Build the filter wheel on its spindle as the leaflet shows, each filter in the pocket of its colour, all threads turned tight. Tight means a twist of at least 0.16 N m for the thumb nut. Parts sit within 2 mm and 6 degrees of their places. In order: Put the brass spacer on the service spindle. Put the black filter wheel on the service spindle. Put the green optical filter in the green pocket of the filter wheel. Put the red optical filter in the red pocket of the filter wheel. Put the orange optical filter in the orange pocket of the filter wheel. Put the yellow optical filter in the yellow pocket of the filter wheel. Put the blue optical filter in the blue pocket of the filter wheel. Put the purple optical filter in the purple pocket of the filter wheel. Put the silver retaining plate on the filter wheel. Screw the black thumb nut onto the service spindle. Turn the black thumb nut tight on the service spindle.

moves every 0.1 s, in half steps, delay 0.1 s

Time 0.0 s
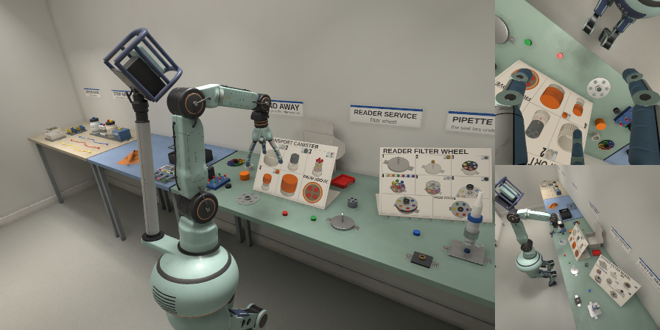C524 R505631564500600500417500556142t500418647i571541647m429541647e442550507

hold
B502502500
B508507500
B517514500
B525520500
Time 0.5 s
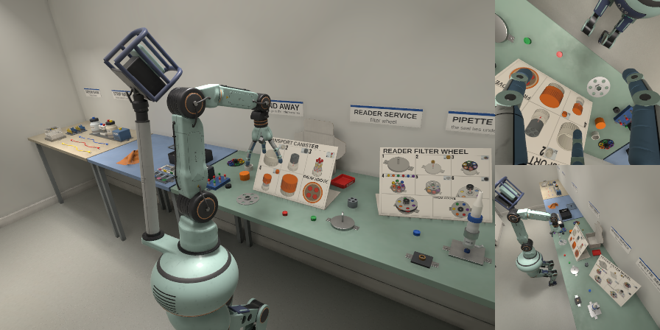C524 R504631566500600500417500556142t500418647i571541647m429541647e442550509

B531526500
B535530500
B538532500
B539532499
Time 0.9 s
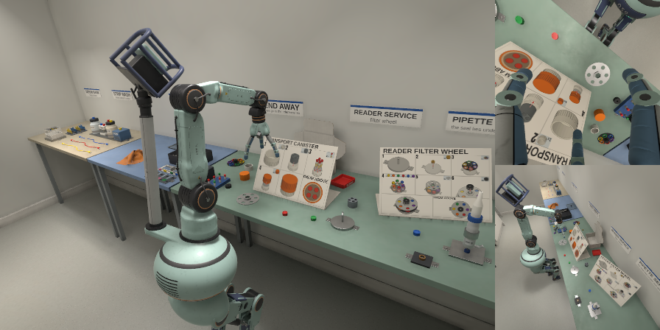C524 R502631588500600500417500556142t500418647i571541647m429541647e440550531

B539533499
B537531500
B533528500
B528523500
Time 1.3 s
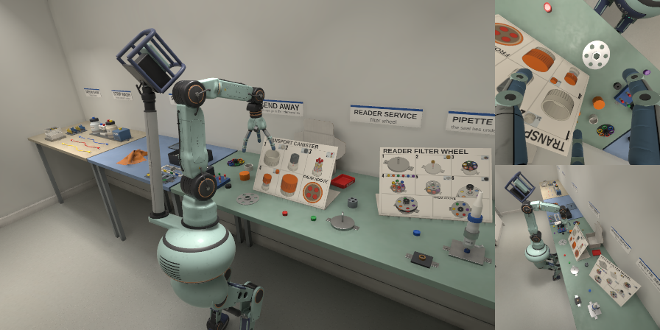C524 R500631607500600500417500556142t500418647i571541647m429541647e438550548

B521517500
B513511500
hold
hold
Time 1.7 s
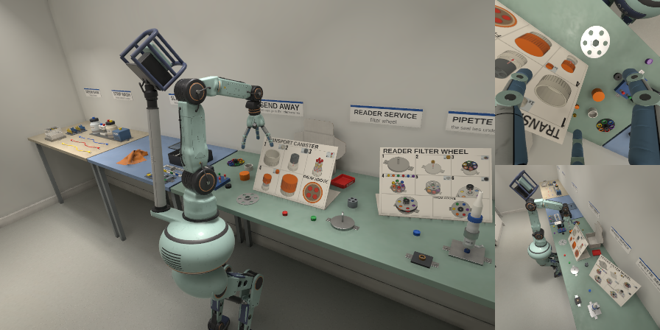C524 R499632618500600500417500556142t500418647i571541647m429541647e437550560

hold
hold
hold
hold
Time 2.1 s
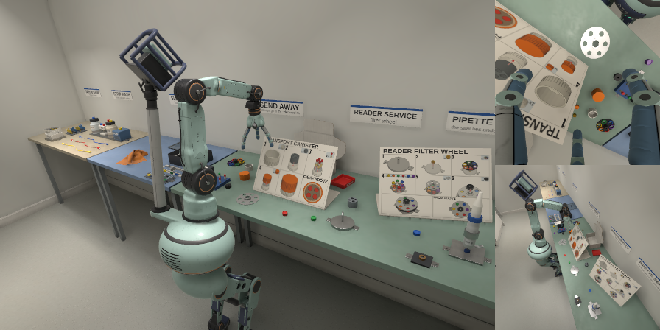C524 R499631617500600500417500556142t500418647i571541647m429541647e437550560

hold
R485510524t500505500i495497500m505497500
R468522550500502500500t500512500i490494500m510494500
R455532571500504500500i490494500m510494500
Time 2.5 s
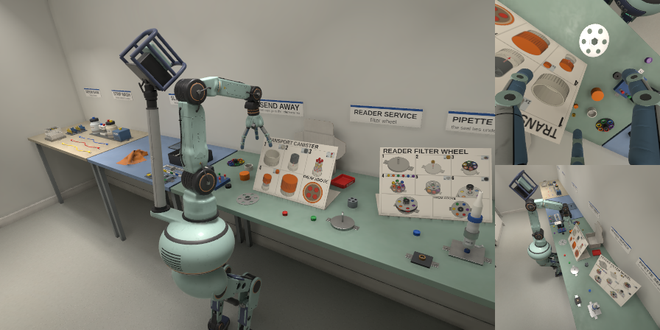C524 R496634622500600500417501556137t500423647i566538647m434538647e438551561

R448538581t500510499i491495499m509495499
R449540586502504501500t500507500i491495500m509495500
R453544588t500506500i490495500m510495500
R463548591502502501500t500505500i490494500m510494500
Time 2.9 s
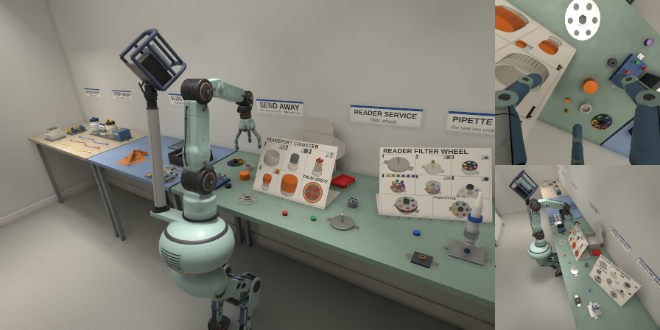C524 R486641638500600499419501558114t500434647i556532647m444532647e442552567

R475552591t500506500i490494500m510494500
R496558588t500507500i490494500m510494500
R517564585t500508500i490494500m510494500
R535566579t500508500i490494500m510494500
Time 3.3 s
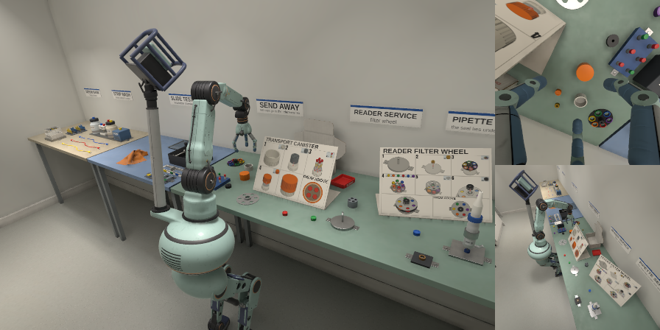C524 R484655659500600499419501559088t500442647i543525647m457525647e451559587

R547568575t500509500i490494500m510494500
R554568571503498499500t500509500i489494500m511494500
R556566569503496499500t500509500i489494500m511494500
R556568569t500512500i490494500m510494500
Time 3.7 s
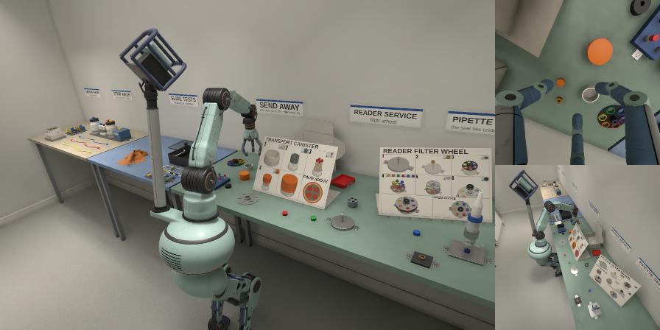C524 R495669675500600499418500557063t500453647i531518647m469518647e460572605

R554566568501498498500t500512500i495497500m505497500
R555568566t500512500i496498500m504498500
R549566560503498499500t500509500i499499500m501499500
R535560542503498499500t500507498i488493496m512493496
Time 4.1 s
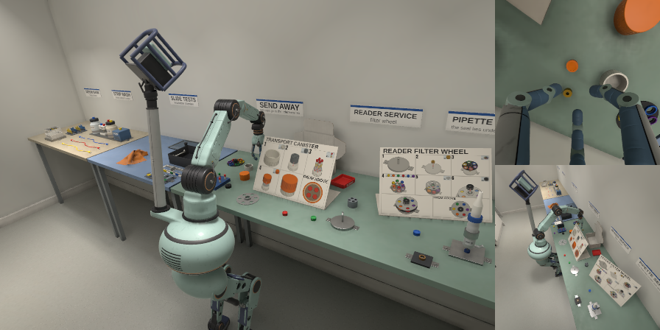C524 R504682688500600499417500556046t500466647i525515647m475515647e466586616

R521552523t500504500i499500500m501500500
R511530509t500508497i491495496m509495496
Rt500502501i505503502m495503502
Rt500500501i504502501m496502501
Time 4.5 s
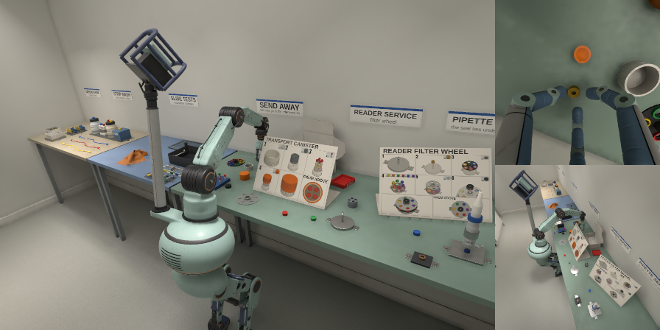C524 R508691693500600500417500556031t500474645i519511645m481511645e470597622

hold
hold
R504504500
R507508500
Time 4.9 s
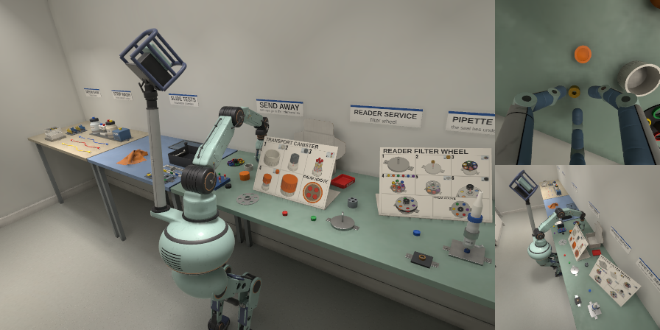C524 R508691693500600500417500556039t500472647i524514646m476514646e470596622

R507510500
R504510500
R500510500
R500510500
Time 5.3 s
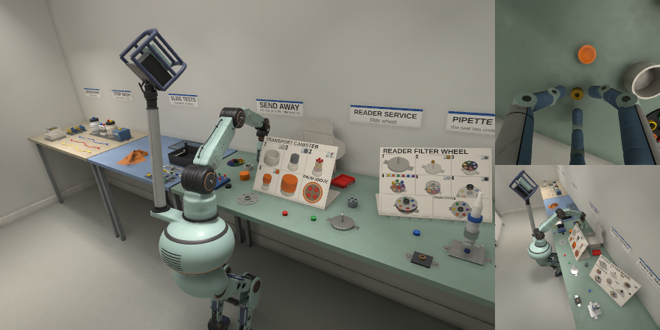C524 R510693693500600500417500556039t500472647i524514646m476514646e471598622

R500512500
R500510500
R500508500
R500506500
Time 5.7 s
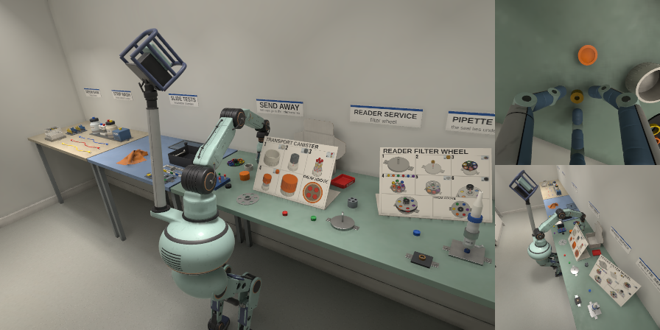C524 R510695693500600500417500556039t500472647i524514646m476514646e471599623

R500506500
R500506500
R500504500
R500504500
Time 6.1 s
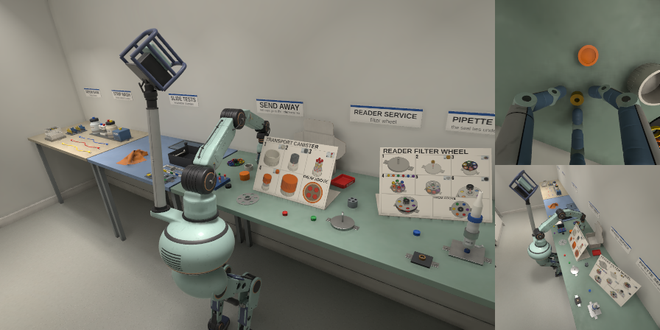C524 R510696693500600500417500556039t500472647i524514646m476514646e472599623

R500506500
R500500500
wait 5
R500502500t500503500i498499500m502499500
Rt500505500i496498500m504498500
Rt500505500
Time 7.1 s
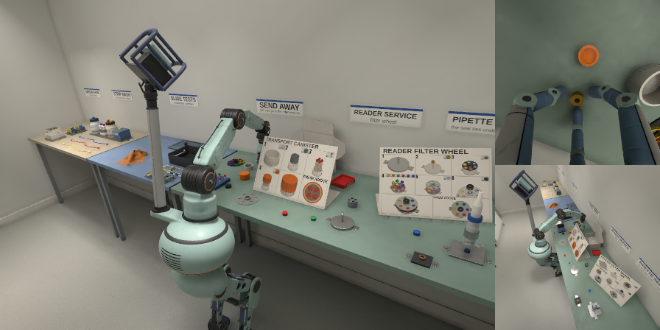C524 R510697693500600500417500556038t500473647i523513646m477513646e472600623

Rt500505500i496498500m504498500
Rt500505500i496498500m504498500
Rt500505500i496498500m504498500
Rt500505500i496497500m504497500
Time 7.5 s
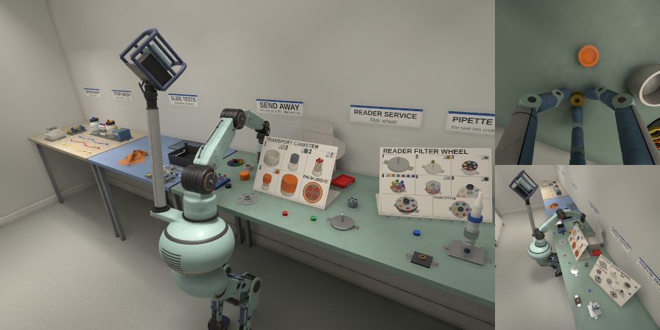C524 R510697693500600500417500556027t500479647i519511646m481511647e472600623

Rt500505500i496497500m504497500
Rt500505500i496497500m504497500
Rt500505500i496498500m504498500
Rt500502499i497499499m503498499
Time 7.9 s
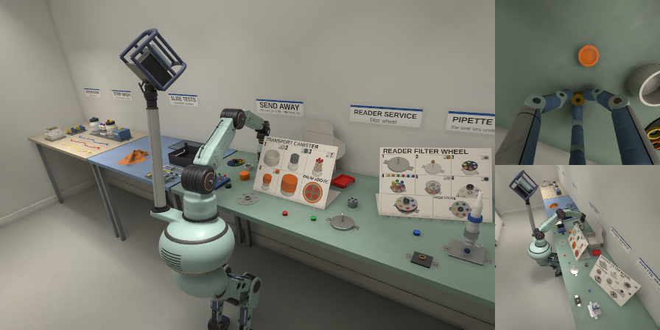C524 R510696693500600500417500556018t500484647i515509647m485509647e472600623

Rt500506497i492496496m508495496
R500500500t500510494i487493492m513493492
Rt500511494i486492492m514492492
hold
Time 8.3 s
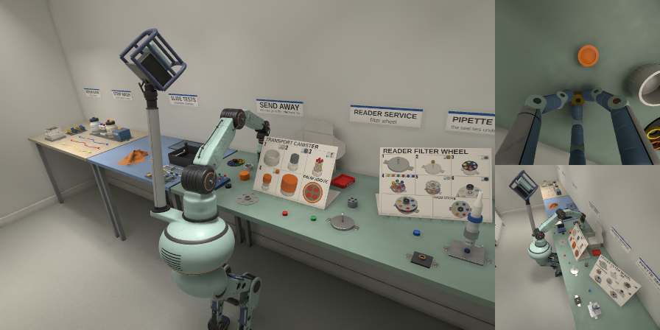C524 R510696693500600500417500556016t500485646i514508646m486508646e472600623

Rm513493493
Rt500508496i489493494m511494494
Rt500503499i495497498m505498498
Rt500499500i501500500m499500500
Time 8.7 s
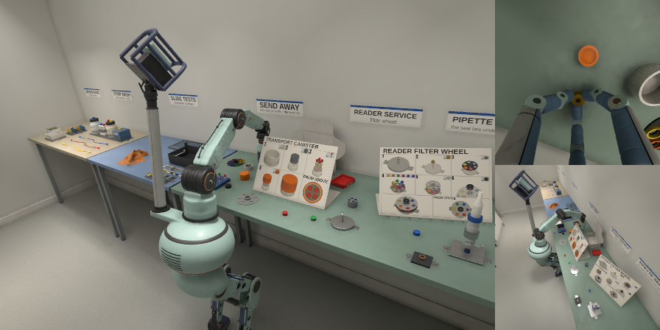C524 R510696693500600500417500556016t500485646i514508646m486508646e472600623

Rt500497500i502502500m498501500
Rt500496500i504502500m496502500
Rt500486500i512507500m488507500
Rm489507500
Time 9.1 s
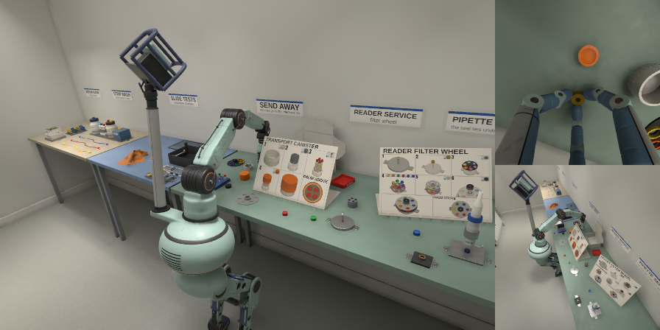C524 R510696693500600500417500556026t500479646i518511647m481510647e472600623

hold
Ri504502500m497503500
Rm499501500
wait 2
R500476500t500501500i498499500m502499500
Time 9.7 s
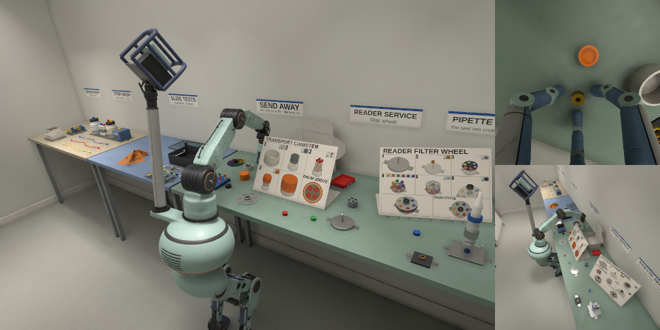C524 R510696693500600500417500556046t500469646i527516647m473515647e472600623

R500452500t500505499i493496498m506496498
R500434500t500502499i497498499m503499499
R498430499t500506498i492496497m507496497
R497446498t500501500i499499500m501499500
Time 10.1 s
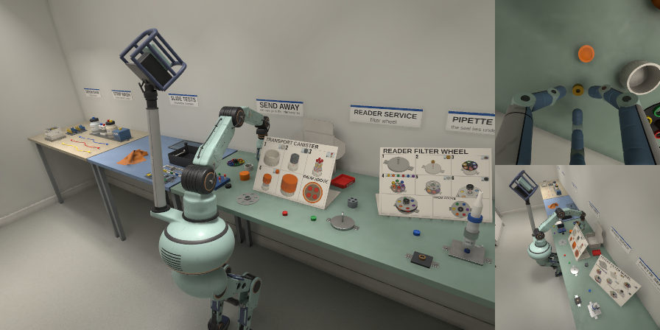C524 R510687693500600500417500556038t500472646i523513646m477513645e471596621

R496472500t500505499i494497498m506497498
R497510501t500497502i503502502m497502502
R500540500t500498501i504502502
R500552500499500502500
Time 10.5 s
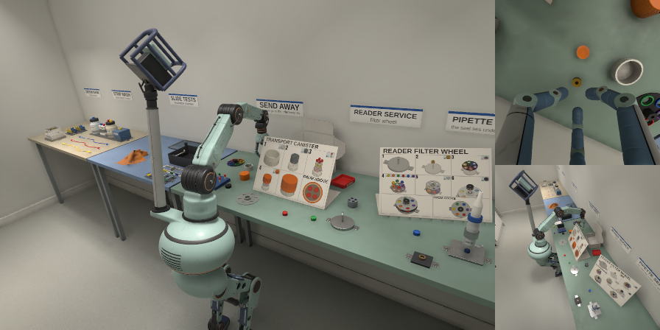C524 R509681692500600500417500556030t500475645i519511645m481512644e470593620

R500548500
R500530500
Rm499500500
hold
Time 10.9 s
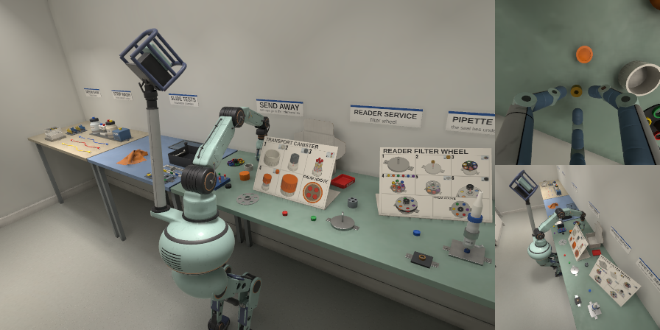C524 R509691693499600500417500556039t500472646i524514647m477514646e471597622

hold
hold
R500504500
R500510500499500497500
R500512500
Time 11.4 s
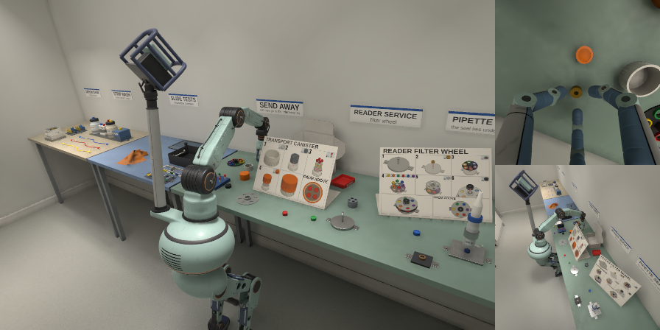C524 R509691693500600500417500556039t500472646i524514647m476514646e471597622

R500512500
R500510500
R500510500
R500510500
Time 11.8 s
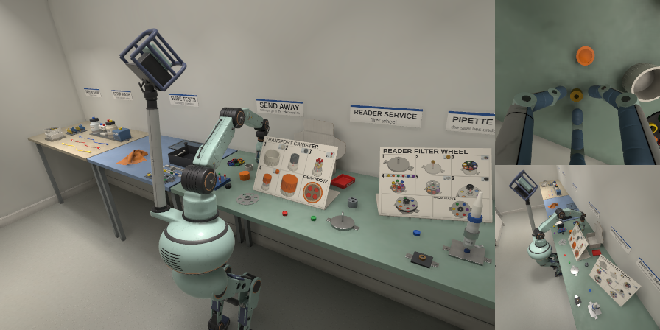C524 R509694693501600500417501556039t500472646i524514647m476514646e471598623

R500510500
R500506500
R500506500
R500506500
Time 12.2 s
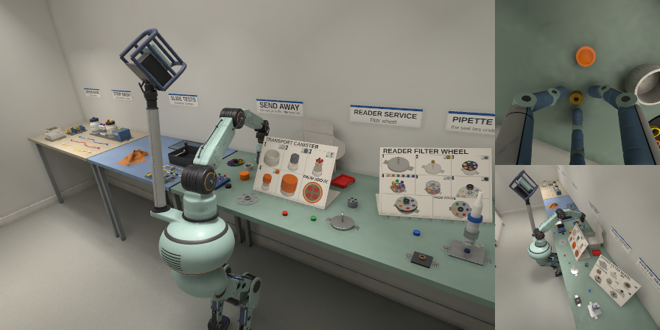C524 R509696693501600500417501556039t500472646i524514647m476514646e471599623

R500506500
R500506500
R500506500
R500500500
hold
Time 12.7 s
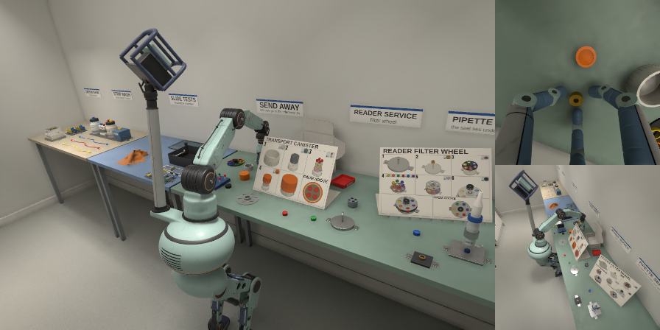C524 R509697693501600500417501556039t500472646i524514646m476514646e471599623

hold
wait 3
Rt500504500i495498500m504498500
R500502500
Rt500504500i495497500
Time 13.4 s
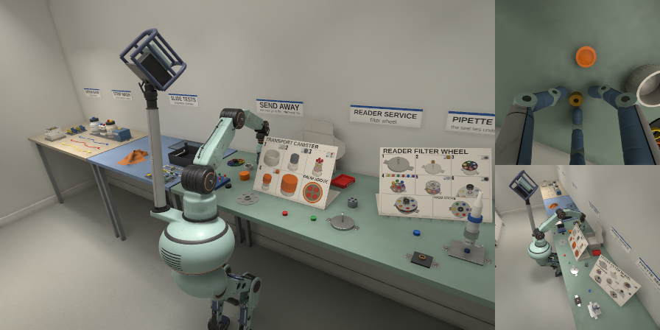C524 R509697693501600500417501556036t500474646i523513647m477513646e471599623

Rt500504500i495497500m504498500
Rt500504500i496497500m504498500
Rt500504500i496497500m504498500
Rt500504500i496497500m504498500
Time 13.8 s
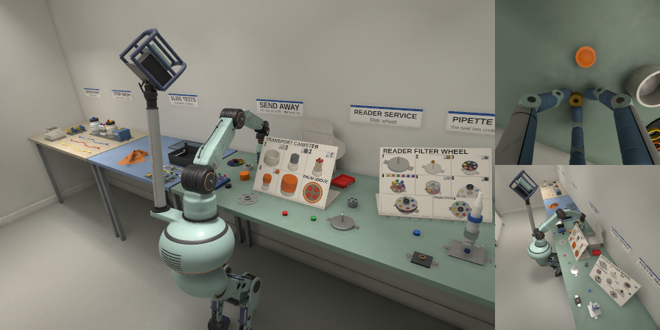C524 R509697693501600500417501556024t500480646i517510647m482510646e471599623

Rt500504500i496497500m504498500
Rt500504500i496498500m504497500
Rt500499500i495498500m504497500
Rt500502499i496498498m504498498
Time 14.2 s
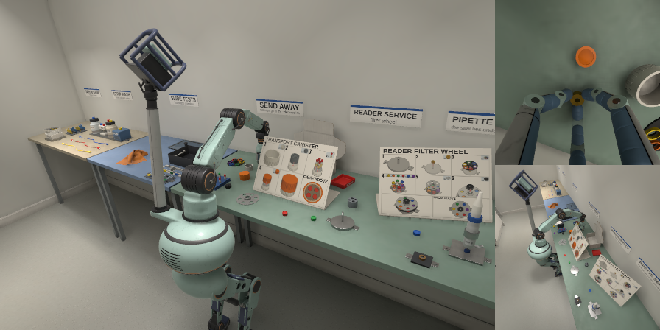C524 R509697693501600500417501556019t500483647i514508647m484509647e471599623

Rt500507497i491495495m508495495
R500500500t500512495i487493492m513493492
R500486500
R498470496
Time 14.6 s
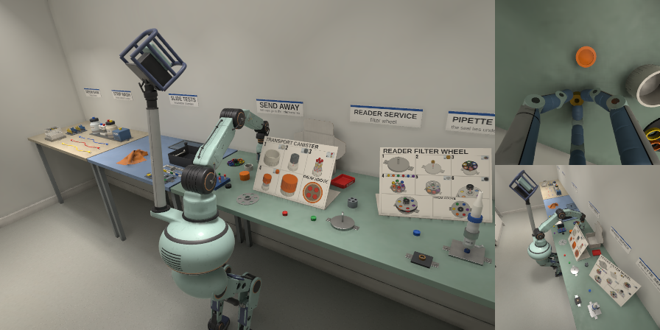C524 R509696692501600499417501556016t500484646i513507646m485509646e471599623

R482454479500502500500m513492493
R465442458500504500500
R453436444500504500500
R448438436500506500500
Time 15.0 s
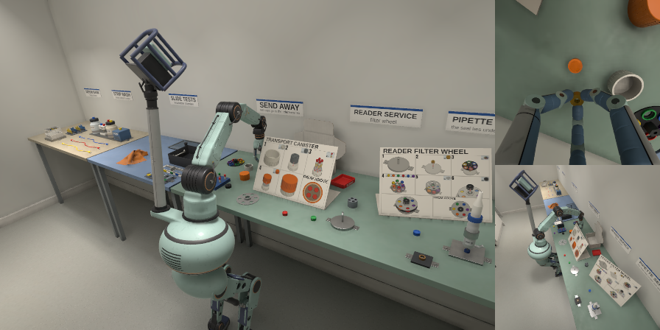C524 R504686686501600500418501557016t500484646i513506646m486509646e468589618

R449438432499506502500
R451440428499506502500
R453442422499506502500
R458448418
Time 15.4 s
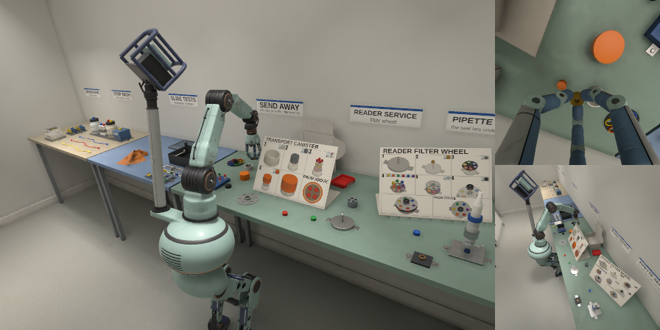C524 R491671668501600501421500562016t500484646i513506646m486509646e457568599

R464452415497504501500
R472458411497506501500
R484466402499506502500
R498474399499504502500
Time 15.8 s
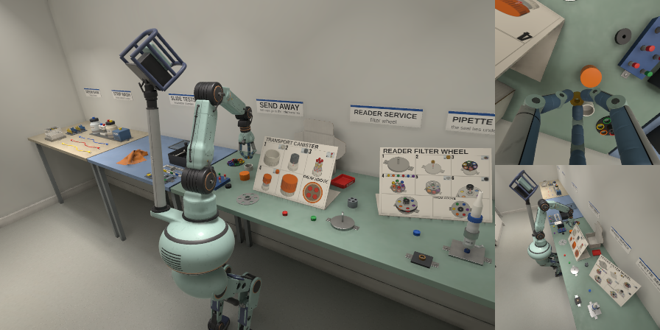C524 R485662648501600501423500564016t500484646i513506646m486509646e450557581

R514484397
R527494399497502501500
R541500403497504501500i487495493m512491493
R552502408
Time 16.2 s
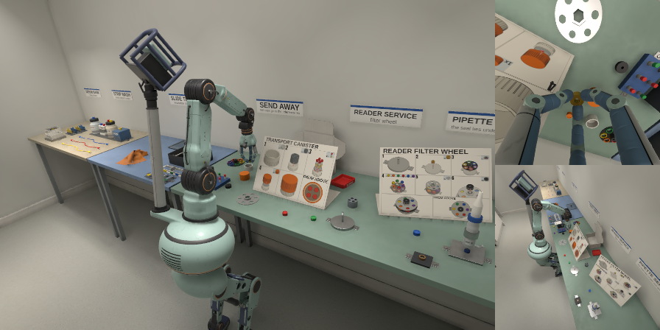C524 R490660626500600501425500566015t500484646i513507646m486509646e444552568

R561504413498502499500
R567508415498504499500
R570508417
R573510419498502499500
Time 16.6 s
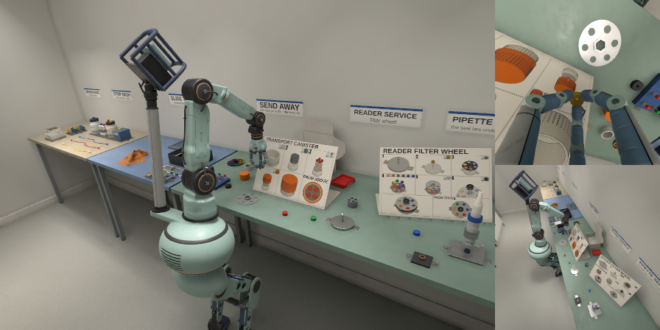C524 R503662607500600501426499568015t500484646i512507646m485508646e444552566

R576510423498504499500
R579510425
R579510425498504499500
R579512425
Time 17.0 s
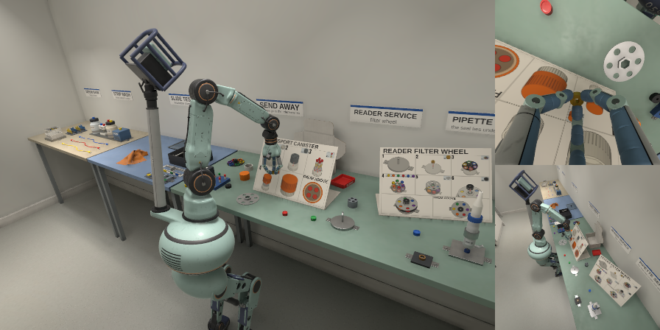C524 R517663593500600501428499569015t500484646i512507646m485508646e449553568

R578512427498502499500
R579512425498504499500
R577512424
R579512422498502499500
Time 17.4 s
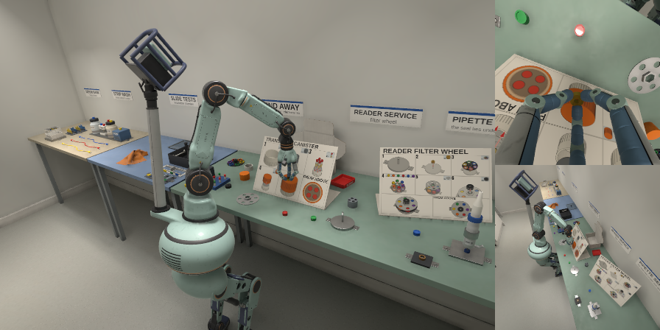C524 R536666575499600501430499571015t500484646i512507646m485508646e464557568

R577512424498502499500
R576514425498504499500
R576514425
R575512424499502497500i488495494m513493493
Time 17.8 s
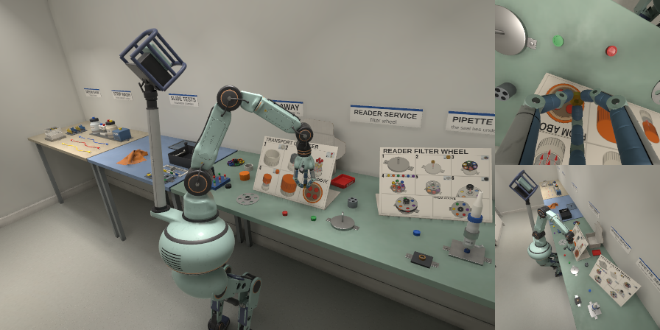C524 R552669558499600500431499573015t500484646i512507646m485508646e478563563

R576512423499502497500
R576514425498504499500
R575514427
R574514426500502500500
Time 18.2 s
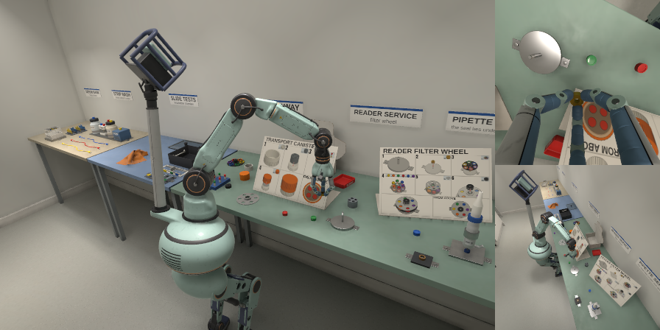C524 R567671543499600500433499574015t500484646i512507646m485508646e489570558

R569516430501502498500
R561518439499504497500
R541524458
R520530480
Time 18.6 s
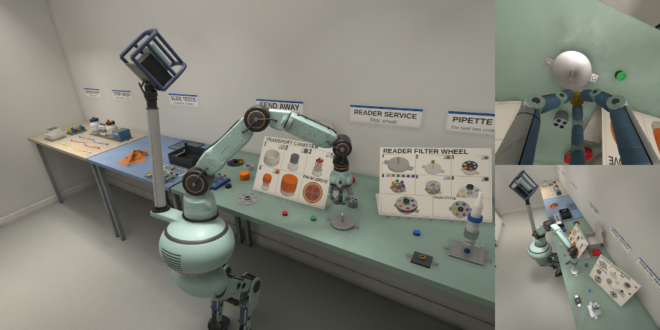C524 R581675529499600500434499575015t500484646i512507646m485508646e502581549

R509520494
R503506499
hold
hold
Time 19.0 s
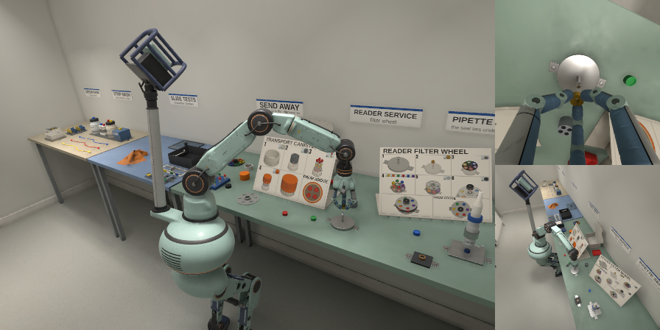C524 R583678527500600500434500575015t500484646i512507646m485508646e505585547

R493504488
R487510480498500499500
R491512485
R496510495
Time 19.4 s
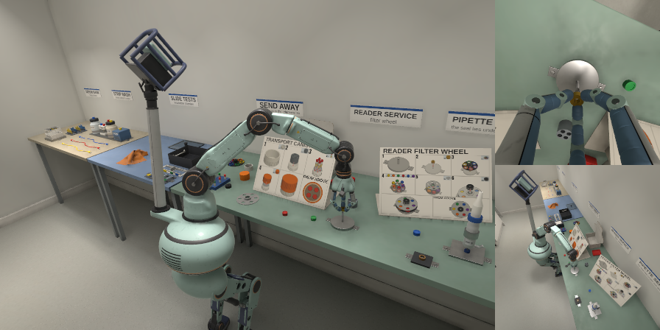C524 R581680525501600499434501575015t500484646i512507646m485508646e504584546

R500512500
R500512500
R500508500
hold
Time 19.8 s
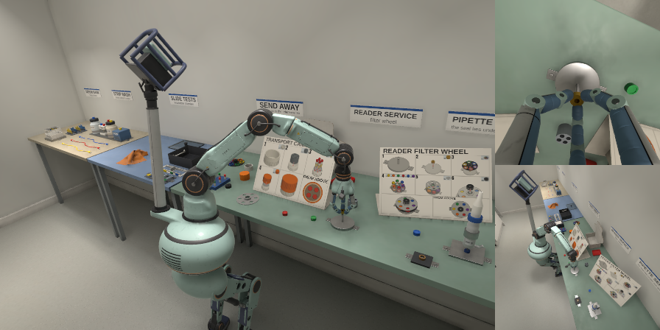C524 R581682524501600499434501575015t500484646i512507646m485508646e505585546

hold
hold
R500518500
R500538500
R500544500
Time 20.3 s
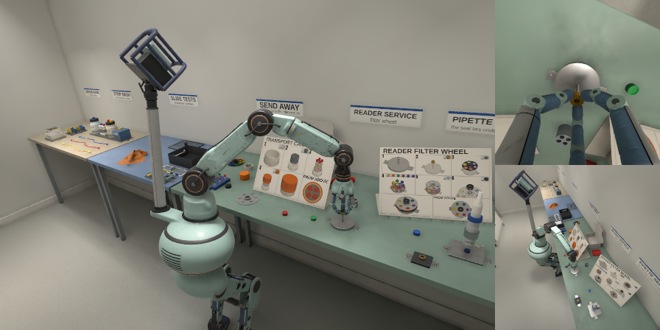C524 R581685524500600499434501575015t500484646i512507646m485508646e506586546

R500542500
R500532500
R500522500
hold
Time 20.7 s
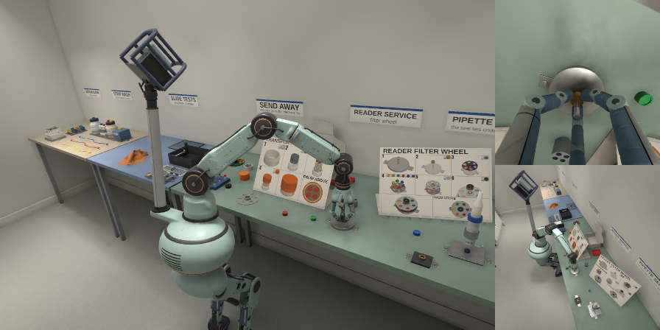C524 R581692524500600499434501575015t500484646i512507646m485509646e508589546

hold
hold
R500500500t500507496i491496496m510494495
Rt500503499i497499499m503498499
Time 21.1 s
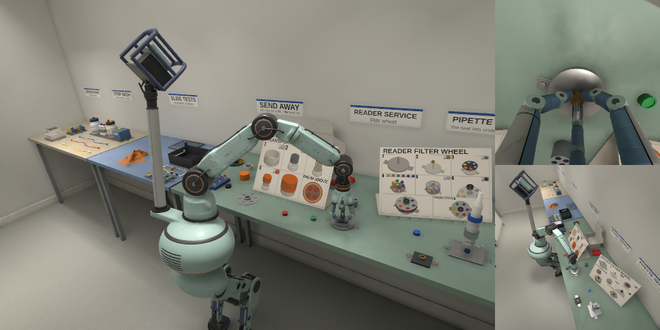C524 R581694524501600499434501575016t500484646i513507646m485509646e508590546

Rt500499500i501501500m499500500
Rt500497500i503502500m497502500
R500502500t500495500i504502500m496502500
Rt500492500i508505500m493504500
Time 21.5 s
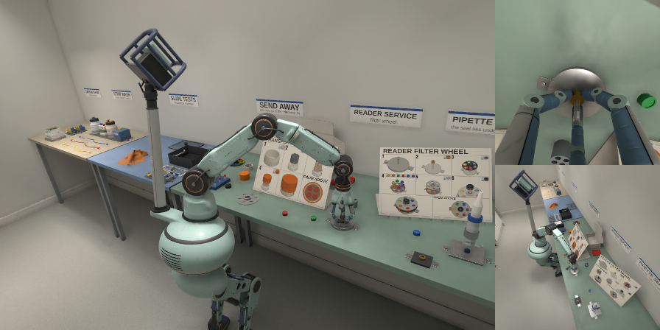C524 R581694524501600499434501575020t500482646i515508646m483510646e508590546

Rt500494500i509506500m493504500
Ri509506500m493504500
Rt500499500i507504500m494503500
Ri505503501m496502501
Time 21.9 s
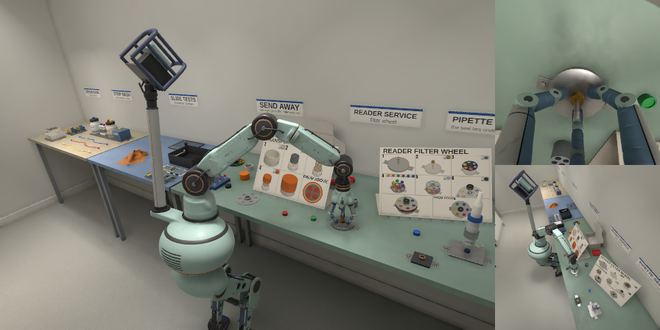C524 R581694524501600499434501575036t500475646i523513646m477513646e508590546

Rt500501500i500499500m501500500
Rt500505498i492495498m508496498
Rt500509496i487492495m513492495
R500496500t500509497i486492495m513492495
R500470500t500507498m509494496
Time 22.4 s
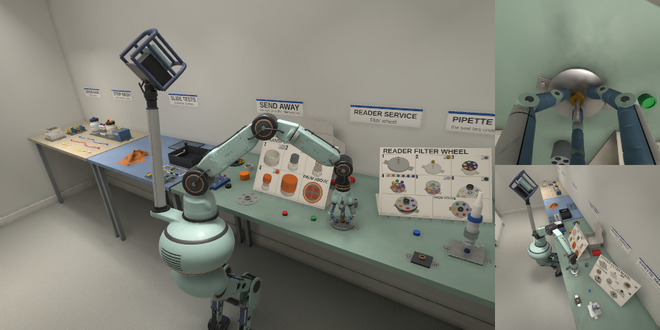C524 R581694524500600499434501575027t500479644i519511644m481511644e508590546

R498444503t500492503i507504504m493504504
R486428515t500490504i510506505
R471426527500502500500
R452436545500504500500t500497501
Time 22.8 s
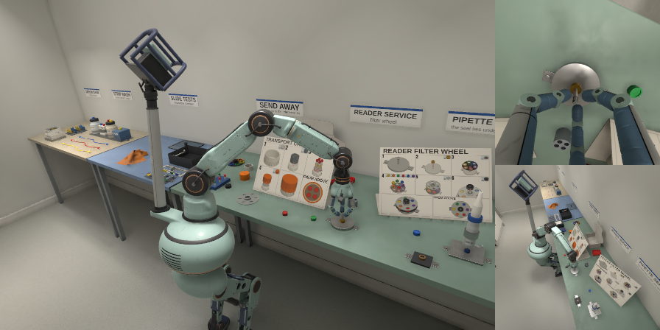C524 R580684526501600499434501575025t500478645i517510645m483510645e504584547

R437450562502504501500
R430462569502504501500
R427468572
R426474571499504502500
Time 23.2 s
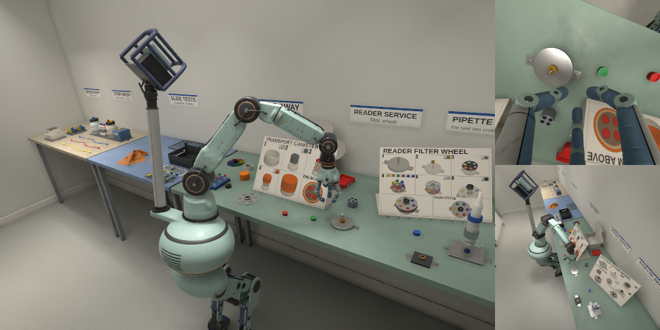C524 R567672538501600500437501577033t500475646i521512646m478512647e491571555

R425480573501506503500
R425482573502506501500
R424484575502504501500
R424488575501504503500
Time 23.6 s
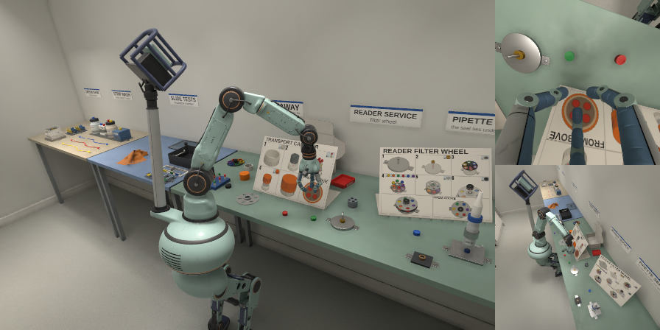C524 R551667554501600500440501580034t500475646i521512646m478512647e476561562

R424490575501504503500
R425492576502504501500
R426494574502504501500
R425496573501504503500
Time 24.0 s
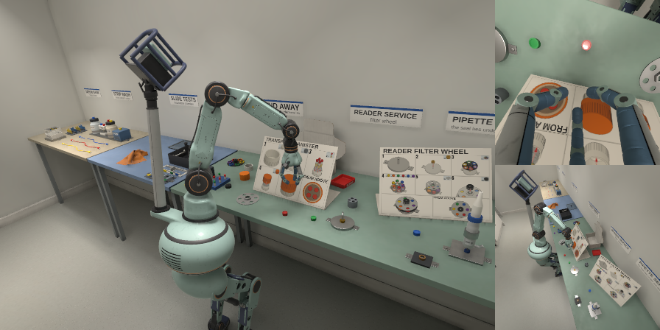C524 R534665571501600500442501581034t500475646i521512646m478512647e461556567

R424498575501504503500
R425498576502504501500
R424496577502504501500
R424496577502506501500
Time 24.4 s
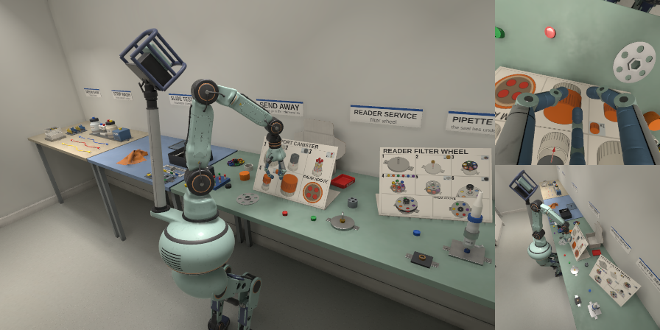C524 R515664589501600499445501584034t500475646i521512646m478512647e446552566

R428496575
R429496578501504503500
R429496578501506503500
R431496582
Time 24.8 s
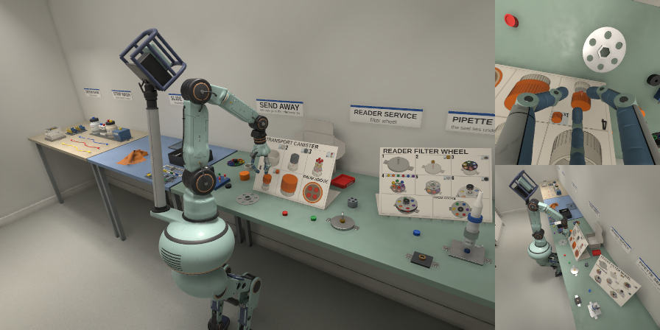C524 R501664604501600499448501585034t500475646i521512646m478512647e442551565

R432498587502504501500
R441504588502506501500
R449508594502506501500
R458514599502506504500
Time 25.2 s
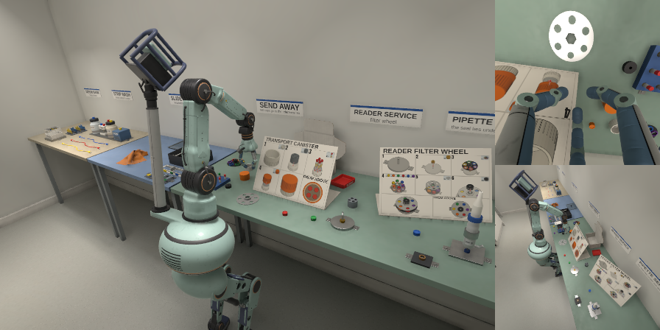C524 R485664624501600499452502588034t500475646i521512646m478512647e444552568

R463518602502506504500
R468518601502506501500
R472520603
R475520603502504501500
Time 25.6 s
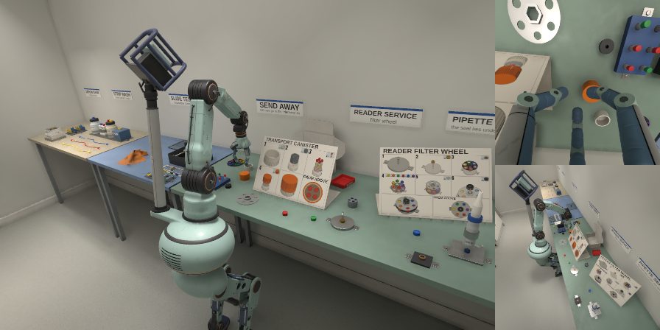C524 R478667643500600499455501590034t500475646i521512646m478512647e448556579

R474522604502506501500
R474522604503508499500
R475522603503506499500
R476522604502506501500
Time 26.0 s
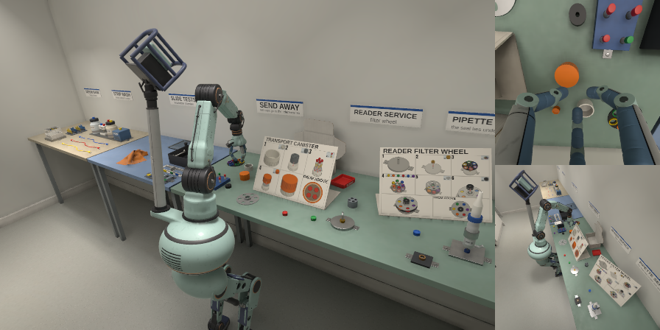C524 R472671666500600499459501591034t500475646i521512646m478512647e450563596

R477524602502506501500
R476524604502506501500
R477522602502506501500
R477524602503506499500
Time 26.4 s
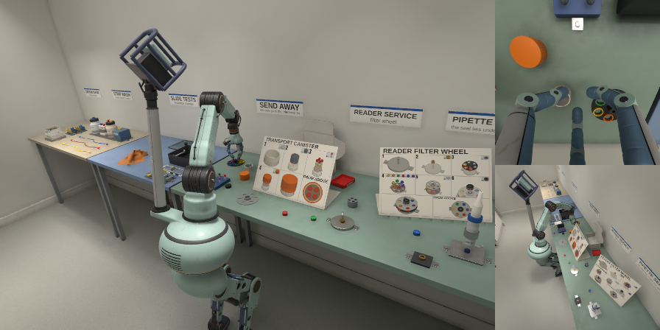C524 R467675688500600499464501593034t500475646i521512646m478512647e450576613

R477526602503506499500
R479526596
R482526584503504499500
R487532558
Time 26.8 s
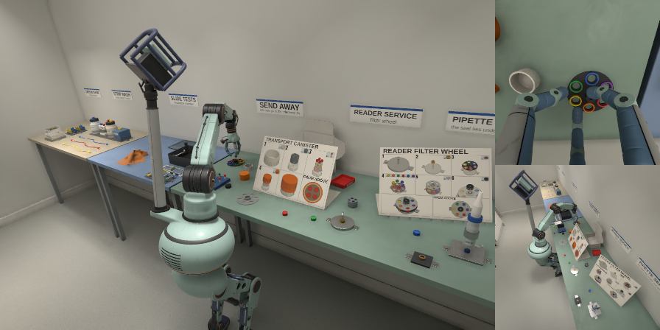C524 R462680710500600499467501594034t500475646i521512646m478512647e449594628

R493534533502502501500
R499522513
hold
hold
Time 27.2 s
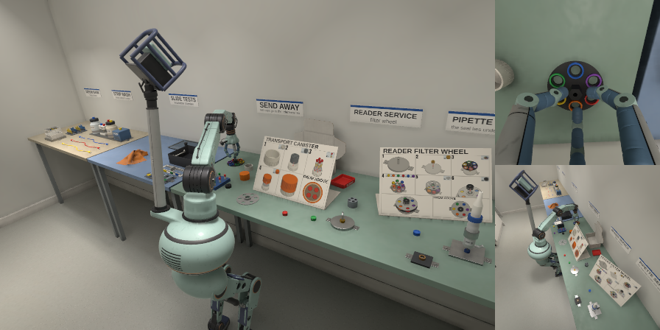C524 R460686719500600500469500595034t500475646i521512646m478512647e448606635

hold
R506516502
R511530505
R509534504
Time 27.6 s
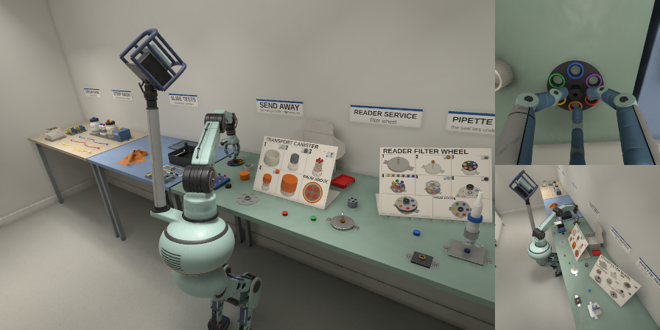C524 R460688719500600500469500595034t500475646i521512646m478512647e448607635

R503528502
R498518499
hold
R500500500
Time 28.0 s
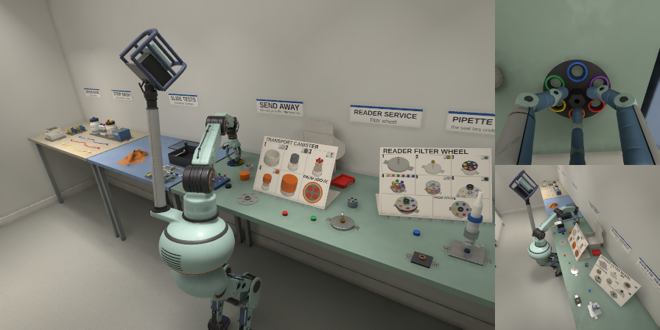C524 R461694719500600500469500595034t500475646i521512646m478512647e448610636

hold
Rt500504500i496498500m504498500
hold
Rt500504500i496498500m505498500
Rt500504500i496498500m505497500
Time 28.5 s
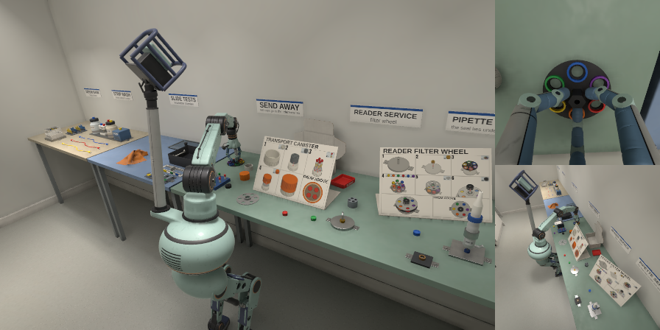C524 R461694719500600500469500595027t500478646i519511646m481511647e448610636

Rt500504500i496498500m505497500
Rt500504500i496498500m505497500
Rt500499500i496497500m500500499
R500500500t500505498i494496497m508495496
Rt500511494i487492492m515491491
hold
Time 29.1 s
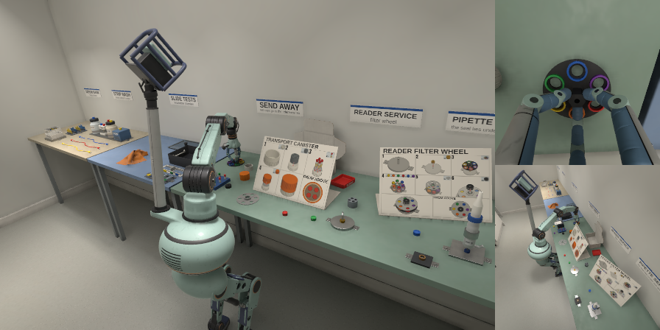C524 R461694719500600500469500595020t500481647i515508647m484509647e448610636

Rt500511495
hold
Rm513492493
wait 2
R502476494498504499500
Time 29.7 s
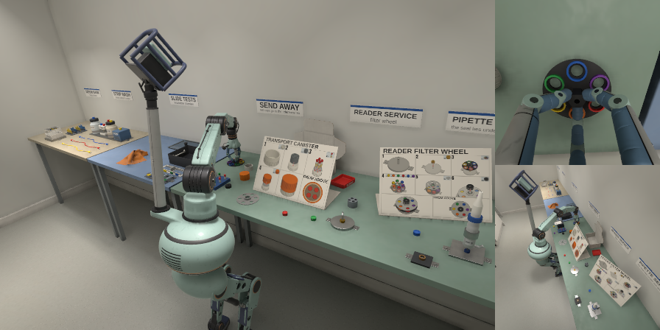C524 R462694719500600500469500595019t500482646i515508646m485509646e449610636

R504454483498510499500
R508448462500522500500
R512452444500532500500t500511495i487493493m514491492
R515452436500536500500t500512495i485492492m516490491
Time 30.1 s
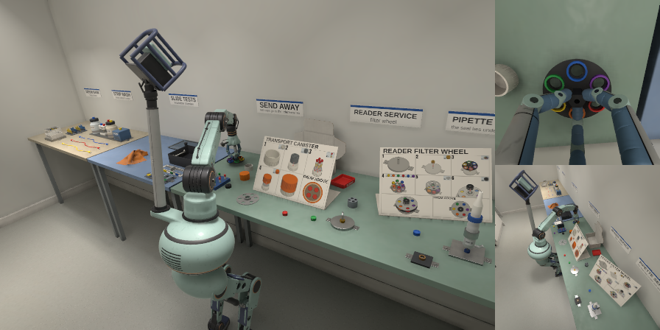C524 R463685713500600500481500598019t500482646i515508646m485509646e449597630

R515456436500536500500t500514494i483491491m518489490
R514458433500536500500t500515493i482491490m519489489
R514460430497536501500
R514462430497536501500m518488489
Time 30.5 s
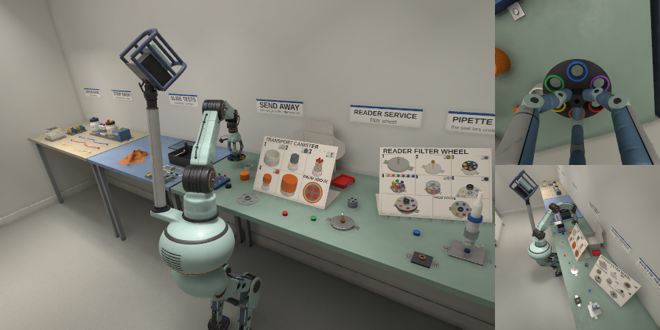C524 R465677701500600501505499600018t500482646i514508646m485509646e450584621

R515462429498538499500
R514464426500538500500
R513466425499536502500
R514468423497536501500
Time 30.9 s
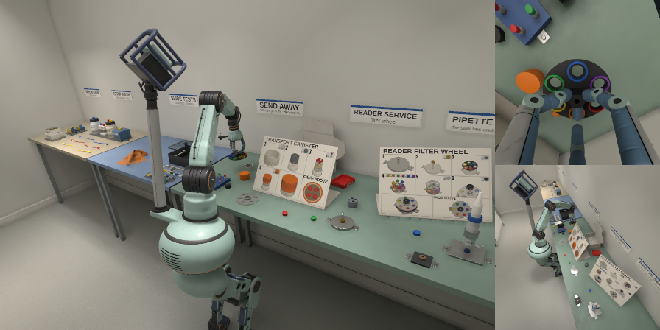C524 R468669685500600501533499594018t500482646i514508646m485508646e450571607

R514470419497536501500
R515474414498536499500
R515478414500536500500
R517480411499538502500
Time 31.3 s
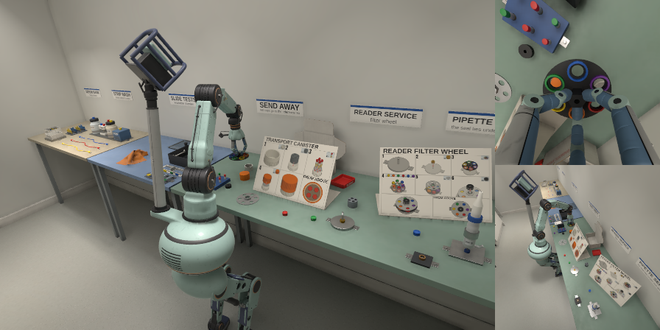C524 R471663667500600500558500582018t500482646i514508646m485508646e449562592

R517482411497538501500
R519484408498538499500
R521488409498536499500
R526492412497536501500
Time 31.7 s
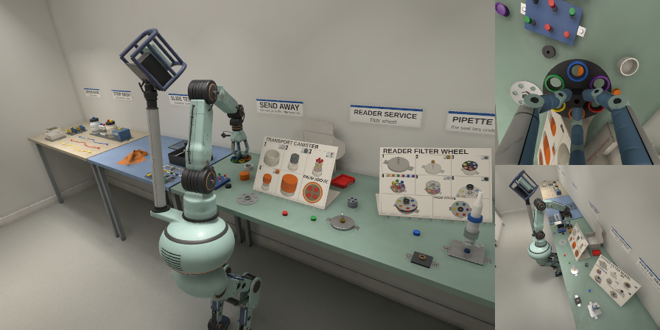C524 R476659644500600501581499559018t500482646i514508646m485508646e445553573

R529494414497536501500
R533496415498536499500
R537498417498536499500i483490490
R542500423500538500500
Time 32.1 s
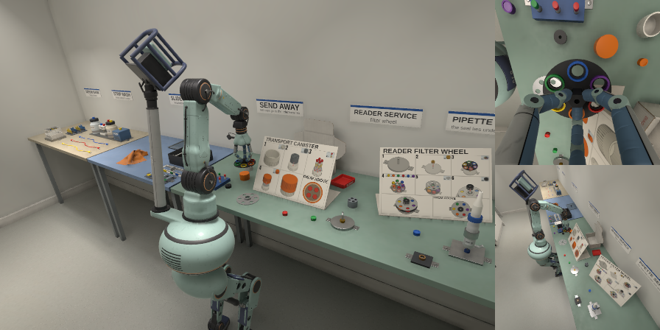C524 R482658625500600500594500534018t500482646i514508646m485508646e440551562

R548502429500536500500
R553502432497536501500
R557502434497536501500
R559504438498536499500
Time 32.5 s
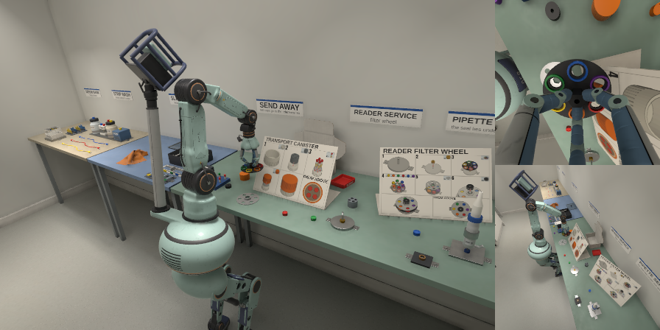C524 R491658611499600501599501510018t500482646i514508646m485508646e437550561

R562506437498538499500
R562508440498538499500
R563508443498536499500
R566508442498536499500
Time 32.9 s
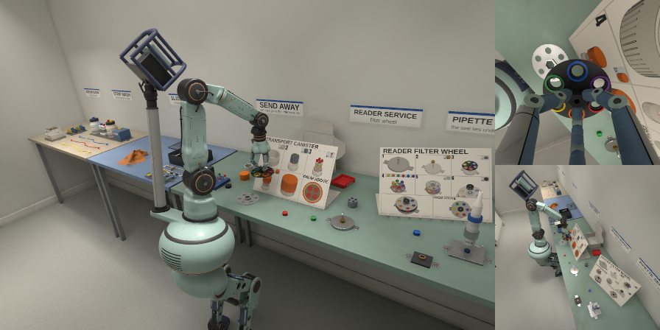C524 R504659597499600501598501481018t500482646i514508646m485508646e439551563

R565510439498536499500
R562510437498536499500
R561510435498536499500
R559510433498536499500
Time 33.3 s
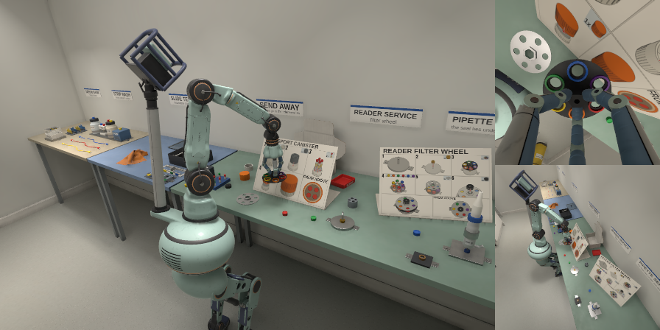C524 R517661584499600501589501455018t500482646i514508646m485508646e447552566

R559512433498536499500
R557512434498538499500
R557510434498538499500
R555508436498536499500
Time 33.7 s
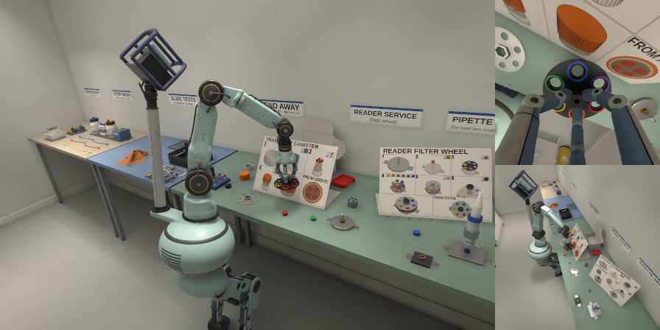C524 R532664567499600501570501429018t500482646i514508646m485508646e461556565

R557510437498536499500
R558510435498536499500
R559510433498536499500
R555510436498536499500
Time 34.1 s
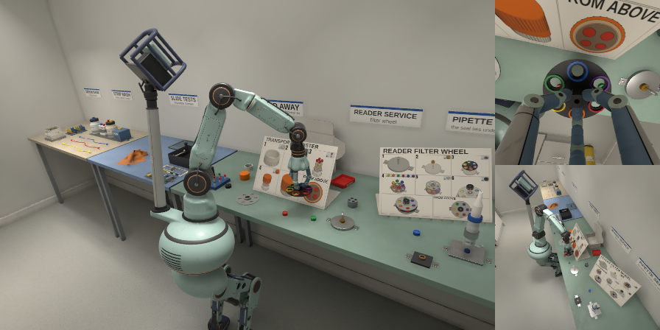C524 R543666555499600501551501414018t500482646i514508646m485508646e470559563

R554510437498536499500
R557508437498536499500
R558510435498538499500
R555512436498536499500
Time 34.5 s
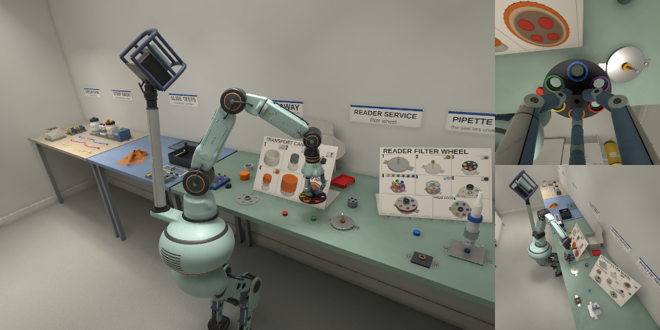C524 R555668540499600500525501403018t500482646i514508646m485508646e481564557

R554512437498536499500
R552512441501534498500
R548514448501530498500
R533522464498522499500
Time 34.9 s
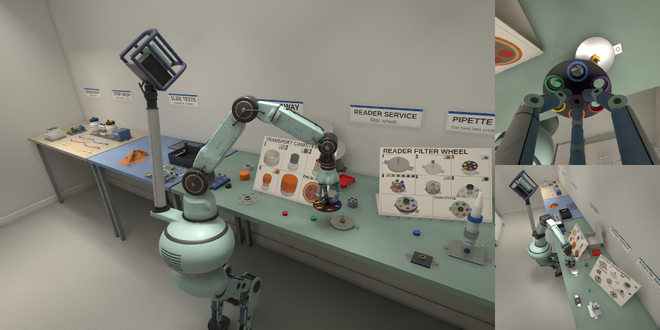C524 R567670526499600501498501400018t500482646i514508646m485508646e493572549

R517528480498512499500
R507520493
hold
hold
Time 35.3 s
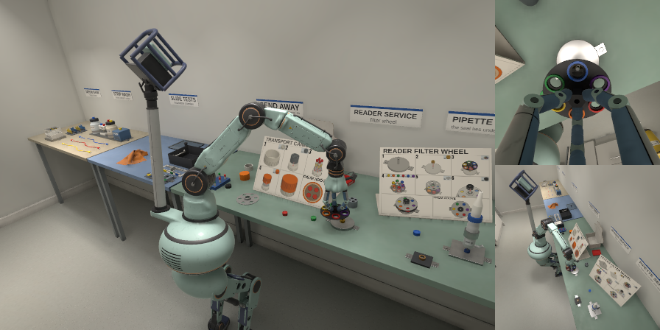C524 R572675521500600501487500401018t500482646i514508646m485508646e498577546

hold
R524502511
R546504520
R545508519500498500500
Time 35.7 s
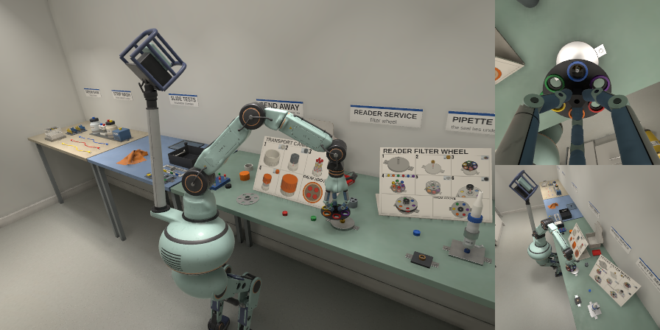C524 R574675522500600500487500401018t500482646i514508646m485508646e499578546

R527508513
R513508506
R504510500i484489490m518489490
R500512500
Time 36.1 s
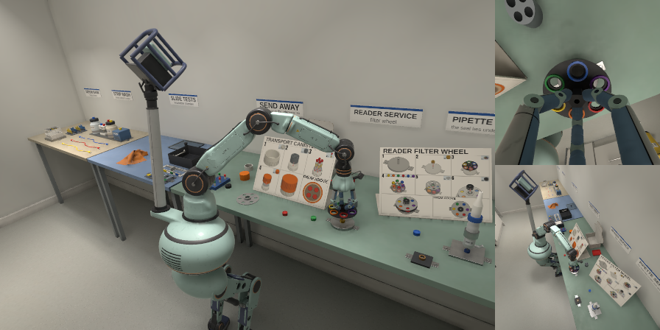C524 R581677525500600500488500401018t500482646i514508646m485508646e504584546

R500512500
R500508500
hold
hold
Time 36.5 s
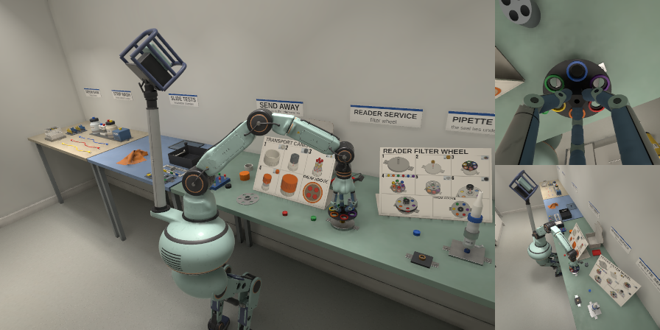C524 R581680525500600500488500401018t500482646i514508646m485509646e504584546

R500514500
R500530500
R500536500
R497530501
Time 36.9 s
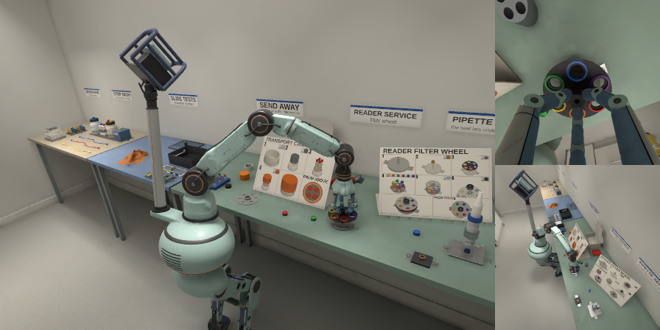C524 R581683525500600500488500401018t500482646i515508646m485509646e505586546

R497524501
R499518502i482490490
hold
R497502501
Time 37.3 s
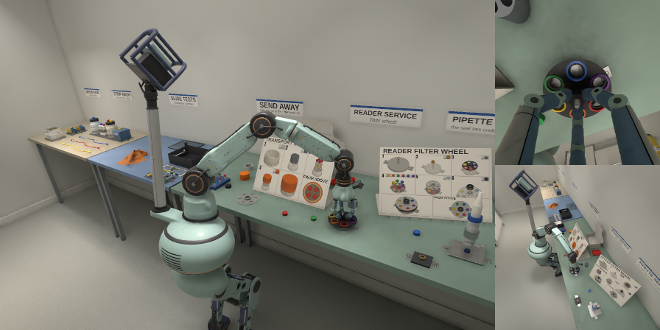C524 R581688525500600500488500401018t500482646i515508646m486509646e507588546

hold
Ri482491489m516488490
hold
R498500499500504500500
R498498499500508500500
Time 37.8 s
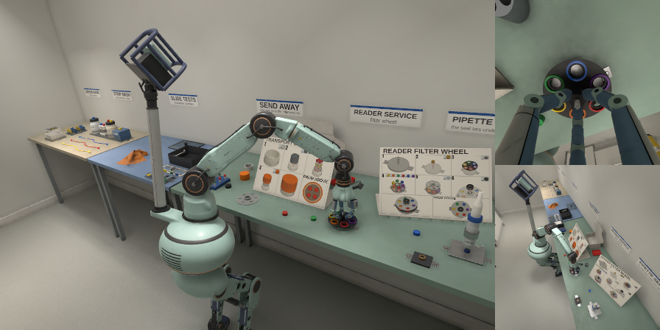C524 R581689525500600500487500401018t500482646i515508646m486509646e507588546

hold
hold
Rt500511495i486493493m512491493
Rt500504498i495498498m504497498
Rt500499500i501501500m499501500
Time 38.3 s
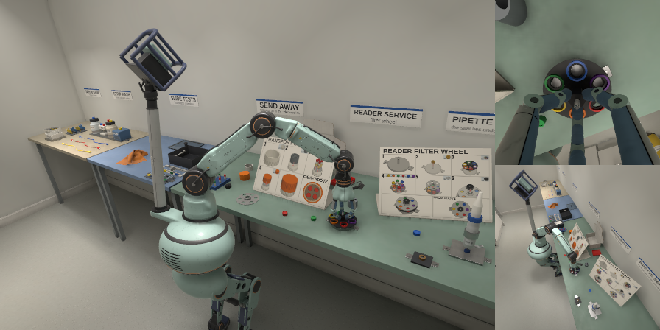C524 R581688525500600500484500401018t500482646i515508646m486508646e507588546

Rt500497500i503502500m497502500
Rt500495500i504502500m496502500
R500500500t500494500i505504500m493503500
Rt500496500m495503500
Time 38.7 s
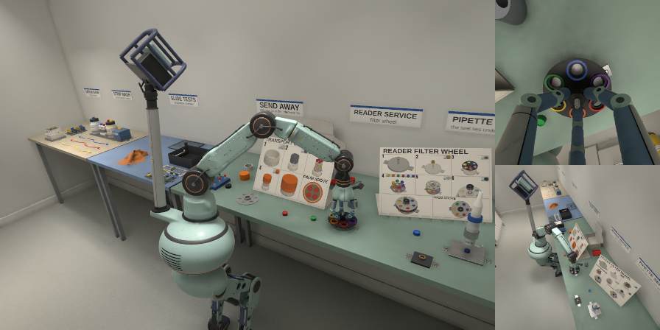C524 R581688524500600500484500401026t500478646i518510646m482510647e507588546

Rm497502500
Ri501501500
hold
hold
R499476502500502500500t500502499i497498499m503498499
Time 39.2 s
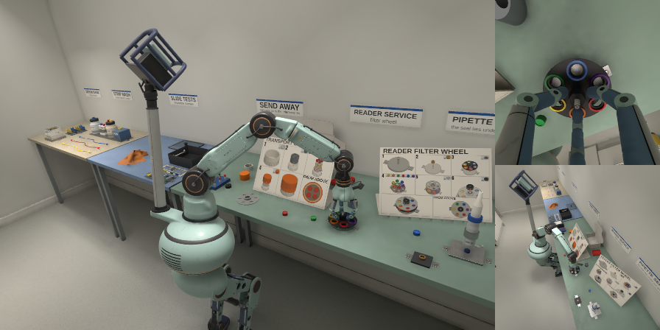C524 R581688525500600500484500401034t500475646i522513646m479513647e507588546

R493452503500504500500t500506498i493496497m508495497
R476452508500514500500t500502500i497498499m503498499
R457462515500524500500t500505499i494496498m506496498
R447468520499530502500t500497502i504502502m496502502
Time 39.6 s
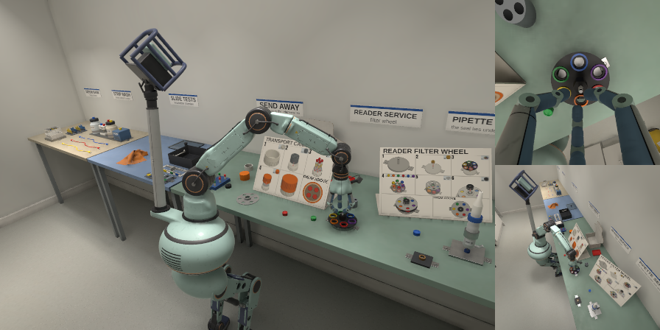C524 R576679526501600500474500403024t500478646i517510645m484509645e500580548

R443476523499532502500
R437496528500534500500t500497501m495503502
R437516531502534501500
R439532532501534503500
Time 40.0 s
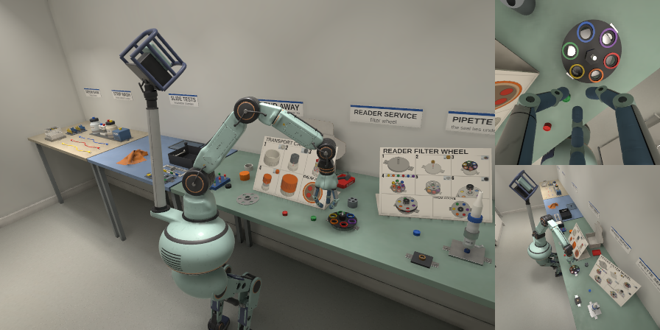C524 R564677532501600500453500412031t500476647i520512646m480511647e493573551

R446542529499530502500
R462546523500520500500
R481542511500510500500
R493526503
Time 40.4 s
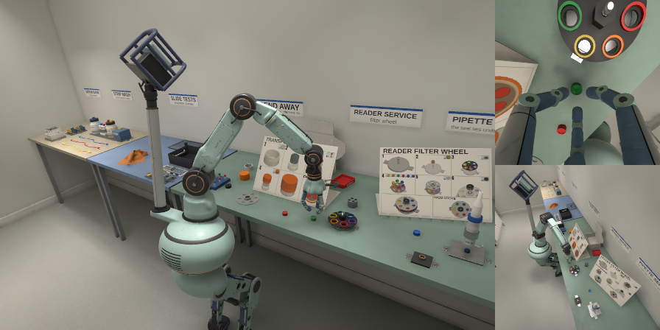C524 R554686537500600500438500422031t500476646i521512647m480512647e489569555

hold
R500500500
hold
R500504500
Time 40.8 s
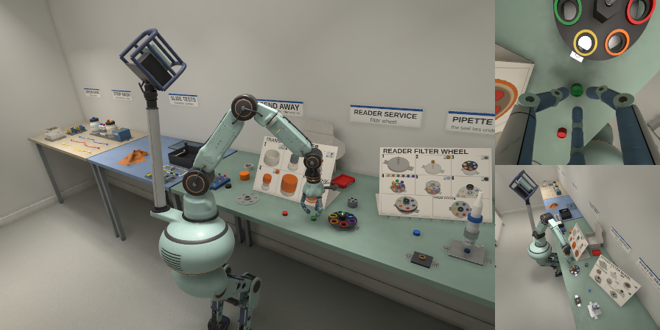C524 R554688537500600500437500422031t500476646i521512647m480512647e490570555

R497518501
R496532500
R497534501
R499528502
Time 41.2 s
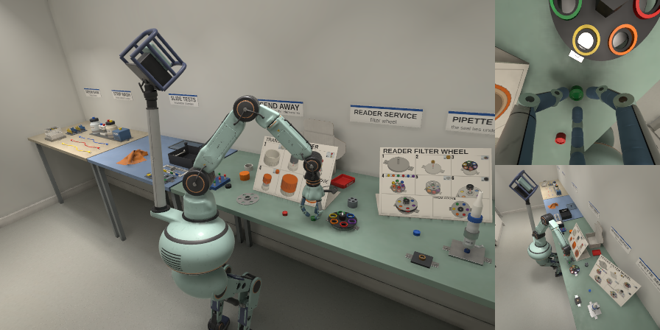C524 R553693537500600500437500422031t500476646i521512647m480512647e492572555

R499518502
hold
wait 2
Rt500505500i496498500m505498500
hold
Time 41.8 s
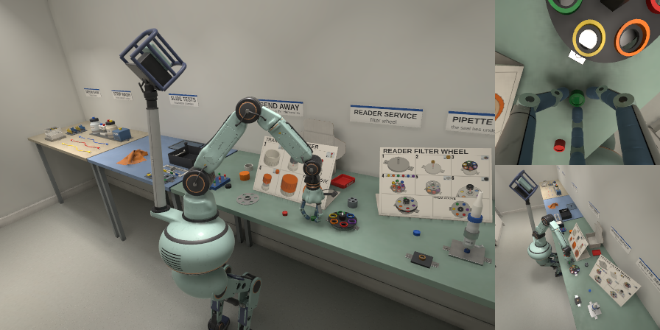C524 R553696538500600500437500422031t500476646i521512647m480512647e494573555

Ri495498500m505497500
Rt500505500i495497500m505497500
Rt500501500m501499500
Rt500502499i497498499m503498498
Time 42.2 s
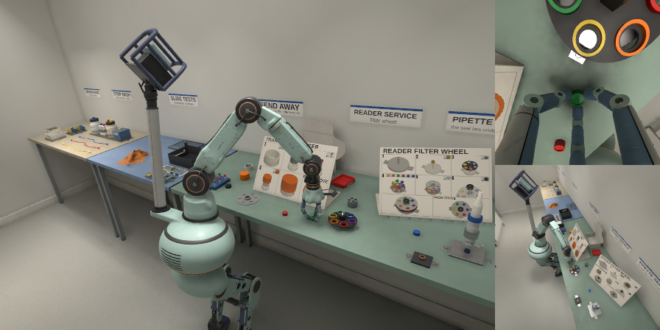C524 R553696538500600500437500422022t500481647i517510647m484510648e494573555

Rt500506497i492496496m509494495
Rt500508496i490495494m511493494
hold
Ri492495495m510494495
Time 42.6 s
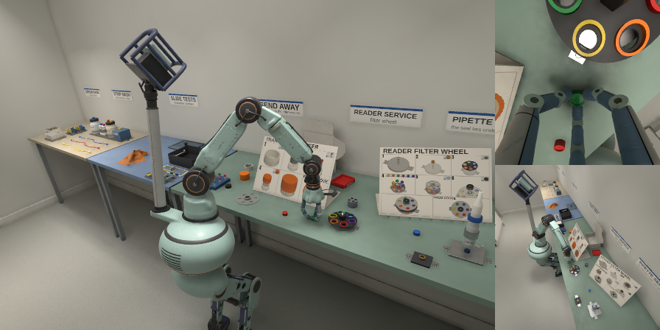C524 R553696538500600500437500422020t500482646i515509646m484509647e494573555

Ri492495496
hold
hold
R506474499
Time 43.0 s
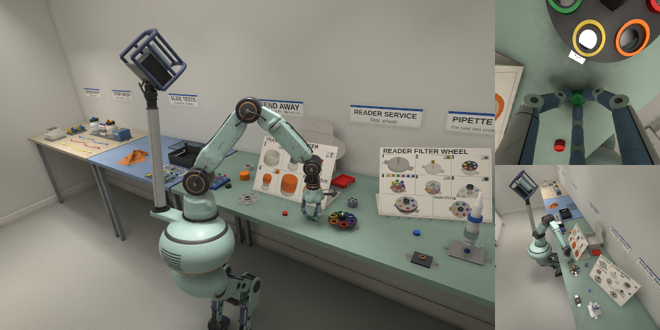C524 R553696538500600500437500422020t500482646i515509646m484509647e494573555

R515448498500498500500
R537434495500496500500
R559432493500494500500
R579444491502490501500
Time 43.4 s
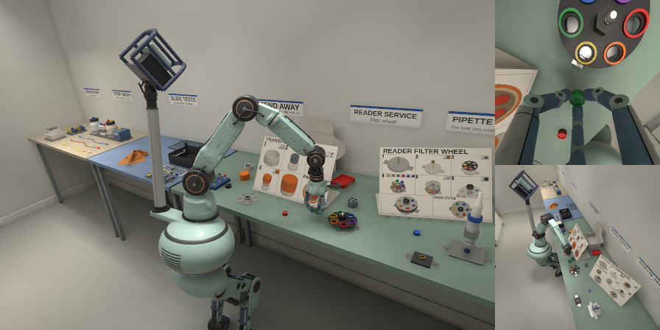C524 R559685537500600500439500421020t500482646i515509646m484509647e491571555

R588462492500488500500t500508496i490494495m511493494
R589490495500488500500t500509496i489494494m513492493
R580512497500488500500i490494495m511493494
R554532497501492498500i489494494m512493493
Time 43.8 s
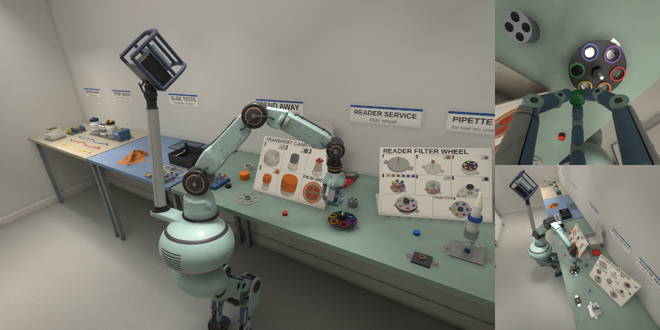C524 R579679535499600500447500415020t500482646i515509646m485509646e503582551

R526538500t500508497i491495496m511493495
R506524502t500507497i492495496m509494495
hold
R500500500
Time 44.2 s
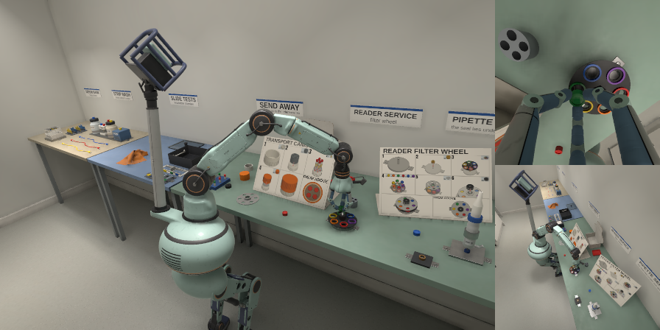C524 R583684535500600500448500415020t500482646i516509646m485509646e506586551

hold
hold
R500504500500502500500
R500510500500504500500
R500512500500506500500
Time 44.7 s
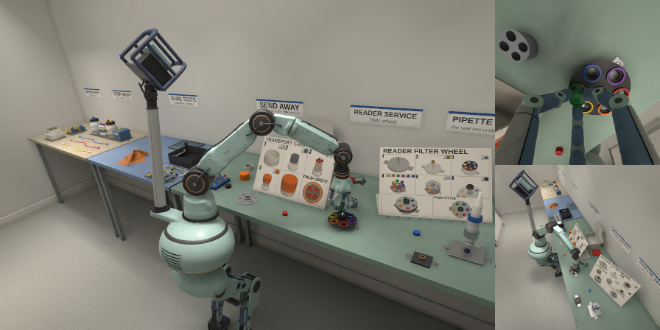C524 R583685535500600501447500415020t500482646i516509646m485509646e506586551

R500512500500506500500
R500512500
R500512500
R500510500
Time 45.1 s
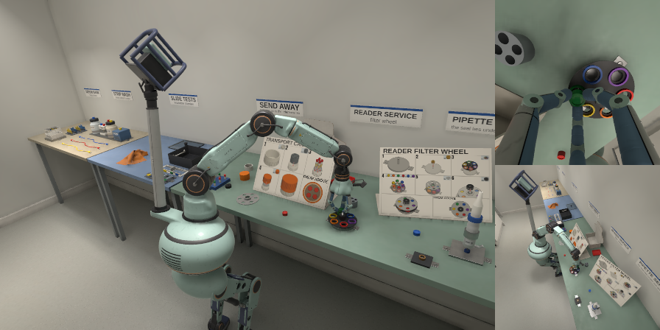C524 R583688535500600501444501417020t500482646i516509646m485509646e507588551

R500508500
R500506500
R497506501500498500500
R497506501
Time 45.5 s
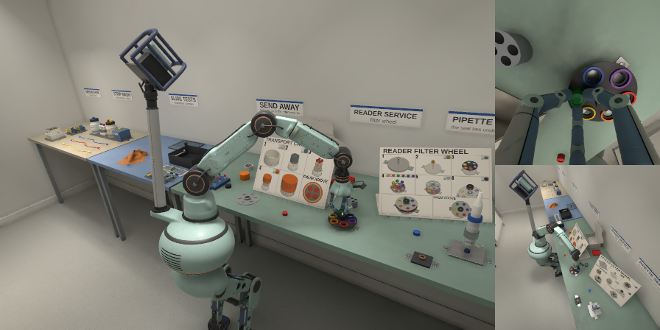C524 R583689535500600501444500417020t500482646i516509646m485509646e507588551

R500502500
hold
hold
Rt500505498i495497498m506496498
Rt500501500i499499500m501499500
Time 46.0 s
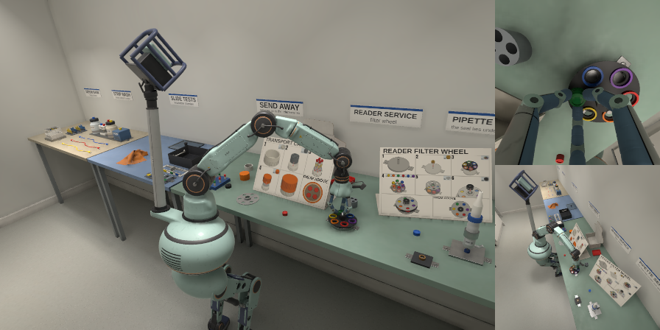C524 R583690535500600500445500417020t500482646i516509646m485509646e507588551

Rt500498500i501501500m499501500
Rt500496500i503502500m497502500
Ri503502500
hold
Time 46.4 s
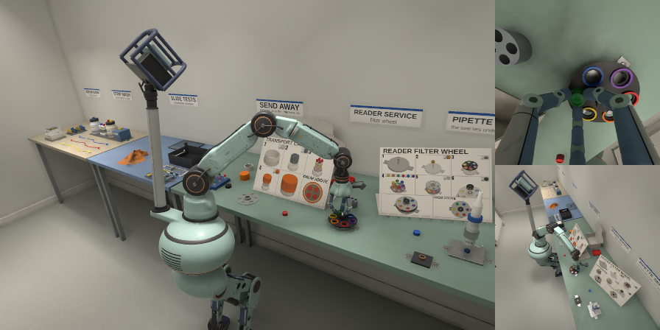C524 R583690535500600500445500417025t500479646i517510646m483510647e507588551

Ri502501500
Rm499501500
Rt500499500m498501500
Ri501501500
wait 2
R497478501
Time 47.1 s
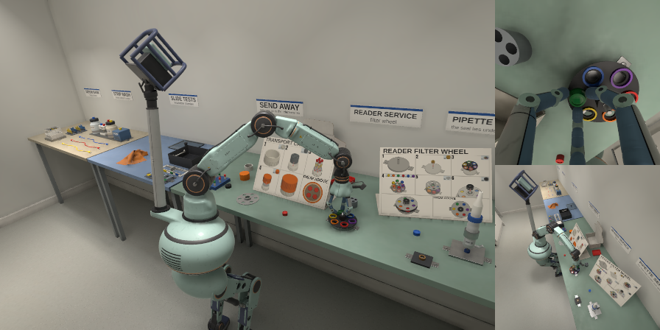C524 R583690535500600501445500417031t500477646i520512646m480512647e507588551

R492456502
R469458508
R443470515
R422474521
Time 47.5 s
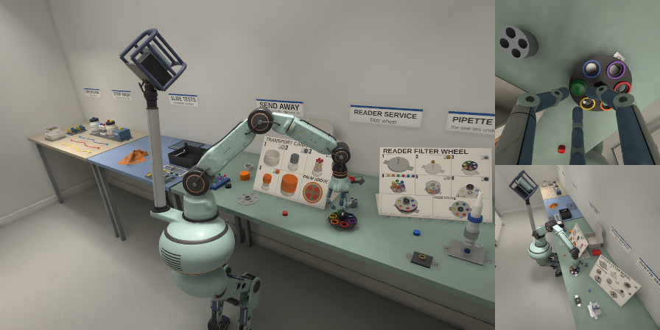C524 R580683536500600501445501417031t500477646i520512646m479512647e503583552

R408476524
R406480525
R406486525
R404498527
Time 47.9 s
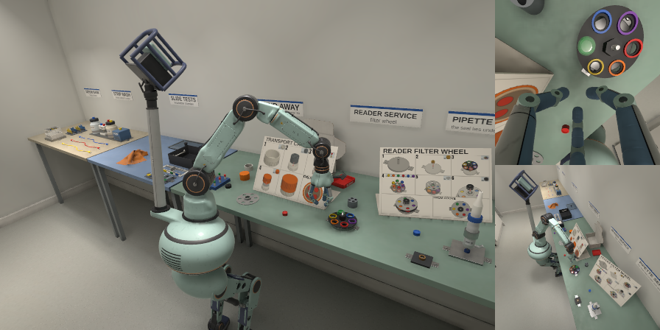C524 R558678542501600500445501417031t500477646i520512646m479512647e485567557

R406508528
R409514527499500502500
R409520527
R416524527
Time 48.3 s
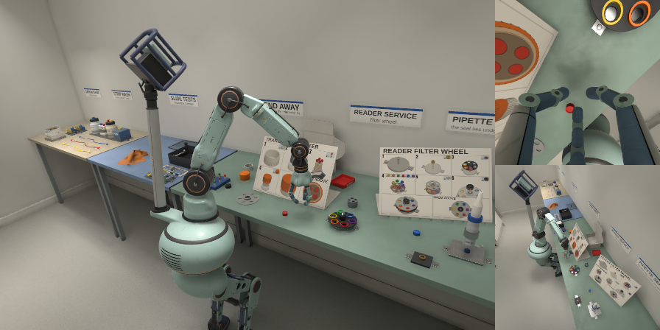C524 R540680547501600500445501417031t500477646i520512646m479512647e475561560

R426526523
R450530515
R478532508
R494522501
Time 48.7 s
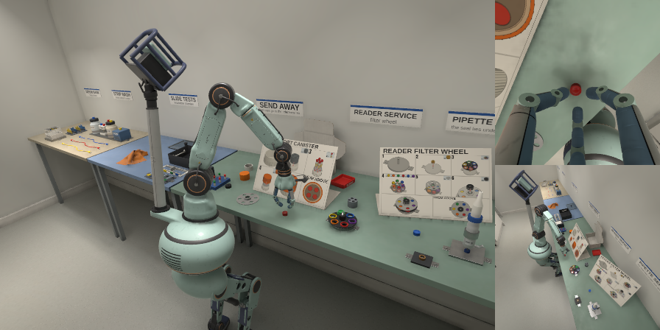C524 R524687552501600500445500417031t500477646i520512646m479512647e469559563

R498508499
hold
hold
R499518502
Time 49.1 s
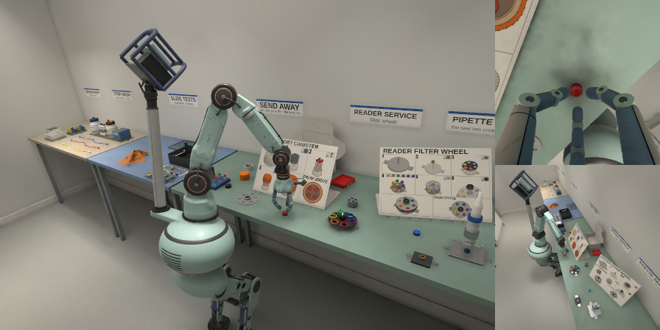C524 R523689552500600500445500417031t500477646i520512646m479512647e470559563

R496534502
R496538502
R499530502
R499518502
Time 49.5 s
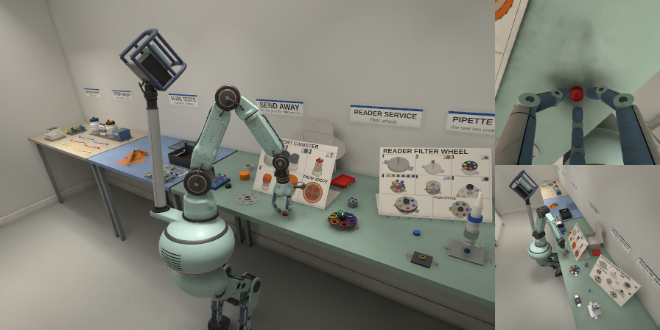C524 R523695553500600500445500417031t500477646i520512646m479512647e476562563

hold
hold
hold
Rt500505500i496498500m505497500
hold
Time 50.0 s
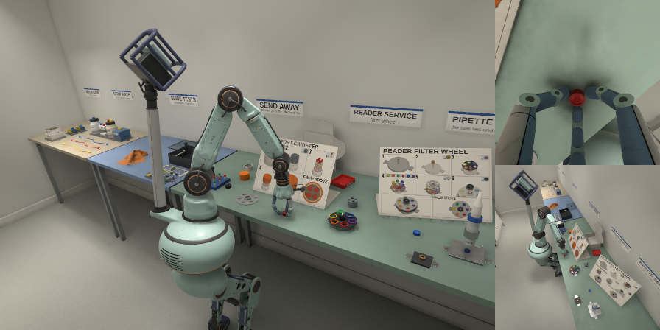C524 R523696553500600500445500417031t500477646i520512646m479512647e476562563

hold
Rt500505500i496498500m505497500
Rt500500501i499499500m501499499
Rt500503498i495497498m506496497
Rt500507496i490494495m511494494
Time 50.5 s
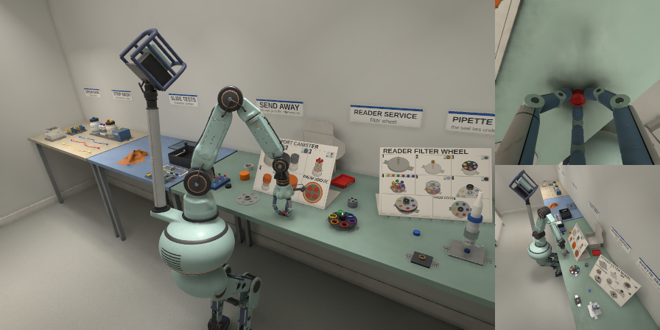C524 R523696553500600500445500417022t500481647i517510647m484510647e476562563

Rt500511494i487492492m514492492
Ri487493493
hold
hold
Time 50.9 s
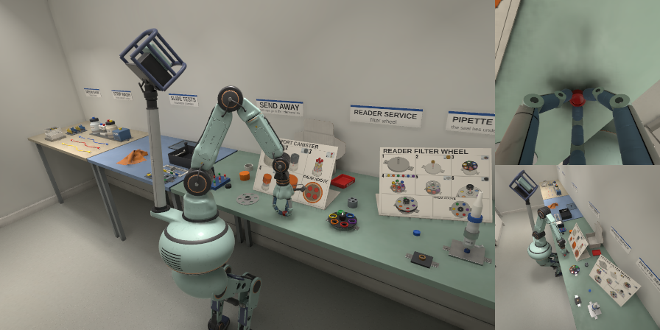C524 R523696553500600500445500417019t500482646i516509646m485509646e476562563

R506476494
R517450485
R537440469500504500500
R556442453500508500500
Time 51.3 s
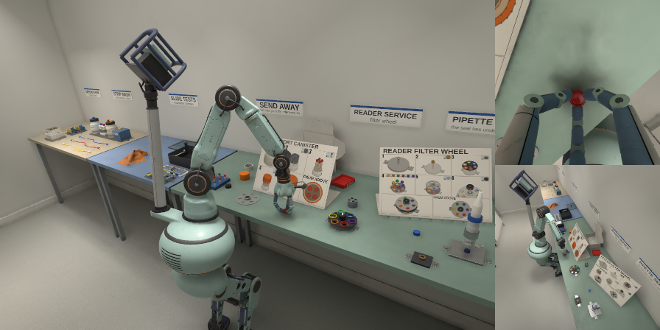C524 R525691551500600500445500417019t500482646i516509646m485509646e473560562

R569446444500508500500
R573450438500508500500
R576462437500508500500
R582476436500508500500
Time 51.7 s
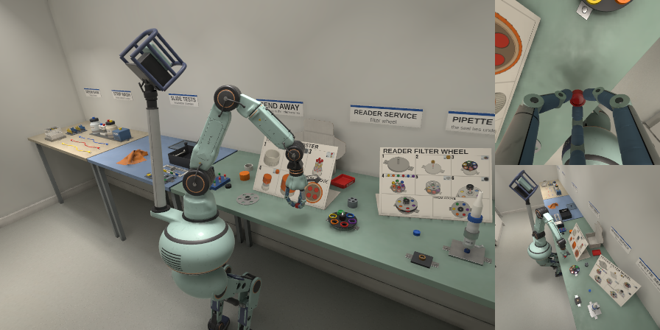C524 R538679539500600501440501420019t500482646i516509646m485509646e475561558

R588492440500506500500
R591504447498506499500
R595512449498506499500
R593516451498508499500
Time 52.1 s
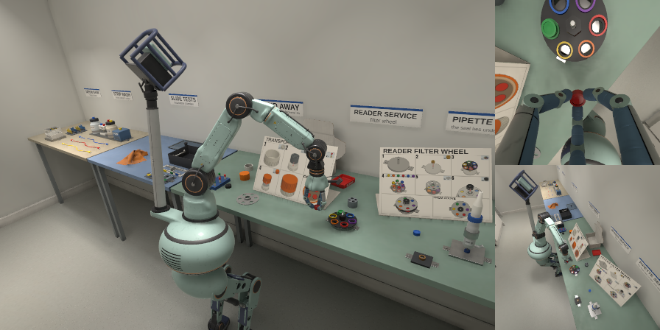C524 R557676526500600501436500423019t500482646i516509646m485509646e488569550

R589520455498508499500
R580524461499506497500
R554530475
R529534488501502498500
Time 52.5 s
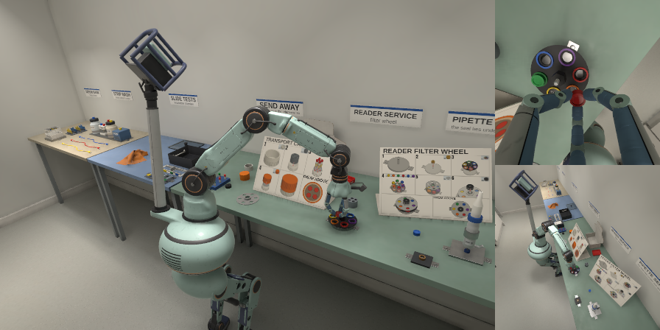C524 R577680516499600500432500427019t500482646i516509646m485509646e502583542

R510522495
R501508498498500499500
hold
hold
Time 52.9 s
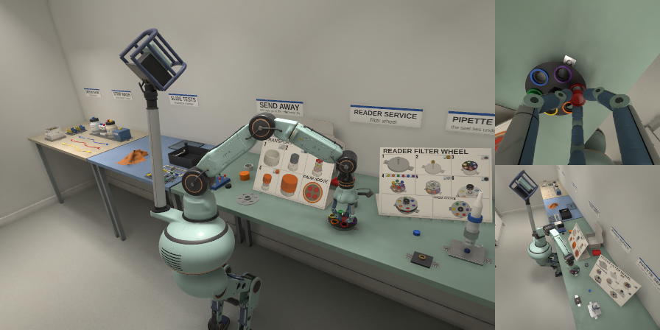C524 R581685514500600500431500427019t500482646i516509646m485509646e506587541

R500502500
R500506500
R499508502
R499510502
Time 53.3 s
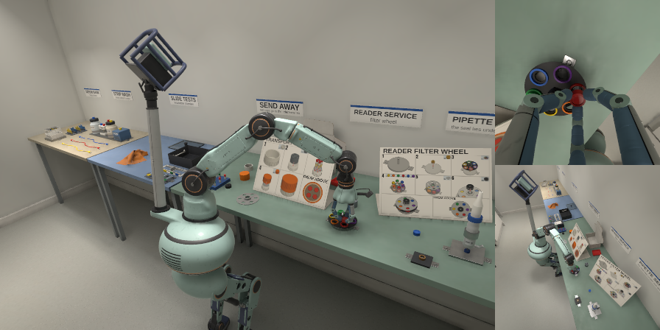C524 R581685514500600500431500427019t500482646i516509646m485509646e506587541

R497512501
R497512501
R500510500
R502510501
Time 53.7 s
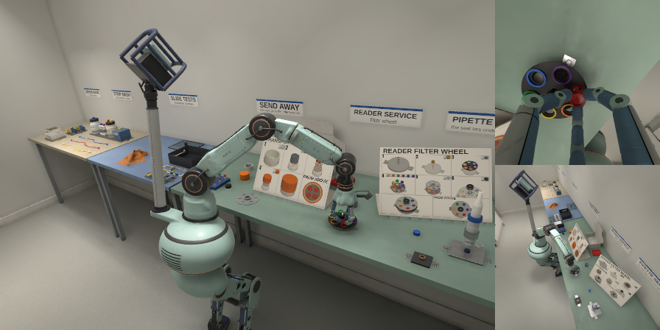C524 R580688514500600500431500427019t500482646i516509646m485509646e507588541

R500508500
R497506501500504500500
R497506501500508500500
hold
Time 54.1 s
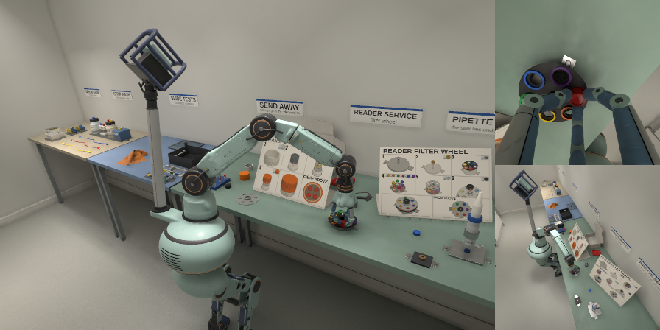C524 R580689514500600500430500429019t500482646i516509646m485509646e507589541

hold
hold
Rt500505498i493497497m507496497
Rt500501500i499500500m501500500
Rt500498500i502501500m498501500
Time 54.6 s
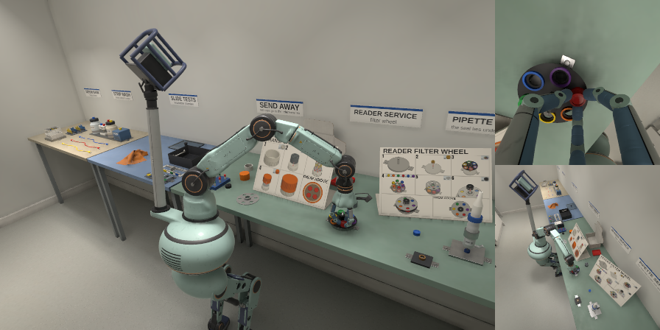C524 R580690515500600500429500430021t500482646i516509646m484509646e507589541

Rt500496500i503502500m497502500
hold
hold
Rm498501500
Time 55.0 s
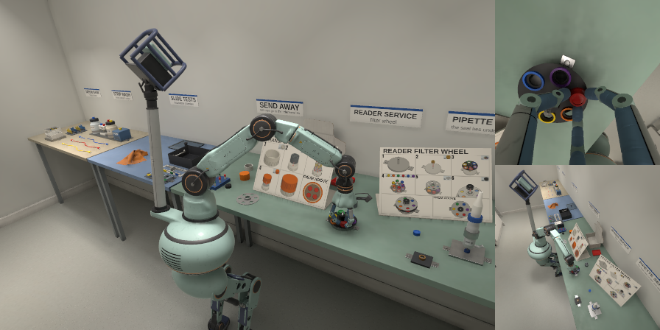C524 R580690515500600500429500430028t500478646i519511646m482511646e507589541

Rt500498500i501501500m498501500
Rm498501500
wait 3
R495476504
R490452512500498500500
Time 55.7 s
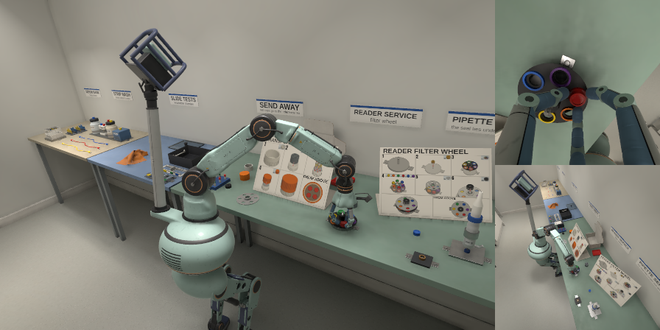C524 R580689515500600500429500430031t500476646i520512646m480512646e507589541

R472444532500494500500i501500500
R455448552500490500500
R443450566500488500500
R437452572502488501500
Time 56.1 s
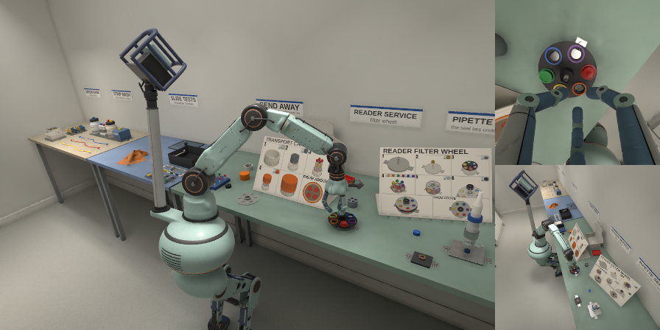C524 R572678523501600500433500426031t500476646i521512646m480512646e500579546

R435454575502488501500
R437456576499488502500
R436460578501486503500
R438464579501486503500
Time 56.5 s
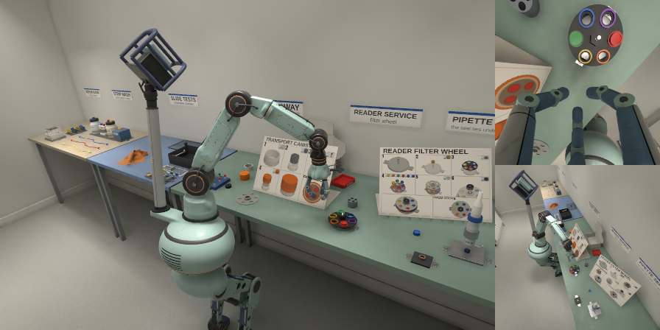C524 R558668540501600499440500420032t500476646i521512646m480512646e485566556

R435468582502486501500
R435474587502486501500
R438480586502488501500
R438484589501488503500
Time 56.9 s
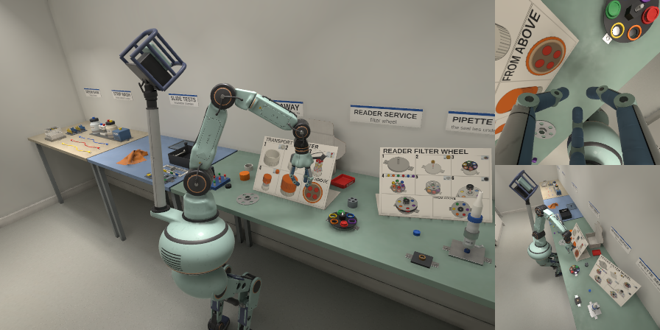C524 R544661558501600500449500414032t500476646i521512646m480512646e470559563

R437488590501488503500
R440488590502488501500
R441486588502488501500
R439484587502486501500
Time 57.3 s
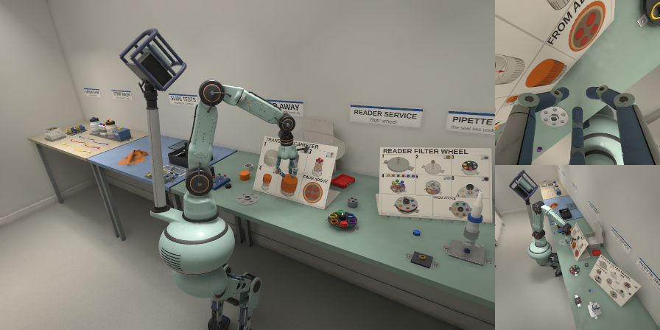C524 R529658580500600500458500409032t500476646i521512646m480512646e454554567

R438480589502486501500
R439480587502488501500
R438480589502488501500
R437478588502488501500
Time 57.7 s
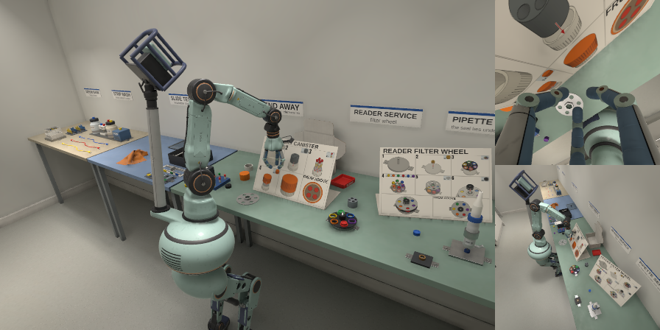C524 R515654599501600500468500405032t500476646i521512646m480512646e445552566

R437480588502488501500
R438482589501488503500
R437484590501486503500
R437488590502486501500
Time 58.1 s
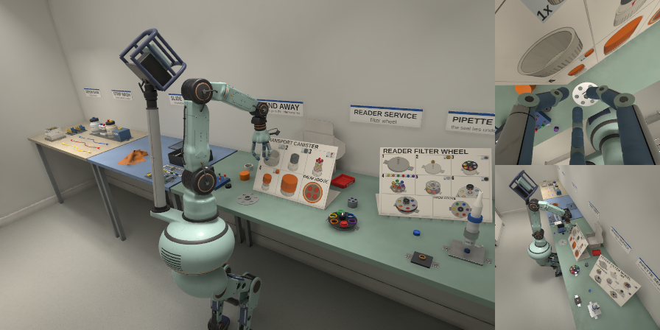C524 R503650616500600499476499403032t500476646i521512646m480512646e443552566

R438494593502488501500
R445500593502488501500
R452512597502486501500
R462524599502486501500
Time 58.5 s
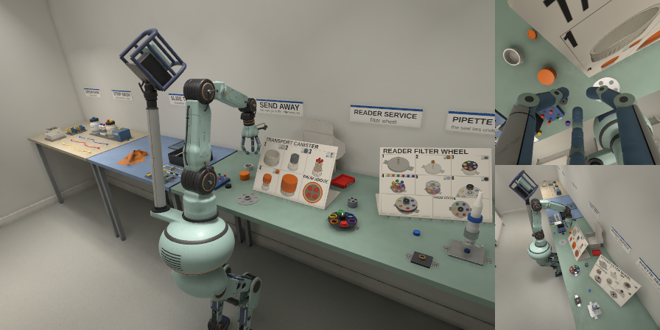C524 R489650638501600499487499401032t500476646i521512646m480512646e446553572

R480540599502484501500
R499554594502484501500
R521566585502486501500
R537574576502486501500
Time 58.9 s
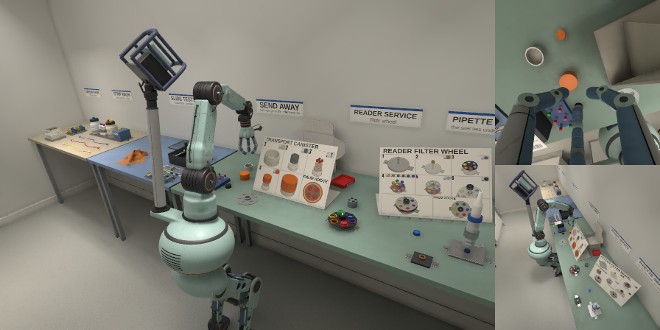C524 R487658656501600499497499400032t500476646i521512646m480512646e451558584

R548576566502486501500
R554580561502488501500
R556578553503488499500
R556576546503490499500
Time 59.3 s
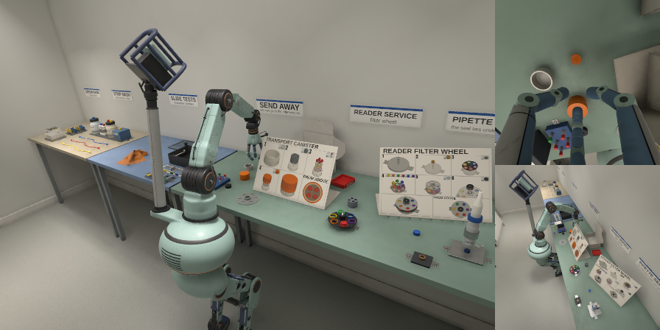C524 R498677672500600499509499400032t500476646i521512646m480512646e462574605

R543570530503494499500
R525558516501496498500
R513532506
R504510500
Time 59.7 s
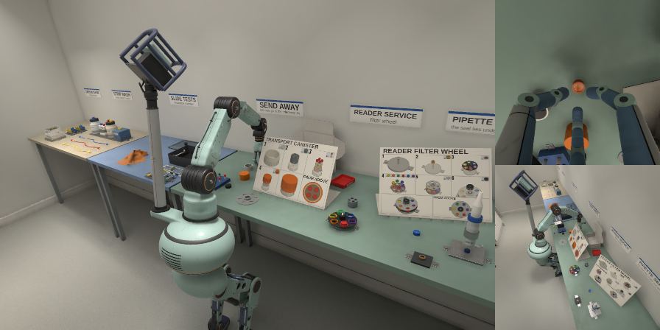C524 R504688677500600500512500401032t500476646i521512646m480512646e467583612

hold
hold
R503518499
R506534499
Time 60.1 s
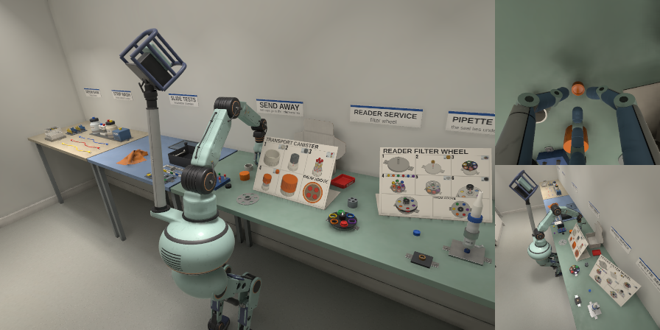C524 R505689677500600500512500401032t500476646i521512646m480512646e467582612

R503536499
R501528498
R500516500
hold
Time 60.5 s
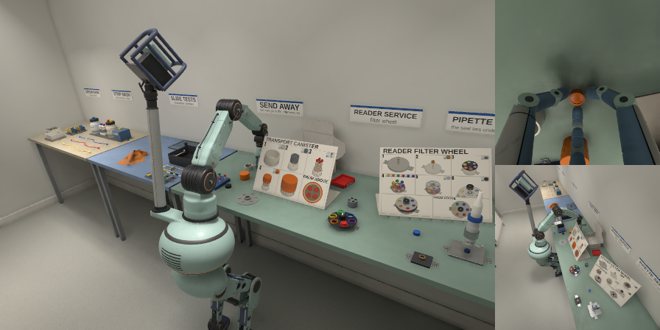C524 R505696676500600500512500401032t500476646i521512646m480512646e469586614

R500500500
hold
Rt500504500i497498500m504498500
hold
Rm504498500
Rt500504500i496498500m504497500
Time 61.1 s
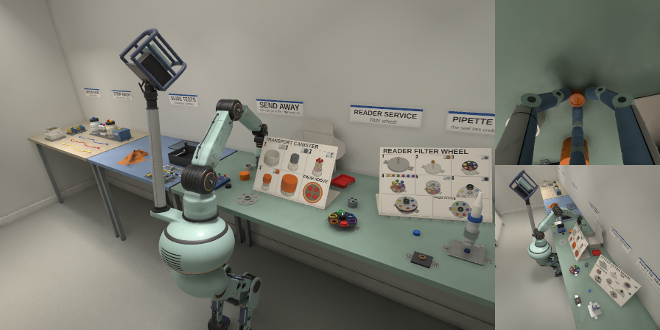C524 R505696676500600500512500401025t500480646i518510646m483510647e469586614

Rm504497500
Rt500504500i496498500m504497500
Rt500502499i497498498m504498498
Rt500506497i492495496m509495495
Rt500509495i487493493m514492492
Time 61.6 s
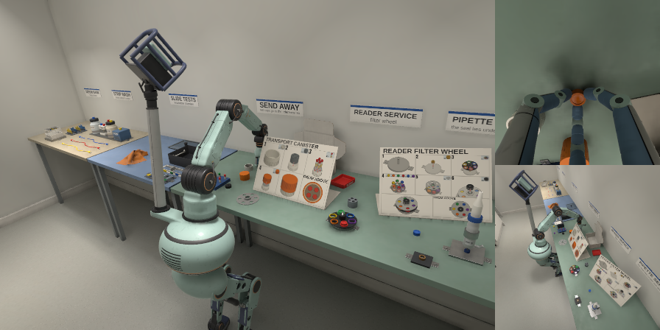C524 R505696676500600500512500401021t500481647i517510647m484509647e469586614

Rt500510495
Rm512493493
hold
hold
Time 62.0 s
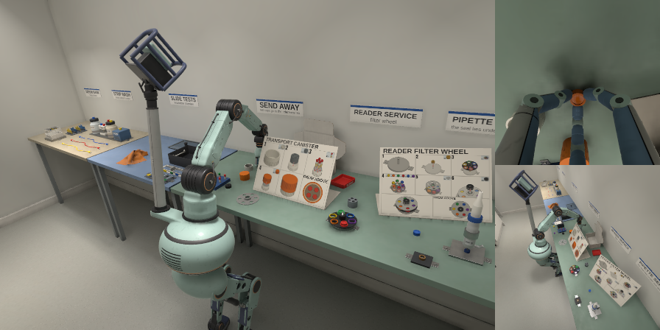C524 R505696676500600500512500401020t500482646i516509646m486509646e469586614

R493474496502498501500
R483450486
R464438467500498500500
R448436452500496500500
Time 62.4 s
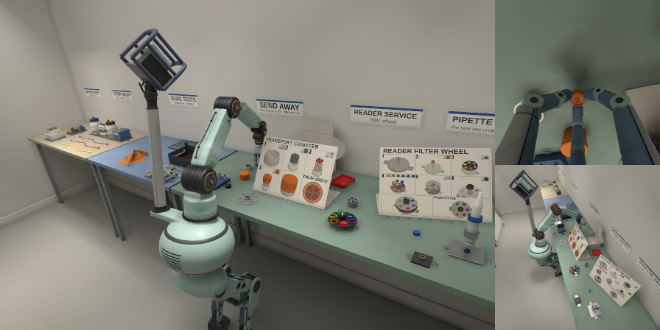C524 R503689674500600501513501401020t500482646i516509646m486509646e467582611

R441436441500494500500
R438438434497492501500
R441440429497492501500
R447444423499494502500
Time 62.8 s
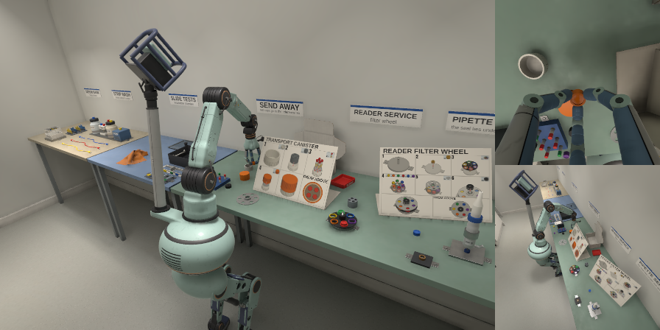C524 R490675661500600501518501402020t500482646i516509646m486509646e458567598

R455448414499494502500
R467456410499494502500
R485468400497494501500
R505480396497494501500
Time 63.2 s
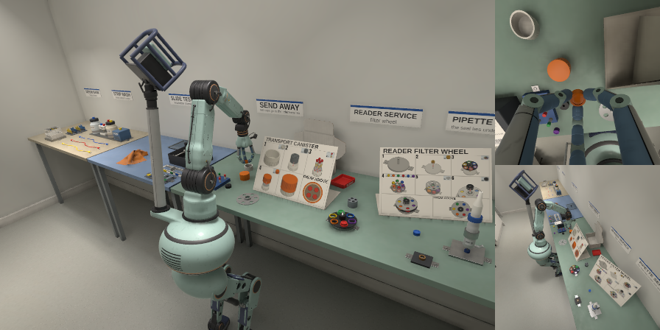C524 R481665639500600501523501403020t500482646i516509646m486509646e447554575

R524490396499494502500
R539498399499496502500
R551504402497496501500
R558508406498496499500
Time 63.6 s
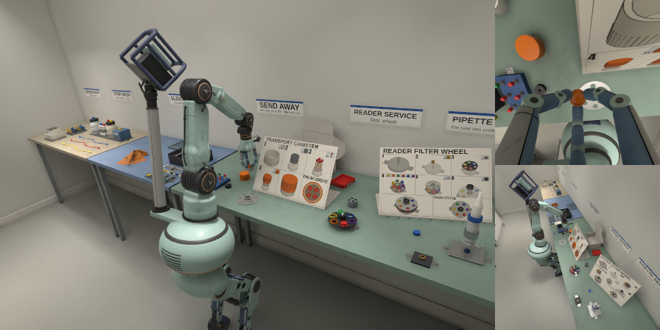C524 R487663619499600501526501403020t500482646i516509646m486509646e442551565

R564512411498496499500
R570512414
R573512416498498499500
R575514417498496499500
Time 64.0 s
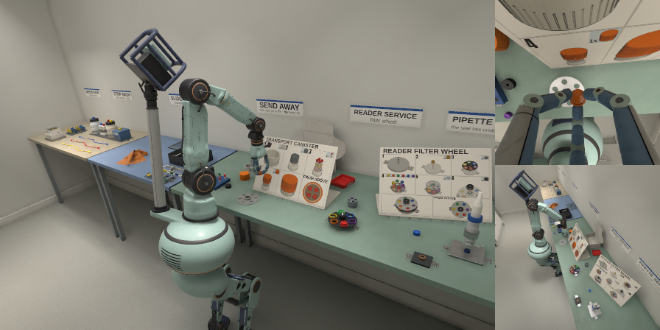C524 R500666600499600501528502404020t500482646i516509646m486509646e441551564

R575514420i488492493
R577514421497498498500
R577516421497496498500
R578516419
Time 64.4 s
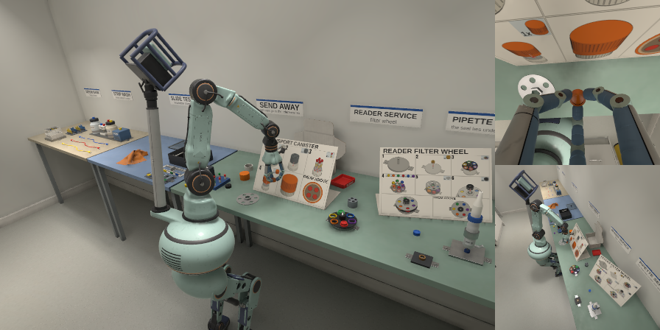C524 R516668583499600501530501405019t500482646i516509646m486509646e448553567

R576516415498498499500
R573516416498498499500
R572516418498496499500
R575516417
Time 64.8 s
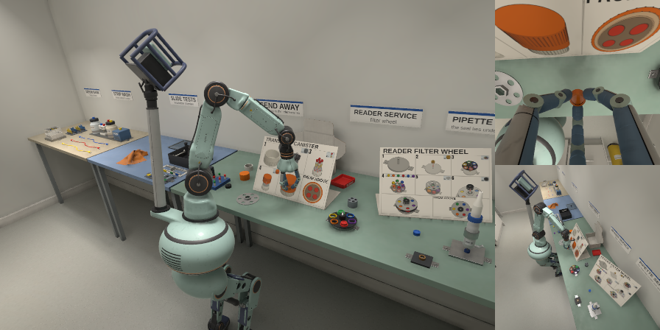C524 R532672565499600501532501405019t500482646i517509646m486509646e462556566

R575516417498498499500
R573516419
R575516417498498499500
R575516417499496497500
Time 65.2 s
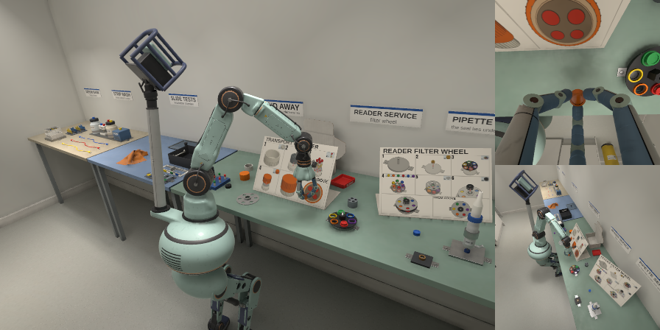C524 R548675547499600501534501406019t500482646i517509646m486509646e477562561

R573518416
R570518421498498499500
R566518426
R559520433498498499500
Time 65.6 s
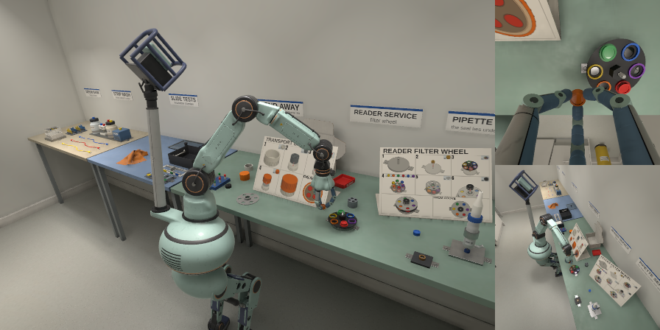C524 R563678529499600500536501407019t500482646i517509646m486509646e491571552

R542528453i487494494m511492494
R522532476
R508520491
hold
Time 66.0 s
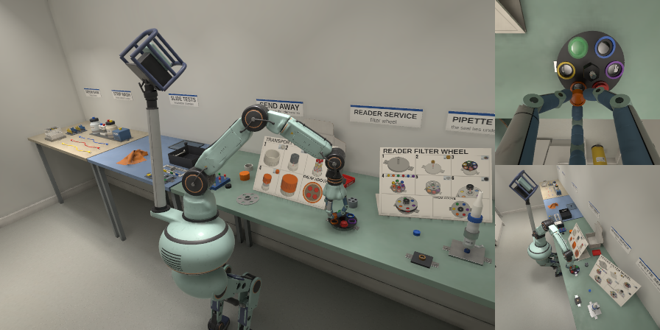C524 R571684521499600500537500407019t500482646i516509646m485508646e500580545

hold
R500502500
R500506500
R500510500
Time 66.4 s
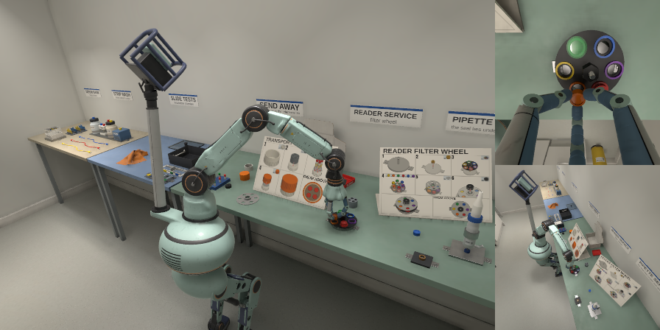C524 R571685520500600500537500407019t500482646i516509646m485508646e500580545

R501510503
R501510503
R500510500
R500512500
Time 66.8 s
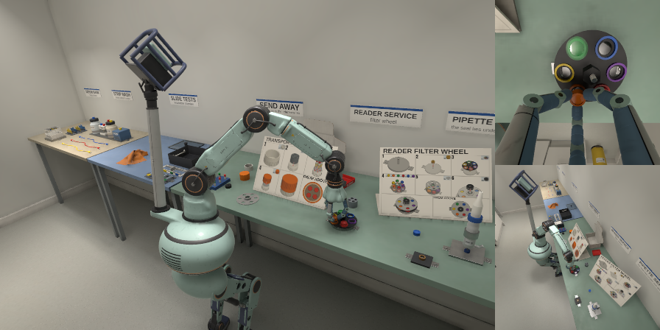C524 R571687521500600500537500407019t500482646i516509646m485508646e501581545

R500510500i488492494m512493494
R500508500
R500508500
R500508500500502500500
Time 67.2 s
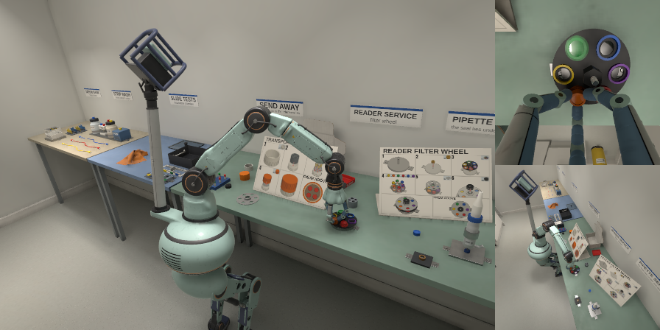C524 R572689521500600500537500407019t500482646i516509646m485508646e502582545

R499506502
hold
hold
R500502500
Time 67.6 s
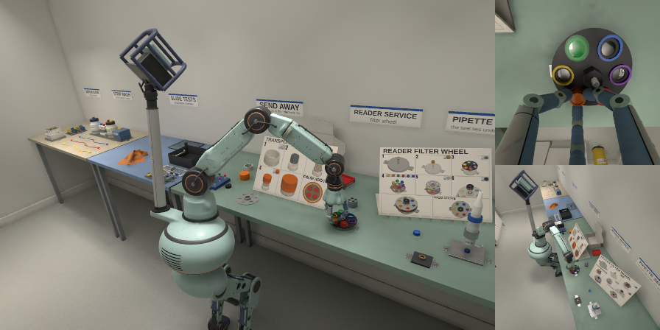C524 R571690521500600500536500407019t500482646i516509646m485508646e502582545

hold
Rt500505498i494496497m506496497
Rt500501500i500500501m501500500
Rt500498500i502501500m498501500
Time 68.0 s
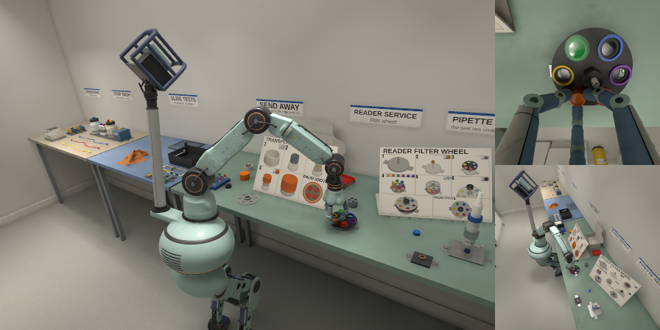C524 R572690521500600500536500407020t500482646i516509646m485508646e502582545

Rt500496500i503502500m497502500
hold
Ri502501500
hold
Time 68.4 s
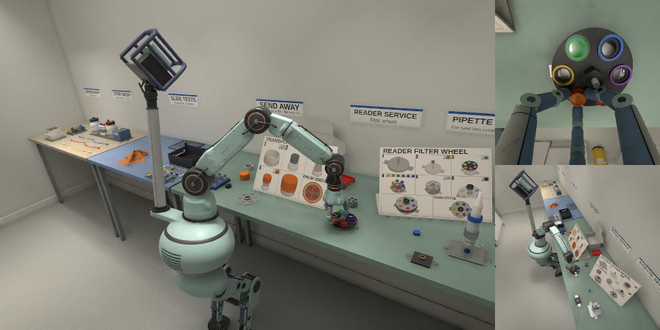C524 R571690521500600500536500407027t500478646i519511646m482510646e502582545

hold
Rm498501500
Rt500499500i501501500
Rm498501500
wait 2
R497476505
R490456512500496500500m499500500
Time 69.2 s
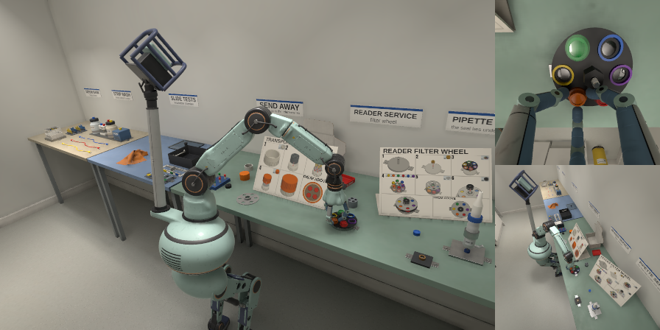C524 R571690521500600500536500407031t500477646i521512646m480512646e502582545

R470460533500490500500
R452472557500484500500
R439476573500478500500
R431478577502476501500
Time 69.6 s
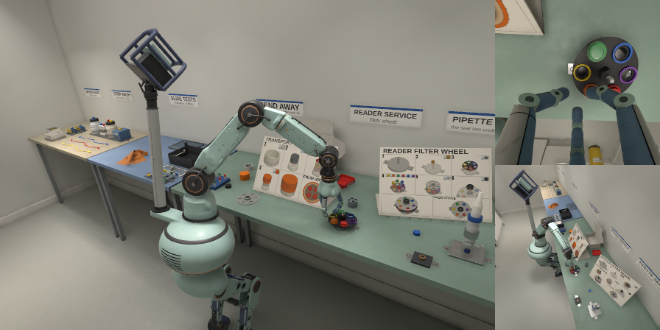C524 R565682528500600500543500409031t500477646i521512646m479512646e495574550

R429480581502476501500
R428482582502476501500
R429482581501476503500
R431482582501476503500
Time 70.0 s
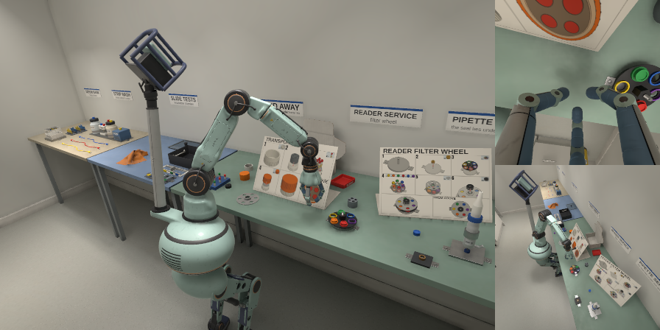C524 R550678546500600500559500419031t500477646i521512646m479512646e481564559

R428484582502476501500
R427484584502476501500
R429484581500476500500
R428486582502476501500
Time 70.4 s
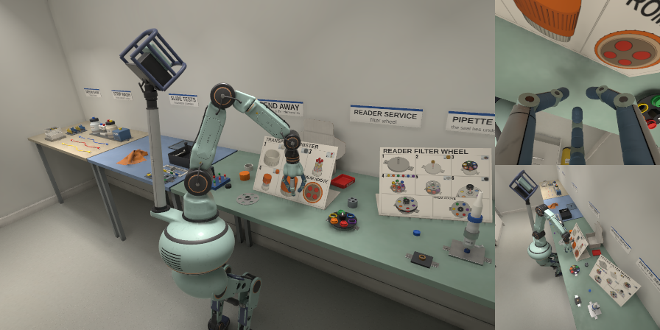C524 R532674566500600500574500433031t500477646i521512646m479512646e463557567

R428488582501476503500
R427492581501476503500
R427498581502474501500
R428502582502474501500
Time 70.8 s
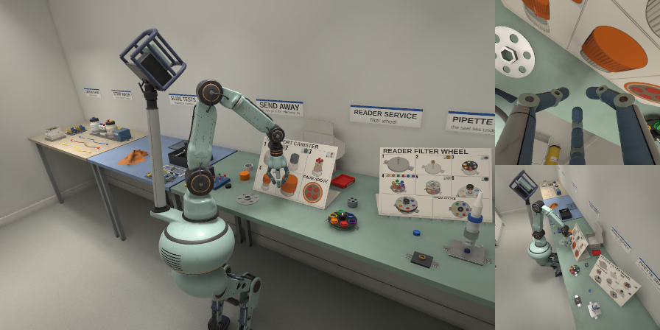C524 R518672582500600499584500446031t500477646i521512646m479512646e453554568

R427504584502474501500
R426504586502474501500
R425502583502474501500
R425500580502476501500
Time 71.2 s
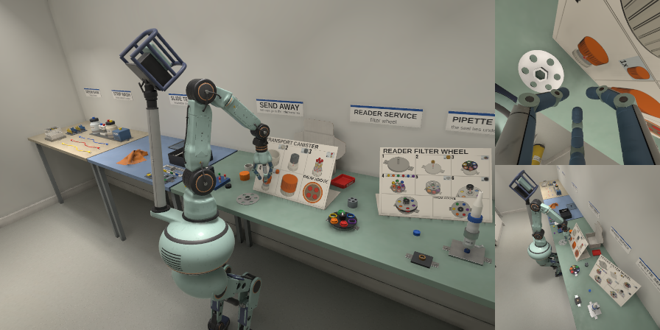C524 R500673602501600499594499466031t500477646i521512646m479512646e445552568

R419500579501474503500
R415500574502474504500
R411498569503474502500
R407498564502472501500
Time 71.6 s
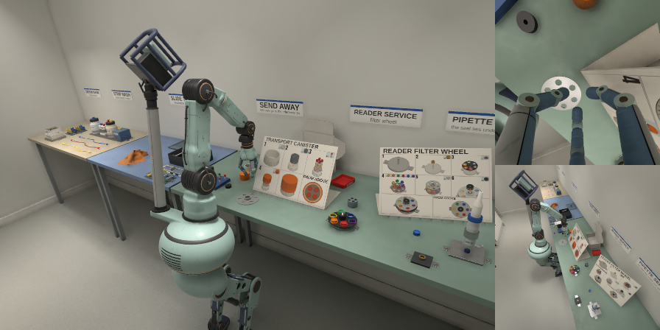C524 R484673616500600499599500483031t500477646i521512646m479512646e443552567

R402498556501472503500
R398498548501474503500
R394498539501474503500
R393498529501474503500
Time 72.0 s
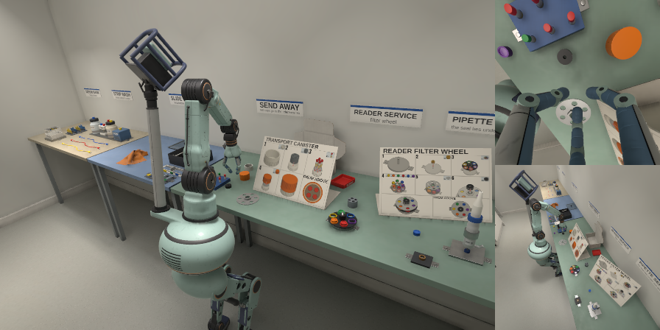C524 R463672629501600499600499504031t500477646i521512646m479512646e442552568

R392500521502474501500
R389500517501474503500
R389500514501474503500
R386502510501474503500
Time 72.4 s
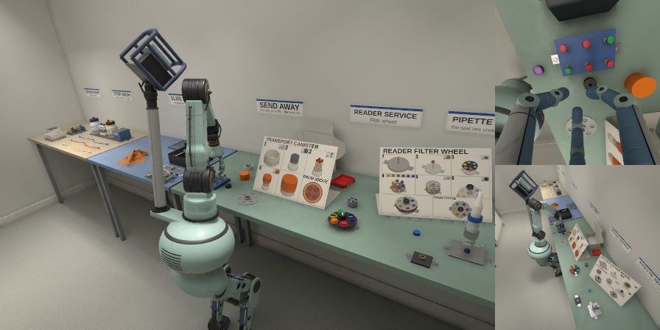C524 R436672634501600500597499526031t500477646i521512646m479512646e440552570

R390504508501476503500
R388508509501476503500
R387512513499474502500
R392516521499474502500
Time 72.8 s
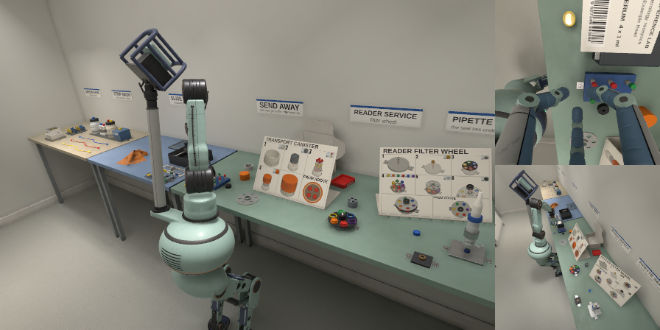C524 R412673635501600500590499544031t500477646i521512646m479512646e436554577

R398528532501474503500
R407538545501472503500
R426550560499474502500
R448556566499478502500
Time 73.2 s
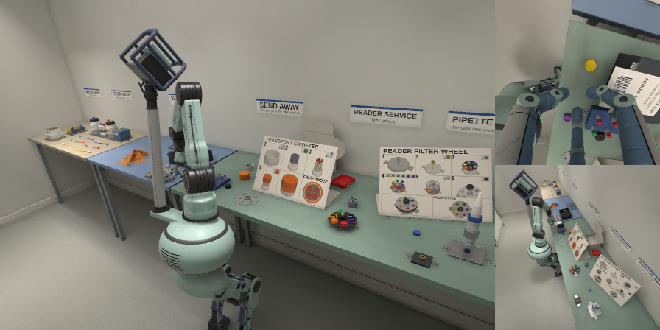C524 R393678642501600500580500560031t500477646i521512646m479512646e428558588

R469558552501486503500
R489552528502492501500
R499532513
R500508504502500501500
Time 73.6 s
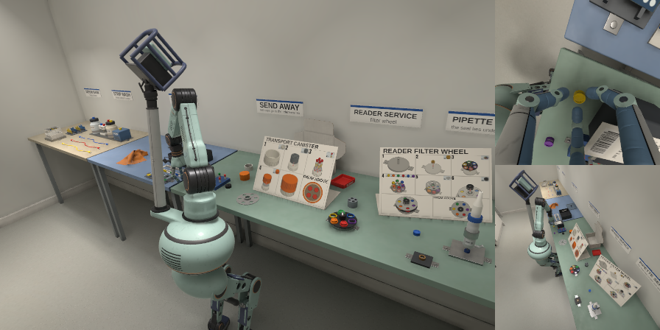C524 R386691652501600499572500569031t500477646i521512646m479512646e419567603

hold
hold
Rt500499501m497502500
Rm496503500
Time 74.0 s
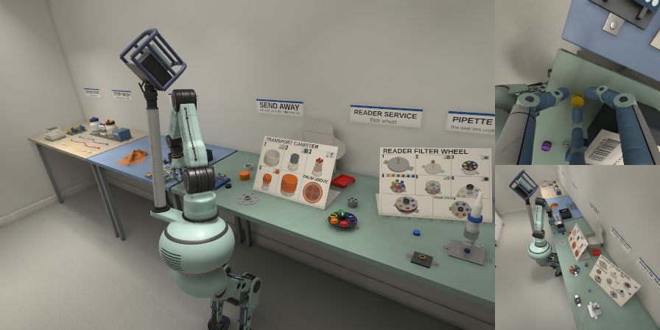C524 R386691652500600500572500569031t500477646i521512646m479512646e420567603

hold
Rm496503500
Rm495503500
Rm495503500
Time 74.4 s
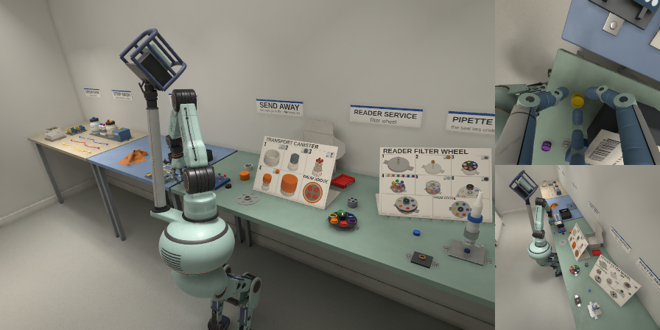C524 R386691653500600500573500569036t500476647i521512646m474515647e420567603

Rm495503500
Rm495503500
Rm495503500
Rm495503500
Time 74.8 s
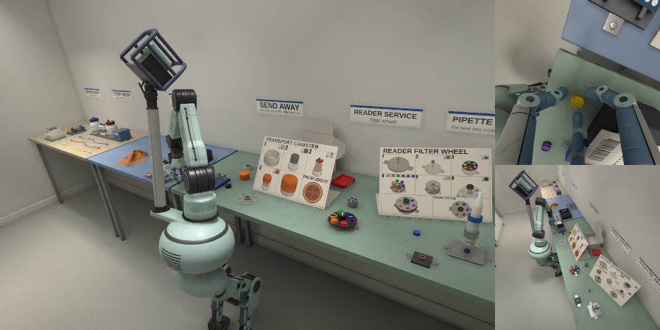C524 R386691653500600500573500569040t500476647i521512646m469518647e420567603

Rm494503500
Rm494503500
Rm494503500
Rm494504500
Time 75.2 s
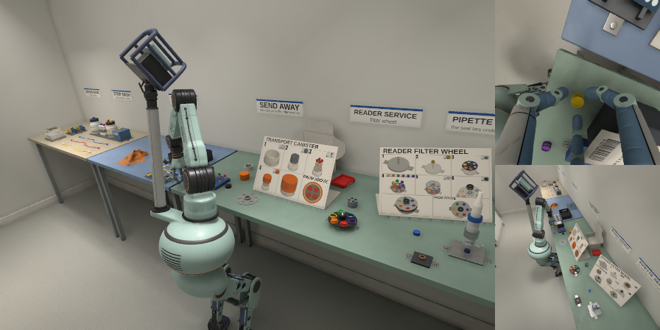C524 R386691653500600500573500569045t500476647i521512646m462521647e420567603

Rm495505500
Rm496505500
Rm499505500
Rm502503500
Rm506502500
Rm508500499
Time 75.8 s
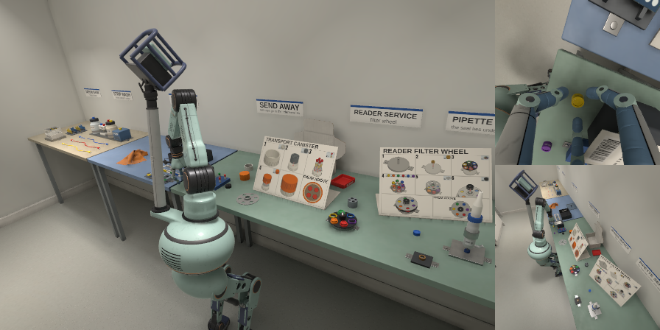C524 R386691652500600500573500569048t500476647i521512646m459524647e420567603

Rm509498499
Rm507497499
Rm503498500
Rm497499501
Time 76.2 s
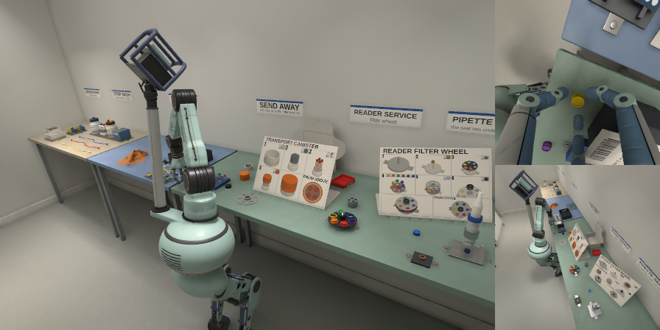C524 R386691652500600500573500569043t500476647i521512646m466521646e420567603

Rm492502501
R500502500m491502501
R502512501m492502501
R502522501m494503500
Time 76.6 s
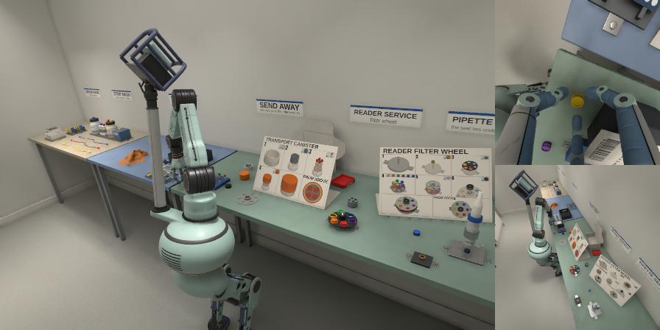C524 R386691653500600500573500569046t500476647i521512646m461521647e420567603

R502524501m498504499
R502522501m502506499
R502514501m504504499
Rm507502499
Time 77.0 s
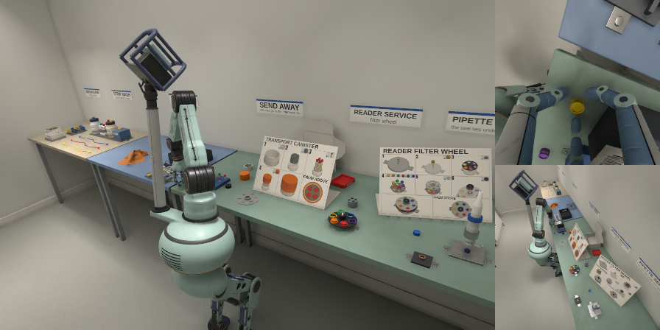C524 R386696653500600500573500568049t500476647i521512646m457524647e418569606

Rm509500499
Rm509500499
Rm506498500
Rm501498502
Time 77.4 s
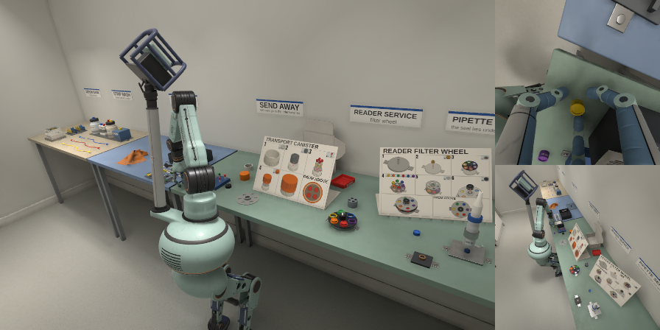C524 R386697653500600500573500568044t500476647i521512646m465523646e418569606

hold
Rm500499501
Rm502499500
Rm502499500
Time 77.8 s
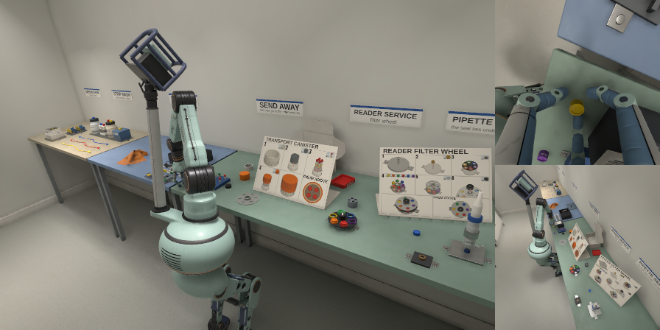C524 R386696653500600500573500569043t500476647i521512646m466521647e418569606

hold
Rm502499501
hold
Rm502499501
hold
Rm501499500
Rm501499500
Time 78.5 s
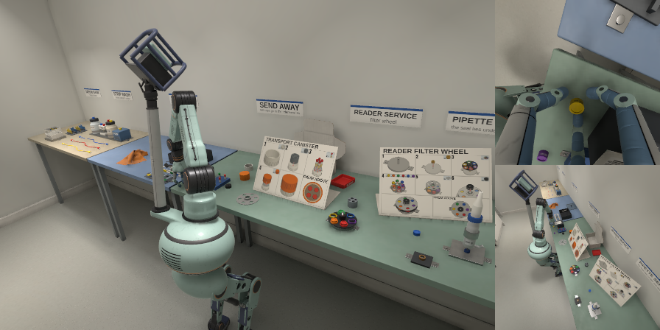C524 R386696653500600500573500569041t500476647i521512646m469519648e418569606

hold
Rm507496498
Rm505497500
Rm504497500
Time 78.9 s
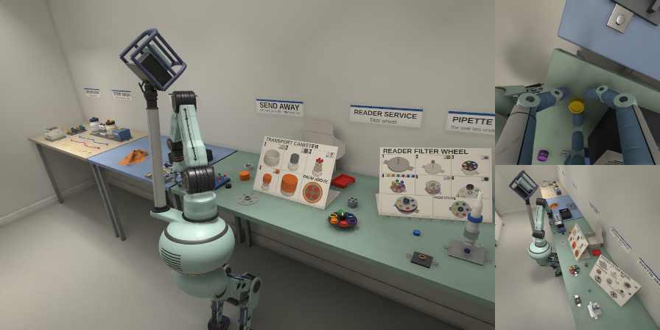C524 R386696653500600500573500569038t500476647i521512646m472517648e418569606

Rm503497500
Rm504497500
Rm505497500
Rm505497500
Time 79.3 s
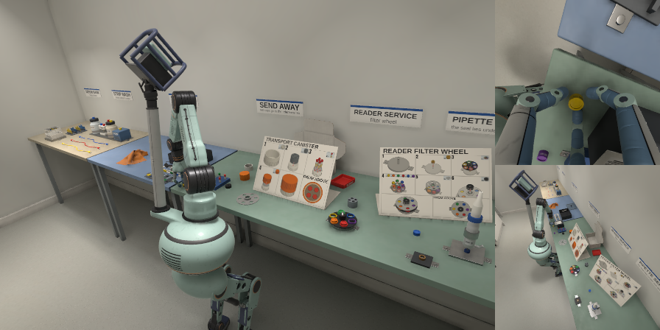C524 R386696653500600500573500569035t500476647i521512646m476514648e418569606

Rm505497499
Rm505497499
Rm504498499
hold
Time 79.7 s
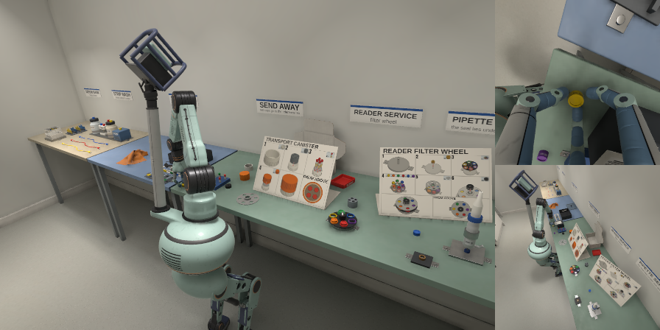C524 R386696653500600500573500569030t500476647i521512646m482510647e418569606

hold
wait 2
Rm496502500
hold
hold
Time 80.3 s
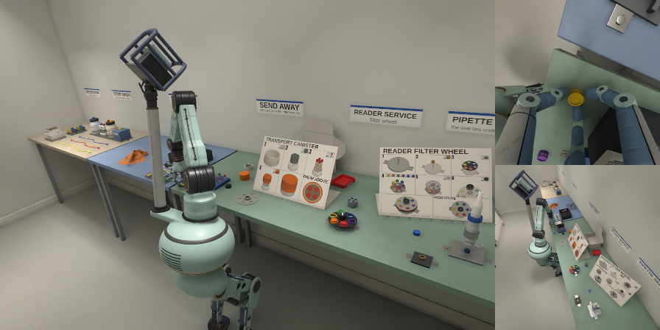C524 R386696653500600500573500569030t500476647i521512646m482510647e418569606

R498498499
R497498498
R498500496
hold
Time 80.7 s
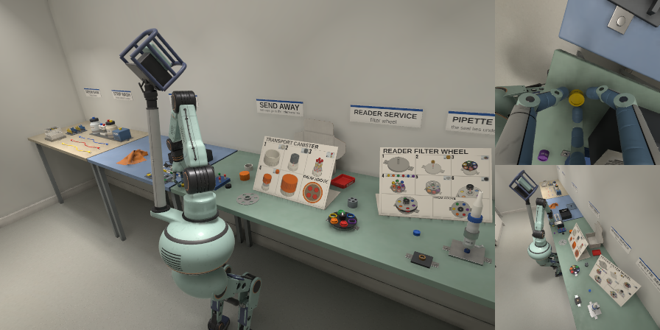C524 R386696652500600500573500569032t500476647i521512646m479512647e418569606

R500500500
hold
Rt500506500i497498501m505497500
hold
Rt500506499i496498500m505497499
Rt500506500i495497500m506497500
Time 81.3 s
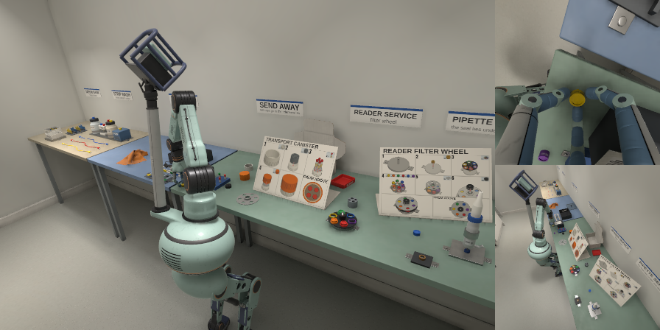C524 R386696652500600500573500569026t500480647i519511647m482510647e418569606

Rt500506500i495497500
Rt500503499i496498498m504498498
Rt500506496i491495495m509495494
Rt500510494i486492492m514492491
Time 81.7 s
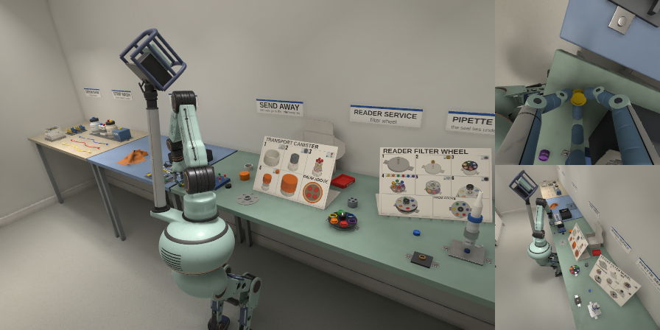C524 R386696652500600500573500569021t500483648i517510648m484509648e418569606

Ri486492492m514492492
Rt500510495
hold
hold
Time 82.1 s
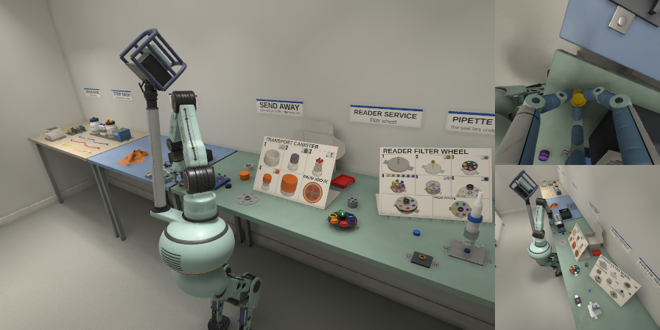C524 R386696652500600500573500569019t500483646i516509646m485509646e418569606

R502474494
R505450482500498500500
R520440458500496500500
R535438442500494500500
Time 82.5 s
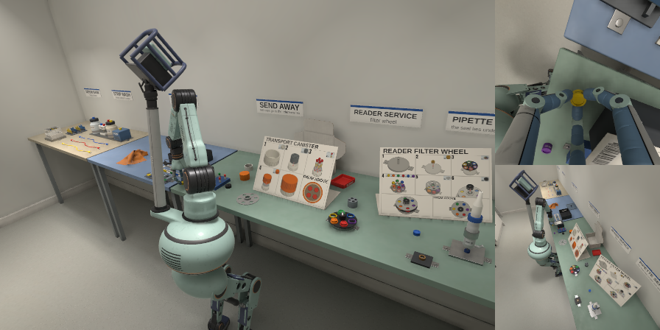C524 R386691650500600500572500569019t500483646i516509646m485509646e420566601

R557444441500494500500
R576452449499494502500
R589466465497494501500
R601476477498496499500
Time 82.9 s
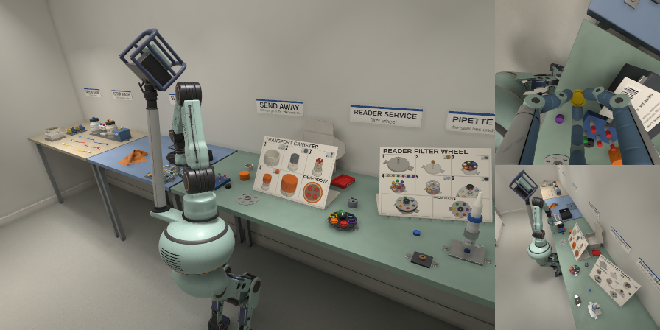C524 R398679638499600501569500572019t500483646i516509646m485508646e431556585

R606484487499496497500
R609490494499496497500
R609496496498496499500
R608498498
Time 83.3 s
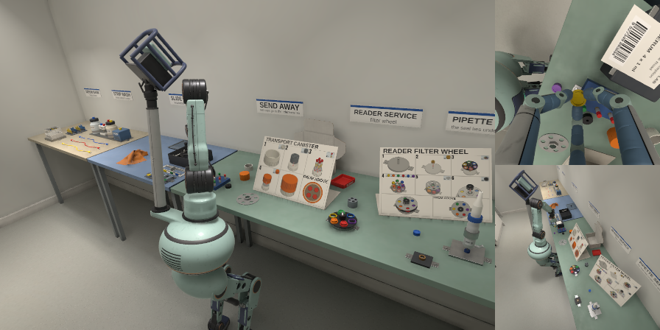C524 R423675634499600500566501575019t500483646i516509646m485508646e440553573

R608500495499496497500
R610502492
R609504489501496498500
R605504484
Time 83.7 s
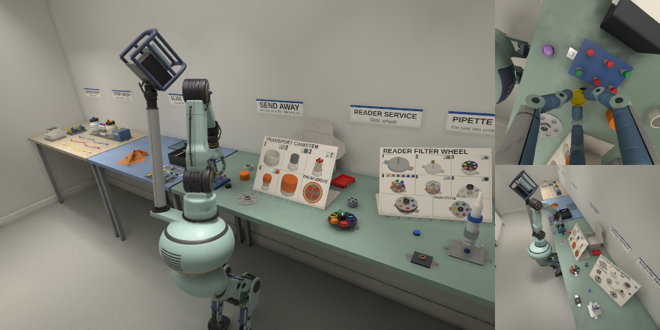C524 R444675633499600500564501576019t500483646i516509646m485508646e441552570

R606504475499496497500
R605504465
R601504458499496497500
R599504449
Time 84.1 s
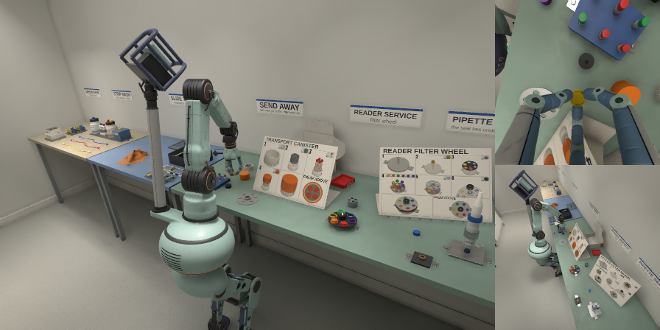C524 R466675627498600500562501578019t500483646i516509646m485508646e443552570

R594504442499496497500
R589504439499496497500
R585504434499496497500
R582504427
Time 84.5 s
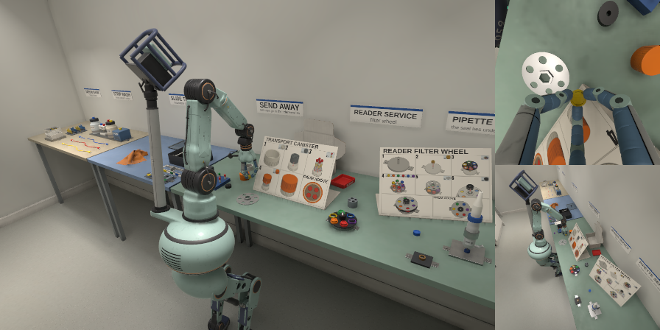C524 R486676615499600500560501580019t500483646i516509646m485508646e445553569

R582504424498496499500
R580504423498496499500
R579506425
R582506424499496497500
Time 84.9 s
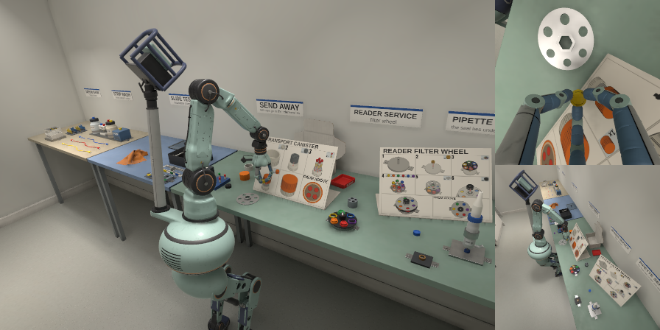C524 R503677599498600501558500582019t500483646i516509646m485508646e450553570

R582504424
R581504426497496498500
R582506424
R583506423498496499500
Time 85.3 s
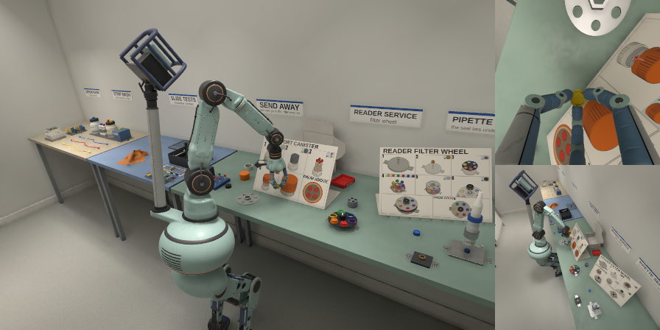C524 R520677582499600501555500583019t500483646i516509646m485508646e459556569

R580504423
R580504423498496499500
R579506425
R578506427498498499500
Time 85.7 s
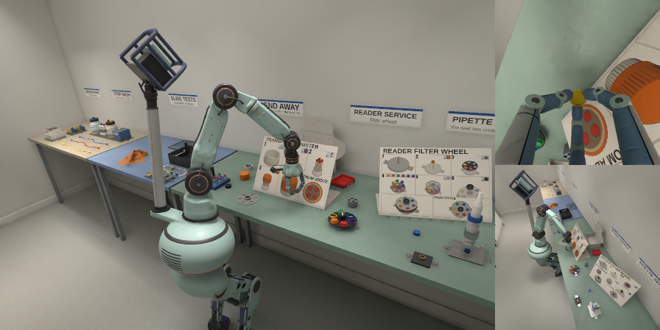C524 R538678566499600501553500585019t500483646i516509646m485508646e472560566

R579506425498496499500
R579506422
R577506424499496497500
R575508427499496497500
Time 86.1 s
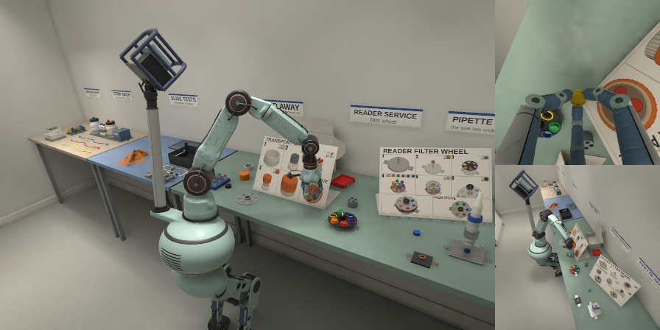C524 R555679549499600500551501586019t500483646i516509646m485508646e485567560

R573508430
R562510440498498499500
R543520459
R521528478
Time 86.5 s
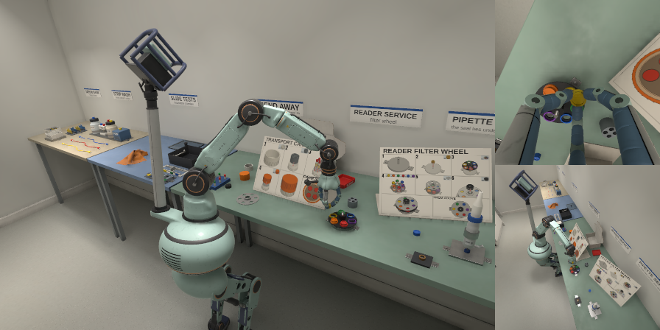C524 R570681534499600500549500587019t500483646i516509646m485508646e497577552

R508520491
hold
hold
hold
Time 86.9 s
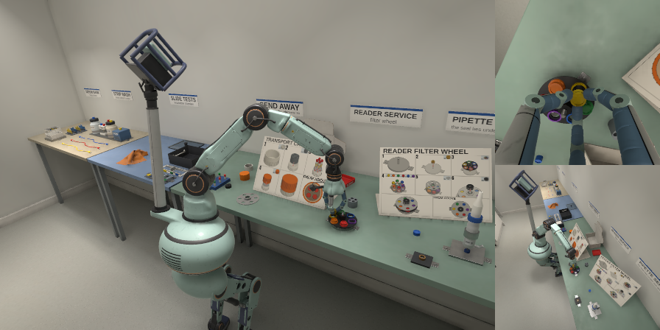C524 R573684531499600500549501587019t500483646i516509646m485508646e501580550

R501502503500498500500
R501508503500496500500
R502510501500494500500
R502510501500494500500
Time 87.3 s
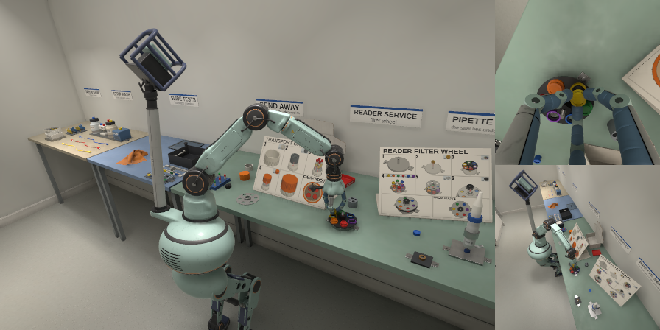C524 R573685531500600500547501588019t500483646i516509646m485508646e501580550

R499512502500494500500
R499512502
R500510500
R500508500i486494493m514493493
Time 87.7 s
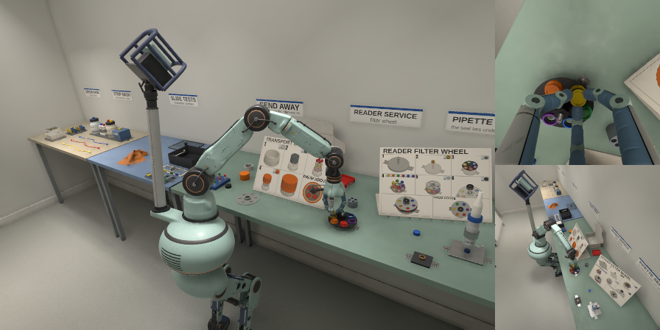C524 R573688531499600500544501590019t500483646i516509646m485508646e502581550

R500508500
R500508500500498500500
R498506499500496500500
hold
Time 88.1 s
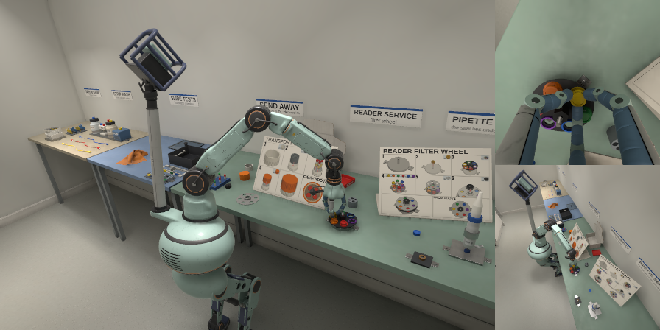C524 R573689531500600500543501590019t500483646i516510646m485508646e502582550

R500500500
R500500500500502500500
Ri488493494m515494493
hold
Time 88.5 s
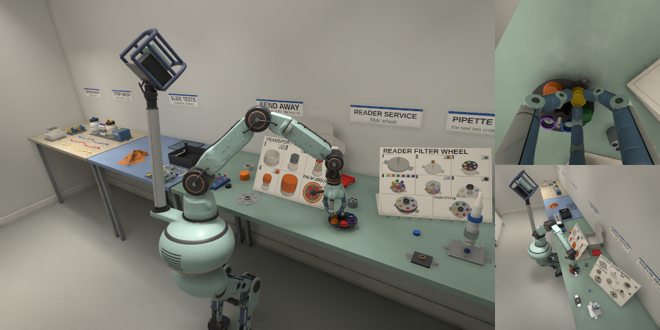C524 R573690531500600500543500590019t500483646i516510646m484508646e502582550

hold
hold
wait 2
R500504500
hold
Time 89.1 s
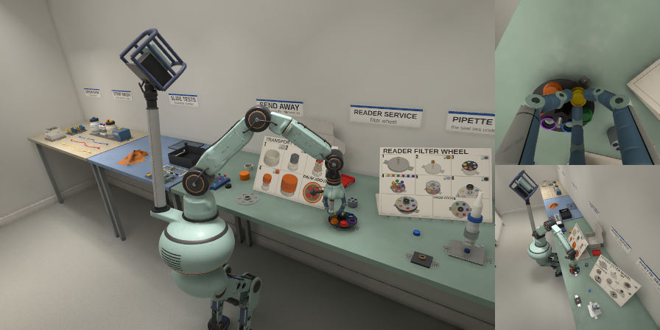C524 R573690531500600500543500590019t500484646i516510646m485509646e502582550

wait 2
Rt500505498i493496497m508496496
Rt500501500i499500500m501500500
Rt500498500i502501500m498501500
Rt500496500i503502500m497502500
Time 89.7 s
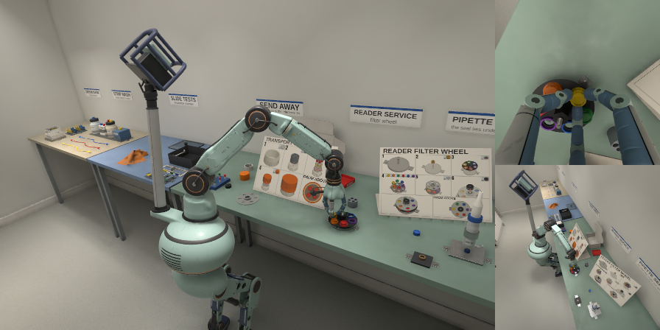C524 R573690531500600500543500590021t500483646i517510647m484509647e502582550

Rt500495500i504502500m497502500
hold
Rt500498500i501500500m498501500
Rm498501500
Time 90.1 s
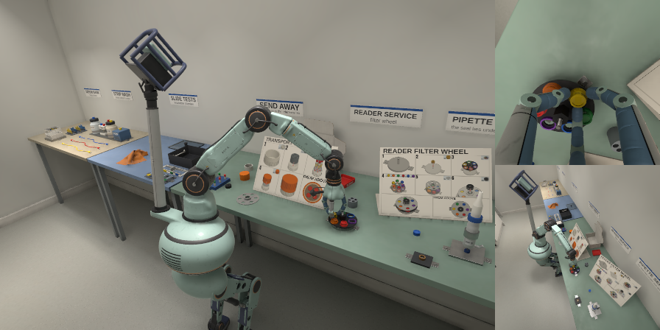C524 R573690531500600500543500590029t500478646i521512647m481511647e502582550

R500500500
Rm498502500
hold
hold
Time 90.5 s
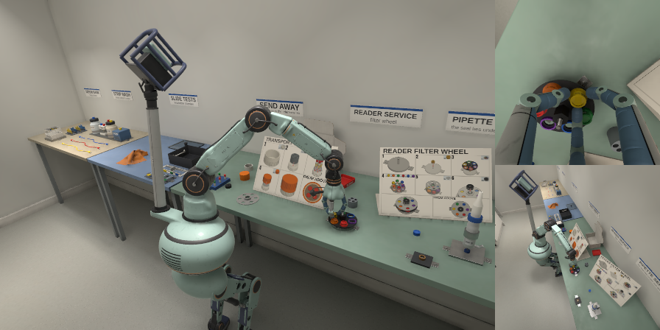C524 R573690531500600500543500590029t500478646i520512646m480511646e502582550

hold
Rt500499500
hold
hold
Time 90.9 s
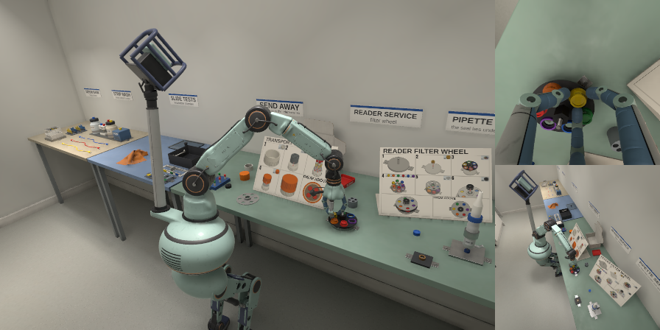C524 R573690531500600500543500590030t500478646i520512646m480511646e502582550

hold
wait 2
R500478500m500502501
R502458504
R516454515t500499500m500500501
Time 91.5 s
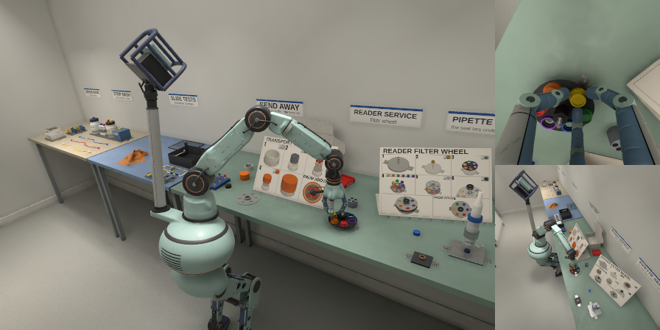C524 R573687531500600500543500590031t500478646i520512646m479513647e501580550

R533460530m500499500
R545474545
R548486552502500501500
R540496545
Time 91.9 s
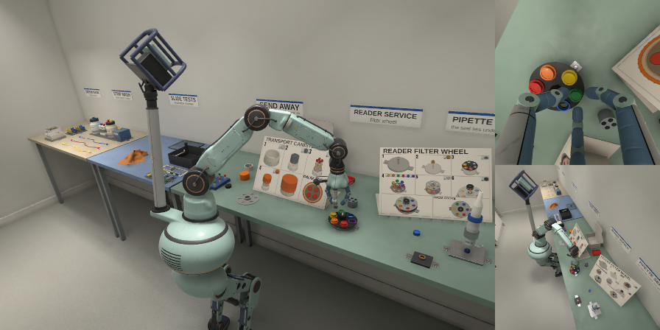C524 R580680537500600499543501590031t500477646i520512646m479512647e502582553

R529500536t500499501
R514500519
hold
R500500500
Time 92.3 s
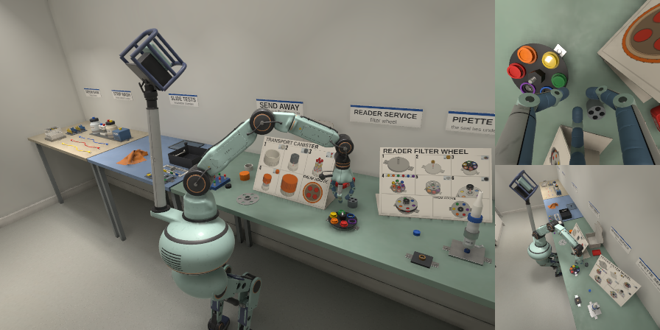C524 R586679545499600500543500590032t500476647i520512646m479512647e506587555

hold
hold
Ri501500500 B500498500
B499494500
B498489500
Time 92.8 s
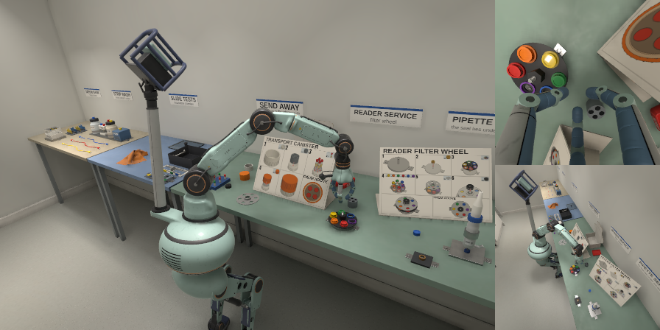C524 R586679545500600500543500590032t500476647i521512646m479512647e506587555

B497484500
B497480500
B496477500
B495474500
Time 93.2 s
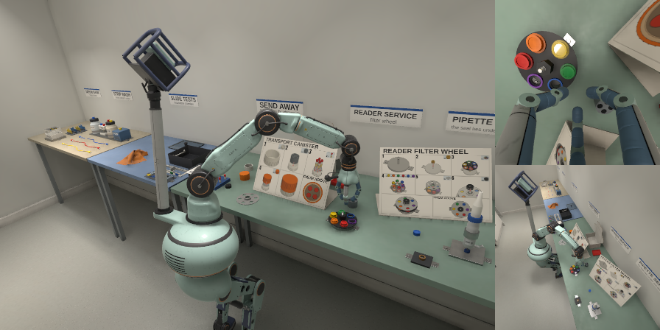C524 R592679539499600500543500590032t500476647i521512647m479512647e511587550

B495471500
B495468499
B494465499
B494464500
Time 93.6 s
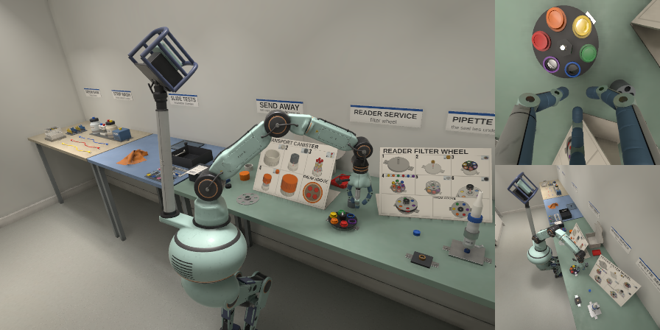C524 R602679530500600500543500590032t500476647i521512647m479512647e520587541

B494463500
B493463500
B493463500
B494464500
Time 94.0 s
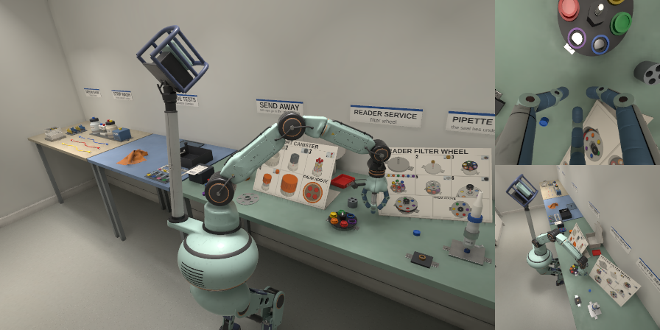C524 R614679518499600500543500590032t500476647i521512647m479512647e532587530

B494464500
B494466500
B495469499
B495472499
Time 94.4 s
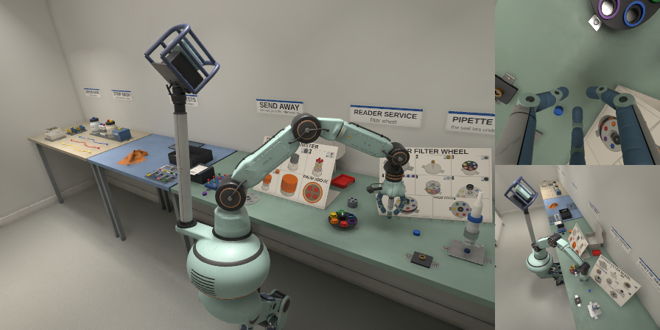C524 R625679507499600500543500590032t500476647i521512647m479512647e544587519

B496475500
B496478500
B497482500
B498486500
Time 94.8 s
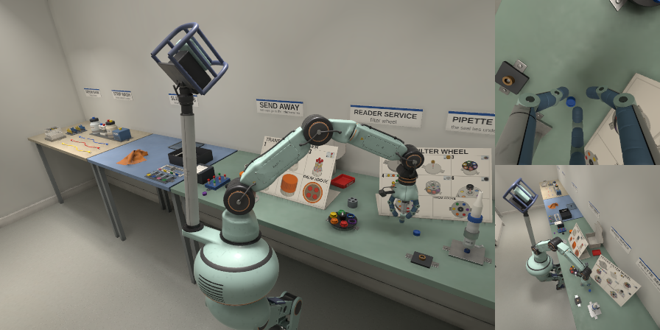C524 R633679499499600500543500590032t500476647i521512647m479512647e553587509

B498490500
B499494500
hold
hold
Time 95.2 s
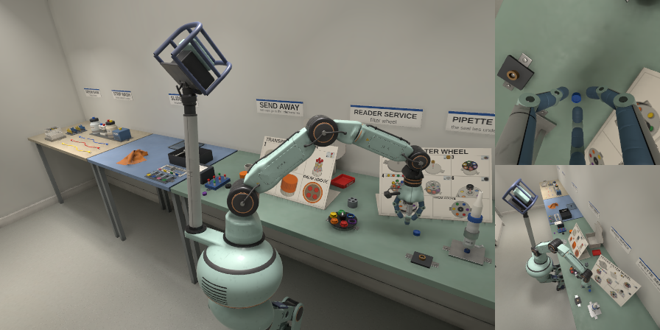C524 R636679497499600500543500590032t500476647i521512647m479512647e555587507

hold
hold
hold
R520504498
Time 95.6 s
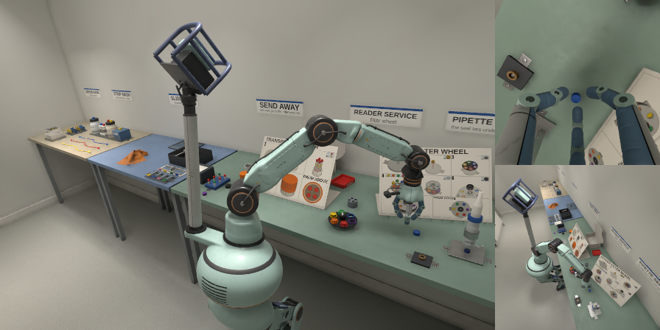C524 R635679497499600500543500590032t500476647i521512647m479512647e555587507

R539510494500502500500
R547526497500500500500
R544536502
R528540504
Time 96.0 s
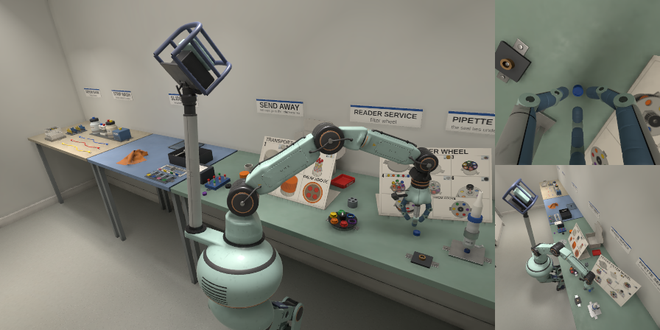C524 R643683497499600500543500590032t500476647i521512647m479512647e561594506

R511534502
R502522501
hold
hold
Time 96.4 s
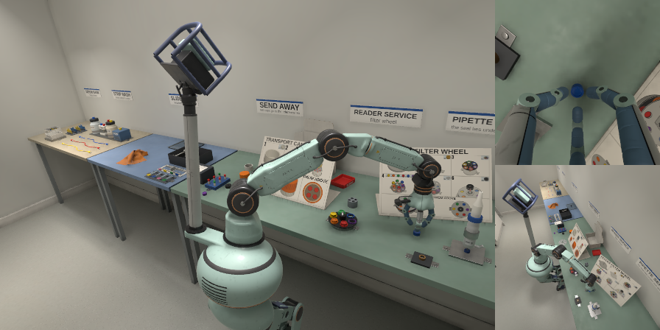C524 R646689497499600500543500590032t500476647i521512647m479512647e564601506

hold
R501516498
R504532498498500499500
R503534499
R502526501
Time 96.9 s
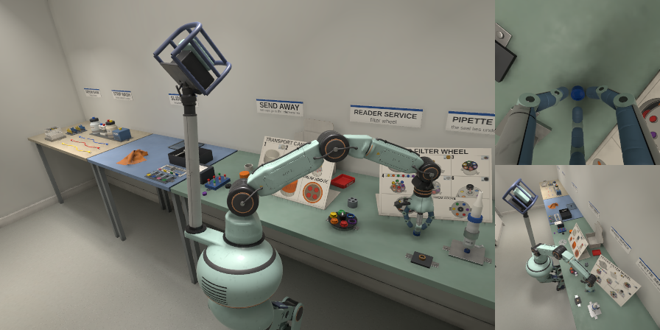C524 R646692497500600500543500590032t500476647i521512647m479512647e565602506

R500514500
R500506500
hold
hold
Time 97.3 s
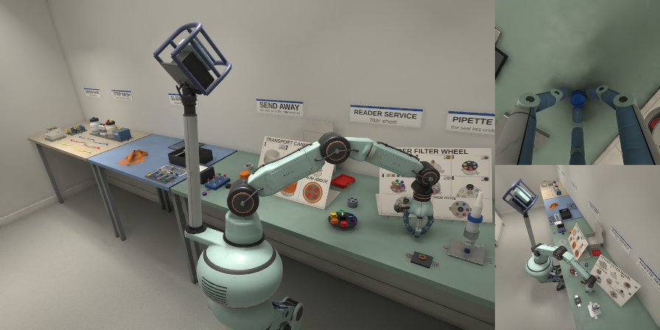C524 R647696497500600499543501590032t500476647i521512647m479512647e566604506

Rt500506500i496498500m505497500
hold
Rt500506500i496498500
Rt500506500i495498500m505497500
Rt500501500i495498500m501499500
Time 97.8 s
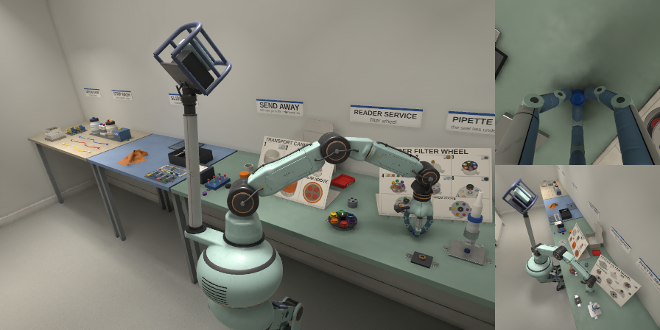C524 R647696497500600499543500590023t500481647i518510647m483510647e566604506

Rt500504498i495497498m506497497
Rt500508495i490494494m511494493
Rt500512494i487492492m516491491
Rm514492492
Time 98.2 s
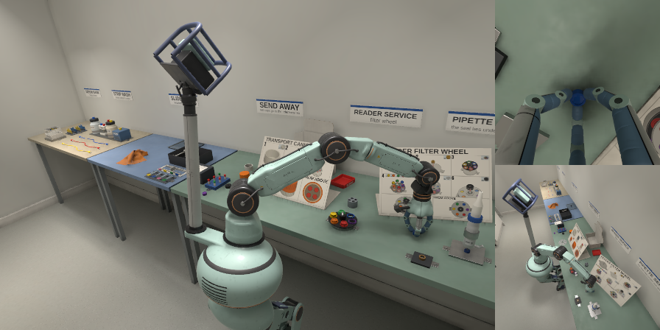C524 R647696497500600499543500590020t500483646i516509647m485509646e566604506

hold
hold
R495476504
R486452508
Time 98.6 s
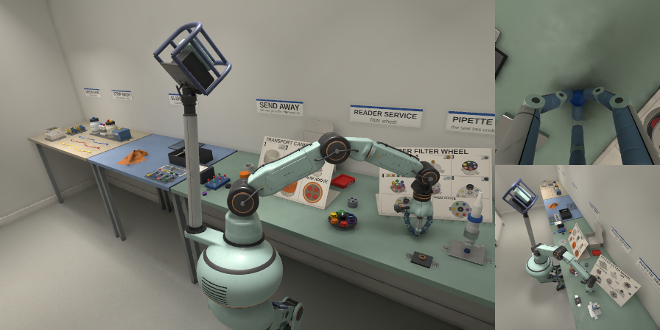C524 R646695497500600499543501590019t500483646i516509646m485509646e566604506

R464440520500504500500
R443440530500506500500
R430442539500508500500
R424448542500508500500
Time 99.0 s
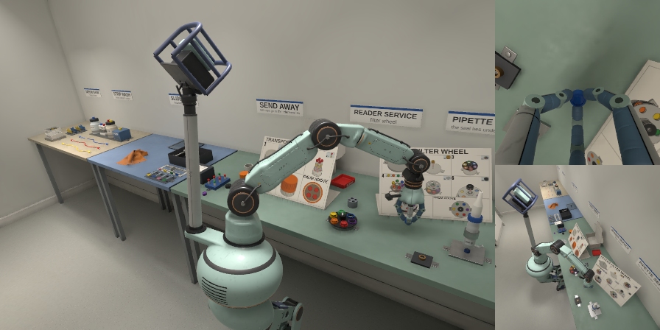C524 R637683502501600499546500589019t500483646i516509646m485509646e558591509

R420468544501508503500
R413486547501508503500
R414500549499508502500
R414504549500508500500
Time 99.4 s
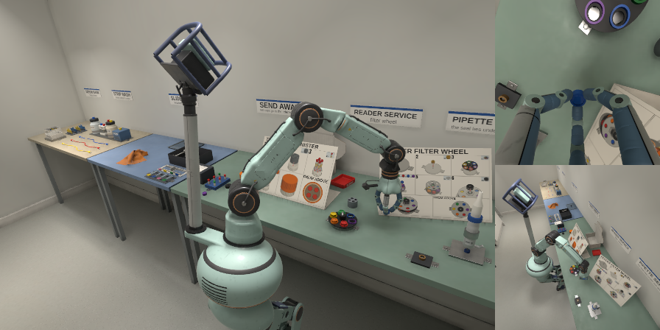C524 R619677512501600499552500586019t500483646i516509646m485509646e544575515

R412506553502508501500
R413506551501508503500
R422510545501508503500
R432514540501506503500
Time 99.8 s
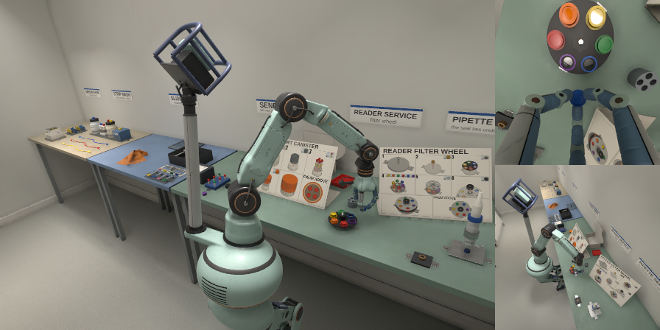C524 R600679523501600499557500582019t500483646i516509646m485509646e531566520

R454522528
R477528514500502500500
R492520505
hold
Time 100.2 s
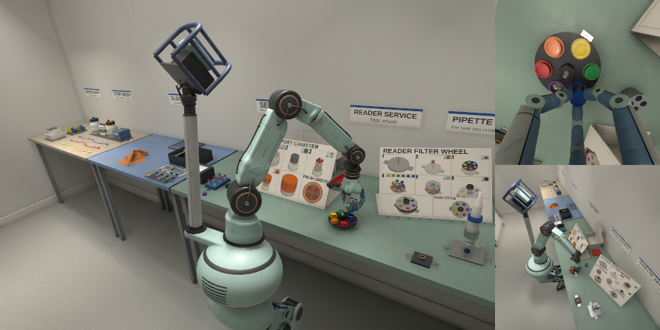C524 R591684528500600499559500581019t500483646i516509646m485509646e526564523

hold
hold
R500504500
R500508500
R501510498502500501500
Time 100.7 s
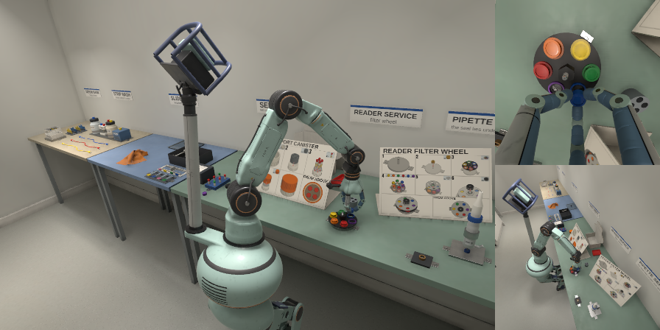C524 R591685528500600500559500581019t500483646i516509646m485509646e527564523

R501512498
R503512499
R500510500
R500510500
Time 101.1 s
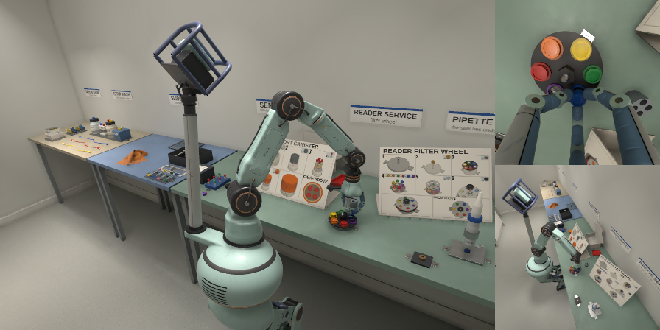C524 R592687528500600500559500581019t500483646i516509646m485509646e529565523

R500510500
R500510500
R500508500
R499508502500496500500
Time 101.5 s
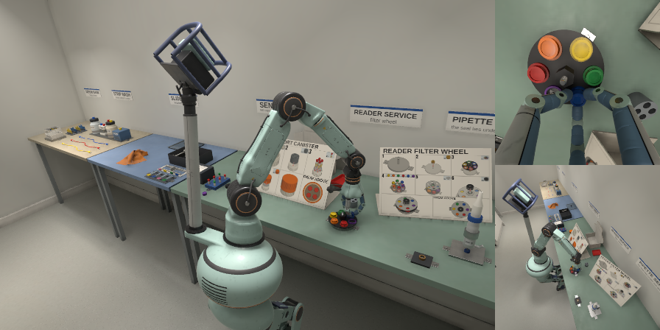C524 R592689528500600500559500581019t500483646i516509646m485509646e530566523

R499506502500494500500
R500504500i486493492m513493493
R500502500
hold
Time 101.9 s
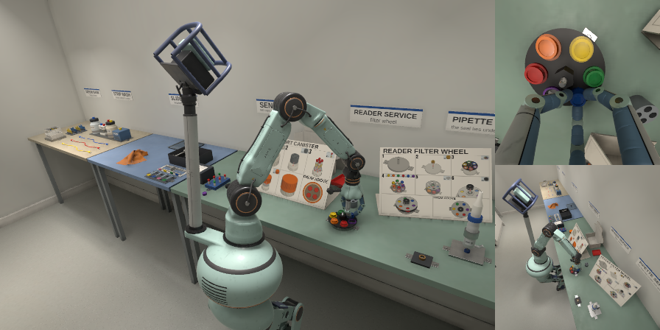C524 R592690528500600500557500582019t500483646i516509646m485509646e531567524

hold
Rt500507497i491495496m509496496
Rt500502499i498499499m502499499
Rt500498500i501501500m499501500
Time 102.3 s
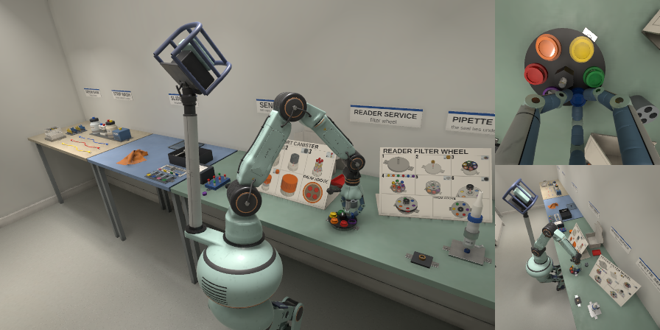C524 R591690528500600500557500582020t500483646i516509646m484509646e531567524

Rt500496500i503502500m497502500
Rt500495500i504502500m496502500
hold
Rt500497500i501500500
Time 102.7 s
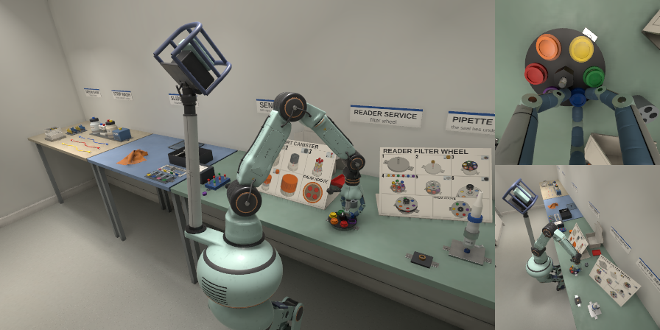C524 R591690528500600500557500582029t500478646i520512646m481511646e531567524

hold
Ri500500501
Rt500499500
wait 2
R496476502
R490454508
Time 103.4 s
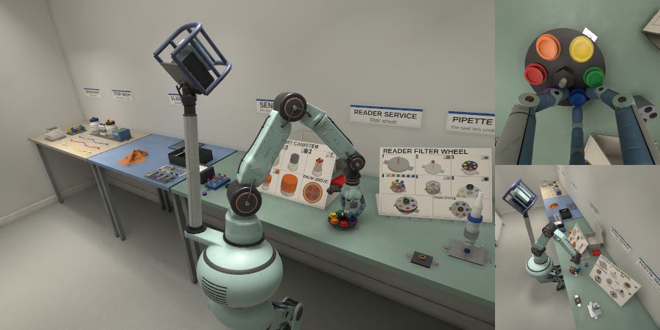C524 R591688529500600500557500582031t500476646i521512647m480512647e529566523

R468452525
R446460544
R431464556
R424464560
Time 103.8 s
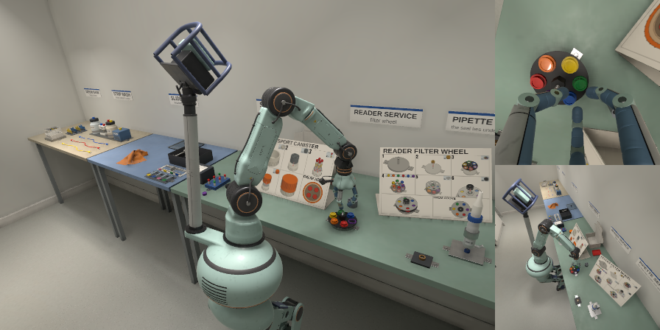C524 R583680535500600500557500582031t500476646i521512647m480512647e521561524

R421464561
R420468563501500503500
R417472563
R418474562
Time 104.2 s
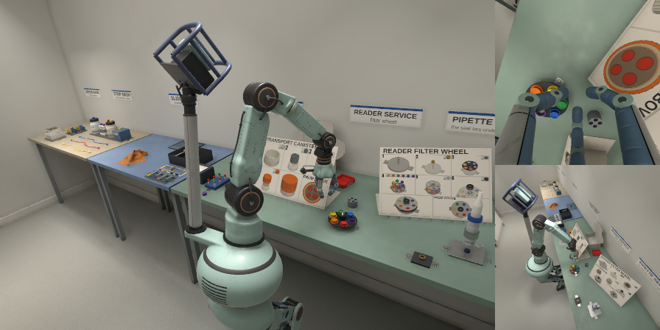C524 R563672551500600500557500582031t500476646i521512647m480512647e502554523

R417478563
R415486562
R413494558
R411500557
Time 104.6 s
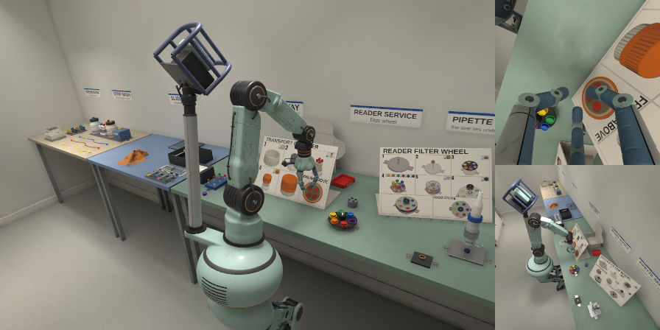C524 R547668562500600500557500582031t500476646i521512647m480512647e495552521

R409508553
R406512554
R404512550
R406508547
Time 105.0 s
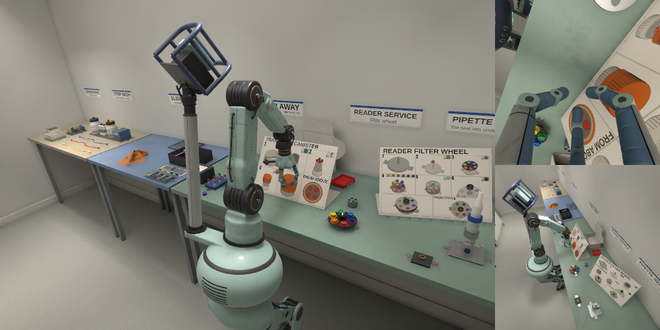C524 R527670574500600500557500582031t500476646i521512647m480512647e491552519

R403506547
R403506545
R403502545
R403500545
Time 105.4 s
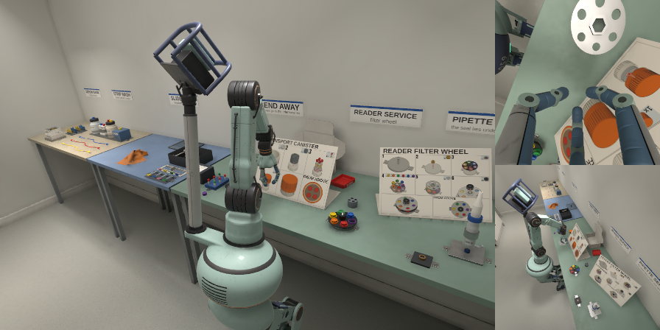C524 R506671584501600500557500582031t500476646i521512647m480512647e491552520

R401500544
R399500543
R400502541
R398508541
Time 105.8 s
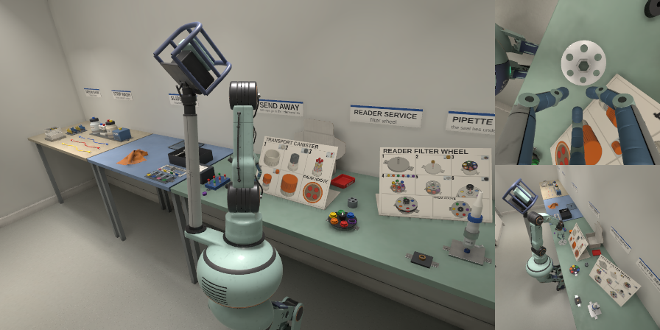C524 R484671593501600500557500582031t500476646i521512647m480512647e490553526

R400514541
R400518541
R403520540
R401522539
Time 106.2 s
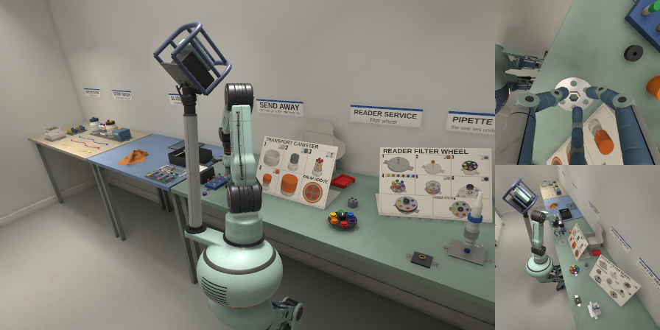C524 R460674603500600500557500582031t500476646i521512647m480512647e483557540

R401524539
R403526540
R403526540
R403528540
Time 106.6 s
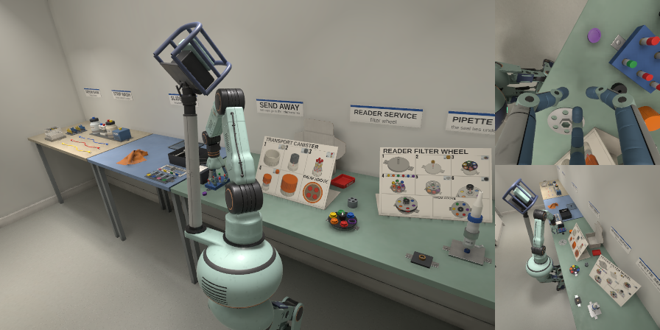C524 R442679611500600500557500582031t500476646i521512647m480512647e476562549

R410530537
R420530532
R446532522
R471534512
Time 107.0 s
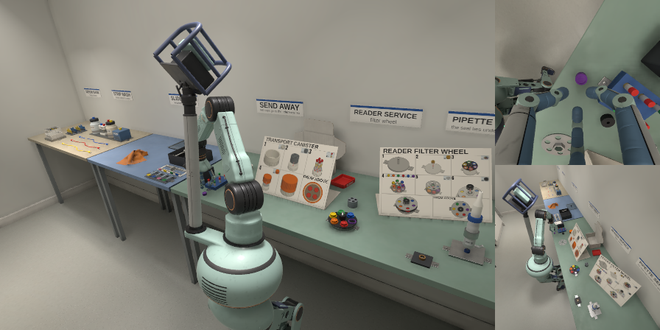C524 R423685618500600500557500582031t500476646i521512647m480512647e464571560

R490522505
R498508503500500500500
hold
hold
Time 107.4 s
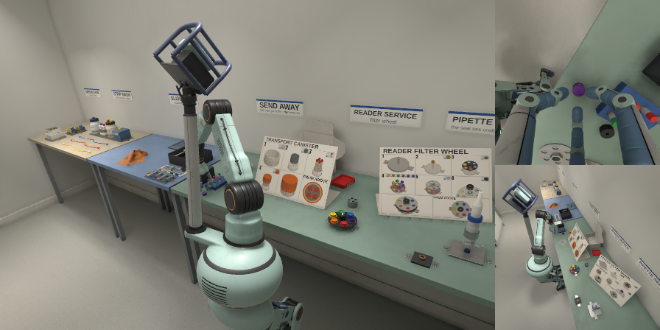C524 R421689620500600500557500582031t500476646i521512647m480512647e460574563

R502518501
R503534502
R502536501
R499528502
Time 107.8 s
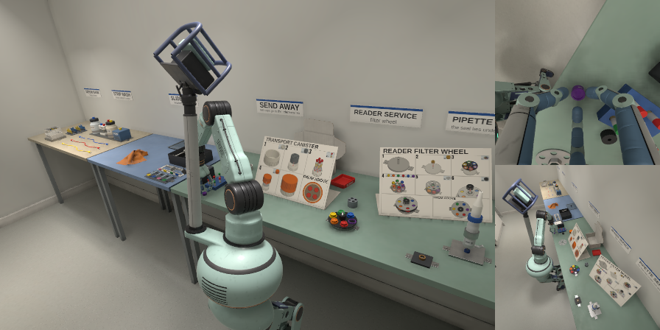C524 R421694620500600500557500582031t500476646i521512647m480512647e459577566

R500516500
R500506500
hold
hold
Rt500505500i494497499m504498500
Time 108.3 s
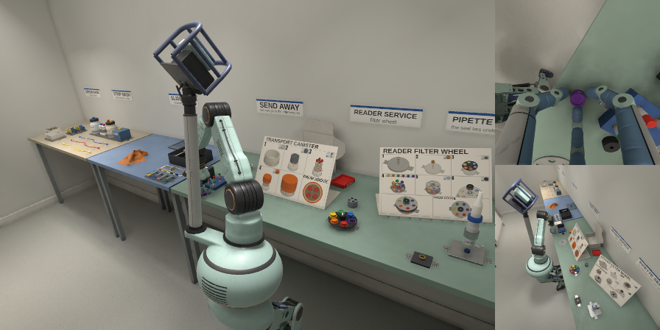C524 R421696620500600500557500582031t500476646i521512647m480512647e459578566

hold
Rm504498500
Rt500505500i496497500m504498500
Rt500501500i499499500m502499500
Rt500504498i494496497m507496497
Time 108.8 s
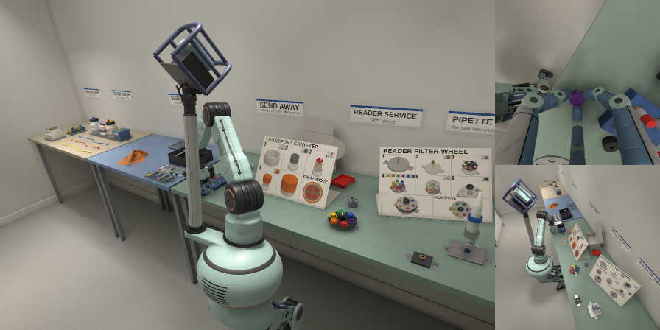C524 R421696620500600500557500582022t500481647i516509647m483510647e459578566

Rt500508496i489494494m512493494
Rt500511495i486492492m514492492
hold
Ri487493493
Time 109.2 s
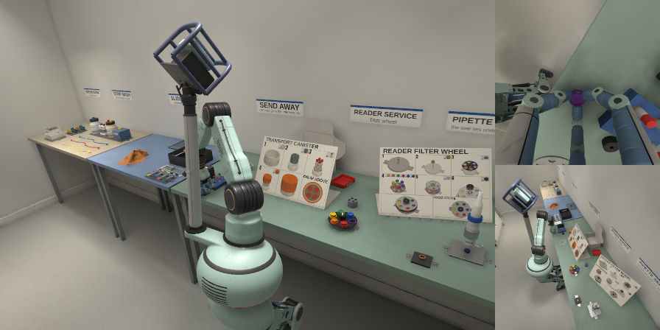C524 R421696620500600500557500582020t500482646i515508646m484509646e459578566

hold
hold
R508474498
R521450492
R545440481
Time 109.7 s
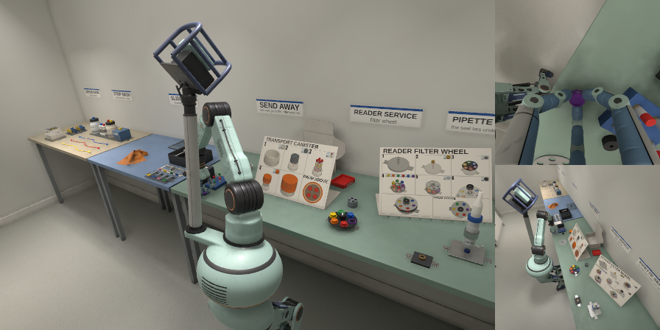C524 R422692620500600500557500582020t500482646i515508646m484509646e461574563

R568442472
R585444467500502500500
R589450464
R592460464498502499500
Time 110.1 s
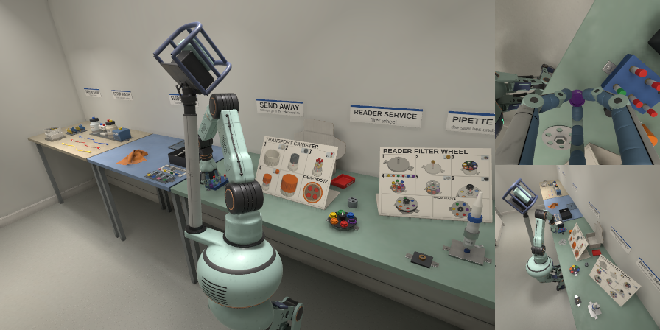C524 R435681614500600501558500582020t500482646i515508646m484509646e470566555

R597468462498502499500
R600478462
R603484461498502499500
R600492462
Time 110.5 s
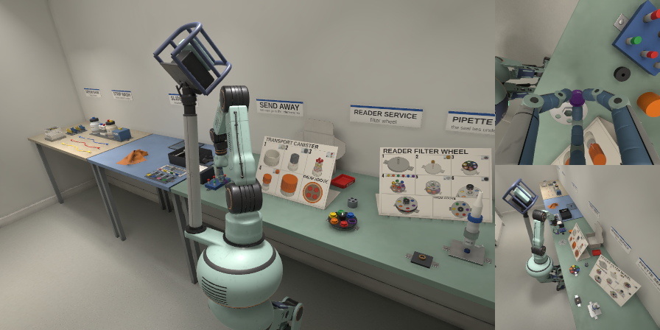C524 R456674606499600501559500581020t500482646i515508646m484509646e482558542

R600498462
R601500460499502497500
R604500460
R601500460
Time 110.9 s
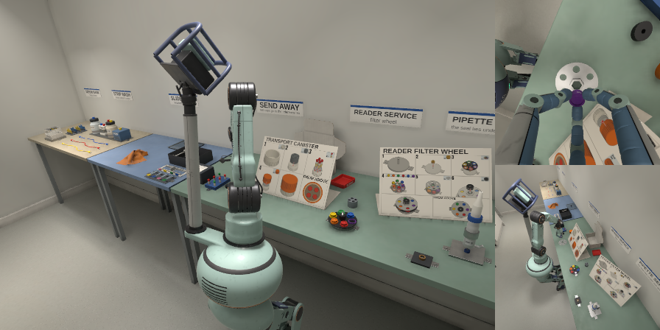C524 R478673597499600500560500580020t500482646i515508646m484509646e489554532

R600502459498502499500
R601500457
R602496456
R601496453499502497500
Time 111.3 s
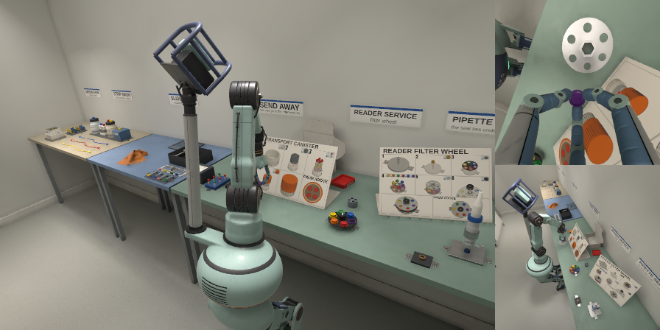C524 R500673587499600500560501580020t500482646i515508646m484509646e492553524

R597494453
R597494448
R597492445498502499500
R594490441
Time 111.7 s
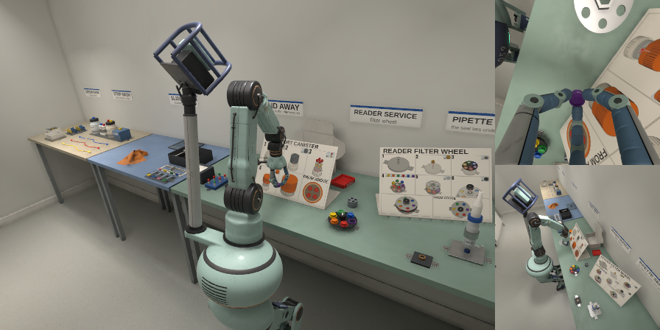C524 R524672575499600500561500579020t500482646i515508646m484509646e492552519

R594488439499502497500
R591486435
R587486434
R586488432
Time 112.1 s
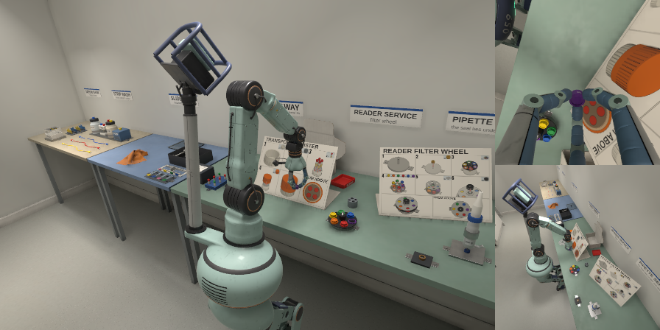C524 R541669563499600501562500578020t500482646i515508646m484509646e492552518

R586490429498502499500
R585492426
R583498425498502499500
R582504424
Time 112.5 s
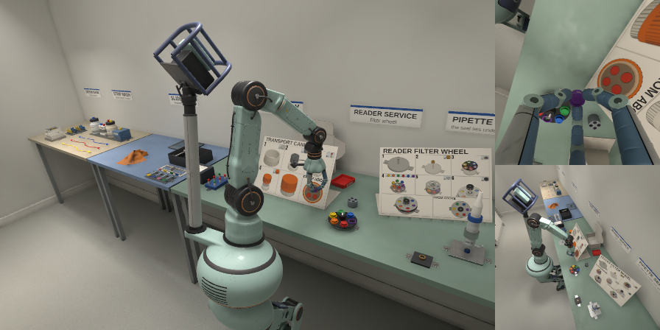C524 R559667547499600501563500578020t500482646i515508646m484509646e496552520

R581512426497502498500
R579522425
R577536428498502499500
R570550435
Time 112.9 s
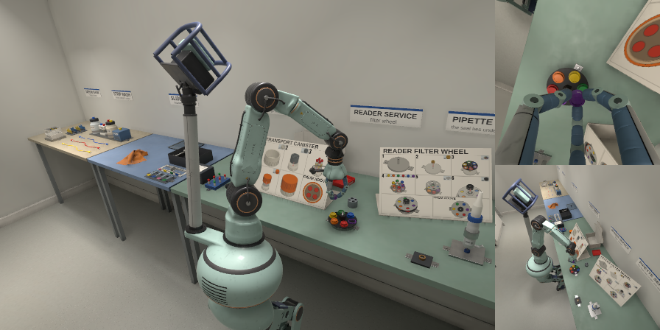C524 R579670529499600500564500577020t500482646i515508646m484509646e512557520

R562560444
R541562462
R522556481
R506532494
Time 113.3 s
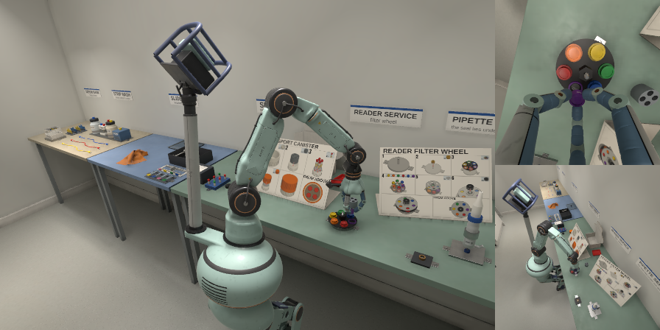C524 R589681519499600500564500577020t500482646i515508646m484509646e524562519

R501510498
hold
hold
hold
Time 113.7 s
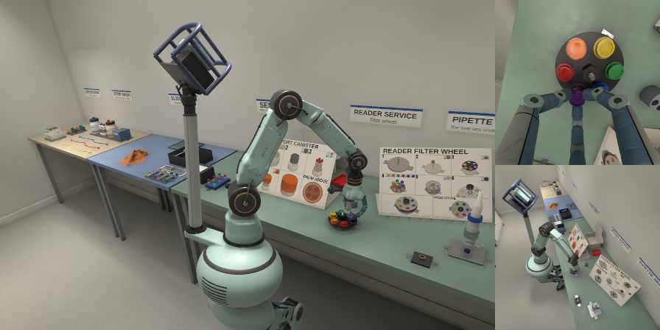C524 R590685518500600500564500577020t500482646i515508646m484509646e527563519

R499504502
R499510502
R500512500m512493494
R500512500
R500512500
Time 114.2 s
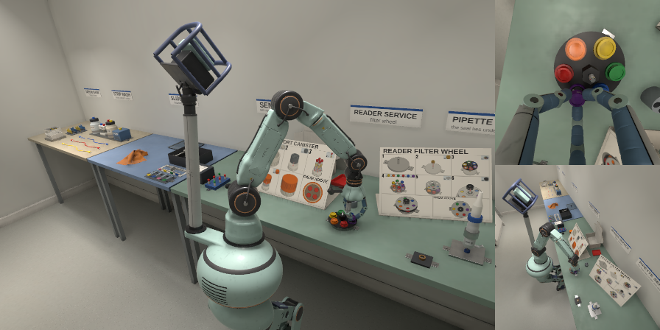C524 R590686518500600500564500577020t500482646i515508646m484509646e528564520

R500510500
R500510500
R499508502
R499506502
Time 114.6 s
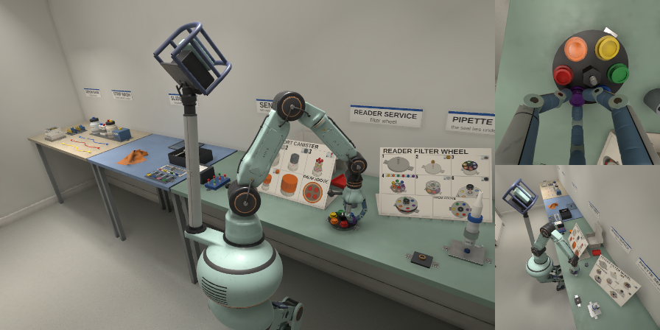C524 R590689518499600500564500577020t500482646i515508646m484509646e530565520

R500506500
R501506498
hold
hold
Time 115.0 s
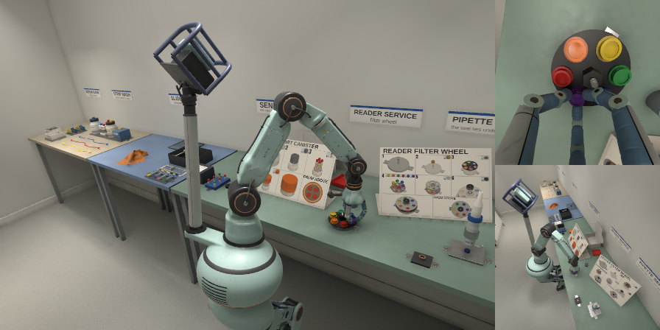C524 R590690518500600500564500577020t500482646i515508646m484509646e530565520

Rt500509496i488494494m511494494
Rt500504498i495497498m505497498
Rt500499500i501500500m499500500
Rt500497500i502501500m498501500
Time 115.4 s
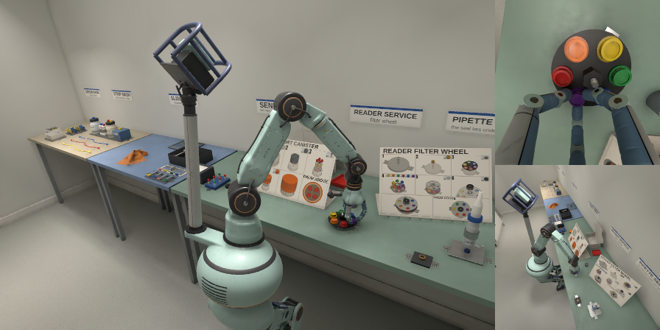C524 R590690518500600500564500577020t500481646i515508646m484509646e530565520

Rt500496500i504502500m496502500
hold
hold
Ri502502500m499501500
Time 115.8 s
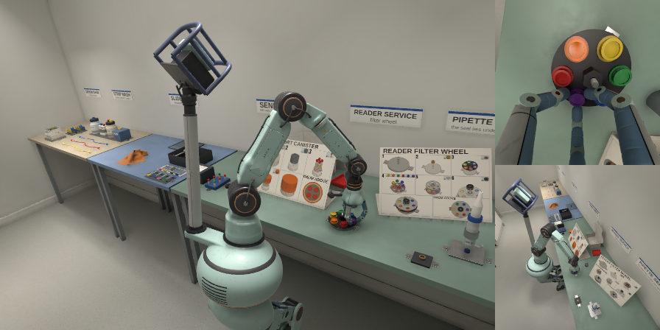C524 R590690518500600500564500577030t500477646i520511646m480511647e530565520

Rt500499500
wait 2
R499478502t500502500i499499500m502499500
R495454504t500511500i490494500m510494500
R481440511500496500500t500511500
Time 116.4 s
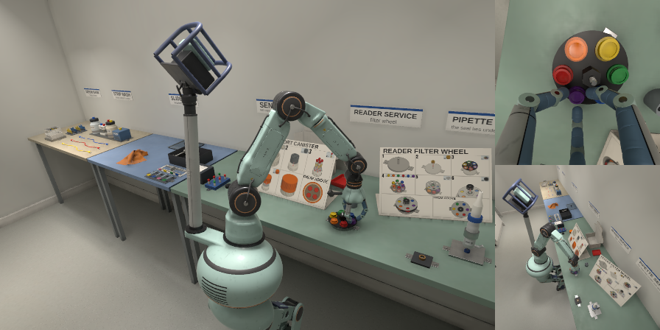C524 R590687519500600500564500577029t500477646i520511646m480511647e529565520

R464440522500490500500t500508500i493496500m507496500
R451452535500484500500t500504499i495497498m506497498
R443472544500482500500t500502500i498499500m502499500
R448506545500484500500t500503499i495497498m505497498
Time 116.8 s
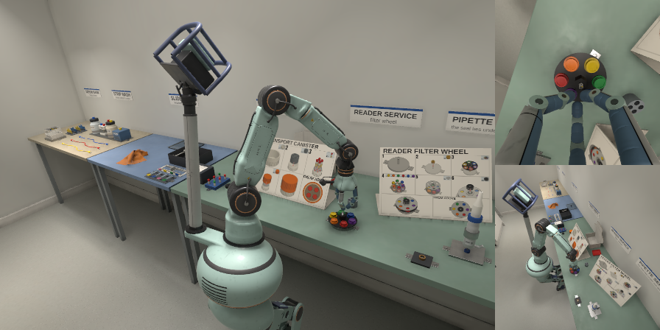C524 R579675526500600500556500583008t500488646i510506646m490505646e513557521

R456532539499486502500t500507497i491495496m509495495
R473544523501490503500t500501499i499499499m502499499
R490540508502496501500t500504499i496498498m505497498
R497524501t500498501i501501501m499501501
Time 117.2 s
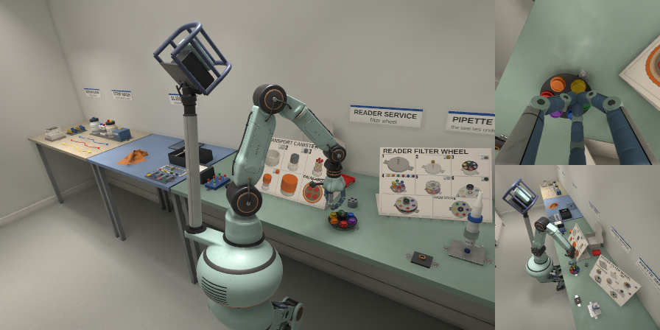C524 R573683531500600500550500587001t500490645i508504645m493504645e514558523

R500506500t500502500i497498499m503499499
Rt500498501i502502502m497502501
Rm497502501
R502502501
R500506500
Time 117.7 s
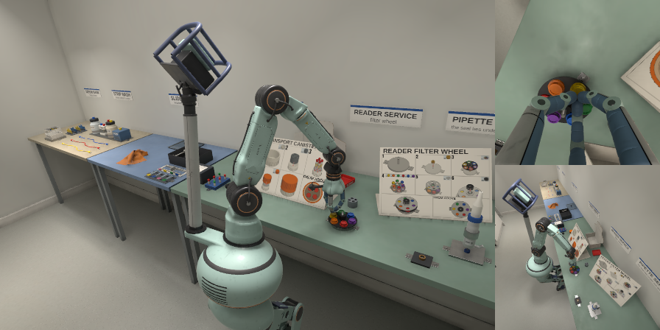C524 R573684531500600500550500587003t500490646i508505646m492505646e515558523

R500510500
R500510500
R500508500
R500506500
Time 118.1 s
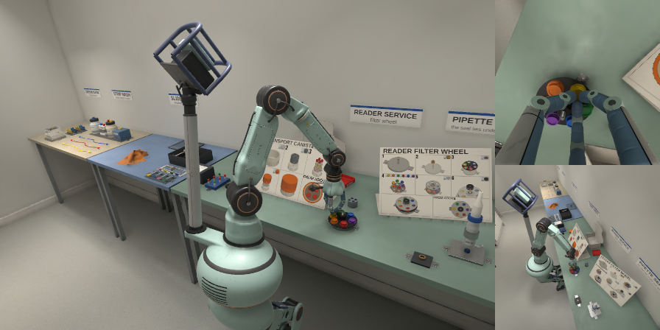C524 R573686531500600500550500587006t500489646i509506647m490505646e516559523

R500504500
R500504500
R500506500
R500506500
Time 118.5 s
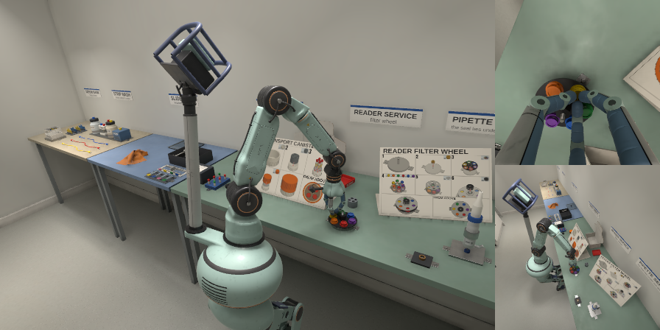C524 R573687531500600500550500587006t500489646i509506647m490505646e517559524

R500506500
R500508500
R500510500i501500500m500500501
R500510500
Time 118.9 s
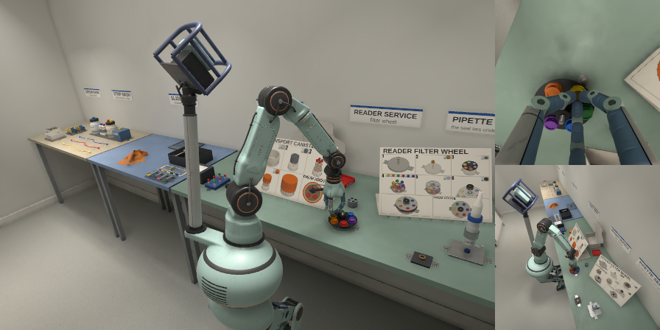C524 R573688531500600500550500587005t500489646i509505646m491505646e518560524

R500500500
Rm499502502
hold
hold
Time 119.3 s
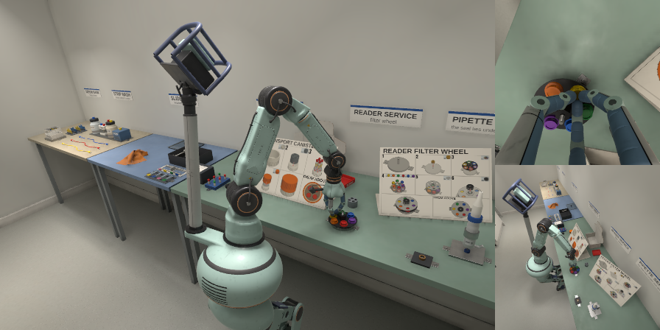C524 R573688531500600500550500587005t500489646i510505646m492504646e518560524

Rm498502501
Rm497502501
Rt500490500i508505500m488508501
R498500499t500487500i511507500m483511501
Rm482512501
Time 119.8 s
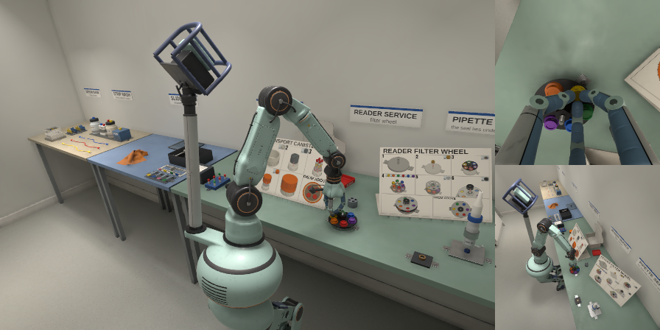C524 R573688531500600500550500587013t500485646i513507646m488507646e518560524

R500498500m489506500
R500496500m499500500
R500494500m504497500
R500490500
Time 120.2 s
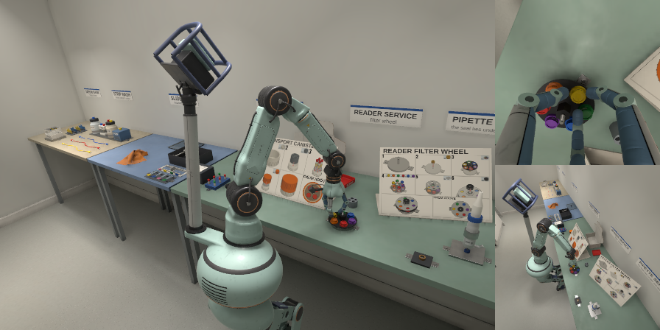C524 R573687531500600500550500587035t500476646i521512646m475515647e517560524

R500482500m503498500
R499478502
hold
R500496500
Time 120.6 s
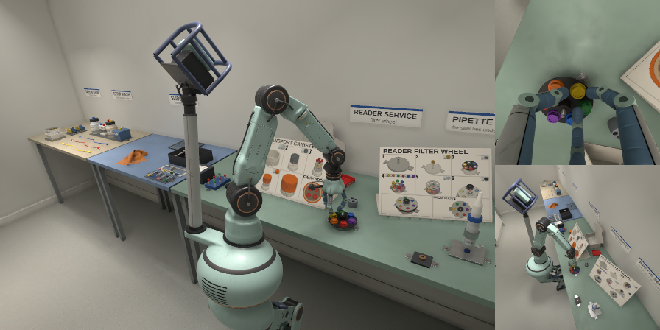C524 R573684531500600500550500587032t500476646i521512646m479512647e515558523

hold
hold
R489488510t500494500i505503500m495503500
R476476523
R454478542
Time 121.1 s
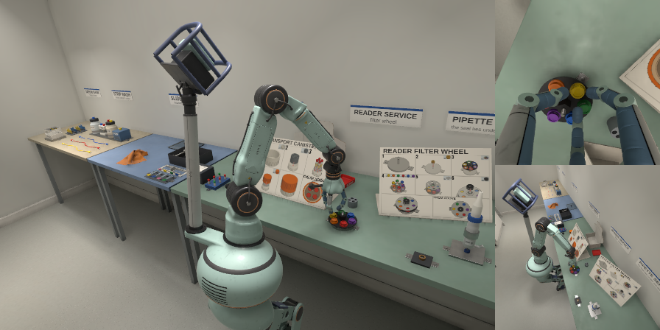C524 R572682533500600500550500587036t500473646i523513646m478513647e511557523

R439488558500502500500
R432492566
R427494570502502501500
R424496570
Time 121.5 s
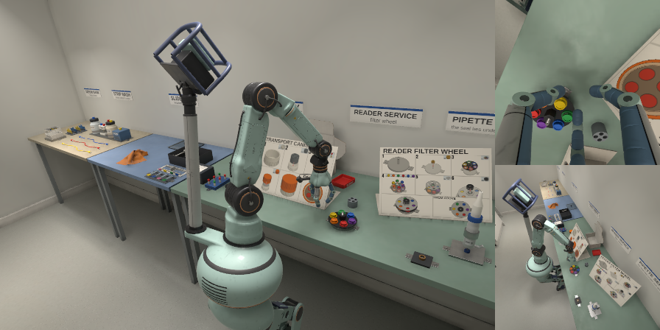C524 R558679546500600499551500586043t500470646i526515646m474515647e501554523

R425496573502502501500
R425496573
R424496570501502503500
R421494568501504503500
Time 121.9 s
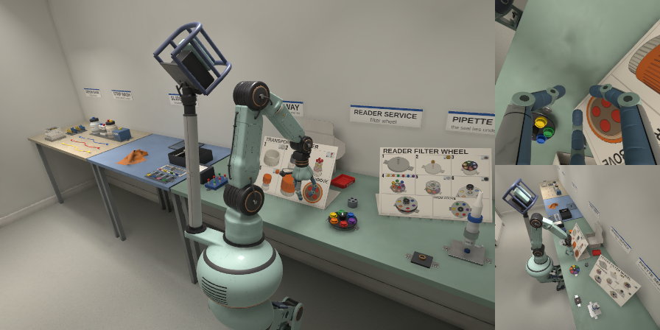C524 R544678559501600500552500585044t500470646i526515646m474515647e497553523

R419494567
R417494559
R412494556502502501500
R410500552
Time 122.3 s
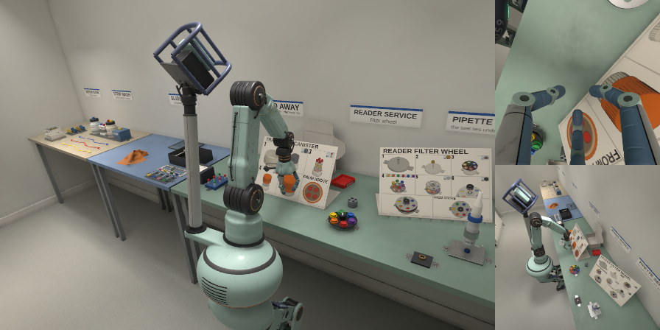C524 R526677573500600499553500584044t500470646i526515646m474515647e494553523

R408506548
R406512547501502503500
R407518545
R409522546501502503500
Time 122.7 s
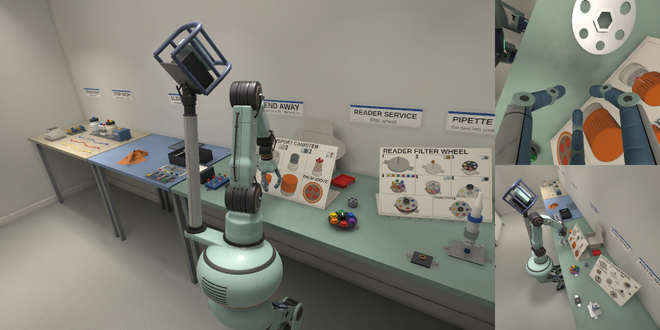C524 R504678585501600499555500584044t500470646i526515646m474515647e492554528

R411522543
R413524540
R425526535502502501500
R449534524
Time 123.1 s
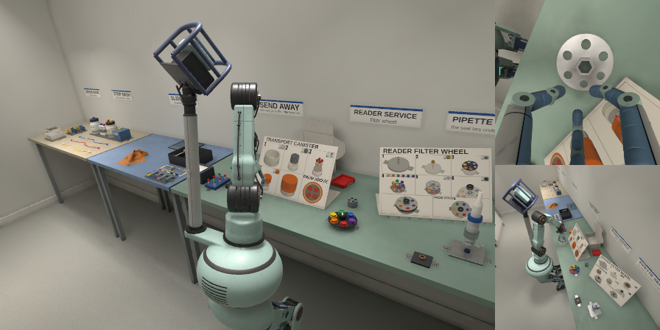C524 R487683593501600499556500583044t500470646i526515646m474515647e490556536

R475536513
R492522505501500503500
hold
R500500500
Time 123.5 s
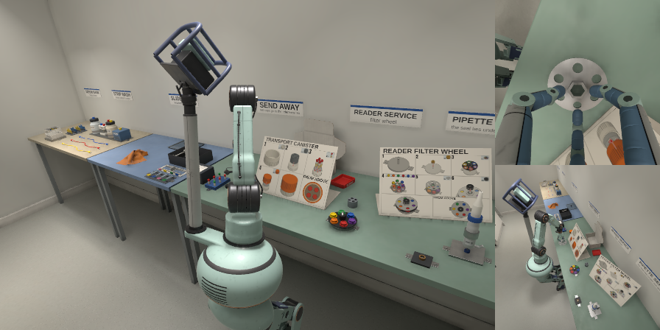C524 R480689597500600500556500583044t500470646i526515646m474515647e488559544

hold
R500504500
R500518500
R501532498
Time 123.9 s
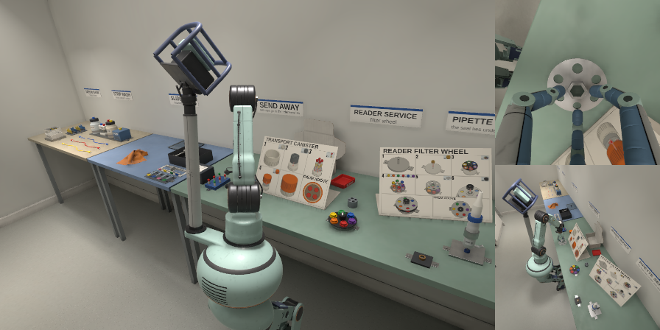C524 R480690597500600500556500583044t500470646i526515646m474515647e488560545

R501534498
R500530500
R500518500
hold
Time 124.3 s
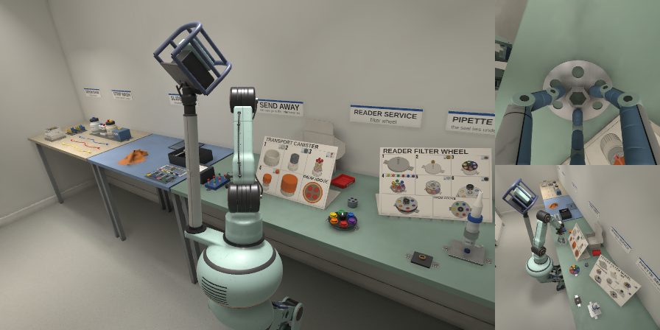C524 R480696597500600500556500583043t500470646i526515646m474515646e488562549

hold
Rt500504500i496498500m503498500
hold
Rt500504500
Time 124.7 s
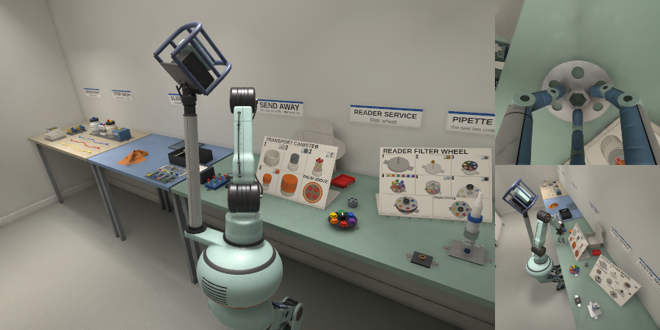C524 R480696597500600500556500583041t500472646i525514646m475515646e488562549

Rt500504500i496498500m503498500
Rt500504500m503498500
Rt500504500i497498500
Rt500504500i497498500m503498500
Rt500504498i495497498m505497498
Rt500508496i489493495m511493495
Rt500512494i484491492m516491492
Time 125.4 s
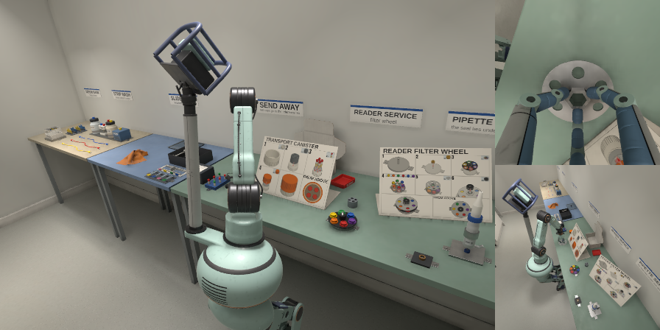C524 R480696597500600500556500583032t500477647i521512647m479513646e488562549

Rm515491493
hold
hold
R500486500
R504470498
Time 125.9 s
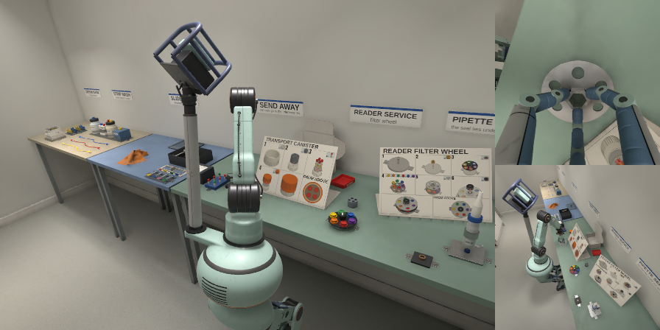C524 R480696597500600500556500583030t500478646i520511646m480512645e488562550

R524454489500496500500
R550446477500494500500
R570442469500492500500
R579444462500490500500
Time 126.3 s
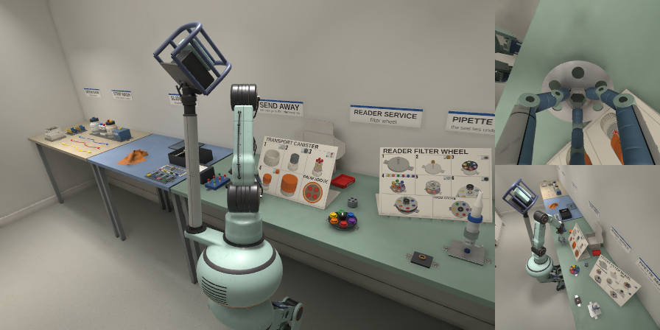C524 R488686593499600500554500584030t500478646i520511646m480512645e490558540

R582448460500490500500
R585456459498490499500
R592466459499490497500
R596476457499490497500
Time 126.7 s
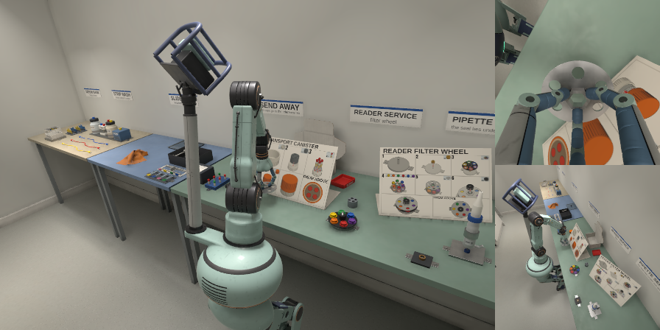C524 R506676585499600501547500588030t500478646i520511646m480512645e492553525

R596490454498490499500
R595500451498490499500
R592502445499490497500
R586502439499490497500
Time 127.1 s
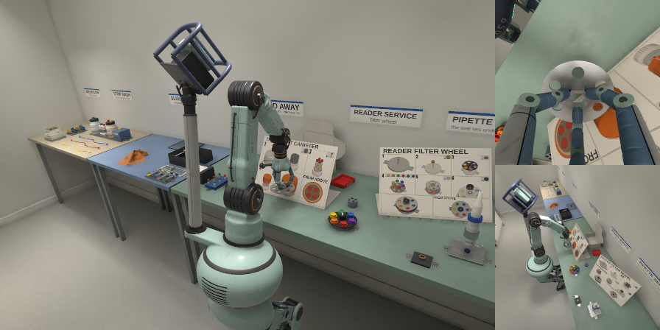C524 R528674573499600501539500592030t500478646i520511646m480512645e493552520

R585502431498490499500
R583502430498490499500
R581502428499490497500
R580502427498490496500
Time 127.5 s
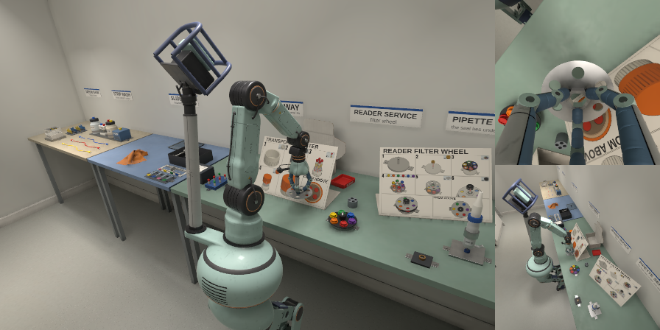C524 R544674559499600501533499595030t500478646i520511646m480512645e494552520

R580502427497490498500
R580502427498490499500
R580504427498490499500
R580504427498490499500
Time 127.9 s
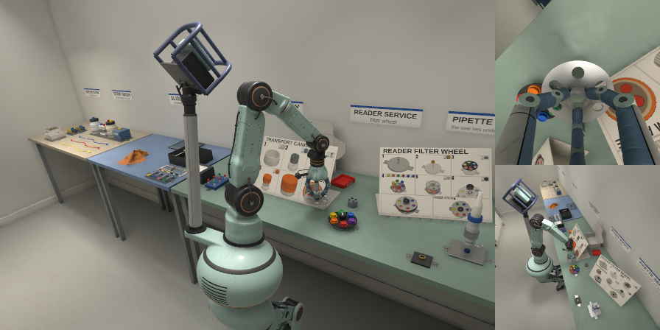C524 R561674544499600501525499597030t500478646i520511646m480512645e500554522

R580506427498490499500
R575508431498490499500
R560516446498492499500
R543526463
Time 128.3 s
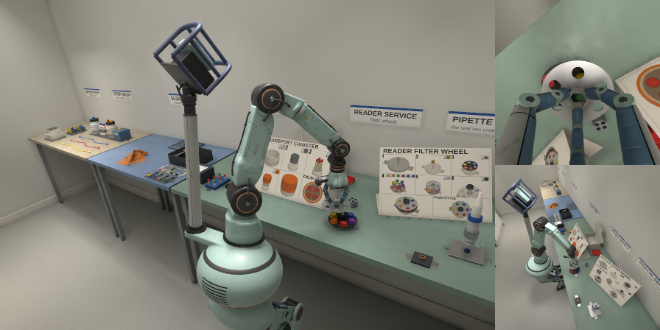C524 R577675528499600501518499598030t500478646i520511646m480512645e511557521

R522538481499498497500
R506544494
R500530500498500499500
R500510500
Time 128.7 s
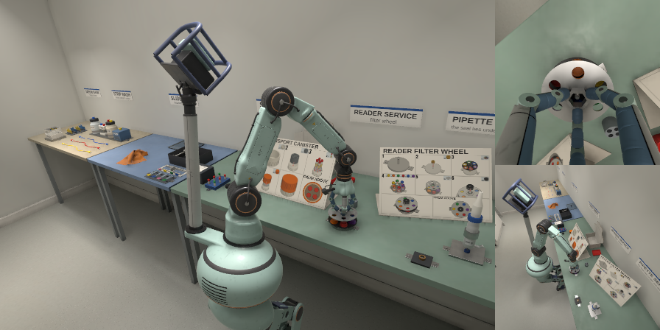C524 R582683525499600501516499599030t500478646i520512646m480512645e520560521

hold
hold
hold
R500502500500498500500
R500504500
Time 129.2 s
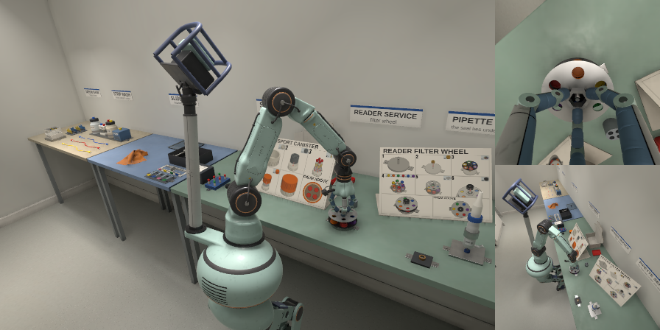C524 R582684525500600500517500599030t500478646i520512646m480512645e520560521

R498504499500498500500
R498504499
R500504500
hold
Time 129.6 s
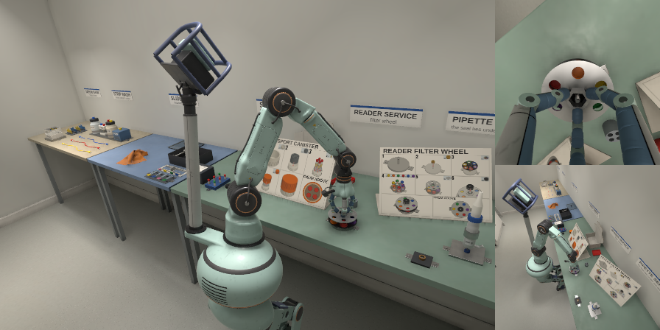C524 R581685525500600500515500599030t500478646i520512646m480512645e521561522

R500504500
R500506500
R500506500t500511496i486491493m515493493
R500506500
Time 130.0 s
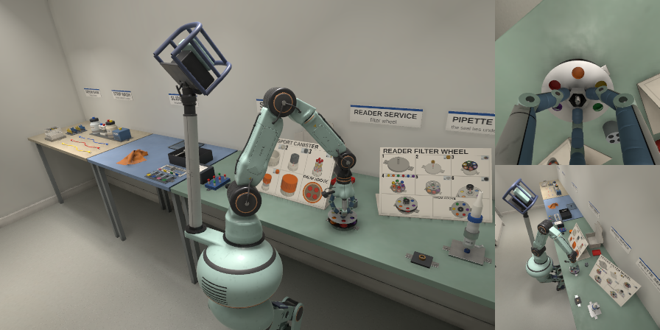C524 R581686525500600500515500599030t500478646i520512646m480512645e522561522

R500506500
R500504500
hold
hold
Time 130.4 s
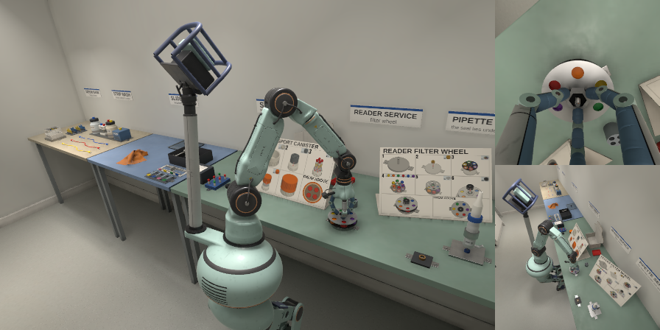C524 R582687525500600500515500599030t500478646i520511646m480512645e522562522

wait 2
Rt500508497i489494495m511494495
Rt500503499i496498499m504498499
Rt500499500i501500500m499501500
Rt500497500i503501500m497502500
R500502500t500496500i504502500m496502500
hold
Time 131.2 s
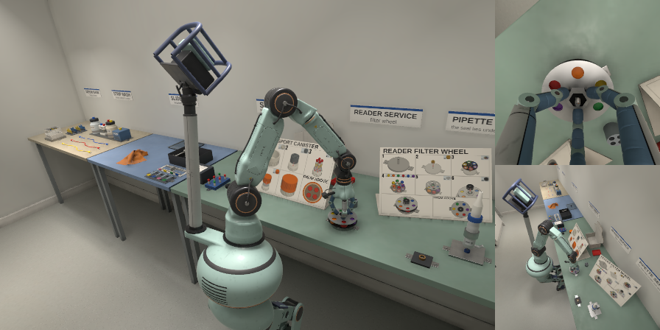C524 R582687525500600500515500599034t500476646i522512646m478514646e522562522

Rt500497500m499501500
Rt500497500m499501500
hold
Ri501501500
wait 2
R495478504i502502500
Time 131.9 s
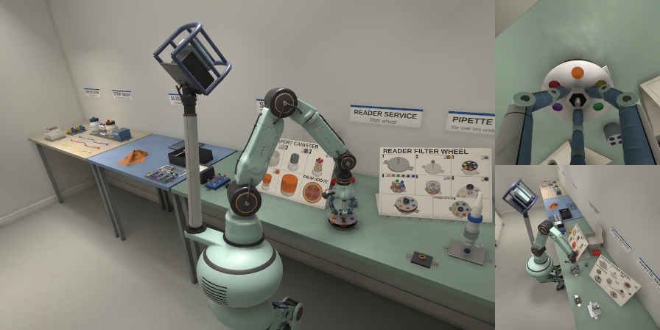C524 R581687525500600500515500599040t500472646i524513646m476515645e523562522

R488460511500498500500m499500500
R469466530500492500500t500498501
R446482551500486500500i501500501m499500501
R429490566500484500500m499500501
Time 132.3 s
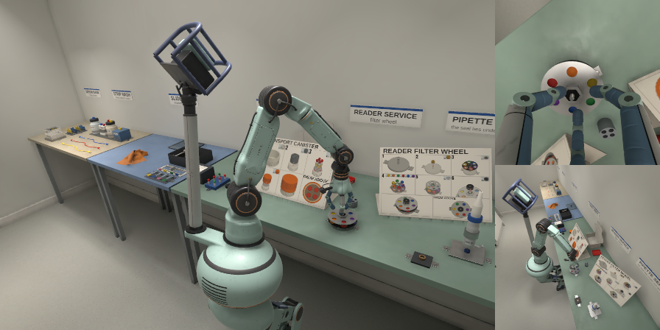C524 R577681529500600500511500599042t500471646i526515646m475515646e513558522

R420494573500482500500m499500501
R419494574500480500500m499500500
R418496576502480501500m499500500
R419496574501480503500
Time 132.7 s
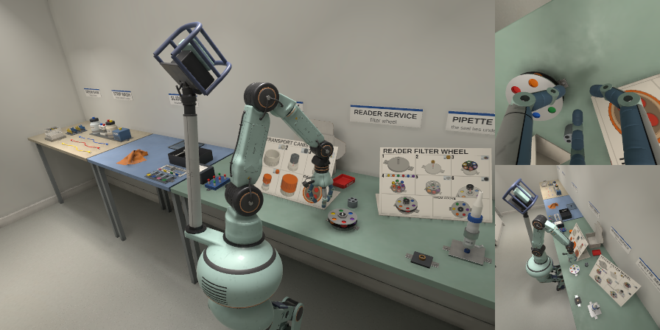C524 R559679545501600499497501600044t500470647i526515647m474515646e502554523

R418496576501480503500
R418496576502482501500
R417496575502482501500
R414496576502480501500
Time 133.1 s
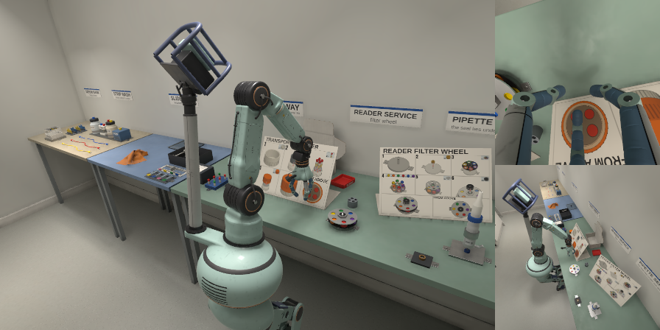C524 R544679560501600499484501599044t500470647i526515647m474515646e497553523

R416494572501480503500
R416494572501480503500
R415496574502482501500
R415496574503482502500
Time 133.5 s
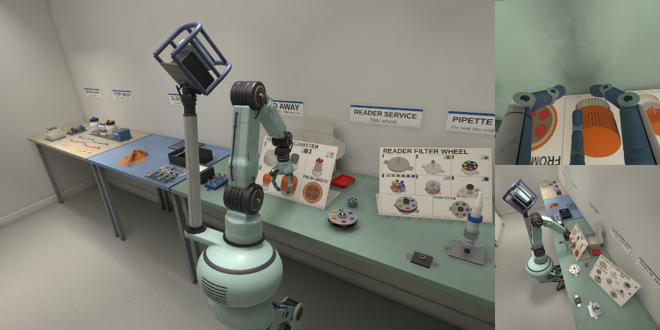C524 R525677576501600499470501595044t500470647i526515647m474515646e494553524

R412494574502480504500
R416490572501480503500
R414488571502480501500
R413490570502482501500
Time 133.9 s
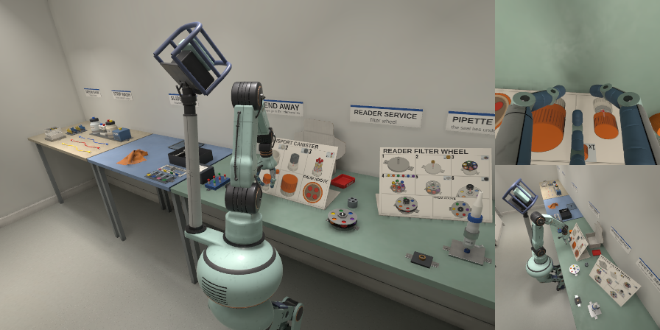C524 R504676593501600499455501589044t500470647i526515647m474515646e493555532

R412496572501480503500
R413506573501480503500
R414514571502480501500
R415520569502480501500
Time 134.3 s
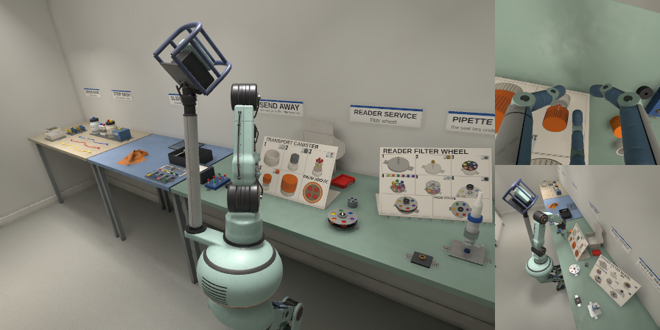C524 R486675609501600500442501581044t500470647i526515647m474515646e489559544

R413522570501480503500
R414524568501480503500
R418526566502480501500
R420528565502480501500
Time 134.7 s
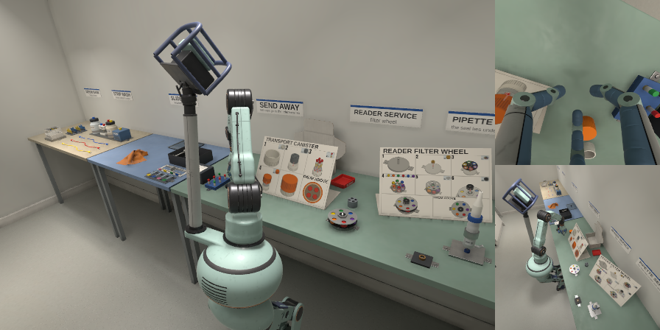C524 R469679622500600499432501573044t500470647i526515647m474515646e483565555

R429528559502482501500
R450534542502488501500
R472536522502494501500
R490522508
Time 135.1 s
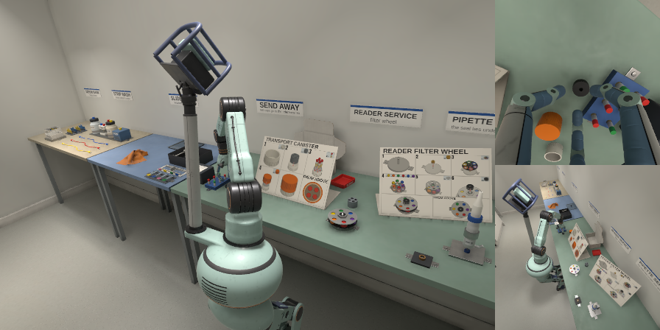C524 R454686634501600499423501564044t500470647i526515647m474515646e475575567

hold
hold
hold
R503518499
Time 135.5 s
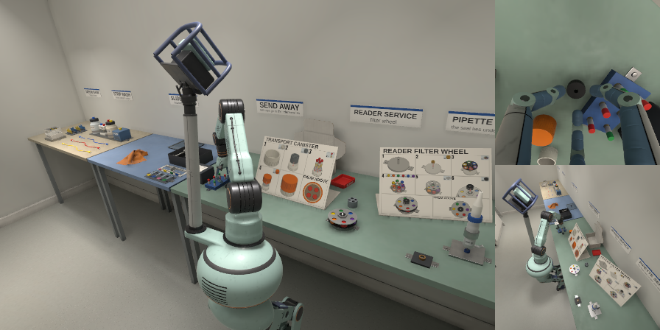C524 R453689635500600500422500563044t500470647i526515647m474515646e475576568

R504534500
R502536501
R502530501
R500516500
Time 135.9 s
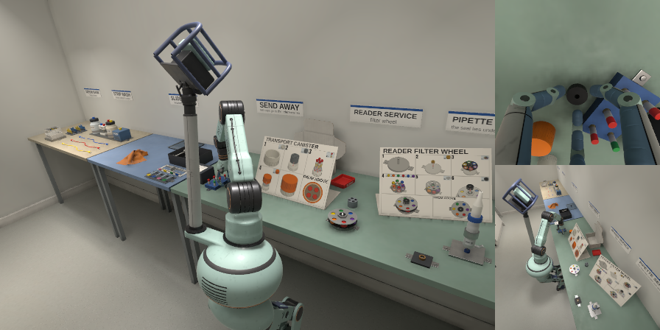C524 R453694635500600500422500563044t500470647i526515647m474515646e474579571

R500506500
hold
hold
Rt500505500i495498500m504498500
hold
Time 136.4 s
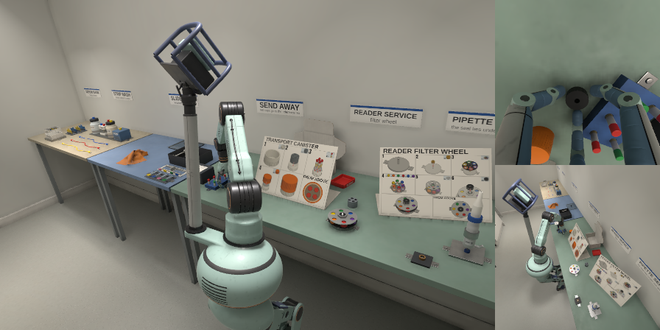C524 R453697635500600500422500563044t500470647i526515647m474515646e474580572

Rt500505500i495498500m504498500
Rt500505500i495497500m504498500
Rt500505500i496497500m504498500
Rt500501500i500499500m501499500
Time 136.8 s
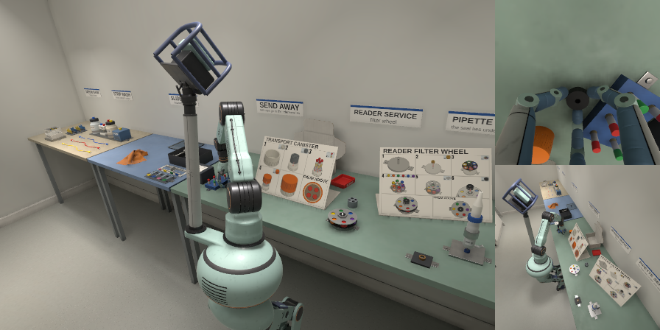C524 R453697635500600500422500563034t500475647i522513647m478513647e474580572

Rt500505498i494496497m506496498
Rt500510495i487492493m512493494
Rt500514494i482490491m517490492
Rm516491492
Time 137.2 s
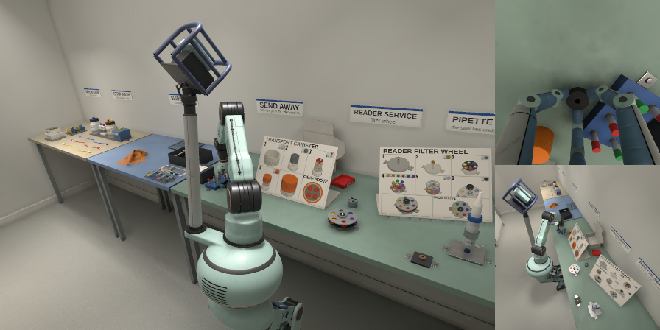C524 R453697635500600500422500563031t500477646i520512646m479512646e474580572

Ri484491492
hold
hold
R506474494
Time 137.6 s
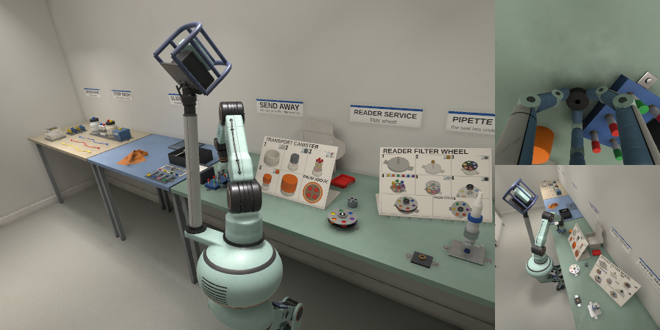C524 R453697635500600500422500563030t500478646i519512646m479512646e474580572

R517448485500498500500
R539438468i486490493m517492492
R558440454
R569446444498498499500
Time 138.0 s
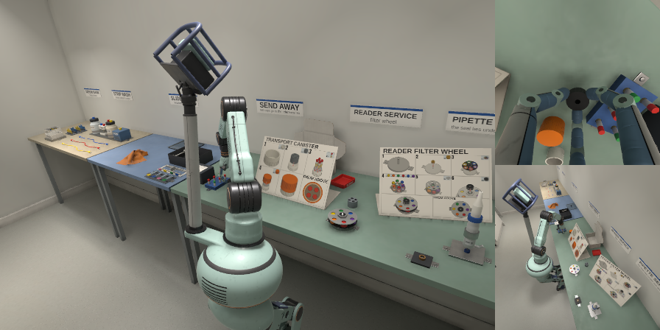C524 R459686631500600501422500562030t500478646i519512646m479512646e477573565

R578452438
R580466435
R583476432498498499500
R583488432
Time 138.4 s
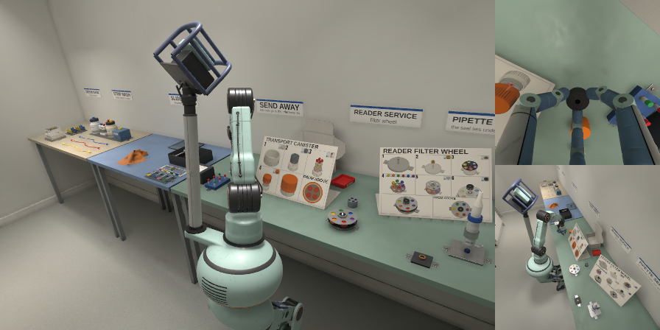C524 R476677617500600500421500561030t500478646i519512646m479512646e486563551

R583498432
R583502432498498499500
R586504432
R586504432
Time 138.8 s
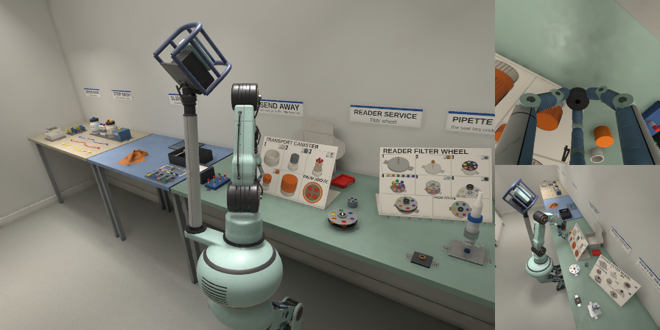C524 R494676601500600500420500560030t500478646i519512646m479512646e491557538

R585502431498498499500
R583498432
R585498433
R586498432498498499500
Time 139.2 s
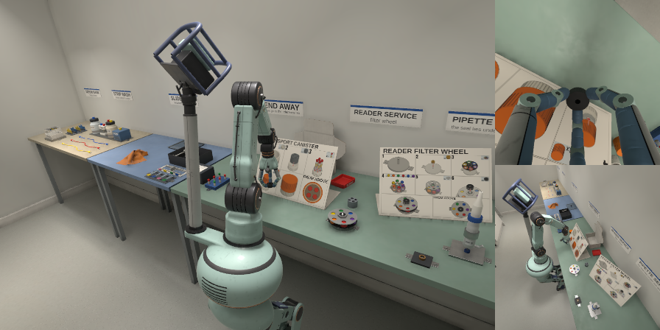C524 R513677586499600500420500559030t500478646i519512646m479512646e494554528

R585496431
R586494432
R587496430499498497500
R586496432
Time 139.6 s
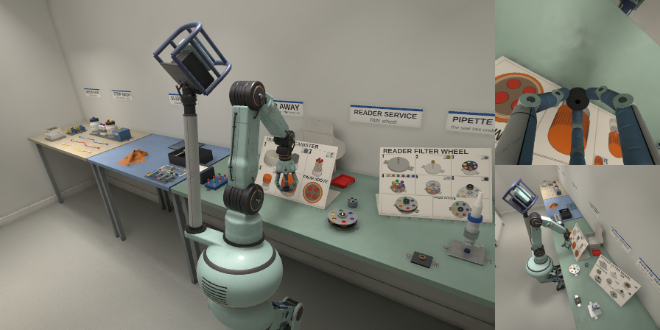C524 R534676569499600500419499558030t500478646i519512646m479512646e494552522

R586496432
R586496432498498499500
R586498432
R586498432
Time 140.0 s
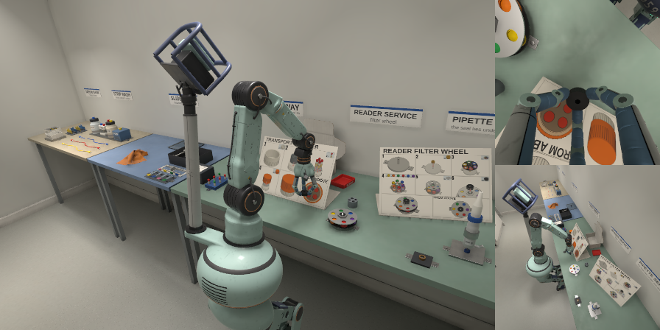C524 R549675556499600501418499557030t500478646i519512646m479512646e496553521

R589498431498498499500
R589498431
R585500433
R579502436497498498500
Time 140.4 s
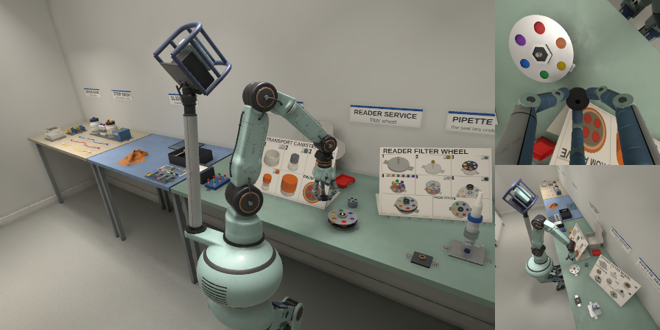C524 R568674540499600501418499557030t500478646i519512646m479512646e505555522

R573506442
R550516463
R529526481
R513520491
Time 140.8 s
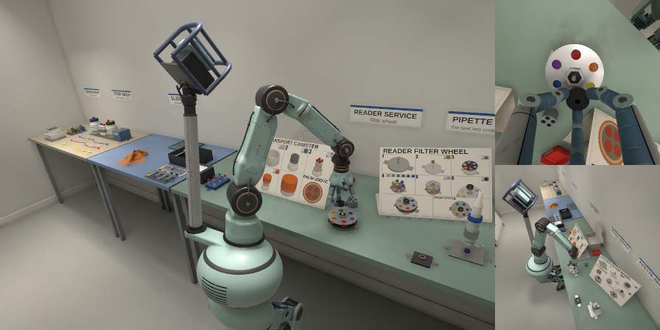C524 R581677530499600499417500556030t500478646i519512646m479512646e515558522

hold
hold
hold
R499500497
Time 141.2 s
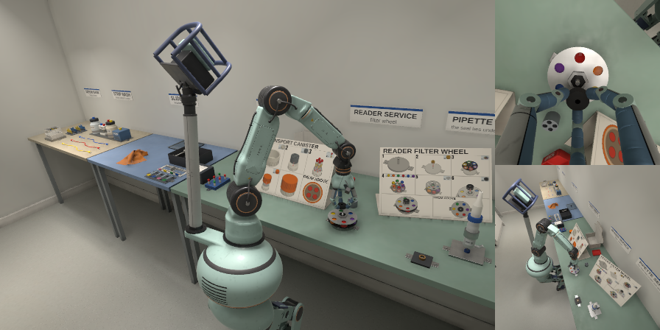C524 R582678529500600499417500556030t500478646i519512646m479512646e517559522

R499502494501500498500
R499504490
R498504489
R499504490
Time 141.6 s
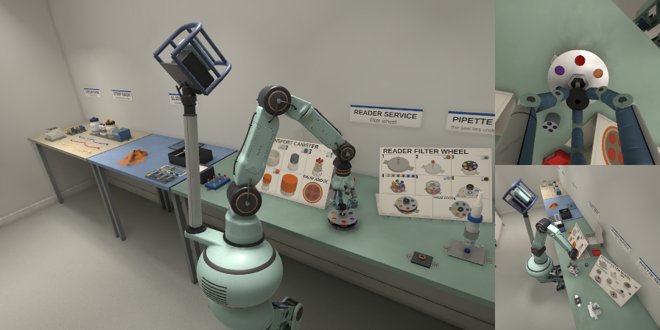C524 R582679527501600500417501556030t500478646i519512646m479512646e517559522

R500504488
R500504488502500501500
R499504490
R499506494
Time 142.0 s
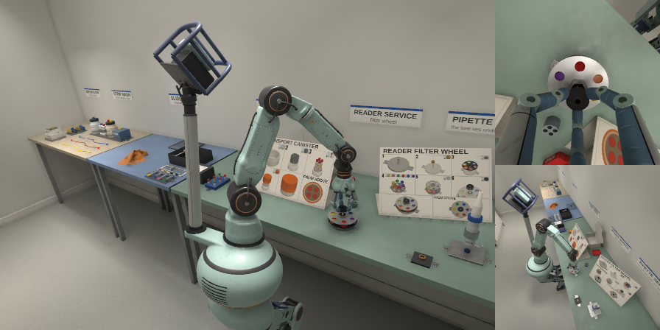C524 R582680525500600500417500556030t500478646i519512646m479512646e518559521

R498508499
R500508500
R500508500
R500506500
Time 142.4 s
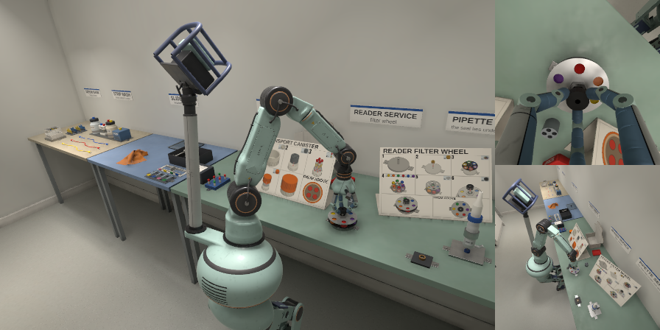C524 R582681525500600500417500556030t500478646i519512646m479512646e519560521

R500506500
hold
R500504500
R500504500
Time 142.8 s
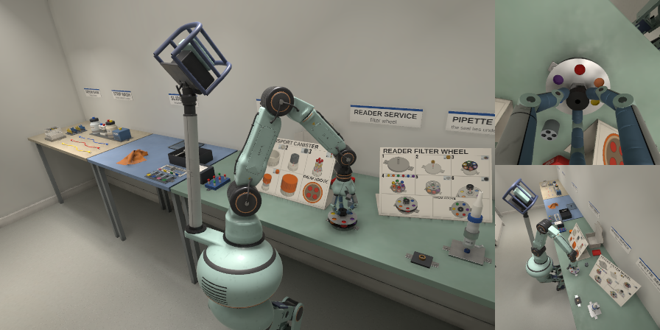C524 R582683525500600500417500556030t500478646i520512646m479512646e520560521

R500504500
hold
hold
R500502500500542500500i487490493m516493492
R500502500500586500500
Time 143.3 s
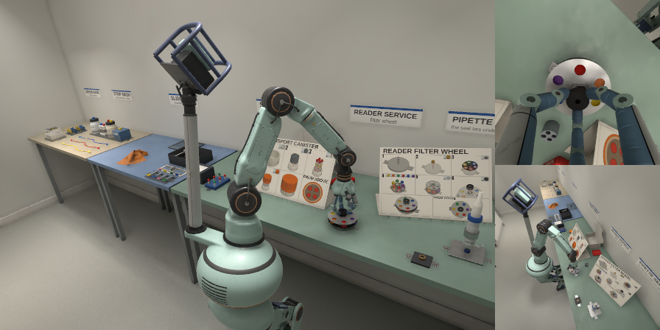C524 R582683525500600500424500565030t500478646i520511646m480512646e520560521

R500502500500602500500t500511495i487491494m515493493
R500502500500602500500i486493494m513492493
R500502500500602500500i486494494m512491494
R499502502500604500500
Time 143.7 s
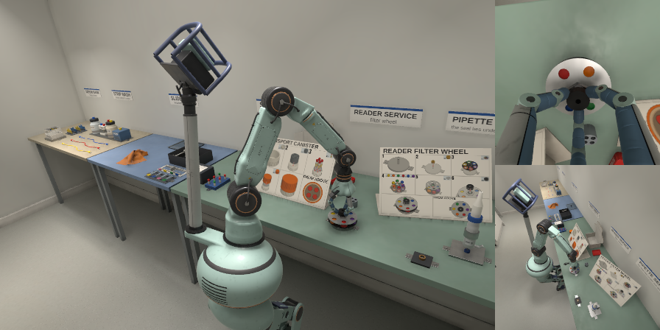C524 R582683525501600500491500600030t500478646i521510646m481513646e520560521

R499502502500602500500i486495494
R500502500500602500500
R500502500500604500500
R500502500500604500500
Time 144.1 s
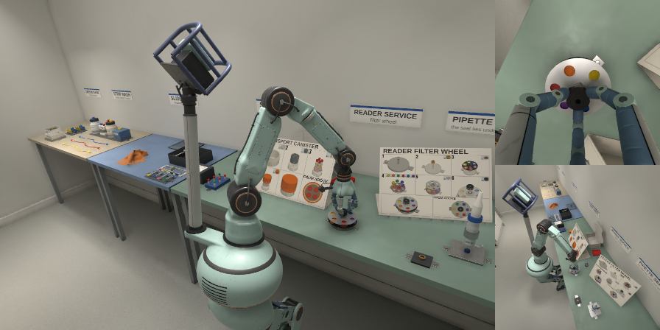C524 R582683525500600499564500577030t500478646i521511646m480513646e520560521

R502502501500600500500
R502502501500602500500
R502500501500602500500
R502500501500604500500t500510496i485495495m511491495
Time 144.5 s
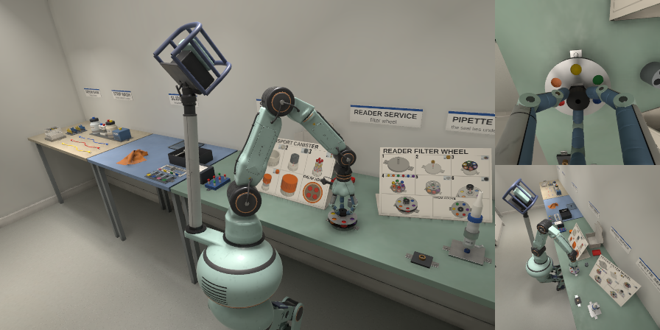C524 R581683525500600499598500521030t500478646i521511646m480513646e520560522

R503502499500604500500
R501502498500604500500
R501502498500600500500
R501502498500602500500
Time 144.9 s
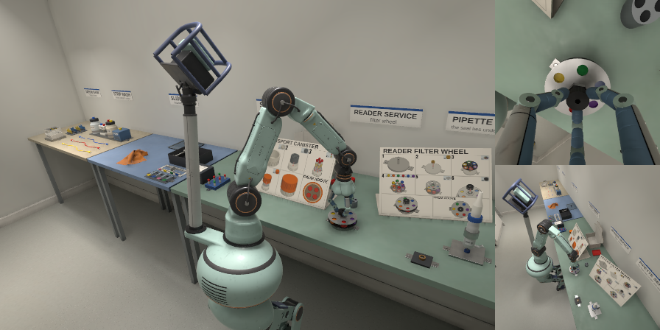C524 R582683525499600500584501446030t500477646i520512646m479512646e520560522

R501502498500600500500
R501502498500600500500
R499502497500602500500i487494495m513493494
R499502497500602500500
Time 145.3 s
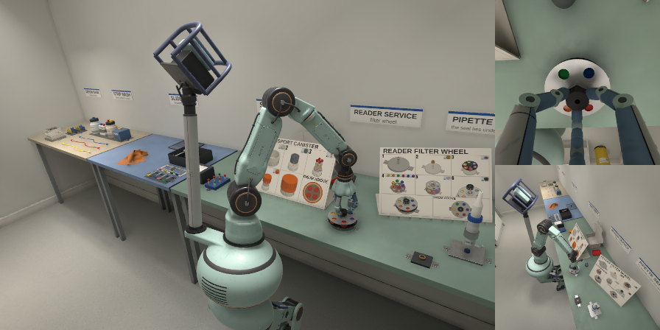C524 R582683525499600501513501401030t500477646i519512646m479511646e520560521

R498502499499602502500
R498502499499602502500
R498502499500602500500
R498502499500600500500
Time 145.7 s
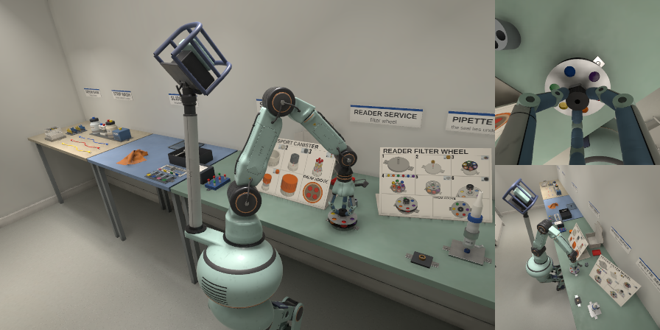C524 R582683525499600501448500415030t500477646i520512646m479511646e520560521

R498502499500600500500
R498502499500596500500
R498502499500560500500
hold
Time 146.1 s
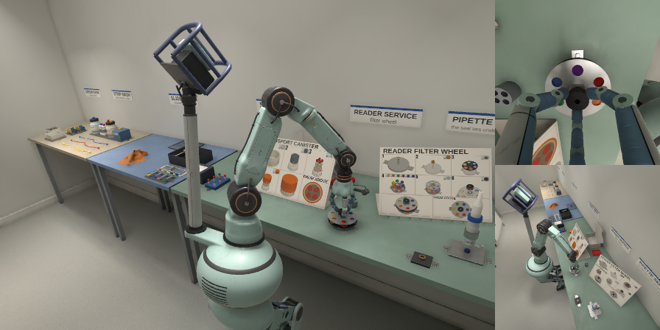C524 R582683525501600501405501469030t500477646i519512646m479511646e520560521

hold
hold
R500502500499498502500t500506498i494497498m507497498
R500502500499494502500t500501500i499500500m501500500
R500502500500490500500t500498500i502501500m498501500
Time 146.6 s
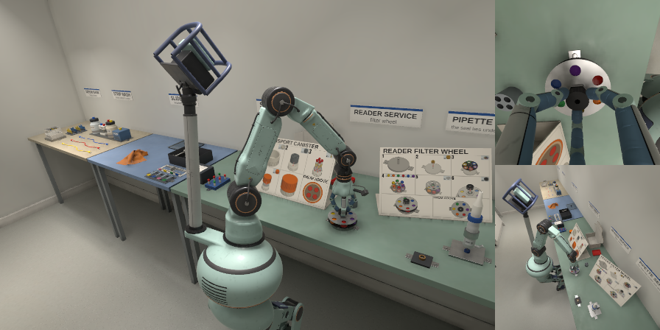C524 R582683525500600501404500472031t500477646i519512646m479511646e520560521

R498502499500480500500t500496500i503502500m497502500
R498502499500446500500
R500500500500412500500i502501500
R502498501500396500500t500499500i502501500
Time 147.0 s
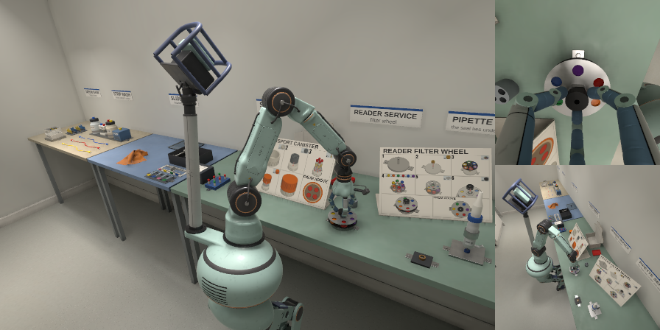C524 R582684525500600500412500453037t500474646i522514647m476513646e520560521

R500500500500392500500t500499500i502500500
R500500500502392501500
R500500500502392501500t500499500
R500500500500394500500
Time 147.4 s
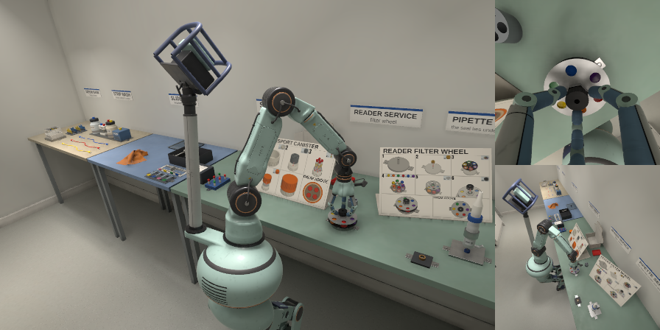C524 R582683525499600500473500404040t500472646i524514647m475514646e521560521

R500500500500394500500m500501500
R500498500500392500500
R502498501501392498500
R502500501501392498500
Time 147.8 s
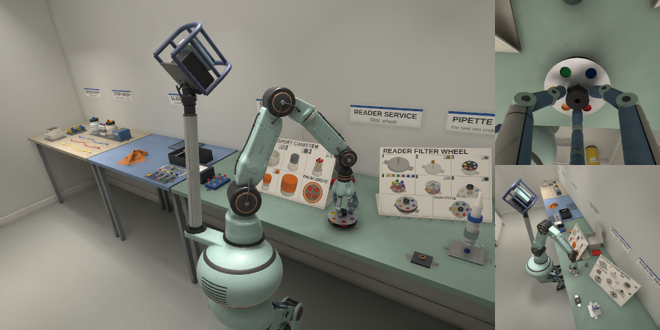C524 R582683525499600500550500414040t500472646i524514647m476514646e521560521

R500500500500394500500
R498500499499394502500
R500500500500392500500
R500500500500394500500
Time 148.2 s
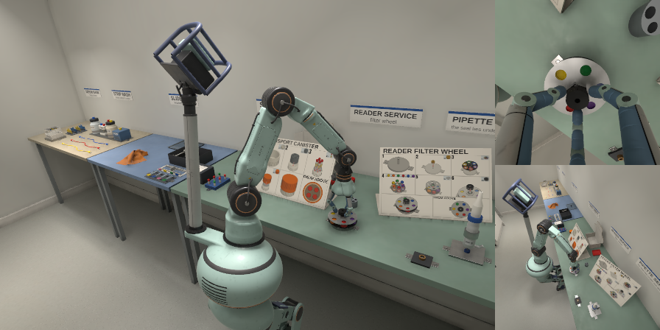C524 R582683525500600499598500478040t500472646i524514647m476514646e520560522

R500500500500394500500
R499500502500394500500
R500500500500394500500
R500500500500394500500
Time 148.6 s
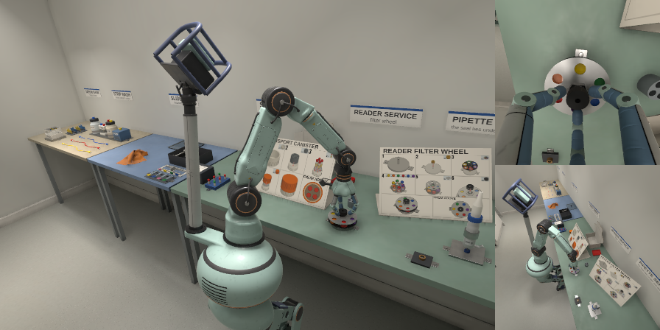C524 R582683525501600499583500555040t500472646i524514647m476514646e520560522

R500500500500394500500
R500500500500392500500
R500500500500394500500
R500500500500392500500
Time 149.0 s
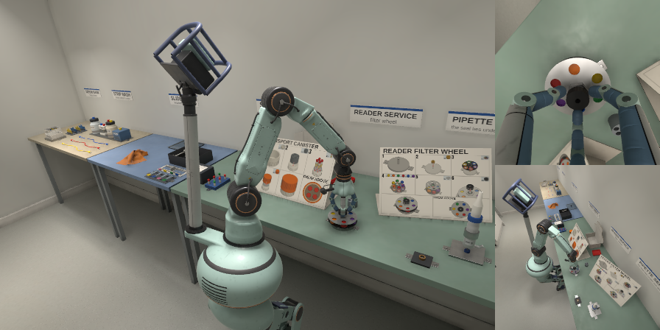C524 R582683525501600500508500600040t500472646i524514647m476514646e520560521

R500500500498392499500
R500500500498392499500
R500500500500392500500
R500500500500394500500
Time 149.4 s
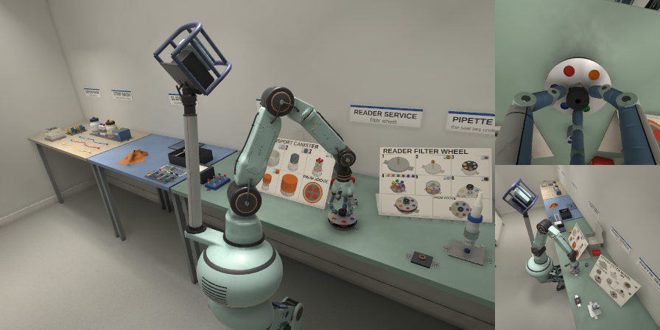C524 R582683525501600500440501580040t500472646i524514647m476514646e520560521

R500500500500400500500
R498500499500438500500
R498500499500478500500
hold
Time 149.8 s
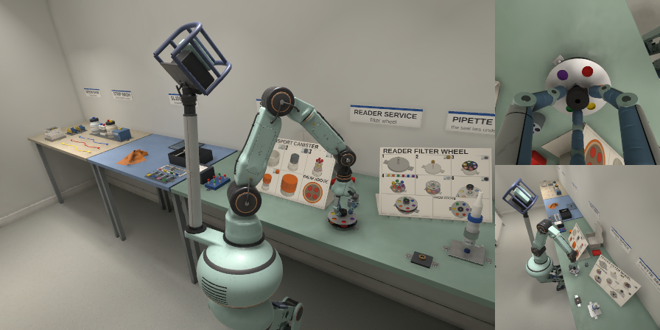C524 R582683525501600501403500526040t500472646i524514647m476514646e520560521

hold
R502500501500502500500t500505500i496497500m504498500
R500500500500506500500
R500500500500510500500i496498500m504498500
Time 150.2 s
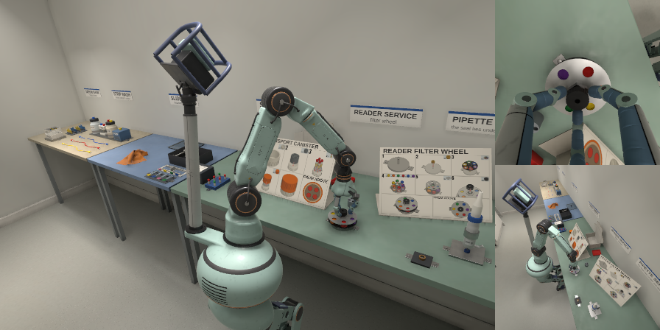C524 R582683525501600501404500527035t500475647i522512647m478513646e520560521

R500500500500518500500t500499500i495498500m504497500
R500500500500552500500t500502499i497499499m502498499
R500500500500588500500t500507498i492496497m507495497
R500500500500602500500t500511496i487493493m512492494
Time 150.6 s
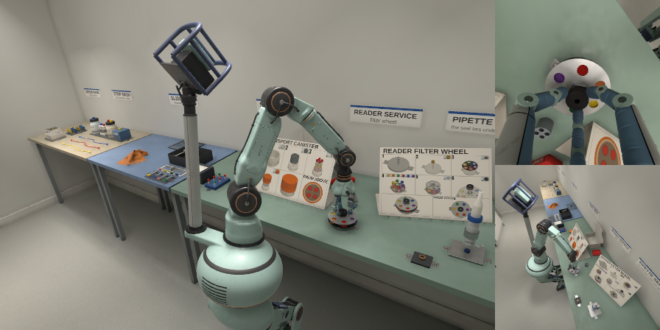C524 R582683525501600500420500561032t500476646i521511647m479513646e520560521

R500500500500608500500t500511496i486493493m513492494
R500500500500606500500
R500500500500606500500
R500500500500606500500m512491494
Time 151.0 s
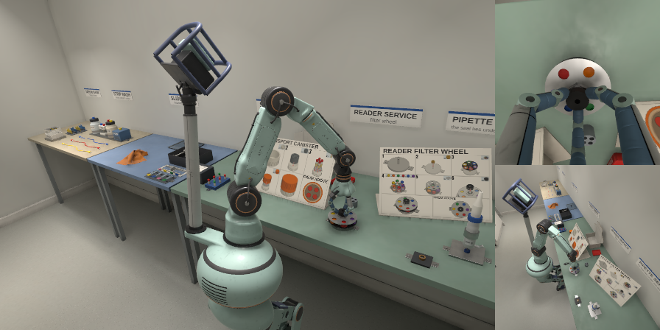C524 R582683525501600500480500598030t500477646i520511646m480513646e520560521

R500498500500606500500
R501498498500608500500
R501500498500606500500
R501500498500608500500
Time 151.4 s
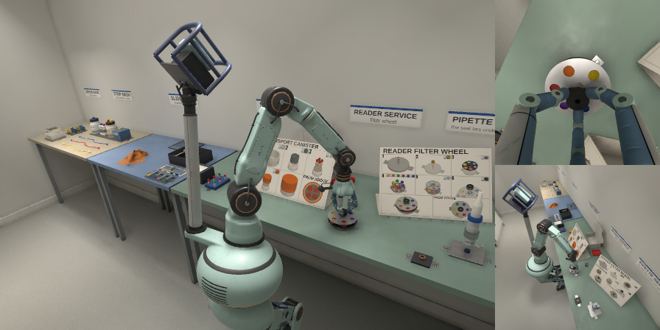C524 R582683525501600499556501583030t500478646i520511646m481513646e520560522

R501500498500610500500
R501500498500608500500
R500498500500608500500
R501500498500606500500
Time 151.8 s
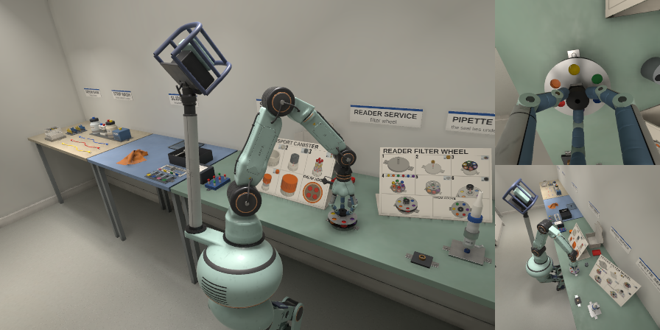C524 R582683525500600499600500506030t500477646i520511646m481513646e520560522

R501500498500608500500i485495494m511491494
R501498498501610498500
R501500498501606498500
R500500500500608500500
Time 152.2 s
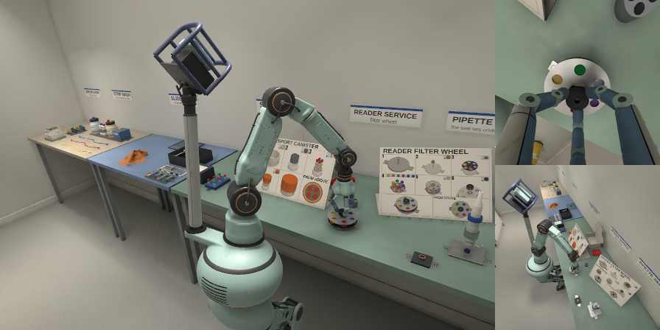C524 R582683525499600500572500431030t500477646i520511646m481512646e521560521

R498498499500606500500
R499500497500606500500
R498500499500606500500
R498498499500608500500
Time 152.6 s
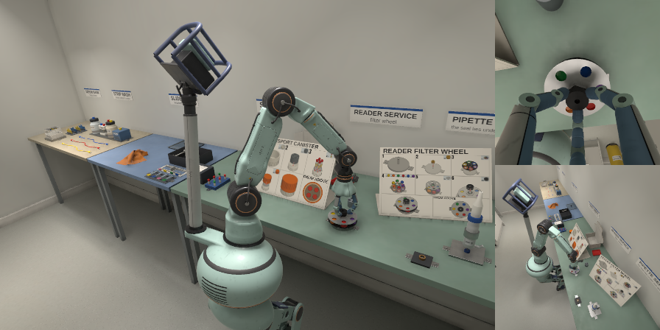C524 R582683525499600501510501400030t500477646i520511646m480512646e521560521

R498500499500606500500
R500500500500608500500
R500500500499608502500
R500500500499608502500
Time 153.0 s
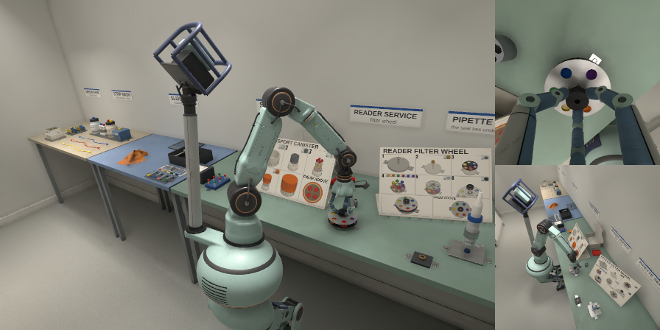C524 R582683525500600501435501424030t500477646i519511646m480512646e520560521

R500498500500598500500
R500498500500562500500
R500500500500522500500i487494494m512493494
hold
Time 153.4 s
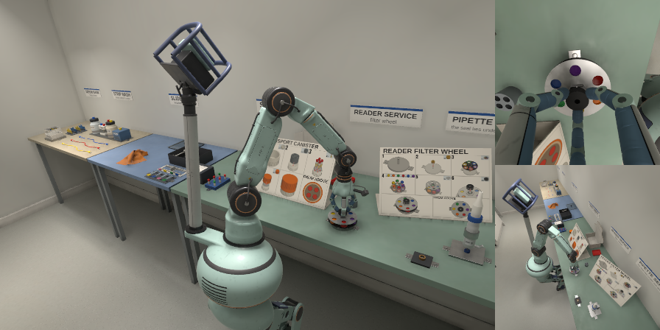C524 R582683525500600501404500473030t500477646i519511646m480512646e520560521

hold
R500498500500498500500t500505498i493497497m506496497
R500498500500494500500t500499500i499500500m500499500
R500500500500490500500t500498500i502501500m498501500
R500500500500482500500t500496500i503502500m497502500
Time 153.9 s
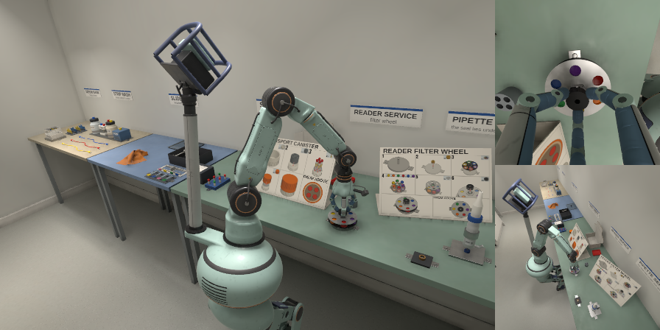C524 R582683525500600501404500471031t500477646i520512646m479513646e520560521

R500500500500448500500
R500500500500412500500i502501500
R500500500500396500500t500499500i502501500m499500500
R500500500500394500500t500499500i502501500
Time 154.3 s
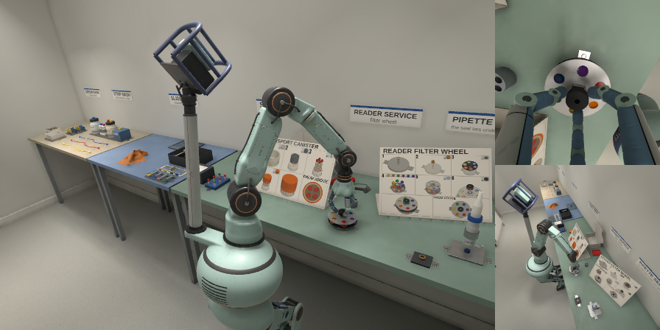C524 R582683525500600501422500437038t500473646i522513646m477514646e520560521

R500500500500394500500
R500500500500392500500
R500498500500394500500m499500500
R500498500500394500500
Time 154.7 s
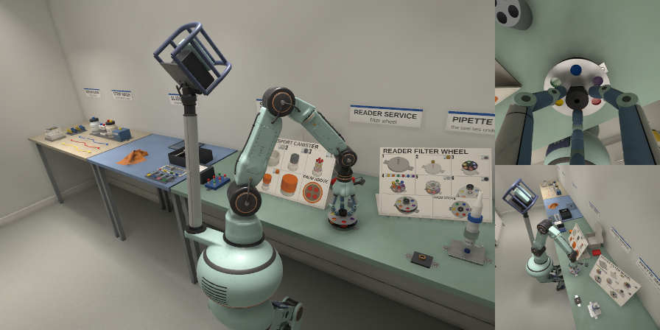C524 R582683525499600500492500400040t500472646i524514646m476514646e521560521

R500500500500394500500t500499500
R500500500500392500500
R500500500500392500500
R500500500502394501500
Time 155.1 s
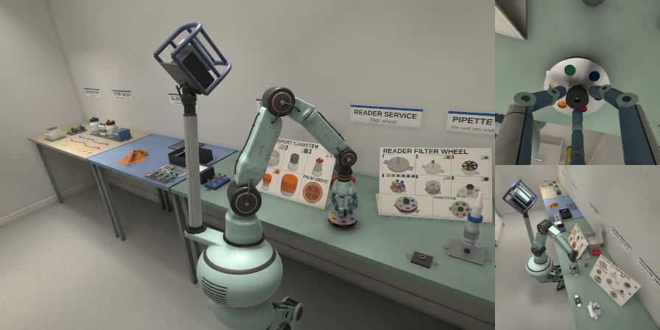C524 R582683525499600499567500426041t500472646i524514646m475514646e520560522

R500500500502392501500
R500500500500392500500
R499500502500394500500
R499500502500394500500
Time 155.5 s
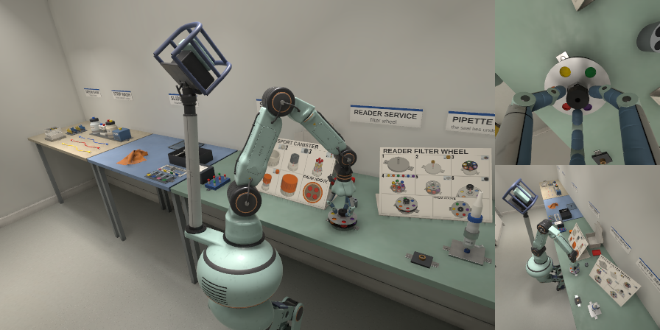C524 R582683525500600499600500498041t500471646i524514646m475514646e520560521

R500500500500396500500
R500500500500394500500
R500500500500392500500
R500500500500394500500
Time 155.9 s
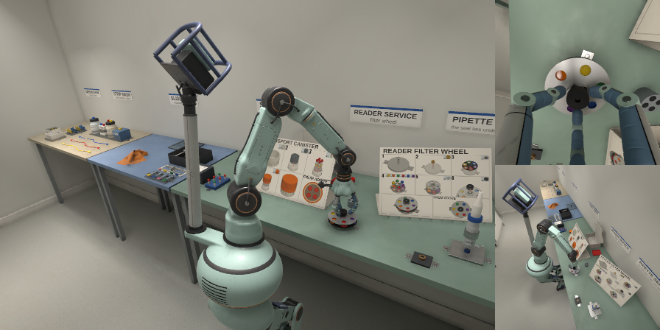C524 R582683525500600499563500578041t500471646i524514646m475514646e520560522

R500500500500394500500
R500500500500392500500
R500500500500394500500
R500500500500396500500
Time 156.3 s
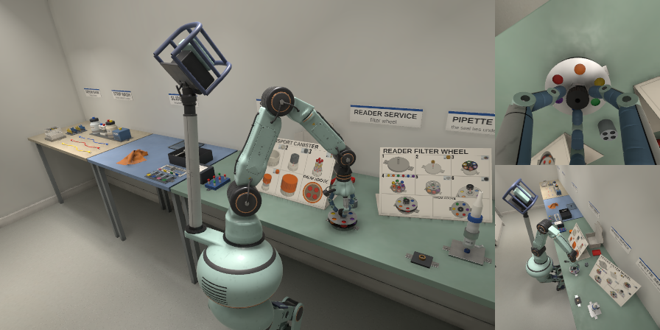C524 R582683525501600500496500600041t500471646i524514646m475514646e520560521

R500500500500392500500
R500500500500392500500
R500498500500394500500
R500498500500402500500
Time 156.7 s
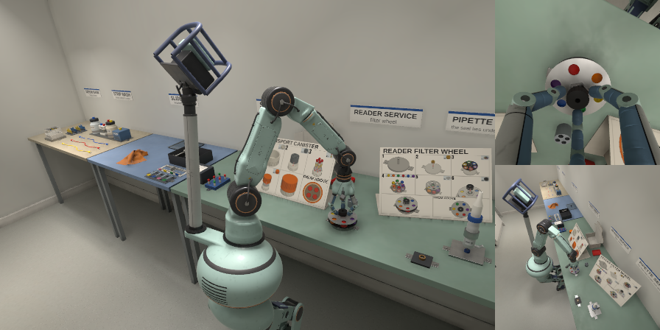C524 R582683525501600500425500567041t500471646i524514646m475514646e520560521

R500500500500440500500
R498502499500478500500
hold
R500500500
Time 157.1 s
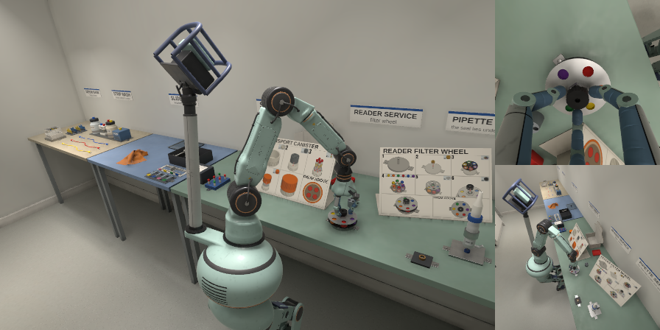C524 R582683525500600501403500525041t500471646i524514646m475514646e520560521

Rt500504500i496497500m504498500
R500500500500502500500
R500500500500506500500t500504500
R500500500500510500500t500504500i496498500m504498500
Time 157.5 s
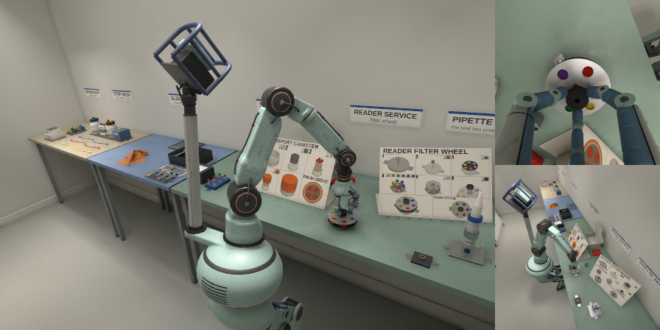C524 R582683525500600501403500526034t500475646i521512647m478513646e520560521

R500500500500518500500t500504500i496498500m504498500
R500500500500552500500t500501500i498499499m502499499
R500500500500588500500t500504498i492496497m506495497
R500500500500604500500t500509496i487493494m511492494
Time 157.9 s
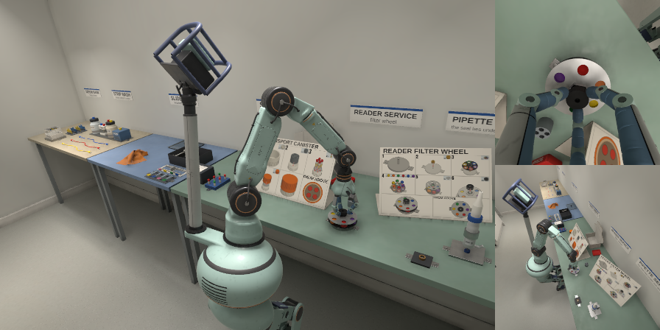C524 R582683525500600500421500561032t500476647i521511647m480513646e520560521

R500500500500608500500t500510496i485493493m513491494
R500500500500606500500i486493493
R501500498500606500500
R501500498500606500500
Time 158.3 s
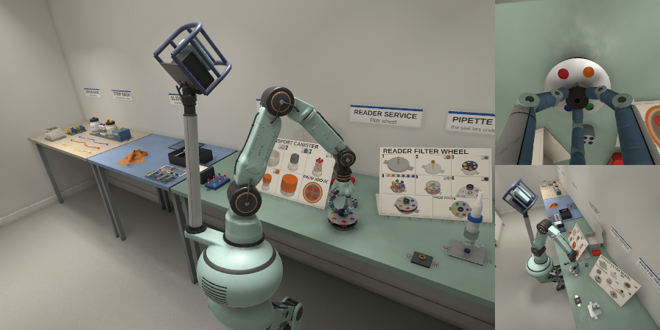C524 R582683525501600500480500598030t500477646i520511646m480512646e520560521

R501498498500606500500t500509496
R500498500500608500500
R500500500500608500500
R501500498500608500500
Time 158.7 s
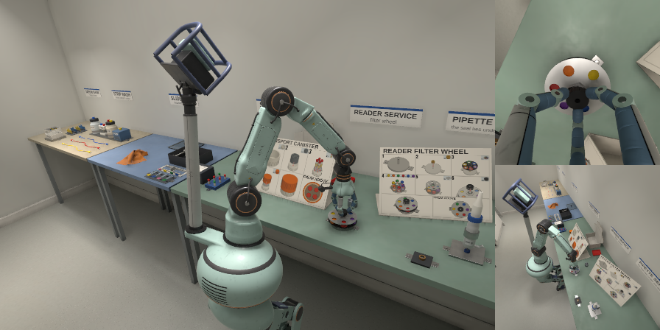C524 R582683525501600499557500582030t500477646i520511646m480512646e520560521

R501498498500608500500
R501500498500608500500
R500500500500606500500
R500498500500606500500
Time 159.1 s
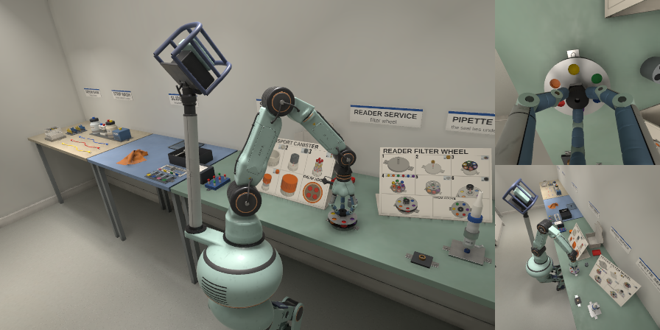C524 R582683525500600499600500504030t500477646i520511646m481512646e520560522

R500500500502606501500
R500500500502608501500
R498498499500608500500i486495493m511491494
R498498499500608500500
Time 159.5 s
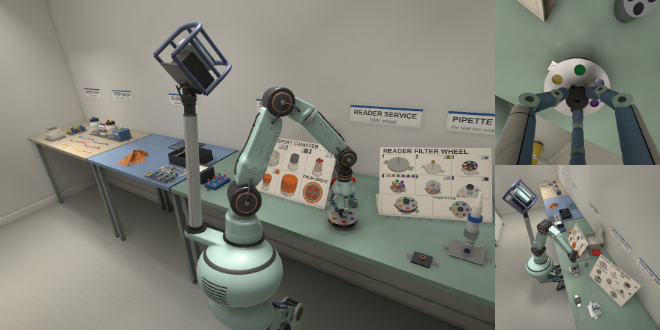C524 R582683525499600500579501438030t500477646i520511646m481512646e520560521

R500500500500606500500
R500500500500608500500
R500498500500608500500
R498498499500608500500
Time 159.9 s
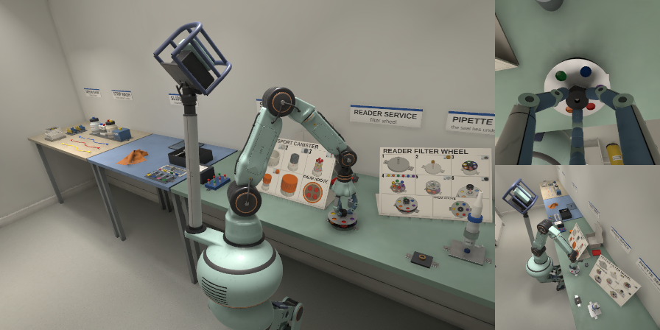C524 R582683525499600500510501401030t500477646i519511646m480511646e521560521

R500498500500608500500
R500498500500608500500
R500498500500606500500
R500498500500610500500i487494494
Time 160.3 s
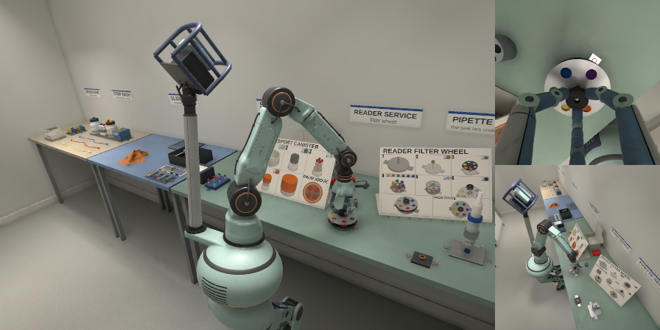C524 R582683525500600501435501424030t500477646i519511646m480511646e520560521

R500498500500602500500
R500498500500562500500
hold
hold
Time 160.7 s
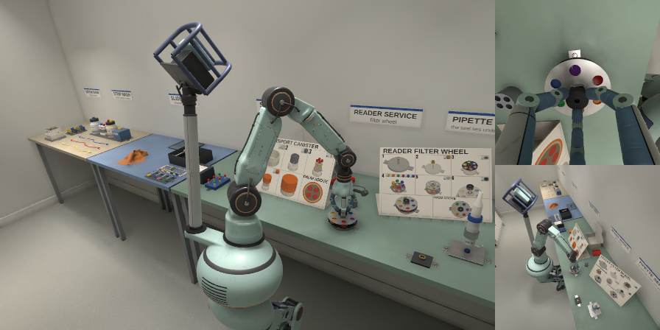C524 R582683525500600501404501473030t500477646i519511646m480511646e520560521

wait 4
Ri488493495m513492494
hold
hold
Rt500505498i494496497m506496497
R500496500500496500500t500501500i500500499m500499500
R500496500500492500500t500498500i502501500m498501500
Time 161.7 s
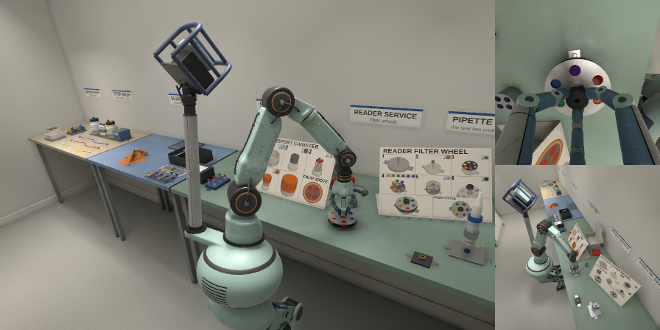C524 R582683525500600501404501472030t500477646i520511646m479512646e520560521

R500498500500482500500t500497500i503502500m497502500
R500500500500448500500i502501500
R500500500500412500500m499501500
R500500500500396500500t500499500i502501500m499501500
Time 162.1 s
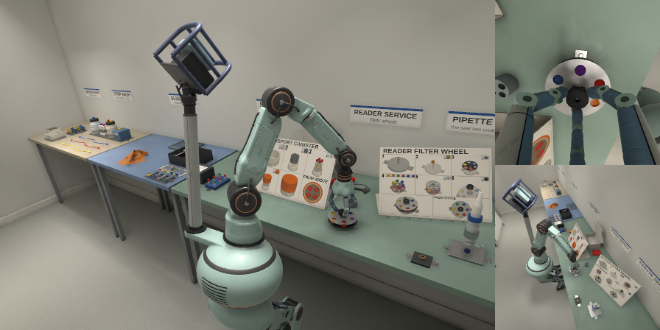C524 R582683525500600501422501438037t500474646i522513646m476513646e520560521

R500500500500392500500t500499500
R500500500500392500500t500498500m499501500
R500500500500394500500
R500500500500394500500i501500500
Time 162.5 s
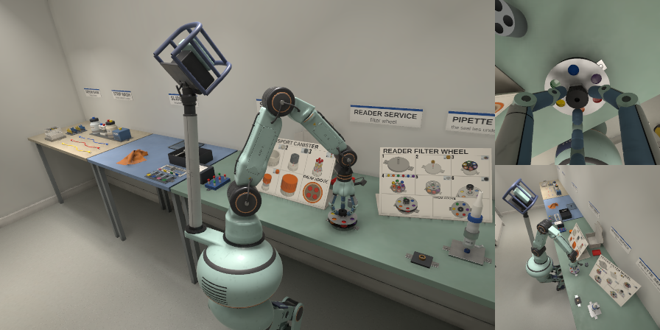C524 R582683525499600501481500402040t500472646i524514646m476514646e520560521

R500500500500392500500
R500500500500392500500
R500500500500392500500
R500500500500394500500
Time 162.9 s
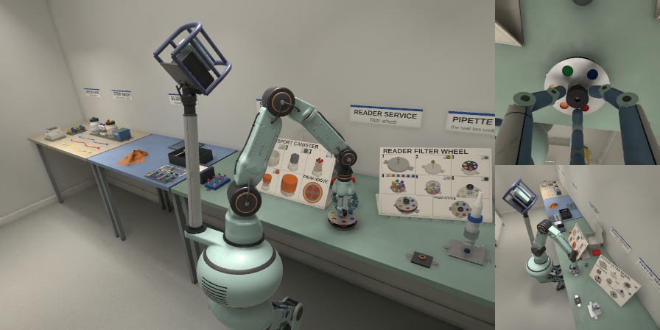C524 R582683525499600499566500425041t500471646i525514646m476514646e520560521

R500500500500392500500
R502500501502394501500
R500500500502394501500
R500500500500392500500
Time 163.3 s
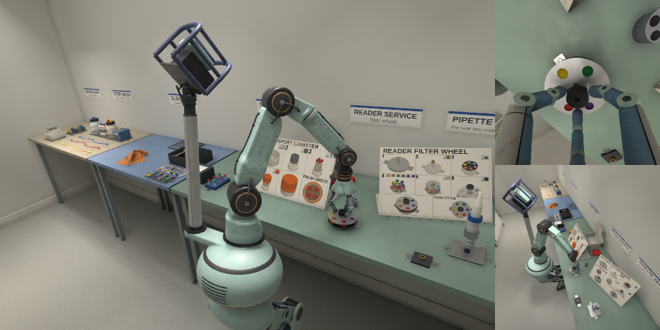C524 R582683525499600499600501497041t500471646i525514646m476514646e520560521

R500500500500396500500
R500500500500394500500
R500500500500392500500
R500500500500392500500
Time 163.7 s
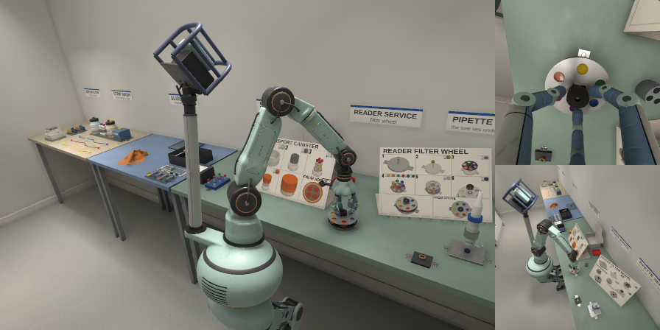C524 R582683525500600499572500570041t500471646i525514646m476514646e520560521

R500500500500392500500
R500500500500392500500
R500500500500392500500
R500500500500392500500
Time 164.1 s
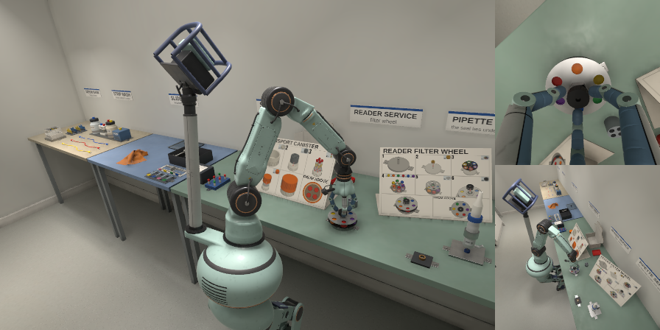C524 R582683525501600500508500600041t500471646i525514646m476514646e520560521

R500500500500396500500
R498500499500394500500
R498500499500392500500
R500500500500392500500
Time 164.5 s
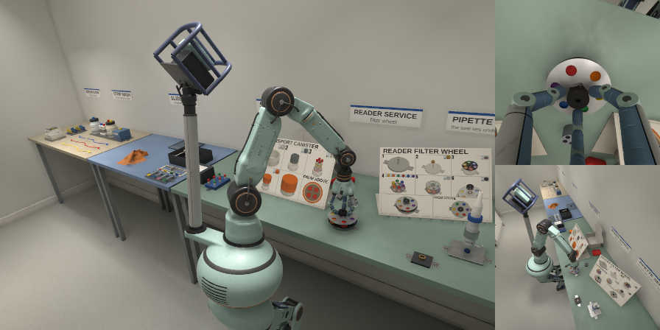C524 R582683525501600500427500568041t500471646i525514646m476514646e520560521

R500500500500400500500
R500500500500438500500
R500500500500480500500
hold
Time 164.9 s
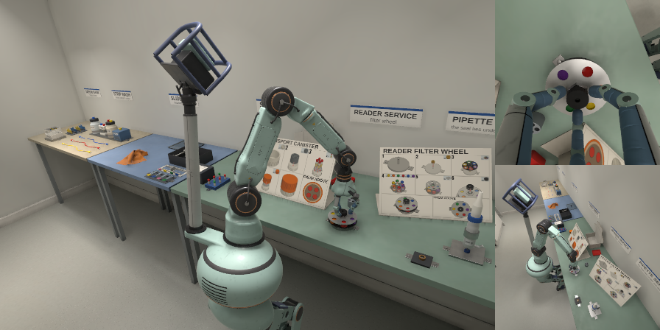C524 R582683525500600501404500527041t500471646i525514646m476514646e520560521

hold
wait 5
R500502500500502500500t500504500i496498500m504498500
R500502500500504500500
R500500500500508500500m504498500
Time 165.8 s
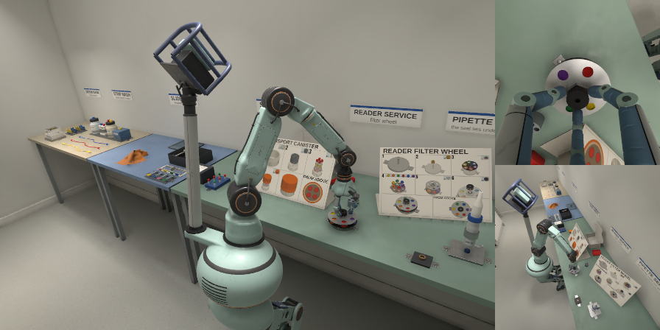C524 R582683525500600501404500527038t500473646i523513646m477514646e520560521

R500500500500518500500t500504500i496498500m504497500
R500500500500552500500i496498500m499500500
R500500500500588500500t500499501i499500500m501499500
R500500500500604500500t500503498i494497497m506496497
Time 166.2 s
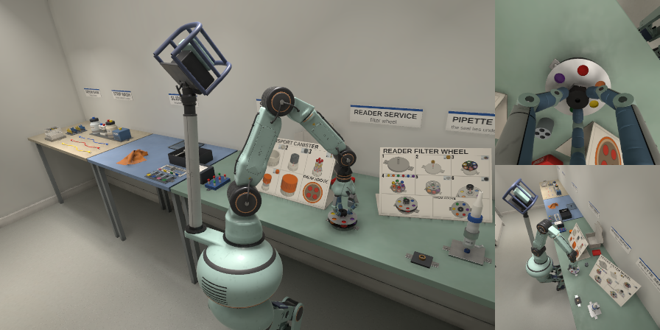C524 R582683525500600500416500554033t500476647i521512647m478513647e520560521

R500500500500608500500t500507497i490495495m512492495
R500500500500608500500t500511495i485493493m515490492
R500500500500608500500i486494494m514490493
R500500500500606500500
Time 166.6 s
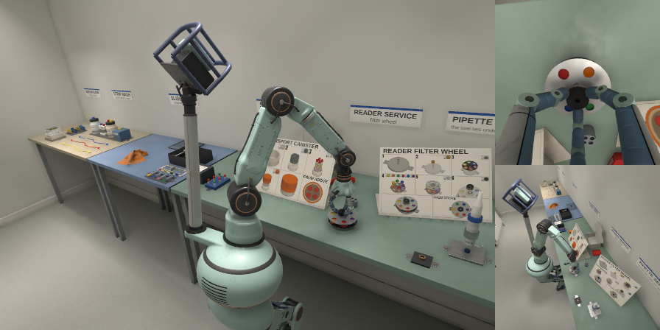C524 R582683525501600500481500598031t500477646i520510646m480513646e520560521

R500500500500604500500t500509497
R502498501500606500500i486495494
R502498501500608500500
R501500498500610500500
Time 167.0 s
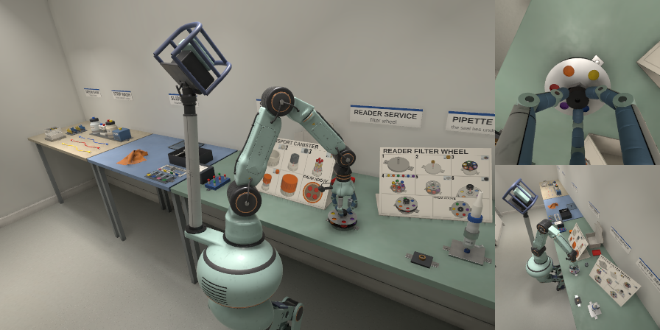C524 R582683525501600499557500582030t500477646i520510646m480512646e520560522

R501500498500606500500
R501500498500608500500
R501500498500608500500
R501500498500606500500
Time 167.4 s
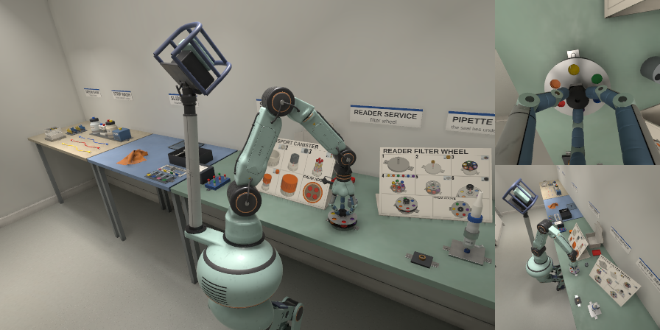C524 R582683525500600499600500504030t500477646i521510646m480512646e520560522

R501500498500606500500
R501500498500608500500
R501500498500606500500
R501500498500604500500
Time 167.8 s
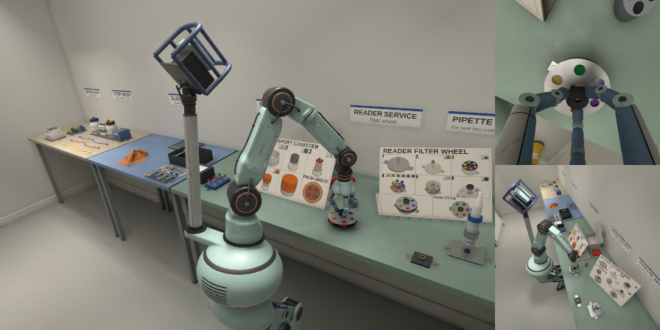C524 R582683525499600499579500438030t500477646i520510646m480512646e521561522

R499500497500606500500
R498500499500608500500
R498500499500608500500
R498500499500606500500t500510496i486496494m512491494
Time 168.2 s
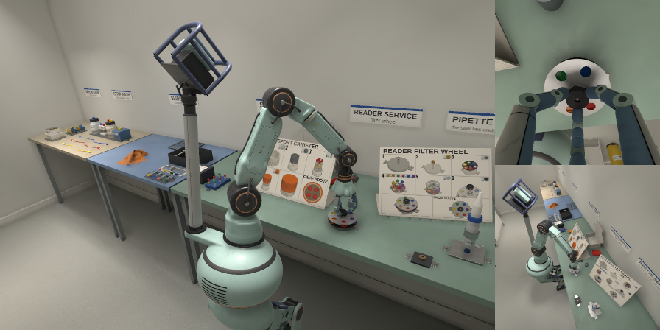C524 R582683525499600501510501401030t500477646i520510646m480512646e521561521

R500500500500606500500
R500500500500606500500
R498500499500608500500
R498500499499606502500
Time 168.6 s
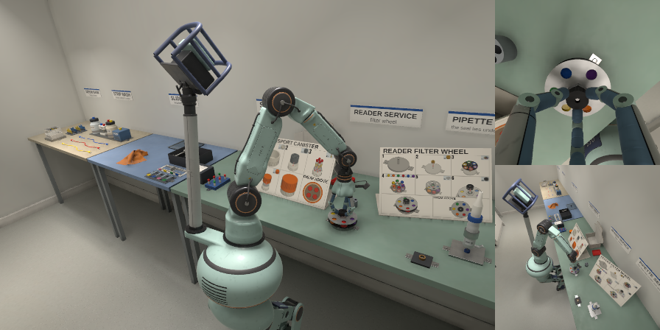C524 R582683525500600501427501431030t500477646i520511646m479512646e520560521

R500498500499598502500
R500498500500562500500
hold
hold
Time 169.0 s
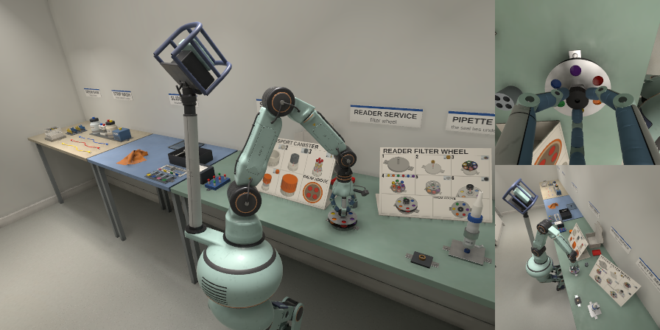C524 R582683525500600501404501472030t500477646i519511646m479512646e520560521

Ri487495495m514492494
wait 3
Rt500508497i489496496m512494495
Rt500506498i492497497m510495496
hold
hold
Rt500503498i496498498m505497498
R499498502500496500500t500501500i499500500m501500500
R499498502500492500500t500498500i502501500m498501500
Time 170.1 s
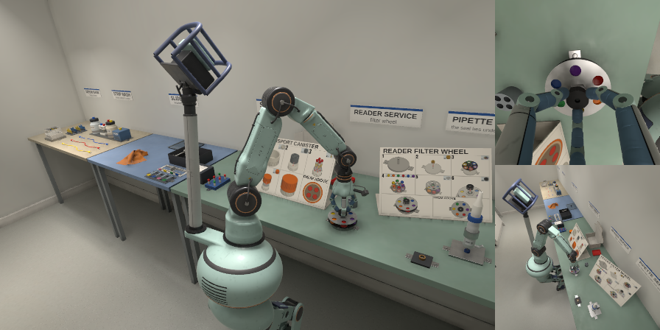C524 R582683525500600501404501471032t500476646i520512646m479512647e520560521

R500498500500482500500t500496500i503502500m497502500
R500500500500450500500
R500500500500418500500t500498500
R500500500500404500500t500499500i502501500m499501500
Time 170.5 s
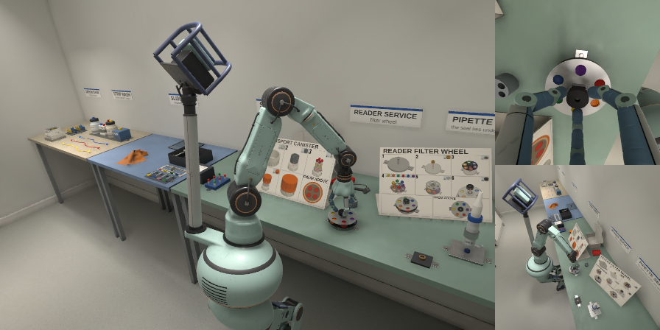C524 R582683525500600501421501439039t500473646i523514646m476514647e520560521

R500500500500400500500
R500500500500402500500
R500500500500402500500
R500500500500402500500
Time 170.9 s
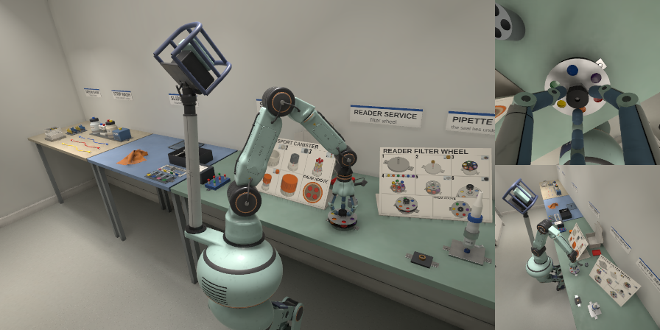C524 R582683525499600500485500401040t500472646i524514646m476514647e520560521

R500500500500402500500
R500500500500402500500
R500500500500398500500t500499501
R500500500500402500500
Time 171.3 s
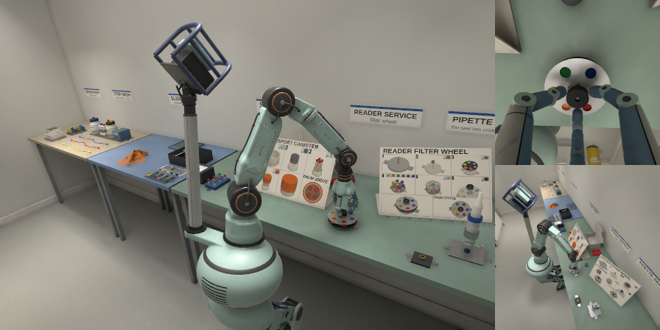C524 R582683525499600500549500413040t500472646i524514646m476514647e520560521

R500500500500402500500
R500500500500400500500
R500500500502400501500
R500500500502402501500
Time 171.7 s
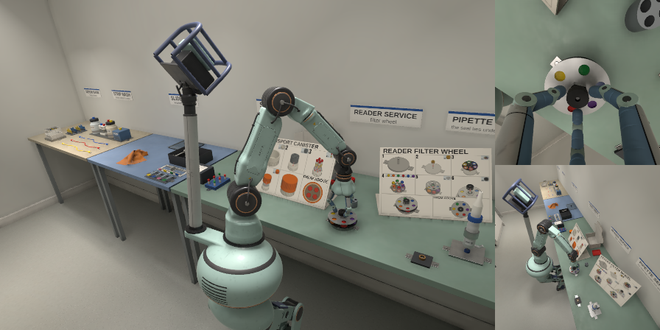C524 R582683525500600499595500470041t500471647i524514646m476514647e520560522

R500502500500402500500
R500500500500400500500
R500500500500402500500
R500500500500402500500
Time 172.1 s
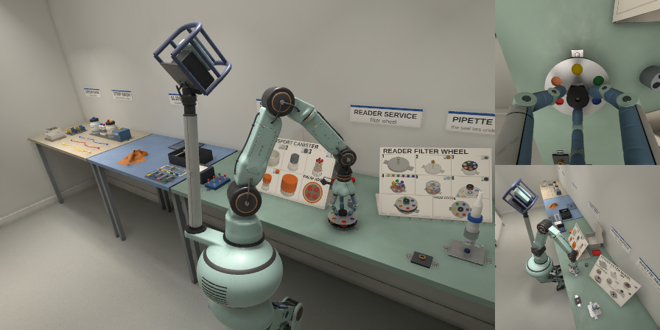C524 R582683525500600499585500552041t500471647i524514646m476514647e520560522

R500500500500408500500
R500500500500442500500
hold
R500500500500498500500
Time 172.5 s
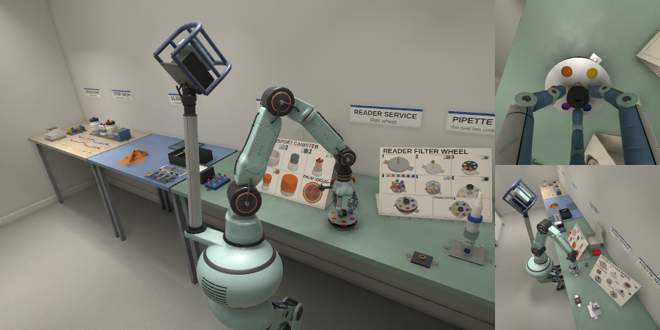C524 R582683525500600499555500583041t500471647i524514646m476514647e520560522

hold
Rt500506500i496497500m505497500
R500500500500502500500
R500500500500504500500t500506500
R500500500500508500500t500506500i496498500m505497500
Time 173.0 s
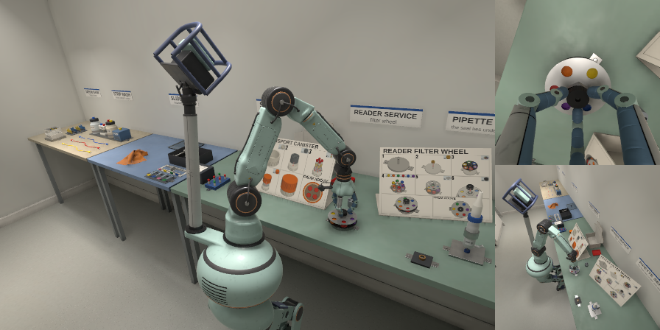C524 R582683525500600499556500583033t500476647i522512647m479512647e520560521

R500500500500518500500t500505498i495497498m505497498
R500500500500548500500t500513494i485492493m515491492
R500502500500580500500t500520489i475486485m524485484
R499500502500596500500t500522488i473485483m526484482
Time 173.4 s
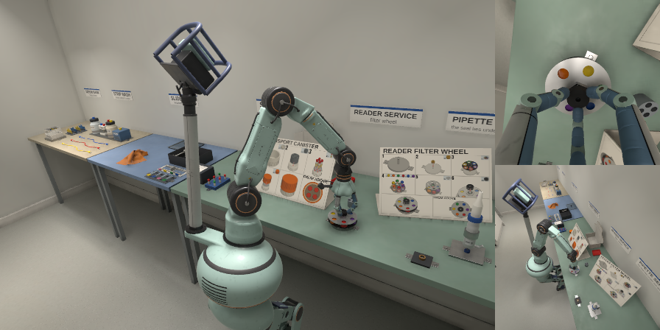C524 R582683525500600499576500565030t500478647i521511646m481512647e520560522

R499500502500596500500i473486484m525484484
R500500500500596500500t500521489
R502498501500598500500
R502498501500598500500
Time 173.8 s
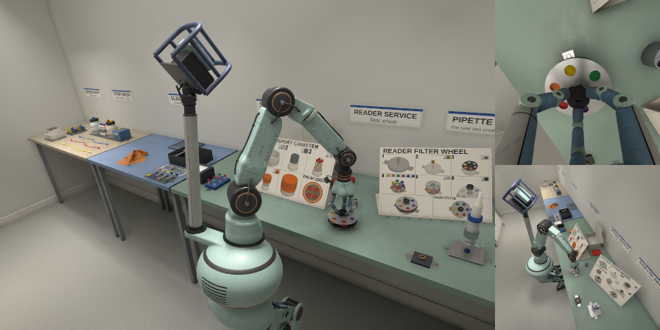C524 R582683525500600499600500498028t500479646i520511646m482512646e520560522

R502498501500596500500
R502498501500596500500
R503498499500592500500
R501498498500572500500
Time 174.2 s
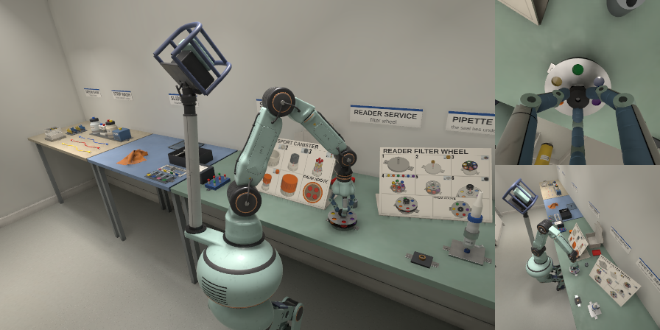C524 R581683525499600500573501432028t500478646i520511646m481511646e521561522

R501498498500552500500
R501498498498540499500
R501498498498538499500
R501498498500538500500
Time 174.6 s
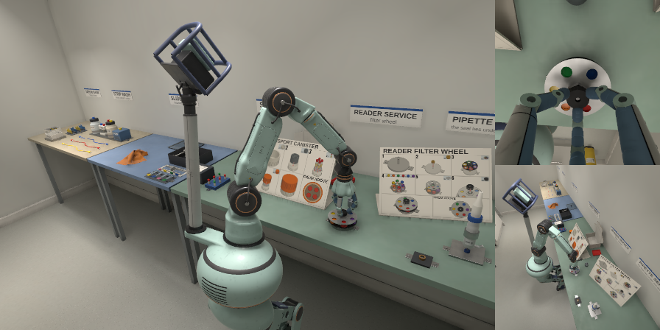C524 R582683525499600500538500407028t500478646i520511646m481511646e521561522

R501500498500538500500
R501498498500538500500
R501498498500540500500
R501500498500538500500
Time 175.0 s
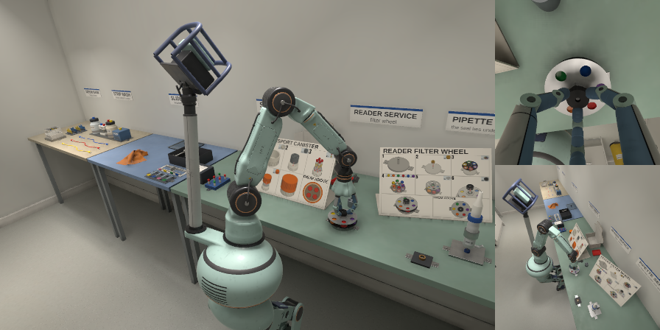C524 R582684525499600500509501400028t500478646i520511646m481511646e521561521

R501498498500538500500
R501498498498538499500
R501500498498538499500
R501498498500540500500
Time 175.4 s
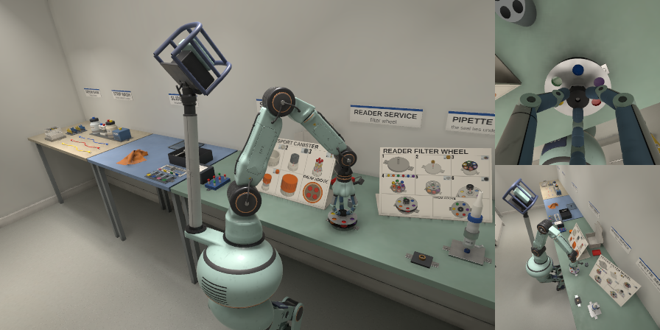C524 R582684525499600500480500402028t500478646i521510646m482512646e521560521

R501498498500538500500
R501500498500540500500i472489484m523482484
R501498498500538500500
R502498497500528500500
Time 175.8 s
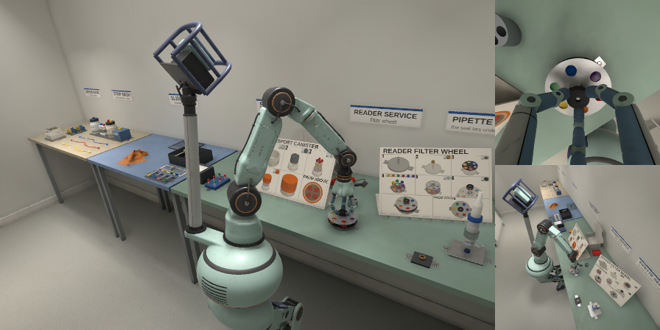C524 R581684525499600501453500412028t500478646i522509646m483513646e521560521

R502498497500520500500i471491485
R500500500500500500500
Rm522480484
hold
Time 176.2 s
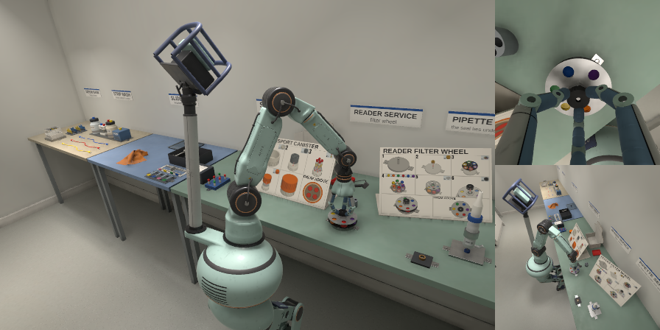C524 R582684525499600501450500414028t500478646i521510646m482512646e521560521

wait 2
Rt500520490i473489485m522483485
Rt500510496i486496494m511490494
Rt500499500i500500501m500500501
Rt500498500i502501500m498501500
Rt500496500i503502500m496502500
Rt500492499i506505499m492504499
Rt500491500i506506500m491503500
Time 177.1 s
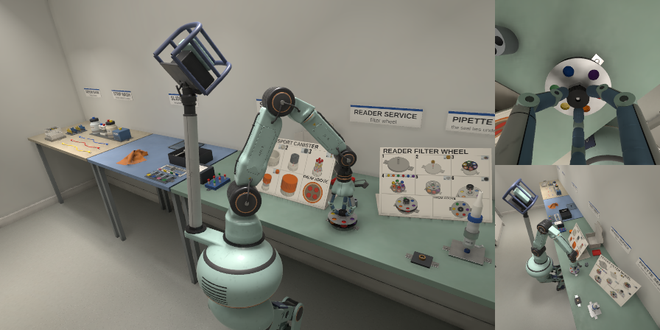C524 R581683525499600501450500414034t500475647i524511646m480514647e520560521

Rt500494500i503504500m494502500
hold
hold
hold
R500496500t500498500i502501500m498501500
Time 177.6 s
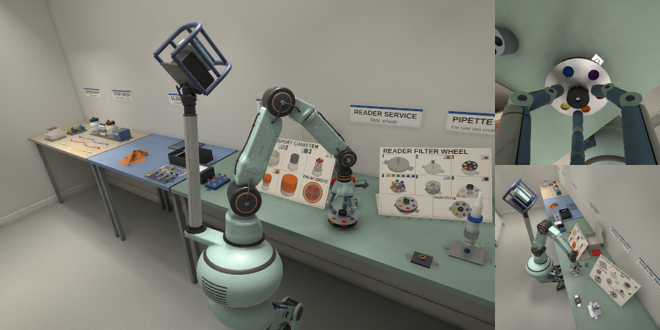C524 R582684525499600501449500414048t500468646i528516646m473516646e521560521

R500470500t500490500i509505500m490505500
R500442500t500490500
R500418500
R501408498
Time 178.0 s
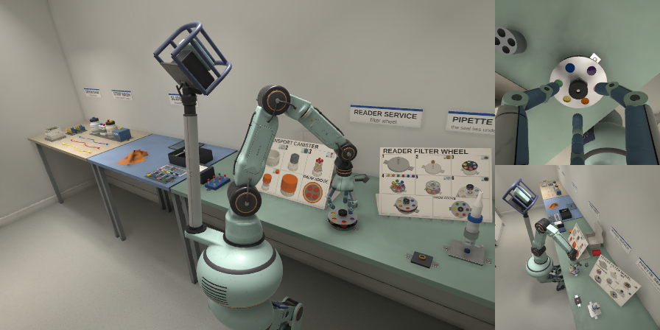C524 R581672525499600501449500414067t500458646i536521646m464521646e513557520

R501420498
R500440500
R500468500
hold
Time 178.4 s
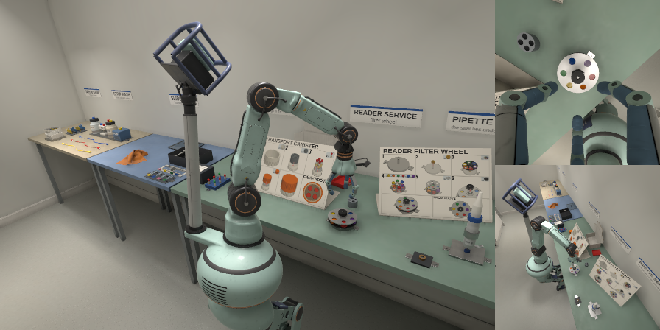C524 R581659525500600501449501414069t500457646i537521646m463521646e507555519

hold
hold
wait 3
R502502501
hold
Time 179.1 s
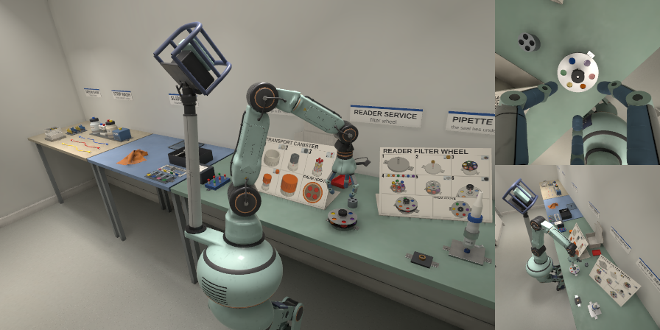C524 R581659525499600501449500414069t500457646i537521646m463522646e506555519

hold
hold
hold
hold
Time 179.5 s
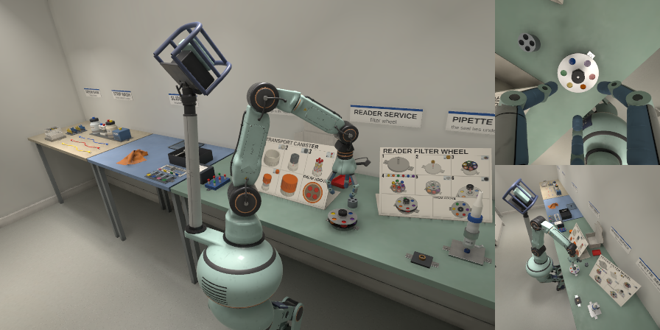C524 R582659525499600501449500414069t500457646i537521646m463522646e507555519

hold
hold
hold
hold
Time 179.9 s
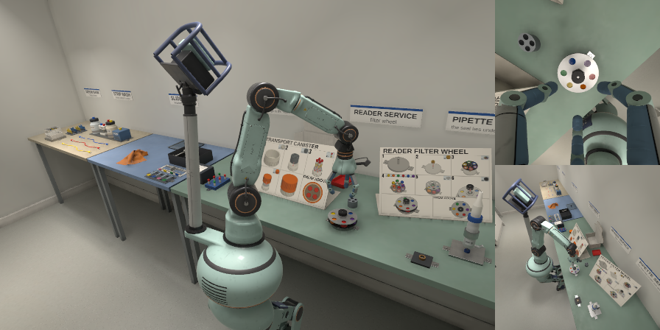C524 R582659525499600501449500414069t500457646i537521646m463522646e507555519

done
